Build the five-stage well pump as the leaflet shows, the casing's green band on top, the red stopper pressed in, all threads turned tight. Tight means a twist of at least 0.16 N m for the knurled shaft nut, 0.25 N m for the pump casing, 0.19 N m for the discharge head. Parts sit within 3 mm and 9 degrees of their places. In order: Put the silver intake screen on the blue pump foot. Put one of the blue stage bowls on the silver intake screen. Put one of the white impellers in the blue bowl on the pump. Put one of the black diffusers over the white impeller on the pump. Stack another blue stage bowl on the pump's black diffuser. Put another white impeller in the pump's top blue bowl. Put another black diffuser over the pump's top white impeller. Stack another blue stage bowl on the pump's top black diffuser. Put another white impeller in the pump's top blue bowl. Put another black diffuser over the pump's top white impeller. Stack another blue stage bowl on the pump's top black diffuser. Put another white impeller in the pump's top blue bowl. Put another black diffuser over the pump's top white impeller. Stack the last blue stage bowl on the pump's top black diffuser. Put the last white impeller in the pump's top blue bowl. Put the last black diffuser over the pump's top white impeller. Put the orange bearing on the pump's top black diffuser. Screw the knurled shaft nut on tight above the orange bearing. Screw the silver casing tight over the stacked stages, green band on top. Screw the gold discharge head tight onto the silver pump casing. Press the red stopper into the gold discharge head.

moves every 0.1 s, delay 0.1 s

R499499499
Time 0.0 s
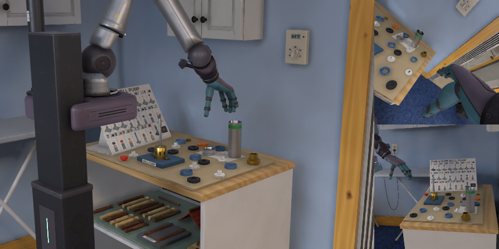C514 R528591692500600500567500574096t515488623i521606624m504606625r487607622l472604602e465464673

R499502499
R499508499e500508500
R499517499e500517500
R499526499e501526500
R499533499e505531502
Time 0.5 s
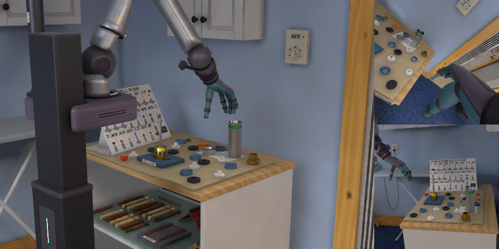C514 R528594692500600500567500574096t515488623i521606624m504606625r487607622l472604602e466469673

R499532499e504531501
R500531499e503530501
R500529499e501529500
R499528499e500529500
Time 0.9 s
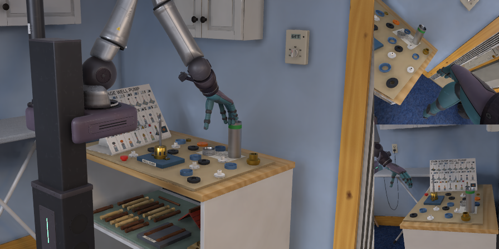C514 R528604692500600500567500574096t515488623i521606624m504606625r487607622l472604602e467478674

R499528500e500528500
R499526500e498527500
R499521500e494525498
R499513499e493517498
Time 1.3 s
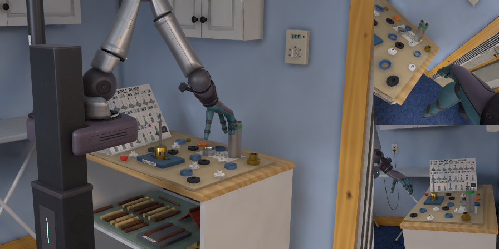C514 R528613692500600500567500574096t515488623i521606624m504606625r487607622l472604602e467487674

hold
hold
hold
hold
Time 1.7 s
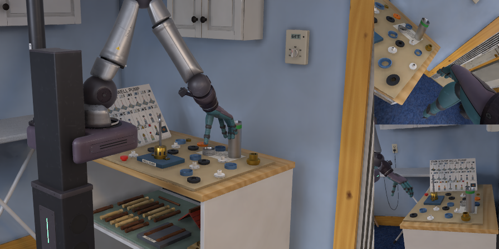C514 R528615692500600500567500574096t515488623i521606624m504606625r487607622l472604602e465489673

Rm500499500
Ri498500500m500488501r500494501l500499500
Ri496500500m500457488r500467498l502482507
Ri495500500m502443464r502439474l505451500
Rm502458455r502446453l507438474
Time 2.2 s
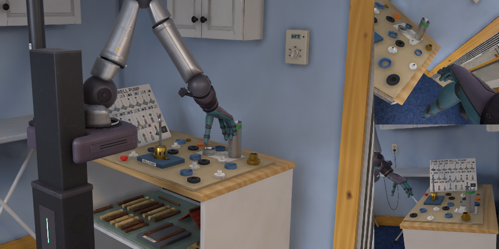C514 R528615692500600500567500574081t515488623i517606624m504561611r486567616l473580609e465489673

Ri498500500m502482467r504472453l505458452
Rl503486463
Rm500498493l500502483
Rm500500496l500501496
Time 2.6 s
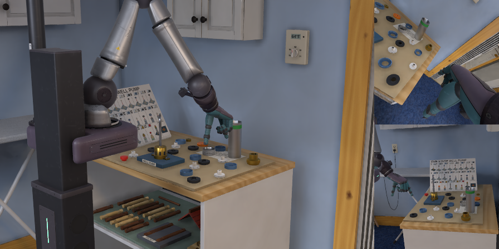C514 R528615692500600500567500574072t515488623i515605624m506543577r490539570l478539563e465489673

Rr500500498l500501497 B501503500
Rr500501496 B504511498
Rr500500498 B510524497
Rr500501499l501500499 B516538495
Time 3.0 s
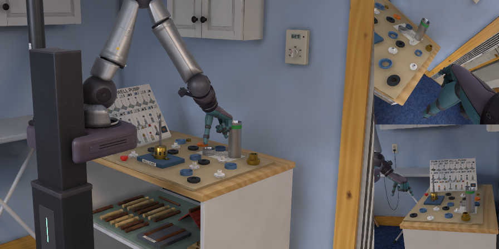C514 R526615695500600500568500574072t515488623i515606624m506544575r490540567l478539560e463489677

B520549494
B523555492
B524558492
B523557492
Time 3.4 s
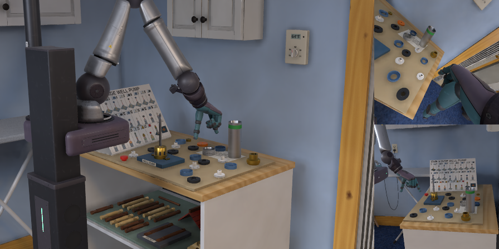C514 R517615715500600500569500572072t515488623i515606624m506544575r490540567l479539560e454489698

B521553493
B518545493
B514535495
B509522497
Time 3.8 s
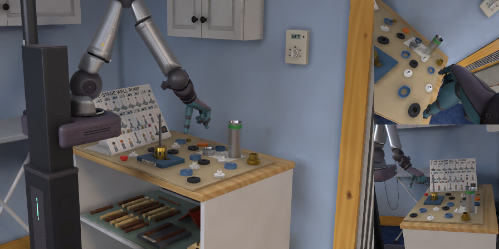C514 R509615733500600500570500571072t515488623i515606624m506544575r490540567l479539560e446489716

hold
hold
hold
hold
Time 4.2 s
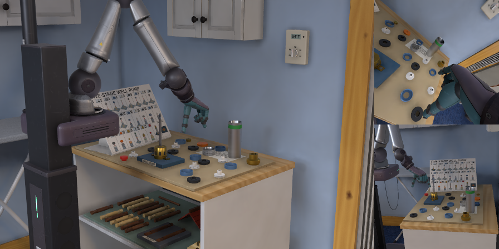C514 R509615734500600500571500571072t515488623i515606624m506544575r490540567l479539560e445489718

hold
hold
hold
hold
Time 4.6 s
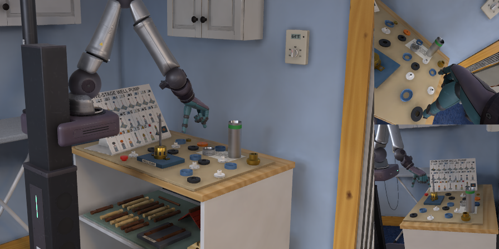C514 R508616734500600500571500571072t515488623i515606624m506544575r490540567l479539560e445489718

R503506513502503502500t500506502i500494502
R508514529504506503500t500512502i500489502
R513523548506509505500t500509501i500491501
R516529559507511506500t500516502i500484502m500500498r500500498l500500499
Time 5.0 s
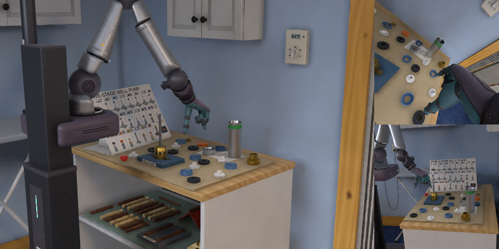C514 R510619741497600503574500567057t515498625i515595626m506544575r490540567l479539560e449492721

R517532566509513507500t500501499i500499499m500500499r500500499l500499500
R518533568510514507500t500517500i500483500m500500499r500500499l500500499
R518534569510514506500t502539494i503461493m500500497r500500497l500500498
R518534569510514506500t500494499i500507499m500500501r500500501l500500501
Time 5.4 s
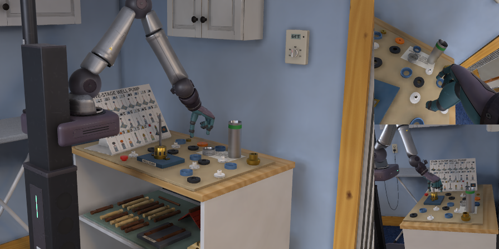C514 R516629763490599514583500556023t515520625i516572626m506544573r490540565l479539558e459501731

R518534570511514505500
R518534569511514505500r500500502e517543542
R518533568511514505500e513545543
R517532566510513504500e509545541
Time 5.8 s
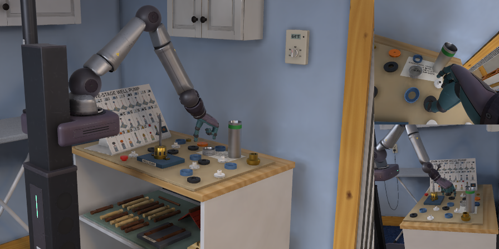C514 R521640786487596526590501543053t515500624i515593625m506544574r490540566l478539560e465514744

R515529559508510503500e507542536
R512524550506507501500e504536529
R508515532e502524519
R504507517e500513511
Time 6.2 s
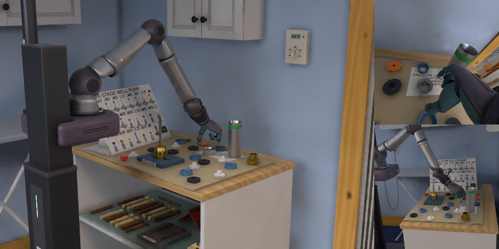C514 R526649803487593534594501534054t515499624i515594625m506544574r490540566l478539560e467526753

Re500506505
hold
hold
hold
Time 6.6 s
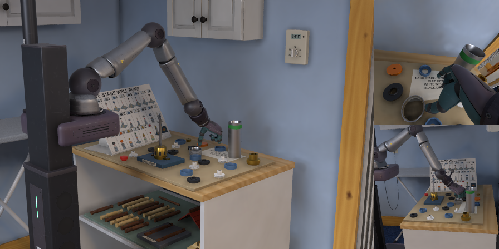C514 R526650805487593535594500534054t515499624i515594625m506544574r490540566l478539560e467527754

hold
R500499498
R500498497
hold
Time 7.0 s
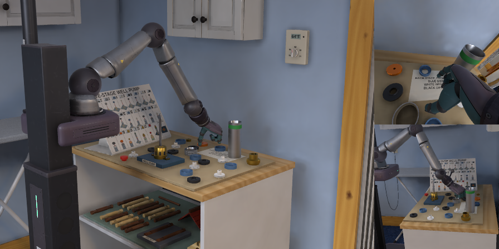C514 R526649805488593535594500534054t515499624i515594625m506544574r490540566l478539560e467527754

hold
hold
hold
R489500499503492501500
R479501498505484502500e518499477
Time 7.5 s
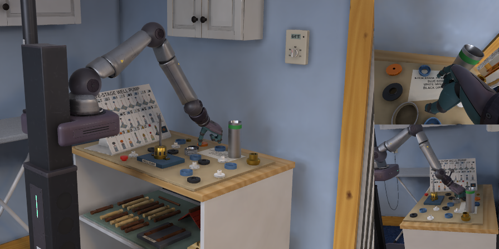C514 R526649805487593535594500535054t515499624i515594625m506544574r490540566l478539560e467527753

R469501497507476504500e526500465
R464501498507473504500e526502465
R461500498506477504500
R462500498504484503500
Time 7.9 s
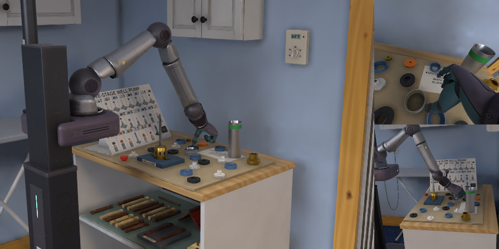C514 R515650804474590536581500558054t515499624i515594625m506544574r490540566l478539560e475527744

R471500499
hold
hold
hold
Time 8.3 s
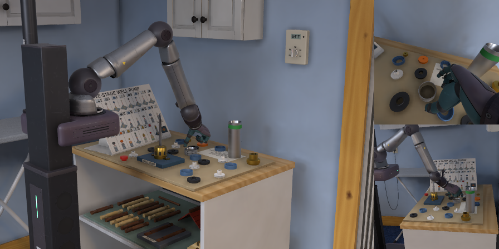C514 R508650804470589536577500564054t515499624i515594625m506544574r490540566l478539560e475526743

hold
R497509504t500506500i500494500
R495519508
R493526511t500506500i500494500
R492525510t500505500i500494500
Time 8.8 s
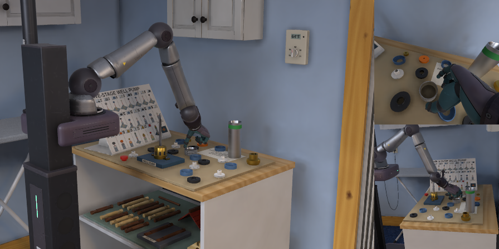C514 R507653806470588536577500564047t515504624i515588625m506544574r490540566l478539560e475530745

R494517506t500505500i500494500
Rt500505500i500494500
Rt500504500i500495500
Rt500504500i500495500
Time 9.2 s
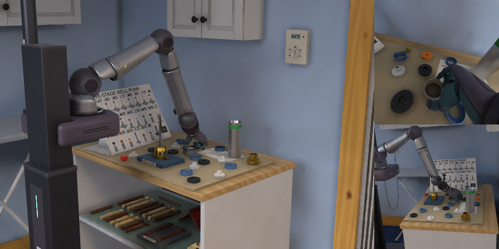C514 R505659808470588536577500564038t515510624i515582625m506544574r490540566l478539560e476533748

R500500499t500502500i500497500
Rt500508500i500492500m500500498r500500498l500500498
Rt500514499i501487499m500500497r500500497l501500497
Rt500515499i501486499m500500497r500500497
Rt501516498i502485498m500500497r500500497l501501497
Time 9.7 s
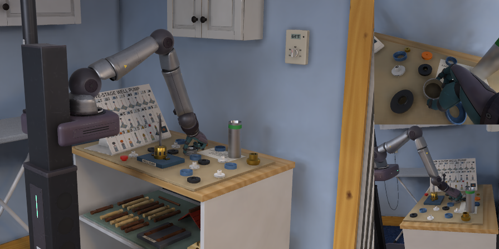C514 R505659808470588536577500564035t515511624i515579626m506544571r490540563l479539557e476533748

Ri501485498m500500497r500500497
Rm500500497r500500497l500500498
Rm500500497r500500497l500500498
R498492498
R497478497m501500497r500501497l500501498
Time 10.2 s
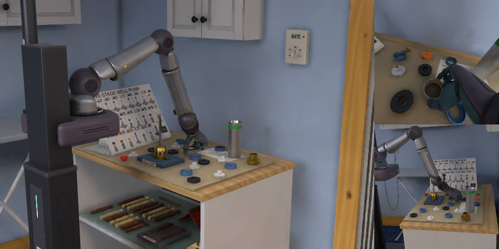C514 R505659808470588536577500564035t515512624i515579626m506544567r490540560l479540554e476533748

R493459493
R487442488m500500497l500501498
R482431483m500501498r500501499
R478426480e466437468
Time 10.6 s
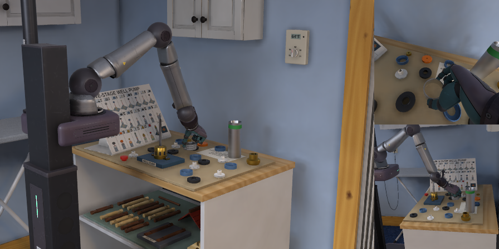C514 R503646806470588536577500564035t515512624i515579626m506544564r490541557l478541552e470519742

R476425478
R475425477t500515499m500501499r499501499l500501499
R472427475
R468430471
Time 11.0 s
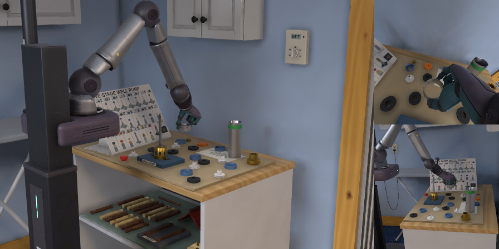C514 R496623799471589536577500563036t515512624i515579626m507545563r490542556l478542551e457500730

R462440465
R455455458
R452472456
R455488458
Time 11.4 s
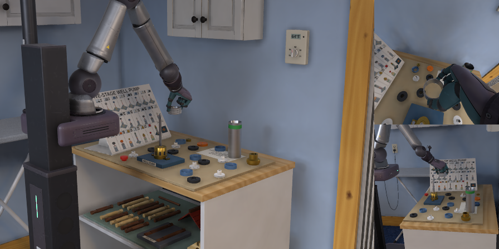C514 R484604788471589536577500563036t515512625i515579626m507546562r490542556l478542551e439487717

R465497468
R479501480
R490501491
hold
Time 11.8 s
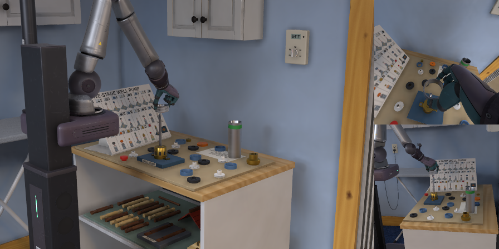C514 R474603778471589536577500564036t515512625i515579626m507546562r490542556l478542551e432484713

hold
hold
R499501501
R498502503
R498503503
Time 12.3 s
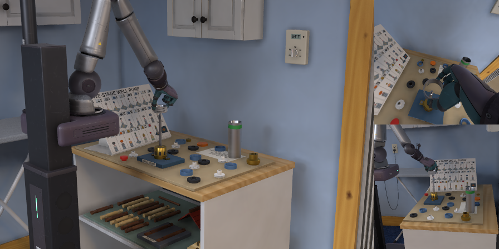C514 R473603778470588536577500564036t515512625i515579626m507546562r490542556l478542551e432484713

R499504502
R499512500
R500525499
R500543499
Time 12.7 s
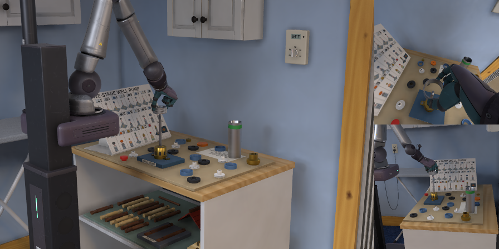C514 R473605779470588536577500564036t515512625i515579626m507546562r490542556l478542551e436485715

R500558499
R500567499
R500569498
R500561498e547549545
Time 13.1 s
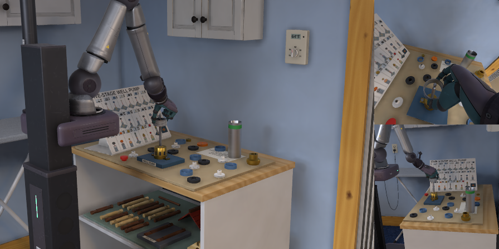C514 R473623779469588536577501564036t515512625i515579626m507546562r490542556l478542551e453496728

R499549498
R499530498
R499515498
hold
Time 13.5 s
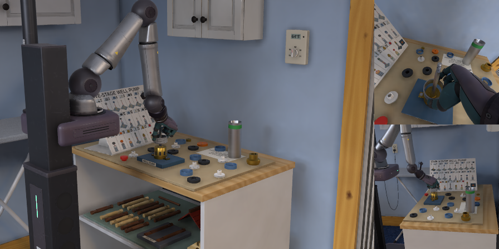C514 R473638779470588536577500564036t515512625i515579626m507546562r490542556l478542551e462507737

hold
hold
R500501500
R500505501
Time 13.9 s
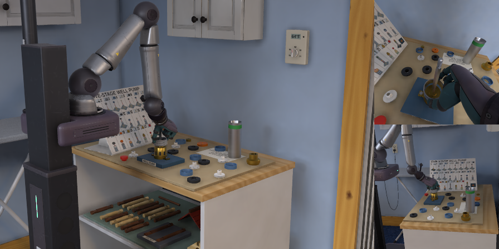C514 R473639779470588536577500564036t515512625i515579626m507546562r490542556l478542551e462508737

R500515501
R500525500
R500531499
R500531499
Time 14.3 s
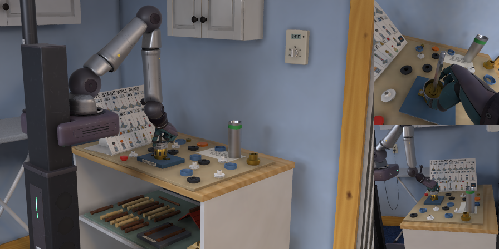C514 R473645779470588536577500564036t515511625i515579625m507546562r490542556l478542551e467514741

R500522499
hold
hold
hold
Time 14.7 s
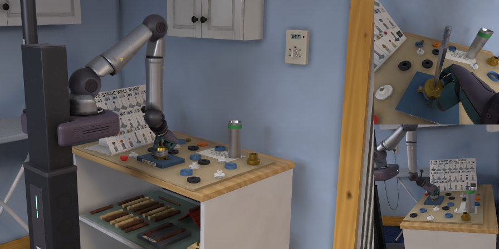C514 R473651779470588536577500564036t515511625i515579625m507546562r490542556l478542551e470519743

hold
Rt500508499i501492499
Rt499500500i499500500
R500499499t500498500i500502500
Rt500496500i500504500
Rt500491500i500511500m500499503r500499502l500499501
R499497499i500510500m500498507r501497503l501497503
R501487498t501497500i501505500m500498507r500499506l500499504
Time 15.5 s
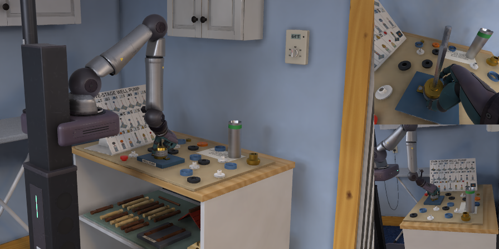C514 R473651779470588536577500564048t514504625i514588626m507545564r490541557l478541551e470519743

R505476494m500499507r500500504l501499503
R520472485501503500500m500500505r500500503l501499505
R536477478501505500500t500501500r500500502
R555492486500508500500r500500502l500500504e508496478
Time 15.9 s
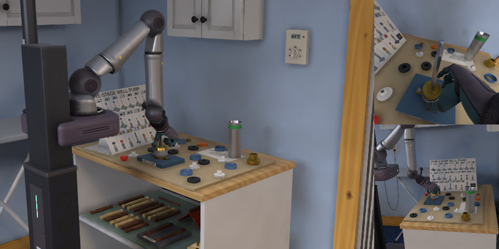C514 R476644777471588536578500563049t515503625i515590626m507543573r490540562l479539557e468512737

R566506501500509500500r500500502l500500502e515511491
R570517518500510500500r500500502
R568522526500510500500r500500502
R561521527500508500500m500500501
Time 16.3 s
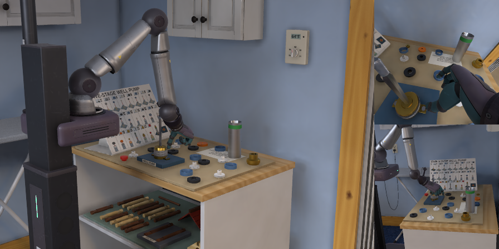C514 R496646778474588539584500555049t515503625i515590626m507543574r490540565l479539559e473517735

R550517523
R533511516500503499500
hold
hold
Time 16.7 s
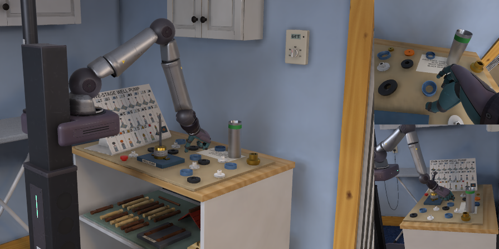C514 R512652785476588541586500550049t515503625i515590626m507543574r490540566l479539560e478524736

hold
hold
R497509504t500504500i500496500
R495519509
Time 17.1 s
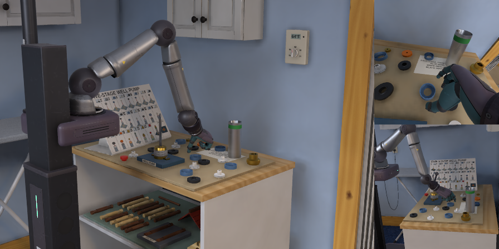C514 R513652786477588541587500550049t515503625i515590626m507543574r490540566l479539560e478525736

R493525512t500504500i500496500
R494524512t500504500i500496500
R495517507t500504500i500496500
Rt500504500i500496500
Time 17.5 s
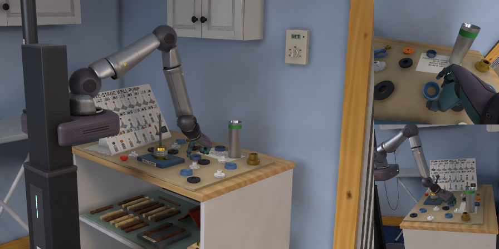C514 R511659789477588541587500550040t515509625i515584626m507543574r490540566l479539560e479531741

Rt500503500i500495500
Rt500503500i500495500
Rt500503500i500495500
Rt500503500i500495500
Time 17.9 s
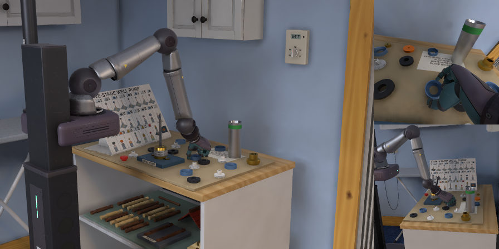C514 R510661790477588541587500550034t515512625i515578626m507543574r490540566l479539560e479532742

Rt500504500i500495500
Rm500500499
Rt501510499i501491498m500500497r500500497l500500498
Rt501515498i501486497l501500497
Rm500500497r500500497
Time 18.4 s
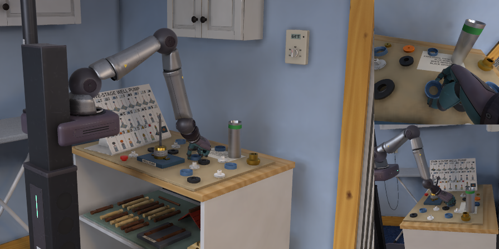C514 R510661790477588541587500550031t515514625i515575625m507543572r490540564l479539558e479532742

Rt501516498i501485498m500500497r500500497l501501497
Rm500500497r500500497
Rm500500497r500500497l500500498
R499491499i502485497m500500497r500501497l500500498
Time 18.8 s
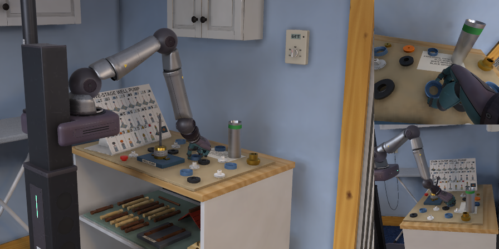C514 R510661790477588541587500550030t515514625i515575626m507544568r490540560l479540555e479532742

R497478499
R492460498m500500497r500501498l500501498e484465491
R486445496e475451486
R479434494e467442480
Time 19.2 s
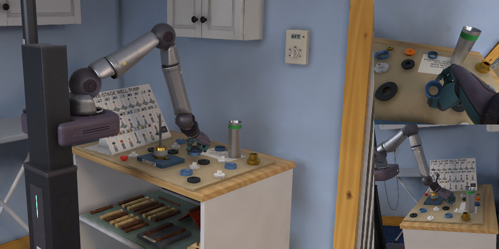C514 R509651790477588541587500550030t515514625i515575625m507544565r490541558l479540552e475523739

R475429492500499500500m500501498r499501499l500501499e461438474
R473427492e457439468
R472427491e453442463
R469428491500499501500r500501499e448445460
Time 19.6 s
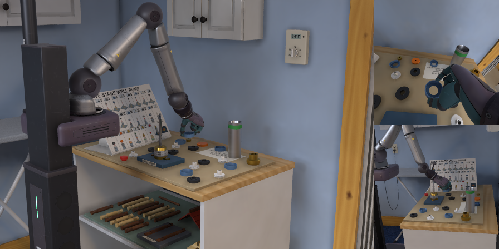C514 R501628787477588541587499550031t515514625i515575625m507545563r490542557l478541552e462504730

R465430490
R457438487500499501500
R447452485500498500500
R443470483
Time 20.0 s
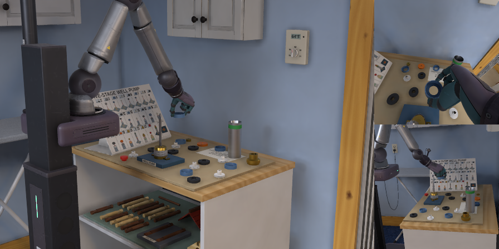C514 R488608784476588541586500551031t515514625i515575625m507545563r490543556l478541551e443488718

R445486485
R458497488
R475501492
hold
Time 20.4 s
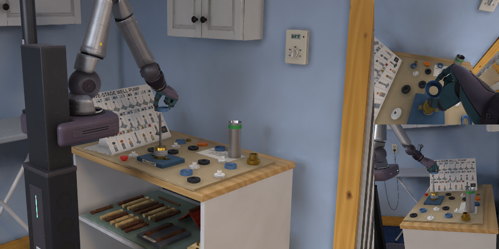C514 R474605780476588540586500552031t515514625i515575625m507545563r490543556l478541551e432484714

hold
R499500499
hold
Rt500516497
R499501499
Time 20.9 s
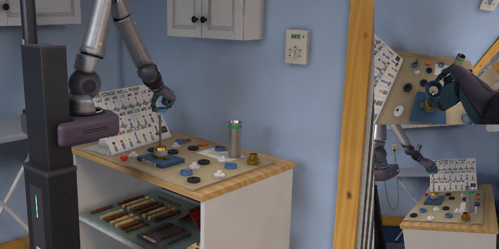C514 R473605779476588540586500552031t515514624i515575625m507545563r490543556l478541551e431484714

R499504499
R499512499
R499523499
R499536500
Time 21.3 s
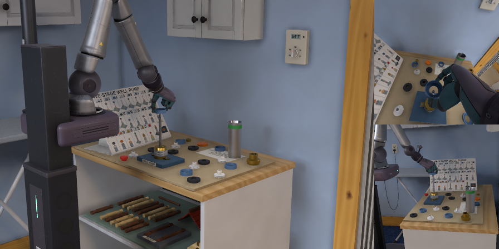C514 R472608779476588540585500552031t514514624i515575625m507545563r490543556l478541551e434485716

R500548499
R500558499
R501564498
R500563498
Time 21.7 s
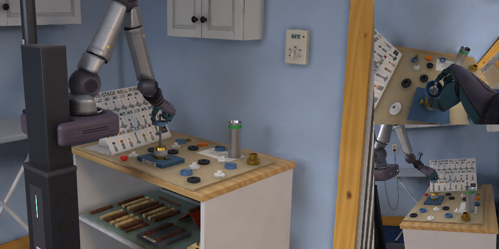C514 R473625780475588540585500552031t514514624i515575625m507545563r490543556l478541551e449495730

R500557498
R499545498e530543535
R499534498
R499520499
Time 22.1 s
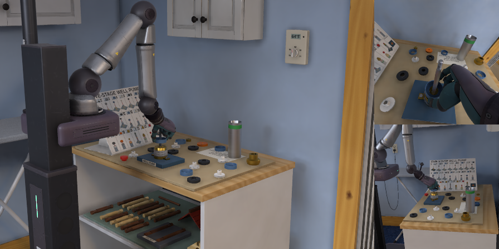C514 R473641779476588540586500552031t514514624i515575625m507545563r490543556l478541551e461509742

hold
R500503499
hold
hold
Rt501512499i501489498
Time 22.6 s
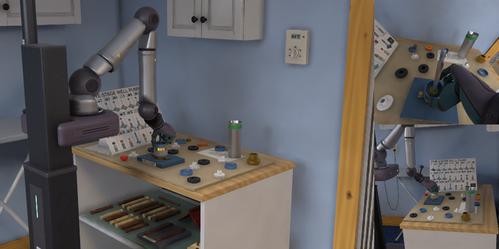C514 R473643779476588540586500552032t515514624i515575625m507545563r490543556l478541551e462512744

R500499499t500504500i500496500
Rt500499500i500501500
Rt500497500i500503500
Rt500495500i500505500
R500498499t500491500i500511500m500499505r500500503l500499502
R500494499t500496500i500509500m500498507r500499504l501498506
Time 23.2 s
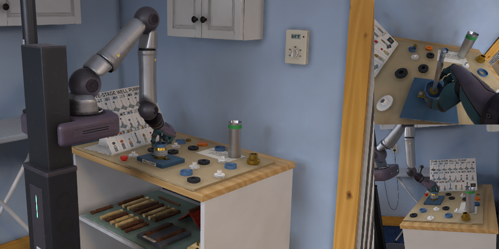C514 R473643779476588540586500552040t514508624i515582626m507544564r490542557l478541552e462512744

R500489499i500505500m500499508r500498507
R499483499m500500506l500500502
R499479499r500501503l500500502
R499483499i500499500m500501502r500500502
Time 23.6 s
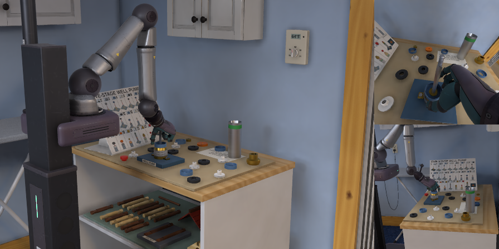C514 R473639779476588540586500552044t515506624i515587626m507543573r490541563l478540557e460508742

Rr500500502l501499503
R500496499
Rr500499501
hold
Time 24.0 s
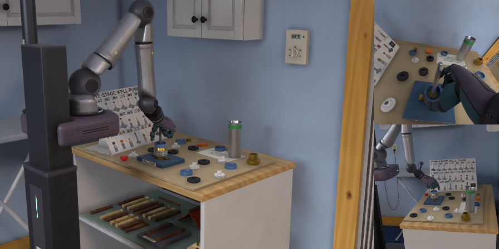C514 R473637779476588540586500552044t515507624i515586626m507544574r490540566l479539560e458505740

hold
R507500487500504500500t500512500i500489500
R516501475500508500500
R529505463500513500500t500511500i500489500
R540510459500516500500t500501500i500497499
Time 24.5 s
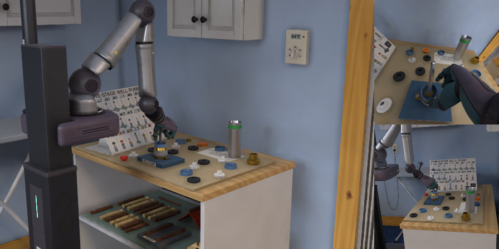C514 R477637774479588542589500546027t515518624i515575626m507544574r490540566l479539560e460506738

R549516460500518500500t501506499i501492498m500500499r500500498l500501498
R554521462500519500500t500502500i500498500m500500501r500501500l500501500
R556523466500519500500t501500500r500500501
R554524469500518500500t500505500i500495500m500500499r500500499l501500500e526526495
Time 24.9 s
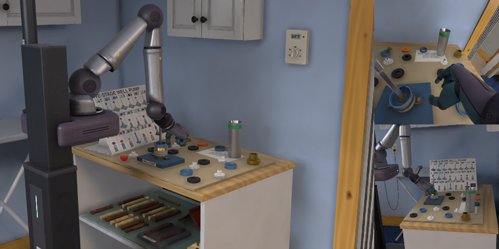C514 R494643762487588545596500527022t515520624i515572625m507544574r490540566l479540559e469512733

R549521474500514500500t500501500i500501500m499500500r500500501l500499500
R540518479500509499500
R527511486m500500501r500500501
hold
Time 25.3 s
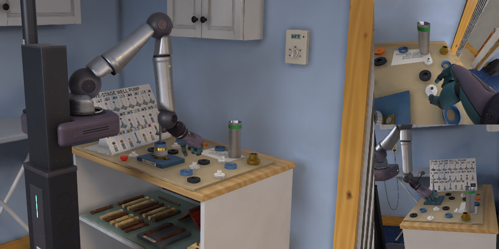C514 R508649755493588547599500515021t515522624i515572625m506544574r490540566l478539559e476519731

hold
R500500499
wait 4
R499500500
hold
hold
R498509505500502500500t500505500i500496500
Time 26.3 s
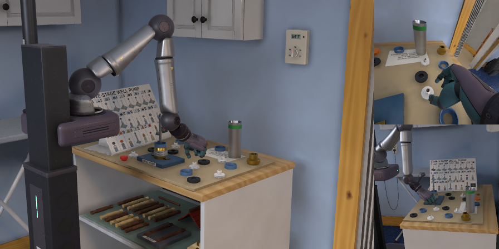C514 R509650755493588546599500515022t515522624i515573625m506544574r490540566l478539559e476519731

R497519510500503500500
R497525514500503500500i500495500
R498524513t500503500i500495500
R498516509500501500500t500503500i500495500
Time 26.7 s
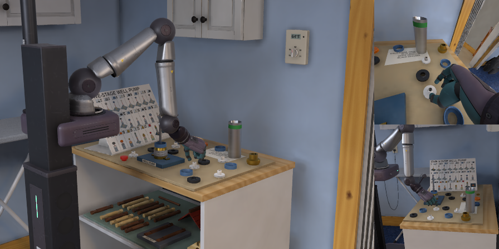C514 R509655758494588547599500512015t515526624i515568625m506544574r490540566l478539559e478525736

R499509504t500503500i500495500
Rt500504500i500495500
Rt500504500i500495500
Rt500504500i501495500
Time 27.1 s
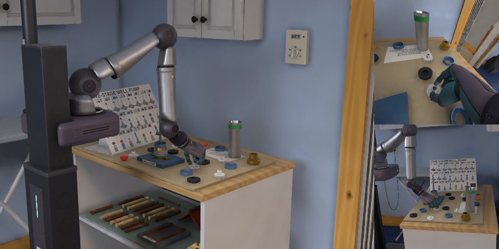C514 R509659759495588547599500511007t515530624i516562626m506544574r490540566l478539559e479528737

Rt500504500i501495500
Rt500502499i500497499
Rt500507498i500493497m500500498r500500498l501501499
Rt501511496i502489495m500500497r500500497l501500497
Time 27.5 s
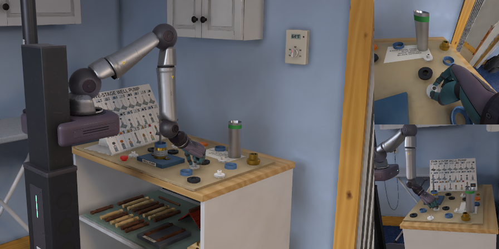C514 R509659759495588547599500511005t515532624i516559626m506544574r490540566l478539559e479528737

Rt501512496i502489496m500500497r500500497l501500497
Rm500500497r500500497l501500497
Rm500500497r500500497
Rt501511497m500500497r500500497l500500498
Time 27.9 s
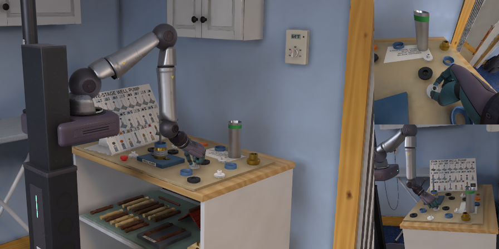C514 R508659759495588547599500511003t515533624i516558625m507544570r490540562l479539556e479528737

Rm500500497r500500497l500500498
R498492500500499500500
R497478501500497500500m500500497r500501497l500501498
R493461504500490500500
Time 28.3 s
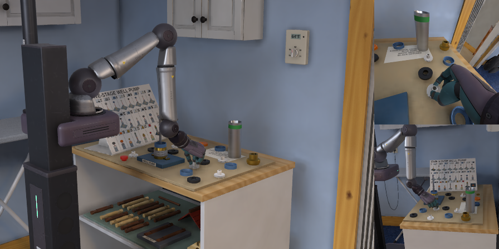C514 R508657760494588546599500512004t515533624i516558625m507544566r491540559l479539553e478526737

R488446507501481500500m500500497
R483435511501471500500r499501499l500501499e470442460
R479429513500465500500e463441455
R477425514500462500500m500501499r500501499l500501499e457444457
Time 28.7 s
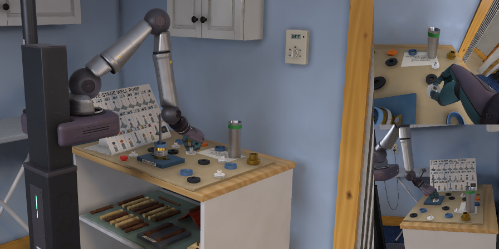C514 R503638763483588544593500537004t515533624i516558625m507544564r490541557l478541551e470509726

R475424515499461500500
R473425516499461499500
R468429518499461500500r499501499
R459439522499461500500
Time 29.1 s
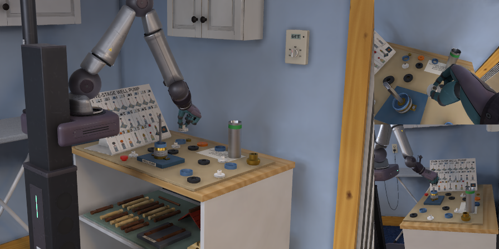C514 R495615768467588533570499572004t515533624i516558625m507545563r490542556l478541551e454494716

R450453528499461501500
R446470530499464501500
R448486529500471501500
R460496522500481501500
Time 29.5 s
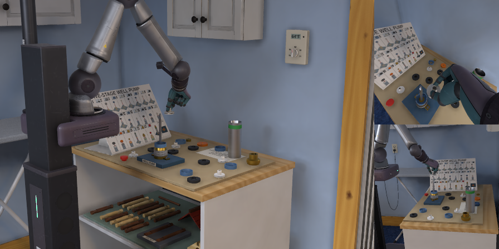C514 R478603777457589517537500593004t515533624i516559625m507545563r490542556l478541551e445489718

R475500513
hold
hold
R499499499501499500500
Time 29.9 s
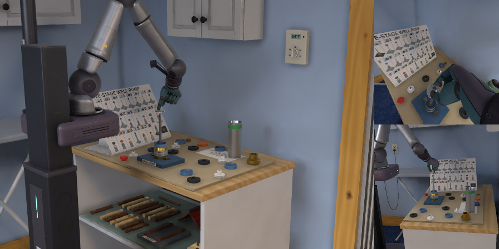C514 R472603780455588513529500596004t515533624i516559625m507545563r490542556l478541551e444489719

hold
hold
R500499499500500500500
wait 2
R500501499500502500500
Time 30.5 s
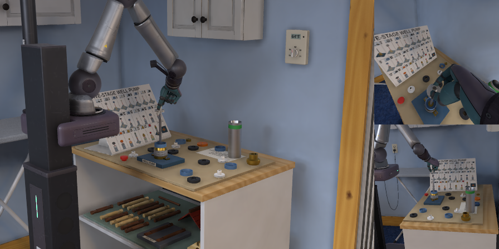C514 R472603780455588513528500596004t515533624i516559625m507545563r490542556l478541551e444489719

R500504499500503500500
R500512499
R500522499
R500535499
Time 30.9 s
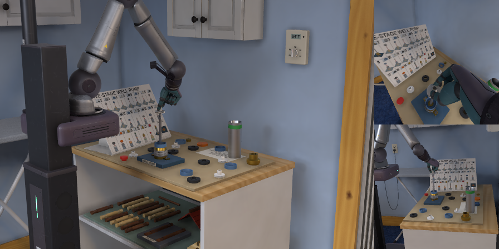C514 R472606780455588514530500595004t515533624i516559625m507545563r490542556l478541551e446490720

R500547499t502511497r500501500
R499557499
R499563499e551539512
R499561499
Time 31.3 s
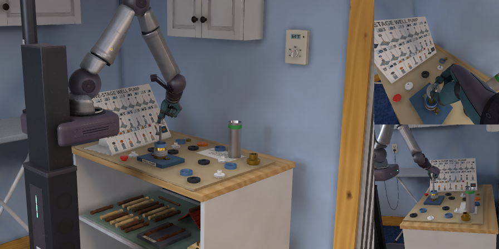C514 R473622780455588514530500595004t516532624i516558625m507545563r490543556l478541551e459499725

R499555499
R499544499
R499533499
R499520499
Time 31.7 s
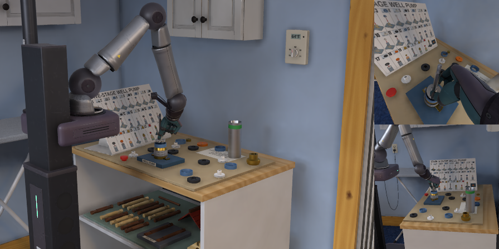C514 R473638780455588514530500595004t516533624i516558625m507545563r490543556l478541551e471511727

hold
hold
hold
hold
Rt501506499i501495499
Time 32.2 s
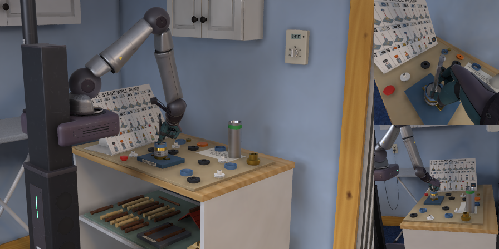C514 R473641780455588514530500595005t516532624i516559625m507545563r490543556l478541551e473513728

Rt500499500i500499500
R499499500t500498500i500502500
R499499500t500496500i499504500
Rt500490500i499512500m500500502r500499502l500499501
R501497499t500478500i500523500m500499506r500500504l501497503
R507489497t500476500i500526500m500499504r500499504l501498505
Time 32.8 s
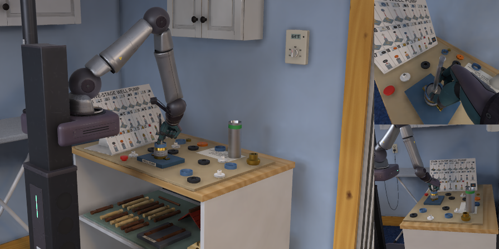C514 R472640780455588514530500595018t516524624i516568625m507545566r490542558l478540552e472512728

R515482496500501500500t499476500i500526500m499499507
R529478503500505500500t499488499i500512499r500497504l500500502
R540480515500510500500t499497500i499502500m500500505r500498504l500500502
R537492536500514500500t500501500r500499505
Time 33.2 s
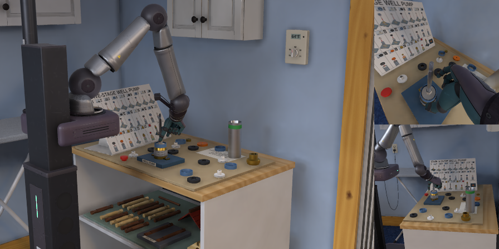C514 R480635781456588516534500594051t515502624i515592625m506544573r490540563l478539556e470509727

R527507554500516500500r500500502l501500502
R514527562500517500500t500501500i500499500r500500502
R508542560500517500500l500500502
R505548550500514499500
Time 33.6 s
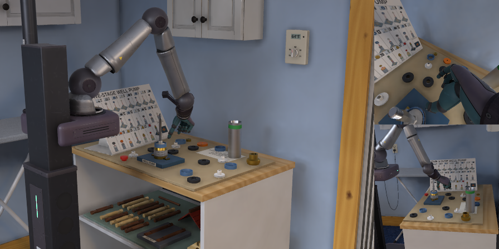C514 R487640799459588523550500586049t515503624i515590625m506544574r490540566l479539559e472516735

R503545539500510499500
R501531524
R500517512
hold
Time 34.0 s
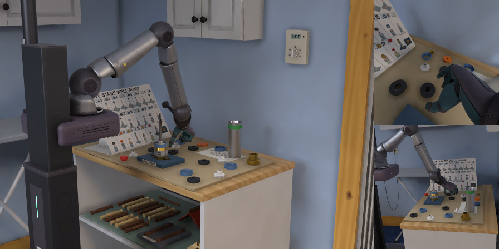C514 R488652809461588527557500582049t515503624i515590625m506544574r490540566l478539559e476527742

hold
hold
R500500499
hold
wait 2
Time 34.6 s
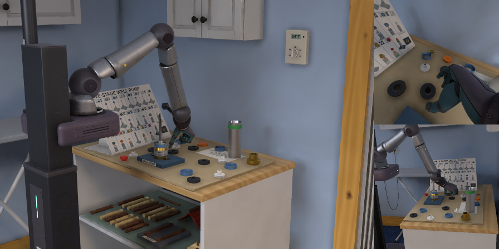C514 R488652810462588527558500582049t515503624i515590625m506544574r490540566l478539559e476527742

R501499498
hold
hold
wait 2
R495509504t500506500i500495500
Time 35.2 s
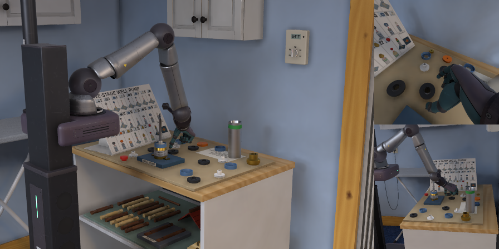C514 R489652809462588527558500582049t515503624i515590625m506544574r490540566l478539559e476527742

R491519507
R488525509t500505500i500495500
R489524508t500505500i500495500
R492517505t500505500i500495500
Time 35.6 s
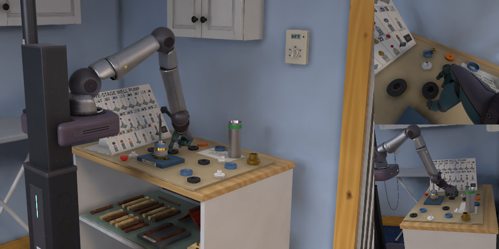C514 R486659812462588527557500582039t515509624i515584625m506544574r490540566l478539559e477533746

R495509502i500495500
Rt500503500i500495500
Rt500503500i500495500
Rt500504500i500495500
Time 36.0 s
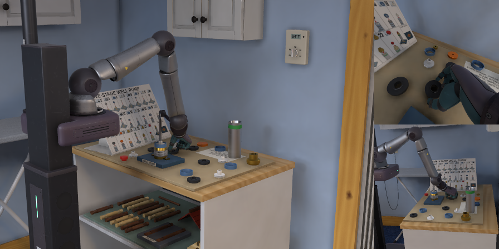C514 R485661812462588527558500582033t515513624i515578625m506544574r490540566l478539559e477535747

Rt500501500i500499500
Rt500505499i501494499m500500499r500500499l501500499
Rt500511499i501489498m500500497r500500497l501500497
Rt501513499i502487498
Rm500500497r500500497l501501497
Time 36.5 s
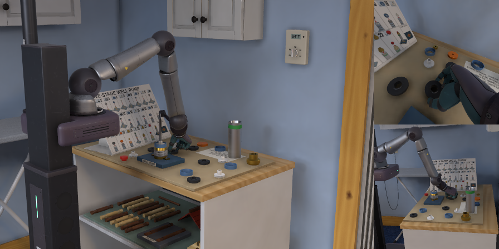C514 R485661812462588527558500582031t515514624i515576625m506544571r490540564l479539557e477535747

Rt500515498i501487498m500500497r500500497
Rm500500497r500500497l501501498
Rt501514498m500500497r500500497l500500498
R500497499
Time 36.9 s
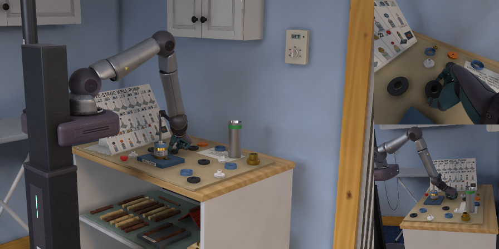C514 R485661812462588527558500582030t515515624i515576625m507544568r490540561l479540554e477535747

R499486498m500500497r500501497l500500498
R498471496
R496453490m500500497r500501498l500501498
R494441485
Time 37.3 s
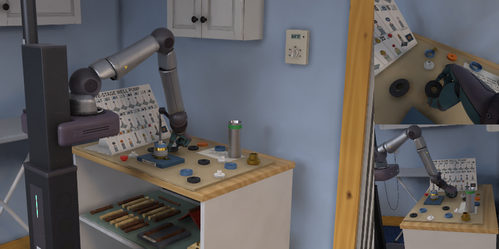C514 R484654812462588527558500582030t515515624i515576625m507544564r490541558l479540552e475528745

R493433480t500514498m500501498r500501499l500501499
R491429477
R491427476
R490428475r499501499l500501500
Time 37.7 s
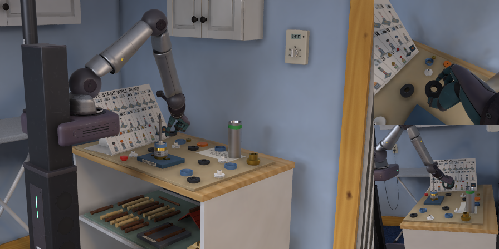C514 R482632805462589527558500582031t515515624i515576625m507545562r490542557l478541551e467510734

R489430471
R487433467500500501500
R484443458
R481457451
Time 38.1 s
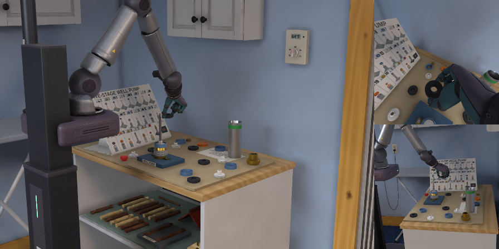C514 R479611796462588527558500582031t515515624i515576625m507545562r490542556l478542551e451493722

R481475449
R483490455
R488498469
R494501483
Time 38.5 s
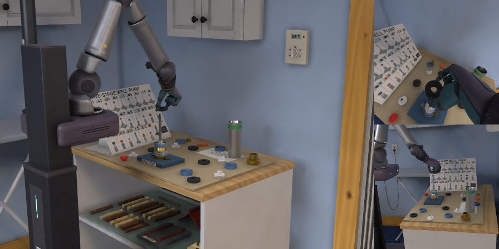C514 R474605781462588527558500581031t515515624i515576625m507545562r490542556l478542551e442487714

hold
hold
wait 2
R499501499
R498504499
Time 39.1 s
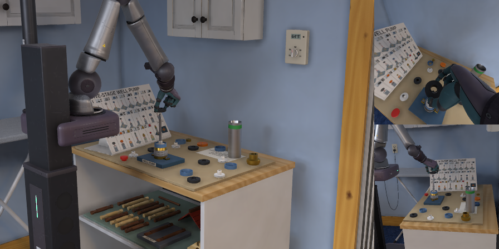C514 R473605780462588527558500582031t515515624i515576625m507545562r490542556l478542551e441487714

R498515499
R499528499
R500547499
R500561499
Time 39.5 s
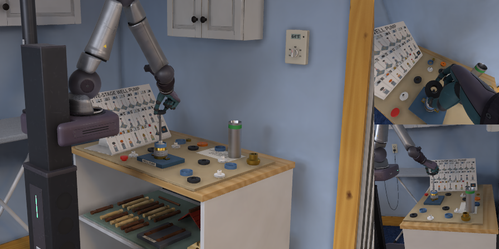C514 R473611780461588527558500582031t515515624i515576625m507545562r490542556l478542551e448490716

R500569498
R499569498
R499558498
R499545498
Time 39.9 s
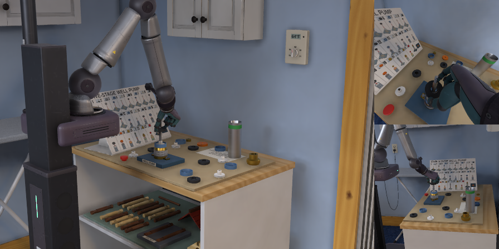C514 R473632780461588527558500582031t515515624i515576625m507545562r490542556l478542551e467505724

R499527498
R499514499
hold
hold
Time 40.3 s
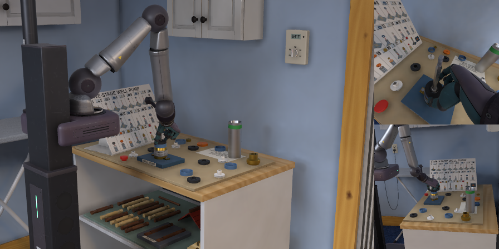C514 R473641780461588527558500582031t515515624i515576625m507545562r490542556l478542551e472511727

hold
R499500499t500510499i501490499
R499499499t500503500i500497500
Rt500499500i500501500
Rt500497500i500503500
R499499500t500495500i500505500
R500497499t499488500i500514500m500499505r500500503l501498503
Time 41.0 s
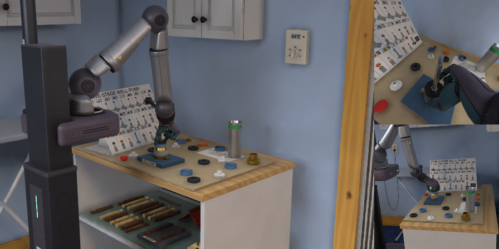C514 R473641779462588527558500582034t515512624i515579625m507545562r490542556l478542551e471511727

R505489496t500491500i501511500m500499506r500499504l500499503
R511482490500502500500t500495500m500500506r500498507l500499504
R522483478500509500500i500501500m500500506
R531491465500517500500m500500505r500499505
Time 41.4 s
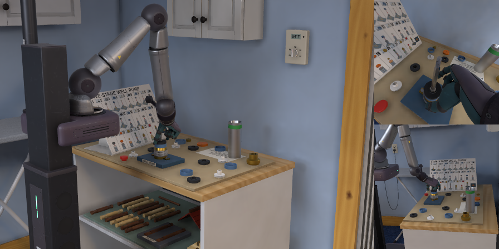C514 R475638778462588527559500581049t515503624i515590625m507544569r490540562l478541555e469507723

R536504451500526500500m500499504r500500502l500500502
R537515440500532500500r500500502
R534523433500535500500
R531526430500536499500l501500501
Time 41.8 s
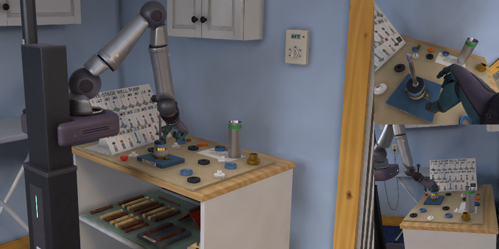C514 R486639764470588537578501562049t515503624i515590625m507543574r490540566l478540557e473509717

R528528430500536499500
R526527433499534499500
R523525441499526500500l500499501
R519520452499517500500
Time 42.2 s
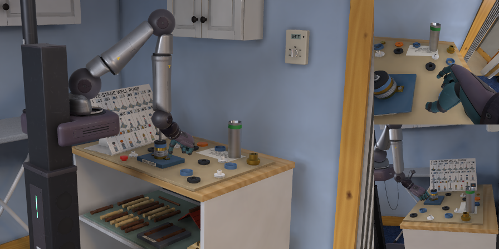C514 R496648743487588545596500528049t515503624i515590625m507543574r490540566l478540558e481517711

R513513469500509500500
R506507483l501500501
hold
R499500498
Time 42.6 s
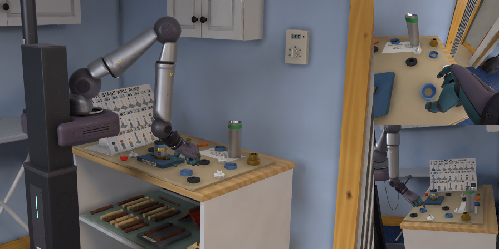C514 R501652733492588547599500517049t515503624i515590625m507543574r490540566l479539559e484521707

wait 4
R499499501
hold
hold
hold
R498509505t500505500i500495500
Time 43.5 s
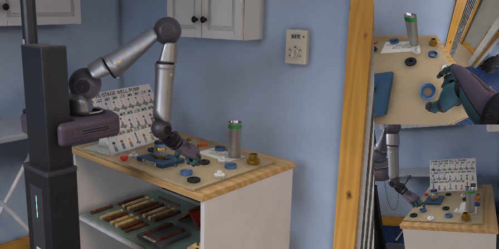C514 R501652733492588546599500517049t515503624i515590625m507543574r490540566l479540559e483521707

R498519510
R498525513i500496500
R498524513t500504500i500495500
R498516509t500504500i500495500
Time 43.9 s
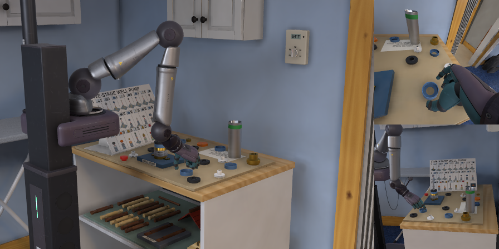C514 R501657736492588547599500517042t515508624i515585625m507543574r490540566l479540559e487528710

R498509504t500504500i500495500
R499503501t500504500i500495500
Ri500495500
Rt500503500i500495500
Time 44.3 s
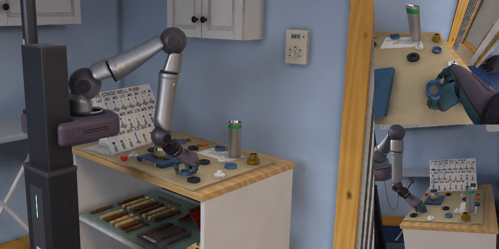C514 R500661737492588546599500517033t515513624i515578625m507543574r490540566l479540559e488530711

Rt500499500i500499500
Rt501505499i501495499r500500499
Rt500511499i501490499m500500497r500500497l500500498
Rt501515498i502486497
Rm500500497r500500497l501500497
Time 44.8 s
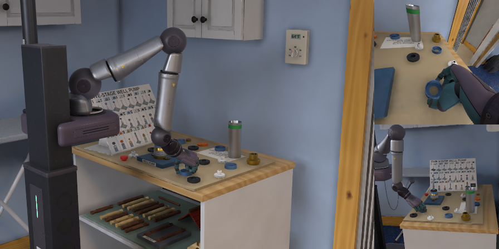C514 R500661737492588546599500517031t515514624i515576625m507543572r490540565l479540558e488530711

Rt501516498i501485497m500500497r500500497
Rm500500497r500500497l501501498
R498491501m500500497r500500497l500500498
R496477504500499500500
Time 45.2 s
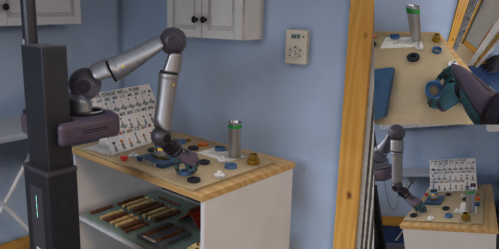C514 R500661737492588546599500517030t515514624i515575625m507543568r490540561l479540555e488530711

R492459511500496500500m500500497r500501497l500500498
R487444520500493500500
R482434528500490500500m500500497r500501498l500501498
R477429534500489500500
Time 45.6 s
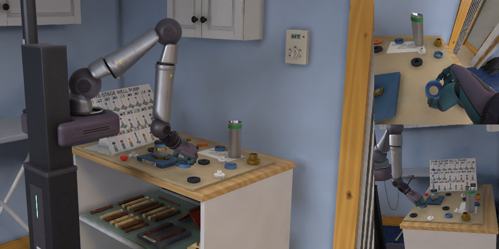C514 R498648741490588546598500521030t515514624i514575625m507543565r490540558l478540553e478514712

R475429537500488500500m500501498r500501498l500501498
R473430539500488500500
R472433542500487500500
R470436545500487500500m500501500r500502499
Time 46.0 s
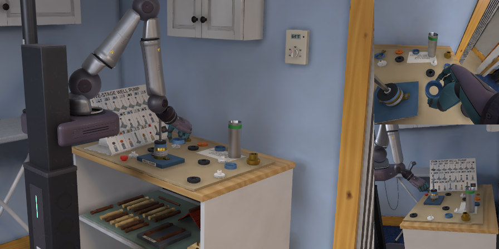C514 R490626753484588544594500533031t515514624i514575625m507544563r490541556l478541551e455494711

R467442550500487500500
R464448554500488500500
R465462552500489500500
R470480544500491500500
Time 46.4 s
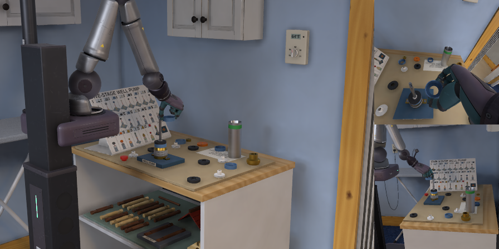C514 R479608769478588541589500546031t515514624i514575625m507545563r490543555l478541551e435484708

R479494531
R488500517501497500500
hold
R498500501
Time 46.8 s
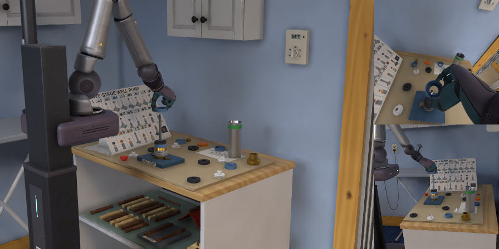C514 R473605779476588540586500552031t515514624i514575625m507545563r490543555l478541551e433484710

hold
hold
R500501500
R500505500
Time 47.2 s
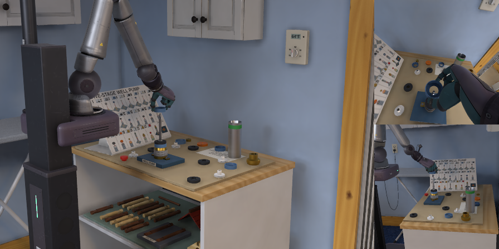C514 R472605779476588540585500552031t515514624i514575625m507545563r490543555l478541551e434484711

R500515500
R500527499
R500543499
R500556499
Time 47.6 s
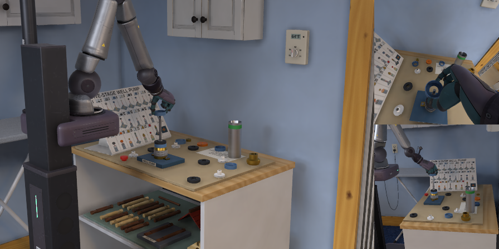C514 R472612780475588540585500552031t515514624i514575625m507545563r490543555l478541551e441487716

R500563498
R501563498e552547550
R500553497
R500541498
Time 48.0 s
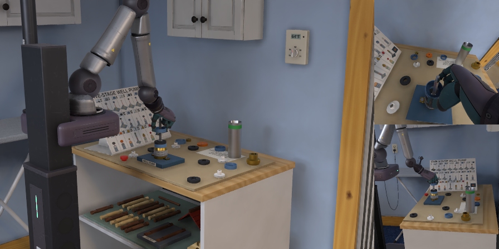C514 R473631780475588540585500552031t515514624i514575625m507545563r490543555l478541551e457501731

R499525498
hold
hold
hold
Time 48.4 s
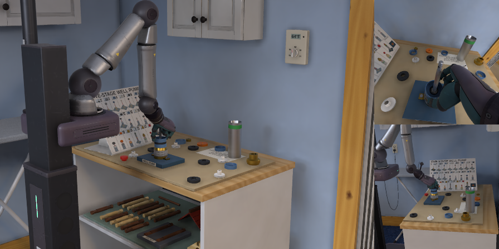C514 R472638779476588540585500552031t515514624i515575625m507545563r490543555l478541551e462506736

hold
Rt500508499i501493499
R500499500t499500500i500500501
Rt500498500i500502500
Rt500496500i500504500
Rt500491500i500510500m500499503r500499502l500499501
R499498499i500510500m500499507r500498506l501498505
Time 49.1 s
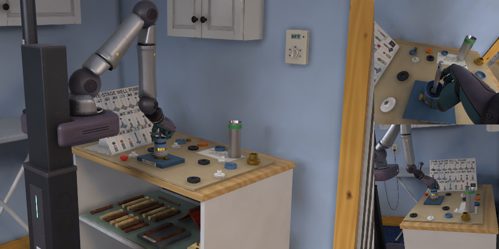C514 R473638780476588540585500552037t515511624i515579625m507545563r490543556l478541551e462506736

R499494499t500497500i500506500m500498507r500499504l500499504
R499489499m500500506r500497504
R500482499m500500504r500498504l500499504
R500479499m500500503l501499504
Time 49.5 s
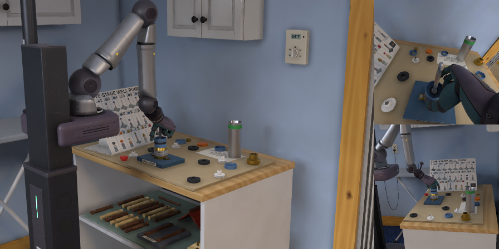C514 R472636780476588540585500552045t515506624i514587625m507543572r490540561l478540555e460504734

R500483499l501499504
R499490498r500500502
Rl500500501
Rr500501501
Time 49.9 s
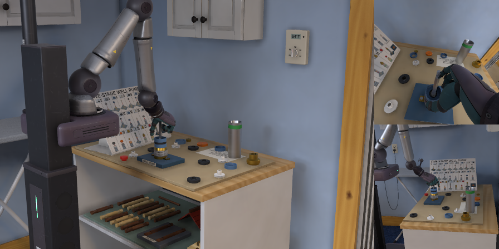C514 R472631780476588540585500552044t515506624i514587625m507543574r490539565l479539560e457500731

hold
hold
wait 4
R508499485t500512500i501488500
R515499470
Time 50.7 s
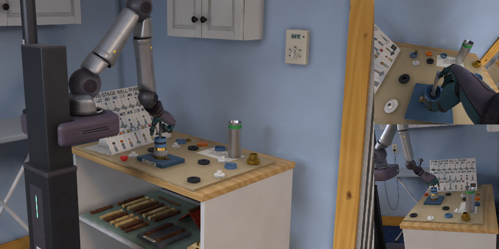C514 R473631779476588540585500552040t515509624i515584625m507543574r490540565l479539560e457500731

R516499453t500511500i500488500
R505499446t500503500i500495500
R478499458t500501500i500497500
R452498479500501500500t500502500
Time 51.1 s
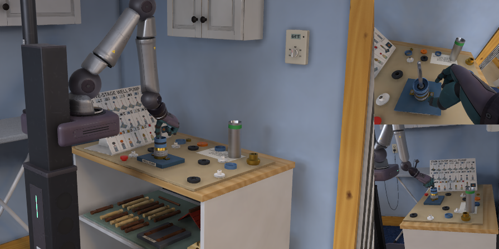C514 R475631764476588540586500552025t515518624i515573625m507543574r490540565l479539560e461499721

R437498507500504500500t500501500i500498500
R434498527500506500500t500506499i500493499m500500499l500500499
R442498543499508500500t500503500i500497500m500500501
R451499553499508500500t500501500i500502500l501500500
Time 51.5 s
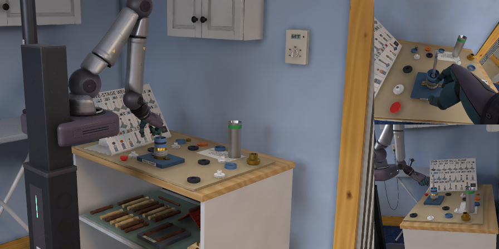C514 R456630770478588542588500547019t515522624i515568625m507543573r490540565l478539559e455499733

R460503562500508500500
R466511564500509500500
R474528555500509500500
R481543542500509500500
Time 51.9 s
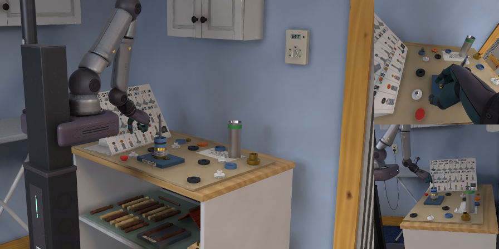C514 R445633789482588543592500539021t515521624i515572625m507543575r491540566l479539559e443503750

R489551524
R495549511500504500500
R498534502e506538529
hold
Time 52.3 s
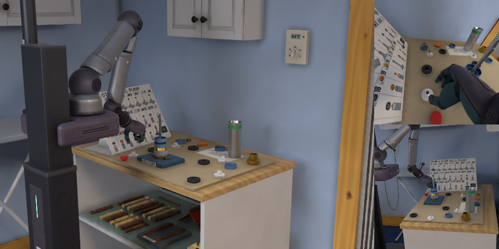C514 R442648796484588544594500534021t515521624i515572625m507543575r491540566l479539559e445519766

hold
hold
hold
R500510504t500505500i500496500
R499519509
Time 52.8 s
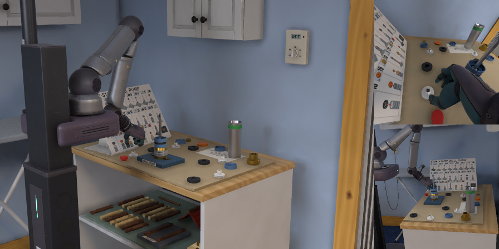C514 R442650796484588544594500534021t515522624i515572625m507543575r491540566l479539559e444521768

R497525512i500495500
R497524511t500504500i500495500
R497517507i500495500
Rt500504500i500495500
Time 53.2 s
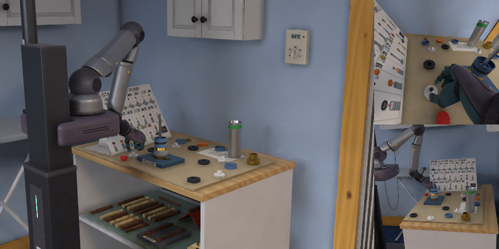C514 R441657800484588544594500534012t515527624i515566625m507543575r491540566l479539559e445529772

Rt500504500i500495500
Rt500504500i500495500
Rt500504500i501495500
Rt500504500
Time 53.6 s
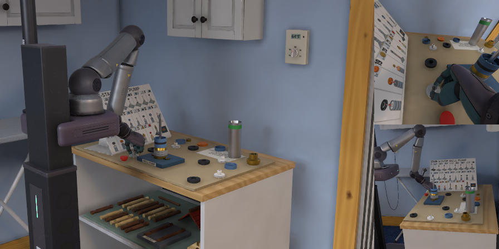C514 R441659800484588544594500534005t515532624i515560626m507543575r491540566l479539559e445530773

Rt500503499i501496499m500500499
Rt500508498i501492497m500500497r500500498l500501498
Rt501511496i502488495r500500497l500500497
Rt501512496m500500497
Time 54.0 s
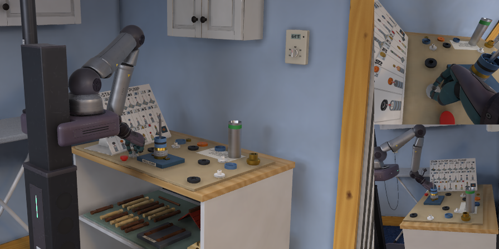C514 R441659800484588544594500534004t515532624i516559625m507543573r491540564l479539558e445530773

Rt501513496i501488496m500500497r500500497l500500497
Rm500500497r500500497
Rm500500497l501501498
Ri502488496m500500497r499500497l501501498
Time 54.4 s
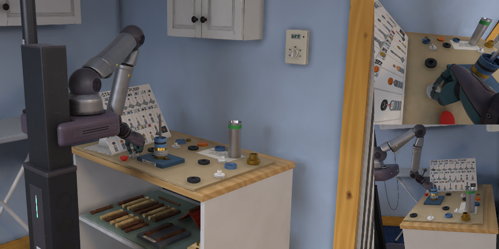C514 R441659800484588544594500534003t515533624i516558625m507543569r491540561l479539555e445530773

R500491499500499500500
R500476499500497500500t502512496m500500497r500501497l500500498
R503457498500491500500
R506440497501483500500m500500497l500501499
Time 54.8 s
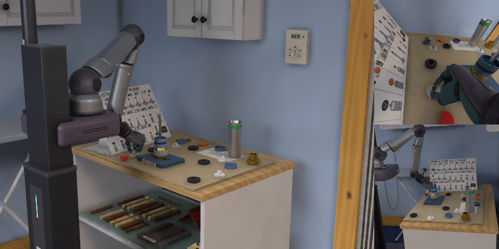C514 R441655800484589544594500535003t515533624i516558625m507544566r490541558l479540552e444524769

R512428493501476500500
R518423489501472501500m500501498r499501499l500501499
R522427485500472500500
R522436484499475500500
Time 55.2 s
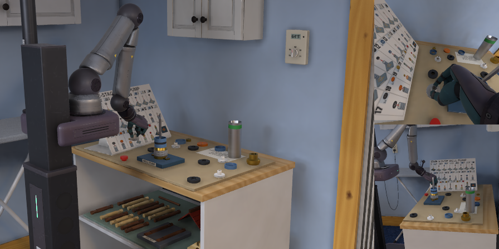C514 R444633799473588539582500557003t515533624i516558625m507544563r490541556l479541551e446501745

R520446485499478499500r500502499
R518453487499481500500
R517463488500484499500
R516470489500487499500e510494445
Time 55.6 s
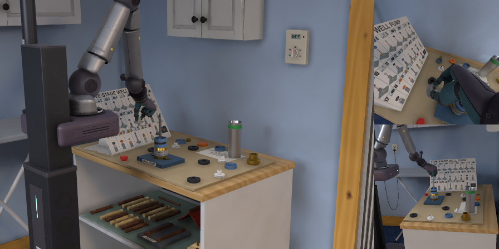C514 R449616795464588531566501575004t515533624i516558625m507545563r490543556l478541551e447491719

R514476491500489500500e511499454
R512478492500490500500e511501458
R512479492500491500500e508502463
R513479492501491499500e498498475
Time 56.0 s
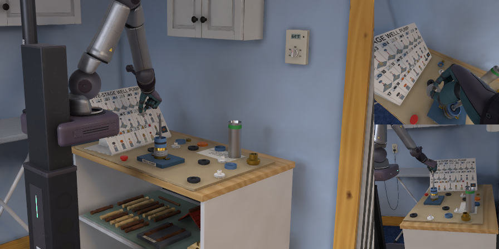C514 R454608792461588526556500583004t515533624i516558625m507545563r490543556l478541551e450490705

R521479488501488499500e487493492
R535481478501481500500e487493504
R544489469499478500500e500500506
R546501466498479501500e517509502
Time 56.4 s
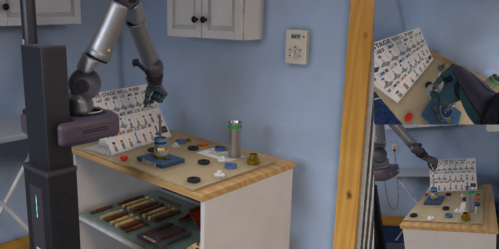C514 R462601788458588522544498590004t515533624i516558625m507545563r490543556l478541551e447489704

R536508471498485501500
R522508481
hold
R502501497
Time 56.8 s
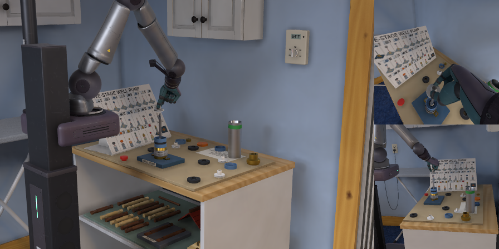C514 R473603780455588514529500596004t515533624i516558625m507545563r490543556l478541551e453492703

hold
hold
hold
hold
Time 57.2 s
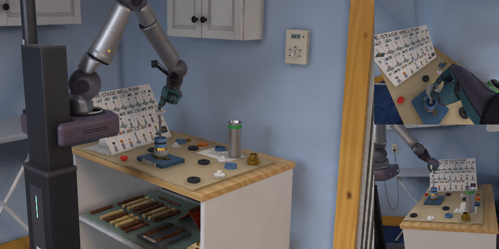C514 R473603780455588513528500596004t515533624i516558625m507545563r490543556l478541551e453492704

hold
R498499500
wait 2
R499499499
hold
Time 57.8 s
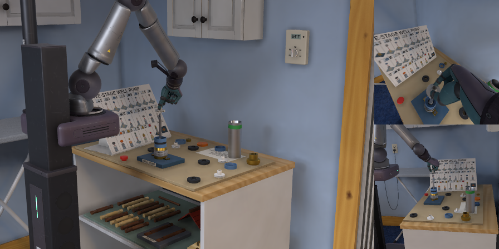C514 R473603780455588513528500596004t515533624i516558625m507545563r490543556l478541551e453492704

hold
R499501499500499500500
R499504500
R499513500
R500525499
R500542499
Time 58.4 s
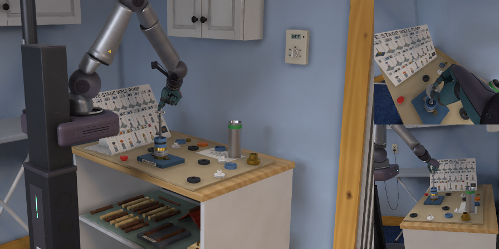C514 R473606780454588513527500596004t515533624i516558625m507545563r490543556l478541551e456494704

R500555499e548536498
R499561499e553545495
R499560499500500499500e551548493
R499551499
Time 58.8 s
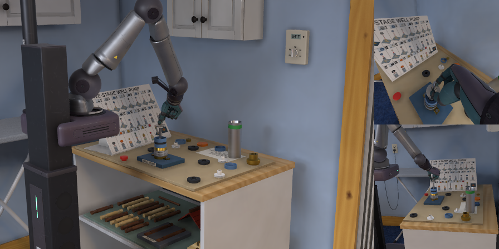C514 R473624780454588513527500596004t516533624i516558625m507545563r490543556l478541551e472506703

R499540499
R499524499
hold
hold
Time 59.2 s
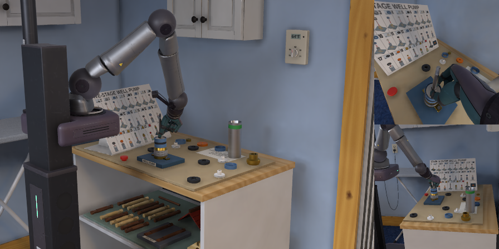C514 R473635780455588513527500596004t516533624i516558625m507545563r490543556l478541551e479515702

hold
hold
Rt501506498i501494498
R499499500t501500500i500499500
Rt500498500i500502500
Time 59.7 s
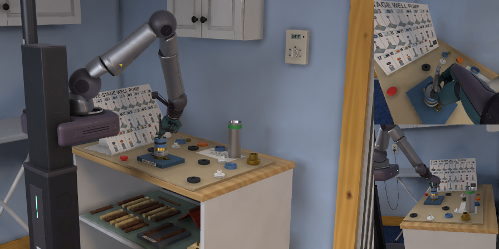C514 R473635780455588513527500596005t516532624i516558625m507545563r490543556l478541551e480515702

Rt500496500i500504500
Rt499490500i499512500m500500502r500499502l500499502
R500497499t499478500i499524500m500497504r500496503l501497503
R505490497t500476500i500526500m500499507r500499505l500498505
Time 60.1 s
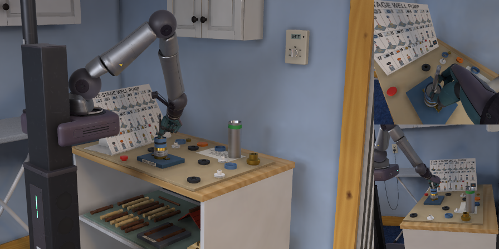C514 R473635780455588513527500596015t516525624i515566625m507544564r490542557l478541552e479515702

R513483495500502500500t500476500i500526500m499500506r500499503
R527484491500509500500t500488499i500511499m499501506r500501505l500500502
R540492487500517500500t500497500i500502500m500500504l501500502e497496483
R552507483500528500500t500501500m500500503e509514467
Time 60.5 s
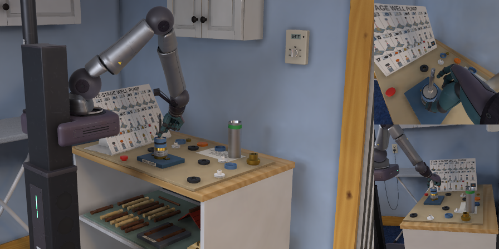C514 R478630779456588515532500595051t515502624i515592625m506543572r490541563l478539556e476511702

R559520482501534500500r500500502l501500502e520532451
R553525483500533500500l500500502e522544444
R542524486500527500500r500499501e521554436
R532522490500522500500r500499501
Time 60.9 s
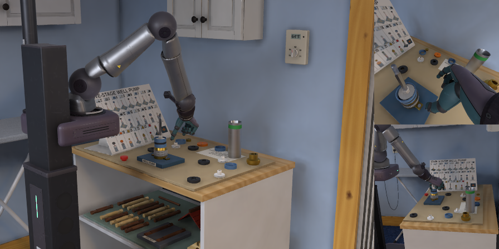C514 R496636774463588529561500579049t515503624i515591626m506543574r490541565l479539559e482522686

R528519491500520500500e511593414
R532520490500522500500e503607418
R541524488500527499500e494614432
R546527487500528499500e491600454
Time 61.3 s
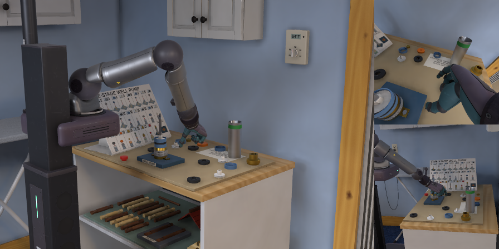C514 R505643772470588536578501563049t516503624i515591626m506543574r490540566l479539559e485552661

R546528488500523499500
R535522491500514499500
R520514495500507499500
R508506498
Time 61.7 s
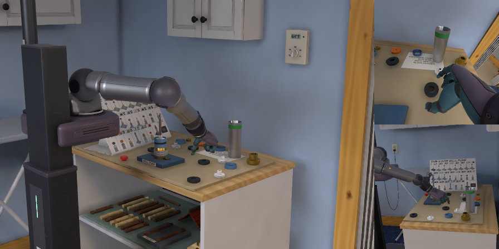C514 R520651769479588542590500543049t516503624i515591626m506543574r490540566l479539559e484570656

hold
hold
hold
hold
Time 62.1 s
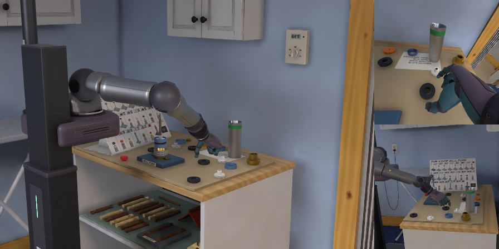C514 R521652768480588543591500542049t516503624i515591626m506543574r490540566l479539559e484571656

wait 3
R498499500
hold
hold
R497509506t500506500i500496500
R496518511
R495525514t500506500i500496500
R495524512t500505500i500496500
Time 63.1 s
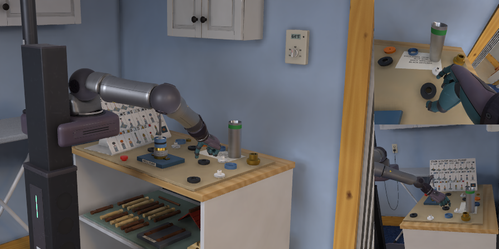C514 R520656770480588543591500542042t516508624i515587626m506543574r490540566l479539559e484577657

R496517508t500505500i500496500
Ri500496500
Rt500504500i500496500
Ri500495500
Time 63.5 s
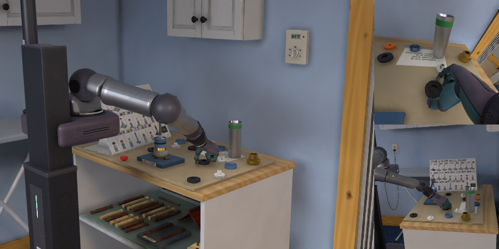C514 R519661773480588543591500542035t516513624i515582626m506543574r490540566l479539559e484582659

Rt500503500i500495500
Rt500504500i500495500
Rt500499500i500499500
Rt500504500i500495499m500500499r500500499
Rt500510499i501490498m500500497r500500497l501501498
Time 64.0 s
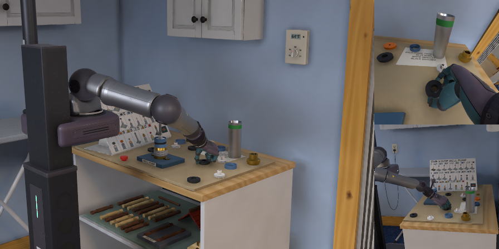C514 R519661773480588543591500542031t515515624i515578626m506543574r490540566l479539559e484582659

Rt500514498i501488498
Rm500500497r500500497l501500497
Rt501514498i501488498m500500497r500500497l500500498
Rm500500497r500500497l500500498
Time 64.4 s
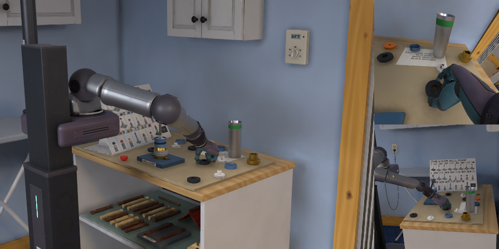C514 R519661773480588543591500542029t515516624i515576625m506543570r490540562l479539556e484582659

Rm500500497r500500497l500500498
Rm500500497r500500497l500501498
R499499499
Rm500500497r500501498l500501498
hold
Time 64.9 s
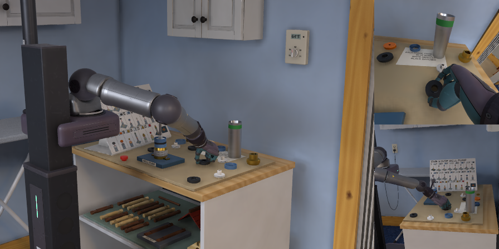C514 R519661773480588543591500542029t515516624i515576625m506543566r491540558l479540553e484582658

hold
R497484500m500501499r499501499l500501499
R493467501500499500500
R485447502500498500500
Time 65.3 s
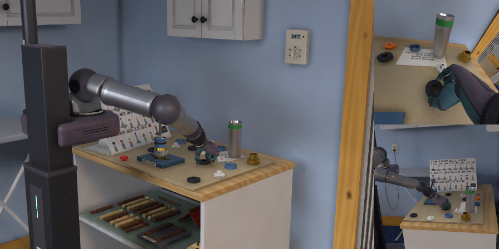C514 R519659773480588543591500542029t515516624i515576625m506544563r490541557l478541552e484579658

R476435503500497500500m500501499r500501499l500500499
R469427505500497500500
R465425505500496500500
R463424505500496500500
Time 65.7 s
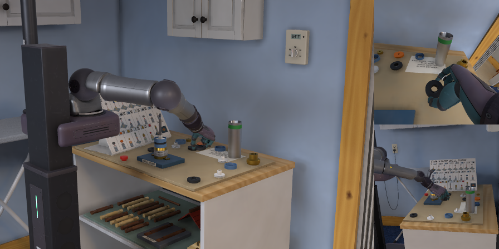C514 R512639774480588542590500544030t515516624i515576625m506545562r490542556l478542551e483563655

R461425505500496500500
R456428506500496500500
R449435507500496501500
R439450508500496501500
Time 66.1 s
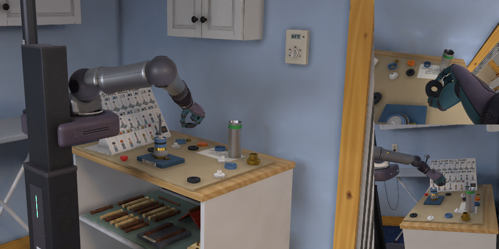C514 R500615776478588542588499548030t515516624i515576625m506545562r490542556l478542551e479544654

R432466509500496501500
R433483509
R442494508500497500500
R461500505
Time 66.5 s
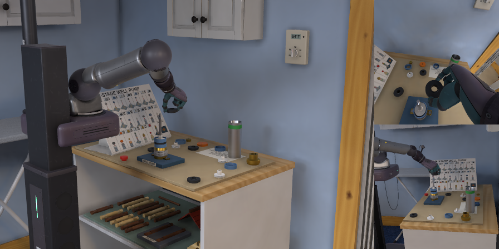C514 R480605778476588540586500551030t515516624i515576625m506545562r490542556l478542551e478537657

hold
hold
R497500500
hold
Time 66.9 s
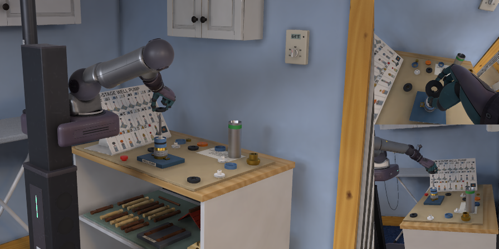C514 R472605779476588540585500552030t515516624i515576625m506545562r490542556l478542551e479537658

hold
R499501500
R499504500
R498514500
R498525500
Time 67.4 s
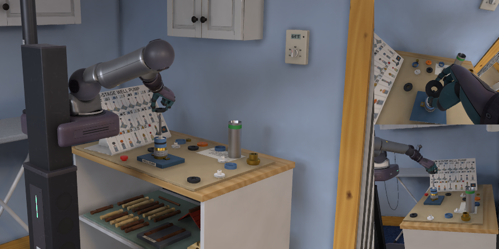C514 R472606779475588540585500552030t515516624i515576625m506545562r490542556l478542551e479539658

R499540500
R500551500
R500557500
R499556499
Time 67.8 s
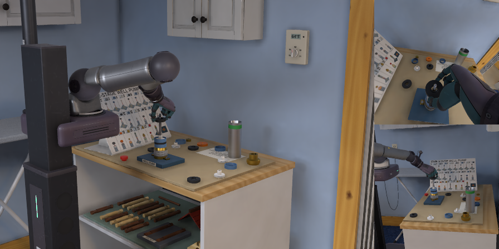C514 R472621779475588540585500552030t515516624i515576625m506545562r490542556l478542551e485552660

R498548499
R497537499
R498523500
hold
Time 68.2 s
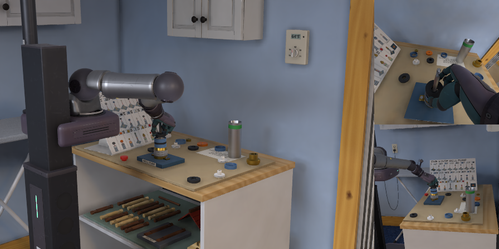C514 R472634779475588540585500552030t515516624i515576625m506545562r490542556l478542551e486566660

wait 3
Rt500507499i500494499
R499499500t499500500i500499500
Rt500498500i500502500
Rt500496500i500504500
Rt500490500i500510500m500499503r500499502l500499501
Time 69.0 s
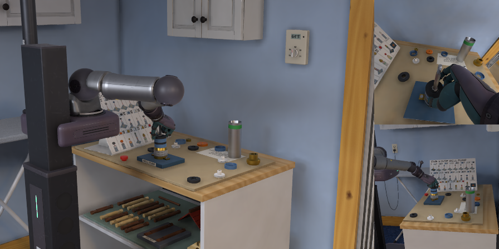C514 R472635779475588540585500552033t515514624i515578625m506545562r490542556l478542551e487567660

R500497499t500488500i500512500m500499506r500497503l501497503
R502490494t500492500i500508500r500498506l501498505
R508482487m500500506r500499504
R521484475500502500500m500500506r500500503
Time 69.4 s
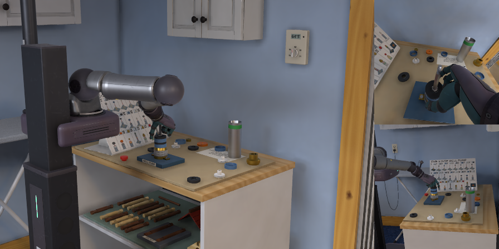C514 R473634779475588540585500552049t515503624i515590625m506544568r490540561l478539555e486564659

R536491466500505500500m500499505r500500502l500500502
R552503464500507500500r500500502
R562512468500508500500m500500501r500500502l500500502e482483479
R569519474500508500500r500500502
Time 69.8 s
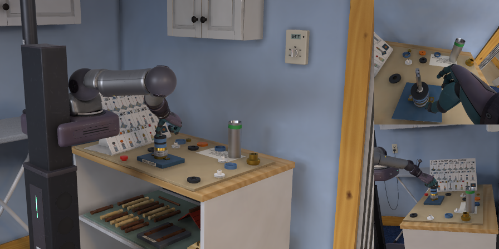C514 R484631769477588541588500548049t515503624i515590625m506543574r490540563l478539557e478556649

R572522479500509500500r500500502l501500502
R573524482500509500500
R573525483500509499500
R573525483500509499500e511502514
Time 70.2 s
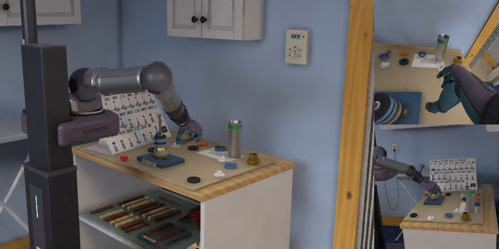C514 R507638763481588543592501539049t515503624i515590625m506544574r490540566l479539559e479555650

R572524483500509499500e513500518
R571524483500509499500e516500524
R569523484500508499500e517499527
R562521486500507500500e517495530
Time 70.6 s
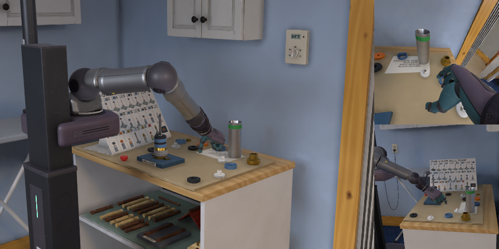C514 R531647758485588545595500531049t515503624i515590625m506544574r490540566l479539559e483555657

R551516488
R534509492
hold
hold
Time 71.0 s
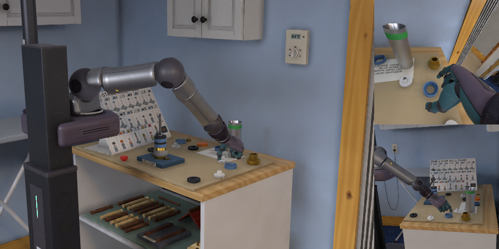C514 R547652754487588546597501526049t515503624i515590625m506544574r490540566l479539559e488551666

hold
hold
hold
R498509505t500506500i500494500
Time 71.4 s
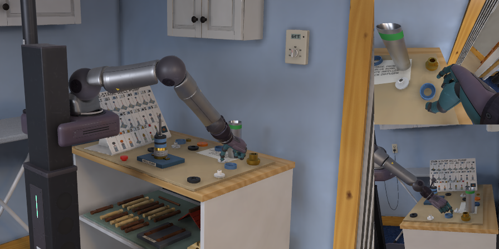C514 R548652754487588546597500526049t515503624i515590625m506544574r490540566l479539559e488551666

R497519510
R497526513t499505500i500494500
R497524513t499505500i500494500
R497516509i500494500
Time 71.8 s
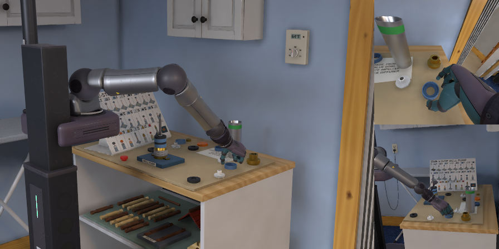C514 R547659757487588545597501526039t515509624i515582625m506544574r490540566l479539559e489561666

Rt500504500i500495500
Rt500504500i500495500
Ri500495500
Rt501500500i500499500
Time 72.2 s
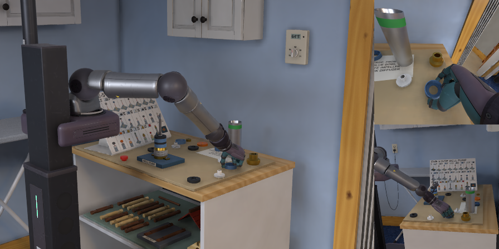C514 R547661759487588546597500526032t514513624i515577625m506544574r490540566l479539559e489565665

Rt501505500i501495500m500500499l500500499
Rt501511499i501490499m500500497r500500497l500500498
Rt500515498i501487498l501500497
Rm500500497r500500497
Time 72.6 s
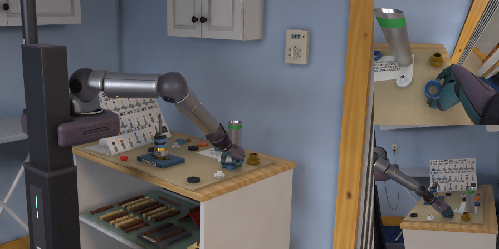C514 R547661759487588546597500526031t515514624i515576625m506544572r490540563l479539557e489565665

Rt501516498i502485497m500500497r500500497l501501497
Ri502484497m500500497r500500497
Rm500500497r500500497l500500498
R497492501m500500497r500501497l500500498
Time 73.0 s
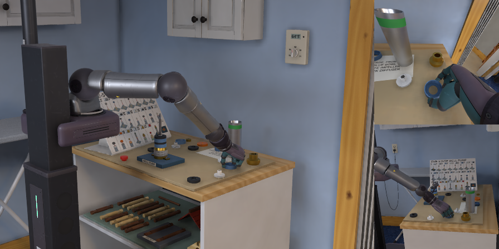C514 R547661759487588546597500526030t515515624i515575625m506544568r490540560l479540554e489565665

R493479502
R484464504500498499500t501516498m500500497r500501498l500501498
R471452507500496499500e491459492
R460445511500495500500e488453491
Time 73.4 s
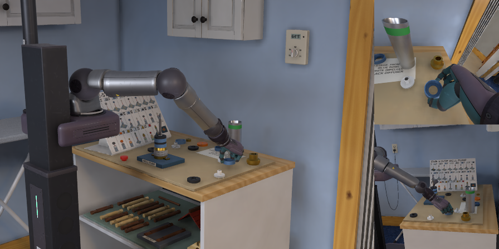C514 R543652760487588545596500527030t515515624i515575625m506544564r491541557l479541552e487558663

R452442514500494500500m500501498r499501499l500501499e485449491
R447442515500493500500e483449494
R446442515500493500500e481448497
R444443515500492500500r500502499e479447500
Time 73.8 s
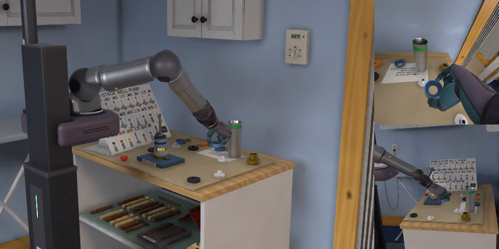C514 R528634764485588545594499534031t515515624i515575625m506545562r490542556l478542551e482543660

R442446516500492501500e477448502
R439450516500492501500e477452503
R436453517500493501500e476455504
R434458518500493500500e478462504
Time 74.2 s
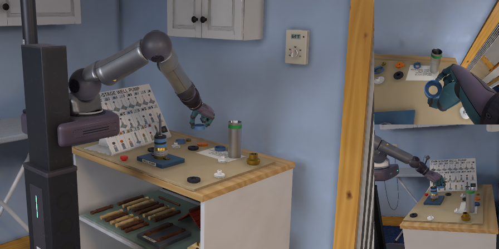C514 R509617769481588543591500541031t515515624i515575625m506545562r490543556l478542551e475527660

R431463519500493500500e481468505
R430467520500492500500e484474506
R429471519500493500500
R436480517500493500500
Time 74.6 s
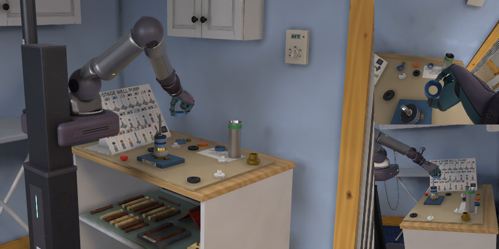C514 R488606775478588541588500548031t515515624i515575625m506545562r490543556l478542551e469518662

R447493514
R463502510500496501500
R479505506
hold
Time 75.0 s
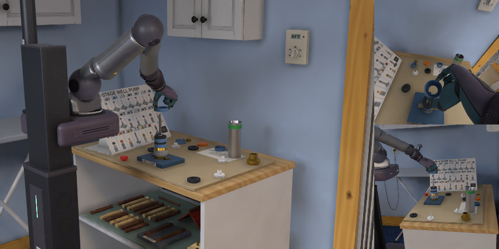C514 R473605779476588540585500552031t515515624i515575625m506545562r490543556l478542551e472519664

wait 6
R499500499
hold
hold
hold
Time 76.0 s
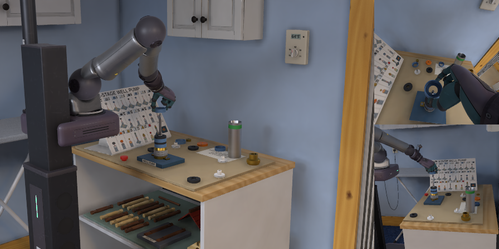C514 R473605779475588540585500552031t515515624i515575625m506545562r490543556l478542551e472520664

R500501500
R500504500
R500512500
R499522499
R499535499
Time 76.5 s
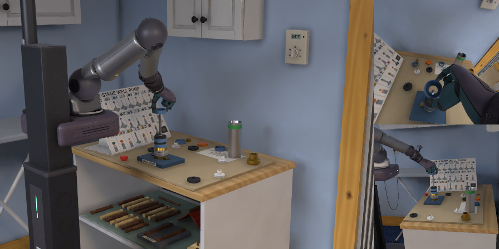C514 R473608779475588540585500552031t515515624i515575625m506545562r490543556l478542551e475524664

R499546499
R499551499e529561502
R499550500e524559504
R498542500e517549504
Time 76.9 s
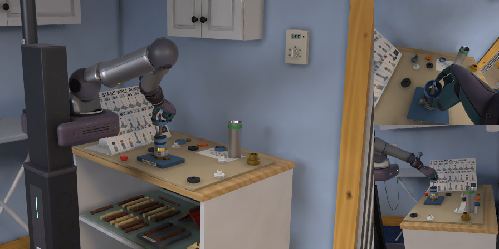C514 R473623779475588540585500552031t515515624i515575625m506545562r490543556l478542551e484542664

R498533500
R499521499
hold
hold
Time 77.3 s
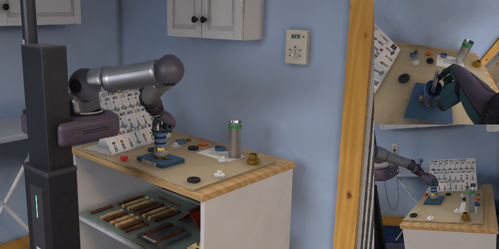C514 R473632779475588540585500552031t515515624i515575625m506545562r490543556l478542551e487552664

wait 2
R499500500t500508499i501492499
R499499500t499500500i499500500
Rt500498500i500502500
Rt500496500i500504500
Rt500491500i500510500m500499503r500499502l500499501
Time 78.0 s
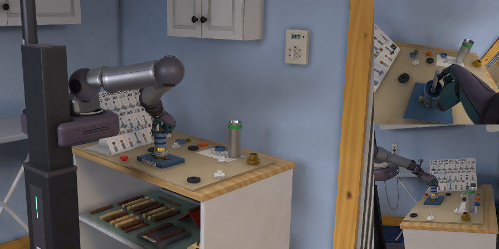C514 R473632779475588540585500552035t515512624i515578625m506545562r490543556l478542551e487552664

R499498499t500493500m500499507r500496503l501497503
R499494499t500497500m500498507r500499505l500498505
R499489499m500500506r500499503l500499503
R499483500t500501500m500500505r500501505l500500502
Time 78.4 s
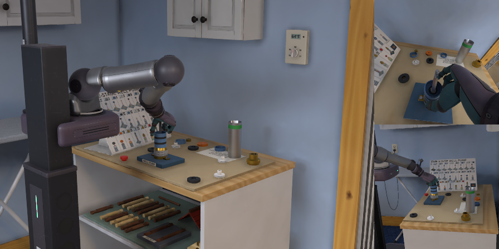C514 R473631779475588540585500552044t515506624i515587625m506543570r490541561l478539555e487550664

R499479500l501500502
R499483500
Rm500500501r500500502l501500502
Rl500500502
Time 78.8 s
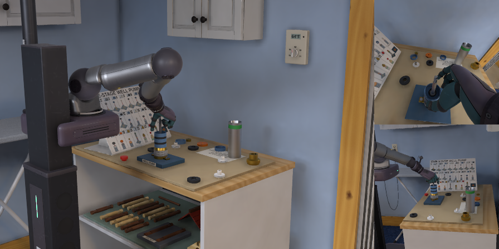C514 R473625779475588540585500552044t515507624i515587625m506543574r490541564l479539557e485544664

Rr500499501
Rr500499501l500500501
hold
R504499492500499499500t500511500i500488500
R513498478500496499500
R523494474500493500500t500511500i500489500e473460480
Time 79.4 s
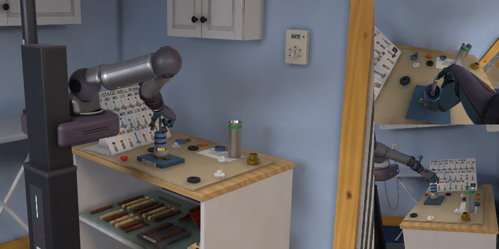C514 R473625778475588540585500553035t515512625i515580626m506543574r490540566l479539559e483543662

R531487483500490500500t500503500i500495500
R537489507500488500500t500502500
R543501532500487500500t500502500
R545516551500486500500i500496499
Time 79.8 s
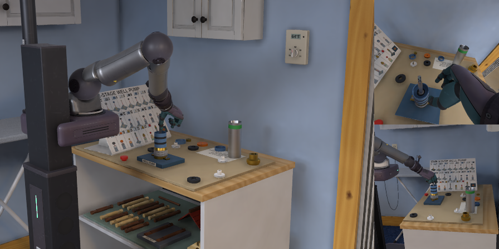C514 R483623774471588537579500562025t515519625i515573626m506543574r490540566l479539559e478527666

R543527561500486500500t501507499i501491499m500500498r500500498l500500499
R535532566500486499500t500502500i500500501m500501500r499500500l500500501
R525533570501487499500i500503500r500500501
R513533573501487499500r500500501e513519594
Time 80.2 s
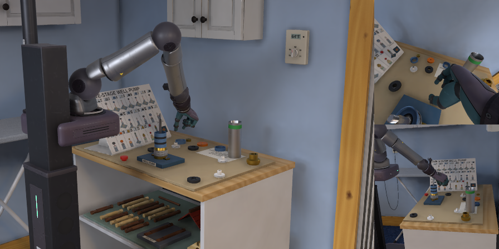C514 R496631793465588532568501573019t515523624i515570626m506544573r490540565l478539559e486525697

R501533575500487499500m500500501e506524590
R491532575500487499500i500501500
R484532575500487500500
R482529569500489500500
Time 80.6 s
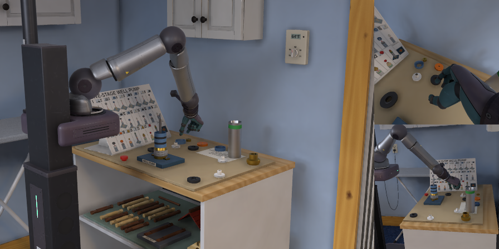C514 R497641817461588527557500582021t515522625i515572625m506544574r490540566l478539560e487533725

R483525560500492500500
R487518544500495499500
R492510525
hold
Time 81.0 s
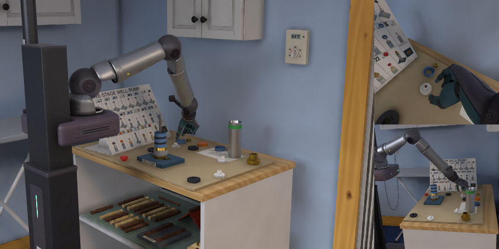C514 R492649835459588522549501587021t515522625i515572625m506544574r490540566l478539560e482540743

hold
hold
hold
hold
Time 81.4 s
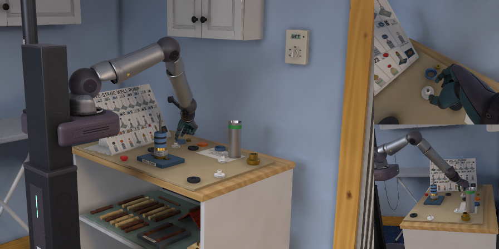C514 R491650837459588523548500587021t515522625i515572625m506544574r490540566l478539560e482540743

hold
hold
R500498499
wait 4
R496509502500496500500t500506500i500496500e502512504
R492519505500493500500e502521509
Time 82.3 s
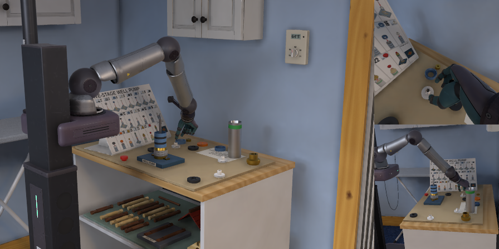C514 R491650837459588522548500588021t515522625i515572625m506544574r490540566l478539560e482541743

R489526507500493500500t500505500
R489525507t500505500i500496500
R491517504t500504500
Rt500504500i500496500
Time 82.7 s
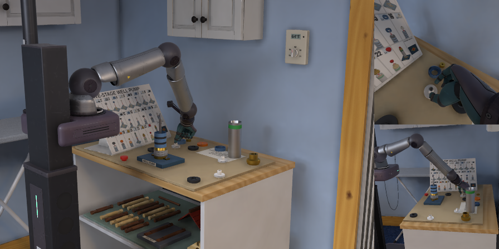C514 R488657839458588519542500591011t515529625i516567625m506544574r490540566l478539560e482548746

Rt500505500i500496500
Ri500496500
Rt500505500i500496500
Rt500505500i500496500
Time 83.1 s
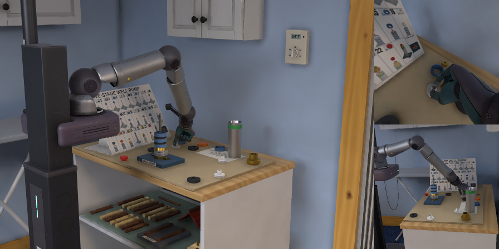C514 R487659839458588520542500591005t515534625i516563625m506544574r490540566l478539560e483549746

Rt500503499i500497499l501500499
Rt500507497i501493498m500500498r500500498l501501498
Rt501512495i502488496m500500497r500500497l501500497
Rm500500497r500500497l501500497
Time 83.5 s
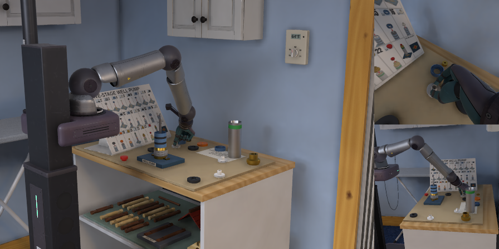C514 R487659839458588520542500591003t515536624i516562625m506544573r490540565l479539558e483549746

Rm500500497r500500497
Rm500500497r500500497l500500497
Rm500500497r500500497
hold
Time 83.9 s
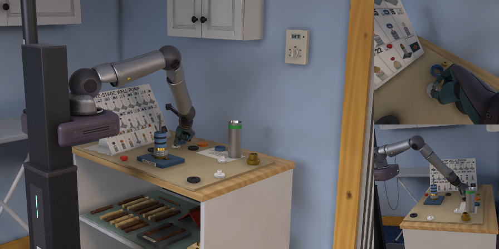C514 R487659839458588520542500591002t516536624i516562625m506544569r490540561l479539555e483549746

R500491499m500500497r500501497l500501498
R500477499
R499458496500499500500m500500497r500501498l500501498
R497443489500497500500e487451491
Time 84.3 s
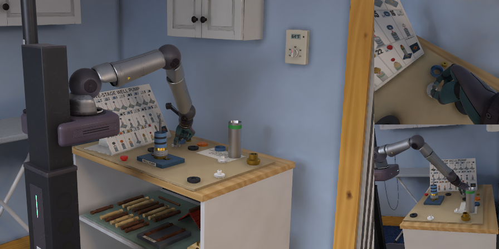C514 R488655839458588520542500591002t516536624i516562625m507544566r490541558l479540553e481544746

R494435478500496500500m500500497r500501498l500501499
R491433466500496500500
R488436455500496501500
R487438449500496501500t501511497i502488496m500501499r499502499l500501499e481441458
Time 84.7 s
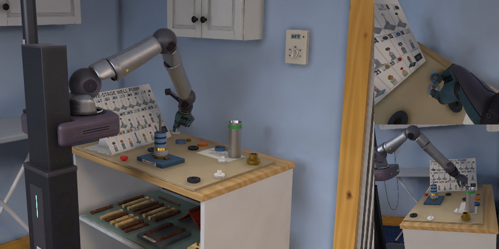C514 R486635832457589518539500592002t516536624i516562625m507544563r490542556l478541551e477524738

R485442444500495501500
R485445441500495500500
R483451437500495500500
R482456433500495501500e467456453
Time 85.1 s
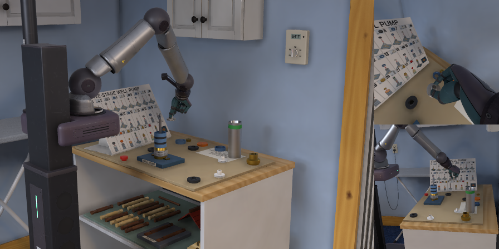C514 R482617815457589517535500594003t515536624i516561625m507545562r490543555l478542550e469507723

R481463430500495501500e466461454
R481471427500495501500e466467456
R482479431500495501500e467472462
R484486439e472479469
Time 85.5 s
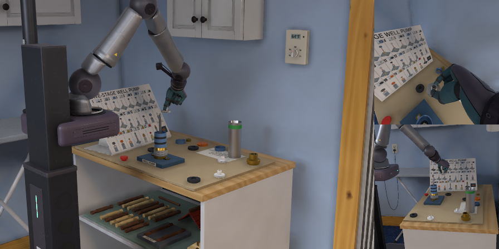C514 R476606793456588515531499595003t515536624i516561625m507545562r490543555l478542550e458495709

R488492454e479486479
R493496472e488492488
R496498487499499500500e495497495
Re499499499
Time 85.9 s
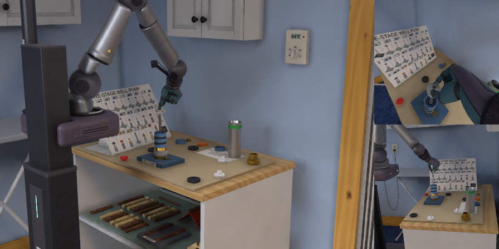C514 R473603779455588514528499596003t515536624i516561625m507545562r490543555l478542550e453491703

hold
hold
R500501500
R500504501500501500500
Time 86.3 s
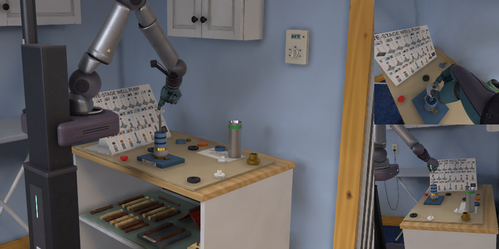C514 R473603779455588513528500596003t515536624i516561625m507545562r490543555l478542550e453491703

R500512501
R499522500
R499535500
R499544499
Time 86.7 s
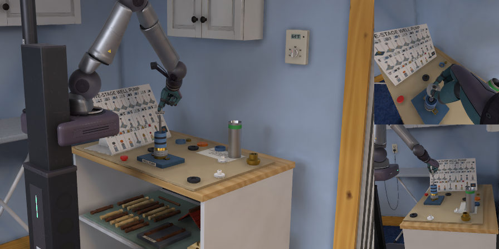C514 R473607779455588513529500596003t515536624i516561625m507545562r490543555l478542550e458494704

R500549499e544535496
R500548499
R499541499
R499532499
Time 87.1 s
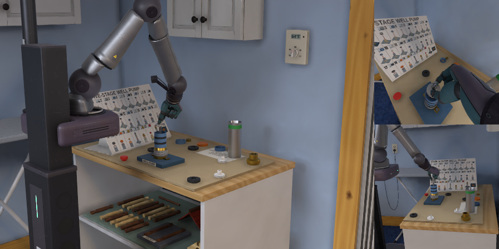C514 R473622779455588513529500596003t516536624i516561625m507545562r490543555l478542550e471505703

R499519499t502512496i501489497
hold
R499503500
hold
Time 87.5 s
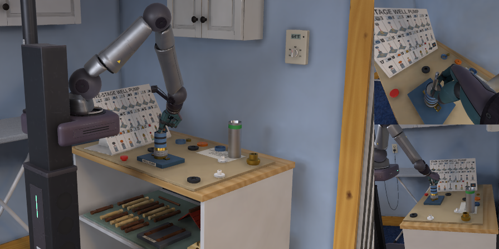C514 R473629779455588513529500596003t516536624i516562625m507545562r490543555l478542550e475509702

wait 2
R499499499t501506498i501494498
Rt500501500i500501500
Rt500498500i500502500
Rt500496500i500504500
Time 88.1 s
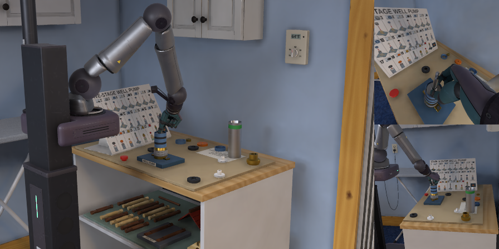C514 R473629779455588513529500596005t516534625i516563625m507545562r490543555l478542550e475509702

Rt500488500i500510500m500499503r500499502l500499501
R501497499t499477500i499521500m500499506r501496504l501497503
R505490498t499473500i499524500r500499505l500499504
R513484497t499473500i499524500m500500506r500499503l501499506
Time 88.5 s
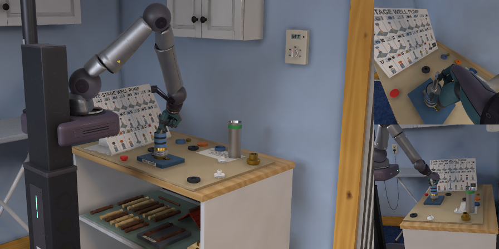C514 R473628779455588513529500596033t516515625i515582626m507544567r490541559l478540553e474508702

R528487502500496500500t500486499i500510499m500500506r500501505l501499505
R542496511500491500500t500497500i500501500l501499504e508510522
R544513529500487500500m500500503
R536526546500485500500r500500502l500500501
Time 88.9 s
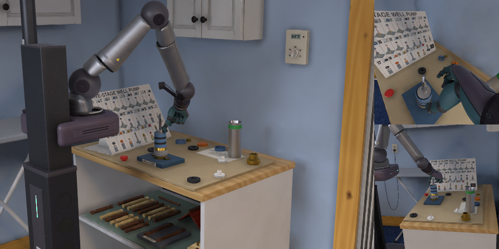C514 R484626782454588510522500598050t515502625i515591625m507544573r490541564l479539559e475510708

R518535559500484500500t500501500i500499500
R501539564500484500500r500499501e521551558
R482539563500483500500r500499501e513548556
R468538559500484499500e506544553
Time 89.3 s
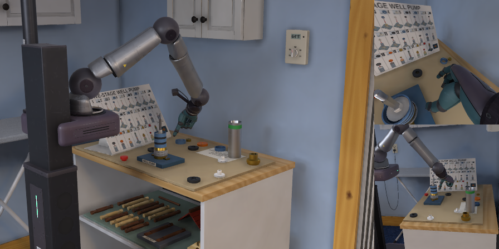C514 R487638801452588501504500600049t515503625i515590625m507544574r490541566l479539559e482525726

R456535554501484499500e496537555
R450532549501485499500e488531555
R452528541501488499500e486525547
R459523532500492500500e488521536
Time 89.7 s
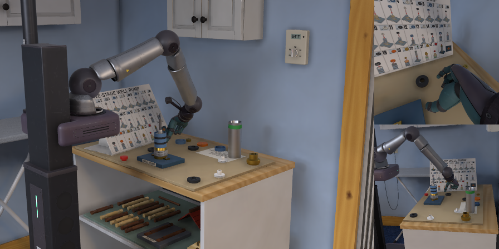C514 R473649817453588494487500599049t515503625i515590625m507544574r490540566l479539559e480536743

R473514520
R485507510
hold
hold
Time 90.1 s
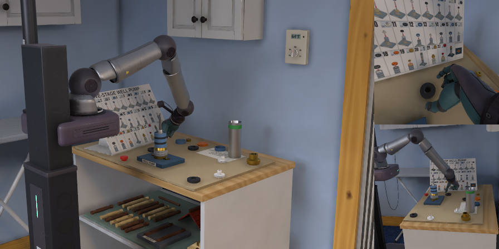C514 R466652822453588492483500599049t515503625i515590625m507544574r490540566l479539559e478539749

hold
hold
R495509499t500504500i500495500
R490518499
R487525498t500504500i500495500
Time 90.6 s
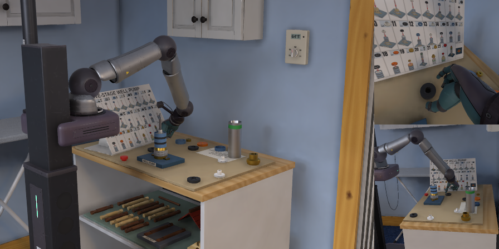C514 R465655822453588492483500599044t515506625i515586625m507544574r490540566l479539559e478541749

R487524498t500504500i500495500
R491517498i500495500
Rt500503500i500495500
Rt500503500i500495500
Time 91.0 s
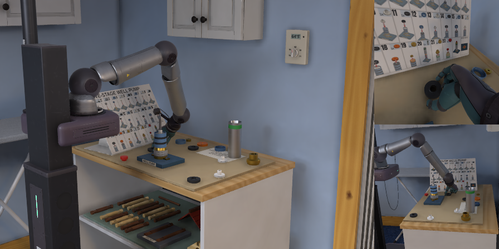C514 R462661822453588492483500599037t515510625i515580625m507544574r490540566l479539559e479545751

Rt500503500i500495500
Rt500504500i500495500
Rt500504500i500495500
Rt499500500i500499500
Rt500504499i500495499m500500499r500500499
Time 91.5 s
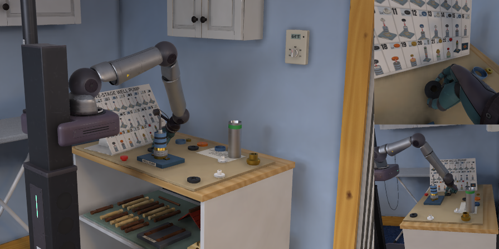C514 R461661822453588492483500599032t515512624i515575625m507544574r490540566l479539559e479545751

Rt500510499i501490498m500500497r500500497l500501498
Rt501514499i502487498l501500497
Ri501488498m500500497r500500497l501501497
Rt501514499i501487498m500500497r500500497l501501498
R500491497t501514498m500500497r500500497l500500498
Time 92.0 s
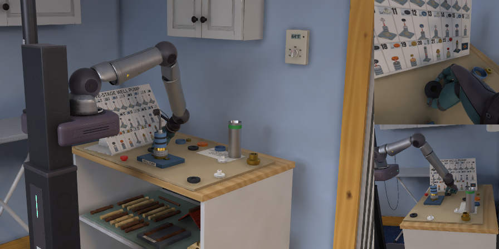C514 R462661822453588492483500599030t515514625i515574625m507544570r490540562l479540556e479545751

R500477495501502500500m500500497r500500497l500500498e500481490
R502459490501507500500e499463479
R504443482500514500500t500513498m500500497r500501497l500501498e498447465
R506432475500519500500e493436455
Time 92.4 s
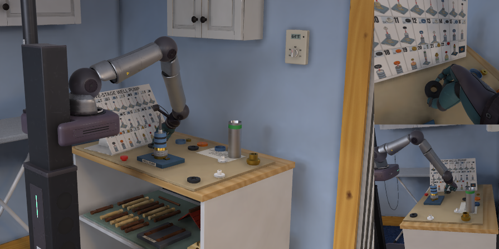C514 R462651820453588495489500599030t515514624i515574625m507544566r491540559l479540553e479536745

R507427469500523500500m500500497l500501498e486431448
R507425467500524500500i502486497r499501499e478430446
R507425465500524500500e468431446
R508427462500524500500m500501499r499501499e459434447
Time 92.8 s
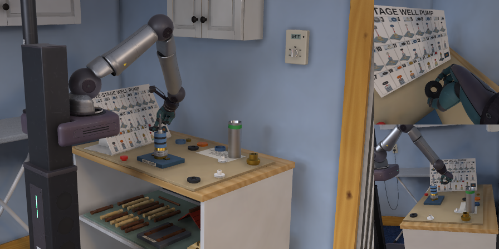C514 R465628811454588507515500599030t515514624i515574625m507544564r490542557l478541552e473513728

R509431457500524500500e449438449
R511441449500524501500e446445450
R513455440500524501500e447455451
R514472437499522501500e456468457
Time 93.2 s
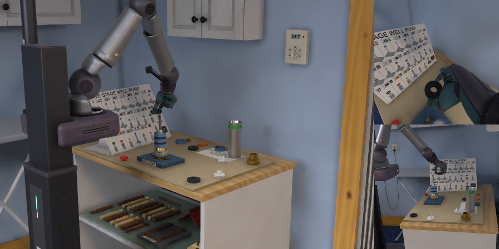C514 R469608796457588520541499591031t515513624i516574625m507545563r490542556l478541551e457495711

R514488441499518500500e469480466
R511498454499512500500
R506501472500506500500
Rt502514499i501487498r500501499
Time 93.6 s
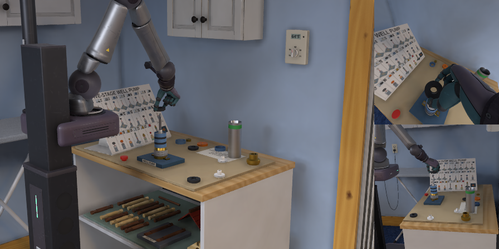C514 R473605781461588526556500583031t515513624i516574625m507545563r490542556l478541551e449490702

R500500496
hold
hold
R500501499
R500504499
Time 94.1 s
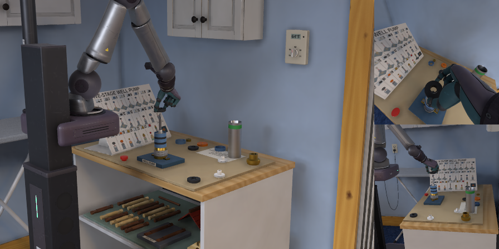C514 R473605780461588526556500583031t516514625i515574626m507545563r490543556l478541551e449490701

R500512499
R500520499
R499532499
R499540499
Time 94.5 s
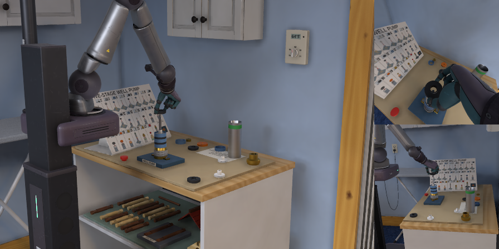C514 R473609780461588526556500583031t516514625i515574626m507545563r490543556l478541551e455493701

R499545499e551539488
R499544499e547540490
R499537499
R499529499
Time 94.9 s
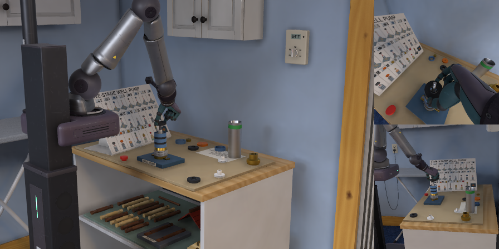C514 R473623780461588526556500583031t516514625i515574626m507545563r490543556l478541551e471505698

R499518498
R499509499t499514498
hold
hold
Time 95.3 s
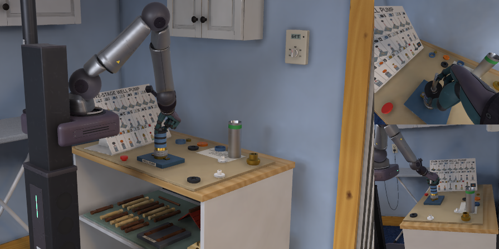C514 R473629780461588526556500583031t516514625i515574626m507545563r490543556l478541551e474509699

hold
Rt500510499i501489498
R499499499t500503500i500496500
Rt500499500i500501500
Rt500497500i500503500
Rt500495500i500505500
R500497499t499487499i500517499m500499505r500500503l500499502
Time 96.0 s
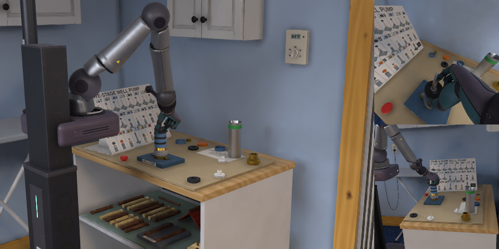C514 R473629780461588526556500583035t516511625i515577626m507545563r490543556l478541551e474508699

R505489496t499492500i500514500m500499506r500499504l501498506
R513481494i500508500m500500506r500498507
R527480501500497500500t500501500m500500506r500499504l500500502
R537483514500493500500m500499505r500501503l500500502
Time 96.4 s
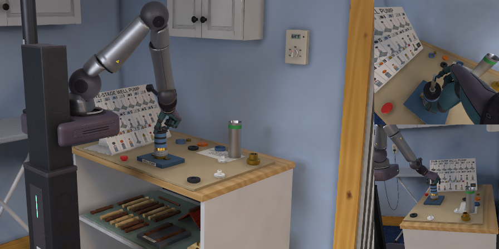C514 R475626779461588526556500583051t515502624i515591626m507544570r490541562l479539557e471506696

R536490538500489500500r500500502
R529494558499488500500r500500502l501499503
R520498573499487500500
R516501580500488500500r500499501e507523567
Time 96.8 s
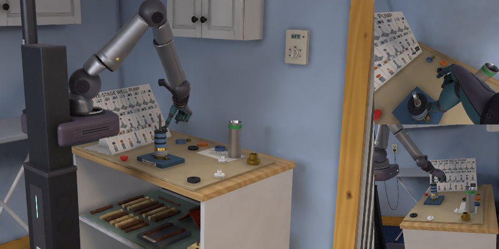C514 R486622791458588522546500589049t515503624i515591626m507543574r490541564l479539559e471507714

R514506581500488500500r500499501e509531565
R513512581500488500500r500499501e509540564
R513520579500488500500
R512528577500488499500
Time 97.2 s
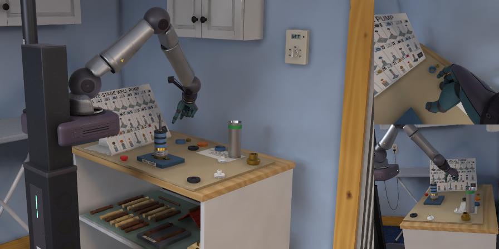C514 R491625816455588515533501594049t515503624i515591626m507543574r490540566l479539560e474518735

R512533575501488499500
R511536572501488499500
R511537564501489500500
R509536556501490500500
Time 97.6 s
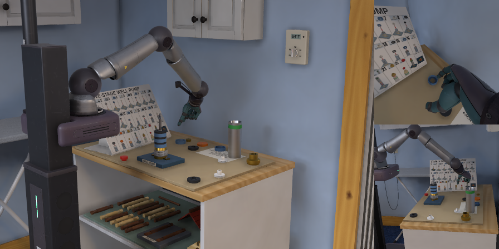C514 R495635840454588509520501598049t515503624i515591626m507543574r490540566l479539560e474540755

R508535546501491499500
R506537535501494499500
R504536523501496499500
R502526512
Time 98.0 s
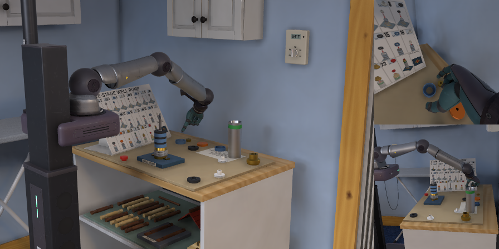C514 R497647855453588504510501599049t515503624i515591626m507543574r490540566l479539560e471566765

hold
hold
hold
hold
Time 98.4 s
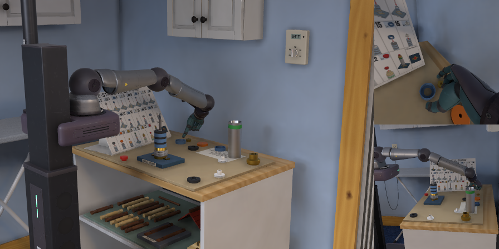C514 R497652857453588504509500600049t515503624i515591626m507543574r490540566l479539560e470573765

R495509499t500503500i500499500
R490518500t500505500i500497500
R486525500t500505500i500497500
R486523501t500505500i500497500
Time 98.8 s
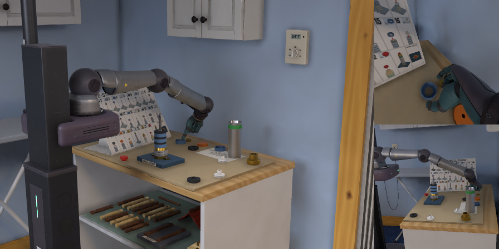C514 R495657858453588504509500600043t515508624i515588626m507543574r490540566l479539560e469575766

R490516500t500505500i500497500
R494508499t500504500i500497500
Rt500504500i500496500
Rt500503500i500496500
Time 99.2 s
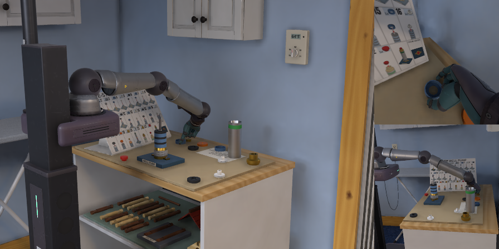C514 R493661858453588504509500600036t515513624i515584626m507543574r490540566l479539560e468577766

Rt500503500i500496500
Rt500503500i500496500
Rt500503500i500495500
Rt500503500i500495500
Rt500502500i500497500
Rt501508499i501493499m500500499r500500498l500501498
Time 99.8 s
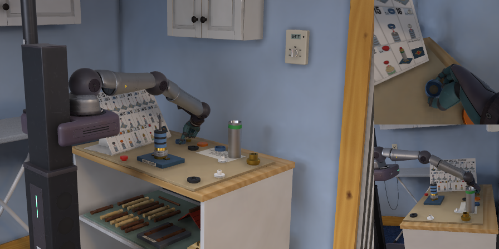C514 R493661858453588505509500600030t515516624i515578626m507543573r490540565l479539559e468577766

Rt501514498i501487498m500500497r500500497l501500497
Rt501514498i501487498r500500497l501500497
Rt501516498i501485498m500500497r500500497l501500497
Rm500500497r500500497
R499491496m500500497r500500497l500500498e506491497
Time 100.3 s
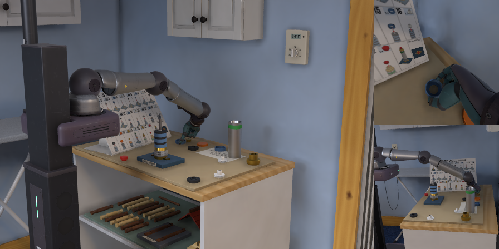C514 R493661858453588505509500600029t515517624i515578626m507543569r490540561l479539555e468577766

R498478492500501500500m500500497r500500497l500500498
R497464484500503500500
R493456473500505500500m500500497r500501498l500501498
R490453464500507500500
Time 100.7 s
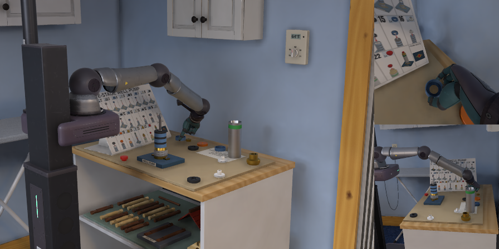C514 R492653855454588506512500599028t515517624i515578626m507543566r490540558l479540553e471561764

R487449455500509500500e509413463
R485446447500510500500t500515497m500501498r500501499l500501499
R484443442499511501500
R483443440499511501500
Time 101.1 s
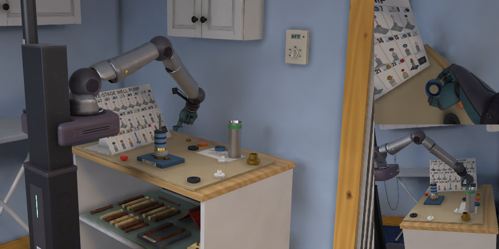C514 R489636840455588511523499597029t515517624i515578626m507544563r490541557l478541552e474533750

R482445438499512501500i502484497m500501499r499501499l500501499e486428445
R481448436500511500500e482434442
R481452433500511500500e478440440
R480456430500511501500e472445441
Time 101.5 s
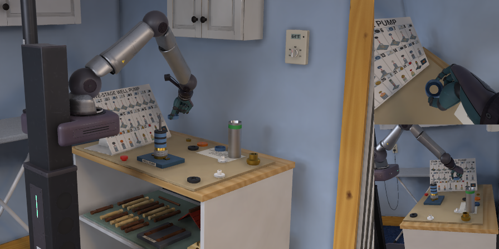C514 R484619821457589517535499594029t515517624i515577625m507545562r490542556l478542551e469511732

R480461428499512501500e466450442
R479465426499512501500e461454444
R479470425499511501500e455459448
R479475426500511501500
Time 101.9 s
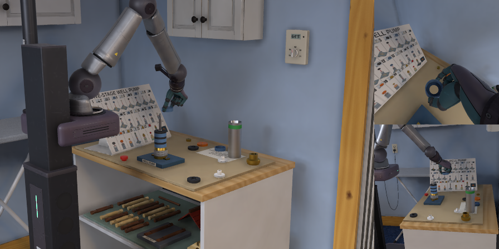C514 R478607798459589522548500588030t515517624i515577625m507545562r490542556l478542551e458495713

R481486436500509501500
R485498450500507501500
R490504469
R495505484500502501500
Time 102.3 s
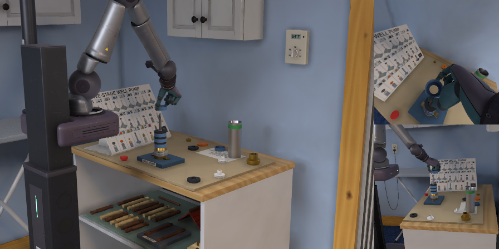C514 R473604780461588526555500583030t515517624i515577625m507545562r490542556l478542551e447489704

hold
hold
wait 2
R500501499
R500504499
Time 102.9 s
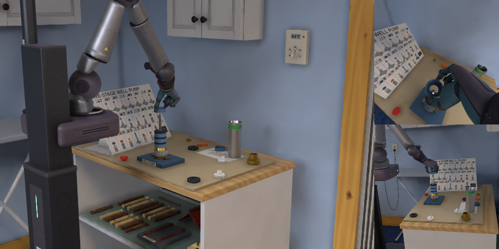C514 R472605779461588526556500583030t515517624i515577625m507545562r490542556l478542551e447489703

R500514499
R500526499t502515498i501485498r500501499
R499539499
R499547499e554535493
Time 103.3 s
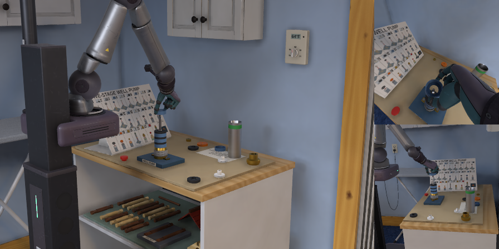C514 R473610779461588526556500583030t515517624i515577625m507545562r490542556l478542551e455493703

R499546499e550536494
R499538499e540532497
R499525499e524520500
Re511510501
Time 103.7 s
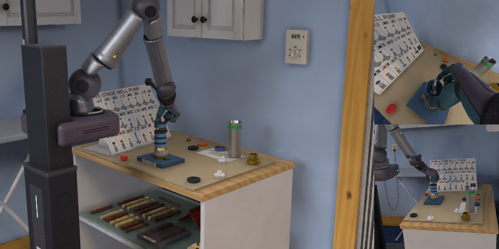C514 R473624779460588526556500583030t515517624i515578625m507545562r490543556l478542551e469503702

hold
hold
hold
R499499499t500512498i501489498
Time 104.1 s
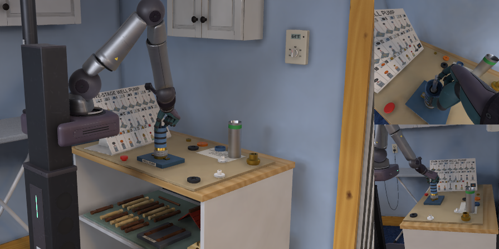C514 R473626779461588526556500583030t516517624i515578625m507545562r490543556l478542551e469504702

Rt500504500i501496500
Rt500499500i500501500
Rt500497500i500503500
R500499499t500495500i500505500
R500498499t500490500i500509500m500499505r500499504l500498504
R500494499t499493500i500506500m500498507l500499503
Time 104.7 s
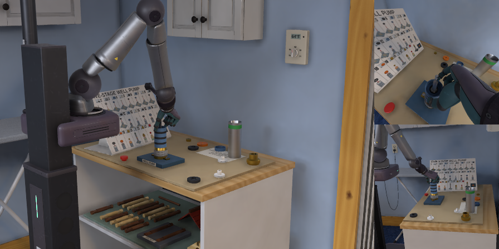C514 R473626779461588526556500583037t516512625i515583626m507545563r490543556l478542551e469504702

R499489499m500499508r500498506l501498506
R499483499m500500506r500499503l501500503
R499479500m500500504l500500503
R499483500r500500502l500500502
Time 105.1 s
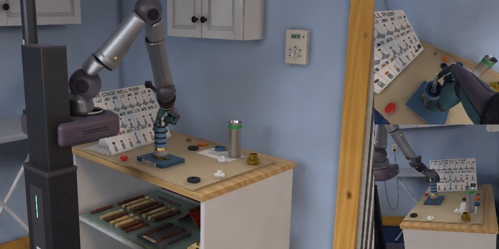C514 R473623779461588526556500583044t515506624i515587625m507543572r490541562l478540556e465500701

Rm499500502
R499496499r500500502
Rr500500502l501500501
Rr500500502
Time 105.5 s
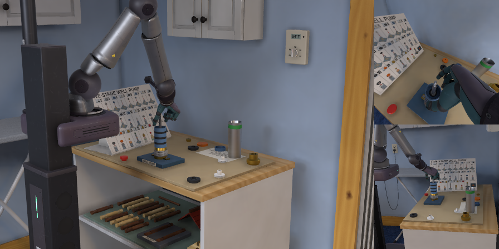C514 R473619779461588526556500583044t515506624i515587625m506543574r490541564l478540558e463499701

hold
R506500495500504500500t500511500i500489500r500500501l500499501
R519500487500511500500
R535505481500520500500t500510500i500489500
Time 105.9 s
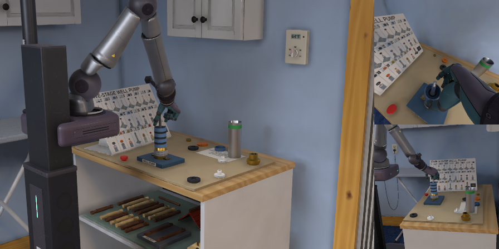C514 R474619778462588528559500581032t515514625i515579626m506543574r490540566l479539560e463498700

R550512480500528500500t500507500
R559522485500533500500t500501500i500496500
R565529491500536500500t500502500
R566533497499537499500t500502499i500495499l500500499
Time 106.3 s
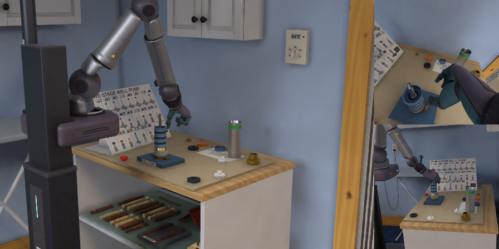C514 R492625774472588539582501558024t515519625i515573626m506543574r490540566l478539560e466501703

R566535500499538499500t501508498i501491498m501500498r500500498l501501498
R566536502499538498500t500501500i499500500m501500500r500500501l501500500
R565537503499538499500i500503501r500500501
R564536504499537498500m500500501l500500501
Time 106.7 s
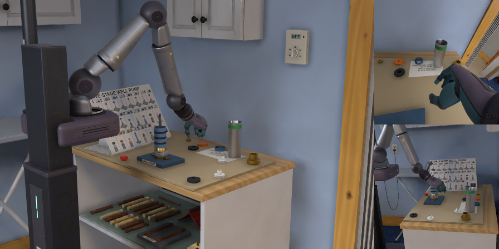C514 R514636775489588546598501520020t515522624i515571625m507543574r490540566l479539559e471509722

R561534505499535499500i500501500
R555531505500530499500
R548527505500521499500
R535520504500513499500
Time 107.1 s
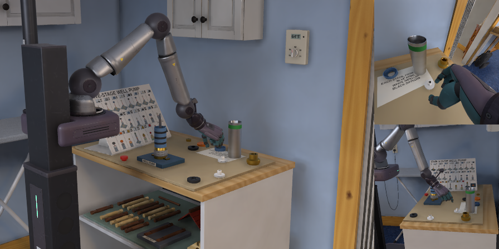C514 R533647776505588547599501486021t515521624i515572625m507543574r490540566l479539560e473521739

R521512503
R509505501
hold
hold
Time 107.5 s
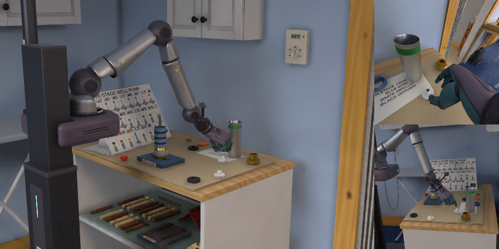C514 R538650777509588546598500481021t515521624i515572625m507543574r490540566l479539560e474525743

hold
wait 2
R501509505500499500500t500505500i500495500
R502518510500497500500
R503525513t500505500i500495500
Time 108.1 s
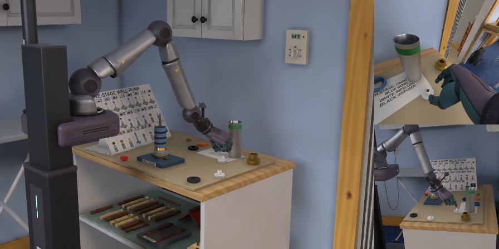C514 R538651777508588546598500482018t515524624i515570625m507543574r490540566l479539560e475527744

R503524513t500504500i500495500
R502516508t500504500i500495500
R500508504t500504500i500495500
Rt500504500i500495500
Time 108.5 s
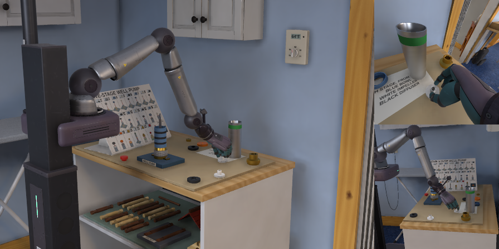C514 R539658782507588546599500484010t515529624i515563625m507543574r490540566l479539560e477533746

Rt500504500i501495500
Rt500504500i501495500
Rt500502499i500498499
Rt500506498i500494498m500500499r500500499l500500499
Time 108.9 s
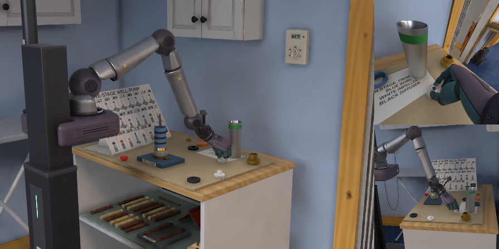C514 R539659782507588546599500484005t515532625i516560626m507543574r490540566l479539560e477533746

Rt501511496i502489496m500500497r500500497l500500497
Rt501512496i502488496l501500497
Ri502488496m500500497r500500497
Rt501511497m500500497r500500497l501501497
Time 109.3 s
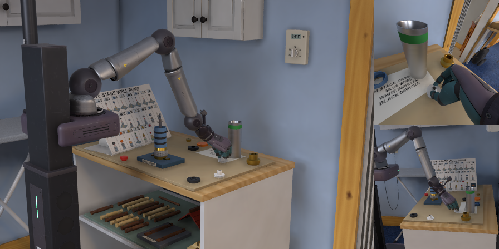C514 R539659782507588546599500484003t515533624i516559625m507543571r490540563l479539557e477533746

Rm500500497
Rm500500497r500500497l500500498
Rm500500497r500500497l500500498
R500491499500499500500
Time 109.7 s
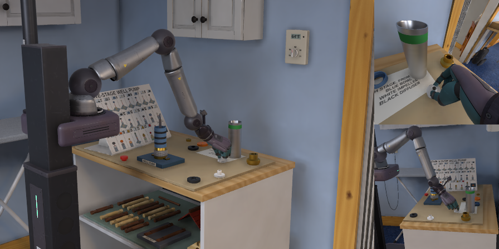C514 R539659782507588546599500484003t515533624i516558625m507544568r490540560l479540554e477533746

R500477499500496500500m500500497r500501497l500501498
R496459499500489500500
R490444499500479500500
R478435499500470500500m500501498r499501499l500501499
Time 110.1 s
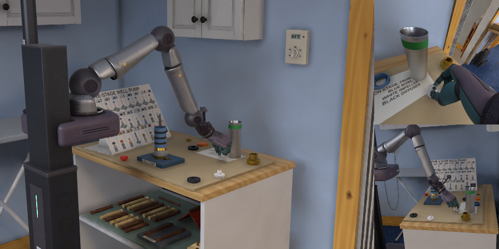C514 R539651782505588547599500490003t515533624i516558625m507544565r490541557l479541552e476525738

R465433498501464500500
R455436498501462500500
R451441499501463500500r500502499
R450446500500464500500
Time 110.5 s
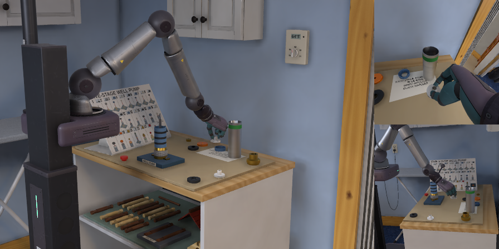C514 R527632781487588545596501526004t515533624i516558625m507545563r490542556l478542551e477512708

R449450500500465499500
R447451499501465499500
R441453498501463499500
R435456498502461500500
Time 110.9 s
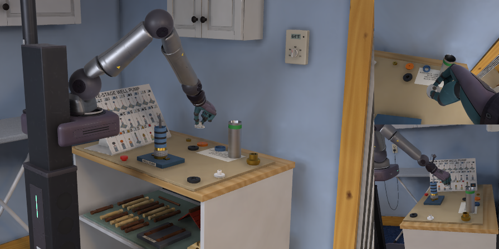C514 R510617781471589536580501560004t515533624i516558625m507545563r490543556l478542551e478519676

R428462499502460500500
R424469500502460500500e507550462
R426477500501464500500e508538479
R434485500501471501500
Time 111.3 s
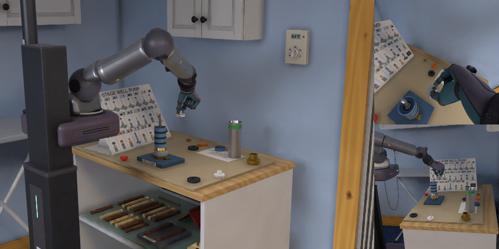C514 R488606780459589522548500588004t515533624i516558625m507545563r490543556l478542551e479534661

R453491499500481501500
R472496500
hold
R495499500
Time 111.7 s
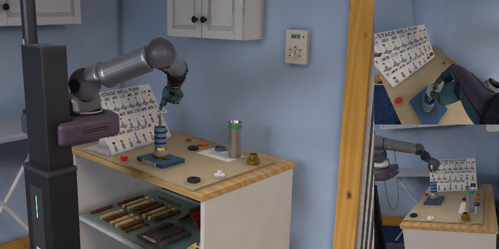C514 R473603780455589513529500596004t515533624i516559625m507545563r490543556l478542551e480537660

hold
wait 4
R498499501
hold
hold
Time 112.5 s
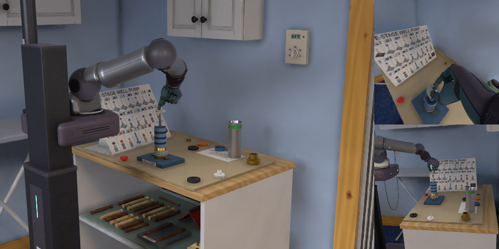C514 R473603780455588513528500596004t515533624i516559625m507545563r490543556l478542551e481537661

R499500500
hold
hold
R499501499501501500500t503512497
R499504500
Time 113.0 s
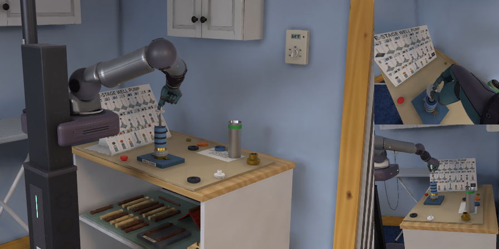C514 R473603780455588513528500596004t516533624i516559625m507545563r490543556l478542551e481537661

R499514499
R499525500500501500500
R499538500t500511496
R499545500
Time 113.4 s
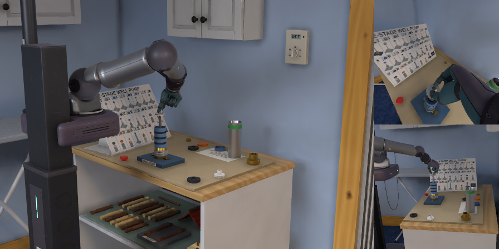C514 R473609780455588514530500596004t517533624i516559625m507545563r490543556l478542551e482539662

R498544499e510518508
R499536499e509518507
R499524500e506512504
Re503505502
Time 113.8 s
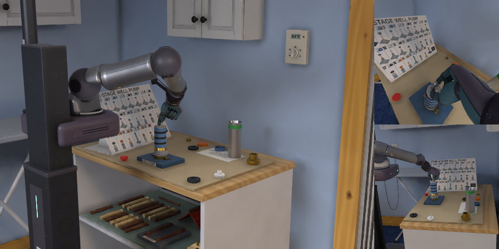C514 R473622780455588514530500595004t516532624i516558625m507545563r490543556l478542551e485545664

hold
hold
hold
Rt501509498i501492498
R499499500t500503499i500497499
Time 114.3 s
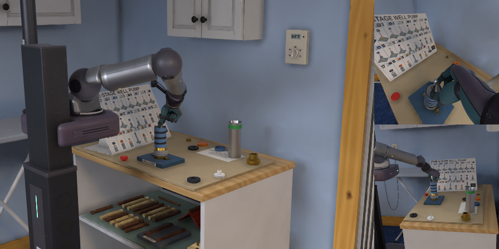C514 R473623780455588514530500595005t516531624i516558625m507545563r490543556l478542551e485545664

Rt500499500i500501500
Rt500497500i500503500
Rt500495500i499505500
R500497499t500483500i499519500m500499505r500498504l500498504
R505489497t500474500i500528500m500499504r500499503l500499503
R514483496500501500500t499478500i500525500m499499508r500498506l501498506
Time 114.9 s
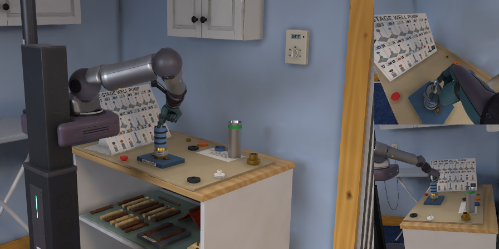C514 R473622780455588514530500595019t516522624i515569625m507544566r490542558l478540553e485545664

R530488500500505500500m499500506r500499504l501499504
R544500508500509500500m500500506r500500504l500500503e505507505
R549517524500513500500t500499500i500501500r500500502l500500502e514506524
R546530539500516500500r500500502e521505544
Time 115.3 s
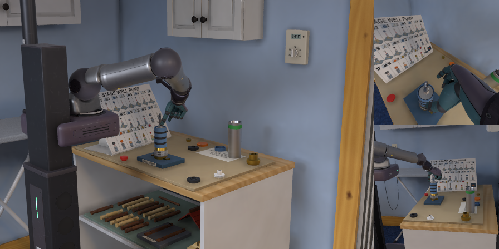C514 R483620781456588517535500594050t515502624i515591626m506543573r490541563l478539558e486546665

R540539551500517499500t500501500r500500502e524500562
R535542556500518499500r500500502l501500501e522496573
R532544558500518499500r500499501
R531544559500518499500r500499501
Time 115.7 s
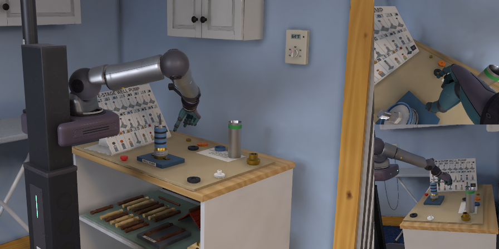C514 R496632797459588524552501586049t515503624i515591626m507543574r490541566l479539559e493547685

R531543559500518499500
R531541557500517498500
R528536551501513498500
R523530543501509498500
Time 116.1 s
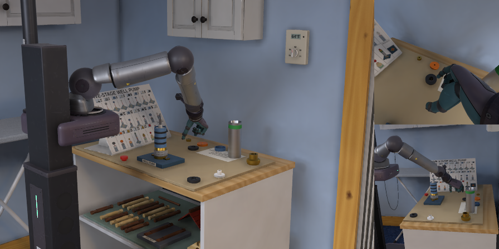C514 R506646815464588531567501574049t515503624i515591626m507543574r490540566l479539560e494547712

R515520528
hold
hold
hold
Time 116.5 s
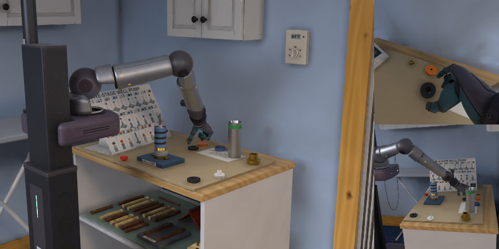C514 R511652825467588533571500571049t515503624i515591626m507543574r490540566l479539560e494552720

hold
R497509505t500505500i500496500
R494518509
R491525511t500505500i500496500
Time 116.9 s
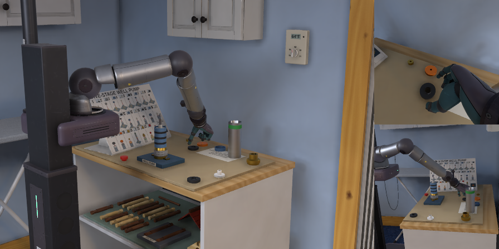C514 R511654825467588533571500571045t515506624i515589626m507543574r490540566l479539560e493553722

R491524510t500504500i500496500
R493516506t500504500i500496500
R496508503t500504500i500496500
Rt500504500i500496500
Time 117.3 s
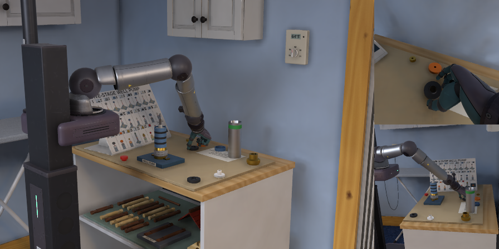C514 R508661828467588533571500571038t515511624i515584626m507543574r490540566l479539560e493556727

Rt500503500i500495500
Rt500504500i500495500
Rt500499500i500495500
Ri500495500
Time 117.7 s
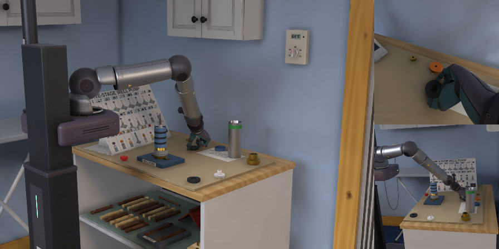C514 R508661829467588533571500571032t515514624i515578626m507543574r490540566l479539560e493556727

Rt500503500i500497500
Rt500510499i500494499m500500498r500500498l500500498
Rt500516498i501490498m500500497r500500497
Ri501489498m500500497r500500497l501500497
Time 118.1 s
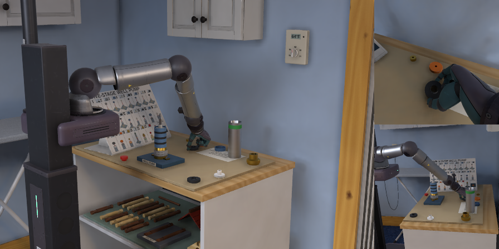C514 R508661829467588533571500571031t515514624i515576626m507543573r490540565l479539558e493556728

Rt501515498i502486498m500500497r500500497
R498492498m500500497r500500497l501501497
R496478496t500514498m500500497r500500497
R492460490m500500497r500500497l500500498
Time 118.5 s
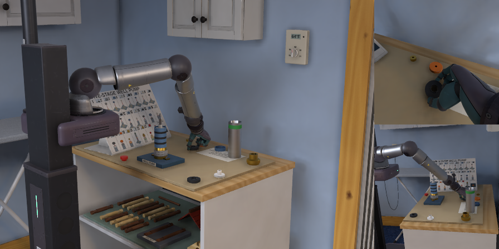C514 R508659828467588533571500571030t515515624i515576626m507543568r490540561l479540555e492554727

R487445482m500500497r500501497l500500498
R482436474
R477432469t501514498m500500497r500501498l500501498
R475430467
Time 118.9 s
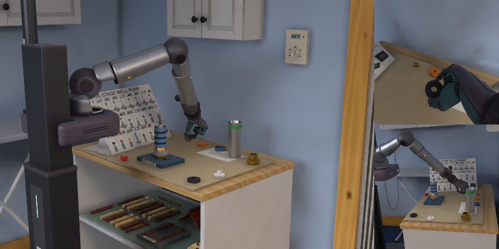C514 R504641822468588534571499570030t515515624i516576626m507543565r490541558l479540552e488534722

R474430466
R473431464m500501499r499501499l500501499
R471434461
R467440456
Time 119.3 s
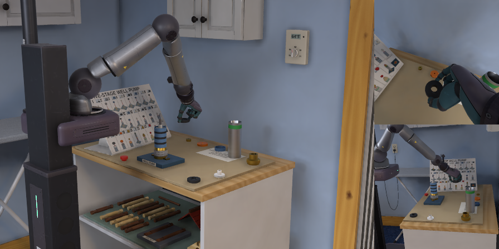C514 R496619811468588534571499570030t515515624i516576626m507544563r490542556l478542551e479514710

R462449451t502514498r500502499
R458463445
R455477441
R456490442
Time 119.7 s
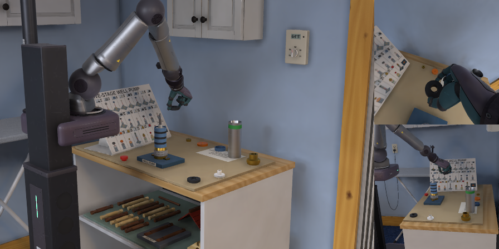C514 R484605794468589534571499570030t516515624i516576626m507544563r490543556l478542551e466502693

R460498449
R470502462
R482502477
hold
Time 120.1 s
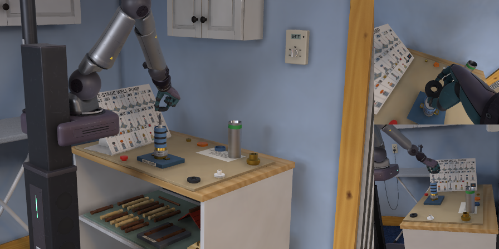C514 R473605780468588534571499570030t516515624i516576626m507544563r490543556l478542551e458497682

hold
hold
hold
hold
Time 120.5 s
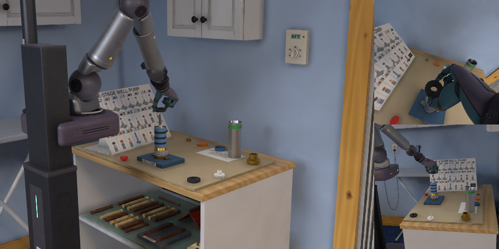C514 R473605780467588533571500571030t516515624i516576626m507544563r490543556l478542551e458498681

R499501499
R499504499
R499512499
R500522499e509501524
R500533500e515504536
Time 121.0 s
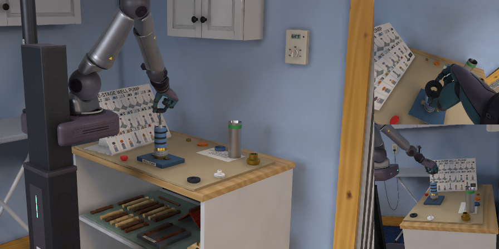C514 R473607780467588534571500571030t516515624i516576626m507544563r490543556l478542551e460498684

R500541500
R499539499
R499533499
R499520498
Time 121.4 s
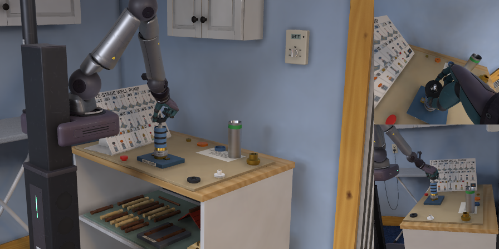C514 R473619780467588534571500571030t516515624i516576626m507544563r490543556l478542551e466501696

R499510499
hold
R499501499
hold
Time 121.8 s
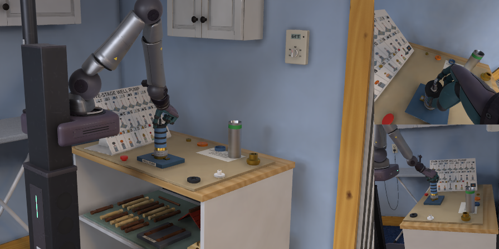C514 R473623780467588534571500571030t516515624i516576626m507544563r490543556l478542551e468502698

hold
R499499499t500507499i500493499
Rt499500500i499500500
Rt500498500i500502500
R499499500t500496500i501504500
Rt500490500i501511500m500499503r500499502l500499501
R500497499t500489500i500513500m500500506r500496504l501497503
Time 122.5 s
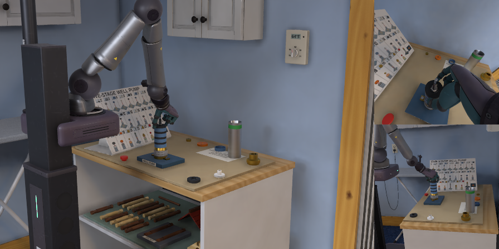C514 R473623780467588533571500571038t516510624i516582626m507544564r490543556l478541551e468502698

R505489494t499493500i499509500m500499507r500499505l501498505
R512482490m500500506r500499503
R529487488m500500505r500501504l500500502
R546498492r500501503l500500502
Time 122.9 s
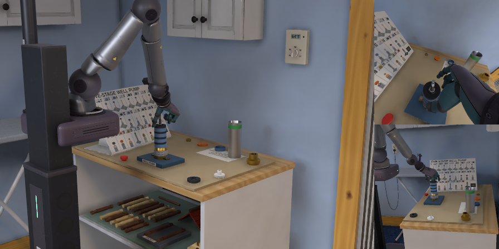C514 R476619778467588533571500571050t515503624i515591626m507543572r490541562l479539556e467502690

R558513507t500501500r500500503
R562524523500502500500l500500502
R555529534500507500500m500500501
R546530538500514500500r500499501l500500502
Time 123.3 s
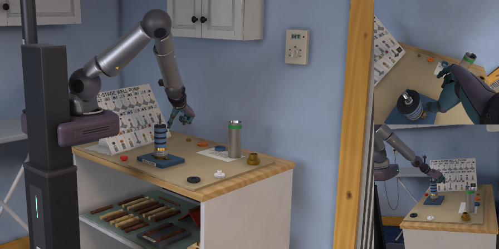C514 R494625782467588534572500569049t515503624i515591626m507544574r490541564l478539558e479517685

R539527537500522500500r500499501
R537524535500529499500i500499500r500499501l501500501
R539522534500535498500r500500501
R542521536499539498500
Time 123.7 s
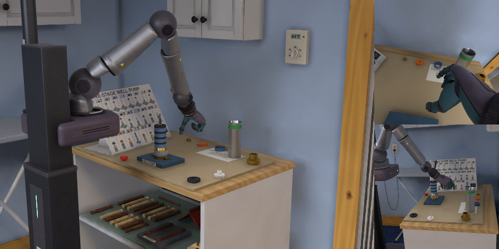C514 R507635794475588541588502548049t515503624i515590626m507544574r490540566l479539560e477514717

R544522537499541497500
R544523538499542497500
R542523538499542497500
R537519535500537497500
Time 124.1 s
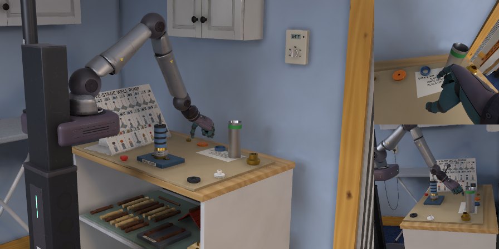C514 R521644806496589546600502505049t515503624i515590626m507544574r490540566l479539560e463521753

R531515531501532497500
R527512528501527498500
R526510528501522498500
R527510531501516498500
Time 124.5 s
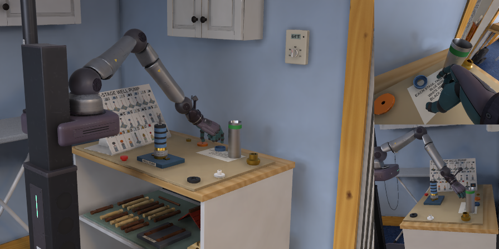C514 R532650814511589544596502473049t515503624i515590626m507544574r490540566l479539560e441540779

R520506527
hold
R504500506501502499500
hold
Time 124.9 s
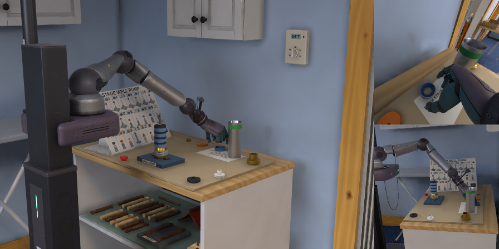C514 R537652821516589544594500466049t515503624i515590626m507544574r490540566l479539560e431558786

hold
R500499499
R501503501t500506500i500497500
R504511505
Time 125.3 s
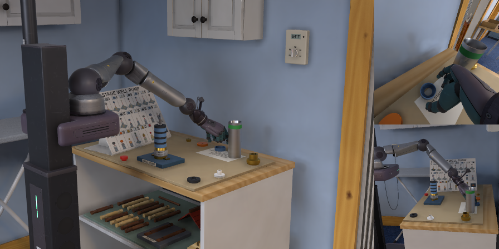C514 R537652822516588544594500465047t515505624i515589626m507544574r490540566l479539560e431559786

R506520508t500505500i500497500
R506524510t500505500i500497500
R505522509i500497500
R502514506t500504500i500496500
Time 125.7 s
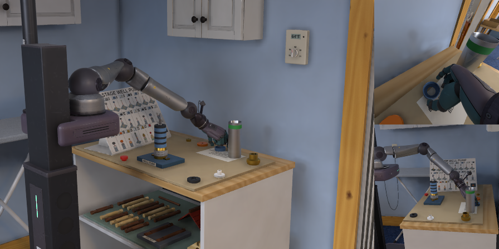C514 R539659825516588544594500465038t515512624i515585626m507544574r490540566l479539560e432568787

Rt500503500
Rt500503500i500496500
Rt500503500i500496500
Rt500503500i500496500
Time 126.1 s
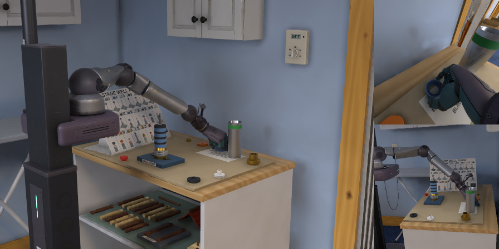C514 R539661826516588544594500465032t515515624i515580626m507544574r490540566l479539560e432570787

Rt500503500i500495500
Rt501503500
Rt501509499i501491499m500500497r500500498l500500498
Rt501515498i501487498r500500497
Rm500500497r500500497l501500497
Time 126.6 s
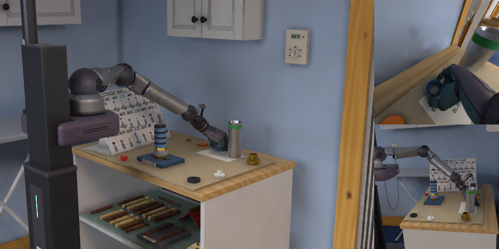C514 R539661826516588544594500465030t515516624i515578626m507544573r490540565l479539559e432570787

Rt501516498i502485498m500500497r500500497
Rm500500497r500500497l501501497
Rm500500497r500500497
R501499498
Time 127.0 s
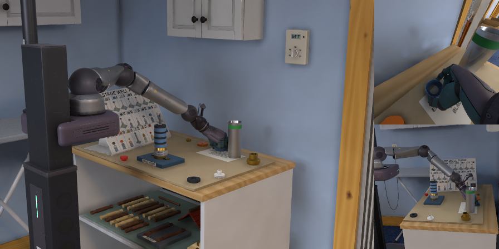C514 R539661826516588544594500465029t515517624i516578626m507544569r490540561l479540555e432570787

Rm500500497r500500497l500500498
R502499498
R501498498m500500497r500501498l500500498
hold
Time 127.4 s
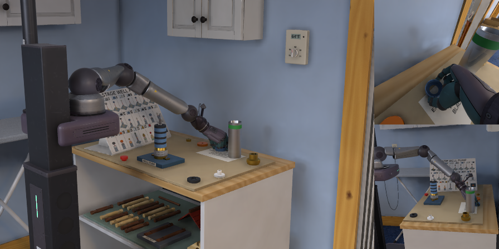C514 R539661825516588544594500465029t515517625i516578626m507544566r491540558l479540553e432570787

hold
Rm500501498r499501499l500501499
hold
R497488496500499500500
R493474493500497500500r500501499l500501499
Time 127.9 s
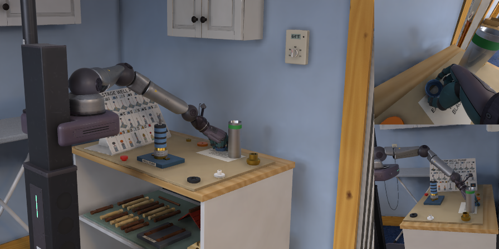C514 R539661825516588544594500465030t515517625i516578626m507545563r490542557l479541551e432569787

R485459487500493500500
R475453479500489500500
R466449473500484500500
R458446470500481500500
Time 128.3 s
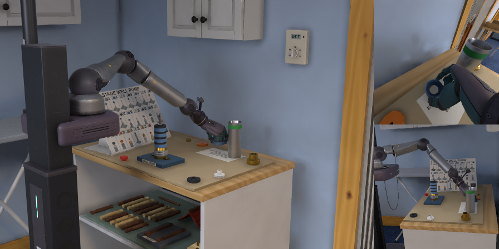C514 R535649821513588545596500472030t515517625i516578626m507545562r490542556l478542551e438543781

R453441470500478500500
R450439470500477500500
R449440469500477500500
R448443466500477500500
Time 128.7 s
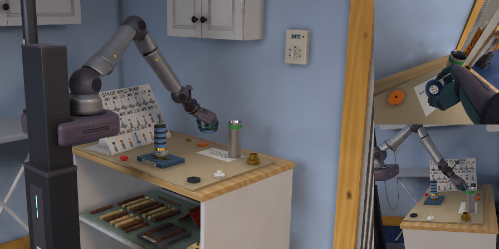C514 R520631811503588547600500494030t515517625i516578626m507545562r490542556l478542551e450511756

R447448463500477501500
R445452461500478501500
R443458459500478501500
R440463457500478501500
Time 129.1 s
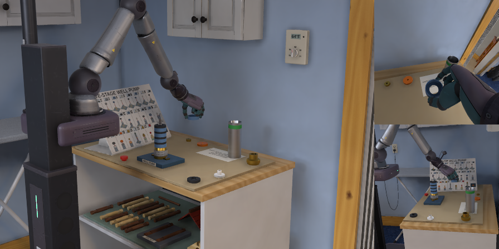C514 R503615800492588546598499518030t515517625i516578626m507545562r490542556l478542551e449495730

R439468456500478501500
R440472456500479501500e477478427
R445481460500481501500e476484440
R453494466500485501500e484492458
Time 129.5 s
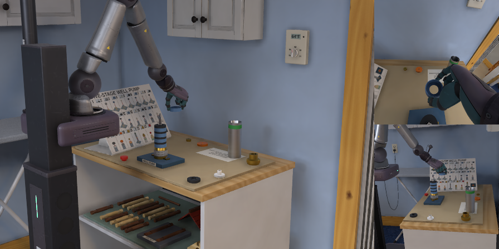C514 R484604786482588543591499541030t515517625i516578626m507545562r490542556l478542551e442486707

R466504476500489501500
R480506486
hold
R497502497
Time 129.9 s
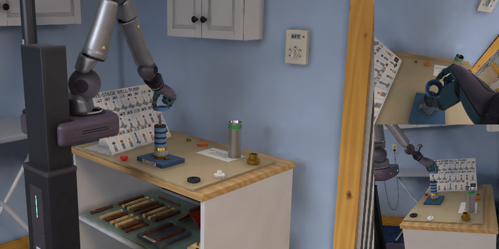C514 R473604779477588540586499551030t515517625i516578626m507545562r490542556l478542551e440486701

hold
R500500499500500501500
R500500499
hold
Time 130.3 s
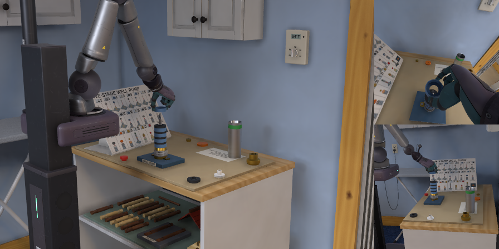C514 R472604779476588540586500552030t515517625i516578626m507545562r490542556l478542551e440486700

hold
R499501499
R499504499
R499511499
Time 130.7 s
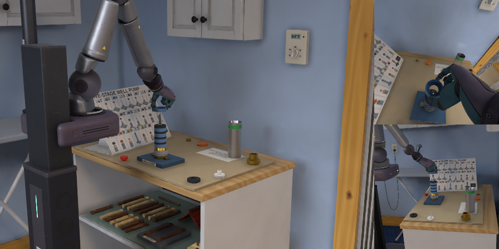C514 R472605779475588540586500552030t515517625i516578626m507545562r490542556l478542551e441486700

R499519499
R499528499
R500533499
R500532499
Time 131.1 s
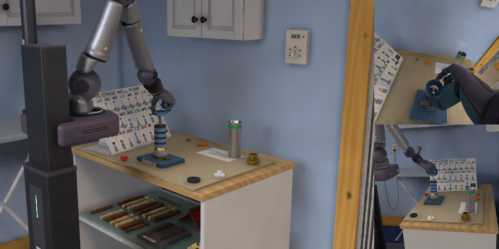C514 R472611779475588540586500552030t515517625i516578626m507545562r490542556l478542551e448489706

R500527499
R499518499
hold
R499503499
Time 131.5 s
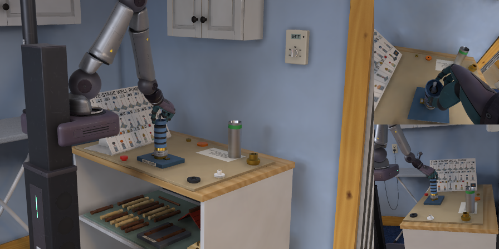C514 R472619779475588540586500552030t515517625i516578626m507545562r490542556l478542551e455493711

hold
hold
hold
hold
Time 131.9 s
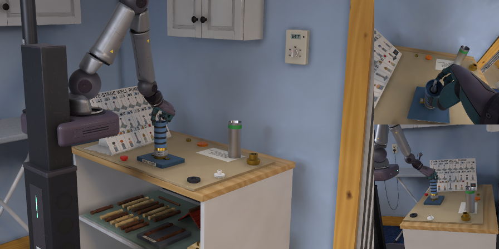C514 R472620779475588540586500552030t515517625i516578626m507545562r490542556l478542551e455494711

hold
R499500500
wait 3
R500499499t501513498i500488498r500501500
Rt500505500i500495500
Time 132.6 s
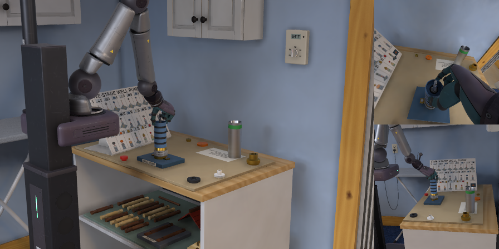C514 R472620779475588540586500552030t515517625i515578626m507545562r490543556l478542551e455494711

Rt500499500i500501500r500499500
R499499499t500497500i501503500r500499500
Rt500495500i501505500
R499498499t500490500i500509500m500499505r500499502l500499501
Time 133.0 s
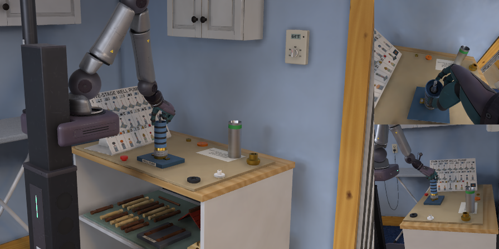C514 R472620779475588540586500552035t515513625i516581626m507545562r490542556l478542551e455494711

R499494499t500493500i500506500m500498507r500499506l501498505
R500489499i499502500m500498507r500499505l500498504
R499483499m500500506l500499506
R499479499m500501505r500500502
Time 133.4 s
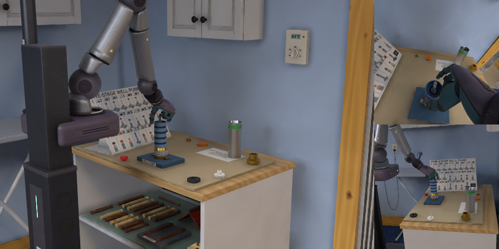C514 R472617779475588540586500552043t515506625i515587626m507543571r490541561l478539556e453492710

R499483499r500500502l501500504
Rr500500502
Rr500500502
Rr500500502
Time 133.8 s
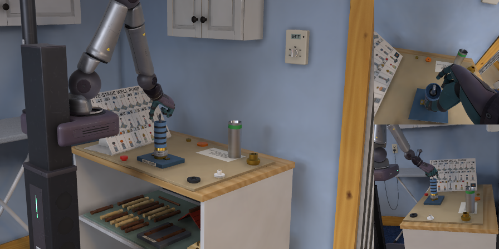C514 R472613779475588540586500552044t515506625i515587626m507544574r490541564l479539560e448489707

R500499499
Rr500500501
hold
R504500492500501500500t500510500i500491500
R512500479500503500500
R523505465500506500500t500510500i500491500
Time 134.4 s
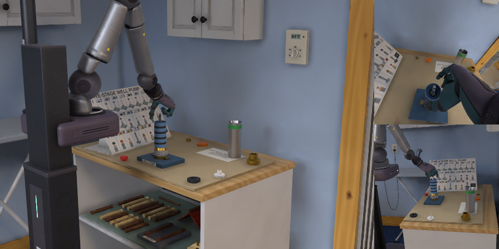C514 R473613778476588540586500551036t515511625i515582626m507544574r490541565l479539560e449489705

R535512455500509500500t500508500i500494500
R544521451500511500500t500502500i500495500
R550528452500511500500t500503500
R553532454500511500500t500502499i500495499
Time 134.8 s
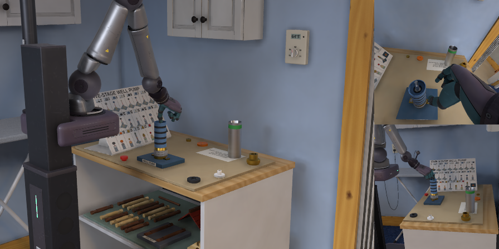C514 R484617765479588542590500543025t515519625i515574626m507544574r490541565l479539560e456494697

R553535456500512499500t500502500i500499500
R554536456500512499500
R553537457500512499500i500501500
R554537457500512500500
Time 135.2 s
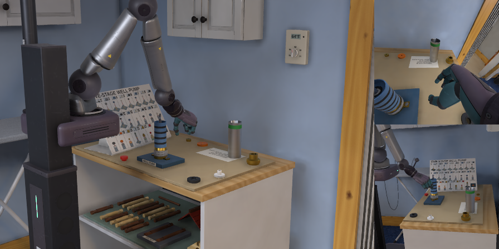C514 R502628751485588545595500531022t515521625i515572626m507544574r490541565l479539560e468504689

R553537457499512500500
R553536458499512500500
R552535459499511499500
R548533462500510499500
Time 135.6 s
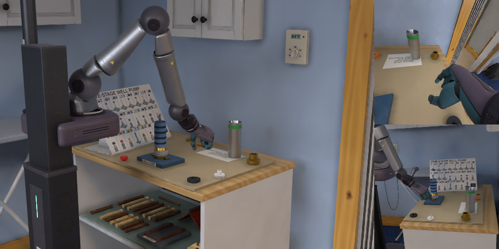C514 R519640738491588546598501519022t515521625i515572625m507544574r490541565l479539560e477516681

R542529466500507499500
R531521475
R518511485500502500500
hold
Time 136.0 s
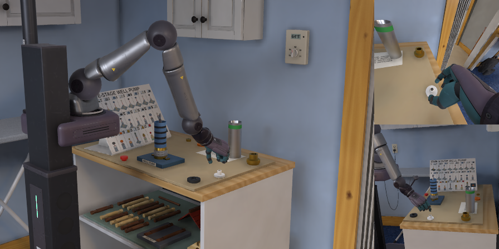C514 R533649728494588547599500512022t515521625i515572625m507544574r490541565l479539560e481526674

hold
hold
hold
hold
hold
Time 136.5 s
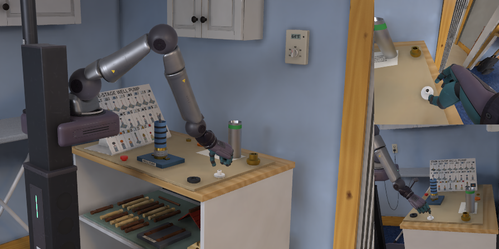C514 R534650727494588547599500511022t515521625i515572625m507544574r490541565l479539560e481526674

R498499501
hold
hold
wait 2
R499509505t500506500i500495500
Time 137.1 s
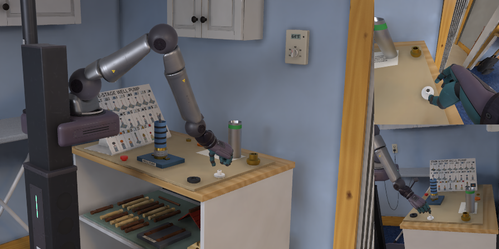C514 R534650728494588547599500511022t515521625i515572625m507544574r490541565l479539560e481526674

R499519510500499499500
R499526514t500506500i500495500
R498525513500499500500t500506500i500494500
R498516510t499505500
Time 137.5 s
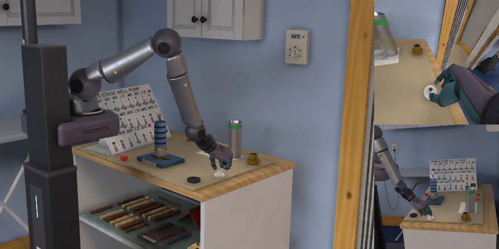C514 R534656731494588547599500512011t516528625i515566626m507544574r490541565l479539560e485531678

R498508505t499505500i500494500
Rt500505500i501494500
R499500500t500506500i501494500
Rt500503499i500497499
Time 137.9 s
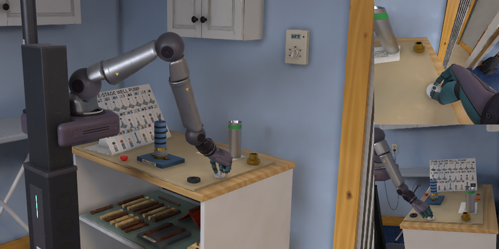C514 R533659732494588547599500512004t515533625i516560626m507544574r490541565l479539560e487533679

Rt501507497i501493497m500500499r500500499l500500499
Rt501512496i502488496m500500497r500500497l500500497
Rt501513496i502488496
Ri502488496m500500497r500500497l501500497
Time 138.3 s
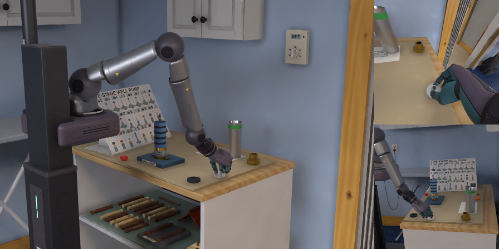C514 R533659732494588547599500512003t515534624i516559626m507544572r491541563l479539557e487533679

Rm500500497r500500497
Rm500500497l501501498
Rm500500497r499500497l500500498
hold
Rt502513496m500500497r500501497l500500498
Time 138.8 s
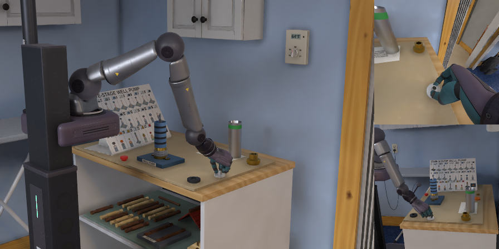C514 R533659732494588547599500512003t515534624i516559625m507544567r490540559l479540554e487533679

R497492502500498500500
R493479505500495500500m500500497r500501498l500501498
R488470509500491500500
R483469512500486500500e483482479
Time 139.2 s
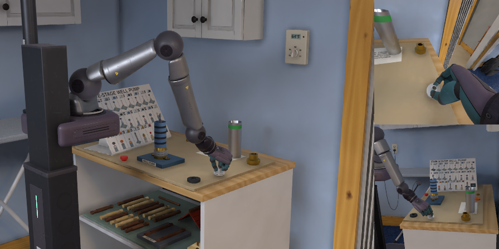C514 R532654734492588546599500516003t515534624i516559625m507544564r490541557l478541552e484530677

R480472516500482500500m500501498r499502499l500501499e482494464
R479475517500479500500e480510446
R481476516500479499500e483507458
R482477515500480499500e490491490
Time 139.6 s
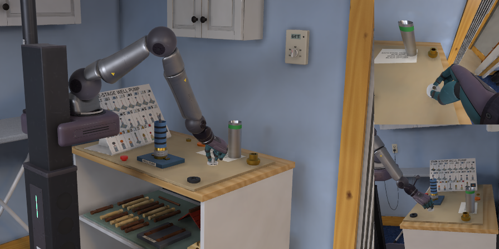C514 R525646739482588544593501537003t515534624i516559625m507545562r490543556l478542551e479529665

R481479515500480499500e497475524
R478481517500480500500
R477480518500479501500
R470473524500473501500
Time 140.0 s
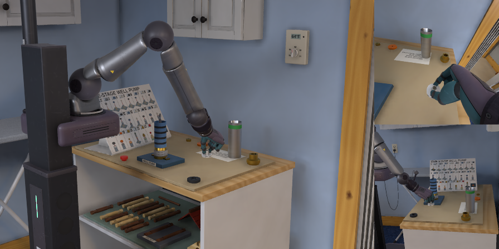C514 R519640744474588539583499556003t515534624i516559625m507545562r490543556l478542551e478521673

R463465531500464500500
R456459538500458500500e488467553
R453457539500456500500e485471548
R453458537499461501500e483474539
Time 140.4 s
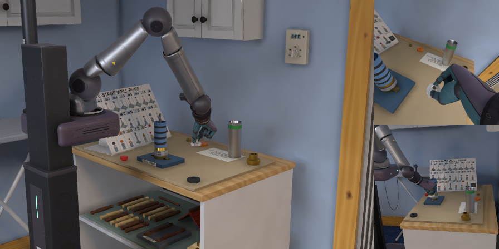C514 R507628754461588526554499584003t515534624i516559625m507545562r490543556l478542551e474510690

R455460534499469501500
R453458535500480501500
R450455538
R446452541e456464516
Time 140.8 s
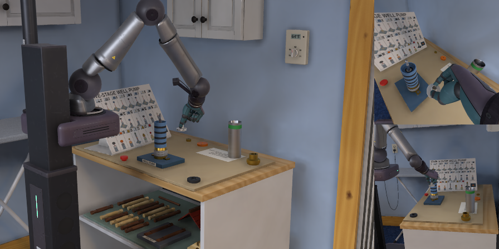C514 R492615765455588513529500596003t515534624i516559625m507545562r490543556l478542551e466501699

R445454542e453466514
R450466537500500500500e462475511
R460482530
R474493519
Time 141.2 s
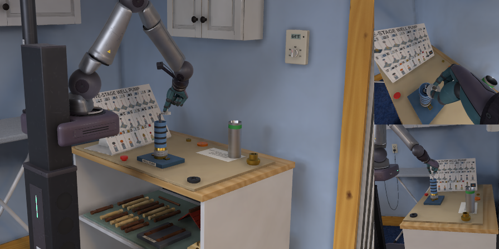C514 R476603777455588513528500596003t515534624i516559625m507545562r490543556l478542551e453492703

R486498510
hold
hold
hold
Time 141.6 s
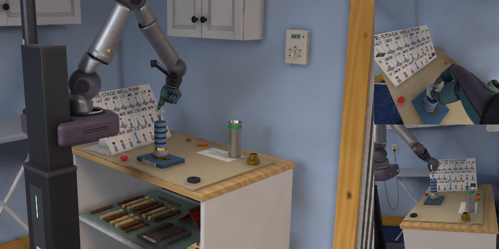C514 R472603780455588513528500596003t515534624i516559625m507545562r490543556l478542551e452491704

hold
hold
hold
R500500498
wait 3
R500501499500501500500
R500503500
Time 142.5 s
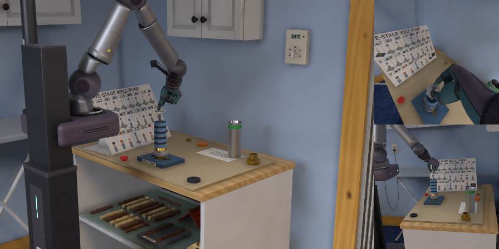C514 R473603780455588513528500596003t515534624i516559625m507545562r490543556l478542551e452491704

R500510500
R499518500
R499526499
R499531499
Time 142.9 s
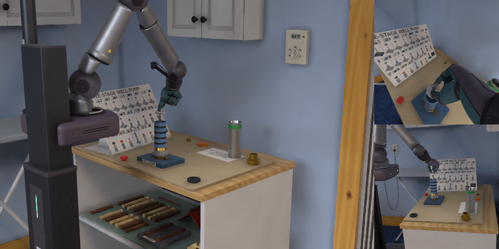C514 R473606780455588513529500596003t515534624i516559625m507545562r490543556l478542551e456494705

R499530499
R499525499e524518496
R499516499e516512496
Re509507496
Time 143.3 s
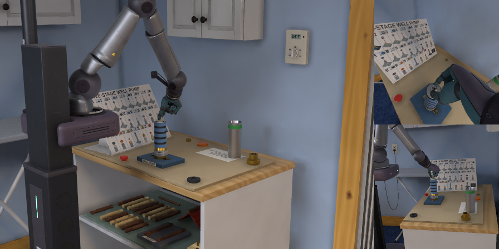C514 R473616780455588513529500596004t515534624i516559625m507545562r490543556l478542551e464499704

hold
hold
hold
Rt501506498i500494498
R500499499t500499500i500499500
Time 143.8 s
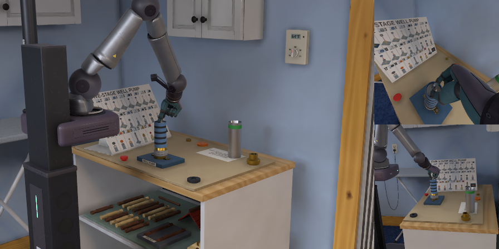C514 R473617780455588513529500596004t515534624i516559625m507545562r490543556l478542551e465500704

Rt500498500i500502500
Rt500496500i500504500
R499499499t500491500i500511500m500500502r500499502l500499501
R499498498t500479500i500521500m500499507r501497503l501497503
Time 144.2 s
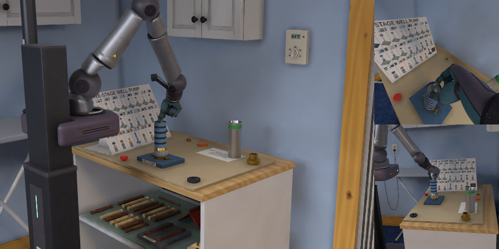C514 R473617780455588513529500596009t515530625i516563625m507545562r490543556l478542551e465500704

R502492494t500475500i500526500m499499506r500499505l500499504
R506488485500502500500t499475499i499525499m499500506r500499503l501499503
R513495471500510500500t499486499i499511499m500500505r500501505l500501504
R519507456500519500500t500497500i500502500m500499505r500499505
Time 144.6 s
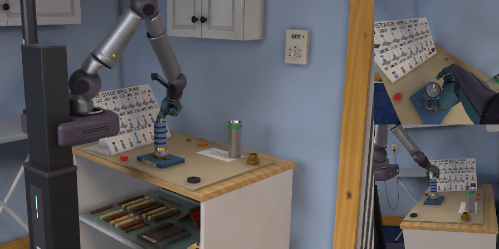C514 R474615777455588514530500595049t515503624i515591625m506544570r490541561l478540555e462497702

R525522444500528500500l500500503e505508454
R529532437500534500500r500500502
R530537433500538500500t500501500i500499500r500500501
R529539431500539500500l501500501
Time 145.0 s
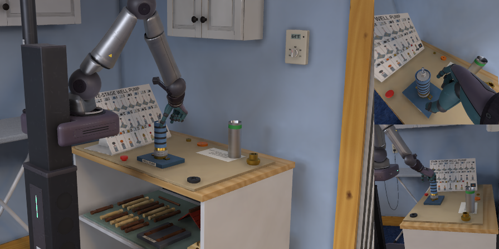C514 R483621761461588527557500582049t515503625i515591625m506543574r490540565l478540559e465502686

R527539432500538500500e508531440
R526539433499538500500l501499501
R527540434499538500500
R529541433499539500500
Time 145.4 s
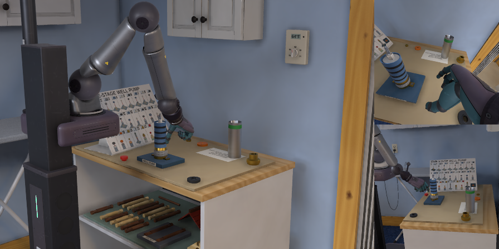C514 R492633741475588541586500552048t515503625i515590625m506543574r490540566l479539560e468510670

R530540433499538499500
R529538435498537499500
R526534442498529499500
R522528452498520499500
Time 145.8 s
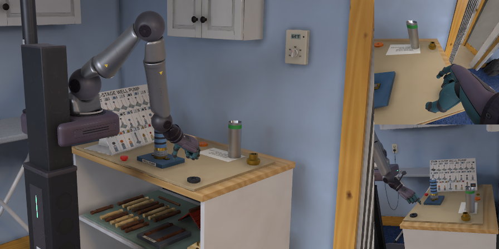C514 R502646721493588547599501513048t515503624i515590625m506543574r490540566l479539560e473519667

R515519468499511499500
R508510483
hold
hold
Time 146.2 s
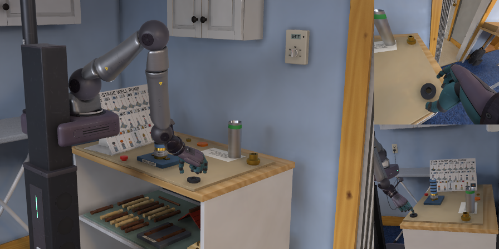C514 R507652710500588547600500500048t515503624i515590625m506543574r490540566l479539560e475523664

hold
hold
R499499500
hold
R499499501
R499499501
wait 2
R499509506t500504500i500495500
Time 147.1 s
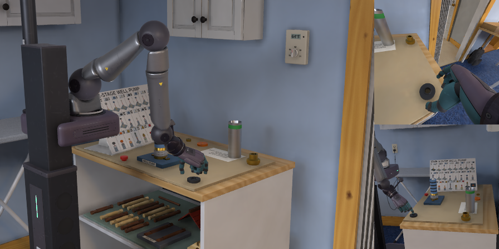C514 R508652710500588547600500500048t515503624i515590625m506543574r490540566l479539560e475523665

R500519511
R500525514t500504500i500495500
R500525513t500504500i500495500
R499517509t500504500i500495500
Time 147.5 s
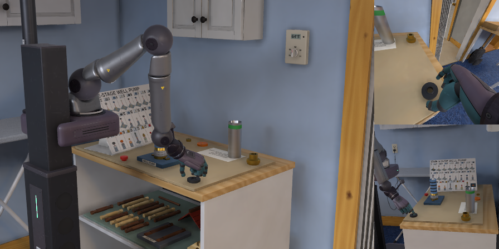C514 R508658713500588547600500500041t515507624i515584625m506543574r490540566l479539560e480530667

Rt500504500i500495500
Rt500504500i500495500
Rt500504500i500495500
Ri500495500
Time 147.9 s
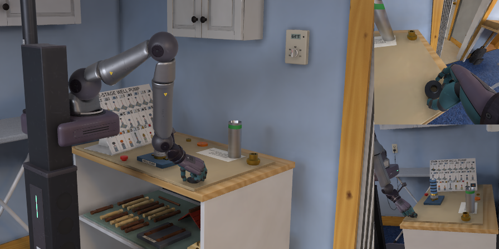C514 R508661715500588547600500500034t515512624i515578625m506543574r490540566l479539560e482532668

Rt500499500i499500500
Rt500505500i500496500l500500499
Rt500510499i501491499m500500497r500500497l500500498
Rt500514499i501487498l501500497
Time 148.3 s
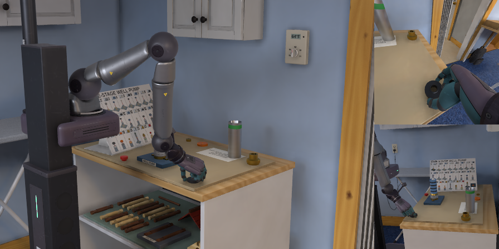C514 R508661715500588547600500500031t515513625i515576626m506543573r490540565l479539559e482532668

Ri501488498m500500497r500500497
Rt501515498i502486497m500500497r500500497l501501497
Rm500500497r500500497
R498492503m500500497r500500497l500500498
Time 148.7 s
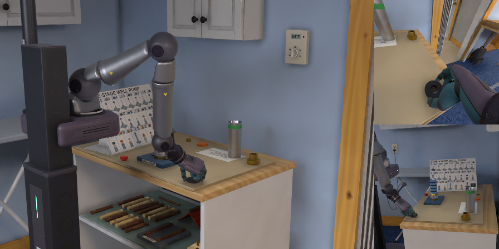C514 R508661715500588547600500500030t515514625i516575625m506543569r490540561l479540555e482532668

R496477507500498500500i501486498m500500497r500500497l500500498
R491459517500495500500
R485445529500491500500t501514498m500500497r500501498l500501498
R478438540500488500500
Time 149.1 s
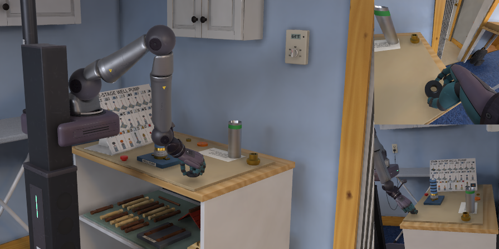C514 R506651719498588547600500504030t515515624i515576626m506543566r490540558l479540553e477522671

R474435547500486500500
R472435551500485500500m500501499r499501499l500501499
R471436553500485500500
R470439555500485500500
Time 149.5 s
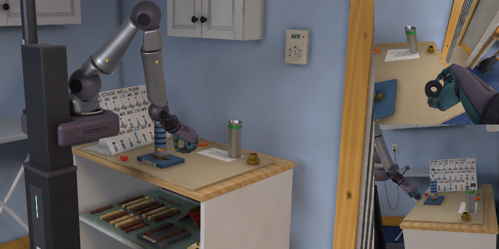C514 R497631735491588546598500519030t515515624i515575626m506544564r490541557l478541552e464503680

R469443557501485500500m500501499r500501499l500501499
R467448561501485500500
R465453564501485500500
R464459567500485500500
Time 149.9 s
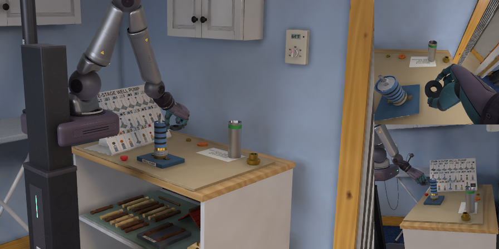C514 R487613754484588544594500535031t515515624i515575626m506545563r490542556l478542551e448490688

R463464569500485500500
R465475564500486500500
R470488553501488500500
R479499537501492501500
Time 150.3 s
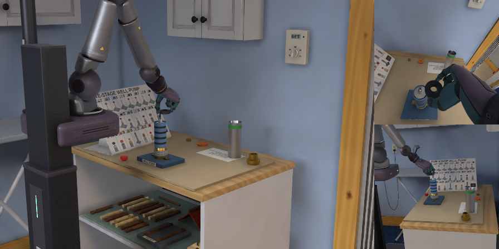C514 R476604774478589541587500549031t515515624i515575626m506545563r490542556l478542551e440486696

R488503521
hold
hold
hold
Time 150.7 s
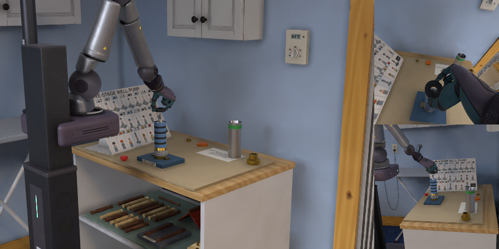C514 R473605780475588540585500552031t515515624i515575626m506545563r490542556l478542551e442486700

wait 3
R500500498
hold
R500500498
hold
hold
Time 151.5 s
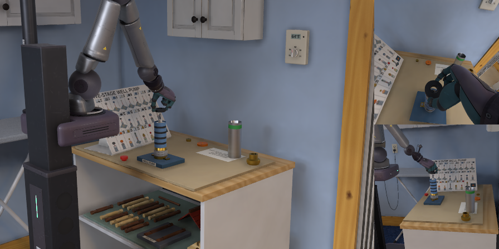C514 R473605779475588540585500552031t515515624i515575626m506545563r490542556l478542551e442487700

R500501499
R500504498
R500514498
R499525499
R499532499
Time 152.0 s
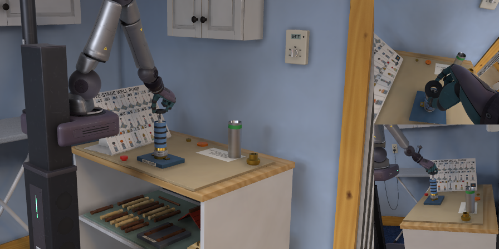C514 R473609779475588540585500552031t515515624i515575626m506545563r490542556l478542551e446488702

R499532499
R500523498499500499500
hold
hold
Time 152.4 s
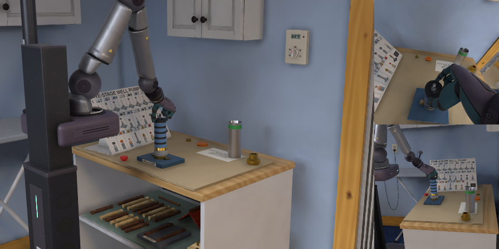C514 R473617779475588540585500552031t515515624i515575626m506545563r490542556l478542551e453492709

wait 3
R499500500t500507499i500493499
R499499500t499500500i500500501
Rt500498500i500502500
Rt500496500i500504500
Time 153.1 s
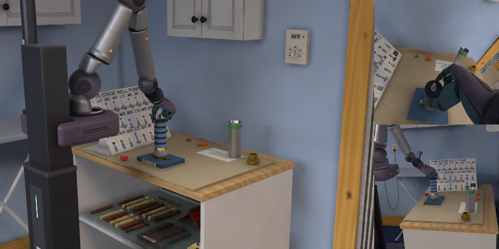C514 R473617779476589540585500552033t515513624i515577626m506545563r490542556l478542551e453492709

Rt500490500i500511499m500499503r500499502l500499501
R500497499t500489500i500513500m500499507r500497503l501497503
R500485499t500494500m500498507r500499506l500499504
R501473501i500503500m500500506r500500504l500499503
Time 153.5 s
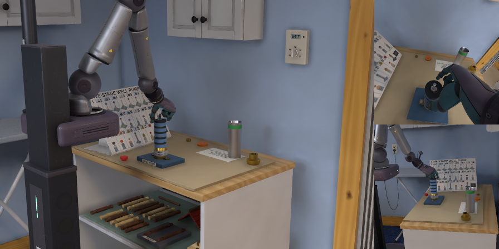C514 R473617779476589540585500552048t515503625i515589626m506544568r490540559l478540553e452492708

R508465512501500500500m500500505r500500503l501499505
R517467525r500500502
R530482542r500500502l501500504
R539499555r500500502l500500502
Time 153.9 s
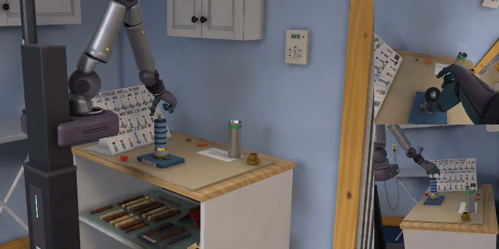C514 R476607783476588540585500552049t515503624i515590626m506543574r490540563l479539558e447489705

R544515563497498499500r500500502
R545524566494496496500r500500502
R544531565491494494500
R542536563490493492500
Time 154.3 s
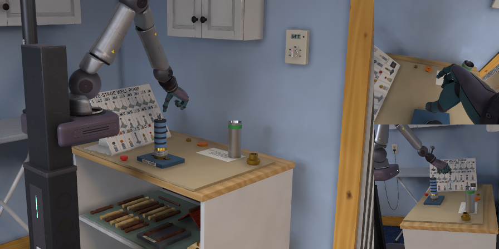C514 R490611803476590536584501554049t515503624i515590626m506543574r490540566l479539560e458497721

R540542560489492491500
R538547558488492490500
R537552555488492490500
R535554554488492490500
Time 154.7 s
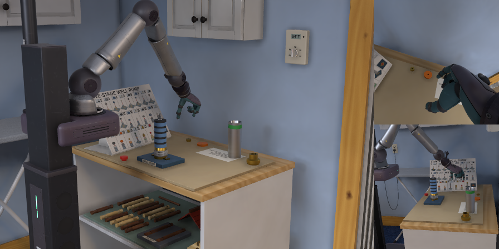C514 R503625822481595523579501561049t515503624i515590626m506543574r490540566l479539560e463512743

R535555552489491489500
R533555551490492489500
R530550544492493491500
R525541537495496494500
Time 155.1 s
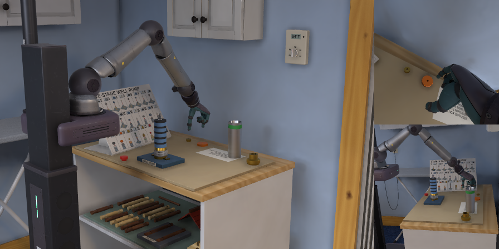C514 R514642839490599510573501568049t515503624i515590626m506543574r490540566l479539560e466534760

R517527523
hold
hold
R501500499500500499500
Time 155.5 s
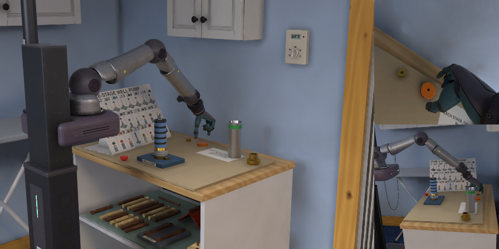C514 R519651847493600506571501570049t515503624i515590626m506543574r490540566l479539560e467544764

hold
hold
R501511500t500504500i500497500
R501521501
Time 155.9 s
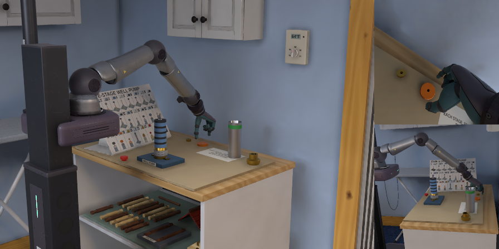C514 R519651847494600506571500570049t515503624i515590626m506543574r490540566l479539560e467545764

R500529501t500504500i500497500
R499527501t500504500i500496500
R499518500t500504500
R499509500t500504500i500496500
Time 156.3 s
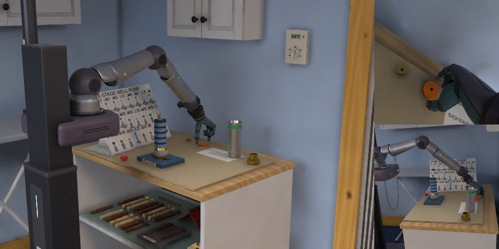C514 R519660847494600506571501570041t515508624i515585626m506543574r490540566l479539560e467552766

Rt500504500i500496500
Rt500504500i500496500
Rt500503500i500496500
Rt500503500i500495500
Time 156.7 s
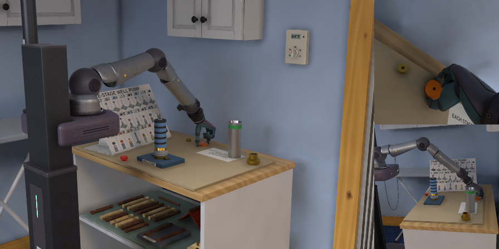C514 R519661848494600506571500570034t515513624i515581626m506543574r490540566l479539560e467553766

Rt500503500i500495500
Rt500504500i500495500
Rt500502500i500497500
Rt501507499i501492499m500500498r500500498l500500498
Rt501511498i501488498m500500497r500500497l501500497
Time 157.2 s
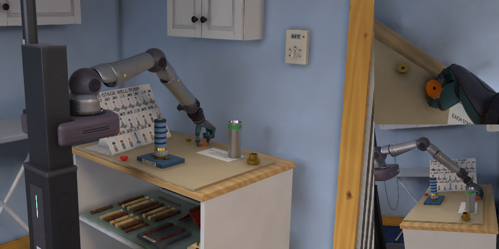C514 R519661848494600506571500570031t515515625i515578626m506543573r490540566l478539559e467553766

Rt501511498i501488498m500500497r500500497
Rt501513499i501486498m500500497r500500497l501501497
Rm500500497r500500497
R498492496m500500497r500500497l500500498
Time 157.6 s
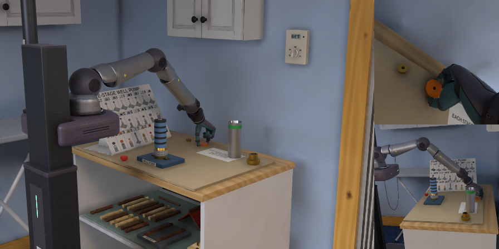C514 R519661848494600506571500570029t515516625i515577625m506544569r490540561l479540555e467553766

R496479493500499500500m500500497r500500497l500500498
R490462484500498500500
R482449473500497500500t500513498i501487498m500500497r500501497l500501498
R474442462500496500500
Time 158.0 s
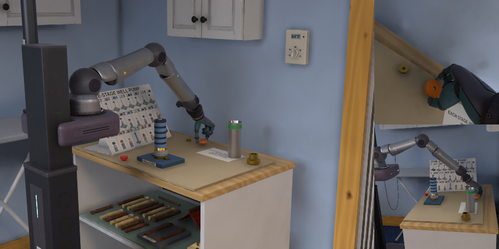C514 R517653844494600506570500571030t515516625i515577625m506544566r490540558l479540553e466542764

R469440455500496500500
R467440451500495500500m500501498r500501499l500501499
R465441450500495500500
R464443448500495501500
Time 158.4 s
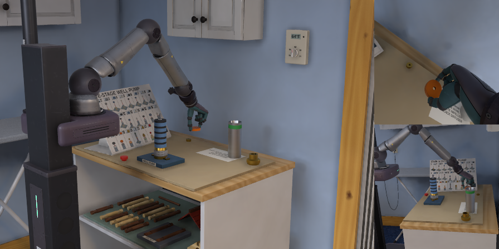C514 R507634830494600506567499574030t515516625i515577625m506544563r490541557l478541552e461518753

R462445447500495501500r499501499l500501499
R461449444500495501500
R459453443500495500500
R458458440499495500500
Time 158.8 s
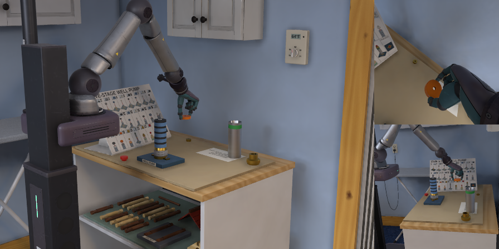C514 R495617813494600506563499578030t515516625i515577625m506545563r490542556l478542551e453500736

R456463438499495501500
R456468438499495501500
R457472438500495501500
R460480443500495500500
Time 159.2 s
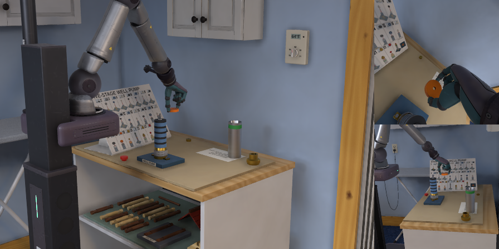C514 R482606793493600506559500581030t515516625i515577625m506545563r490542556l478542551e444488716

R466492452
R475502465499497500500
R485505480
hold
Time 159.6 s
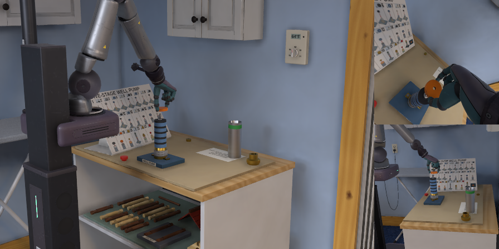C514 R473605780493600505556500583030t515516625i515577625m506545563r490542556l478542551e438485704

hold
R499500498
hold
hold
R500501499
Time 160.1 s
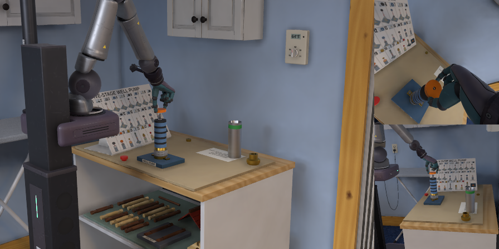C514 R472605780493600505556500583030t515516625i515577625m506545563r490542556l478542551e438485704

R500503500
R500509500
R500517499
R499523499
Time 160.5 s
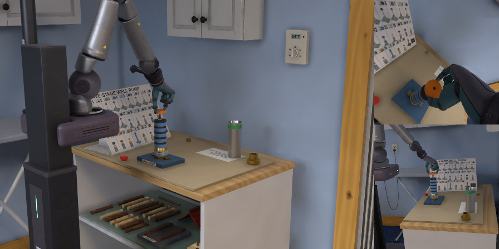C514 R472608780493600505556500583030t515516625i515577625m506545563r490542556l478542551e439486706

R499524499
R500518499t499513498i502487498r500501500
hold
hold
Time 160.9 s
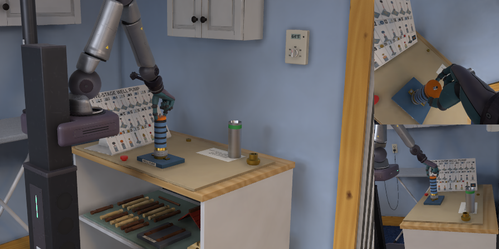C514 R472614780493600505556500583030t514516625i515577625m506545563r490543556l478542551e443487712

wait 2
Rt501511498i501489498
R499499499t500505500i500495500
Rt500499500i500501500
Rt500497500i500503500
Rt500496500i500504500
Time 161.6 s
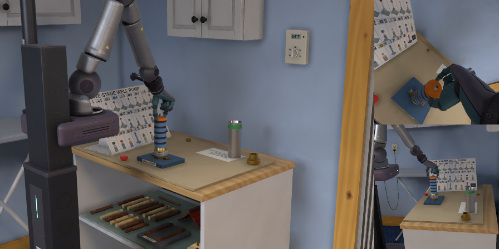C514 R472614780493600504556500583032t514514625i515578626m506545563r490543556l478542551e443487712

R500498499t501491500i500509500m500499504r500499504l500498503
R500494499t501493500i500507500m500498507l500499503
R500489499t501496500m500499508r500498506l500499503
R500483499t501500500m500500506r500500504l501498504
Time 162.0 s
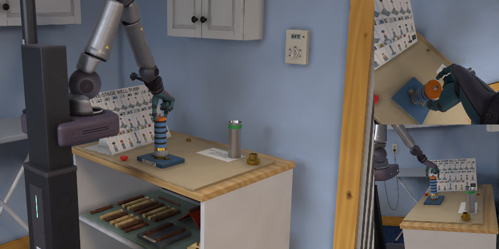C514 R472614780493600504556500583043t514507625i515586626m506543568r490542559l478541553e442487711

R499479499m500501504r500501503
R500483499r500500502l501499503
Rm500500502r500500502
R500496499m500500501l500500502
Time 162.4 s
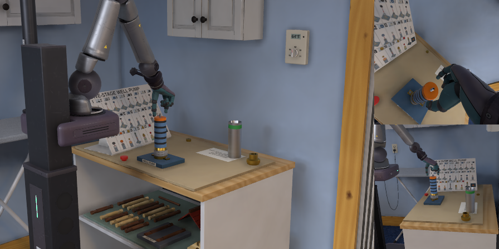C514 R472608780493600505556500583043t515507625i515587626m506544573r490542564l479539557e439485706

Rr500499501
Rr500499501
hold
Rt500499500i500501500m500500501l501500501
Rt500495501i502506501m499501512
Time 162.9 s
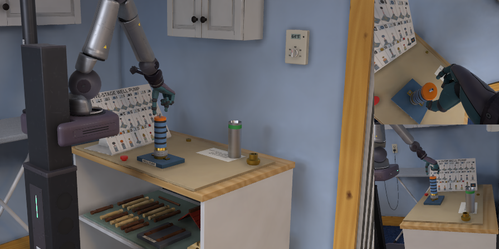C514 R472607780493600505556500583043t515507625i515587626m506543574r490541565l478539559e439485706

Rt500489500i505513500m499512533
Rt500485499i506515499m499542546
Rt500487498i506512498m501555535
Rt500492498m501548515
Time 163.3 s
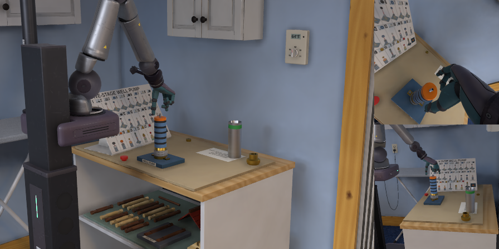C514 R472608780493600505556500583078t515493624i521603625m505569619r490541566l479539560e439485706

Rm501526502
hold
hold
hold
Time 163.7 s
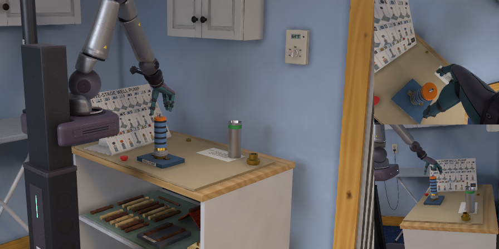C514 R472608780493600505556500583096t515488623i524606624m506607625r490541566l479539560e439485706

hold
R502489509t500506502i500497501m500496500
R506481520500501500500t500517502i500488501m500488500
R511482534500502499500t500516501
R515491543i500489500m500489500
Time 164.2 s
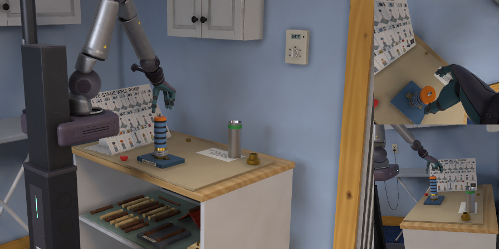C514 R474604785493600505557500582078t515502625i524595626m506596625r490541566l479539560e438485707

R517501551499502499500t500508499i500489500m500488500
R521508560499502499500t500513500i500488500m500488500
R524513569499502498500t500507500i500489500m500488500
R526519574499502498500t500504500i500496500m500495500e515529570
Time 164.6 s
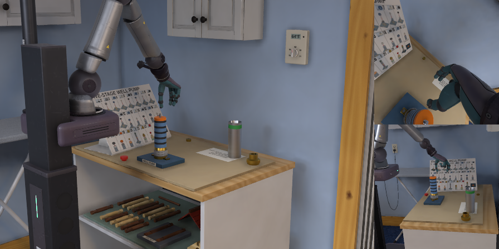C514 R480605803494600504558501581053t515514624i524581626m506582626r490541566l479539560e441489723

R526525576499502497500t500503500i500495500m500495500e515535571
R526531574499503497500
R525536572t500501500i500498500
R524542569499503498500t500506499i500496499m500495499r500500499l500501498
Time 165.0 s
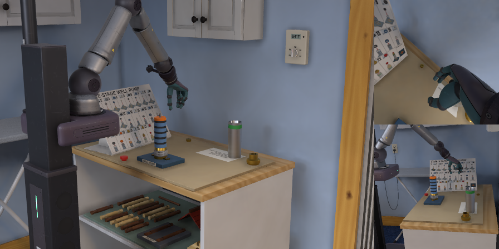C514 R488614827496600502560501580046t515516624i523577626m506577626r490541566l479539560e447501745

R523546567500503498500t500502500i500498500m500498500r500499500l500500499
R523550565499503498500t500499500i500501500m500501500l500500501
R523551564500503497500t500498500i500502500m500502500r500500501l500500501
R522553562
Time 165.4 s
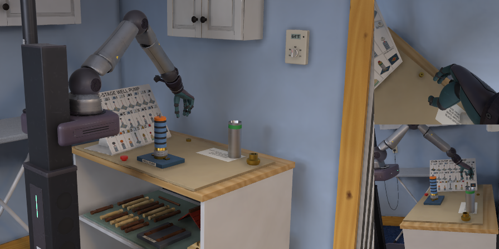C514 R496629849498600500563501578044t515518624i524576625m506576625r490540566l479539560e451521764

R521555558500502498500
R516554544500502498500
R511549529500502499500
R507534514
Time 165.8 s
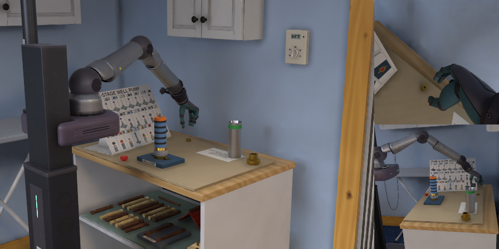C514 R501646865500600499564501577044t515518624i524576625m506576625r490540566l479539560e453546775

hold
R502506500
hold
hold
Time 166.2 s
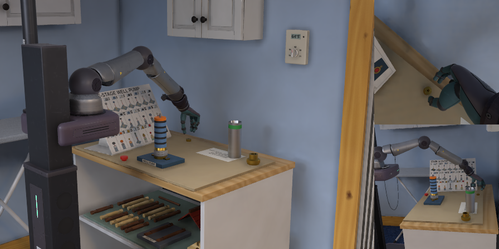C514 R502651867500600500565500576044t515518624i524576625m506576625r490540566l479539560e453552776

hold
R501511499t500505500i500496500m500495500
R501521500
R501529500i500496500m500495500
R500527500t500503500i500496500m500495500
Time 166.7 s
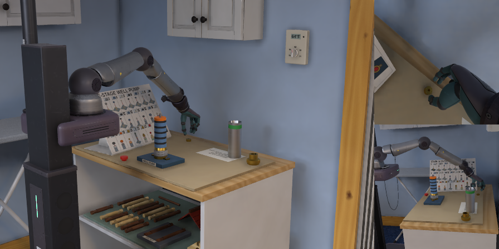C514 R502655867500600500565500576036t515522624i523573625m506572625r490540566l479539560e453556777

R500519499t500503500i500496500m500495500
Rt500503500i500496500m500495500
Rt500503500i500496500m500495500
Rt500503500i500496500m500495500
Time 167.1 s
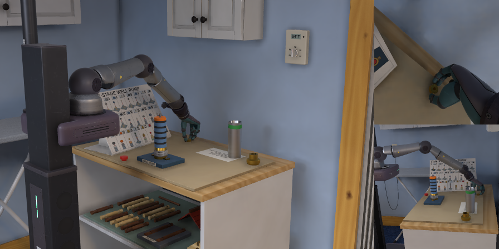C514 R502661867500600500565500576027t515525624i523568625m506566625r490540566l479539560e453561778

Rt500504500i500496500m500495500
Ri500496500m500495500
Rt500499500i500496500m501500500
Ri500495500m500501500
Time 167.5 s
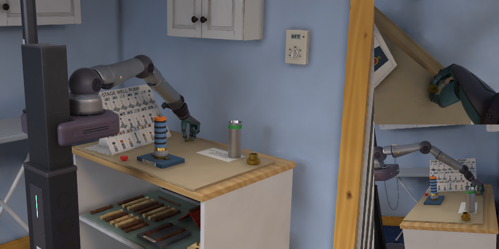C514 R502661867500600500565500576021t515526624i524563625m506561626r490540566l479539560e453561778

Rt500504499i500499500m500498499
Rt501511498i500499499m500495498r500500498l500500498
Rr500500497l501500497
Rt500511498i499497499m500495498r500500497
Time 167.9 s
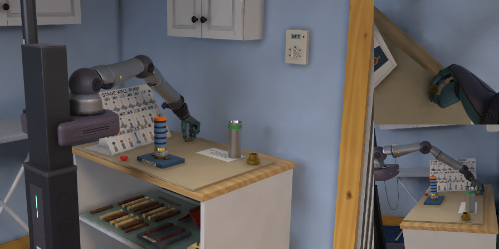C514 R502661867500600500565500576020t516527624i524562625m507561625r490540565l478539558e453561778

R500498498i499496499m499494498r500500497l501501497
R500494498i499495499r500500497e501496499
R500487498r500500497l500500498e501490500
R500478499t500511497r500500497l500500498e501482499
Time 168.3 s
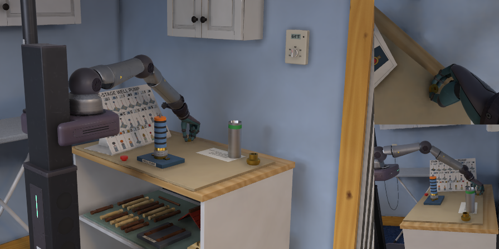C514 R502661867500600500565500576019t516528624i524562625m506561625r490540561l479540555e453559777

R500471499l500500498e501475499
R499466499r500501497l500501498e501470499
R500465499i499495498m500493497l500501498e500469500
R500465499t500511497e500469500
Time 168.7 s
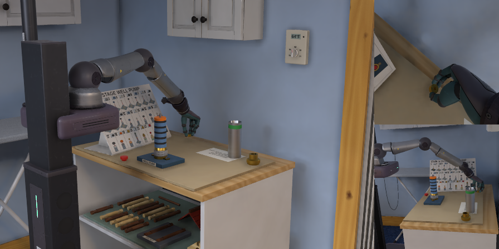C514 R502652867500600500565500576019t516528624i524562625m506561625r490541558l479541552e453550777

R500466499t500512497r500501499l500501499e500470500
R500467499e501471500
R500467498r499501499e501470500
R500468498e501471500
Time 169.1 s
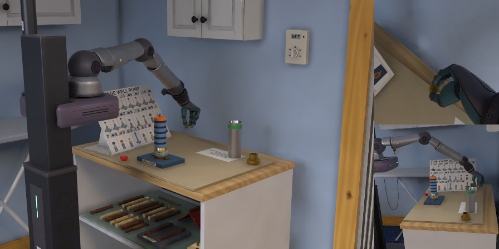C514 R502641867500600500565500576019t516528624i523562625m506561625r490542556l478542551e453540777

R499467498e500470500
R499469499e500472500
R499469499t500513496r500501500e500473500
R500471499i499494498e500475500
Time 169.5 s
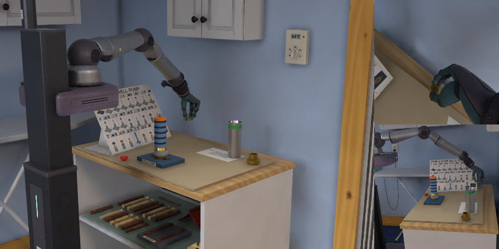C514 R502632867500600500565500576019t516528624i523562625m506561625r490542556l478542551e453530777

R500470498e501474500
R500471498m500492497e501475500
R500474498e501477500
R500479498e500482501
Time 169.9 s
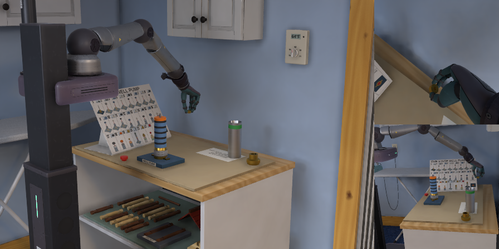C514 R502623867500600500565500576018t516528624i523562625m506561625r490543556l478542551e453521777

R500487498e500490501
Re500496500
hold
hold
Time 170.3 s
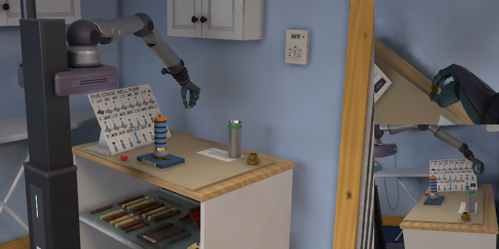C514 R502619867500600500565500576018t516528624i523562625m506561625r490543556l478542551e453518777

hold
R497497488500490500500
R493496477500478500500
R488494462500464500500
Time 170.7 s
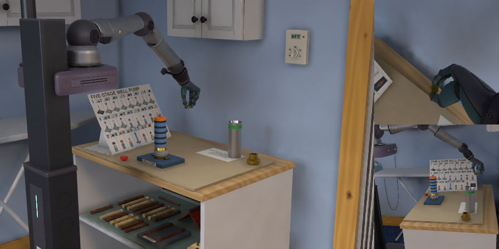C514 R501619865500600499558501581018t516528624i523562625m506561625r490543556l478542551e457515775

R483491453500454501500
R480488448501446501500
R479484447502441501500
R480482445503438500500
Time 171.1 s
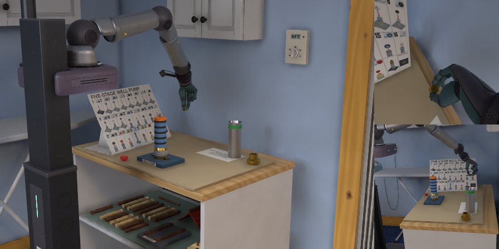C514 R496618849500600497509503600018t516528624i523562625m506561625r490543556l478542551e480513752

R480482442503436500500
R479483438502434501500
R478485436501433502500
R478487435501432502500e509523475
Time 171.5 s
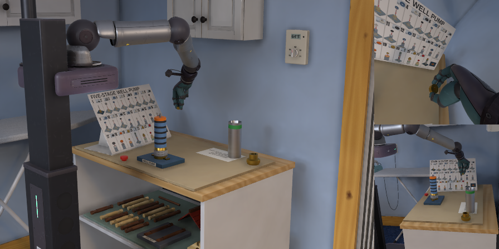C514 R489613831501600499443501582018t516528624i523562625m506561625r490543556l478542551e492524731

R478488435500432502500e504514485
R477488435500433501500e503505494
R477489435499433501500e501497499
R477489435499433501500e500491501
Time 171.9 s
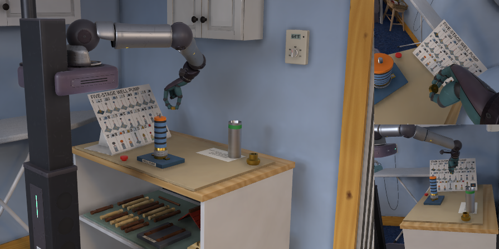C514 R483609811501600501403501522018t516528624i523562625m506561625r490543556l478542551e494526727

R477488435498433501500e500488500
R478489438498436501500
R480490442498440501500
R482493448498450501500
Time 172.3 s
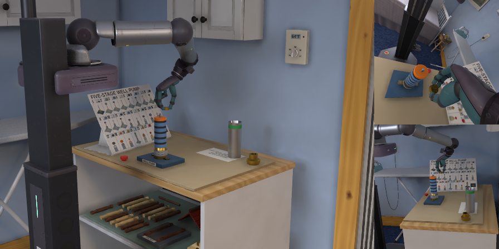C514 R476606791500600501411501454018t516528624i523562625m506561625r490543556l478542551e494521725

R485495455498461500500
R489497467499475500500
R493498480499487500500
hold
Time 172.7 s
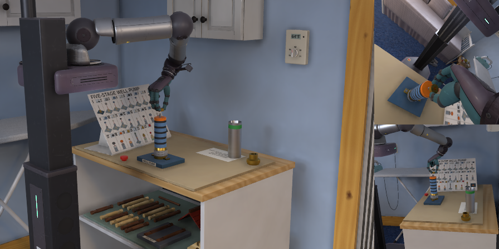C514 R472605780500600501432500426018t516528624i523562625m506561625r490543556l478542551e494517723

R498500496
hold
hold
R499500499
R499502500
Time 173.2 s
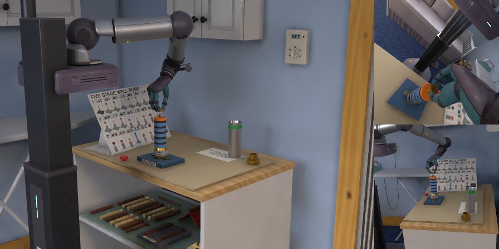C514 R472605779500600500433500426018t516528624i523562625m506561625r490543556l478542551e494516723

R498504501
R498505501
R498506501
R499506500
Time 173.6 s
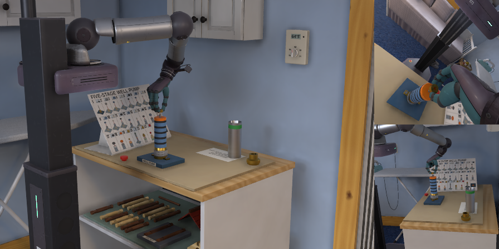C514 R471606779500600500433500426018t516528624i523562625m506561625r490543556l478542551e494517724

R500507499
R500507499
R500507499
R499507499
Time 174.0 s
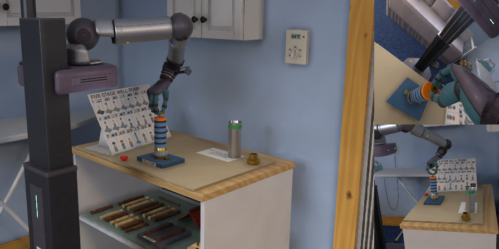C514 R471609780500600500433500426018t516528624i523562625m506561625r490543556l478542551e494519725

R499505499t499514496i500495499m500492496
hold
hold
R500500499500508500500t499516495i499494498m499491496
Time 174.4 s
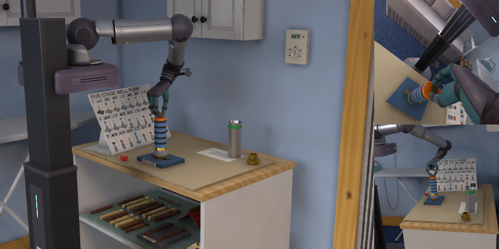C514 R471610780500600500433500426018t516528624i524562625m507560625r490543556l478542551e494519725

R500499499500517500500t500520494i498493498m499489496
R500499499500530500500t500521494i498492498e505504478
R500499500500541500500m500489495
R500500500500553500500i499492497e508506454
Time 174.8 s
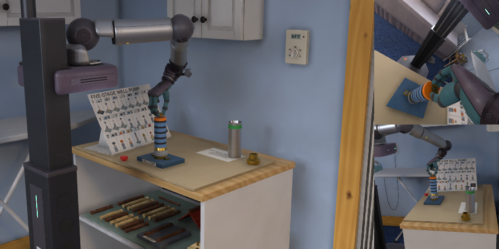C514 R471610780500600500416500445018t514529624i524561625m506561625r490543556l478542551e495520719

R499500500501563500500
R499500499501570500500
R500500499501573500500
R500499499500574500500t503520494m499488495e496485438
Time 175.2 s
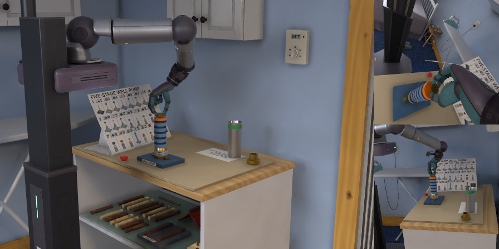C514 R471610780501600500401501514018t514529624i524561625m507561625r490543556l478542551e497519701

R500499500500574501500
R500500499501573501500
R499500499501570500500
R498500499501568500500
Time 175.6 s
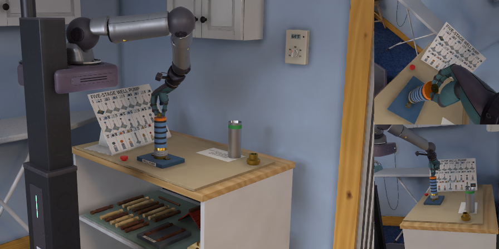C514 R472610780500600499441501581018t515528624i524561625m507561625r490543556l478542551e495508688

R497500499501566500500e471403579
R497500499501566501500
R499499499501568500500t505522493i498494498
R501499499500569498500t507522493i499496499
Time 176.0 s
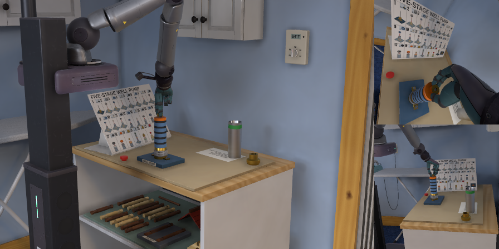C514 R471610780497600500509500600018t511527624i523559624m507561625r490543556l478542551e485481714

R501499498499569497500
R501499498498568497500
R500499498498568498500
R499499498498567498500e458499559
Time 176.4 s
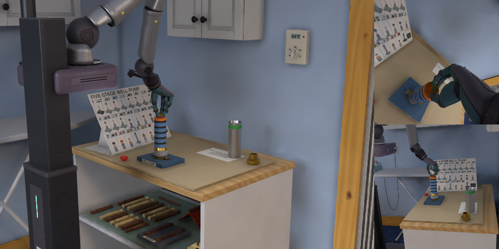C514 R472610780499600501575500566018t515528624i524560625m507560625r490543556l478542551e470474741

R499499499499568499500
R499499499499569499500
R498499499499571500500e485512527
R498500500499573500500
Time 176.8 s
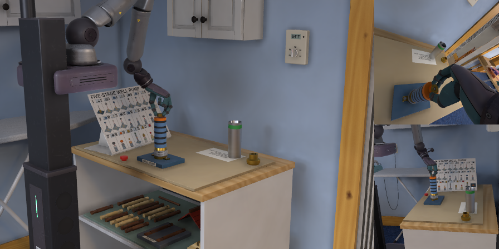C514 R472610780501600501600500497018t516527624i524560625m507559625r490543556l478542551e461476754

R497500500499574500500
R498500500500574501500
R498500500500574501500
R498500500500574501500
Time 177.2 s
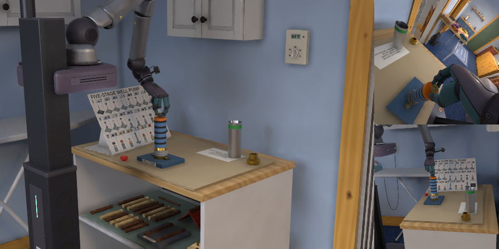C514 R472610779501600500567499426018t516528624i524561625m507560625r490543556l478542551e464482757

R498500500500574501500
R499500501500574501500
R499500501501574501500t504522493i498493498
R499500501501574501500e536524468
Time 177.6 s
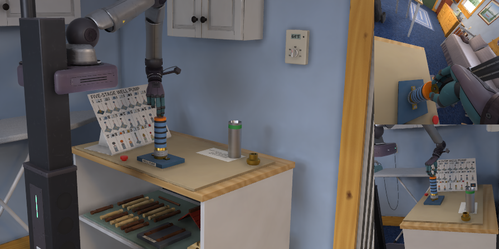C514 R471610779501600499492499400018t516528624i524561625m507560625r490543556l478542551e472490754

R500500500501574500500e547530449
R500500500501575500500e554538430
R501500499501575500500e553543416
R501500499501575501500t501522493m499490495e545545407
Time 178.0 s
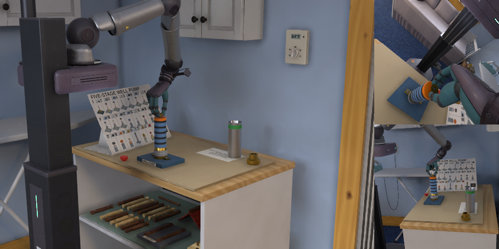C514 R471611780501600499422500437018t518528624i523561625m507560625r490543556l478542551e487500735

R501500499501575501500e534542404
R501500499501574500500e522533408
R500499500501567500500e511520421
R500499500501556500500
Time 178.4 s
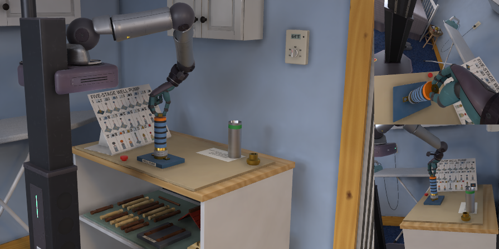C514 R471611780500600499401500511018t516528624i523561625m506560625r490543556l478542551e496510707

R500499500501538500500
R500499499501521500500
hold
hold
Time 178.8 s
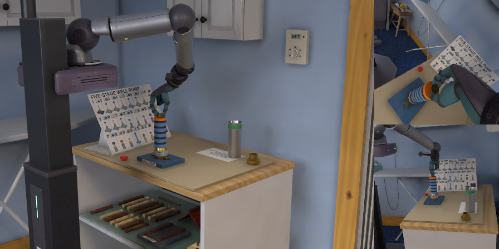C514 R471610780500600499410500543018t516529624i523561625m506561625r490543556l478542551e496510698

hold
hold
R499499499500500500500
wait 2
Rt502521493i499492497
Rt501514496i500495498m500492497
R499500499501499499500t500503499i500499499m500498499
R499500499501497499500t500498500i500502500m500501500
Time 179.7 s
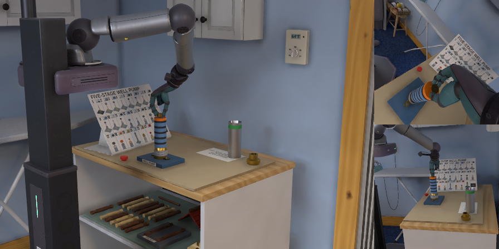C514 R471610780499600499410500544019t515528624i524562625m506561625r490543556l478542551e496510698

R499500499501492499500t500497500i499504500m500503500
R500500499501483500500t500495500i499507501m500508500r500500501l500500501
R500500500501471500500t500495500i500506500m500508499r500499502l501498503
R500500500500458500500t500499500m500506500r500498506l500499503
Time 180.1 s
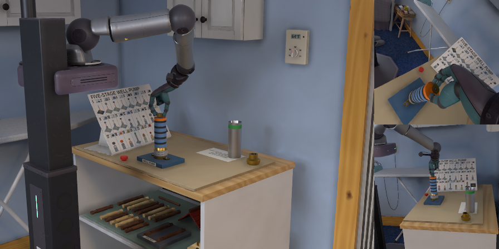C514 R472611779499600500405499530031t515523624i523568625m506569625r490542557l478541552e496512700

R499500500500445499500i501501500m500501500r500499504l501498505
R499499500500435499500l500499503
R499499500500429500500r500500502l500500503
R499499500500427500500r500500502l500500502
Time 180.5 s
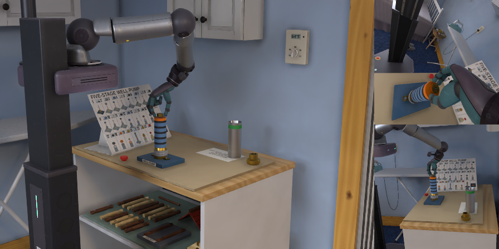C514 R472611779500600501406500466031t515524624i524570625m506570625r490541562l478540557e495514716

R499499500499426500500r500500502
R500499499499426500500r500500502l501500501
R500499499499425499500r500500502l501500501
R500499499499425499500
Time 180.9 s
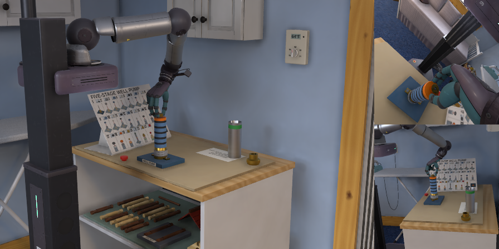C514 R472611779499600500459500409031t515524624i524569625m506570625r490541565l479540559e491513733

R500498500500425499500r500499501
R500498500500426500500r500499501e487480520
R500499500500426500500
R500499499500426500500
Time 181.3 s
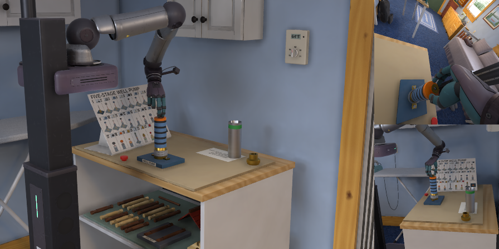C514 R472611780500600500539500408031t515524624i524569625m506570625r490540566l479539559e486506740

R500499499500426499500e494474498
R499499499500426499500
R499499499500426499500
R499499499500426500500e499471477
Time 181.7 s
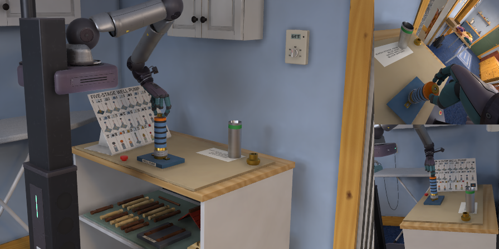C514 R472611780500600500594500465031t515524624i524569625m506570625r490540566l479539559e485497738

R499499499500426500500
R498499499500426500500e504473460
R498499499500426500500
R498499499500426500500e505479447
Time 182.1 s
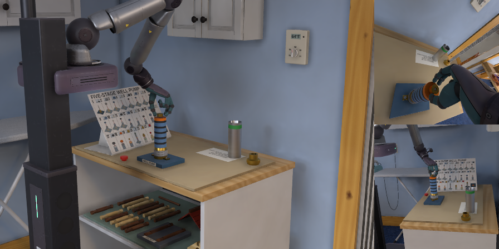C514 R472611780500600500589500545031t515524624i524569625m506570625r490540566l479539559e485488728

R498499498501426500500
R498499498501426500500
R499499497501426500500
R500500496500426500500
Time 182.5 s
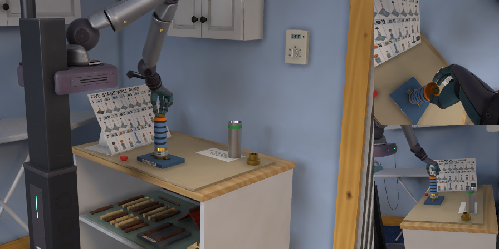C514 R471610781500600500529500596031t515524624i524569625m506570625r490540566l479539559e487484711

R502500495500426500500
R503500495500426500500e518543458
R505500496500426500500e517546478
R504499498500426500500e515544502
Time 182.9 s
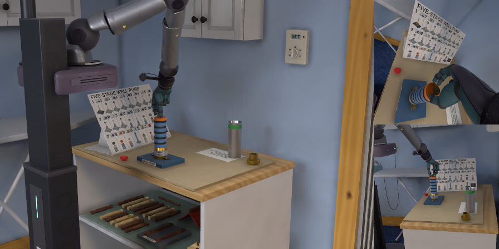C514 R471611780500600500449501586031t515524624i524569625m506570625r490540566l479539559e492495698

R503499499500426501500e512540522
R502498500500427501500
R501498500500427501500
R500498500500427501500
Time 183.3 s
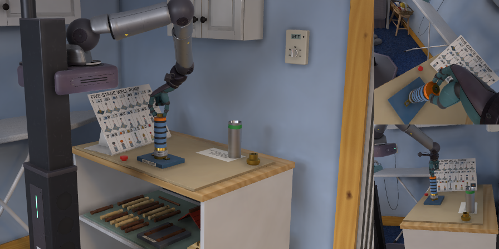C514 R471611779501600500403501522031t515524624i524569625m506570625r490540566l479539559e495506707

R500499500499426501500
R499499501499429501500
R500498502499437500500
R499498501499450500500
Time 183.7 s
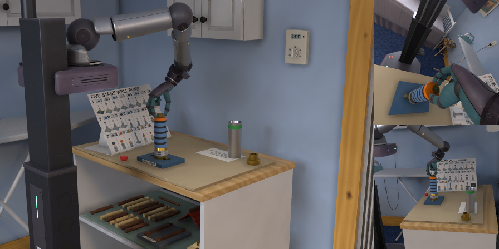C514 R471611779500600500415500447031t515524624i524569625m506570625r490540566l479539559e493509725

R500499501499468500500
hold
hold
hold
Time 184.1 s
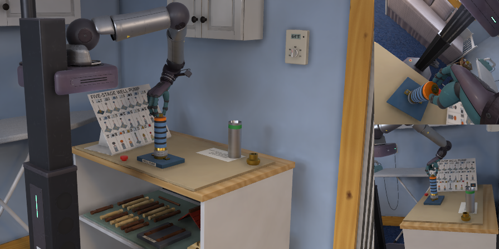C514 R472611779500600500433499426031t515524624i524569625m506570625r490540566l479539559e491508731

R499499499
Rt500502500i500498500m500498500
Rt500504500i500495500m500496500
R500499499501501500500t500504500i500495500m500496500
R500499499501502500500t500504500i500495500m500496500
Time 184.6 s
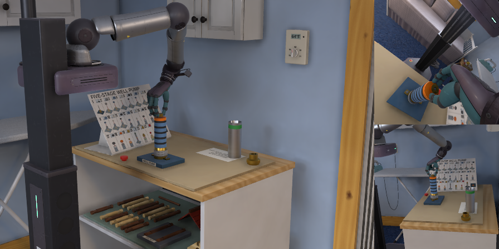C514 R472610780500600499433500426025t515526624i524565625m506566625r490540566l479539559e490508731

R499499499500504500500t500499500i500495500m500496500
R499499500500511500500t500498500i500495500m500496500
R499500500500520500500i500499500m500496500e505504487
R499500500500535500500m500495500
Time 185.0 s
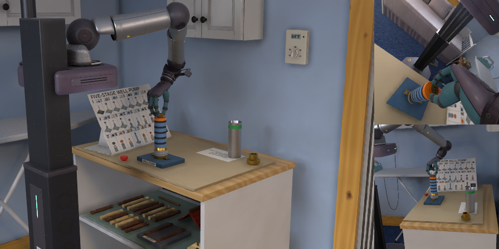C514 R471610780500600500426500433022t515525624i524562626m506562625r490540566l479539559e491508730

R500500499500551500500t500506499i499495499m500498499
R500500500500563500500t501514497i499491498m500495498r500500497l500500498e511498448
R500499499501570500500t502521494i498488496m500492495
R500499500501572500500t503521494m500491496r500500497l501500497
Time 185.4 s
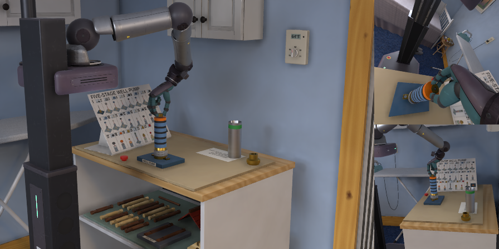C514 R471611780500600499401500486018t514528624i524560626m506561625r490540564l478540558e494508716

R500499500501573500500t503521494i497488496m500490496r500500497
R500499500501573500500t504521494r500500497l501501498
R500499499501573500500r500500497l500500498
R500499499501573500500i498487496r500500497l500500498
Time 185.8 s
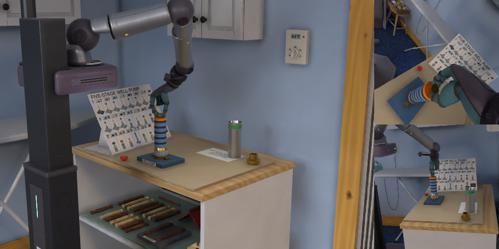C514 R471611780500600500421500561018t515528624i524560626m507560625r490540561l479540555e494501700

R499499499501573501500
R499499499501572501500r500501498l500501498
R499499499501572500500
R499499499500573500500e483467553
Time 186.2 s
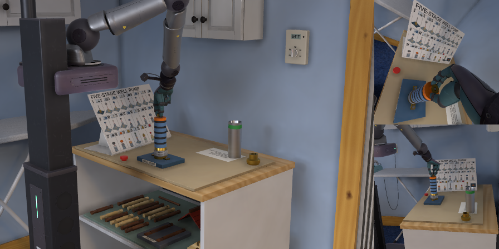C514 R472611780499600500488499599017t514527624i524559626m507560625r490540558l478541552e490489702

R499499499500573499500t505522493i497489496m499491496r500501499l500501499
R500499498499573499500e487492562
R499499497499572499500
R499499497498572499500t506523493r499501499e491511558
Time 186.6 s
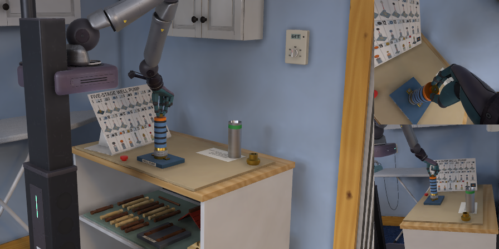C514 R472611780499600501563500578018t514527624i523559626m506560625r490541557l478542552e485484719

R499499497498572499500
R498499498498572499500
R497499498498572499500e494526543
R497499498498572499500
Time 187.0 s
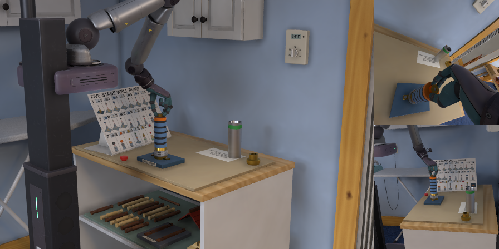C514 R472611780500600501599500510018t515527624i523559626m506559625r490542556l478542551e483490735

R497499499499573500500
R497499499499573500500e502530519
R497499499499573500500
R497500500500572500500
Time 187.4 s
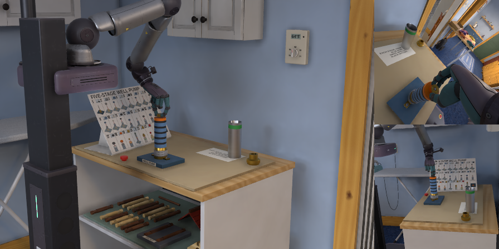C514 R472611779501600500577500436018t515527624i523559626m506560625r490542556l478542551e483499742

R497500500500572501500
R498500500500572501500
R498499500500573501500e514525483
R499499501500573501500
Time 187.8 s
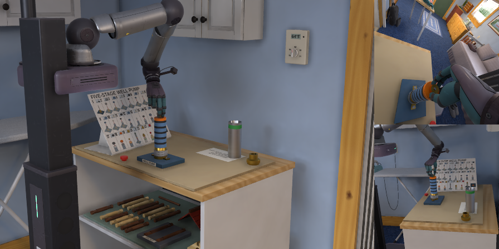C514 R472611779500600500509500400017t516528624i523560626m506560625r490542556l478542551e486506740

R499499501500573501500
R499499501500572500500
R499500500500572500500
R500500500501573500500
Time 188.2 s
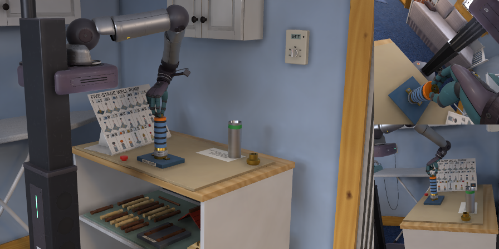C514 R471611779500600499435500424017t516528624i524560626m506560625r490542556l478542551e491511730

R500500500501573500500t502522493i498487495m500492497r500501499
R500499500501573500500
R500500500501573500500e509502432
R500500500501573500500
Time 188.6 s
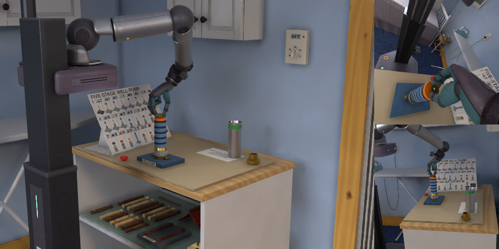C514 R471611780501600499400501493017t514528624i524560626m506560625r490543556l478542551e495511712

R500500499501573500500e501501429
R501499499501573500500
R500499500502573500500
R500500500502573500500
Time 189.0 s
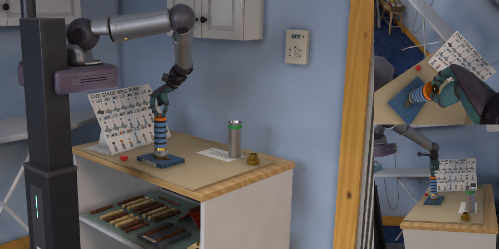C514 R471611780500600499425501566017t514528624i524560626m506561626r490543556l478542551e495508693

R499500499501572500500
R499500499501567500500e474424560
R499499499501558500500t506522493
R500499498501541499500e472452568
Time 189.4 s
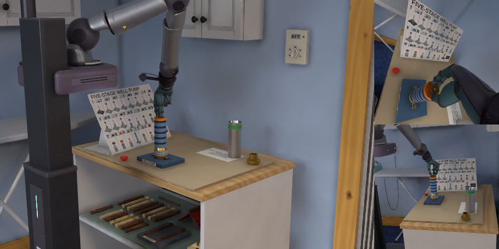C514 R471611780499600499490501599017t513528624i524559626m506561625r490543556l478542551e489486705

R500499498501524499500
hold
R499499498
hold
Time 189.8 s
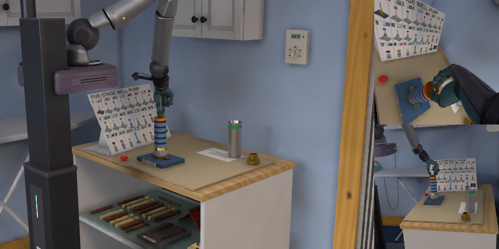C514 R472611780499600500511500599017t515528624i524560626m506561625r490543556l478542551e484480716

hold
R498499499500499499500t502514496i498491497m500494497
R498499499500497499500t500503499i500498499m500499499
R498499499500493499500t500498500i500501500m500501500
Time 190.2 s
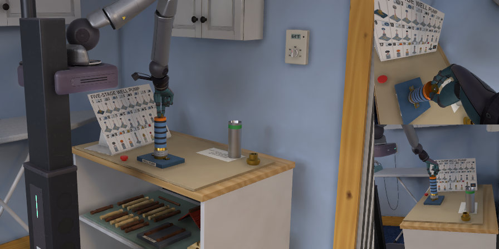C514 R472611780500600500510500599019t515528624i524561626m506561625r490543556l478542551e484480716

R498499499500486500500t500496500i500503500m500503500
R497500499500473500500t500494500i500508500m500508500r500500501l500500501
R498501499500461500500t500494500i499509499m500509499r500500503l501498503
R501500499500450500500t500499500i499506499m500506499r500499503l500499503e528580418
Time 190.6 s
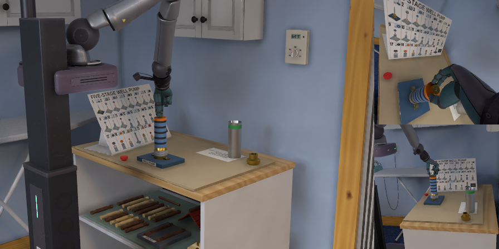C514 R470611780499600499486500599032t515522624i524569626m506569625r490543557l478541552e489487704

R504498498501442499500t500502500i500502500m500501500r500498506l501498505
R504497498501435500500r500499504l500500503
R501497498501431500500i500499500r500500504l500500503
R499498499500428501500r500500502l500500502
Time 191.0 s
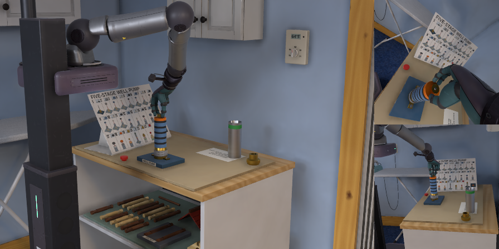C514 R472611780501600500428501569032t515524624i524570626m506570625r490541563l478540557e495514688

R498499499500427501500r500500502
R498499499500426501500r500500502l501500501
R498499499499426501500l501500501
R498499499499426500500r500499501
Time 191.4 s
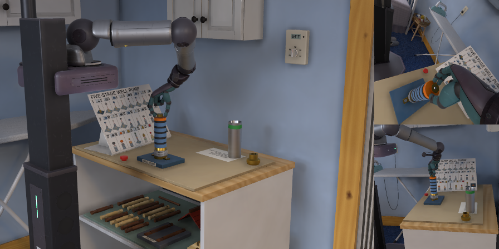C514 R472611780500600501400500497031t515524624i524570625m506570625r490541565l479540559e497522704

R498499499499427500500l500499501e491491572
R498499499499427500500
R498499499499427499500
R498498500499426499500
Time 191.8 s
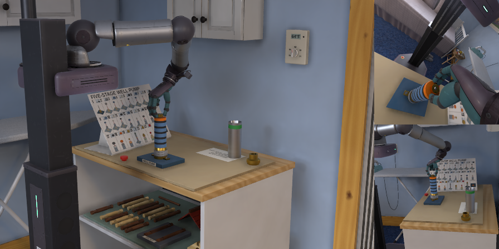C514 R472611780499600501433500426031t515524624i524570625m506570625r490540566l478539560e494520724

R499499500499426499500
R499499500499426499500
R500499499499426499500e488482527
R500499499499427499500
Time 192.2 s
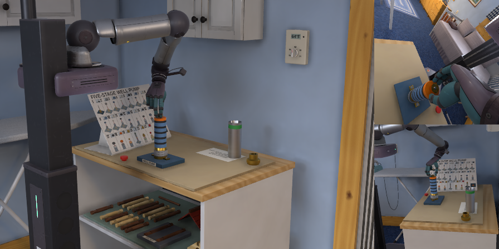C514 R471611780500600500507501400031t515524624i524570625m506570625r490540566l478539560e490514736

R500499499499427499500
R499499500500427499500
R499499499500427500500e495471496
R499499499500427500500
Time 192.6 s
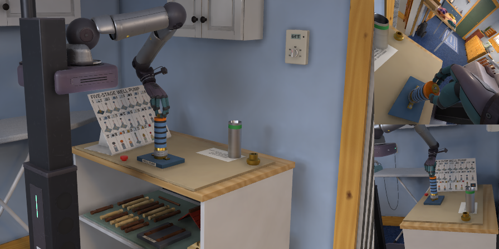C514 R472611780500600500577500436031t515524624i524570625m506570625r490540566l478539560e487506738

R499499499500427500500e500470480
R499499499500427500500
R499499499500427500500e502469465
R499499499500427500500
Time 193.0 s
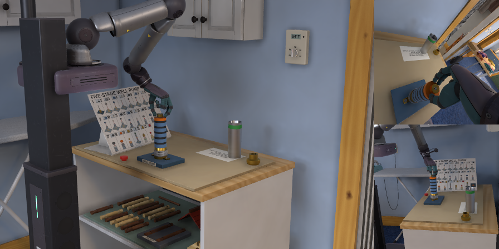C514 R472611780500600500599500511031t515524624i524570625m506570625r490540566l478539560e487496731

R499499499501427500500e502472452
R498498499501427500500
R498499498501427500500e502482446
R499499498501427500500
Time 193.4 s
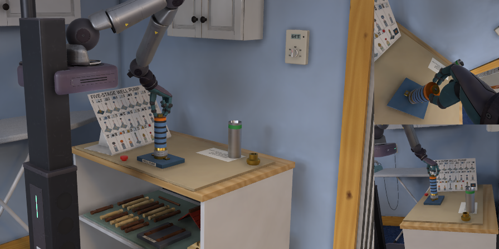C514 R471611781500600500561500579031t515524624i524570625m506570625r490540566l478539560e488487717

R500500497500427500500
R501499496500427500500
R501500495500427500500
R502500496500427500500e514534471
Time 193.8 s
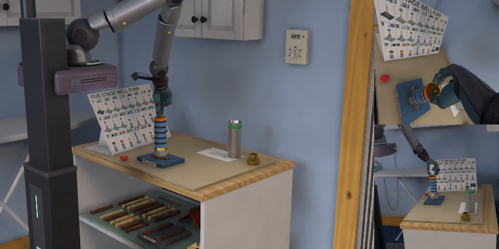C514 R470611781500600500485500599031t515524624i524570625m506570625r490540566l478539560e489489702

R503500497500428500500e514537490
R503499498501428500500
R502499499500428501500
R502499500500428501500
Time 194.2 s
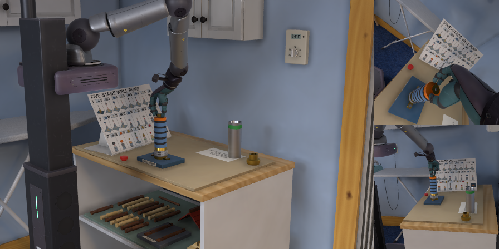C514 R471611779501600500418501558031t515524624i524570625m506570625r490540566l478539560e494500702

R501499500500427501500
R501498501500427501500
R500498501499428501500
R500498501499435500500
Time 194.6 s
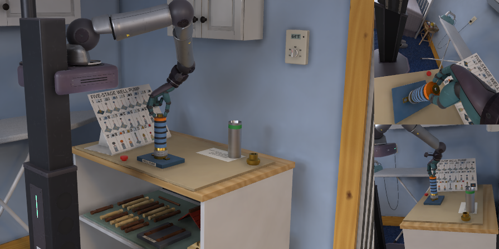C514 R471611779500600501402500481031t515524624i524570625m506570625r490540566l478539560e494506718

R499499501499444500500
R499499501499461500500
hold
R500499500
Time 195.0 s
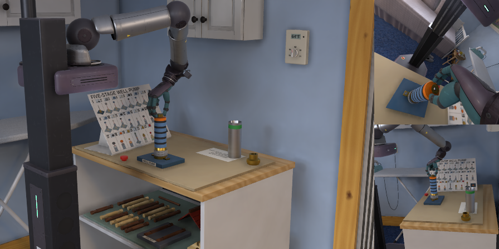C514 R471611779500600500423500436031t515524624i524570625m506570625r490540566l478539560e491507730

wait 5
R499499500
hold
hold
hold
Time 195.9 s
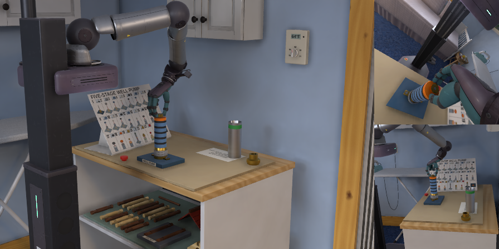C514 R471611780500600500424500435031t515524624i524570625m506570625r490540566l478539560e491507730

Rt500503500i500497500m500496500
R499500499500501500500t500504500i500495500m500495500
R499500499500503500500t500504500m500495500
R500500499500506500500t500504500i500495500m500495500
R500499499500513500500t499499500i500495500m500495500
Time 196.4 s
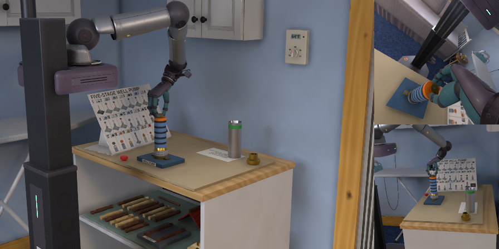C514 R471611780500600500423500436024t516527624i524565625m506565625r490540566l478539560e491507730

R499499498500523500500i500495500m500495500
R499500499501540500500t500502500i500499500m500499500
R500500499501556500500t501511498i499497499m500497498r500500499l501501499e511499453
R500500499501567500500t502519495i499493497m500493496r500500497l501500497
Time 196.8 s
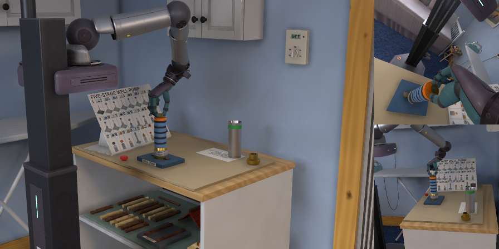C514 R471611780500600500408500460021t515526625i524562626m506561626r490540566l478539560e493507722

R500499499500572500500t503522493i498489496m499490495l501500497
R499499499500573501500r500500497l501500497
R499499499500574501500t504521494m499490496r500500497l501500497
R499499499501574500500
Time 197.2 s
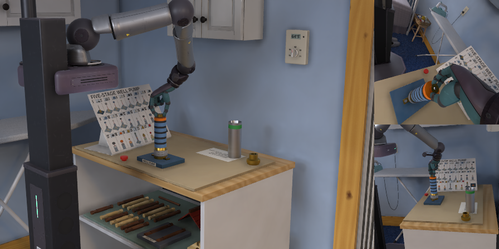C514 R471611780500600499406500535018t514529624i524562625m506561625r490540562l479539556e494502705

R499498499501574500500t504521493r500500497l500500498
R499499499501574500500
R498499500501574500500r500501497l500501498
R498499500501574500500e487468531
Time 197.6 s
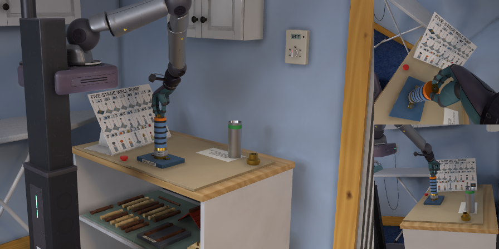C514 R472611780500600500461500592018t514529624i524561625m505560625r490540559l479539554e491491700

R498499500500574500500
R499499499500574499500t504523493r500501499l500501499e491489551
R499499499499573499500
R499499498499573499500e496511554
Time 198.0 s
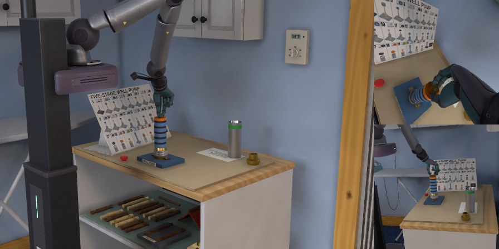C514 R472611780499600501540500591018t513527624i523560625m505560625r490541557l479541552e488486713

R498499498499573499500t505523493m500492497r499501499l500501499
R498499498498573499500e496525553
R498499499498573499500
R497499499498573499500e497531541
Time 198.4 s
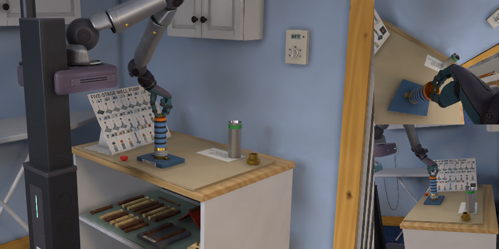C514 R472611780499600501594500535018t513528624i523560625m505560625r490542556l478542551e487493729

R497499499499574499500
R497499499499574500500
R497499500499574500500e501532519
R497499500499574500500
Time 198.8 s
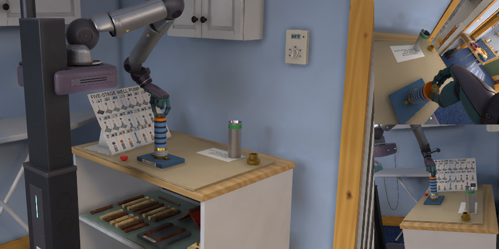C514 R472611780500600501590500456017t513528624i523561625m505560625r490542556l478542551e486502738

R497499500499573500500
R498499500500573500500e508528495
R498499500500574501500
R499499500500574501500
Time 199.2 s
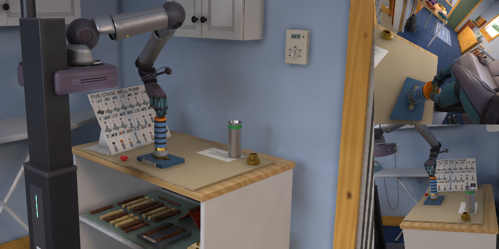C514 R472611779501600500531500405017t514529624i524561625m505560625r490542556l478542551e488511738

R499499500500574501500
R499499500500573500500
R499499500501574500500e515514459
R499499500501574500500
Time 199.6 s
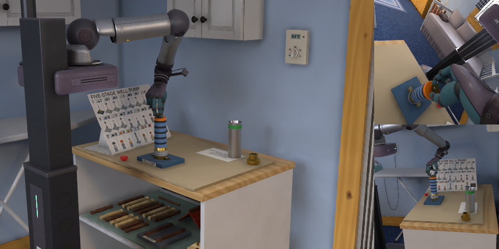C514 R471611780500600499452500412017t514529624i524561625m505560625r490542556l478542551e492516729

R499499500501572500500
R499499500500565501500
R500499500500554501500
R500499499501536501500
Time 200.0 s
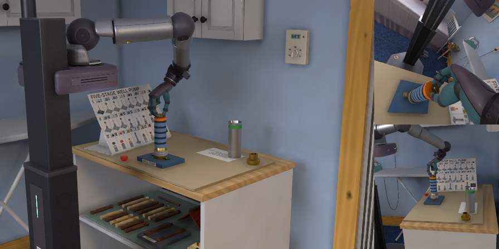C514 R471611780500600499405500470017t514528624i524561625m505560625r490542556l478542551e496518713

R499499499501519500500
hold
hold
hold
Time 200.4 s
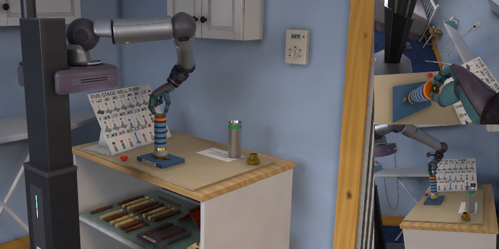C514 R471611780500600500400500493017t514529624i524561625m505560625r490542556l478542551e497517709

hold
Rt502511497i499495498m500495498
R499499499500498500500t499500500i500500501m500499500
R499499499500493500500t500498500i500502500m500502500
R500499499500486500500t500496500i500504500m500504500
R500500499500474500500t501495499i500507499m500509499r500499502l500499501
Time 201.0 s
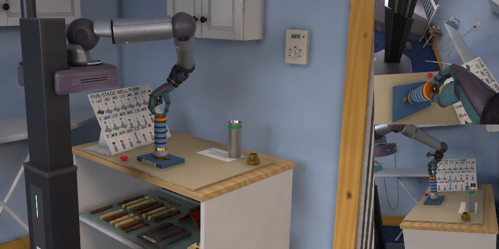C514 R471611780500600500401500489022t514526625i524563625m505562626r490542556l478542551e496517710

R500500500500462500500t501496500i500506500r501497503l500500503
R499500500500448500500t501499500m501505500r500499506l500499504e493503542
R499499500500438500500t501501500r500500504l501497504
R499499499500432500500r500499503l501498505
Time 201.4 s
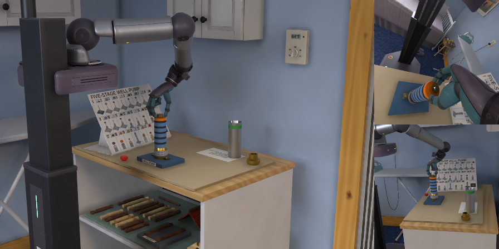C514 R471612780500600500414500449033t515522624i524569625m506570625r490540561l478541555e495518722

R500499499500430499500t500501500r500500502
R500499499500429499500r500500502
R500499500499428499500r500500502l500500501
R500499500499428499500r500500502l500500501e487484527
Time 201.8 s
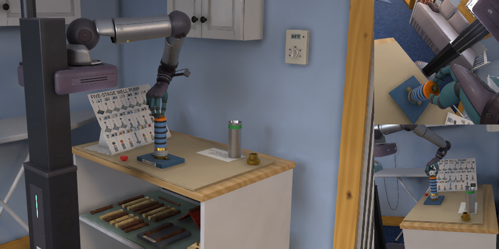C514 R471611780500600501473501404032t515523624i524570625m506570625r490540564l479539559e490514735

R500499500499428499500
R500499499500429500500r500501501
R500499499500429500500
R499499499500429500500
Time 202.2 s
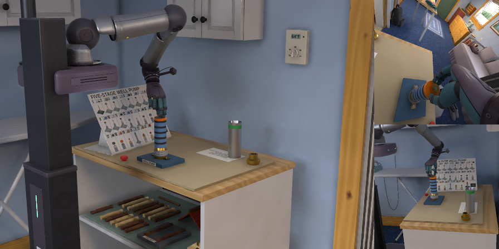C514 R472611780500600500550500413032t515523624i524570625m506570625r490540566l478539559e487507739

R499499500500428500500e496472492
R499499499500428500500
R499499499500428499500e501472477
R499499499500429499500
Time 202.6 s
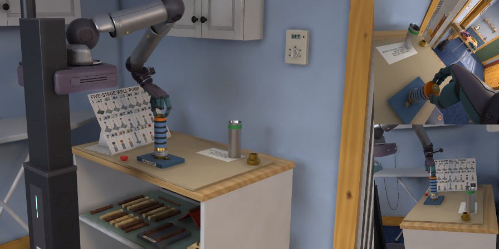C514 R472611780500600500597500475032t515523624i524570625m506570625r490540566l478539559e486498735

R498499499500430500500e502472464
R498499499500437500500
R498499498500447500500
R499499497501465500500
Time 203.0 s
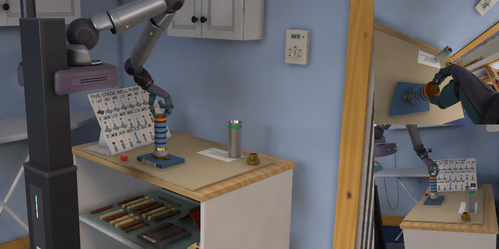C514 R472611780500600500588500547032t515523624i524570625m506570625r490540566l478539559e487490725

R500499498501481500500
hold
hold
hold
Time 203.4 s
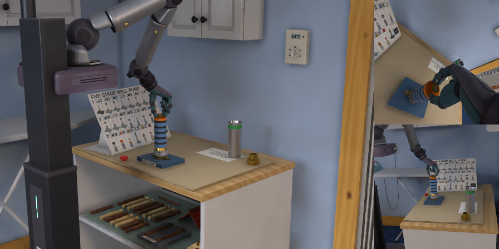C514 R472611780500600500575500566032t515523624i524570625m506570625r490540566l478539559e487488721

hold
R500500499500501500500t500504500i500495500m500495500
R500500499500502500500
R500500500500503500500t500504500i500495500m500495500
R500499500500506500500t500504500i500495500m500495500
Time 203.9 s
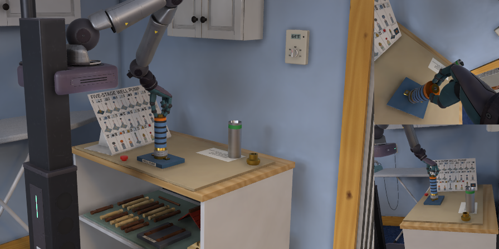C514 R472611780500600500576500566024t515527624i524565625m506566625r490540566l478539559e487488722

R499499500500513500500t500501500i500495500m500495500e501506508
R499499499500523500500t500499500i500495500m500495500
R500500499500537500500t501507498i499497499m500497498
R499500499500549500500t502520494i498493497m499492496r500500498l501500498e498520531
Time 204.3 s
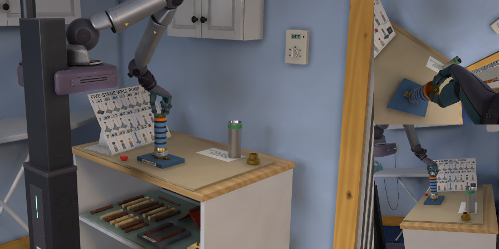C514 R472611780500600500585500553021t514526624i524561626m507562626r490540566l478539559e487490725

R499500498500557500500t504532488i498487495m499486493r500500497
R499499498499561500500t505534486i498485494m499485493r500500497l501500497e499526529
R499499498499562500500r500500497
R499499499499562500500m499484492r500500497l501500498
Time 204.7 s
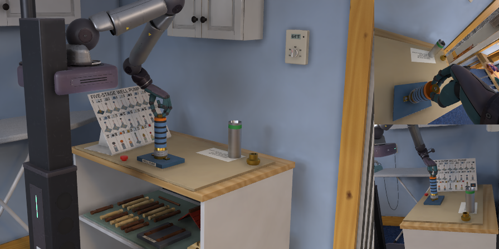C514 R472611780500600501600500495017t514530624i524560625m506562625r490540563l479539557e486498735

R499499499499562500500r500500497l500500498e500528518
R499499499499562500500i497485494r500500497l500500498
R499499498500557500500
R499499498500549500500t504531487r500501497l500501498
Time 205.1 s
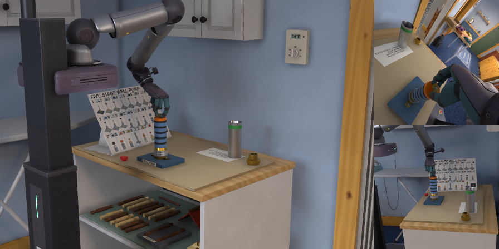C514 R472612780500600500574500433016t515530624i525560625m505562625r490540559l479539554e487506739

R499499498500533500500e504514498
hold
R499499499500507500500i496484494r499501499l500501499
hold
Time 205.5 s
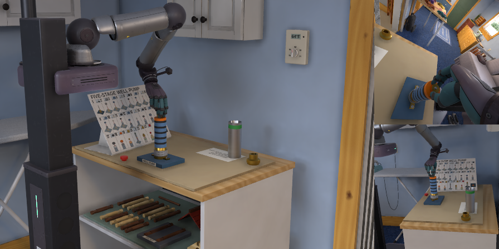C514 R472611780500600500545500411016t515530624i525560625m505562625r490541557l479540552e487509739

hold
Rr500502499l500501499
R499499499500501500500
R499499498500505500500
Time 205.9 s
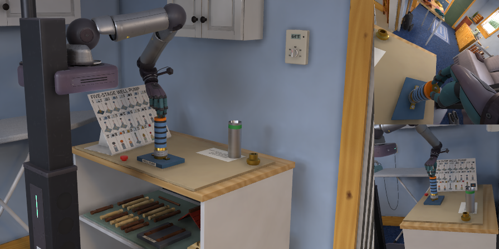C514 R472611780501600500544500410016t515530624i524561625m505562625r490543556l478542551e487510739

R499499498500510500500
R499499498500516501500
R499499498500521501500
R499499499500526500500
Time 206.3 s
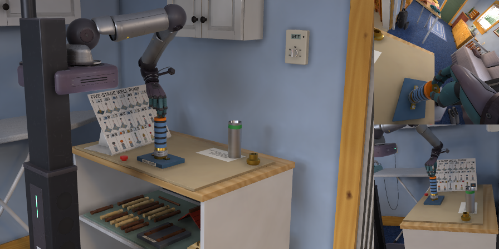C514 R472611780500600500533499406016t515530624i524561625m505561625r490543556l478542551e488511739

R498499499500530500500
R498499499500532500500
R498499499501533500500
R498499499501533500500e507513487
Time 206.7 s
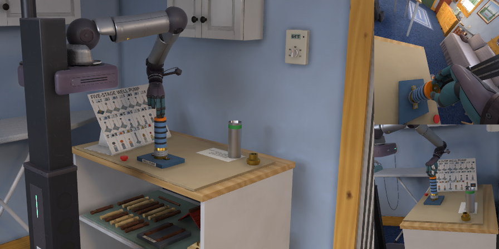C514 R472611780500600499502499400016t514530624i524561625m505562625r490543556l478542551e489513737

R498499499501532500500
R497499499500526501500
R499499499500494500500
hold
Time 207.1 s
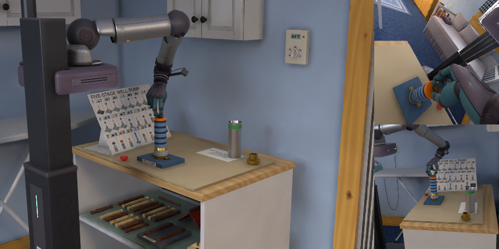C514 R472611780500600499470499405016t510530623i524560625m504562625r490543556l478542551e491516733

Rt510531487i496484493m501483492
hold
hold
R499499499501508500500
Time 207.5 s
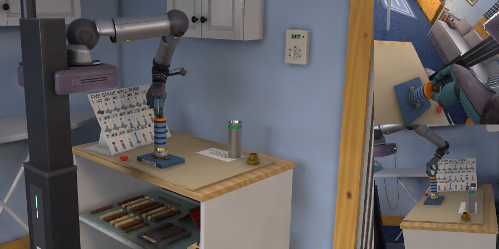C514 R472611780501600499484499401017t512530624i524560625m506562625r490543556l478542551e490515735

R499499499501516500500
R499499499501516501500
Rt509532487m499484492
R498499499
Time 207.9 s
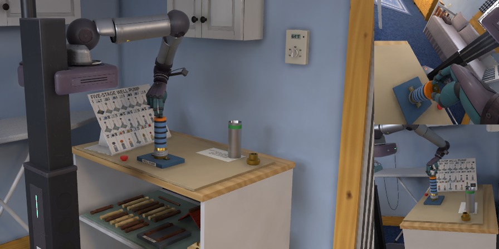C514 R472611780500600500472500404017t510530623i524560625m506562625r490543556l478542551e491516733

R498499499501502500500t512532487
hold
hold
hold
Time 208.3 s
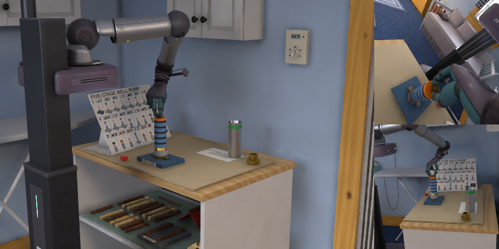C514 R472611780500600500470500405017t512530624i523561625m506561625r490543556l478542551e491516733

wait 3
R501499499t512533486i497481492m499485493
hold
hold
R500499498500505500500
R500499499500510500500t506532486
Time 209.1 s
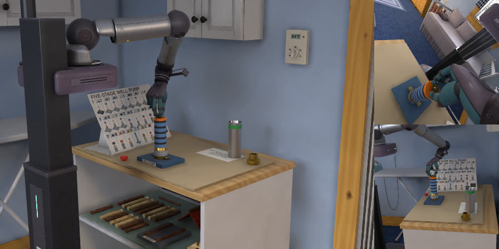C514 R472611780500600500469500405017t518530624i523561625m506561625r490543556l478542551e491516732

R500499499500517500500
R499499499500522500500
R499499499500526500500
R499499499500530500500
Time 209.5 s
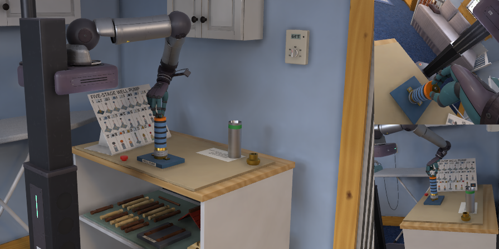C514 R472611780500600500450500413017t515530624i523560625m506562625r490543556l478542551e492517730

R499499499500532500500
R498499499501532500500
R498499500501526500500
R497499501501520500500t503530487i497486494m499482492
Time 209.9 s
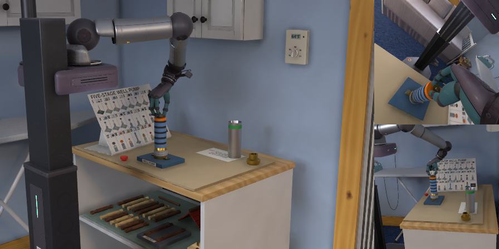C514 R472612778500600500424500435006t525538621i523556624m506562625r490543556l478542551e494518723

R498499504501514500500t495523490i498490496m499484493
R499498505501512500500i499490496m500484493
R500498506501511500500i499489496m500484493
R499498505501512500500t493512494
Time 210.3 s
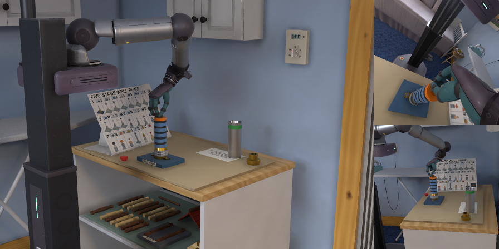C514 R472611778500600499416500446000t526550617i523555624m506560625r490543556l478542551e495518720

R499499505501518500500i498487495m499482492
R500499505501524499500t493513494
R500499505501529499500i498485494m498481491
R501499505501532499500t493514493
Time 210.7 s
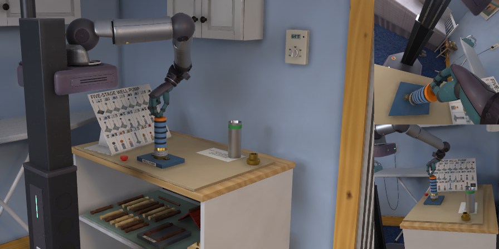C514 R471611778500600499406500466000t527550618i523556625m507560626r490543556l478542551e496518715

R501500505501533499500
R502500505501533499500
R502500504501533499500t492514493m505484492
R503501504501533499500e501500471
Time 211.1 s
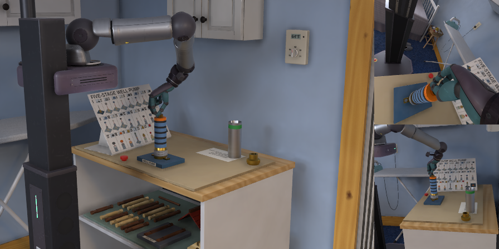C514 R471611779500600499400500501000t528550618i524554625m502557625r490543556l478542551e497517706

R504501503501533499500i496485494m503483492e500499470
R504501503501533499500t491515492e499496472
R504501502501533499500
R506501502501534499500t493516492i497485493m502483491
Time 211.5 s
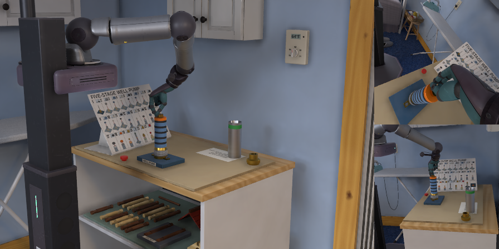C514 R470611779499600499407500536000t527550618i523554625m502556625r490543556l478542551e497516697

R507500501501534499500
R507500501501533499500
R507500500501533498500i499484493m502483491
R507500499500533498500
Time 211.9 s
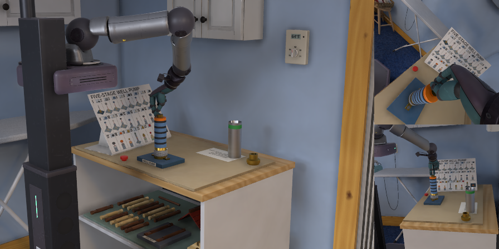C514 R470611780499600499425500566000t528552618i522555625m502556625r490543556l478542551e495511691

R507500498500533498500
R506500497500533499500
R505501497500533499500m504485492
R505501497500532499500
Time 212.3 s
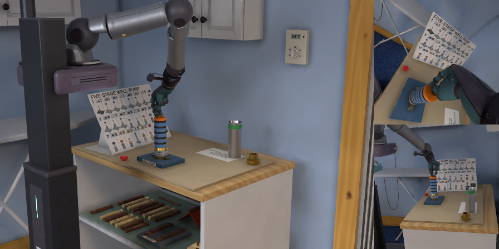C514 R471611781499600499453500588000t530551619i524555625m503556625r490543556l478542551e494501692

R505501496500523499500
R503500494500513499500
R503500492t489516491i495482492m495483491
hold
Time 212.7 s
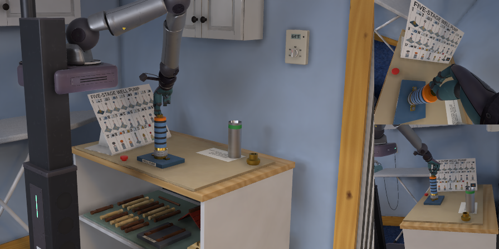C514 R471611781499600500472500596000t529552618i521555625m509556625r490543556l478542551e492494697

Rt491515492i499481492
R504501493t494513493
R500499498500500500500
hold
hold
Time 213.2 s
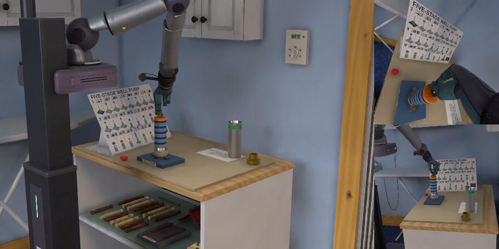C514 R470611782499600500472499596000t526554618i517554625m506554625r490543556l478542551e492494697

hold
hold
R500499498500500500500t494514492
hold
R500499498t494513491i503483493m498485492
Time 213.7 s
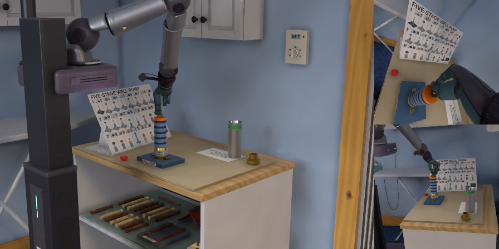C514 R470611782499600501473499596000t526553618i517553625m506552624r490543556l478542551e492494698

hold
Rt494513490i501485494
Rt494514490
Rm496488493
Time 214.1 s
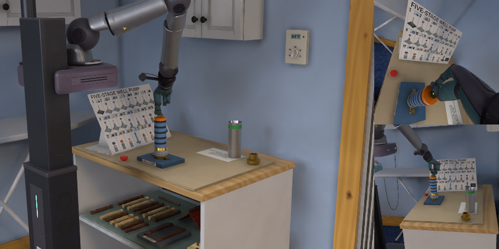C514 R470611783498600501473499596000t527551618i517549624m507548623r490543556l478542551e492494698

Ri501490496
R502499491t497510493i500493497m496493496r500500501l500500501
R505500487499499498500t494494500i502506502m497505500r500499502l501498503
R506500486498499498500t492475504i503519504m499519502r500499505l501498506
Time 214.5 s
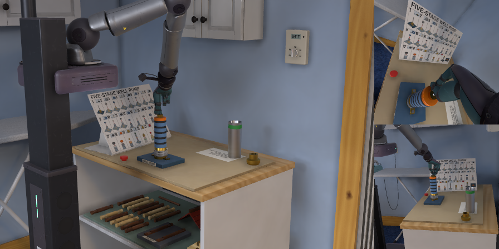C514 R470611782499600501473499596000t527551616i516553625m502550623r490543557l478541552e492494697

Rt491468505i504521503m502522502r500498505l501498506
R504502493t490465507i504519500m503519501
Rt490468507i502508499m501508500r500500502l500499503
Rt490471506i502502499m501501500r500500502l500500502
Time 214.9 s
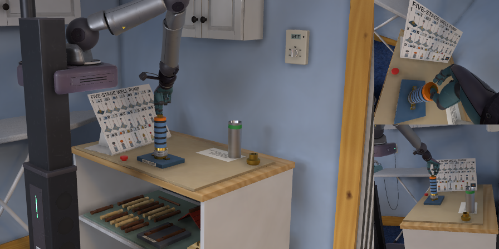C514 R471610781500600500473500596027t520533618i522575627m505573625r490541562l479539558e491492697

Rt490474506i501499499r500500502
Rt490476505i501499499r500500502
Rt490478504i501499499r500500502
Rt498495502m501500500
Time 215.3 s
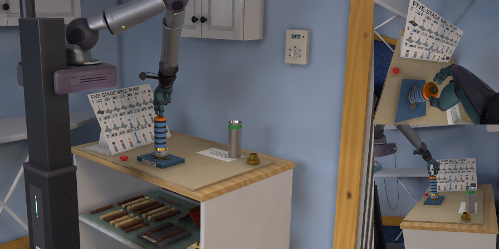C514 R472611780500600499473501596048t510510624i523573626m505572625r490541565l478539560e491493697

Rt504509500r500499501
Rt505512500i501499500
hold
hold
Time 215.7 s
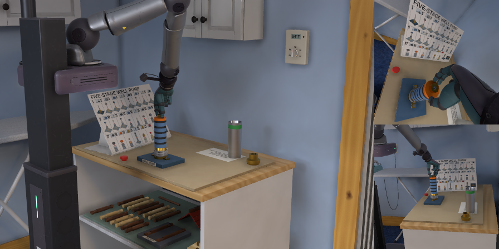C514 R472611780500600499472501596037t514520624i524572626m506572625r490540566l478539560e491493697

hold
R499500500
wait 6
Rt501503500i499497500m500499500
R499500500500498500500t502514497i499492498m500494498r500500498l501500498
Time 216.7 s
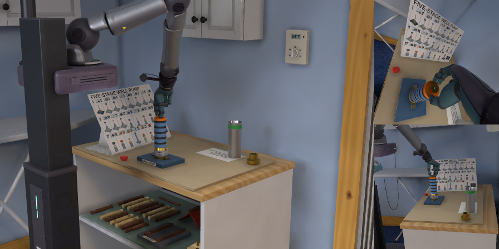C514 R472611780500600499472501596035t515522624i524571626m506572625r490540566l478539560e491493697

R499500500500494500500t501506499i499496499m500497499r499500500l501500500
R499500499500487500500t500498501i500501500m500500501r500500501
R499499500501474500500t499495501
R499499499501462500500m500501501
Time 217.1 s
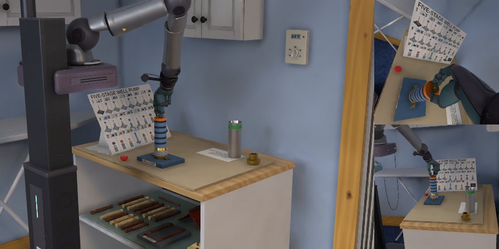C514 R472611780500600499460501592029t515525624i523569625m506569625r490540566l479539559e493498693

R499499499500449500500
R500499499500440500500t501500500
R499500499500435500500t500501500
R499500499500432501500
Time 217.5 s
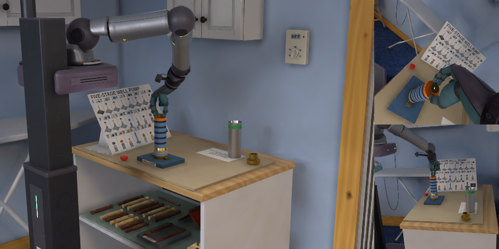C514 R472611780501600500415501553031t515523624i523569625m506570625r490540566l479539560e496515692

R498500499500432501500
R498500499499431500500
R498499499499431500500m500501500
R499499498499431500500
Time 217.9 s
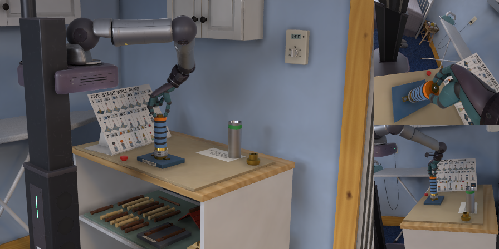C514 R472612780500600501402501481031t515524624i523570625m506569625r490540566l479539560e497520710

R499499499499431500500
R500499499499431499500
R500499499499431499500
R500499499499433499500
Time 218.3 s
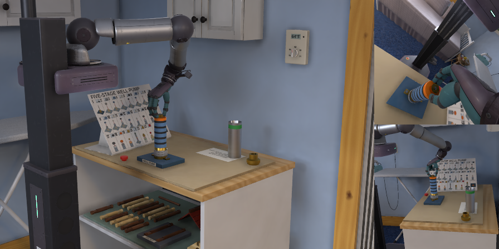C514 R472612780500600501441501419031t515524624i523570625m506570625r490540566l479539560e493519727

R500499499499439499500
R499499499500448500500
R499499499500465500500
hold
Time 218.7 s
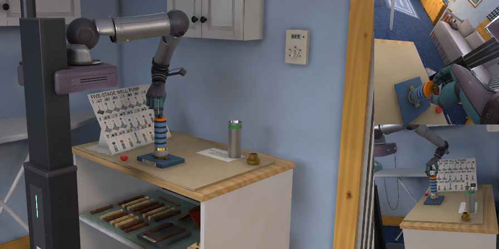C514 R472611780499600501498501400031t515524624i523570625m506570625r490540566l479539560e490514735

hold
hold
hold
hold
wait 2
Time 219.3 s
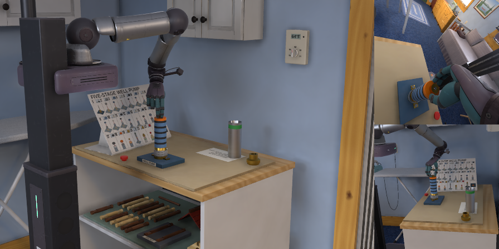C514 R472611780500600500504500400031t515524624i523570625m506570625r490540566l479539560e490514736

hold
R500500498
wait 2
Rt500505500i500495500m500495500
R500499499
Rt500505500i501500500m500495500
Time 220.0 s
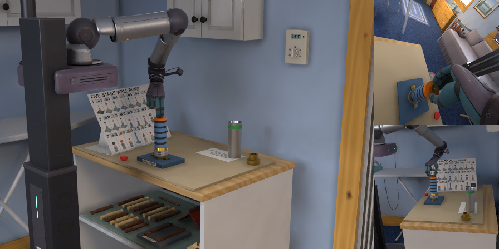C514 R472611779500600500504500400026t515526625i524568626m506566625r490540566l479539560e490514736

Rt500500499i500501500m500495500
Rm500495500
Rt500499500m500498500
Rt501511498i499494499m500497498r500500499l500500499
Rt502518496i499491498m500494497r500500497l500500497
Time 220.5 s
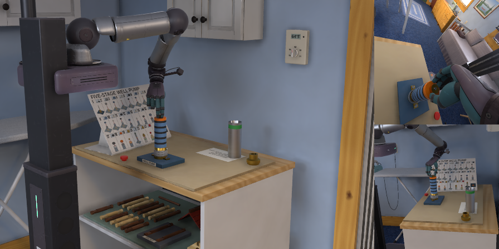C514 R472611779500600500504500400025t515526624i524568626m506562626r490540566l479539559e490514736

Rt502516496
Rt501516495i500495498m499492496r500500497l501500497
Rt502519494i499493498m499490496r500500497
Rt502522492i499492497m499489495r500500497l501501498
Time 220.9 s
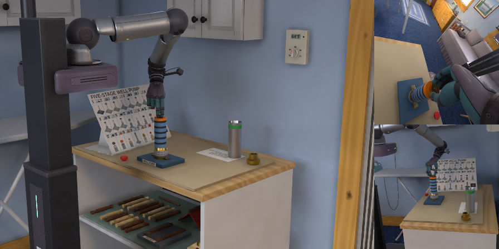C514 R472611780500600500504500400018t515530624i523563624m506562625r490540561l479539555e490514736

Rt502525491i499491497m500487495r500500497l500500498
Rt503528489i499489496m500486494r500500497l500500498
Rt503531487i498488496m500485493l500500498
Rr500501498l500501498
hold
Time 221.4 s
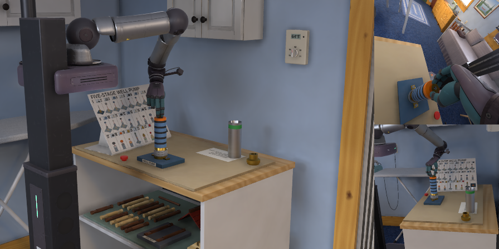C514 R472611780500600500503500400017t515530624i523562624m506562625r490541557l479541552e490514736

R500499498l500501499
Rr499501499l500501499
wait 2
R500499498500504500500r500502499
R500499498500510500500
R500499498500516500500
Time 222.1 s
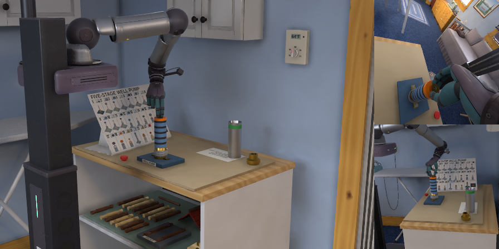C514 R472611780500600500500500400017t515530624i523562624m506562625r490543556l478542551e490514736

R500499498500522500500e504508492
R499499498500527500500
R499499498500531500500
R499499498500534500500
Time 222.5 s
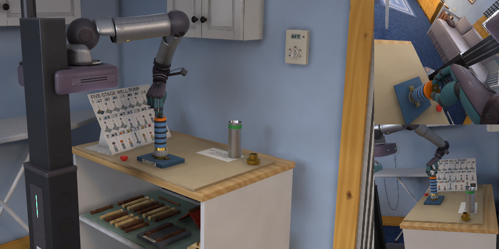C514 R472611780500600500474500403017t510531623i524561624m507563625r490543556l478542551e491516733

R498499498500534500500t510531487m498483492
R498499499500529500500
R499499499500490500500t515531487
hold
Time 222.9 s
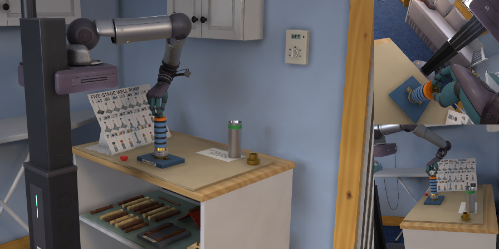C514 R472612780500600500449500414015t508531623i524561624m505561624r490543556l478542551e492517729

hold
Rt512531487i498487495m501487494
hold
R502499497500505500500
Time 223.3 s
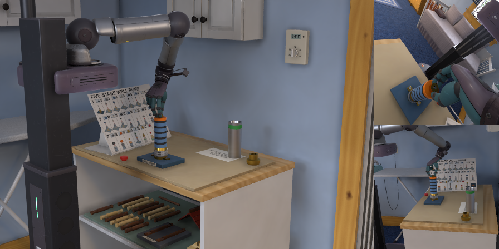C514 R471611780500600500465500406016t513531624i524563625m506560624r490543556l478542551e491516732

R503499496500513499500
R504499496500517499500
hold
Rt512531486
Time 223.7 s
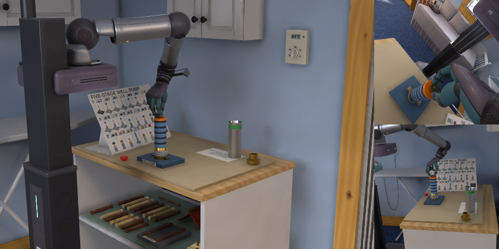C514 R471611780500600500453500412015t510531623i525562624m506561625r490543556l478542551e492517730

R503499496500503500500
hold
Rt515531486i496486495m499486493
R503499496500502499500
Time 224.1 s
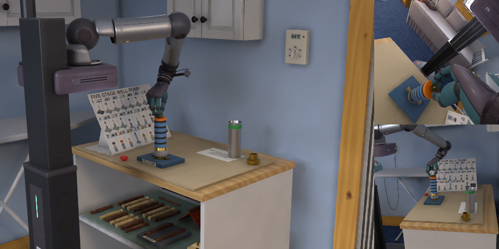C514 R471611780499600500451500413016t510531623i524562624m506561625r490543556l478542551e492517730

R503499496500507499500
R503499497500511499500
R503499497500511499500
Rt517532486
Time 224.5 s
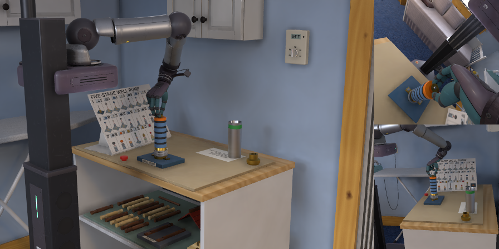C514 R472611780500600500445500417016t510531623i523563624m506561625r490543556l478542551e493517729

hold
hold
R503499497500502500500
Rt519532485
hold
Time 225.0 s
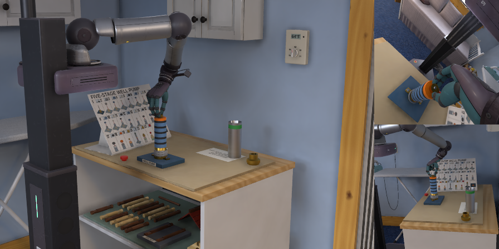C514 R471611780500600500443500418016t510531623i523563624m506561625r490543556l478542551e493517728

Rt511517495i499493498m500493497
Rt499500500i500499500m500499500
R503498496t499498500i500502500m500502500
R502498497t501496500i500504500m500504500
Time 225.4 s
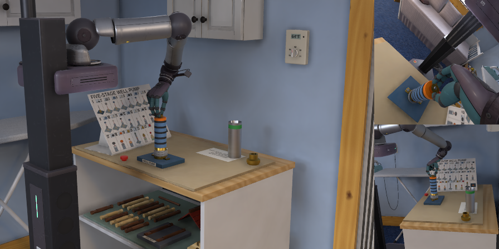C514 R472611780500600500442500418020t508529624i523564625m506563625r490543556l478542551e493517728

Rt503490500i500512500m500511500r500499502l500499501
Rt506476500i500523501m500525499r500500504l501497503
R502494500500495500500t505471500i500529501m500530499r500499504l501498505
R507485501500485500500t503480500i501518500m500520500r500497504l500499503
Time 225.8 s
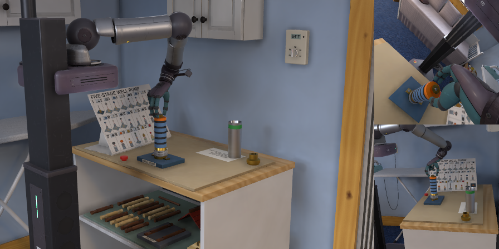C514 R472611779500600500442500418066t513506624i523588626m506587625r490542560l479539554e493517728

R521482504500472500500t501492500r500498504l500500502
R541487509500459500500r500499505l500500502
R560496513500449500500
R573505516500442499500l501500502
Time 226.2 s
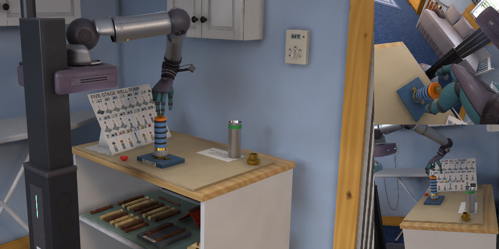C514 R483607782500600501476501403082t514498624i524595625m506596625r490540565l478539557e491513733

R579509517500438499500
R581512517500436499500l500500502
R582512517500435499500
R582513517500434499500l500500501e503499493
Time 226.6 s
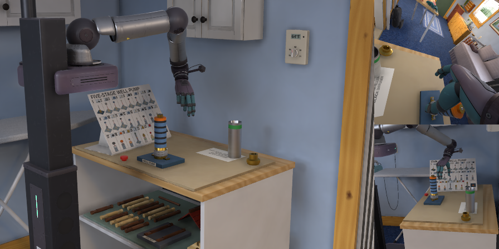C514 R508611788499600501543501410082t514498624i524595625m506596625r490540566l478539559e489512736

R583513518500434498500e506501485
R582513517500435498500e509506479
R577512516500439498500
R568511514500445499500
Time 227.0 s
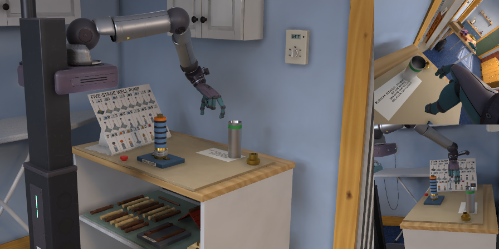C514 R534615794499600500591501459082t514498624i524595625m506596625r490540566l478539559e491513731

R559509512501456499500
R551508510501470499500
R540507508501482499500
hold
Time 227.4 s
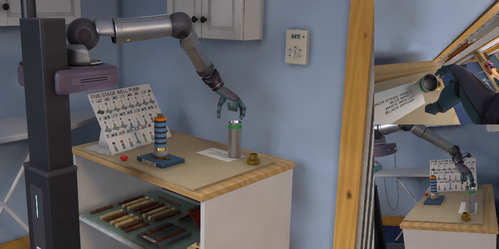C514 R551618798499600499600501497082t514498624i524595625m506596625r490540566l478539559e493518727

R511502502501496499500
hold
hold
hold
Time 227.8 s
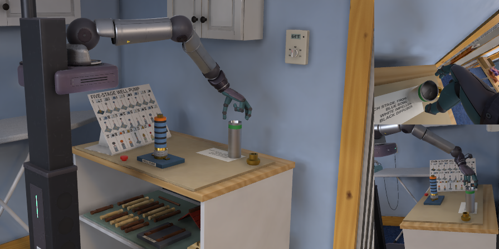C514 R554618799500600500600500501082t514498624i524595625m506596625r490540566l478539559e493520727

R498511500501501500500t501506500i500495500m500495500
R498522500501502500500
R497529501t500506500i500495500m500495500
R498527500t500506500i500495500m501495500
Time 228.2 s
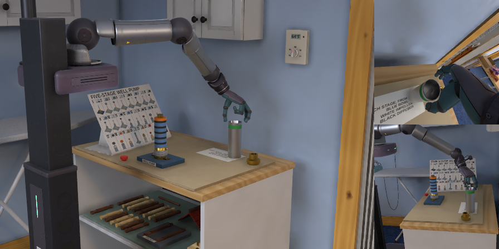C514 R554624799499600500600501500071t515504624i524590625m506591625r490540566l478539559e493523729

R498519500t500505500i500495500m501495500
Rt500505500i500495500m500495500
Rt500505500i500495500m500495500
Rt500505500i500495500m500495500
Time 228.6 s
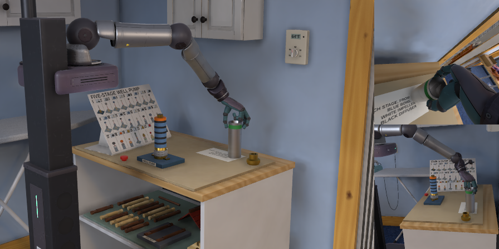C514 R554629799500600501600500499059t515510624i524583625m506584625r490540566l478539559e492527730

Rt500504500i500495500m500495500
Rt500499500i500499500m500495500
Rm500495500
Rt500509500i499496500m500497500
Rt501519498i499492499m500494498r500500497l501501498
Rt501525496i499488499m500490497
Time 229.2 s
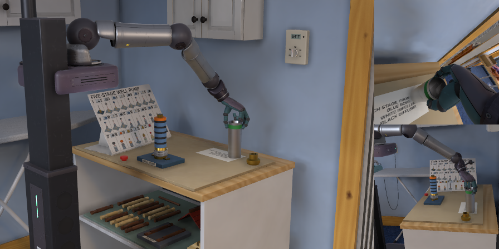C514 R554629799500600501600500499054t515512624i524581625m506580626r490540566l479539559e492527730

Rr500500497l501500497
Rt501524495i499486498m500488497r500500497l500500498
Rt502524496l500500498
Rr500500497l500500498
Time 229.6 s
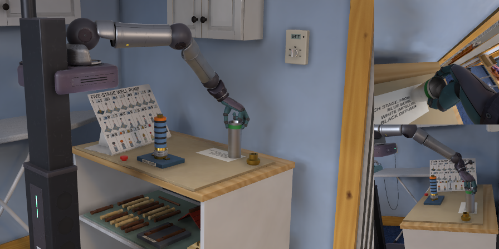C514 R553629799500600501600500499052t515513624i525580625m507579625r490540561l479540555e492527730

hold
Ri498488499r500501497l500501498
R500498500
Rr500501498l500501498
hold
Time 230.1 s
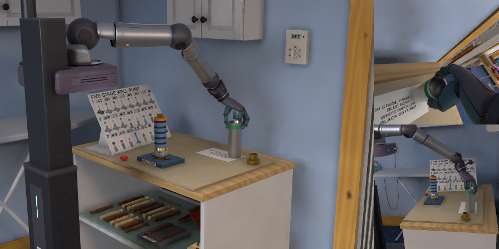C514 R554629799500600501600500499052t515513624i524580626m507579625r490541557l478541552e492527730

Rr500501498l500501498
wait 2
R494484499500498499500r499501500
R488468497500496499500
R476448494500490499500e506453473
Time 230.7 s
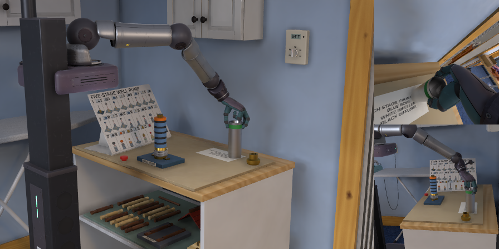C514 R553627799500600501600500500052t515513624i524580626m507579625r490542556l478542551e493524729

R465437491500485500500
R454430488500480500500
R449429488500478500500
R446430487500477500500
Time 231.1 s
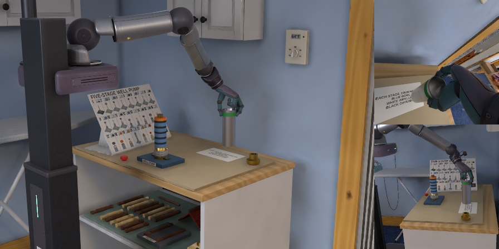C514 R543609796501600501599499516052t515513624i524580626m507579625r490543556l478542551e493504717

R444432487500476501500e484439459
R442434487499476501500
R439436486500476501500
R435443485500476501500
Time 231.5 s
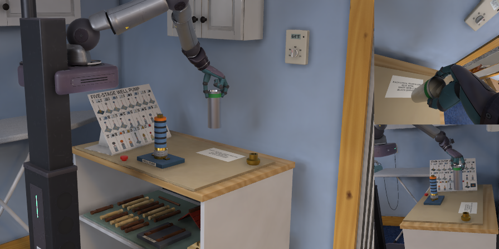C514 R525588792500600501591499541052t515513624i524580626m507579625r490543556l478542551e487484704

R429452484500477501500e470454466
R423465483500477501500
R419476483500477500500
R417486482500476500500e476475478
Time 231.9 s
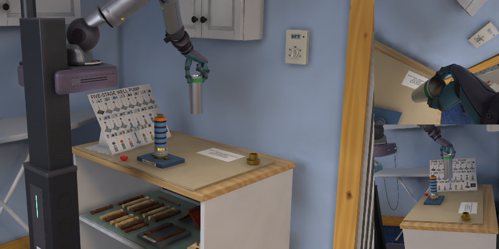C514 R504574787500600501578500562052t515513624i524580626m507579625r490543556l478542551e478470694

R418493482500477500500e481482482
R426498483500481501500e487490486
R439501486500485501500
R459501491
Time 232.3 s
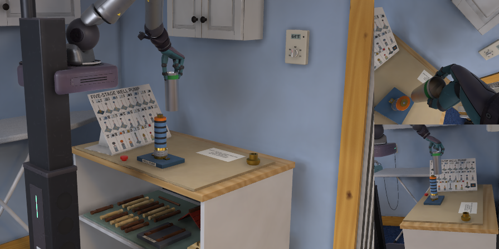C514 R479572782500600501562499579052t515513624i524580626m507579625r490543556l478542551e473465688

hold
hold
R497498499
hold
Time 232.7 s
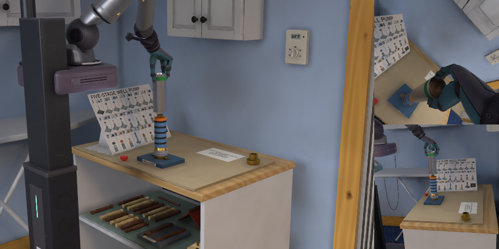C514 R471572780500600500557500582052t515513624i524580626m507579625r490543556l478542551e473465688

hold
hold
hold
R499499499
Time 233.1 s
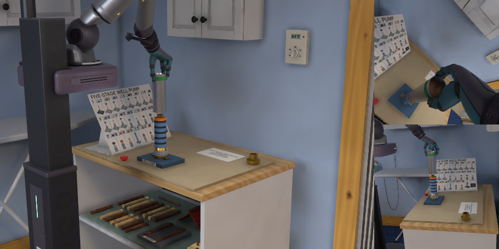C514 R471572780500600500557500582052t515513624i524580626m507579625r490543556l478542551e473465688

hold
hold
hold
hold
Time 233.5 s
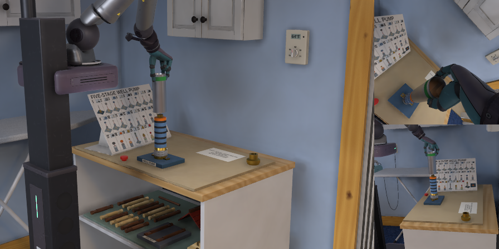C514 R471573780500600500557500582052t515513624i524580626m507579625r490543556l478542551e473465688

R499503499
R499509500
R498514500
R499515500
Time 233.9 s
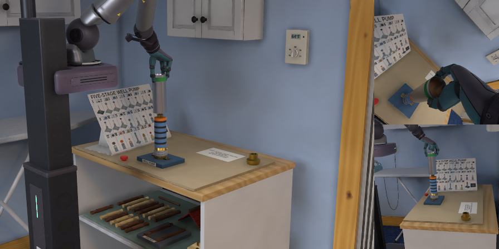C514 R471575780499600500557500582052t515513624i524580626m507579625r490543556l478542551e476468689

R499515499
R499514499
R499510499
hold
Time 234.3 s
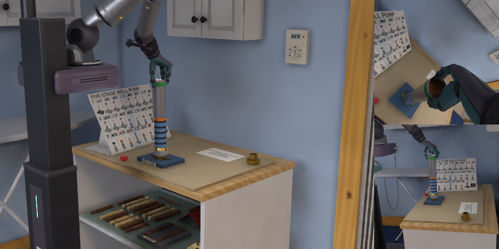C514 R471580780499600500557500582052t515513624i524580626m507579625r490543556l478542551e480473690

hold
hold
hold
R499508499e509513500
R499519499i498487498m499489498e516525502
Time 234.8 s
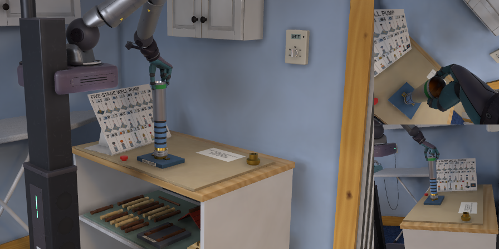C514 R471581780500600500557500582052t515513624i524580626m507579625r490543556l478542551e481474690

R499532499e524540505
R499541499e526548507
R499546499e526554508
R499549499e523556509
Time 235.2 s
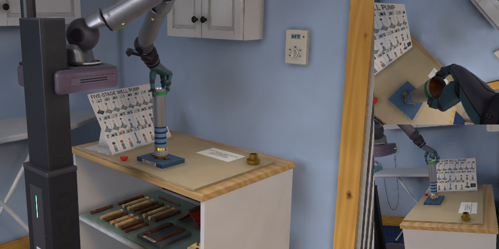C514 R471592780499600500557500582052t515513624i523580626m505579625r490543556l478542551e489489692

R499548499e519554508
R498544499e515549505
R499536499
R498528499
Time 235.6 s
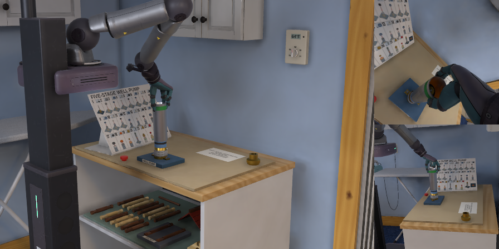C514 R471607780500600500557500582052t515513624i523580626m505579625r490543556l478542551e495505694

R498517499
hold
hold
hold
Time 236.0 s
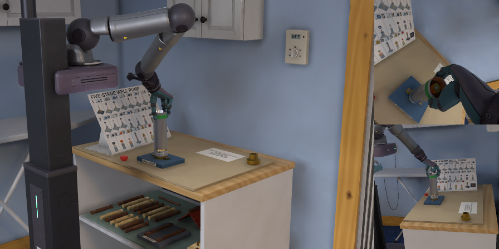C514 R472613780500600501557500582051t513513624i523580625m505580626r490543556l478542551e496509694

hold
R499499499500507500500
R500498499500516500500t504522497i499488499m501490498
R500498499500529500500t504521497e504523515
R500499499500541500500i499489499
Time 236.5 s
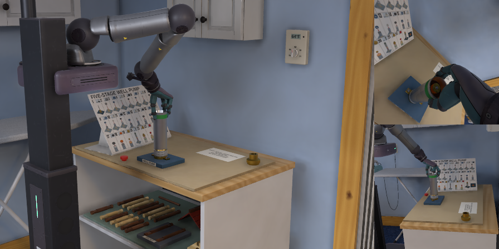C514 R472613780500600501565499576052t514513624i524580626m505580626r490543556l478542551e496512696

R500499500500554500500i499489498e504544538
R500499500500564500500t503521497m500491498
R499499499499571500500e497556550
R499499498499573500500e493537556
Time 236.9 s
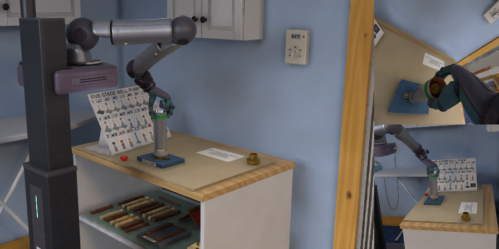C514 R472613780499600501596500529052t513512624i524578625m506579625r490543556l478542551e497526709

R498499498499574500500t505521497i499491499m501492498e490510561
R498499498499574500500e487482564
R498499499499575499500
R498498499499575499500
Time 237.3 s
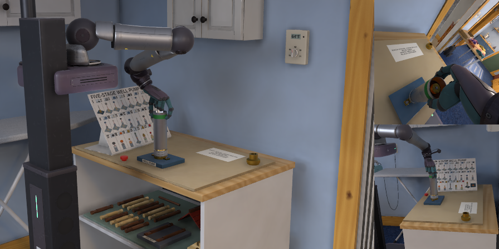C514 R472613780500600501587501452052t514512624i524579625m506579625r490543556l478542551e494527726

R499498499499576500500
R499498499499575501500
R499499499500575501500e498478510
R499499499500575500500
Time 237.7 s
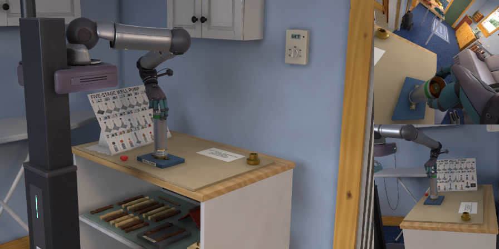C514 R472613780501600500525500403052t515512624i524579625m506579625r490543556l478542551e492532729

R500498500500575500500
R500498500500576500500
R500498499500576501500
R500498499500576501500
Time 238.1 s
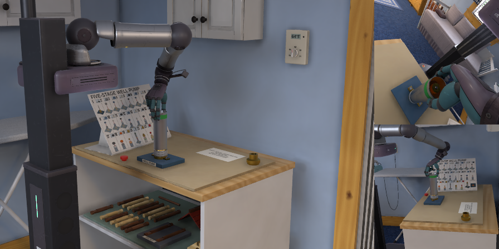C514 R471613780501600500447501415052t515512624i524579625m506579625r490543556l478542551e494528724

R500499499500575501500e509512440
R500499499501575501500
R500498499501575501500
R500498499501575501500e498502427
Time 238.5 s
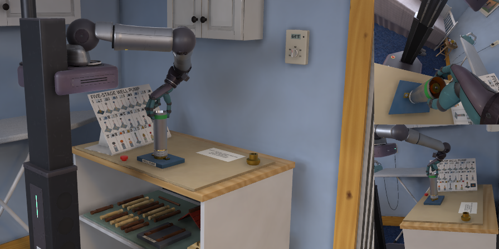C514 R471613780501600499402501480052t515512624i524579625m506579625r490543556l478542551e497531704

R500499499501576501500
R500499499501574501500
R500498499501567501500
R499498499501555501500
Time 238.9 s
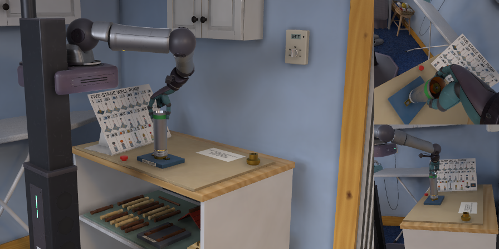C514 R472613780501600499418501557052t515513624i525579625m506579625r490543556l478542551e495527684

R499498499501537501500
hold
hold
hold
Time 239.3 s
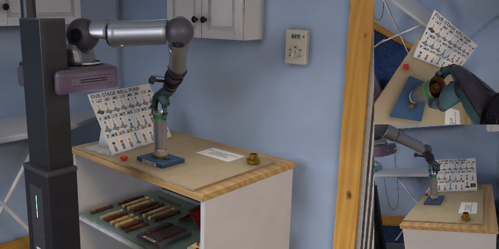C514 R472613780499600499447500585052t515513624i525579625m506579625r490543556l478542551e494520681

hold
hold
R498500499t501511499i499495499m500496499
R498500499500498500500t500499500i500499500m500499500
R498500499500493500500t500498500i500502500m500502500
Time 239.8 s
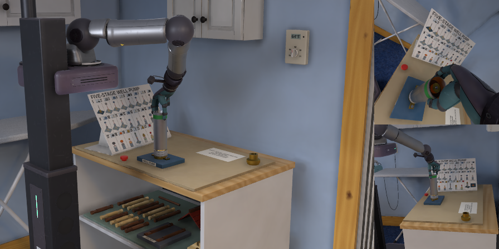C514 R472613780499600500448500585053t515512624i525580625m506580625r490543556l478542551e494520681

R499500499500486500500t500496500i500504500m500504500
R499500499500474500500t501495500i500507500m500506500r500499502l500499501
R500499500500462500500i500505500m500505500r500499504l501497503
R499499500500449500500t500499500i499502500l501498505
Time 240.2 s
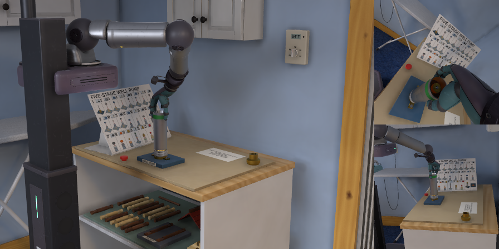C514 R472613780500600499429500571065t515507624i525586625m506586625r490542558l478540552e495526683

R499499500500439500500m500501500r500499506
R499499500500433500500t500501500l500500502
R499499500500430500500r500499505l500500502e504508567
R499499500500429501500r500500502
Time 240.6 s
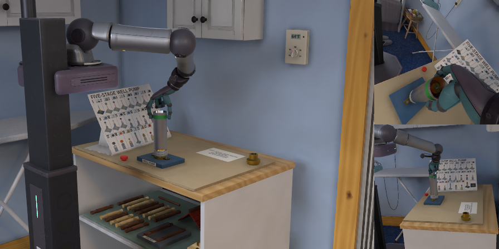C514 R472613780500600500400500510065t515507624i524586625m506587625r490540564l478539556e497531699

R499499499500428500500r500500502l501500502
R499499499499428500500
R499499499499428499500l500500502
R500499499499429499500e489488554
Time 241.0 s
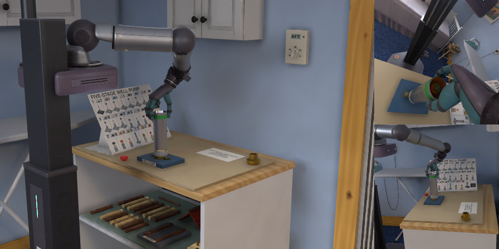C514 R471614780500600500423500436065t515507624i524586625m506587625r490540566l479539558e495529719

R500499500499429499500l500500501
R500499499499429500500
R500499500500429499500e490481531
R501499499500429499500
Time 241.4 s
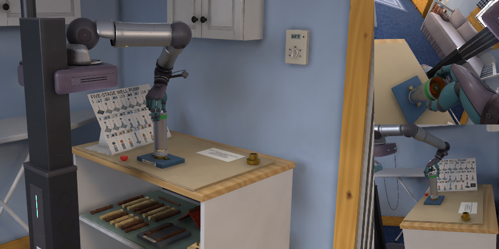C514 R472613780500600500490500400065t515507624i524586625m506587625r490540566l478539559e492524731

R500499499500429499500
R500499499500429500500e496475507
R500499499499429500500
R500499500499429500500
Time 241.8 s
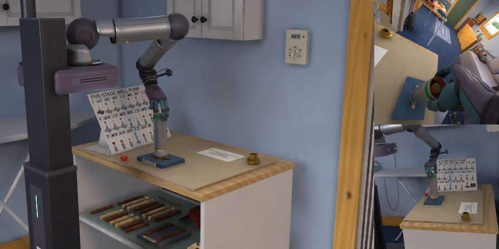C514 R472613780500600501563500422065t515507624i524586625m506587625r490540566l478539559e490516735

R500499499500429499500e500468488
R499499499500429500500
R499499499500429500500e502467473
R499499499500429500500
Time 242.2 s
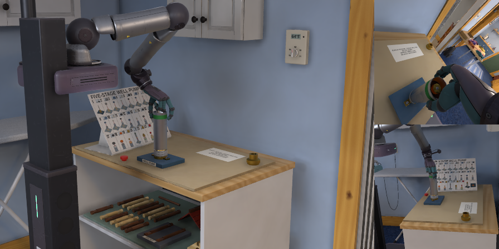C514 R472614780500600500599500490064t515507624i524586625m506587625r490540566l478539559e490506730

R498499499500429500500e502466460
R498499499500429500500
R498499499501429500500
R499499499501429500500e498474452
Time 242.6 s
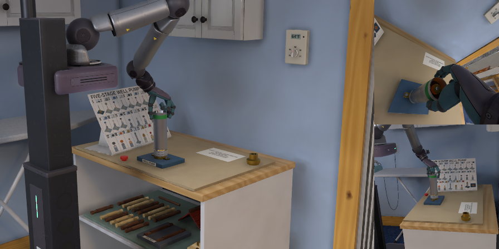C514 R472613781500600500578500563064t515507624i524586625m506587625r490540566l478539559e490495718

R499499498501429500500
R499499497501429500500
R500499497500429500500
R501500496500430500500
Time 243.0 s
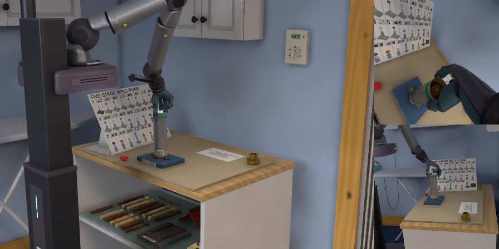C514 R471613781500600500511500599065t515507624i524586625m506587625r490540566l478539559e490490705

R502500497500430500500e508521480
R502500497500430500500
R502499499500429501500
R501498500500429501500
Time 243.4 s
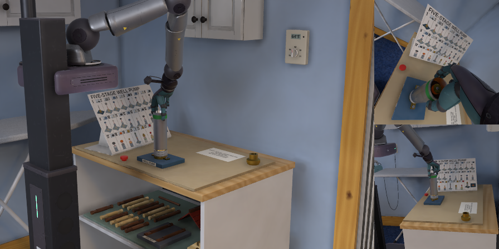C514 R471614780500600500438501578065t515507624i524586625m506587625r490540566l478539559e493496701

R501499500500429501500
R501499500500430501500
R501499500500430501500
R500498501500430500500
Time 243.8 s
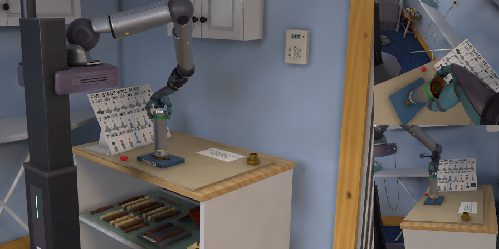C514 R471614779500600500401500512065t515507624i524586625m506587625r490540566l478539559e494504713

R500498501499431500500
R500498502499438500500
R499499502499448500500
R499499502499465500500
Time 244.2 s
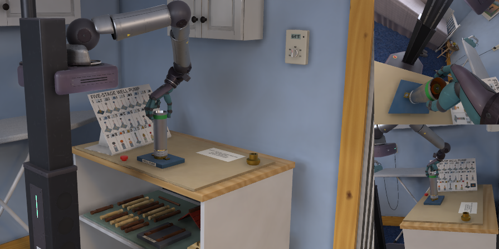C514 R472613779500600500417500444065t515507624i524586625m506587625r490540566l478539559e491507729

hold
R499499500500493500500
hold
hold
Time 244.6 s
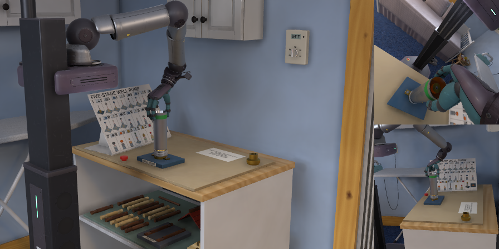C514 R472613780500600499427500431065t515507624i524586625m506587625r490540566l478539559e489507733

hold
Rt500505500i500495500m500495500
R500500499500501500500
R500500499500503500500t500505500i500495500m500495500
R500500499500506500500t500499500i500495500m500495500e503504495
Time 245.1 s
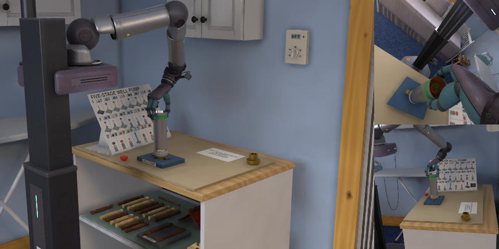C514 R472613780500600499427500432056t515511624i524582625m506582626r490540566l478539559e489507733

R499500499500514500500i500495500m500495500
R499500499500523500500t500501500i500499500m500499500
R500500500500540500500t500509500i499497500m500497499r500500499l501500499
R500499500500554500500t501517498i499494499m500493498r500500497l501500497
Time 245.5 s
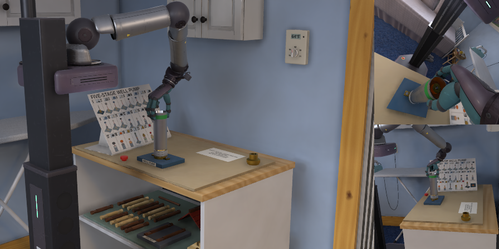C514 R471614780500600499414500450055t514511624i524580626m506580626r490540566l479539559e491507729

R500499499500565500500t502520498i499491499m500491498
R500499499501570500500t502518498i499490499r500500497l501500497
R500499499501571500500t502519498i499488499m500489498r500500497
R500499499501572500500m500490498r500500497l501501498
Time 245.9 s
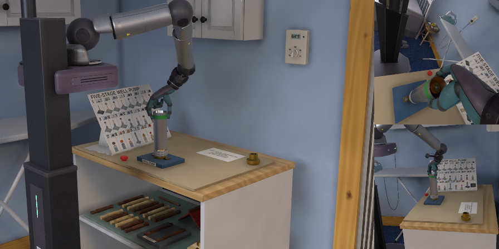C514 R472614780500600499402500520052t514512624i524579626m506579625r490540562l479539556e494504713

R500499499500571500500t502520497r500500497l500500498
R500499499500572500500
R500499499501572500500t503520497r500501497l500500498
R499499499501572500500
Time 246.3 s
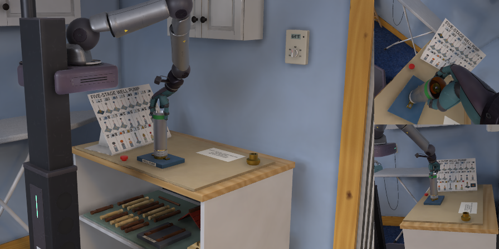C514 R472614780499600499445500583052t514512624i524579626m506578625r490540559l479539553e493496701

R499499499501571500500
R499499499500571500500t503521497i498490498r500501498l500501499
R499499499500571499500e495491535
R499499499500571499500
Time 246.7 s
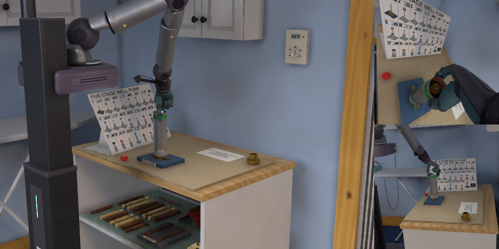C514 R472614780498600501520500598052t514511624i524578625m506577625r490542557l479540552e490490706

R499499498499571499500i499491499m500493498r499501499l500501499e500513545
R499499498499571499500
R499499498499571499500e500527550
R498499499499571499500
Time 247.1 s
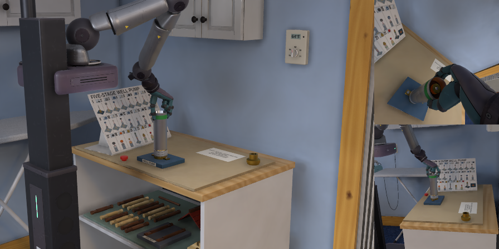C514 R472614780499600501583500555052t514511624i524578625m506577625r490542556l478541551e490495720

R498499499499571499500e498535544
R498499499499571499500
R498499499499571500500
R498499500499571500500e498536525
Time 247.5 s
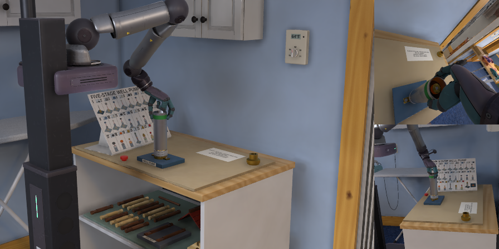C514 R472614780500600502598500480052t514511624i524578625m506577625r490542556l478541551e490506732

R498499500499571500500
R498499500499571500500
R498499500500572501500t505522497r500501500e502532504
R498499501500572501500
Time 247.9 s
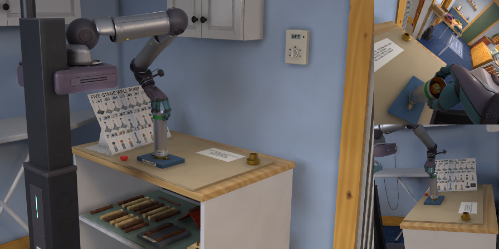C514 R472614779501600500556500417052t514511624i524578626m506578625r490542556l478541551e490516736

R499499501500572501500
R499499501500571500500e508526482
R500499501500572500500
R500499500500572500500
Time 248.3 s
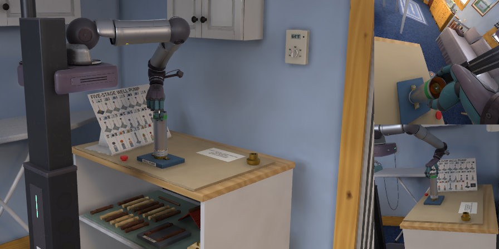C514 R471614779501600500481500402052t515512624i524578626m506578625r490543556l478541551e492524731

R500499500501572500500
R500499500501572500500e511516451
R501499500501572500500
R501499500501572501500
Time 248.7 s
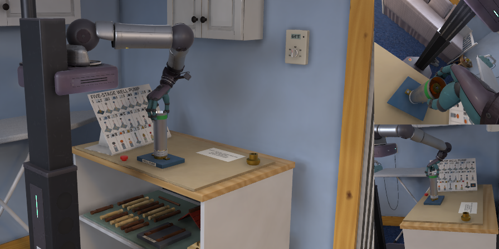C514 R471614780501600499417500444052t515512624i524578626m506578625r490543556l478541551e496529718

R501499500501572501500
R501499500501572500500
R501499500501572500500e497499430
R501499500501572500500
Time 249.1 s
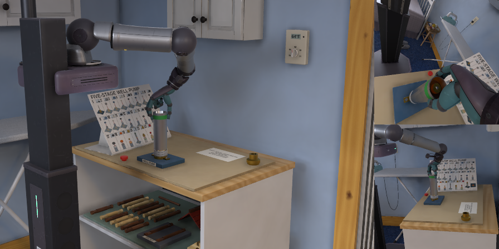C514 R471614780500600498402501518052t514512624i524579626m506579625r490543556l478541551e497529697

R501499499501573500500
R500499499501571500500
R500499499502564499500
R499499499502553499500t505519497i498488498m500490498
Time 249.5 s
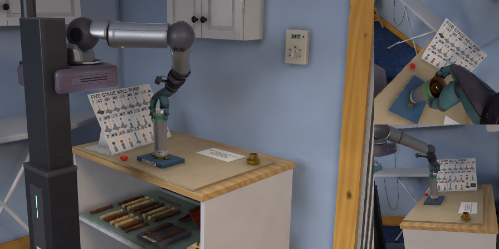C514 R472614780499600498442501582052t514513624i524580626m506580625r490543556l478541551e495520683

R499499499502535500500
R499499500502519500500
hold
hold
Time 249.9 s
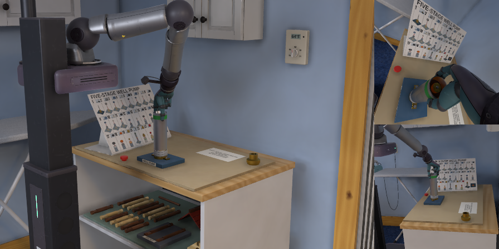C514 R472614780499600500470500595052t516513624i523580625m506579625r490543556l478541551e494505688

hold
hold
Rt501510499i499494499m500495499
R499499499500498499500t500501500i500499500m500499500
R499499500500493499500t500498500i500502500m500502500
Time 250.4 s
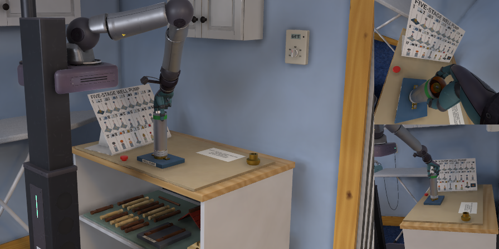C514 R472614780499600500471500596053t515512624i523580625m505580625r490543556l478541551e494505689

R499499500500486499500t500496500i500504500m500504500
R499499500500473500500t500494500i500505500m501506500r500499502l500499501
R500499500501461500500t500496500r500500504l501498505
R500499500501447500500t500498500r500498505l500499504
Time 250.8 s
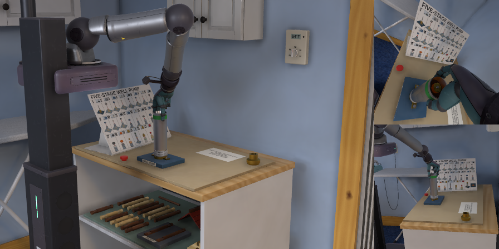C514 R472614780500600499455501589063t515507624i524585625m506585625r490542557l478541551e495518682

R499499500501437500500r500499503l500499503
R498499500500430501500t500501500r500497504l501499504
R497499500500427501500
R498499500500426501500r500499503l501500503
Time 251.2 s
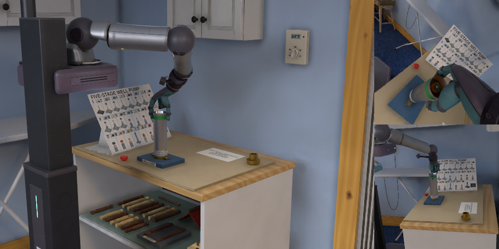C514 R472614780500600499409501541065t515507624i524586625m506587625r490540563l479539557e496530693

R498499499500426500500e501503571
R499499499499426500500r500501501
R499498499499426500500r500501501l500500501
R500498500499426499500
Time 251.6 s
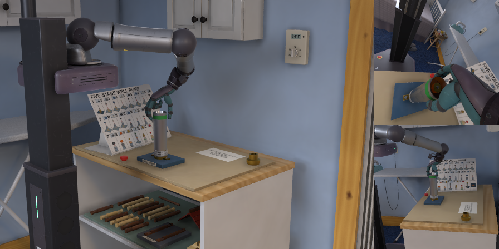C514 R472614780500600500407500463064t515507624i524586625m506587625r490540565l479539559e496531714

R500499500499426499500r500500501
R500499500499426499500
R500499499499426499500e489483539
R501499499500426499500
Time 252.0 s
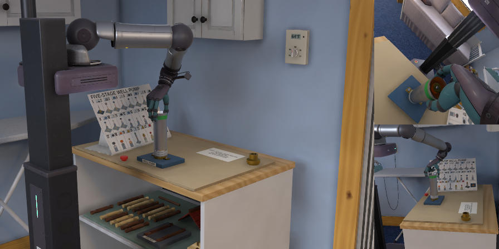C514 R471614780500600500463500407064t515507624i524586625m506587625r490540566l479539560e493525730

R500499499500426499500
R501499500500426499500
R500499500500426499500e495472508
R500499500500427499500
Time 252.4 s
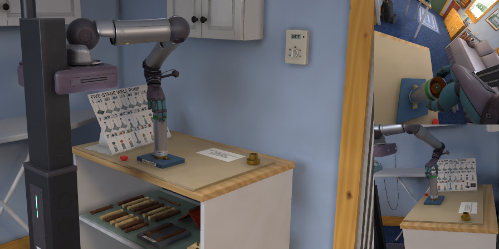C514 R472614780500600501542500409064t515507624i524586625m506587625r490540566l479539560e490517735

R500499499500427500500
R500498499500427500500e499468487
R499499499499427500500
R499499499500427499500e502466472
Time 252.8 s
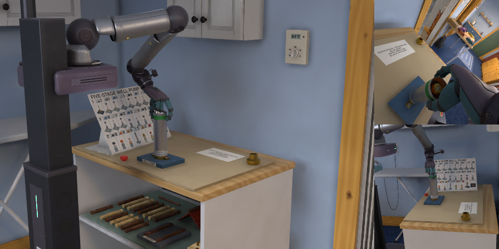C514 R472614780500600501595500467064t515507624i524586625m506587625r490540566l479539560e490507732

R498499499500427499500e503466463
R498499499500427500500
R498499499500427500500
R499499499501427500500e499470450
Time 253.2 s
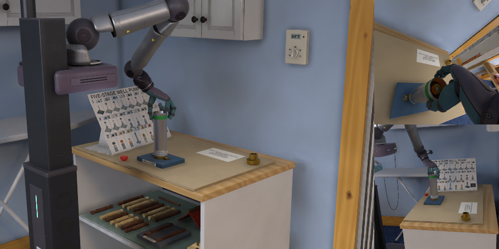C514 R472614780500600500589500545064t515507624i524586625m506587625r490540566l479539560e490496721

R499499498501426500500
R499499497501426500500
R500499497500426500500
R501499496500427500500
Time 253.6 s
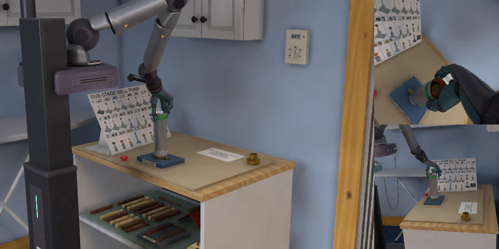C514 R471614781500600501528499596065t515507624i524586625m506587625r490540566l479539560e490490707

R502500496500427500500e509522471
R502500496500427500500e511530484
R502499498500427500500
R502499499500427501500
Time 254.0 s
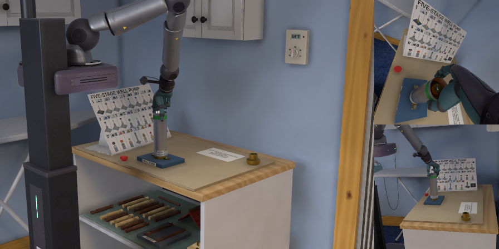C514 R471614780500600500450500587064t515507624i524586625m506587625r490540566l479539560e493497701

R502499500500427501500
R501499500500427501500
R501499500500428501500
R500498501499428500500
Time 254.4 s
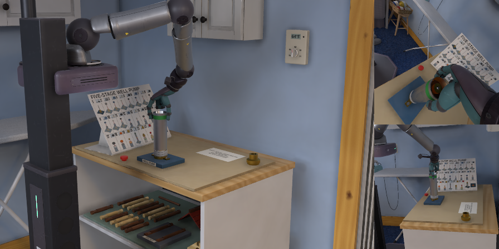C514 R471614779500600500403500523064t515507624i524586625m506587625r490540566l479539560e495506712

R500498501499429500500
R500498502499436500500
R500499502499447500500
R500499502499465500500
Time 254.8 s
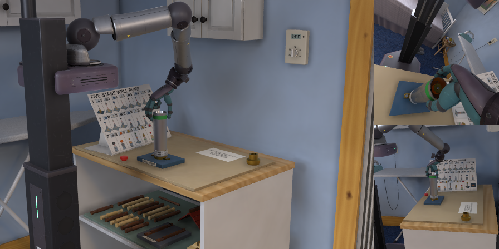C514 R472614779500600500413500450064t515507624i524586625m506587625r490540566l479539560e491508729

hold
R499499500500493500500
hold
hold
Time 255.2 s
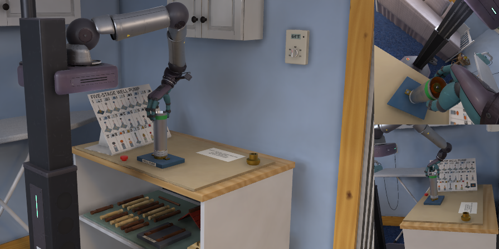C514 R472614780500600499427500432064t515507624i524586625m506587625r490540566l479539560e490508733

R500499499500500500500
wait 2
R499500499t500505500i500495500m500495500
R499500499500501500500
R499500499500503500500t500505500i500495500m500495500
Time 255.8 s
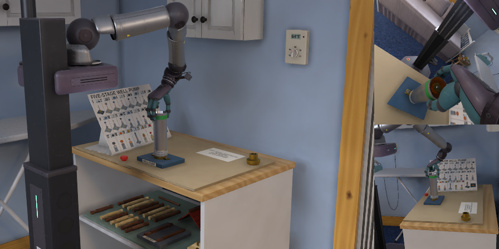C514 R472614780500600499427500432057t515511624i524583625m506583625r490540566l479539560e490508733

R499499499500506500500t499500500i500495500m500495500
R500499499500514500500i500495500m500495500
R500499499500524500500t500505500i500498500m500498500
R500499500501540500500t502517498i499495499m500494498r500500498l500501498e510502469
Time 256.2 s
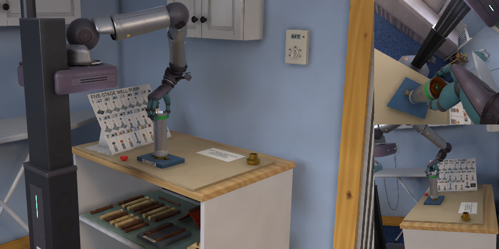C514 R472614780500600499419500441055t514511624i524580626m506580626r490540566l479539560e491508731

R500500500501554500500t503526496i499490499m500489497r500500497l501500497
R499499499501564500500t503528495i498487498m500487497r500500497l501501497
R499499499500569500500t502528495i498484498m500485497r500500497l501501497
R499499500500571500500t502528494r500500497
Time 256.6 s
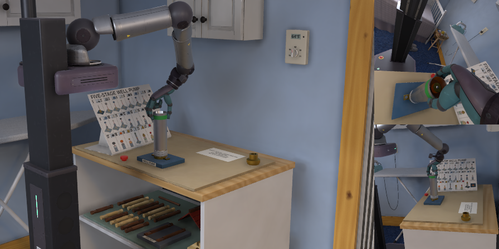C514 R472614780501600499400501500051t515513624i524579625m506580625r490540562l479540556e494506716

R499499500500571501500r500500497l500500498
R500499500501571500500t503529494i498486498r500500497l500500498
R500499500501571500500
R500499500501571500500r500501497l500501498
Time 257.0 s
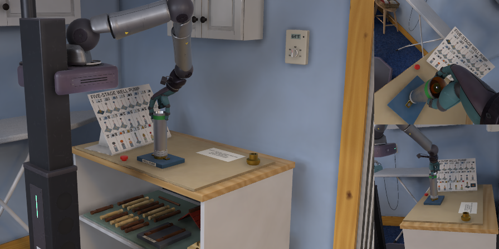C514 R472614780500600499429500571051t515513624i524579625m506579625r490540559l479540554e494499702

R500499500501572500500
R500499500501572500500
R500499500500571500500r500501499l500501498
R500499500500571499500e495490538
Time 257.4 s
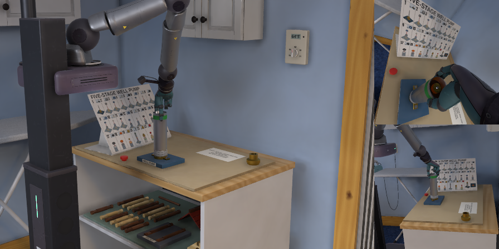C514 R472614780498600500500500600051t515512625i524578625m506579625r490541557l478541552e490491703

R500499500500571499500
R500499499499571498500m500488497r499502499
R500500499499571499500e500520550
R500500499499571499500
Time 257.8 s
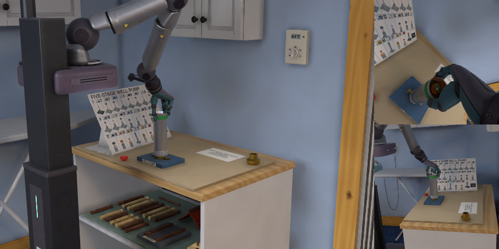C514 R472614780498600501571500571051t515512625i524578625m506578625r490543556l478542550e490492717

R500500499499571499500e500532545
R499499499499571499500
R499499499499571499500
R499499499499571500500e498536530
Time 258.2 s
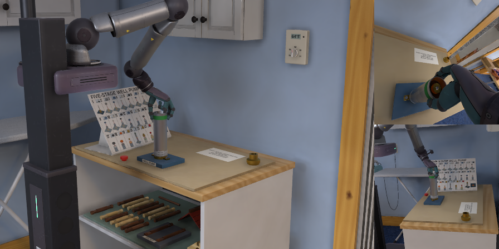C514 R472614780500600502600500500051t515512625i524578625m506578625r490543556l478542550e489502730

R499500499499571500500
R499500499499571500500
R499500500499571500500e501534510
R499500500499571500500
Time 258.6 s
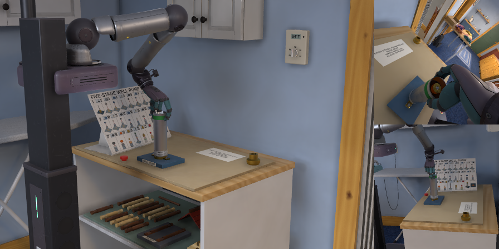C514 R472614779501600501571500430051t515512625i524578625m506578625r490543556l478542550e489513736

R499500500500570500500
R499500500500563501500
R499500500500553501500
R500499500500536501500e504516492
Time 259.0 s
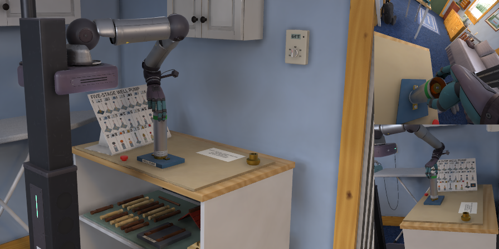C514 R472614779501600500509500400051t515512625i524578625m506578625r490543556l478542550e491520734

hold
hold
hold
hold
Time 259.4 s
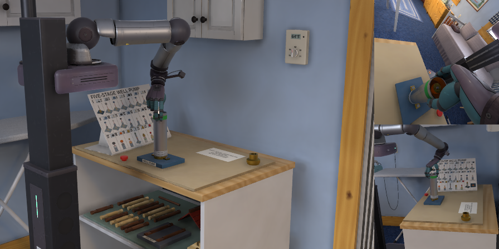C514 R472614779500600499492499400051t515512625i524578625m506578625r490543556l478542550e492523733

hold
R500500500501505500500
R500500500501510500500
R500500500501517500500
R500499500500521500500
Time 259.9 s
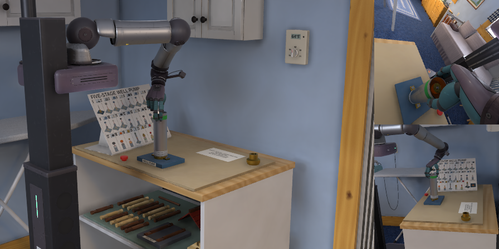C514 R472614779500600500486500401051t515512625i524578625m506578625r490543556l478542550e492523732

R500499500500526500500
R500500500500529500500
R499500500501532500500
R500500500501532500500
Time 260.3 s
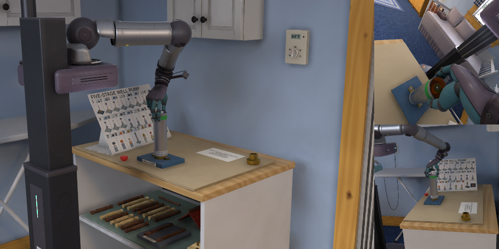C514 R472614779501600499459499409051t514512624i524578625m506579625r490543556l478542550e493525728

R500499500501533500500
R500499500501533500500t505530494
R500499501501533500500e505510477
R500499501501533500500
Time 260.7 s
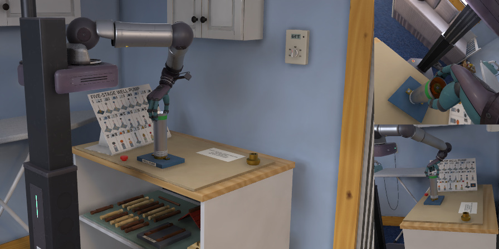C514 R472614779501600499430500428051t513512624i524578625m506579625r490543556l478542550e495527722

R500499501501533501500t508530494
R499499501501532500500
R499499501501527500500t511530494m499486497
R499499499500491500500
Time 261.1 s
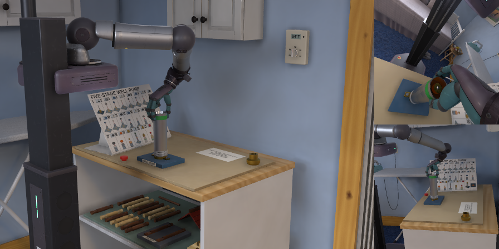C514 R472614779500600499410500456051t509513624i525578625m507579625r490543556l478542550e496529714

Rt514530494
hold
hold
hold
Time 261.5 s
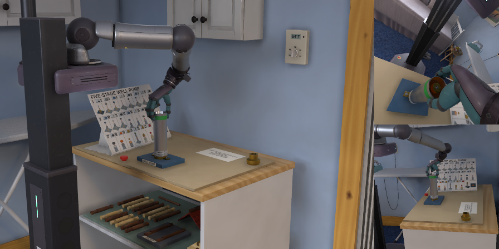C514 R471614780500600499416499446051t516512625i523579626m505577625r490543556l478542550e496528718

R503500496501508499500
R503500496501516499500
R504500496501516499500
R503500496500511500500
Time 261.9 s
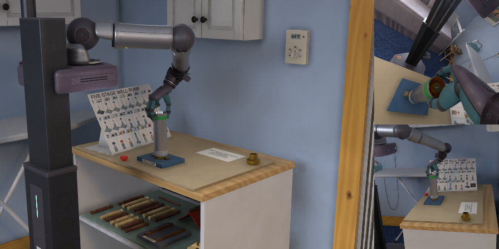C514 R471614780501600500411500454051t513512624i524579626m506578626r490543556l478542550e496528714

hold
hold
Rt514530493i497486497m500487496
hold
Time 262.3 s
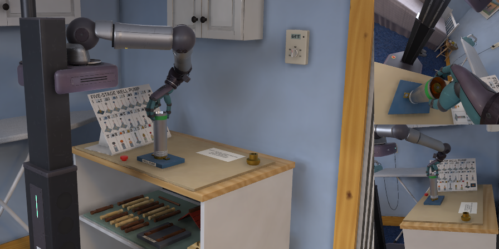C514 R472614779500600499409500459051t511513624i523579625m506579625r490543556l478542550e496528714

R502499497t508515498i499493499m500493498
Rt499500500i501500500m500500501
R502498497t500498500i501502500m500502500
Rt500496500i500504500m500504500
Rt502492500i500509500m500509499r500499502l500499501
Rt503494500m500508499r501496504l501498505
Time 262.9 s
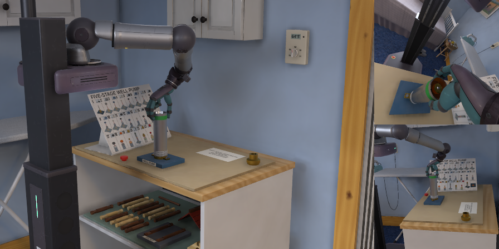C514 R472614779500600499408500460059t510509624i524582625m506583626r490543556l478542550e496528713

R500495500501495500500t504497500i500504500m500504500r500499505l500499504
R500486500501485500500t503501500r500499503l500500504
R507478499501472500500m500499500r500501504l501499504
R520474498500459499500m500499500e497483525
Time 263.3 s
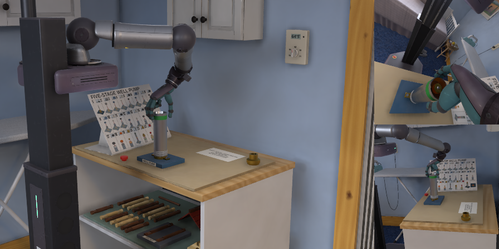C514 R473612779500600500412500453069t514505624i524588625m506589626r490541561l478540556e496526715

R536478497500449499500r500501503l501499503
R549487496499442500500r500500502e493480530
R558496495499438500500m500497500e491472532
R562503495499436500500r500499501
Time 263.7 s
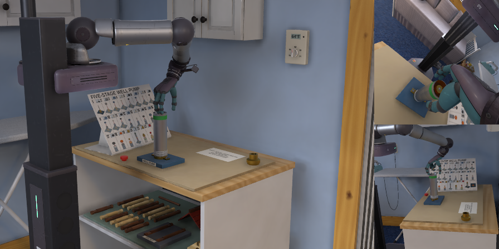C514 R484606778500600501450501414068t514505624i524588625m506589625r490541565l479539559e494520724

R563507495499436499500r500499501
R564509494499436499500
R563512494500435499500i499500500
R563514494500435499500
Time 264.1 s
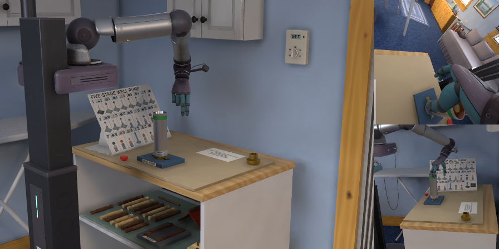C514 R504608777500600501517501401068t514505624i524588625m506588626r490540566l479539559e493513727

R561517494500435499500
R560520494500435499500e506494470
R555522494500439499500
R549522495500444499500
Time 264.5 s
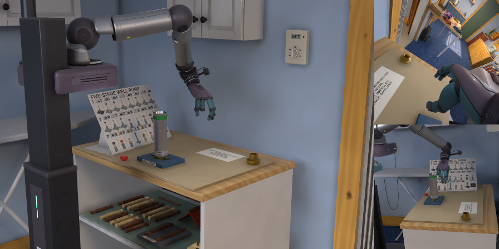C514 R523614776499600501576501436068t514506624i523588625m506588626r490540566l479539559e494510719

R544524495500455499500
R544527496500468499500
R550532495501481499500
R558539495
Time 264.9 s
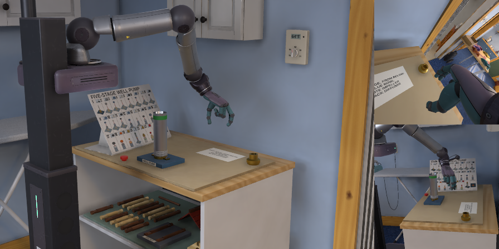C514 R538622775499600500597501478068t514506624i523588625m506588626r490540566l479539559e496513713

R565543494501496500500
R567546494
R564543494
R557538494
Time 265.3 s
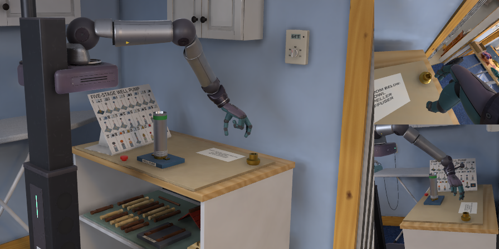C514 R558635774498600500599502483067t514506624i523588625m506588626r490540566l479539559e496530717

R542528495
R524517496
hold
hold
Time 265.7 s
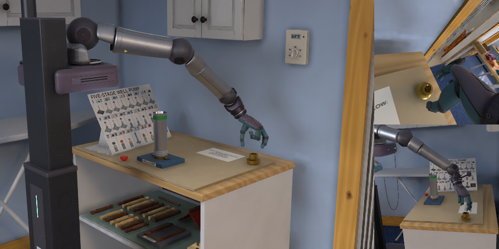C514 R571644773498600500599502483067t514506624i523588625m506588626r490540566l479539559e493541722

hold
R500500499500500499500
hold
hold
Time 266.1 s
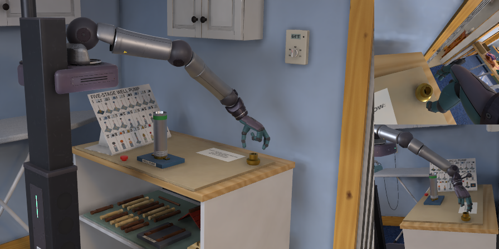C514 R572644773499600500599501483067t514506624i523588625m506588626r490540566l479539559e493542722

R498510501500501499500t501506500i500495500m500495500
R497520503
R497528503t500506500i500495500m500495500e490529514
R498527502t500505500i500495500m500495500e490529513
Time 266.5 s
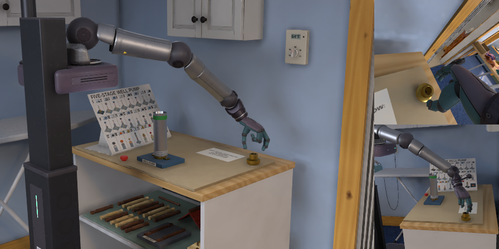C514 R572648773500600500598500483058t515511624i523584625m506583626r490540566l479539559e491547725

R499518500t500505500i500495500m500495500e493521508
R499509499i500495500m500495500
Rt500504500i500495500m500495500
Rt500504500i500495500m500495500
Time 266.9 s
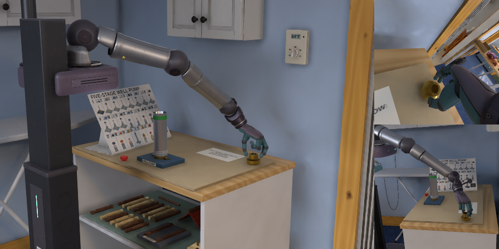C514 R572654773500600500598500482047t515516624i523578625m506577626r490540566l479539559e489552726

Rt500504500i500495500m500494500
Rt500503500i500495500m500494500
Rt500503500i500495500m500494500
Rt500503500i500495500m500494500
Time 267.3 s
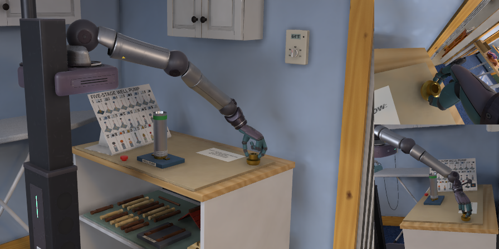C514 R572654773500600500598500482036t515520624i523571625m506570626r490540566l479539559e489552726

Rt500504500i500495500m500497499
Ri500498500
Rt501512498i500496499m500495498r500500498l500500498
Rt501519496i499492498m500491497r500500497
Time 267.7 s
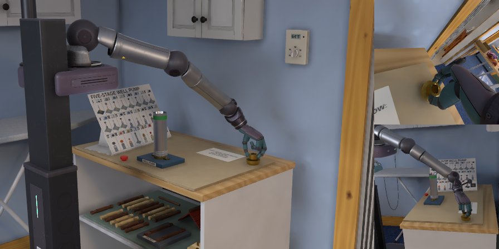C514 R572654773500600500598500482032t515521624i524569626m506567625r490540565l479539559e489552726

Rt502520495i499491497r500500497l501500497
Rt502521495i499489497m500489496r500500497
Rr500500497l501501498
Rr500500497l500500498
Rr500500497l500500498
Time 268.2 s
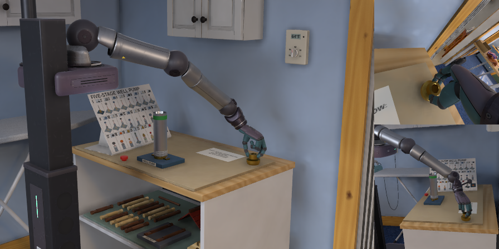C514 R572654773500600500598500482030t515523624i524568625m506567625r490540561l479540555e489552726

hold
R498498501r500501498l500501498
hold
hold
R494483501r499501498l500501499
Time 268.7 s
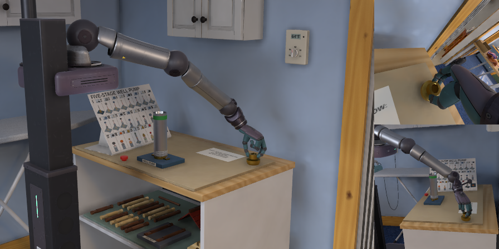C514 R572654773500600500598500482030t515523624i524568625m506567625r490541558l479540552e489552727

R487467501
R473449501
R459438501r500502499l500501499
R448435501
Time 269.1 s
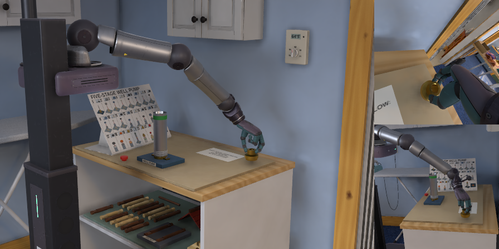C514 R567645774500600500598500482030t515522624i524568625m506567625r490542556l478541551e494536720

R445437502500497500500
R452448501499488500500e502443474
R461459501499477500500e500455472
R466464501499462501500
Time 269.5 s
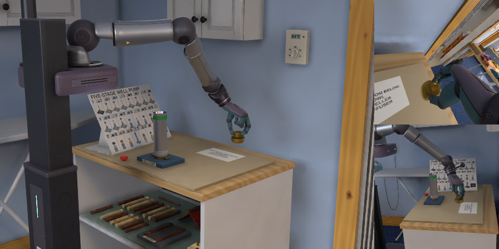C514 R551627775501600500599499489030t515522624i524568625m506567625r490543556l478542551e496516712

R465464502500451501500
R462461502500442501500
R459460502500438501500
R457461503500437501500
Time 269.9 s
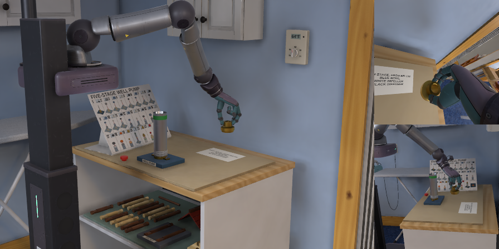C514 R541616775500600500592500540030t516522624i524568625m506567625r490543556l478542551e493500701

R458461504501437500500
R456463504502437500500e468438543
R454464504502437500500e471452541
R449469503501436501500e478469531
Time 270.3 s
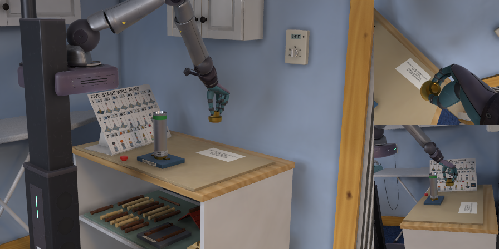C514 R528605777501600500545499589030t516522624i524568625m506567625r490543556l478542551e485481710

R445475502499434501500
R444480502499434501500
R443486502499433501500
R442490503500434501500
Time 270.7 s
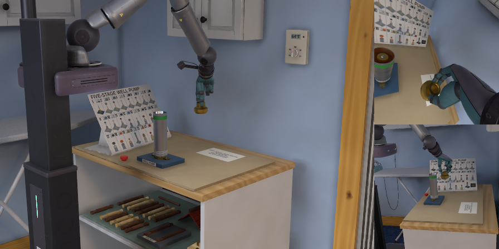C514 R511597778501600500476500597030t516522624i524568625m506567625r490543556l478542551e480476716

R442493504500434501500
R442495504500434501500e495506534
R442496505500434501500e492506539
R445497504500437501500e489505540
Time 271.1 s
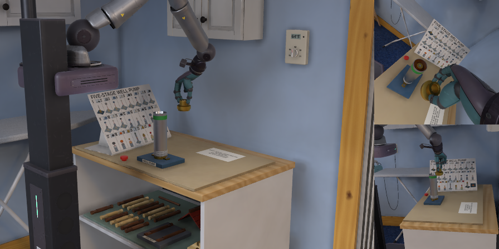C514 R493596778500600500418500558030t516522624i524568625m506567625r490543556l478542551e479477725

R449498504500441500500t503521494i498489497m500490497
R455499504500452500500
R460501503500464500500
R472501502500478501500
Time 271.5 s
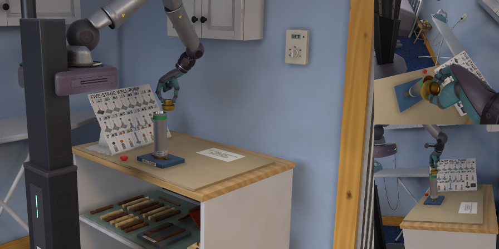C514 R477596780500600500400500500030t517523624i524568625m507567626r490543556l478542551e475477735

R483500501500488501500
hold
hold
hold
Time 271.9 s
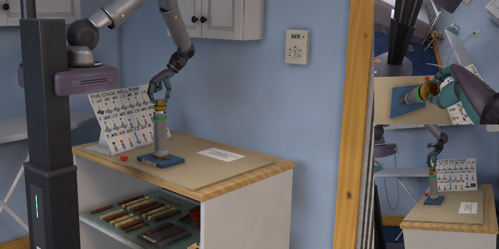C514 R471597780499600500401499485030t517523624i524568625m507566626r490543556l478542551e474478737

hold
hold
R500498498t500521494
hold
hold
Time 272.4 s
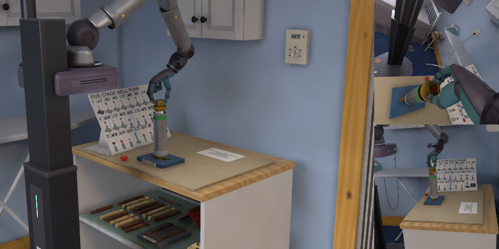C514 R471597780499600500401499485030t516523624i524568625m507567626r490543556l478542551e474478737

hold
R500498499
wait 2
R499499499
R499501500
R499503500
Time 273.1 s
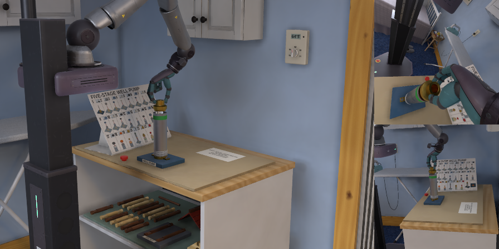C514 R471597780499600500401499485030t516523624i524568625m507567626r490543556l478542551e474478737

R499504500
R499504499
R499504499
R499504499
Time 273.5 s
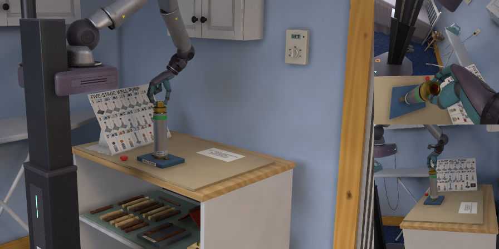C514 R471599780499600500401499485030t516523624i524568625m507567626r490543556l478542551e475479738

R500504499
R500503499
hold
R499498499
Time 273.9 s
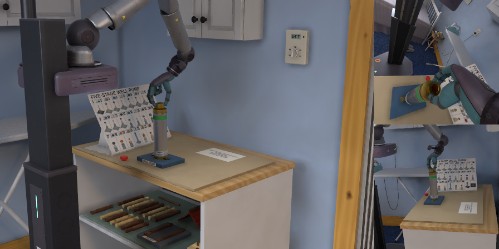C514 R471600780499600500401499485030t516523624i524568625m507567626r490543556l478542551e475480738

hold
hold
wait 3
R500498499500508499500
R501498498500517499500
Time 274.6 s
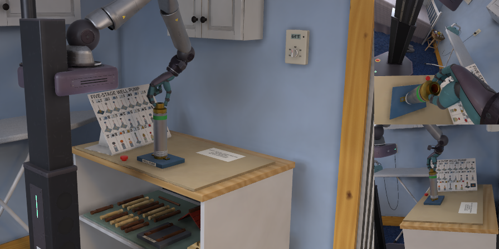C514 R471600780499600500401499485030t516523624i524568625m507567626r490543556l478542551e475480738

R501498498500530499500
R501498498500541499500
R500498499500553500500
R500498499500563500500
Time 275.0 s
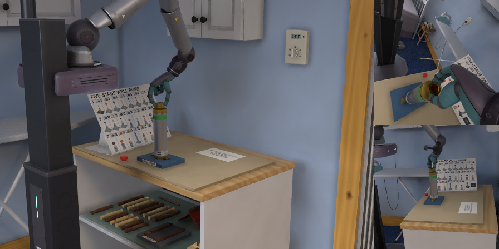C514 R471600780500600500402500518030t515523624i524568625m507567626r490543556l478542551e476476731

R500498499500569500500e501483459
R500498500500571500500
R500498499500568500500
R500499499500564500500
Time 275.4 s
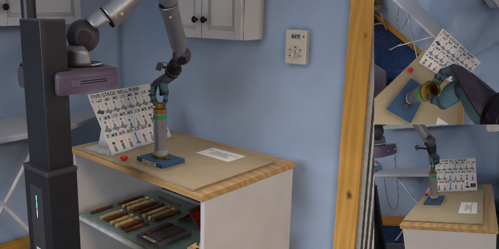C514 R472600780500600500439500580030t515522624i524567625m507566626r490543556l478542551e477472717

R499500498499560500500
R499500497499557500500t503522495i498491498m499491497e536561413
R499499497499556500500e533570428
R500498498500559499500t506522495e529573454
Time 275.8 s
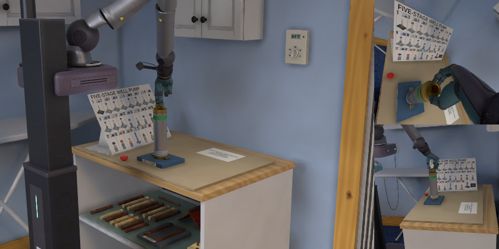C514 R472600780499600498501502600030t513523624i524568625m506567626r490543556l478542551e487484693

R500498500501564499500
R500498500502568498500t505520495i498488497m500488496
R499498501501571498500e520554544
R499499501501572498500
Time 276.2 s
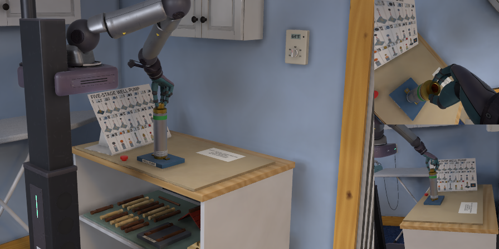C514 R472600780499600499565502576030t517523624i523569626m506567626r490543556l478542551e494504693

R499499501500573499500e509545568
R499499501500573499500
R498499500499572499500t502522494i499489497m500491497e496520568
R498499501499572499500e487492570
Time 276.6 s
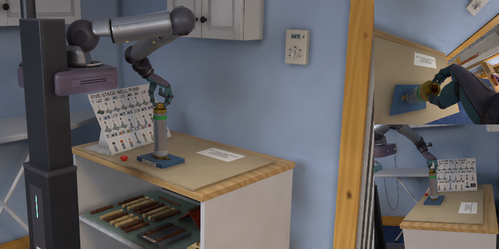C514 R472600779498600501600502506030t516522625i523568626m506566626r490543556l478542551e496516713

R498499501499572499500e480468567
R499499501499573499500e479466556
R499498501500574499500e481472542
R500499502500574499500
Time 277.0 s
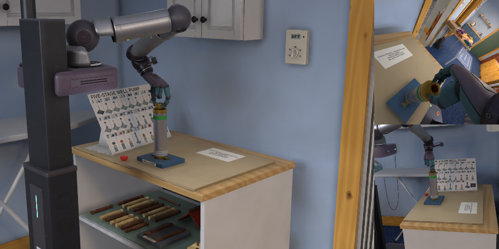C514 R472600779499600500575500434030t516522625i524568626m507566626r490543556l478542551e490507731

R500499502500574499500
R500499501500573500500
R500499501500573500500
R501499501501573500500
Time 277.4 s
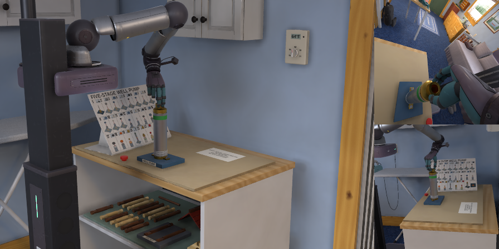C514 R471600779500600500504500400030t515522625i524568626m507566626r490543556l478542551e490509732

R501499501501573500500
R501499501501574500500e514517457
R501499501500574500500
R501499500500574500500
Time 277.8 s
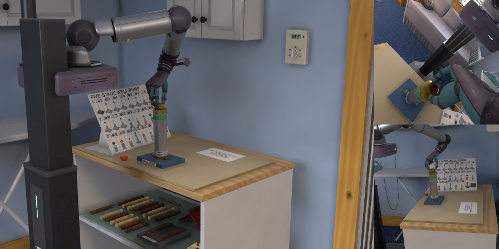C514 R471600780500600500432500427030t515522625i524568626m507566626r490543556l478542551e494514720

R501499500500574500500e508506439
R501499500501574500500
R501499500501574500500
R501499500501574500500
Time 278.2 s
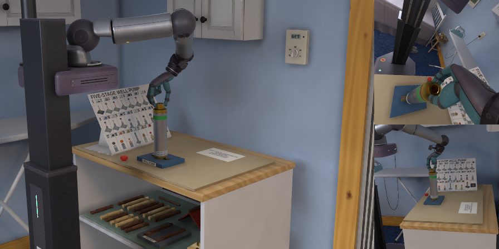C514 R471600780500600499400500498030t514522624i524568626m507567626r490543556l478542551e496514701

R501499500501573500500
R501499500501567500500
R501499499501557500500
R501499499501540500500
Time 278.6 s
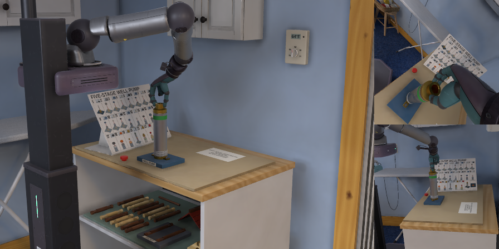C514 R472600780500600499427501568030t514522624i524568626m506567626r490543556l478542551e493504686

hold
Rt506521494m499489496
hold
hold
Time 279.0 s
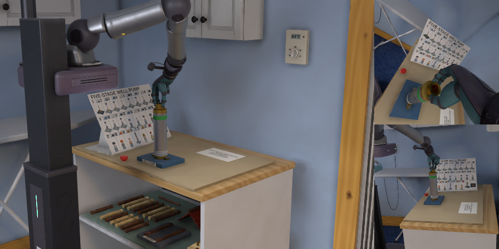C514 R472600780499600499447500585030t514523624i524568626m506567626r490543556l478542551e492499685

hold
R499498499500500500500
hold
hold
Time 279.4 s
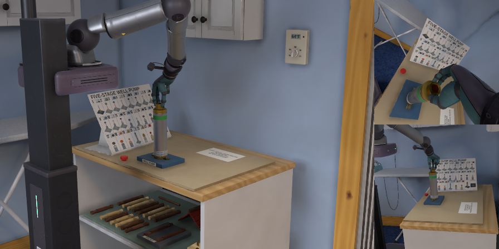C514 R472600780498600499448500585030t515523624i524568626m505567626r490543556l478542551e492499685

hold
R499500500t504515497i499492498m500492497
R499500500500498498500t501504499i500498499m500498499
R499500500501493498500t500499500i500501500m500501500
R500500499501486498500t500497500i500504500m500503500
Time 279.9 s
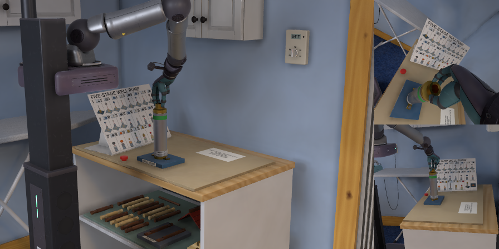C514 R471600780499600499446500584032t515522624i524569625m505568626r490543556l478542551e492499685

R500501500501474499500t500495500i500506500m500506500
R501501500500462499500t501493500i500507500m501510499r500499502l500499501
R500501500500447499500t500497500m501507499r500498506l501498505
R500500500500437499500i500502500m501502499r500498504l501497505
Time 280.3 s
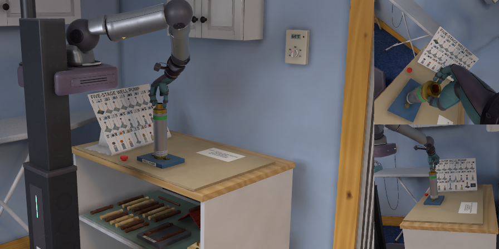C514 R472600780500600500420500560047t515516624i524576626m506578626r490542558l478541553e494509688

R499500500500430500500t500502500r500499506l501498505
R499499500500427500500r500499505l500499504
R499499500499426500500l500500503
R499499499499426500500r500500502
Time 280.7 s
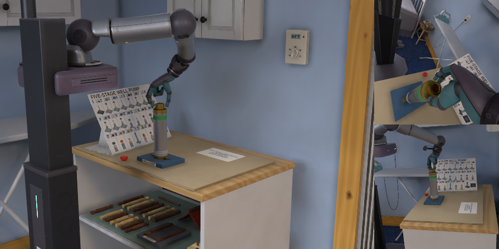C514 R472600780501600501401501487045t515517624i524577626m506577625r490540565l478539559e496515705

R499499499499426500500r500500501
R500499499499426500500
R500499500499426499500e488494550
R500499500499426499500
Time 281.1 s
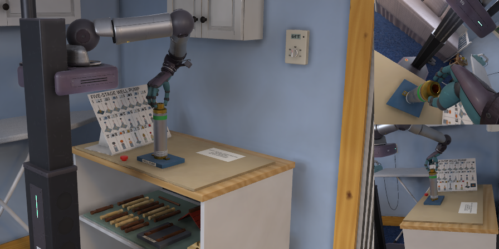C514 R472600780500600501441501419045t515517624i524577626m506577625r490540566l478539559e494514724

R500500500500426499500e485478537
R501499500500426499500e483468532
R501499499500426499500
R500499499499426499500
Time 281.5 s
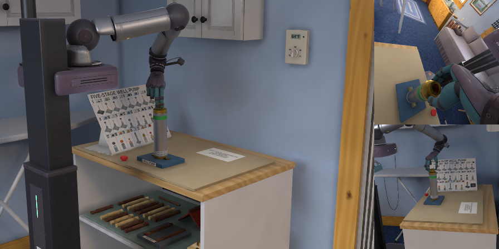C514 R472600780500600501518501402045t515517624i524577626m506577625r490540566l478539559e489506734

R500499499499426500500
R500499499499426500500e495474493
R500499499500426500500
R499499499500426500500
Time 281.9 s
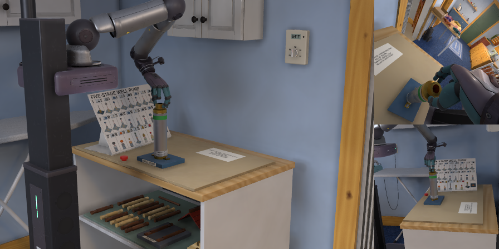C514 R472601780499600500584501446045t515517624i524577626m506577625r490540566l478539559e487498733

R499499499500426500500e500471466
R498499499500426499500
R498499499501427500500e501473448
R498499499501427500500
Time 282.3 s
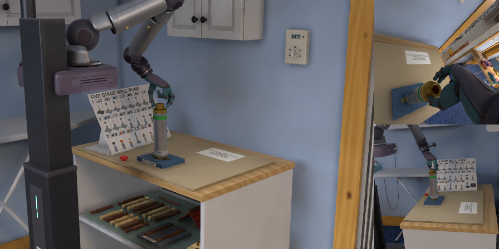C514 R472601780500600500597501524045t515517624i524577626m506577625r490540566l478539559e487488721

R498499498501427500500e497476440
R499499498501426500500
R499499498501426500500
R500499498501426500500
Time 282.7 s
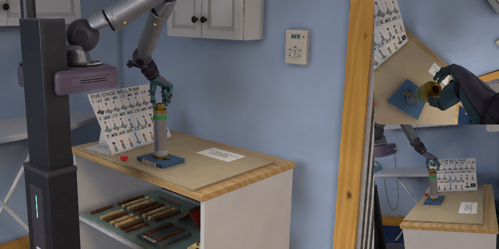C514 R472600781500600500550501587045t515517624i524577626m506577625r490540566l478539559e485480705

R500499498500426500500
R501499497500426500500
R501499497500426500500e505508505
R501499497500427501500
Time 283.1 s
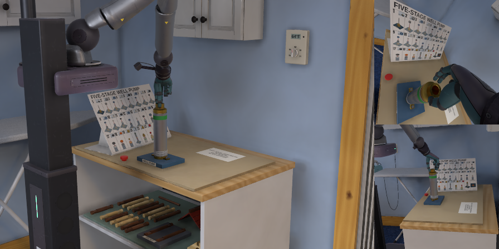C514 R471600780501600499471501596045t515517624i524577626m506577625r490540566l478539559e484479701

R501499498500427501500
R501499499500427501500
R501499499500427501500
R501499499500427500500
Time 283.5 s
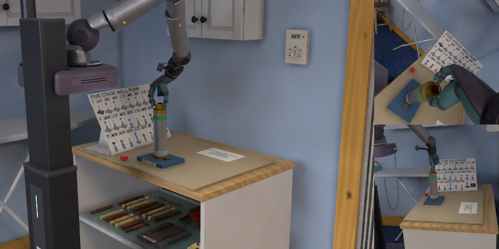C514 R471600780501600500411500545045t515517624i524577626m506577625r490540566l478539559e488486710

R501499500499427500500
R501499501499428500500
R501499501499435500500
R500499501499446500500
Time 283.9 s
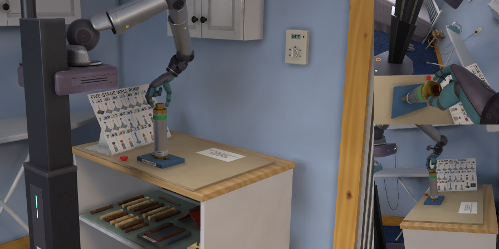C514 R472601779501600501405501468045t515517624i524577626m506577625r490540566l478539559e487492725

R500499501499465500500
hold
hold
R500499500500498500500
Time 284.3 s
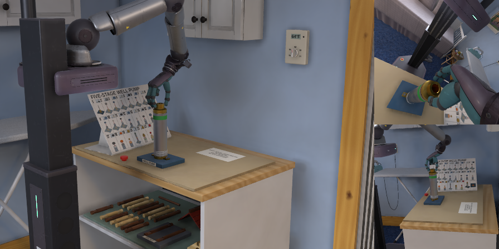C514 R472600780500600500419500441045t515517624i524577626m506577625r490540566l478539559e486493731

hold
hold
hold
R499500499500501500500t500505500i500494500m500495500
hold
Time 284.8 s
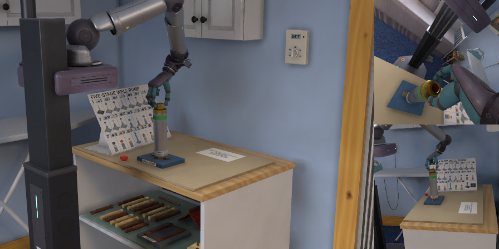C514 R472600780500600500420500440042t515518624i524575626m506576625r490540566l478539559e486493732

R499500498500503500500t500505500i500494500m500495500
R499499498500506500500t500504500i500494500m500495500
R499499499500514500500t500499500i500494500m500495500
R499499499500524500500i500499500m500495500
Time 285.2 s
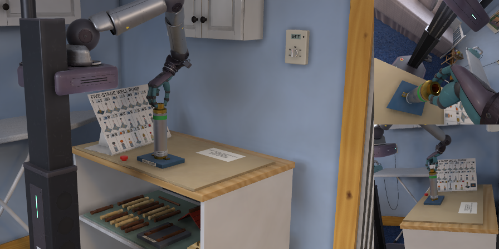C514 R471600780500600500416500445033t515521625i524569626m506569626r490540566l478539559e486493731

R499500499501540500500t501506499i499497499m500499499
R500500500501555500500t501515497i498493498m500497498r500500498l501500499
R500499499500566500500t502521495i498490497m500494497r500500497l501500497
R500499499500571500500t504522494i499489497m500492497r500500497
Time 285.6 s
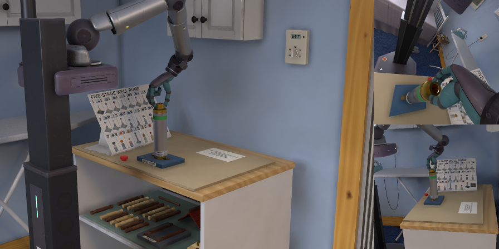C514 R471601780501600500400501493031t513523624i524568626m506568625r490540564l479539558e488490721

R500499499500572500500r500500497l501500497
R499499499501573500500t505521495r500500497
R499499499501573500500r500500497l500501498
R499499499501573500500r500500497l500500498
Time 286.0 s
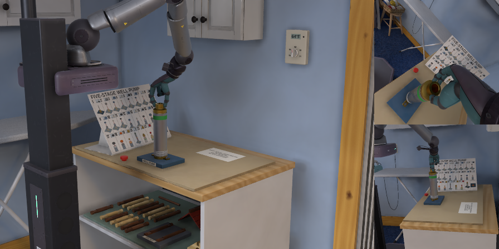C514 R472601780501600499425501566030t513523624i525568625m507568625r490540560l479539555e487484706

R499499499501573500500
R499499499500573500500t505521495m499493498r500501498l500501498
R499499499500573500500e496494495
R499499499500573500500
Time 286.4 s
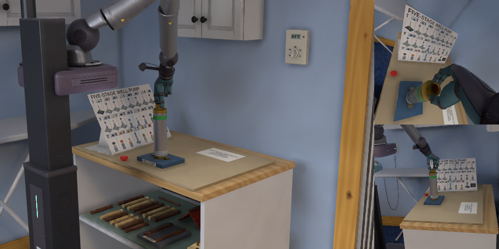C514 R472601780500600500495500600030t514522624i525567625m506567625r490541558l479540552e484478701

R499499498500573500500t506522494r499501499l500501499
R498499498500573500500
R498499499500573499500e510522545
R498499499499573499500r500501499
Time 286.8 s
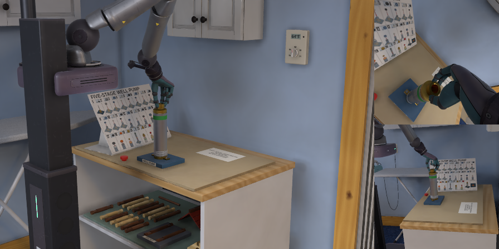C514 R472601780498600500568501573030t514522624i524567625m506567625r490542557l478541551e486483707

R498499499499573499500e505528559
R498499500499573499500
R498499500499573499500e501531551
R498499500499573499500
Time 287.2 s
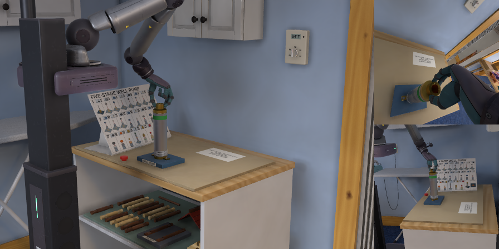C514 R472601779499600501600501502030t514522624i524567625m506567625r490542556l478541551e487491724

R498499500499573499500
R498499500499573500500e501530526
R498499501499573500500
R499499501500573500500
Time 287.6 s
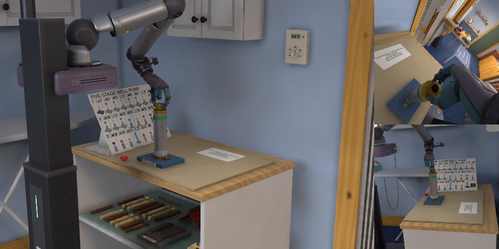C514 R472601779500600501572501430030t514522624i525567625m506567625r490542556l478541551e488500734

R499499501500573500500e506527502
R499499500500573500500
R500499500500573500500
R500499500500573500500
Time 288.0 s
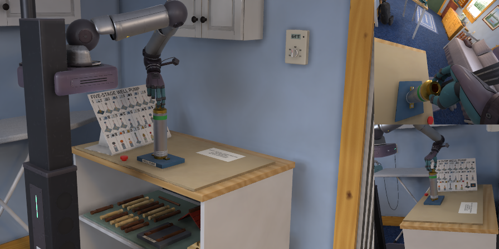C514 R471601780500600501500501400030t514523624i525568625m506568625r490542556l478541551e490508733

R500499500500573500500e513516469
R501499499500573500500
R501499499500573501500
R501499499500573501500
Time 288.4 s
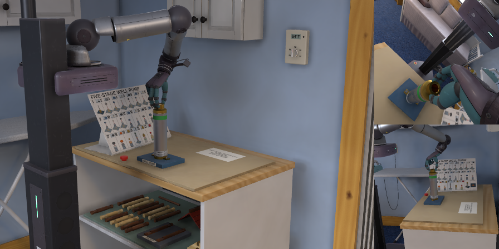C514 R471601780501600500429501429030t515523624i525568625m506568625r490542556l478541551e494512723

R500499499501574501500
R500499499501574500500e506499436
R500499498501574500500
R500499498500573500500t506521495i497488497r500501499
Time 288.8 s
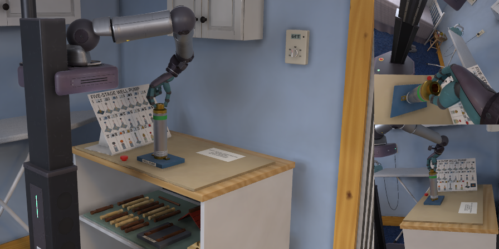C514 R472601780501600500400501501030t514523624i525568625m506568625r490542556l478541551e496511704

R500499498501573501500
R500499499501574501500
R499499499501574500500
R499500499501572500500
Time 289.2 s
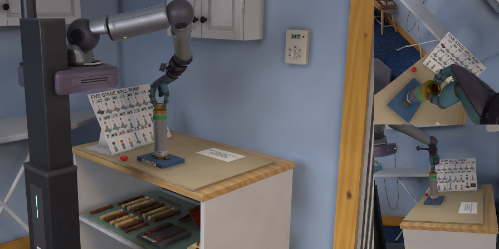C514 R472601780501600499431501573030t515523624i523569626m506568625r490543556l478541551e493502689

R498500498501565500500
R498499499501554500500
R498499499501536500500
R498499499
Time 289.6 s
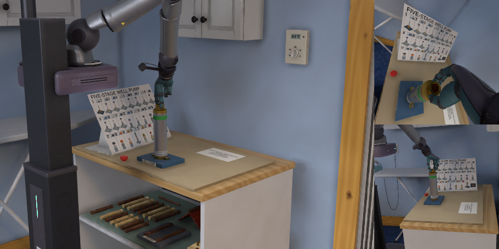C514 R472601780499600499487501599030t515523624i523569626m505567625r490543556l478541551e485480699

hold
R498499499
Rt504521495
hold
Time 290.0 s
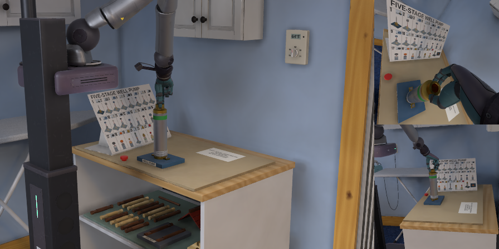C514 R472601780499600499494501600030t516523624i523569626m505568625r490543556l478541551e483477702

Rt502510498i500494499m500497499
Rt501500500i500499500m500499500
R498499500500496500500t500498500i500502500m500502500
R498499500500490500500t500496500i499504500m500504500
R498500500500480500500t500494500i500507500m500507500r500499502l500499502
R499500500501468500500m501507500r500497503l501497503
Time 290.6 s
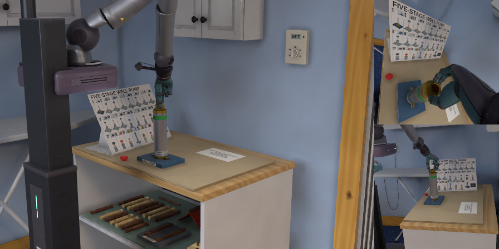C514 R472601780499600499488501599037t515520625i523572626m505571625r490543556l478541551e485481698

R500500499501455500500t500498500i501503499m501504500r500498506l500498505
R501499499501444500500r500499504
R502498498501436499500t500501500l500500502
R500498498500432500500r500500502l501500502
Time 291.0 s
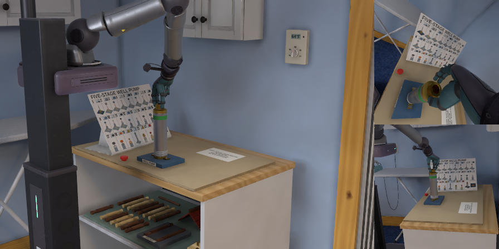C514 R472601780500600499443501582045t515516625i524577625m506576625r490540562l478539556e493503686

R499499499500431500500r500500502
R498499499500430501500r500500502l501500502
R498499499499430501500r500500502l500500502
R498499499499430500500r500500502
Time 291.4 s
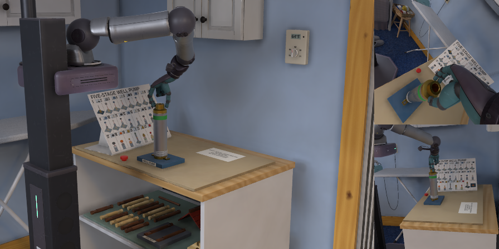C514 R472601780501600501402501521045t515517625i524577625m506576625r490540564l479539558e497515699

R498499499499430500500r500500502
R498499499499430500500
R498499499499430500500e491498557
R499499499499430499500
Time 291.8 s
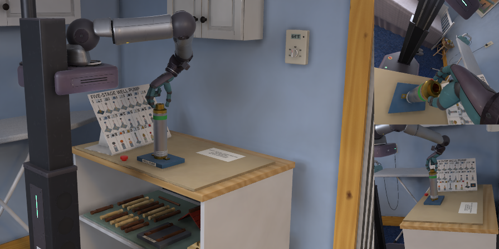C514 R472601780500600501415500447045t515517625i524577625m506576625r490540566l478539559e495516718

R499499499499430499500
R499498499499429499500
R499499500499429499500e484473536
R499499500500430499500
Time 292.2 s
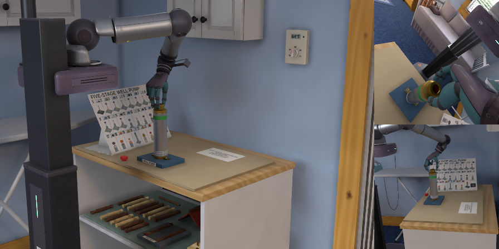C514 R472601779499600501476501403045t515517625i524577625m506576625r490540566l478539559e491512730

R500499500500430499500
R500498499500431499500
R500499499499430500500
R500499499499431500500
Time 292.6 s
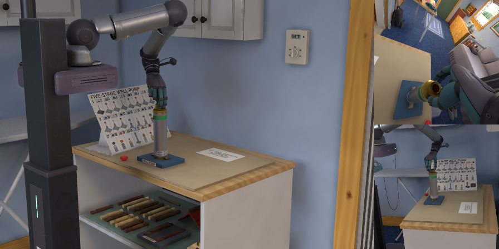C514 R472601780500600501550501413045t515517625i524577625m506576625r490540566l478539559e488502734

R499499499500430500500e497474485
R499499499500431500500
R499499498500430500500
R499499498500431499500e501473461
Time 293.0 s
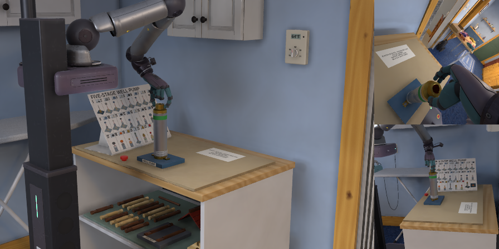C514 R472601780499600500596501472045t515517625i524577625m506576625r490540566l478539559e487494729

R499499499501430499500
R498499499501431500500e500475447
R498499499500430500500
R498499498500430500500e495478446
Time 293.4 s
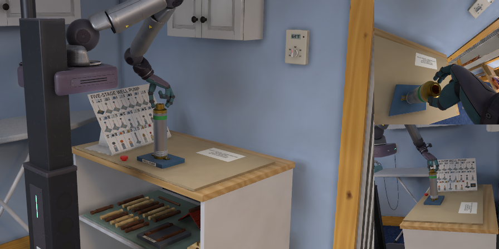C514 R472601780499600500588501547045t515517625i524577625m506576625r490540566l478539559e487485714

R499499498500434500500
R500499498501442500500
R501499498501457500500
R501499498501474500500
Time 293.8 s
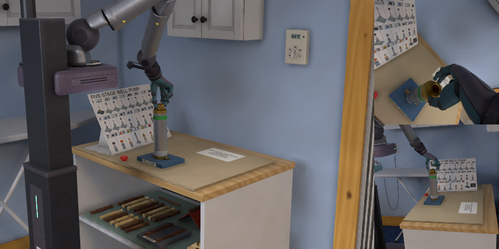C514 R471601780500600499537501593045t515517625i524577625m506576625r490540566l478539559e485480702

hold
R500499499
hold
hold
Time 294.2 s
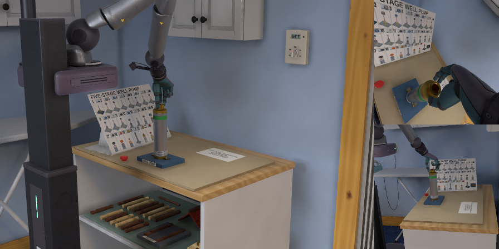C514 R472601780500600500521500598045t515517625i524577625m506576625r490540566l478539559e484479701

Rt500506500i500496500m500495500
R500499500500502500500
R500499500500503500500t500505500i500496500m500495500
R499499500500506500500t500505500i500496500m500495500
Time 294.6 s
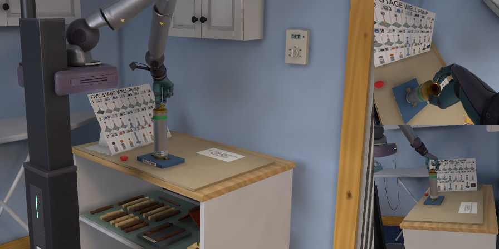C514 R472601780500600500523500597036t515521625i524573625m506572625r490540566l478539559e484479701

R499500500500513500500t500500499i500496500m500495500
R499500500500523500500i500496500m500495500e503506507
R499500500500540500500t500502500i500501501m500499500
R499499499500555500500t501515497i499497499m500496498r500500499l501500499e508517530
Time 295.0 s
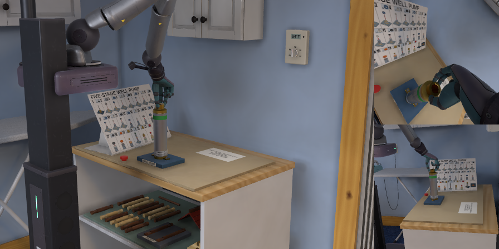C514 R472601780500600500543500590034t514520624i524570625m506568626r490540566l478539559e485481703

R499499499500566500500t503527493i499490497m499491496r500500497l501500497
R499499499500571500500t506535489i498486496m499487495e507526554
R499499499499573499500t506533489m499487495r500500497l501500497
R499499500499573499500t507533489m500486495r500500497l501501497e501530556
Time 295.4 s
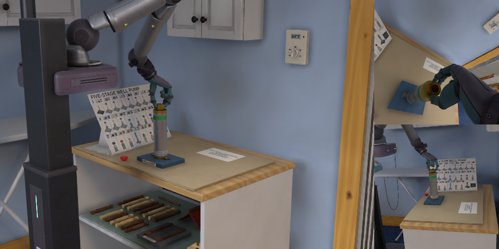C514 R472601780499600501593501537030t513523624i523568625m506567625r490540563l479539556e488488717

R499499500499573499500r500500497
R499499500499573499500r500500497l500500498
R499499500499573500500r500500497l500500498e500531532
R499499500499572500500
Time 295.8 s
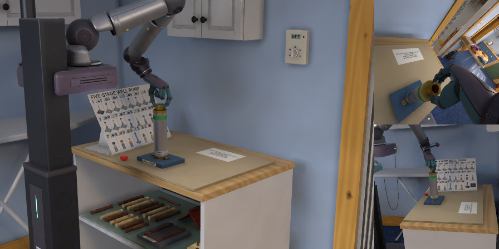C514 R472601780500600501592501460030t513523624i523568625m506568625r491540559l479539553e487497731

R499499500500565500500
R500499500500554500500t507532489r499501498l500501499e503523509
R500499500500536500500
R501499500500520500500
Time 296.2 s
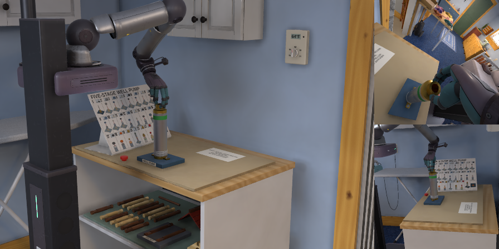C514 R472601780500600500551500414030t514524624i523569625m506568625r490541557l479540552e488504735

Ri499486496r500502499l500501499
R501499500
hold
hold
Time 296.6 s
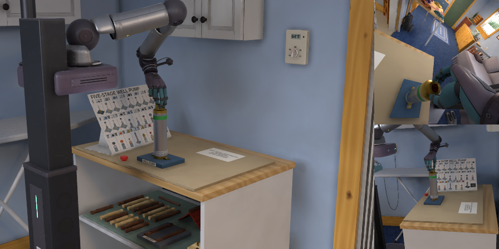C514 R471601780500600500545500410029t514524624i524568625m506568625r490543556l478541551e488505735

R501499500501505500500
R501499500501510499500
R501499500500517499500
R501499500500522500500
R501499500500527500500
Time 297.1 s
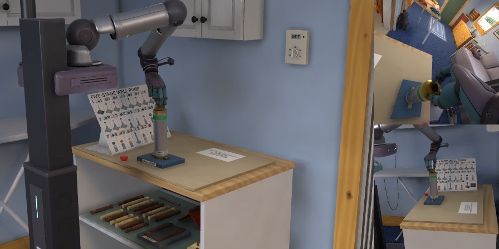C514 R471601780500600500534500406029t514524624i524568625m506568625r490543556l478541551e488506735

R501499500501530500500
R501499499501532500500
R501499499501533500500e506511490
R501499499501534500500t507532489m499485494
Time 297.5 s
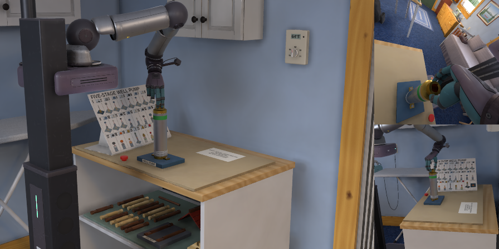C514 R471601780500600500503500400029t514524624i524568625m506568625r490543556l478541551e490509733

R501499499500535500500
R501499499500535500500
R501499499500534500500
R501499499500534499500
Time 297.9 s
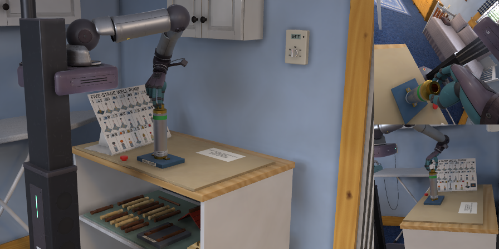C514 R471601780500600500467500406029t514524624i525568625m506567625r490543556l478541551e492511729

R501499498500533499500
R501499498501528500500
R501499498501522500500
R499499499500497500500t513532489i496486496
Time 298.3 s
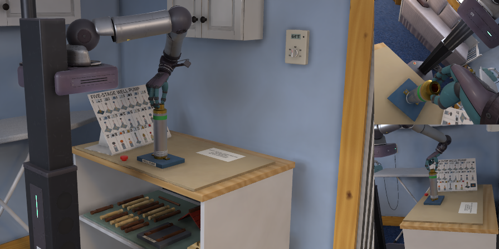C514 R471601780500600500438500422028t510524624i525568625m506567625r490543556l478541551e493512725

hold
R499499499t515532489
hold
hold
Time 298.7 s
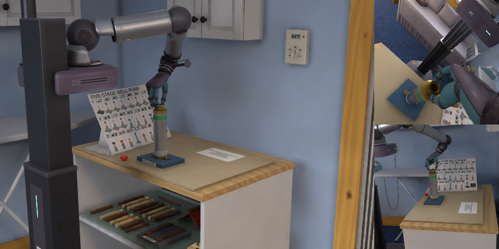C514 R471601780500600499443499418029t512524624i524568625m506566625r490543556l478541551e493512726

Rt510525493i498489497m500490496
R500498498t503509499i499496499m500497499
Rt500499500i500501500m500501500
Rt500497500i500503500m500503500
Rt501496499i500505500m500505500
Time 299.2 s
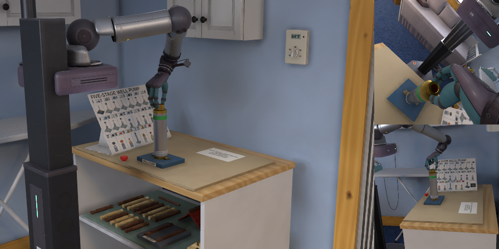C514 R471601780500600499443500418034t512521624i524570625m506568625r490543556l478541551e493512726

R500498499500499500500t502489500i500513500m500514500r500500503l500500503
R499492499500490500500t503491500i500509500m500511500r500499504l500499503
R496487500500479500500t502495500r500498507l501498506
R485491501500465500500t501500500i499500500l500499504
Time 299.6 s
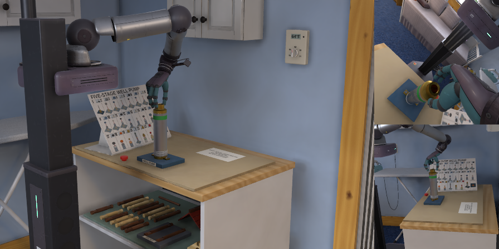C514 R471599780500600499450500414054t514512624i524581625m506580625r490541561l478540555e492510727

R474500503500454500500m501500500r500501503l500500503
R464513504500445500500t500501500r500500502l500500502e486501537
R461523504500440500500r500500502e484505540
R461531503500438500500e482510542
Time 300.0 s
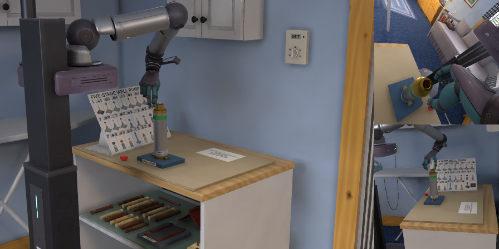C514 R462601781500600500502500400053t515513624i523580625m507581625r490541565l478540558e488509738

R463535503500437500500r500499501l501500501e480511542
R466538503500437500500e479512540
R468540503500437500500l500499501e479512537
R471541502500437500500e480512533
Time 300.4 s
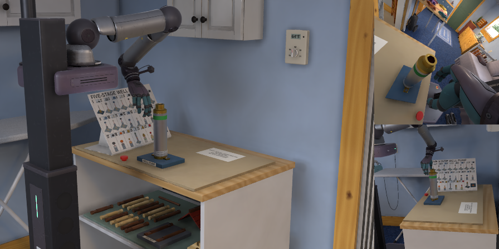C514 R451613782500600500566500425053t515513624i523580625m507581625r490540566l479539559e481513750

R473543501500437501500
R475543501501436501500
R475545501501436501500
R476544501501437500500e479514525
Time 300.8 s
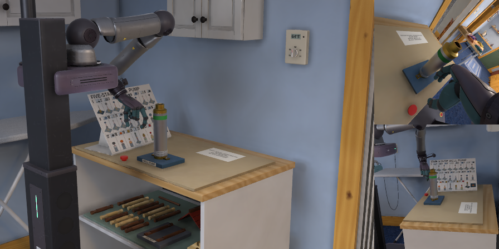C514 R443627783500600500599500485053t515513624i523580625m507581625r490540566l478539560e475516760

R477543501500439500500e480517522
R479539501500444500500e484517517
R481535501500452500500
R483533501501465500500
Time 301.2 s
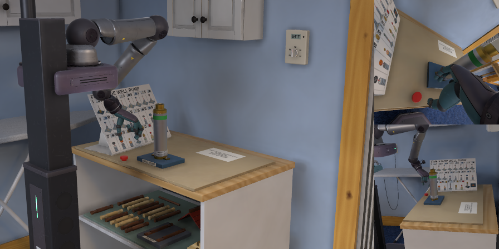C514 R436641784500600499588501547053t515513624i523580625m507581625r490540566l478539560e469522766

R484532501501477500500
R488523500
hold
R498504499
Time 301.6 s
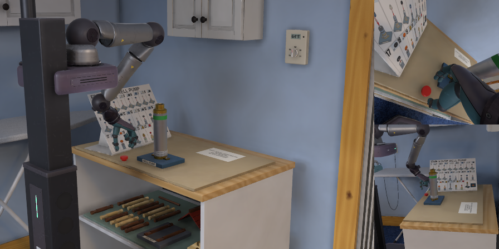C514 R432649784500600500577500564053t515513624i523580625m507581625r490540566l478539560e465528770

hold
hold
hold
R500510499t500505500i500495500m500495500
R500521500
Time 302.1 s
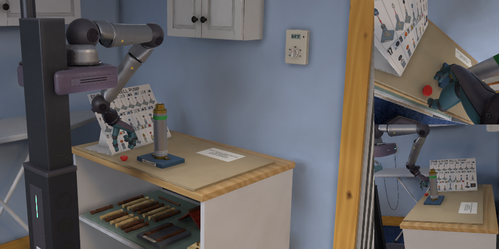C514 R432649784500600500577500564052t515513624i523580625m507580625r490540566l478539560e465529770

R500528500t500505500i500495500m500495500
R501527500t500504500i500495500m500495500
R501519499t500504500i500495500m500495500
Rt500504500i500495500m500495500
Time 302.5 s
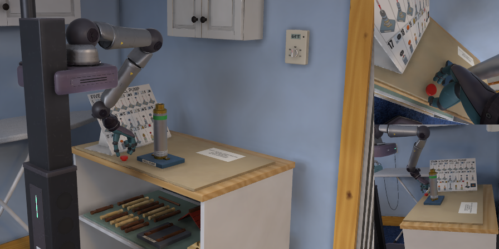C514 R432658785500600500577500563039t515519624i523573625m507573625r490540566l478539560e463536770

Rt500504500i500495500m500495500
Rt500504500i500495500m500495500
Rt500504500i500495500m500495500
Rt500499500i501500500m500495500
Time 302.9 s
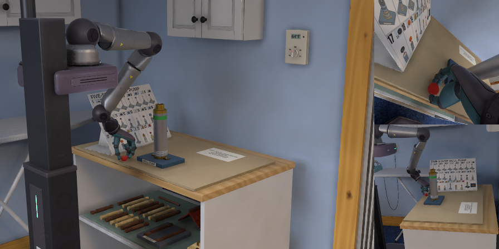C514 R432659785500600500577500563029t515523624i524567626m507567625r490540566l478539560e463536770

Rt500503499i500498499m500499499
Rt501509498i499496499m499498499r500500499l501501499
Rt501515497i499494499m499496498r500500497l501501497
Rt501513497
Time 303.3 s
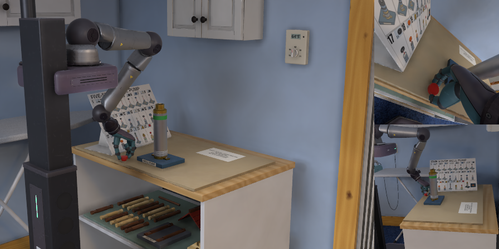C514 R432659785500600500577500563028t515524624i524567625m506566625r490540565l479539559e463537770

Ri499493498m500494498r500500497l501500497
Rt501512498i499492498r500500497
R500492499r500500497l500500498
R500479499t501513497m500494498r500500497l500500498e507482498
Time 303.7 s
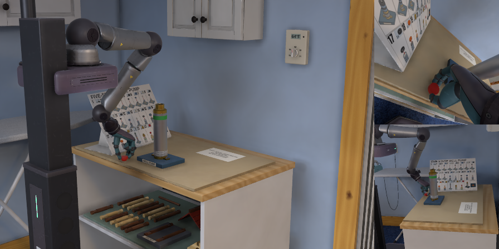C514 R432659785500600500577500563027t515524624i524566625m506566625r490540561l479540555e463536770

R501460499t501514497r500500497l500500498e511465496
R504444498l500501498
R509433497r500501498l500501498
R516428496
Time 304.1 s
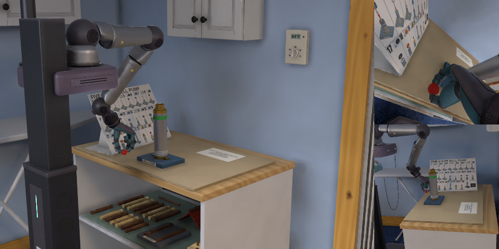C514 R432647785500600500577500563027t514524624i524566625m506566625r490540558l479540553e466523769

R522426496e516419471
R525426495t502514497r499501499l500501499e513417463
R528426495
R529427494
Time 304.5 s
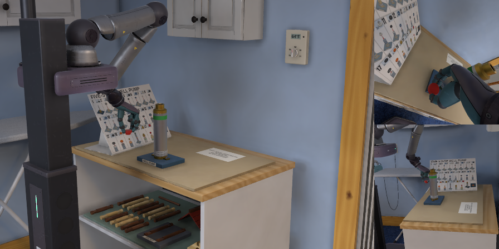C514 R439624784500600500577500563026t514524624i524566625m506566625r490541557l478541551e471497758

R532429494r500502499
R537432493
R545441493e481427433
R555455491
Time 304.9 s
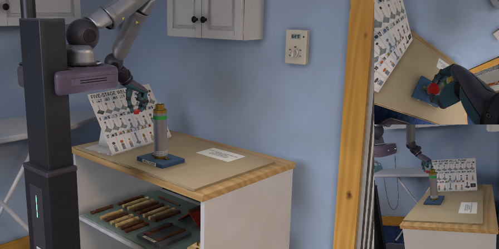C514 R450601783500600500577500563026t515524624i524566625m506566625r490543556l478542551e466470740

R559472491
R556488492
R543497494
R526501495
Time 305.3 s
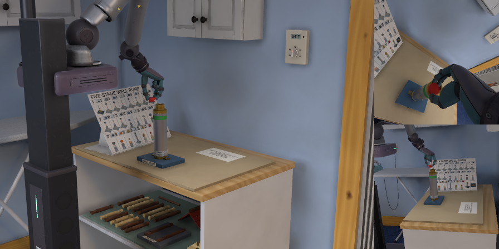C514 R467593780500600500577500563026t515524624i524566625m506566625r490543556l478542551e465461726

hold
hold
hold
hold
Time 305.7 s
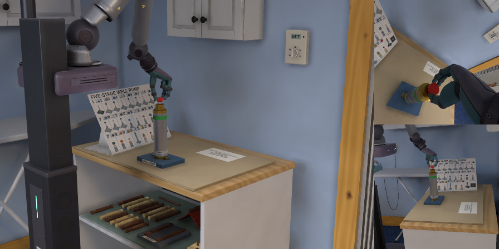C514 R472593780500600500577500563026t515524624i524566625m506566625r490543556l478542551e466462724

R500502499t502524493i498487496m500489496r500500501l500500501
R500504499t504537485i497481493m499483492
R500507499t505540483i497479492m499481491
R500508499t505540482i497478492m499480491r500500499l500500499
R500508499
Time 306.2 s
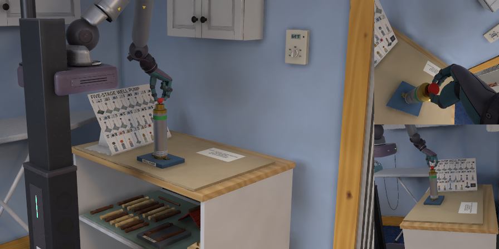C514 R472594780500600500577500563025t514526624i523566625m506565625r490543557l478542552e468463725

R499508499
R499507499
R500508499
R500507499
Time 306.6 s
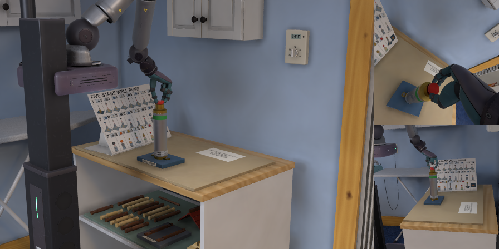C514 R472597780500600500577500563025t514526624i523566625m506565625r490543556l478542551e470466726

R500507499
R500509498
R500511498
R500513498
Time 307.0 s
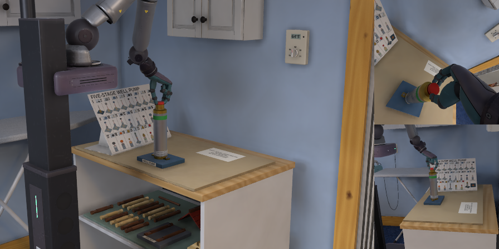C514 R472598780500600500577499564025t514525624i523565625m506564624r490543556l478542551e470467727

R500515498
Re512515502
hold
hold
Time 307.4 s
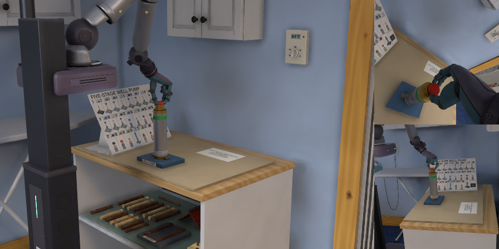C514 R472598780501600501577499564025t514524624i523563625m506563623r490543556l478542551e471468727

hold
R499510497499500502500t504533488i498486495m499487495
R499506497t501512498i499495499m500495499
R499502497t500499500i500501500m500501500
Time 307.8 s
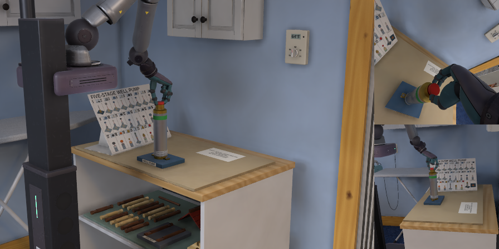C514 R472598780501600501577499564026t513523624i523563625m506563623r490543556l478542551e471468726

R499499497t500497500i500503500m500503500
Rt500496500i500505500m500505501
R498497498t501497499i500507500m500509502r500500503l501499504
R498494498t501500500m500510503r500499504l500499503
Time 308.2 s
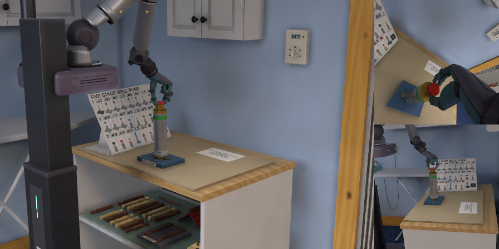C514 R472598780499600500577501564035t514519624i523569625m506568623r490542557l478541552e470467726

R498490499i500503501m500504502r500498507l501498506
R498487499t501502501r500499504l500500503
R498486499t501502500r500500503l500500503
R499489499r500500502l500500502
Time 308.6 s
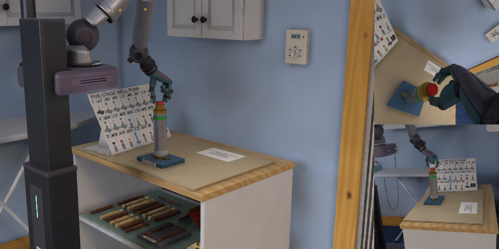C514 R472595780499600500577501564037t515520624i523572626m506573625r490541563l478540557e467463725

Rt500501500r500500502
Rr500500502
Rl501500501
Rr500499501
Rr500499501
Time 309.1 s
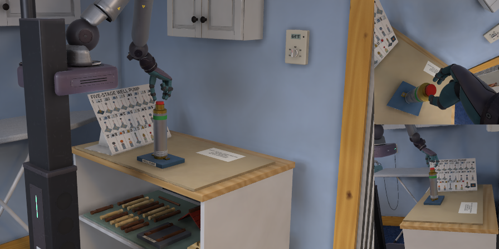C514 R472593780499600500577501564036t515521624i523572626m506573625r490540566l479540559e466462725

Rt500505500i500494500m500495500l500499501
hold
Rt500505500i500494500m500495500
Rt500504500i500494500m500495500
Rt500504500i500494500m500495500
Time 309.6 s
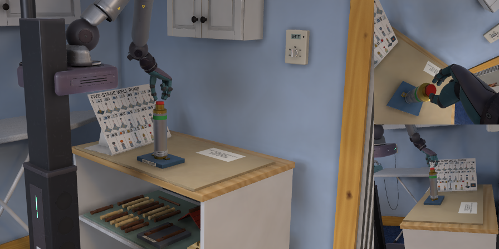C514 R472593780499600500577501564025t515526624i523566626m506567626r490540566l479539560e466462725

Rt500504500i500494500m500494500
Rt500504500i500494500m500494500
Rt500504500m500494500
Rt500504500
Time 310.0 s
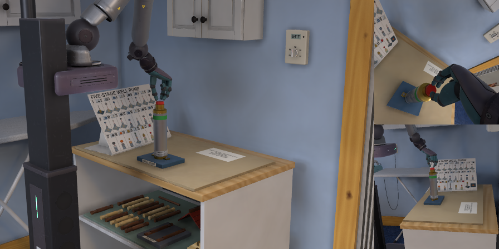C514 R472593780499600500577501564013t515531624i523558626m506560626r490540566l478539560e466462725

Rt500505500
Rt500501499i500499499m500499499
Rt501509497i499495498m500495498r500500499l500500499
R500501499t500502500i501500500m501500500r499500500
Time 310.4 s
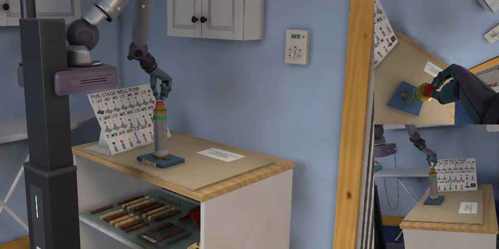C514 R472593780499600500577501564005t515536624i523555625m506556625r490540566l478539560e466462725

R500504499i501502501m500501501
R500507498l501500500
R499509498i500501500
R500509498r501500500
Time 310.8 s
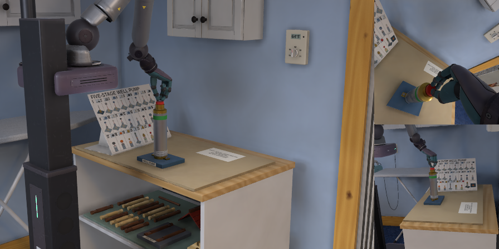C514 R472594780499600500577501564004t515537624i524556626m506556625r489540566l479539559e467463725

R499512498
R499513498
hold
Rm500502500
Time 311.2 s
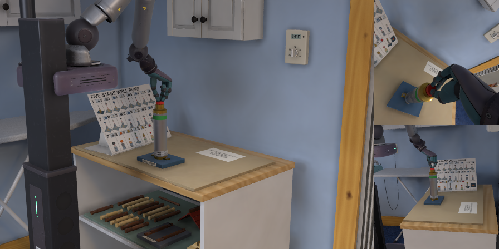C514 R472595780500600501577500564004t515537624i524556625m506556625r490540566l479539559e468464725

hold
Rt499500501
Rt500501500m501500500
Rt500505499i499498500m500498500
R500509498t500495500i500506501m500506501
R500506498t500479502i501521502m500522502
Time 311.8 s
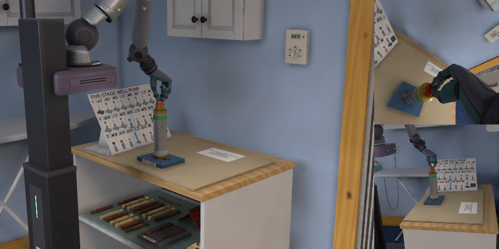C514 R472595780500600501577500564004t515538624i523556625m506557625r490540566l479539559e468464725

R500503498t500468501i501529501m500527501
R500498499t500465500i501533500m500530500e500499499
R497490498t499464499m500515499e492490495
R497476498t500488499i499506499
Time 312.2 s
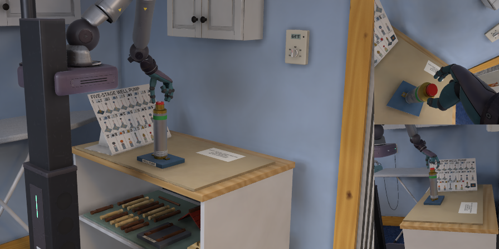C514 R472595780499600500577501564070t515504624i524589625m506589625r490540566l479539559e468463725

R493464491t500499500
R487457483t500504501
R478458472t500503500
R471464464t500502500
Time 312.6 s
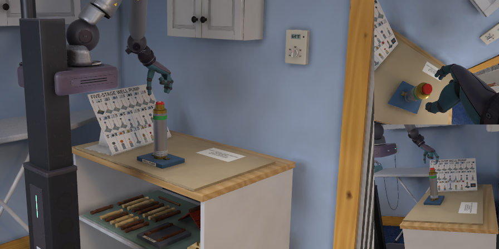C514 R469583776500600500577500564072t515503624i523590625m506590625r490540566l479539559e454451719

R469473462
R473481466
R482489476
hold
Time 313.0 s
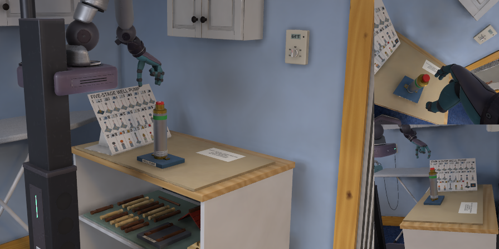C514 R460575765500600500577500564071t515504624i523590625m506590625r490540566l479539559e439443711

hold
hold
hold
hold
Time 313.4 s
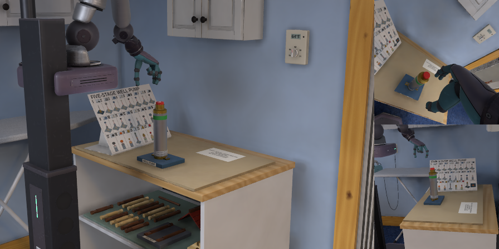C514 R459575764499600500577500564071t515504624i523590625m506590625r490540566l479539559e437442710

hold
hold
hold
hold
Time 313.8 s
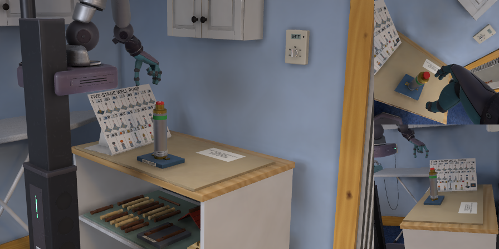C514 R459575764499600500577501564071t515504624i523590625m506590625r490540566l479539559e437442710

hold
hold
hold
hold
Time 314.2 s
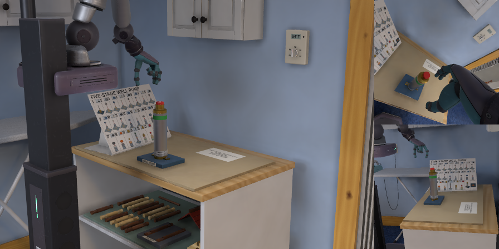C514 R459575764499600500577501564071t515504624i523590625m506590625r490540566l479539559e437442710

done
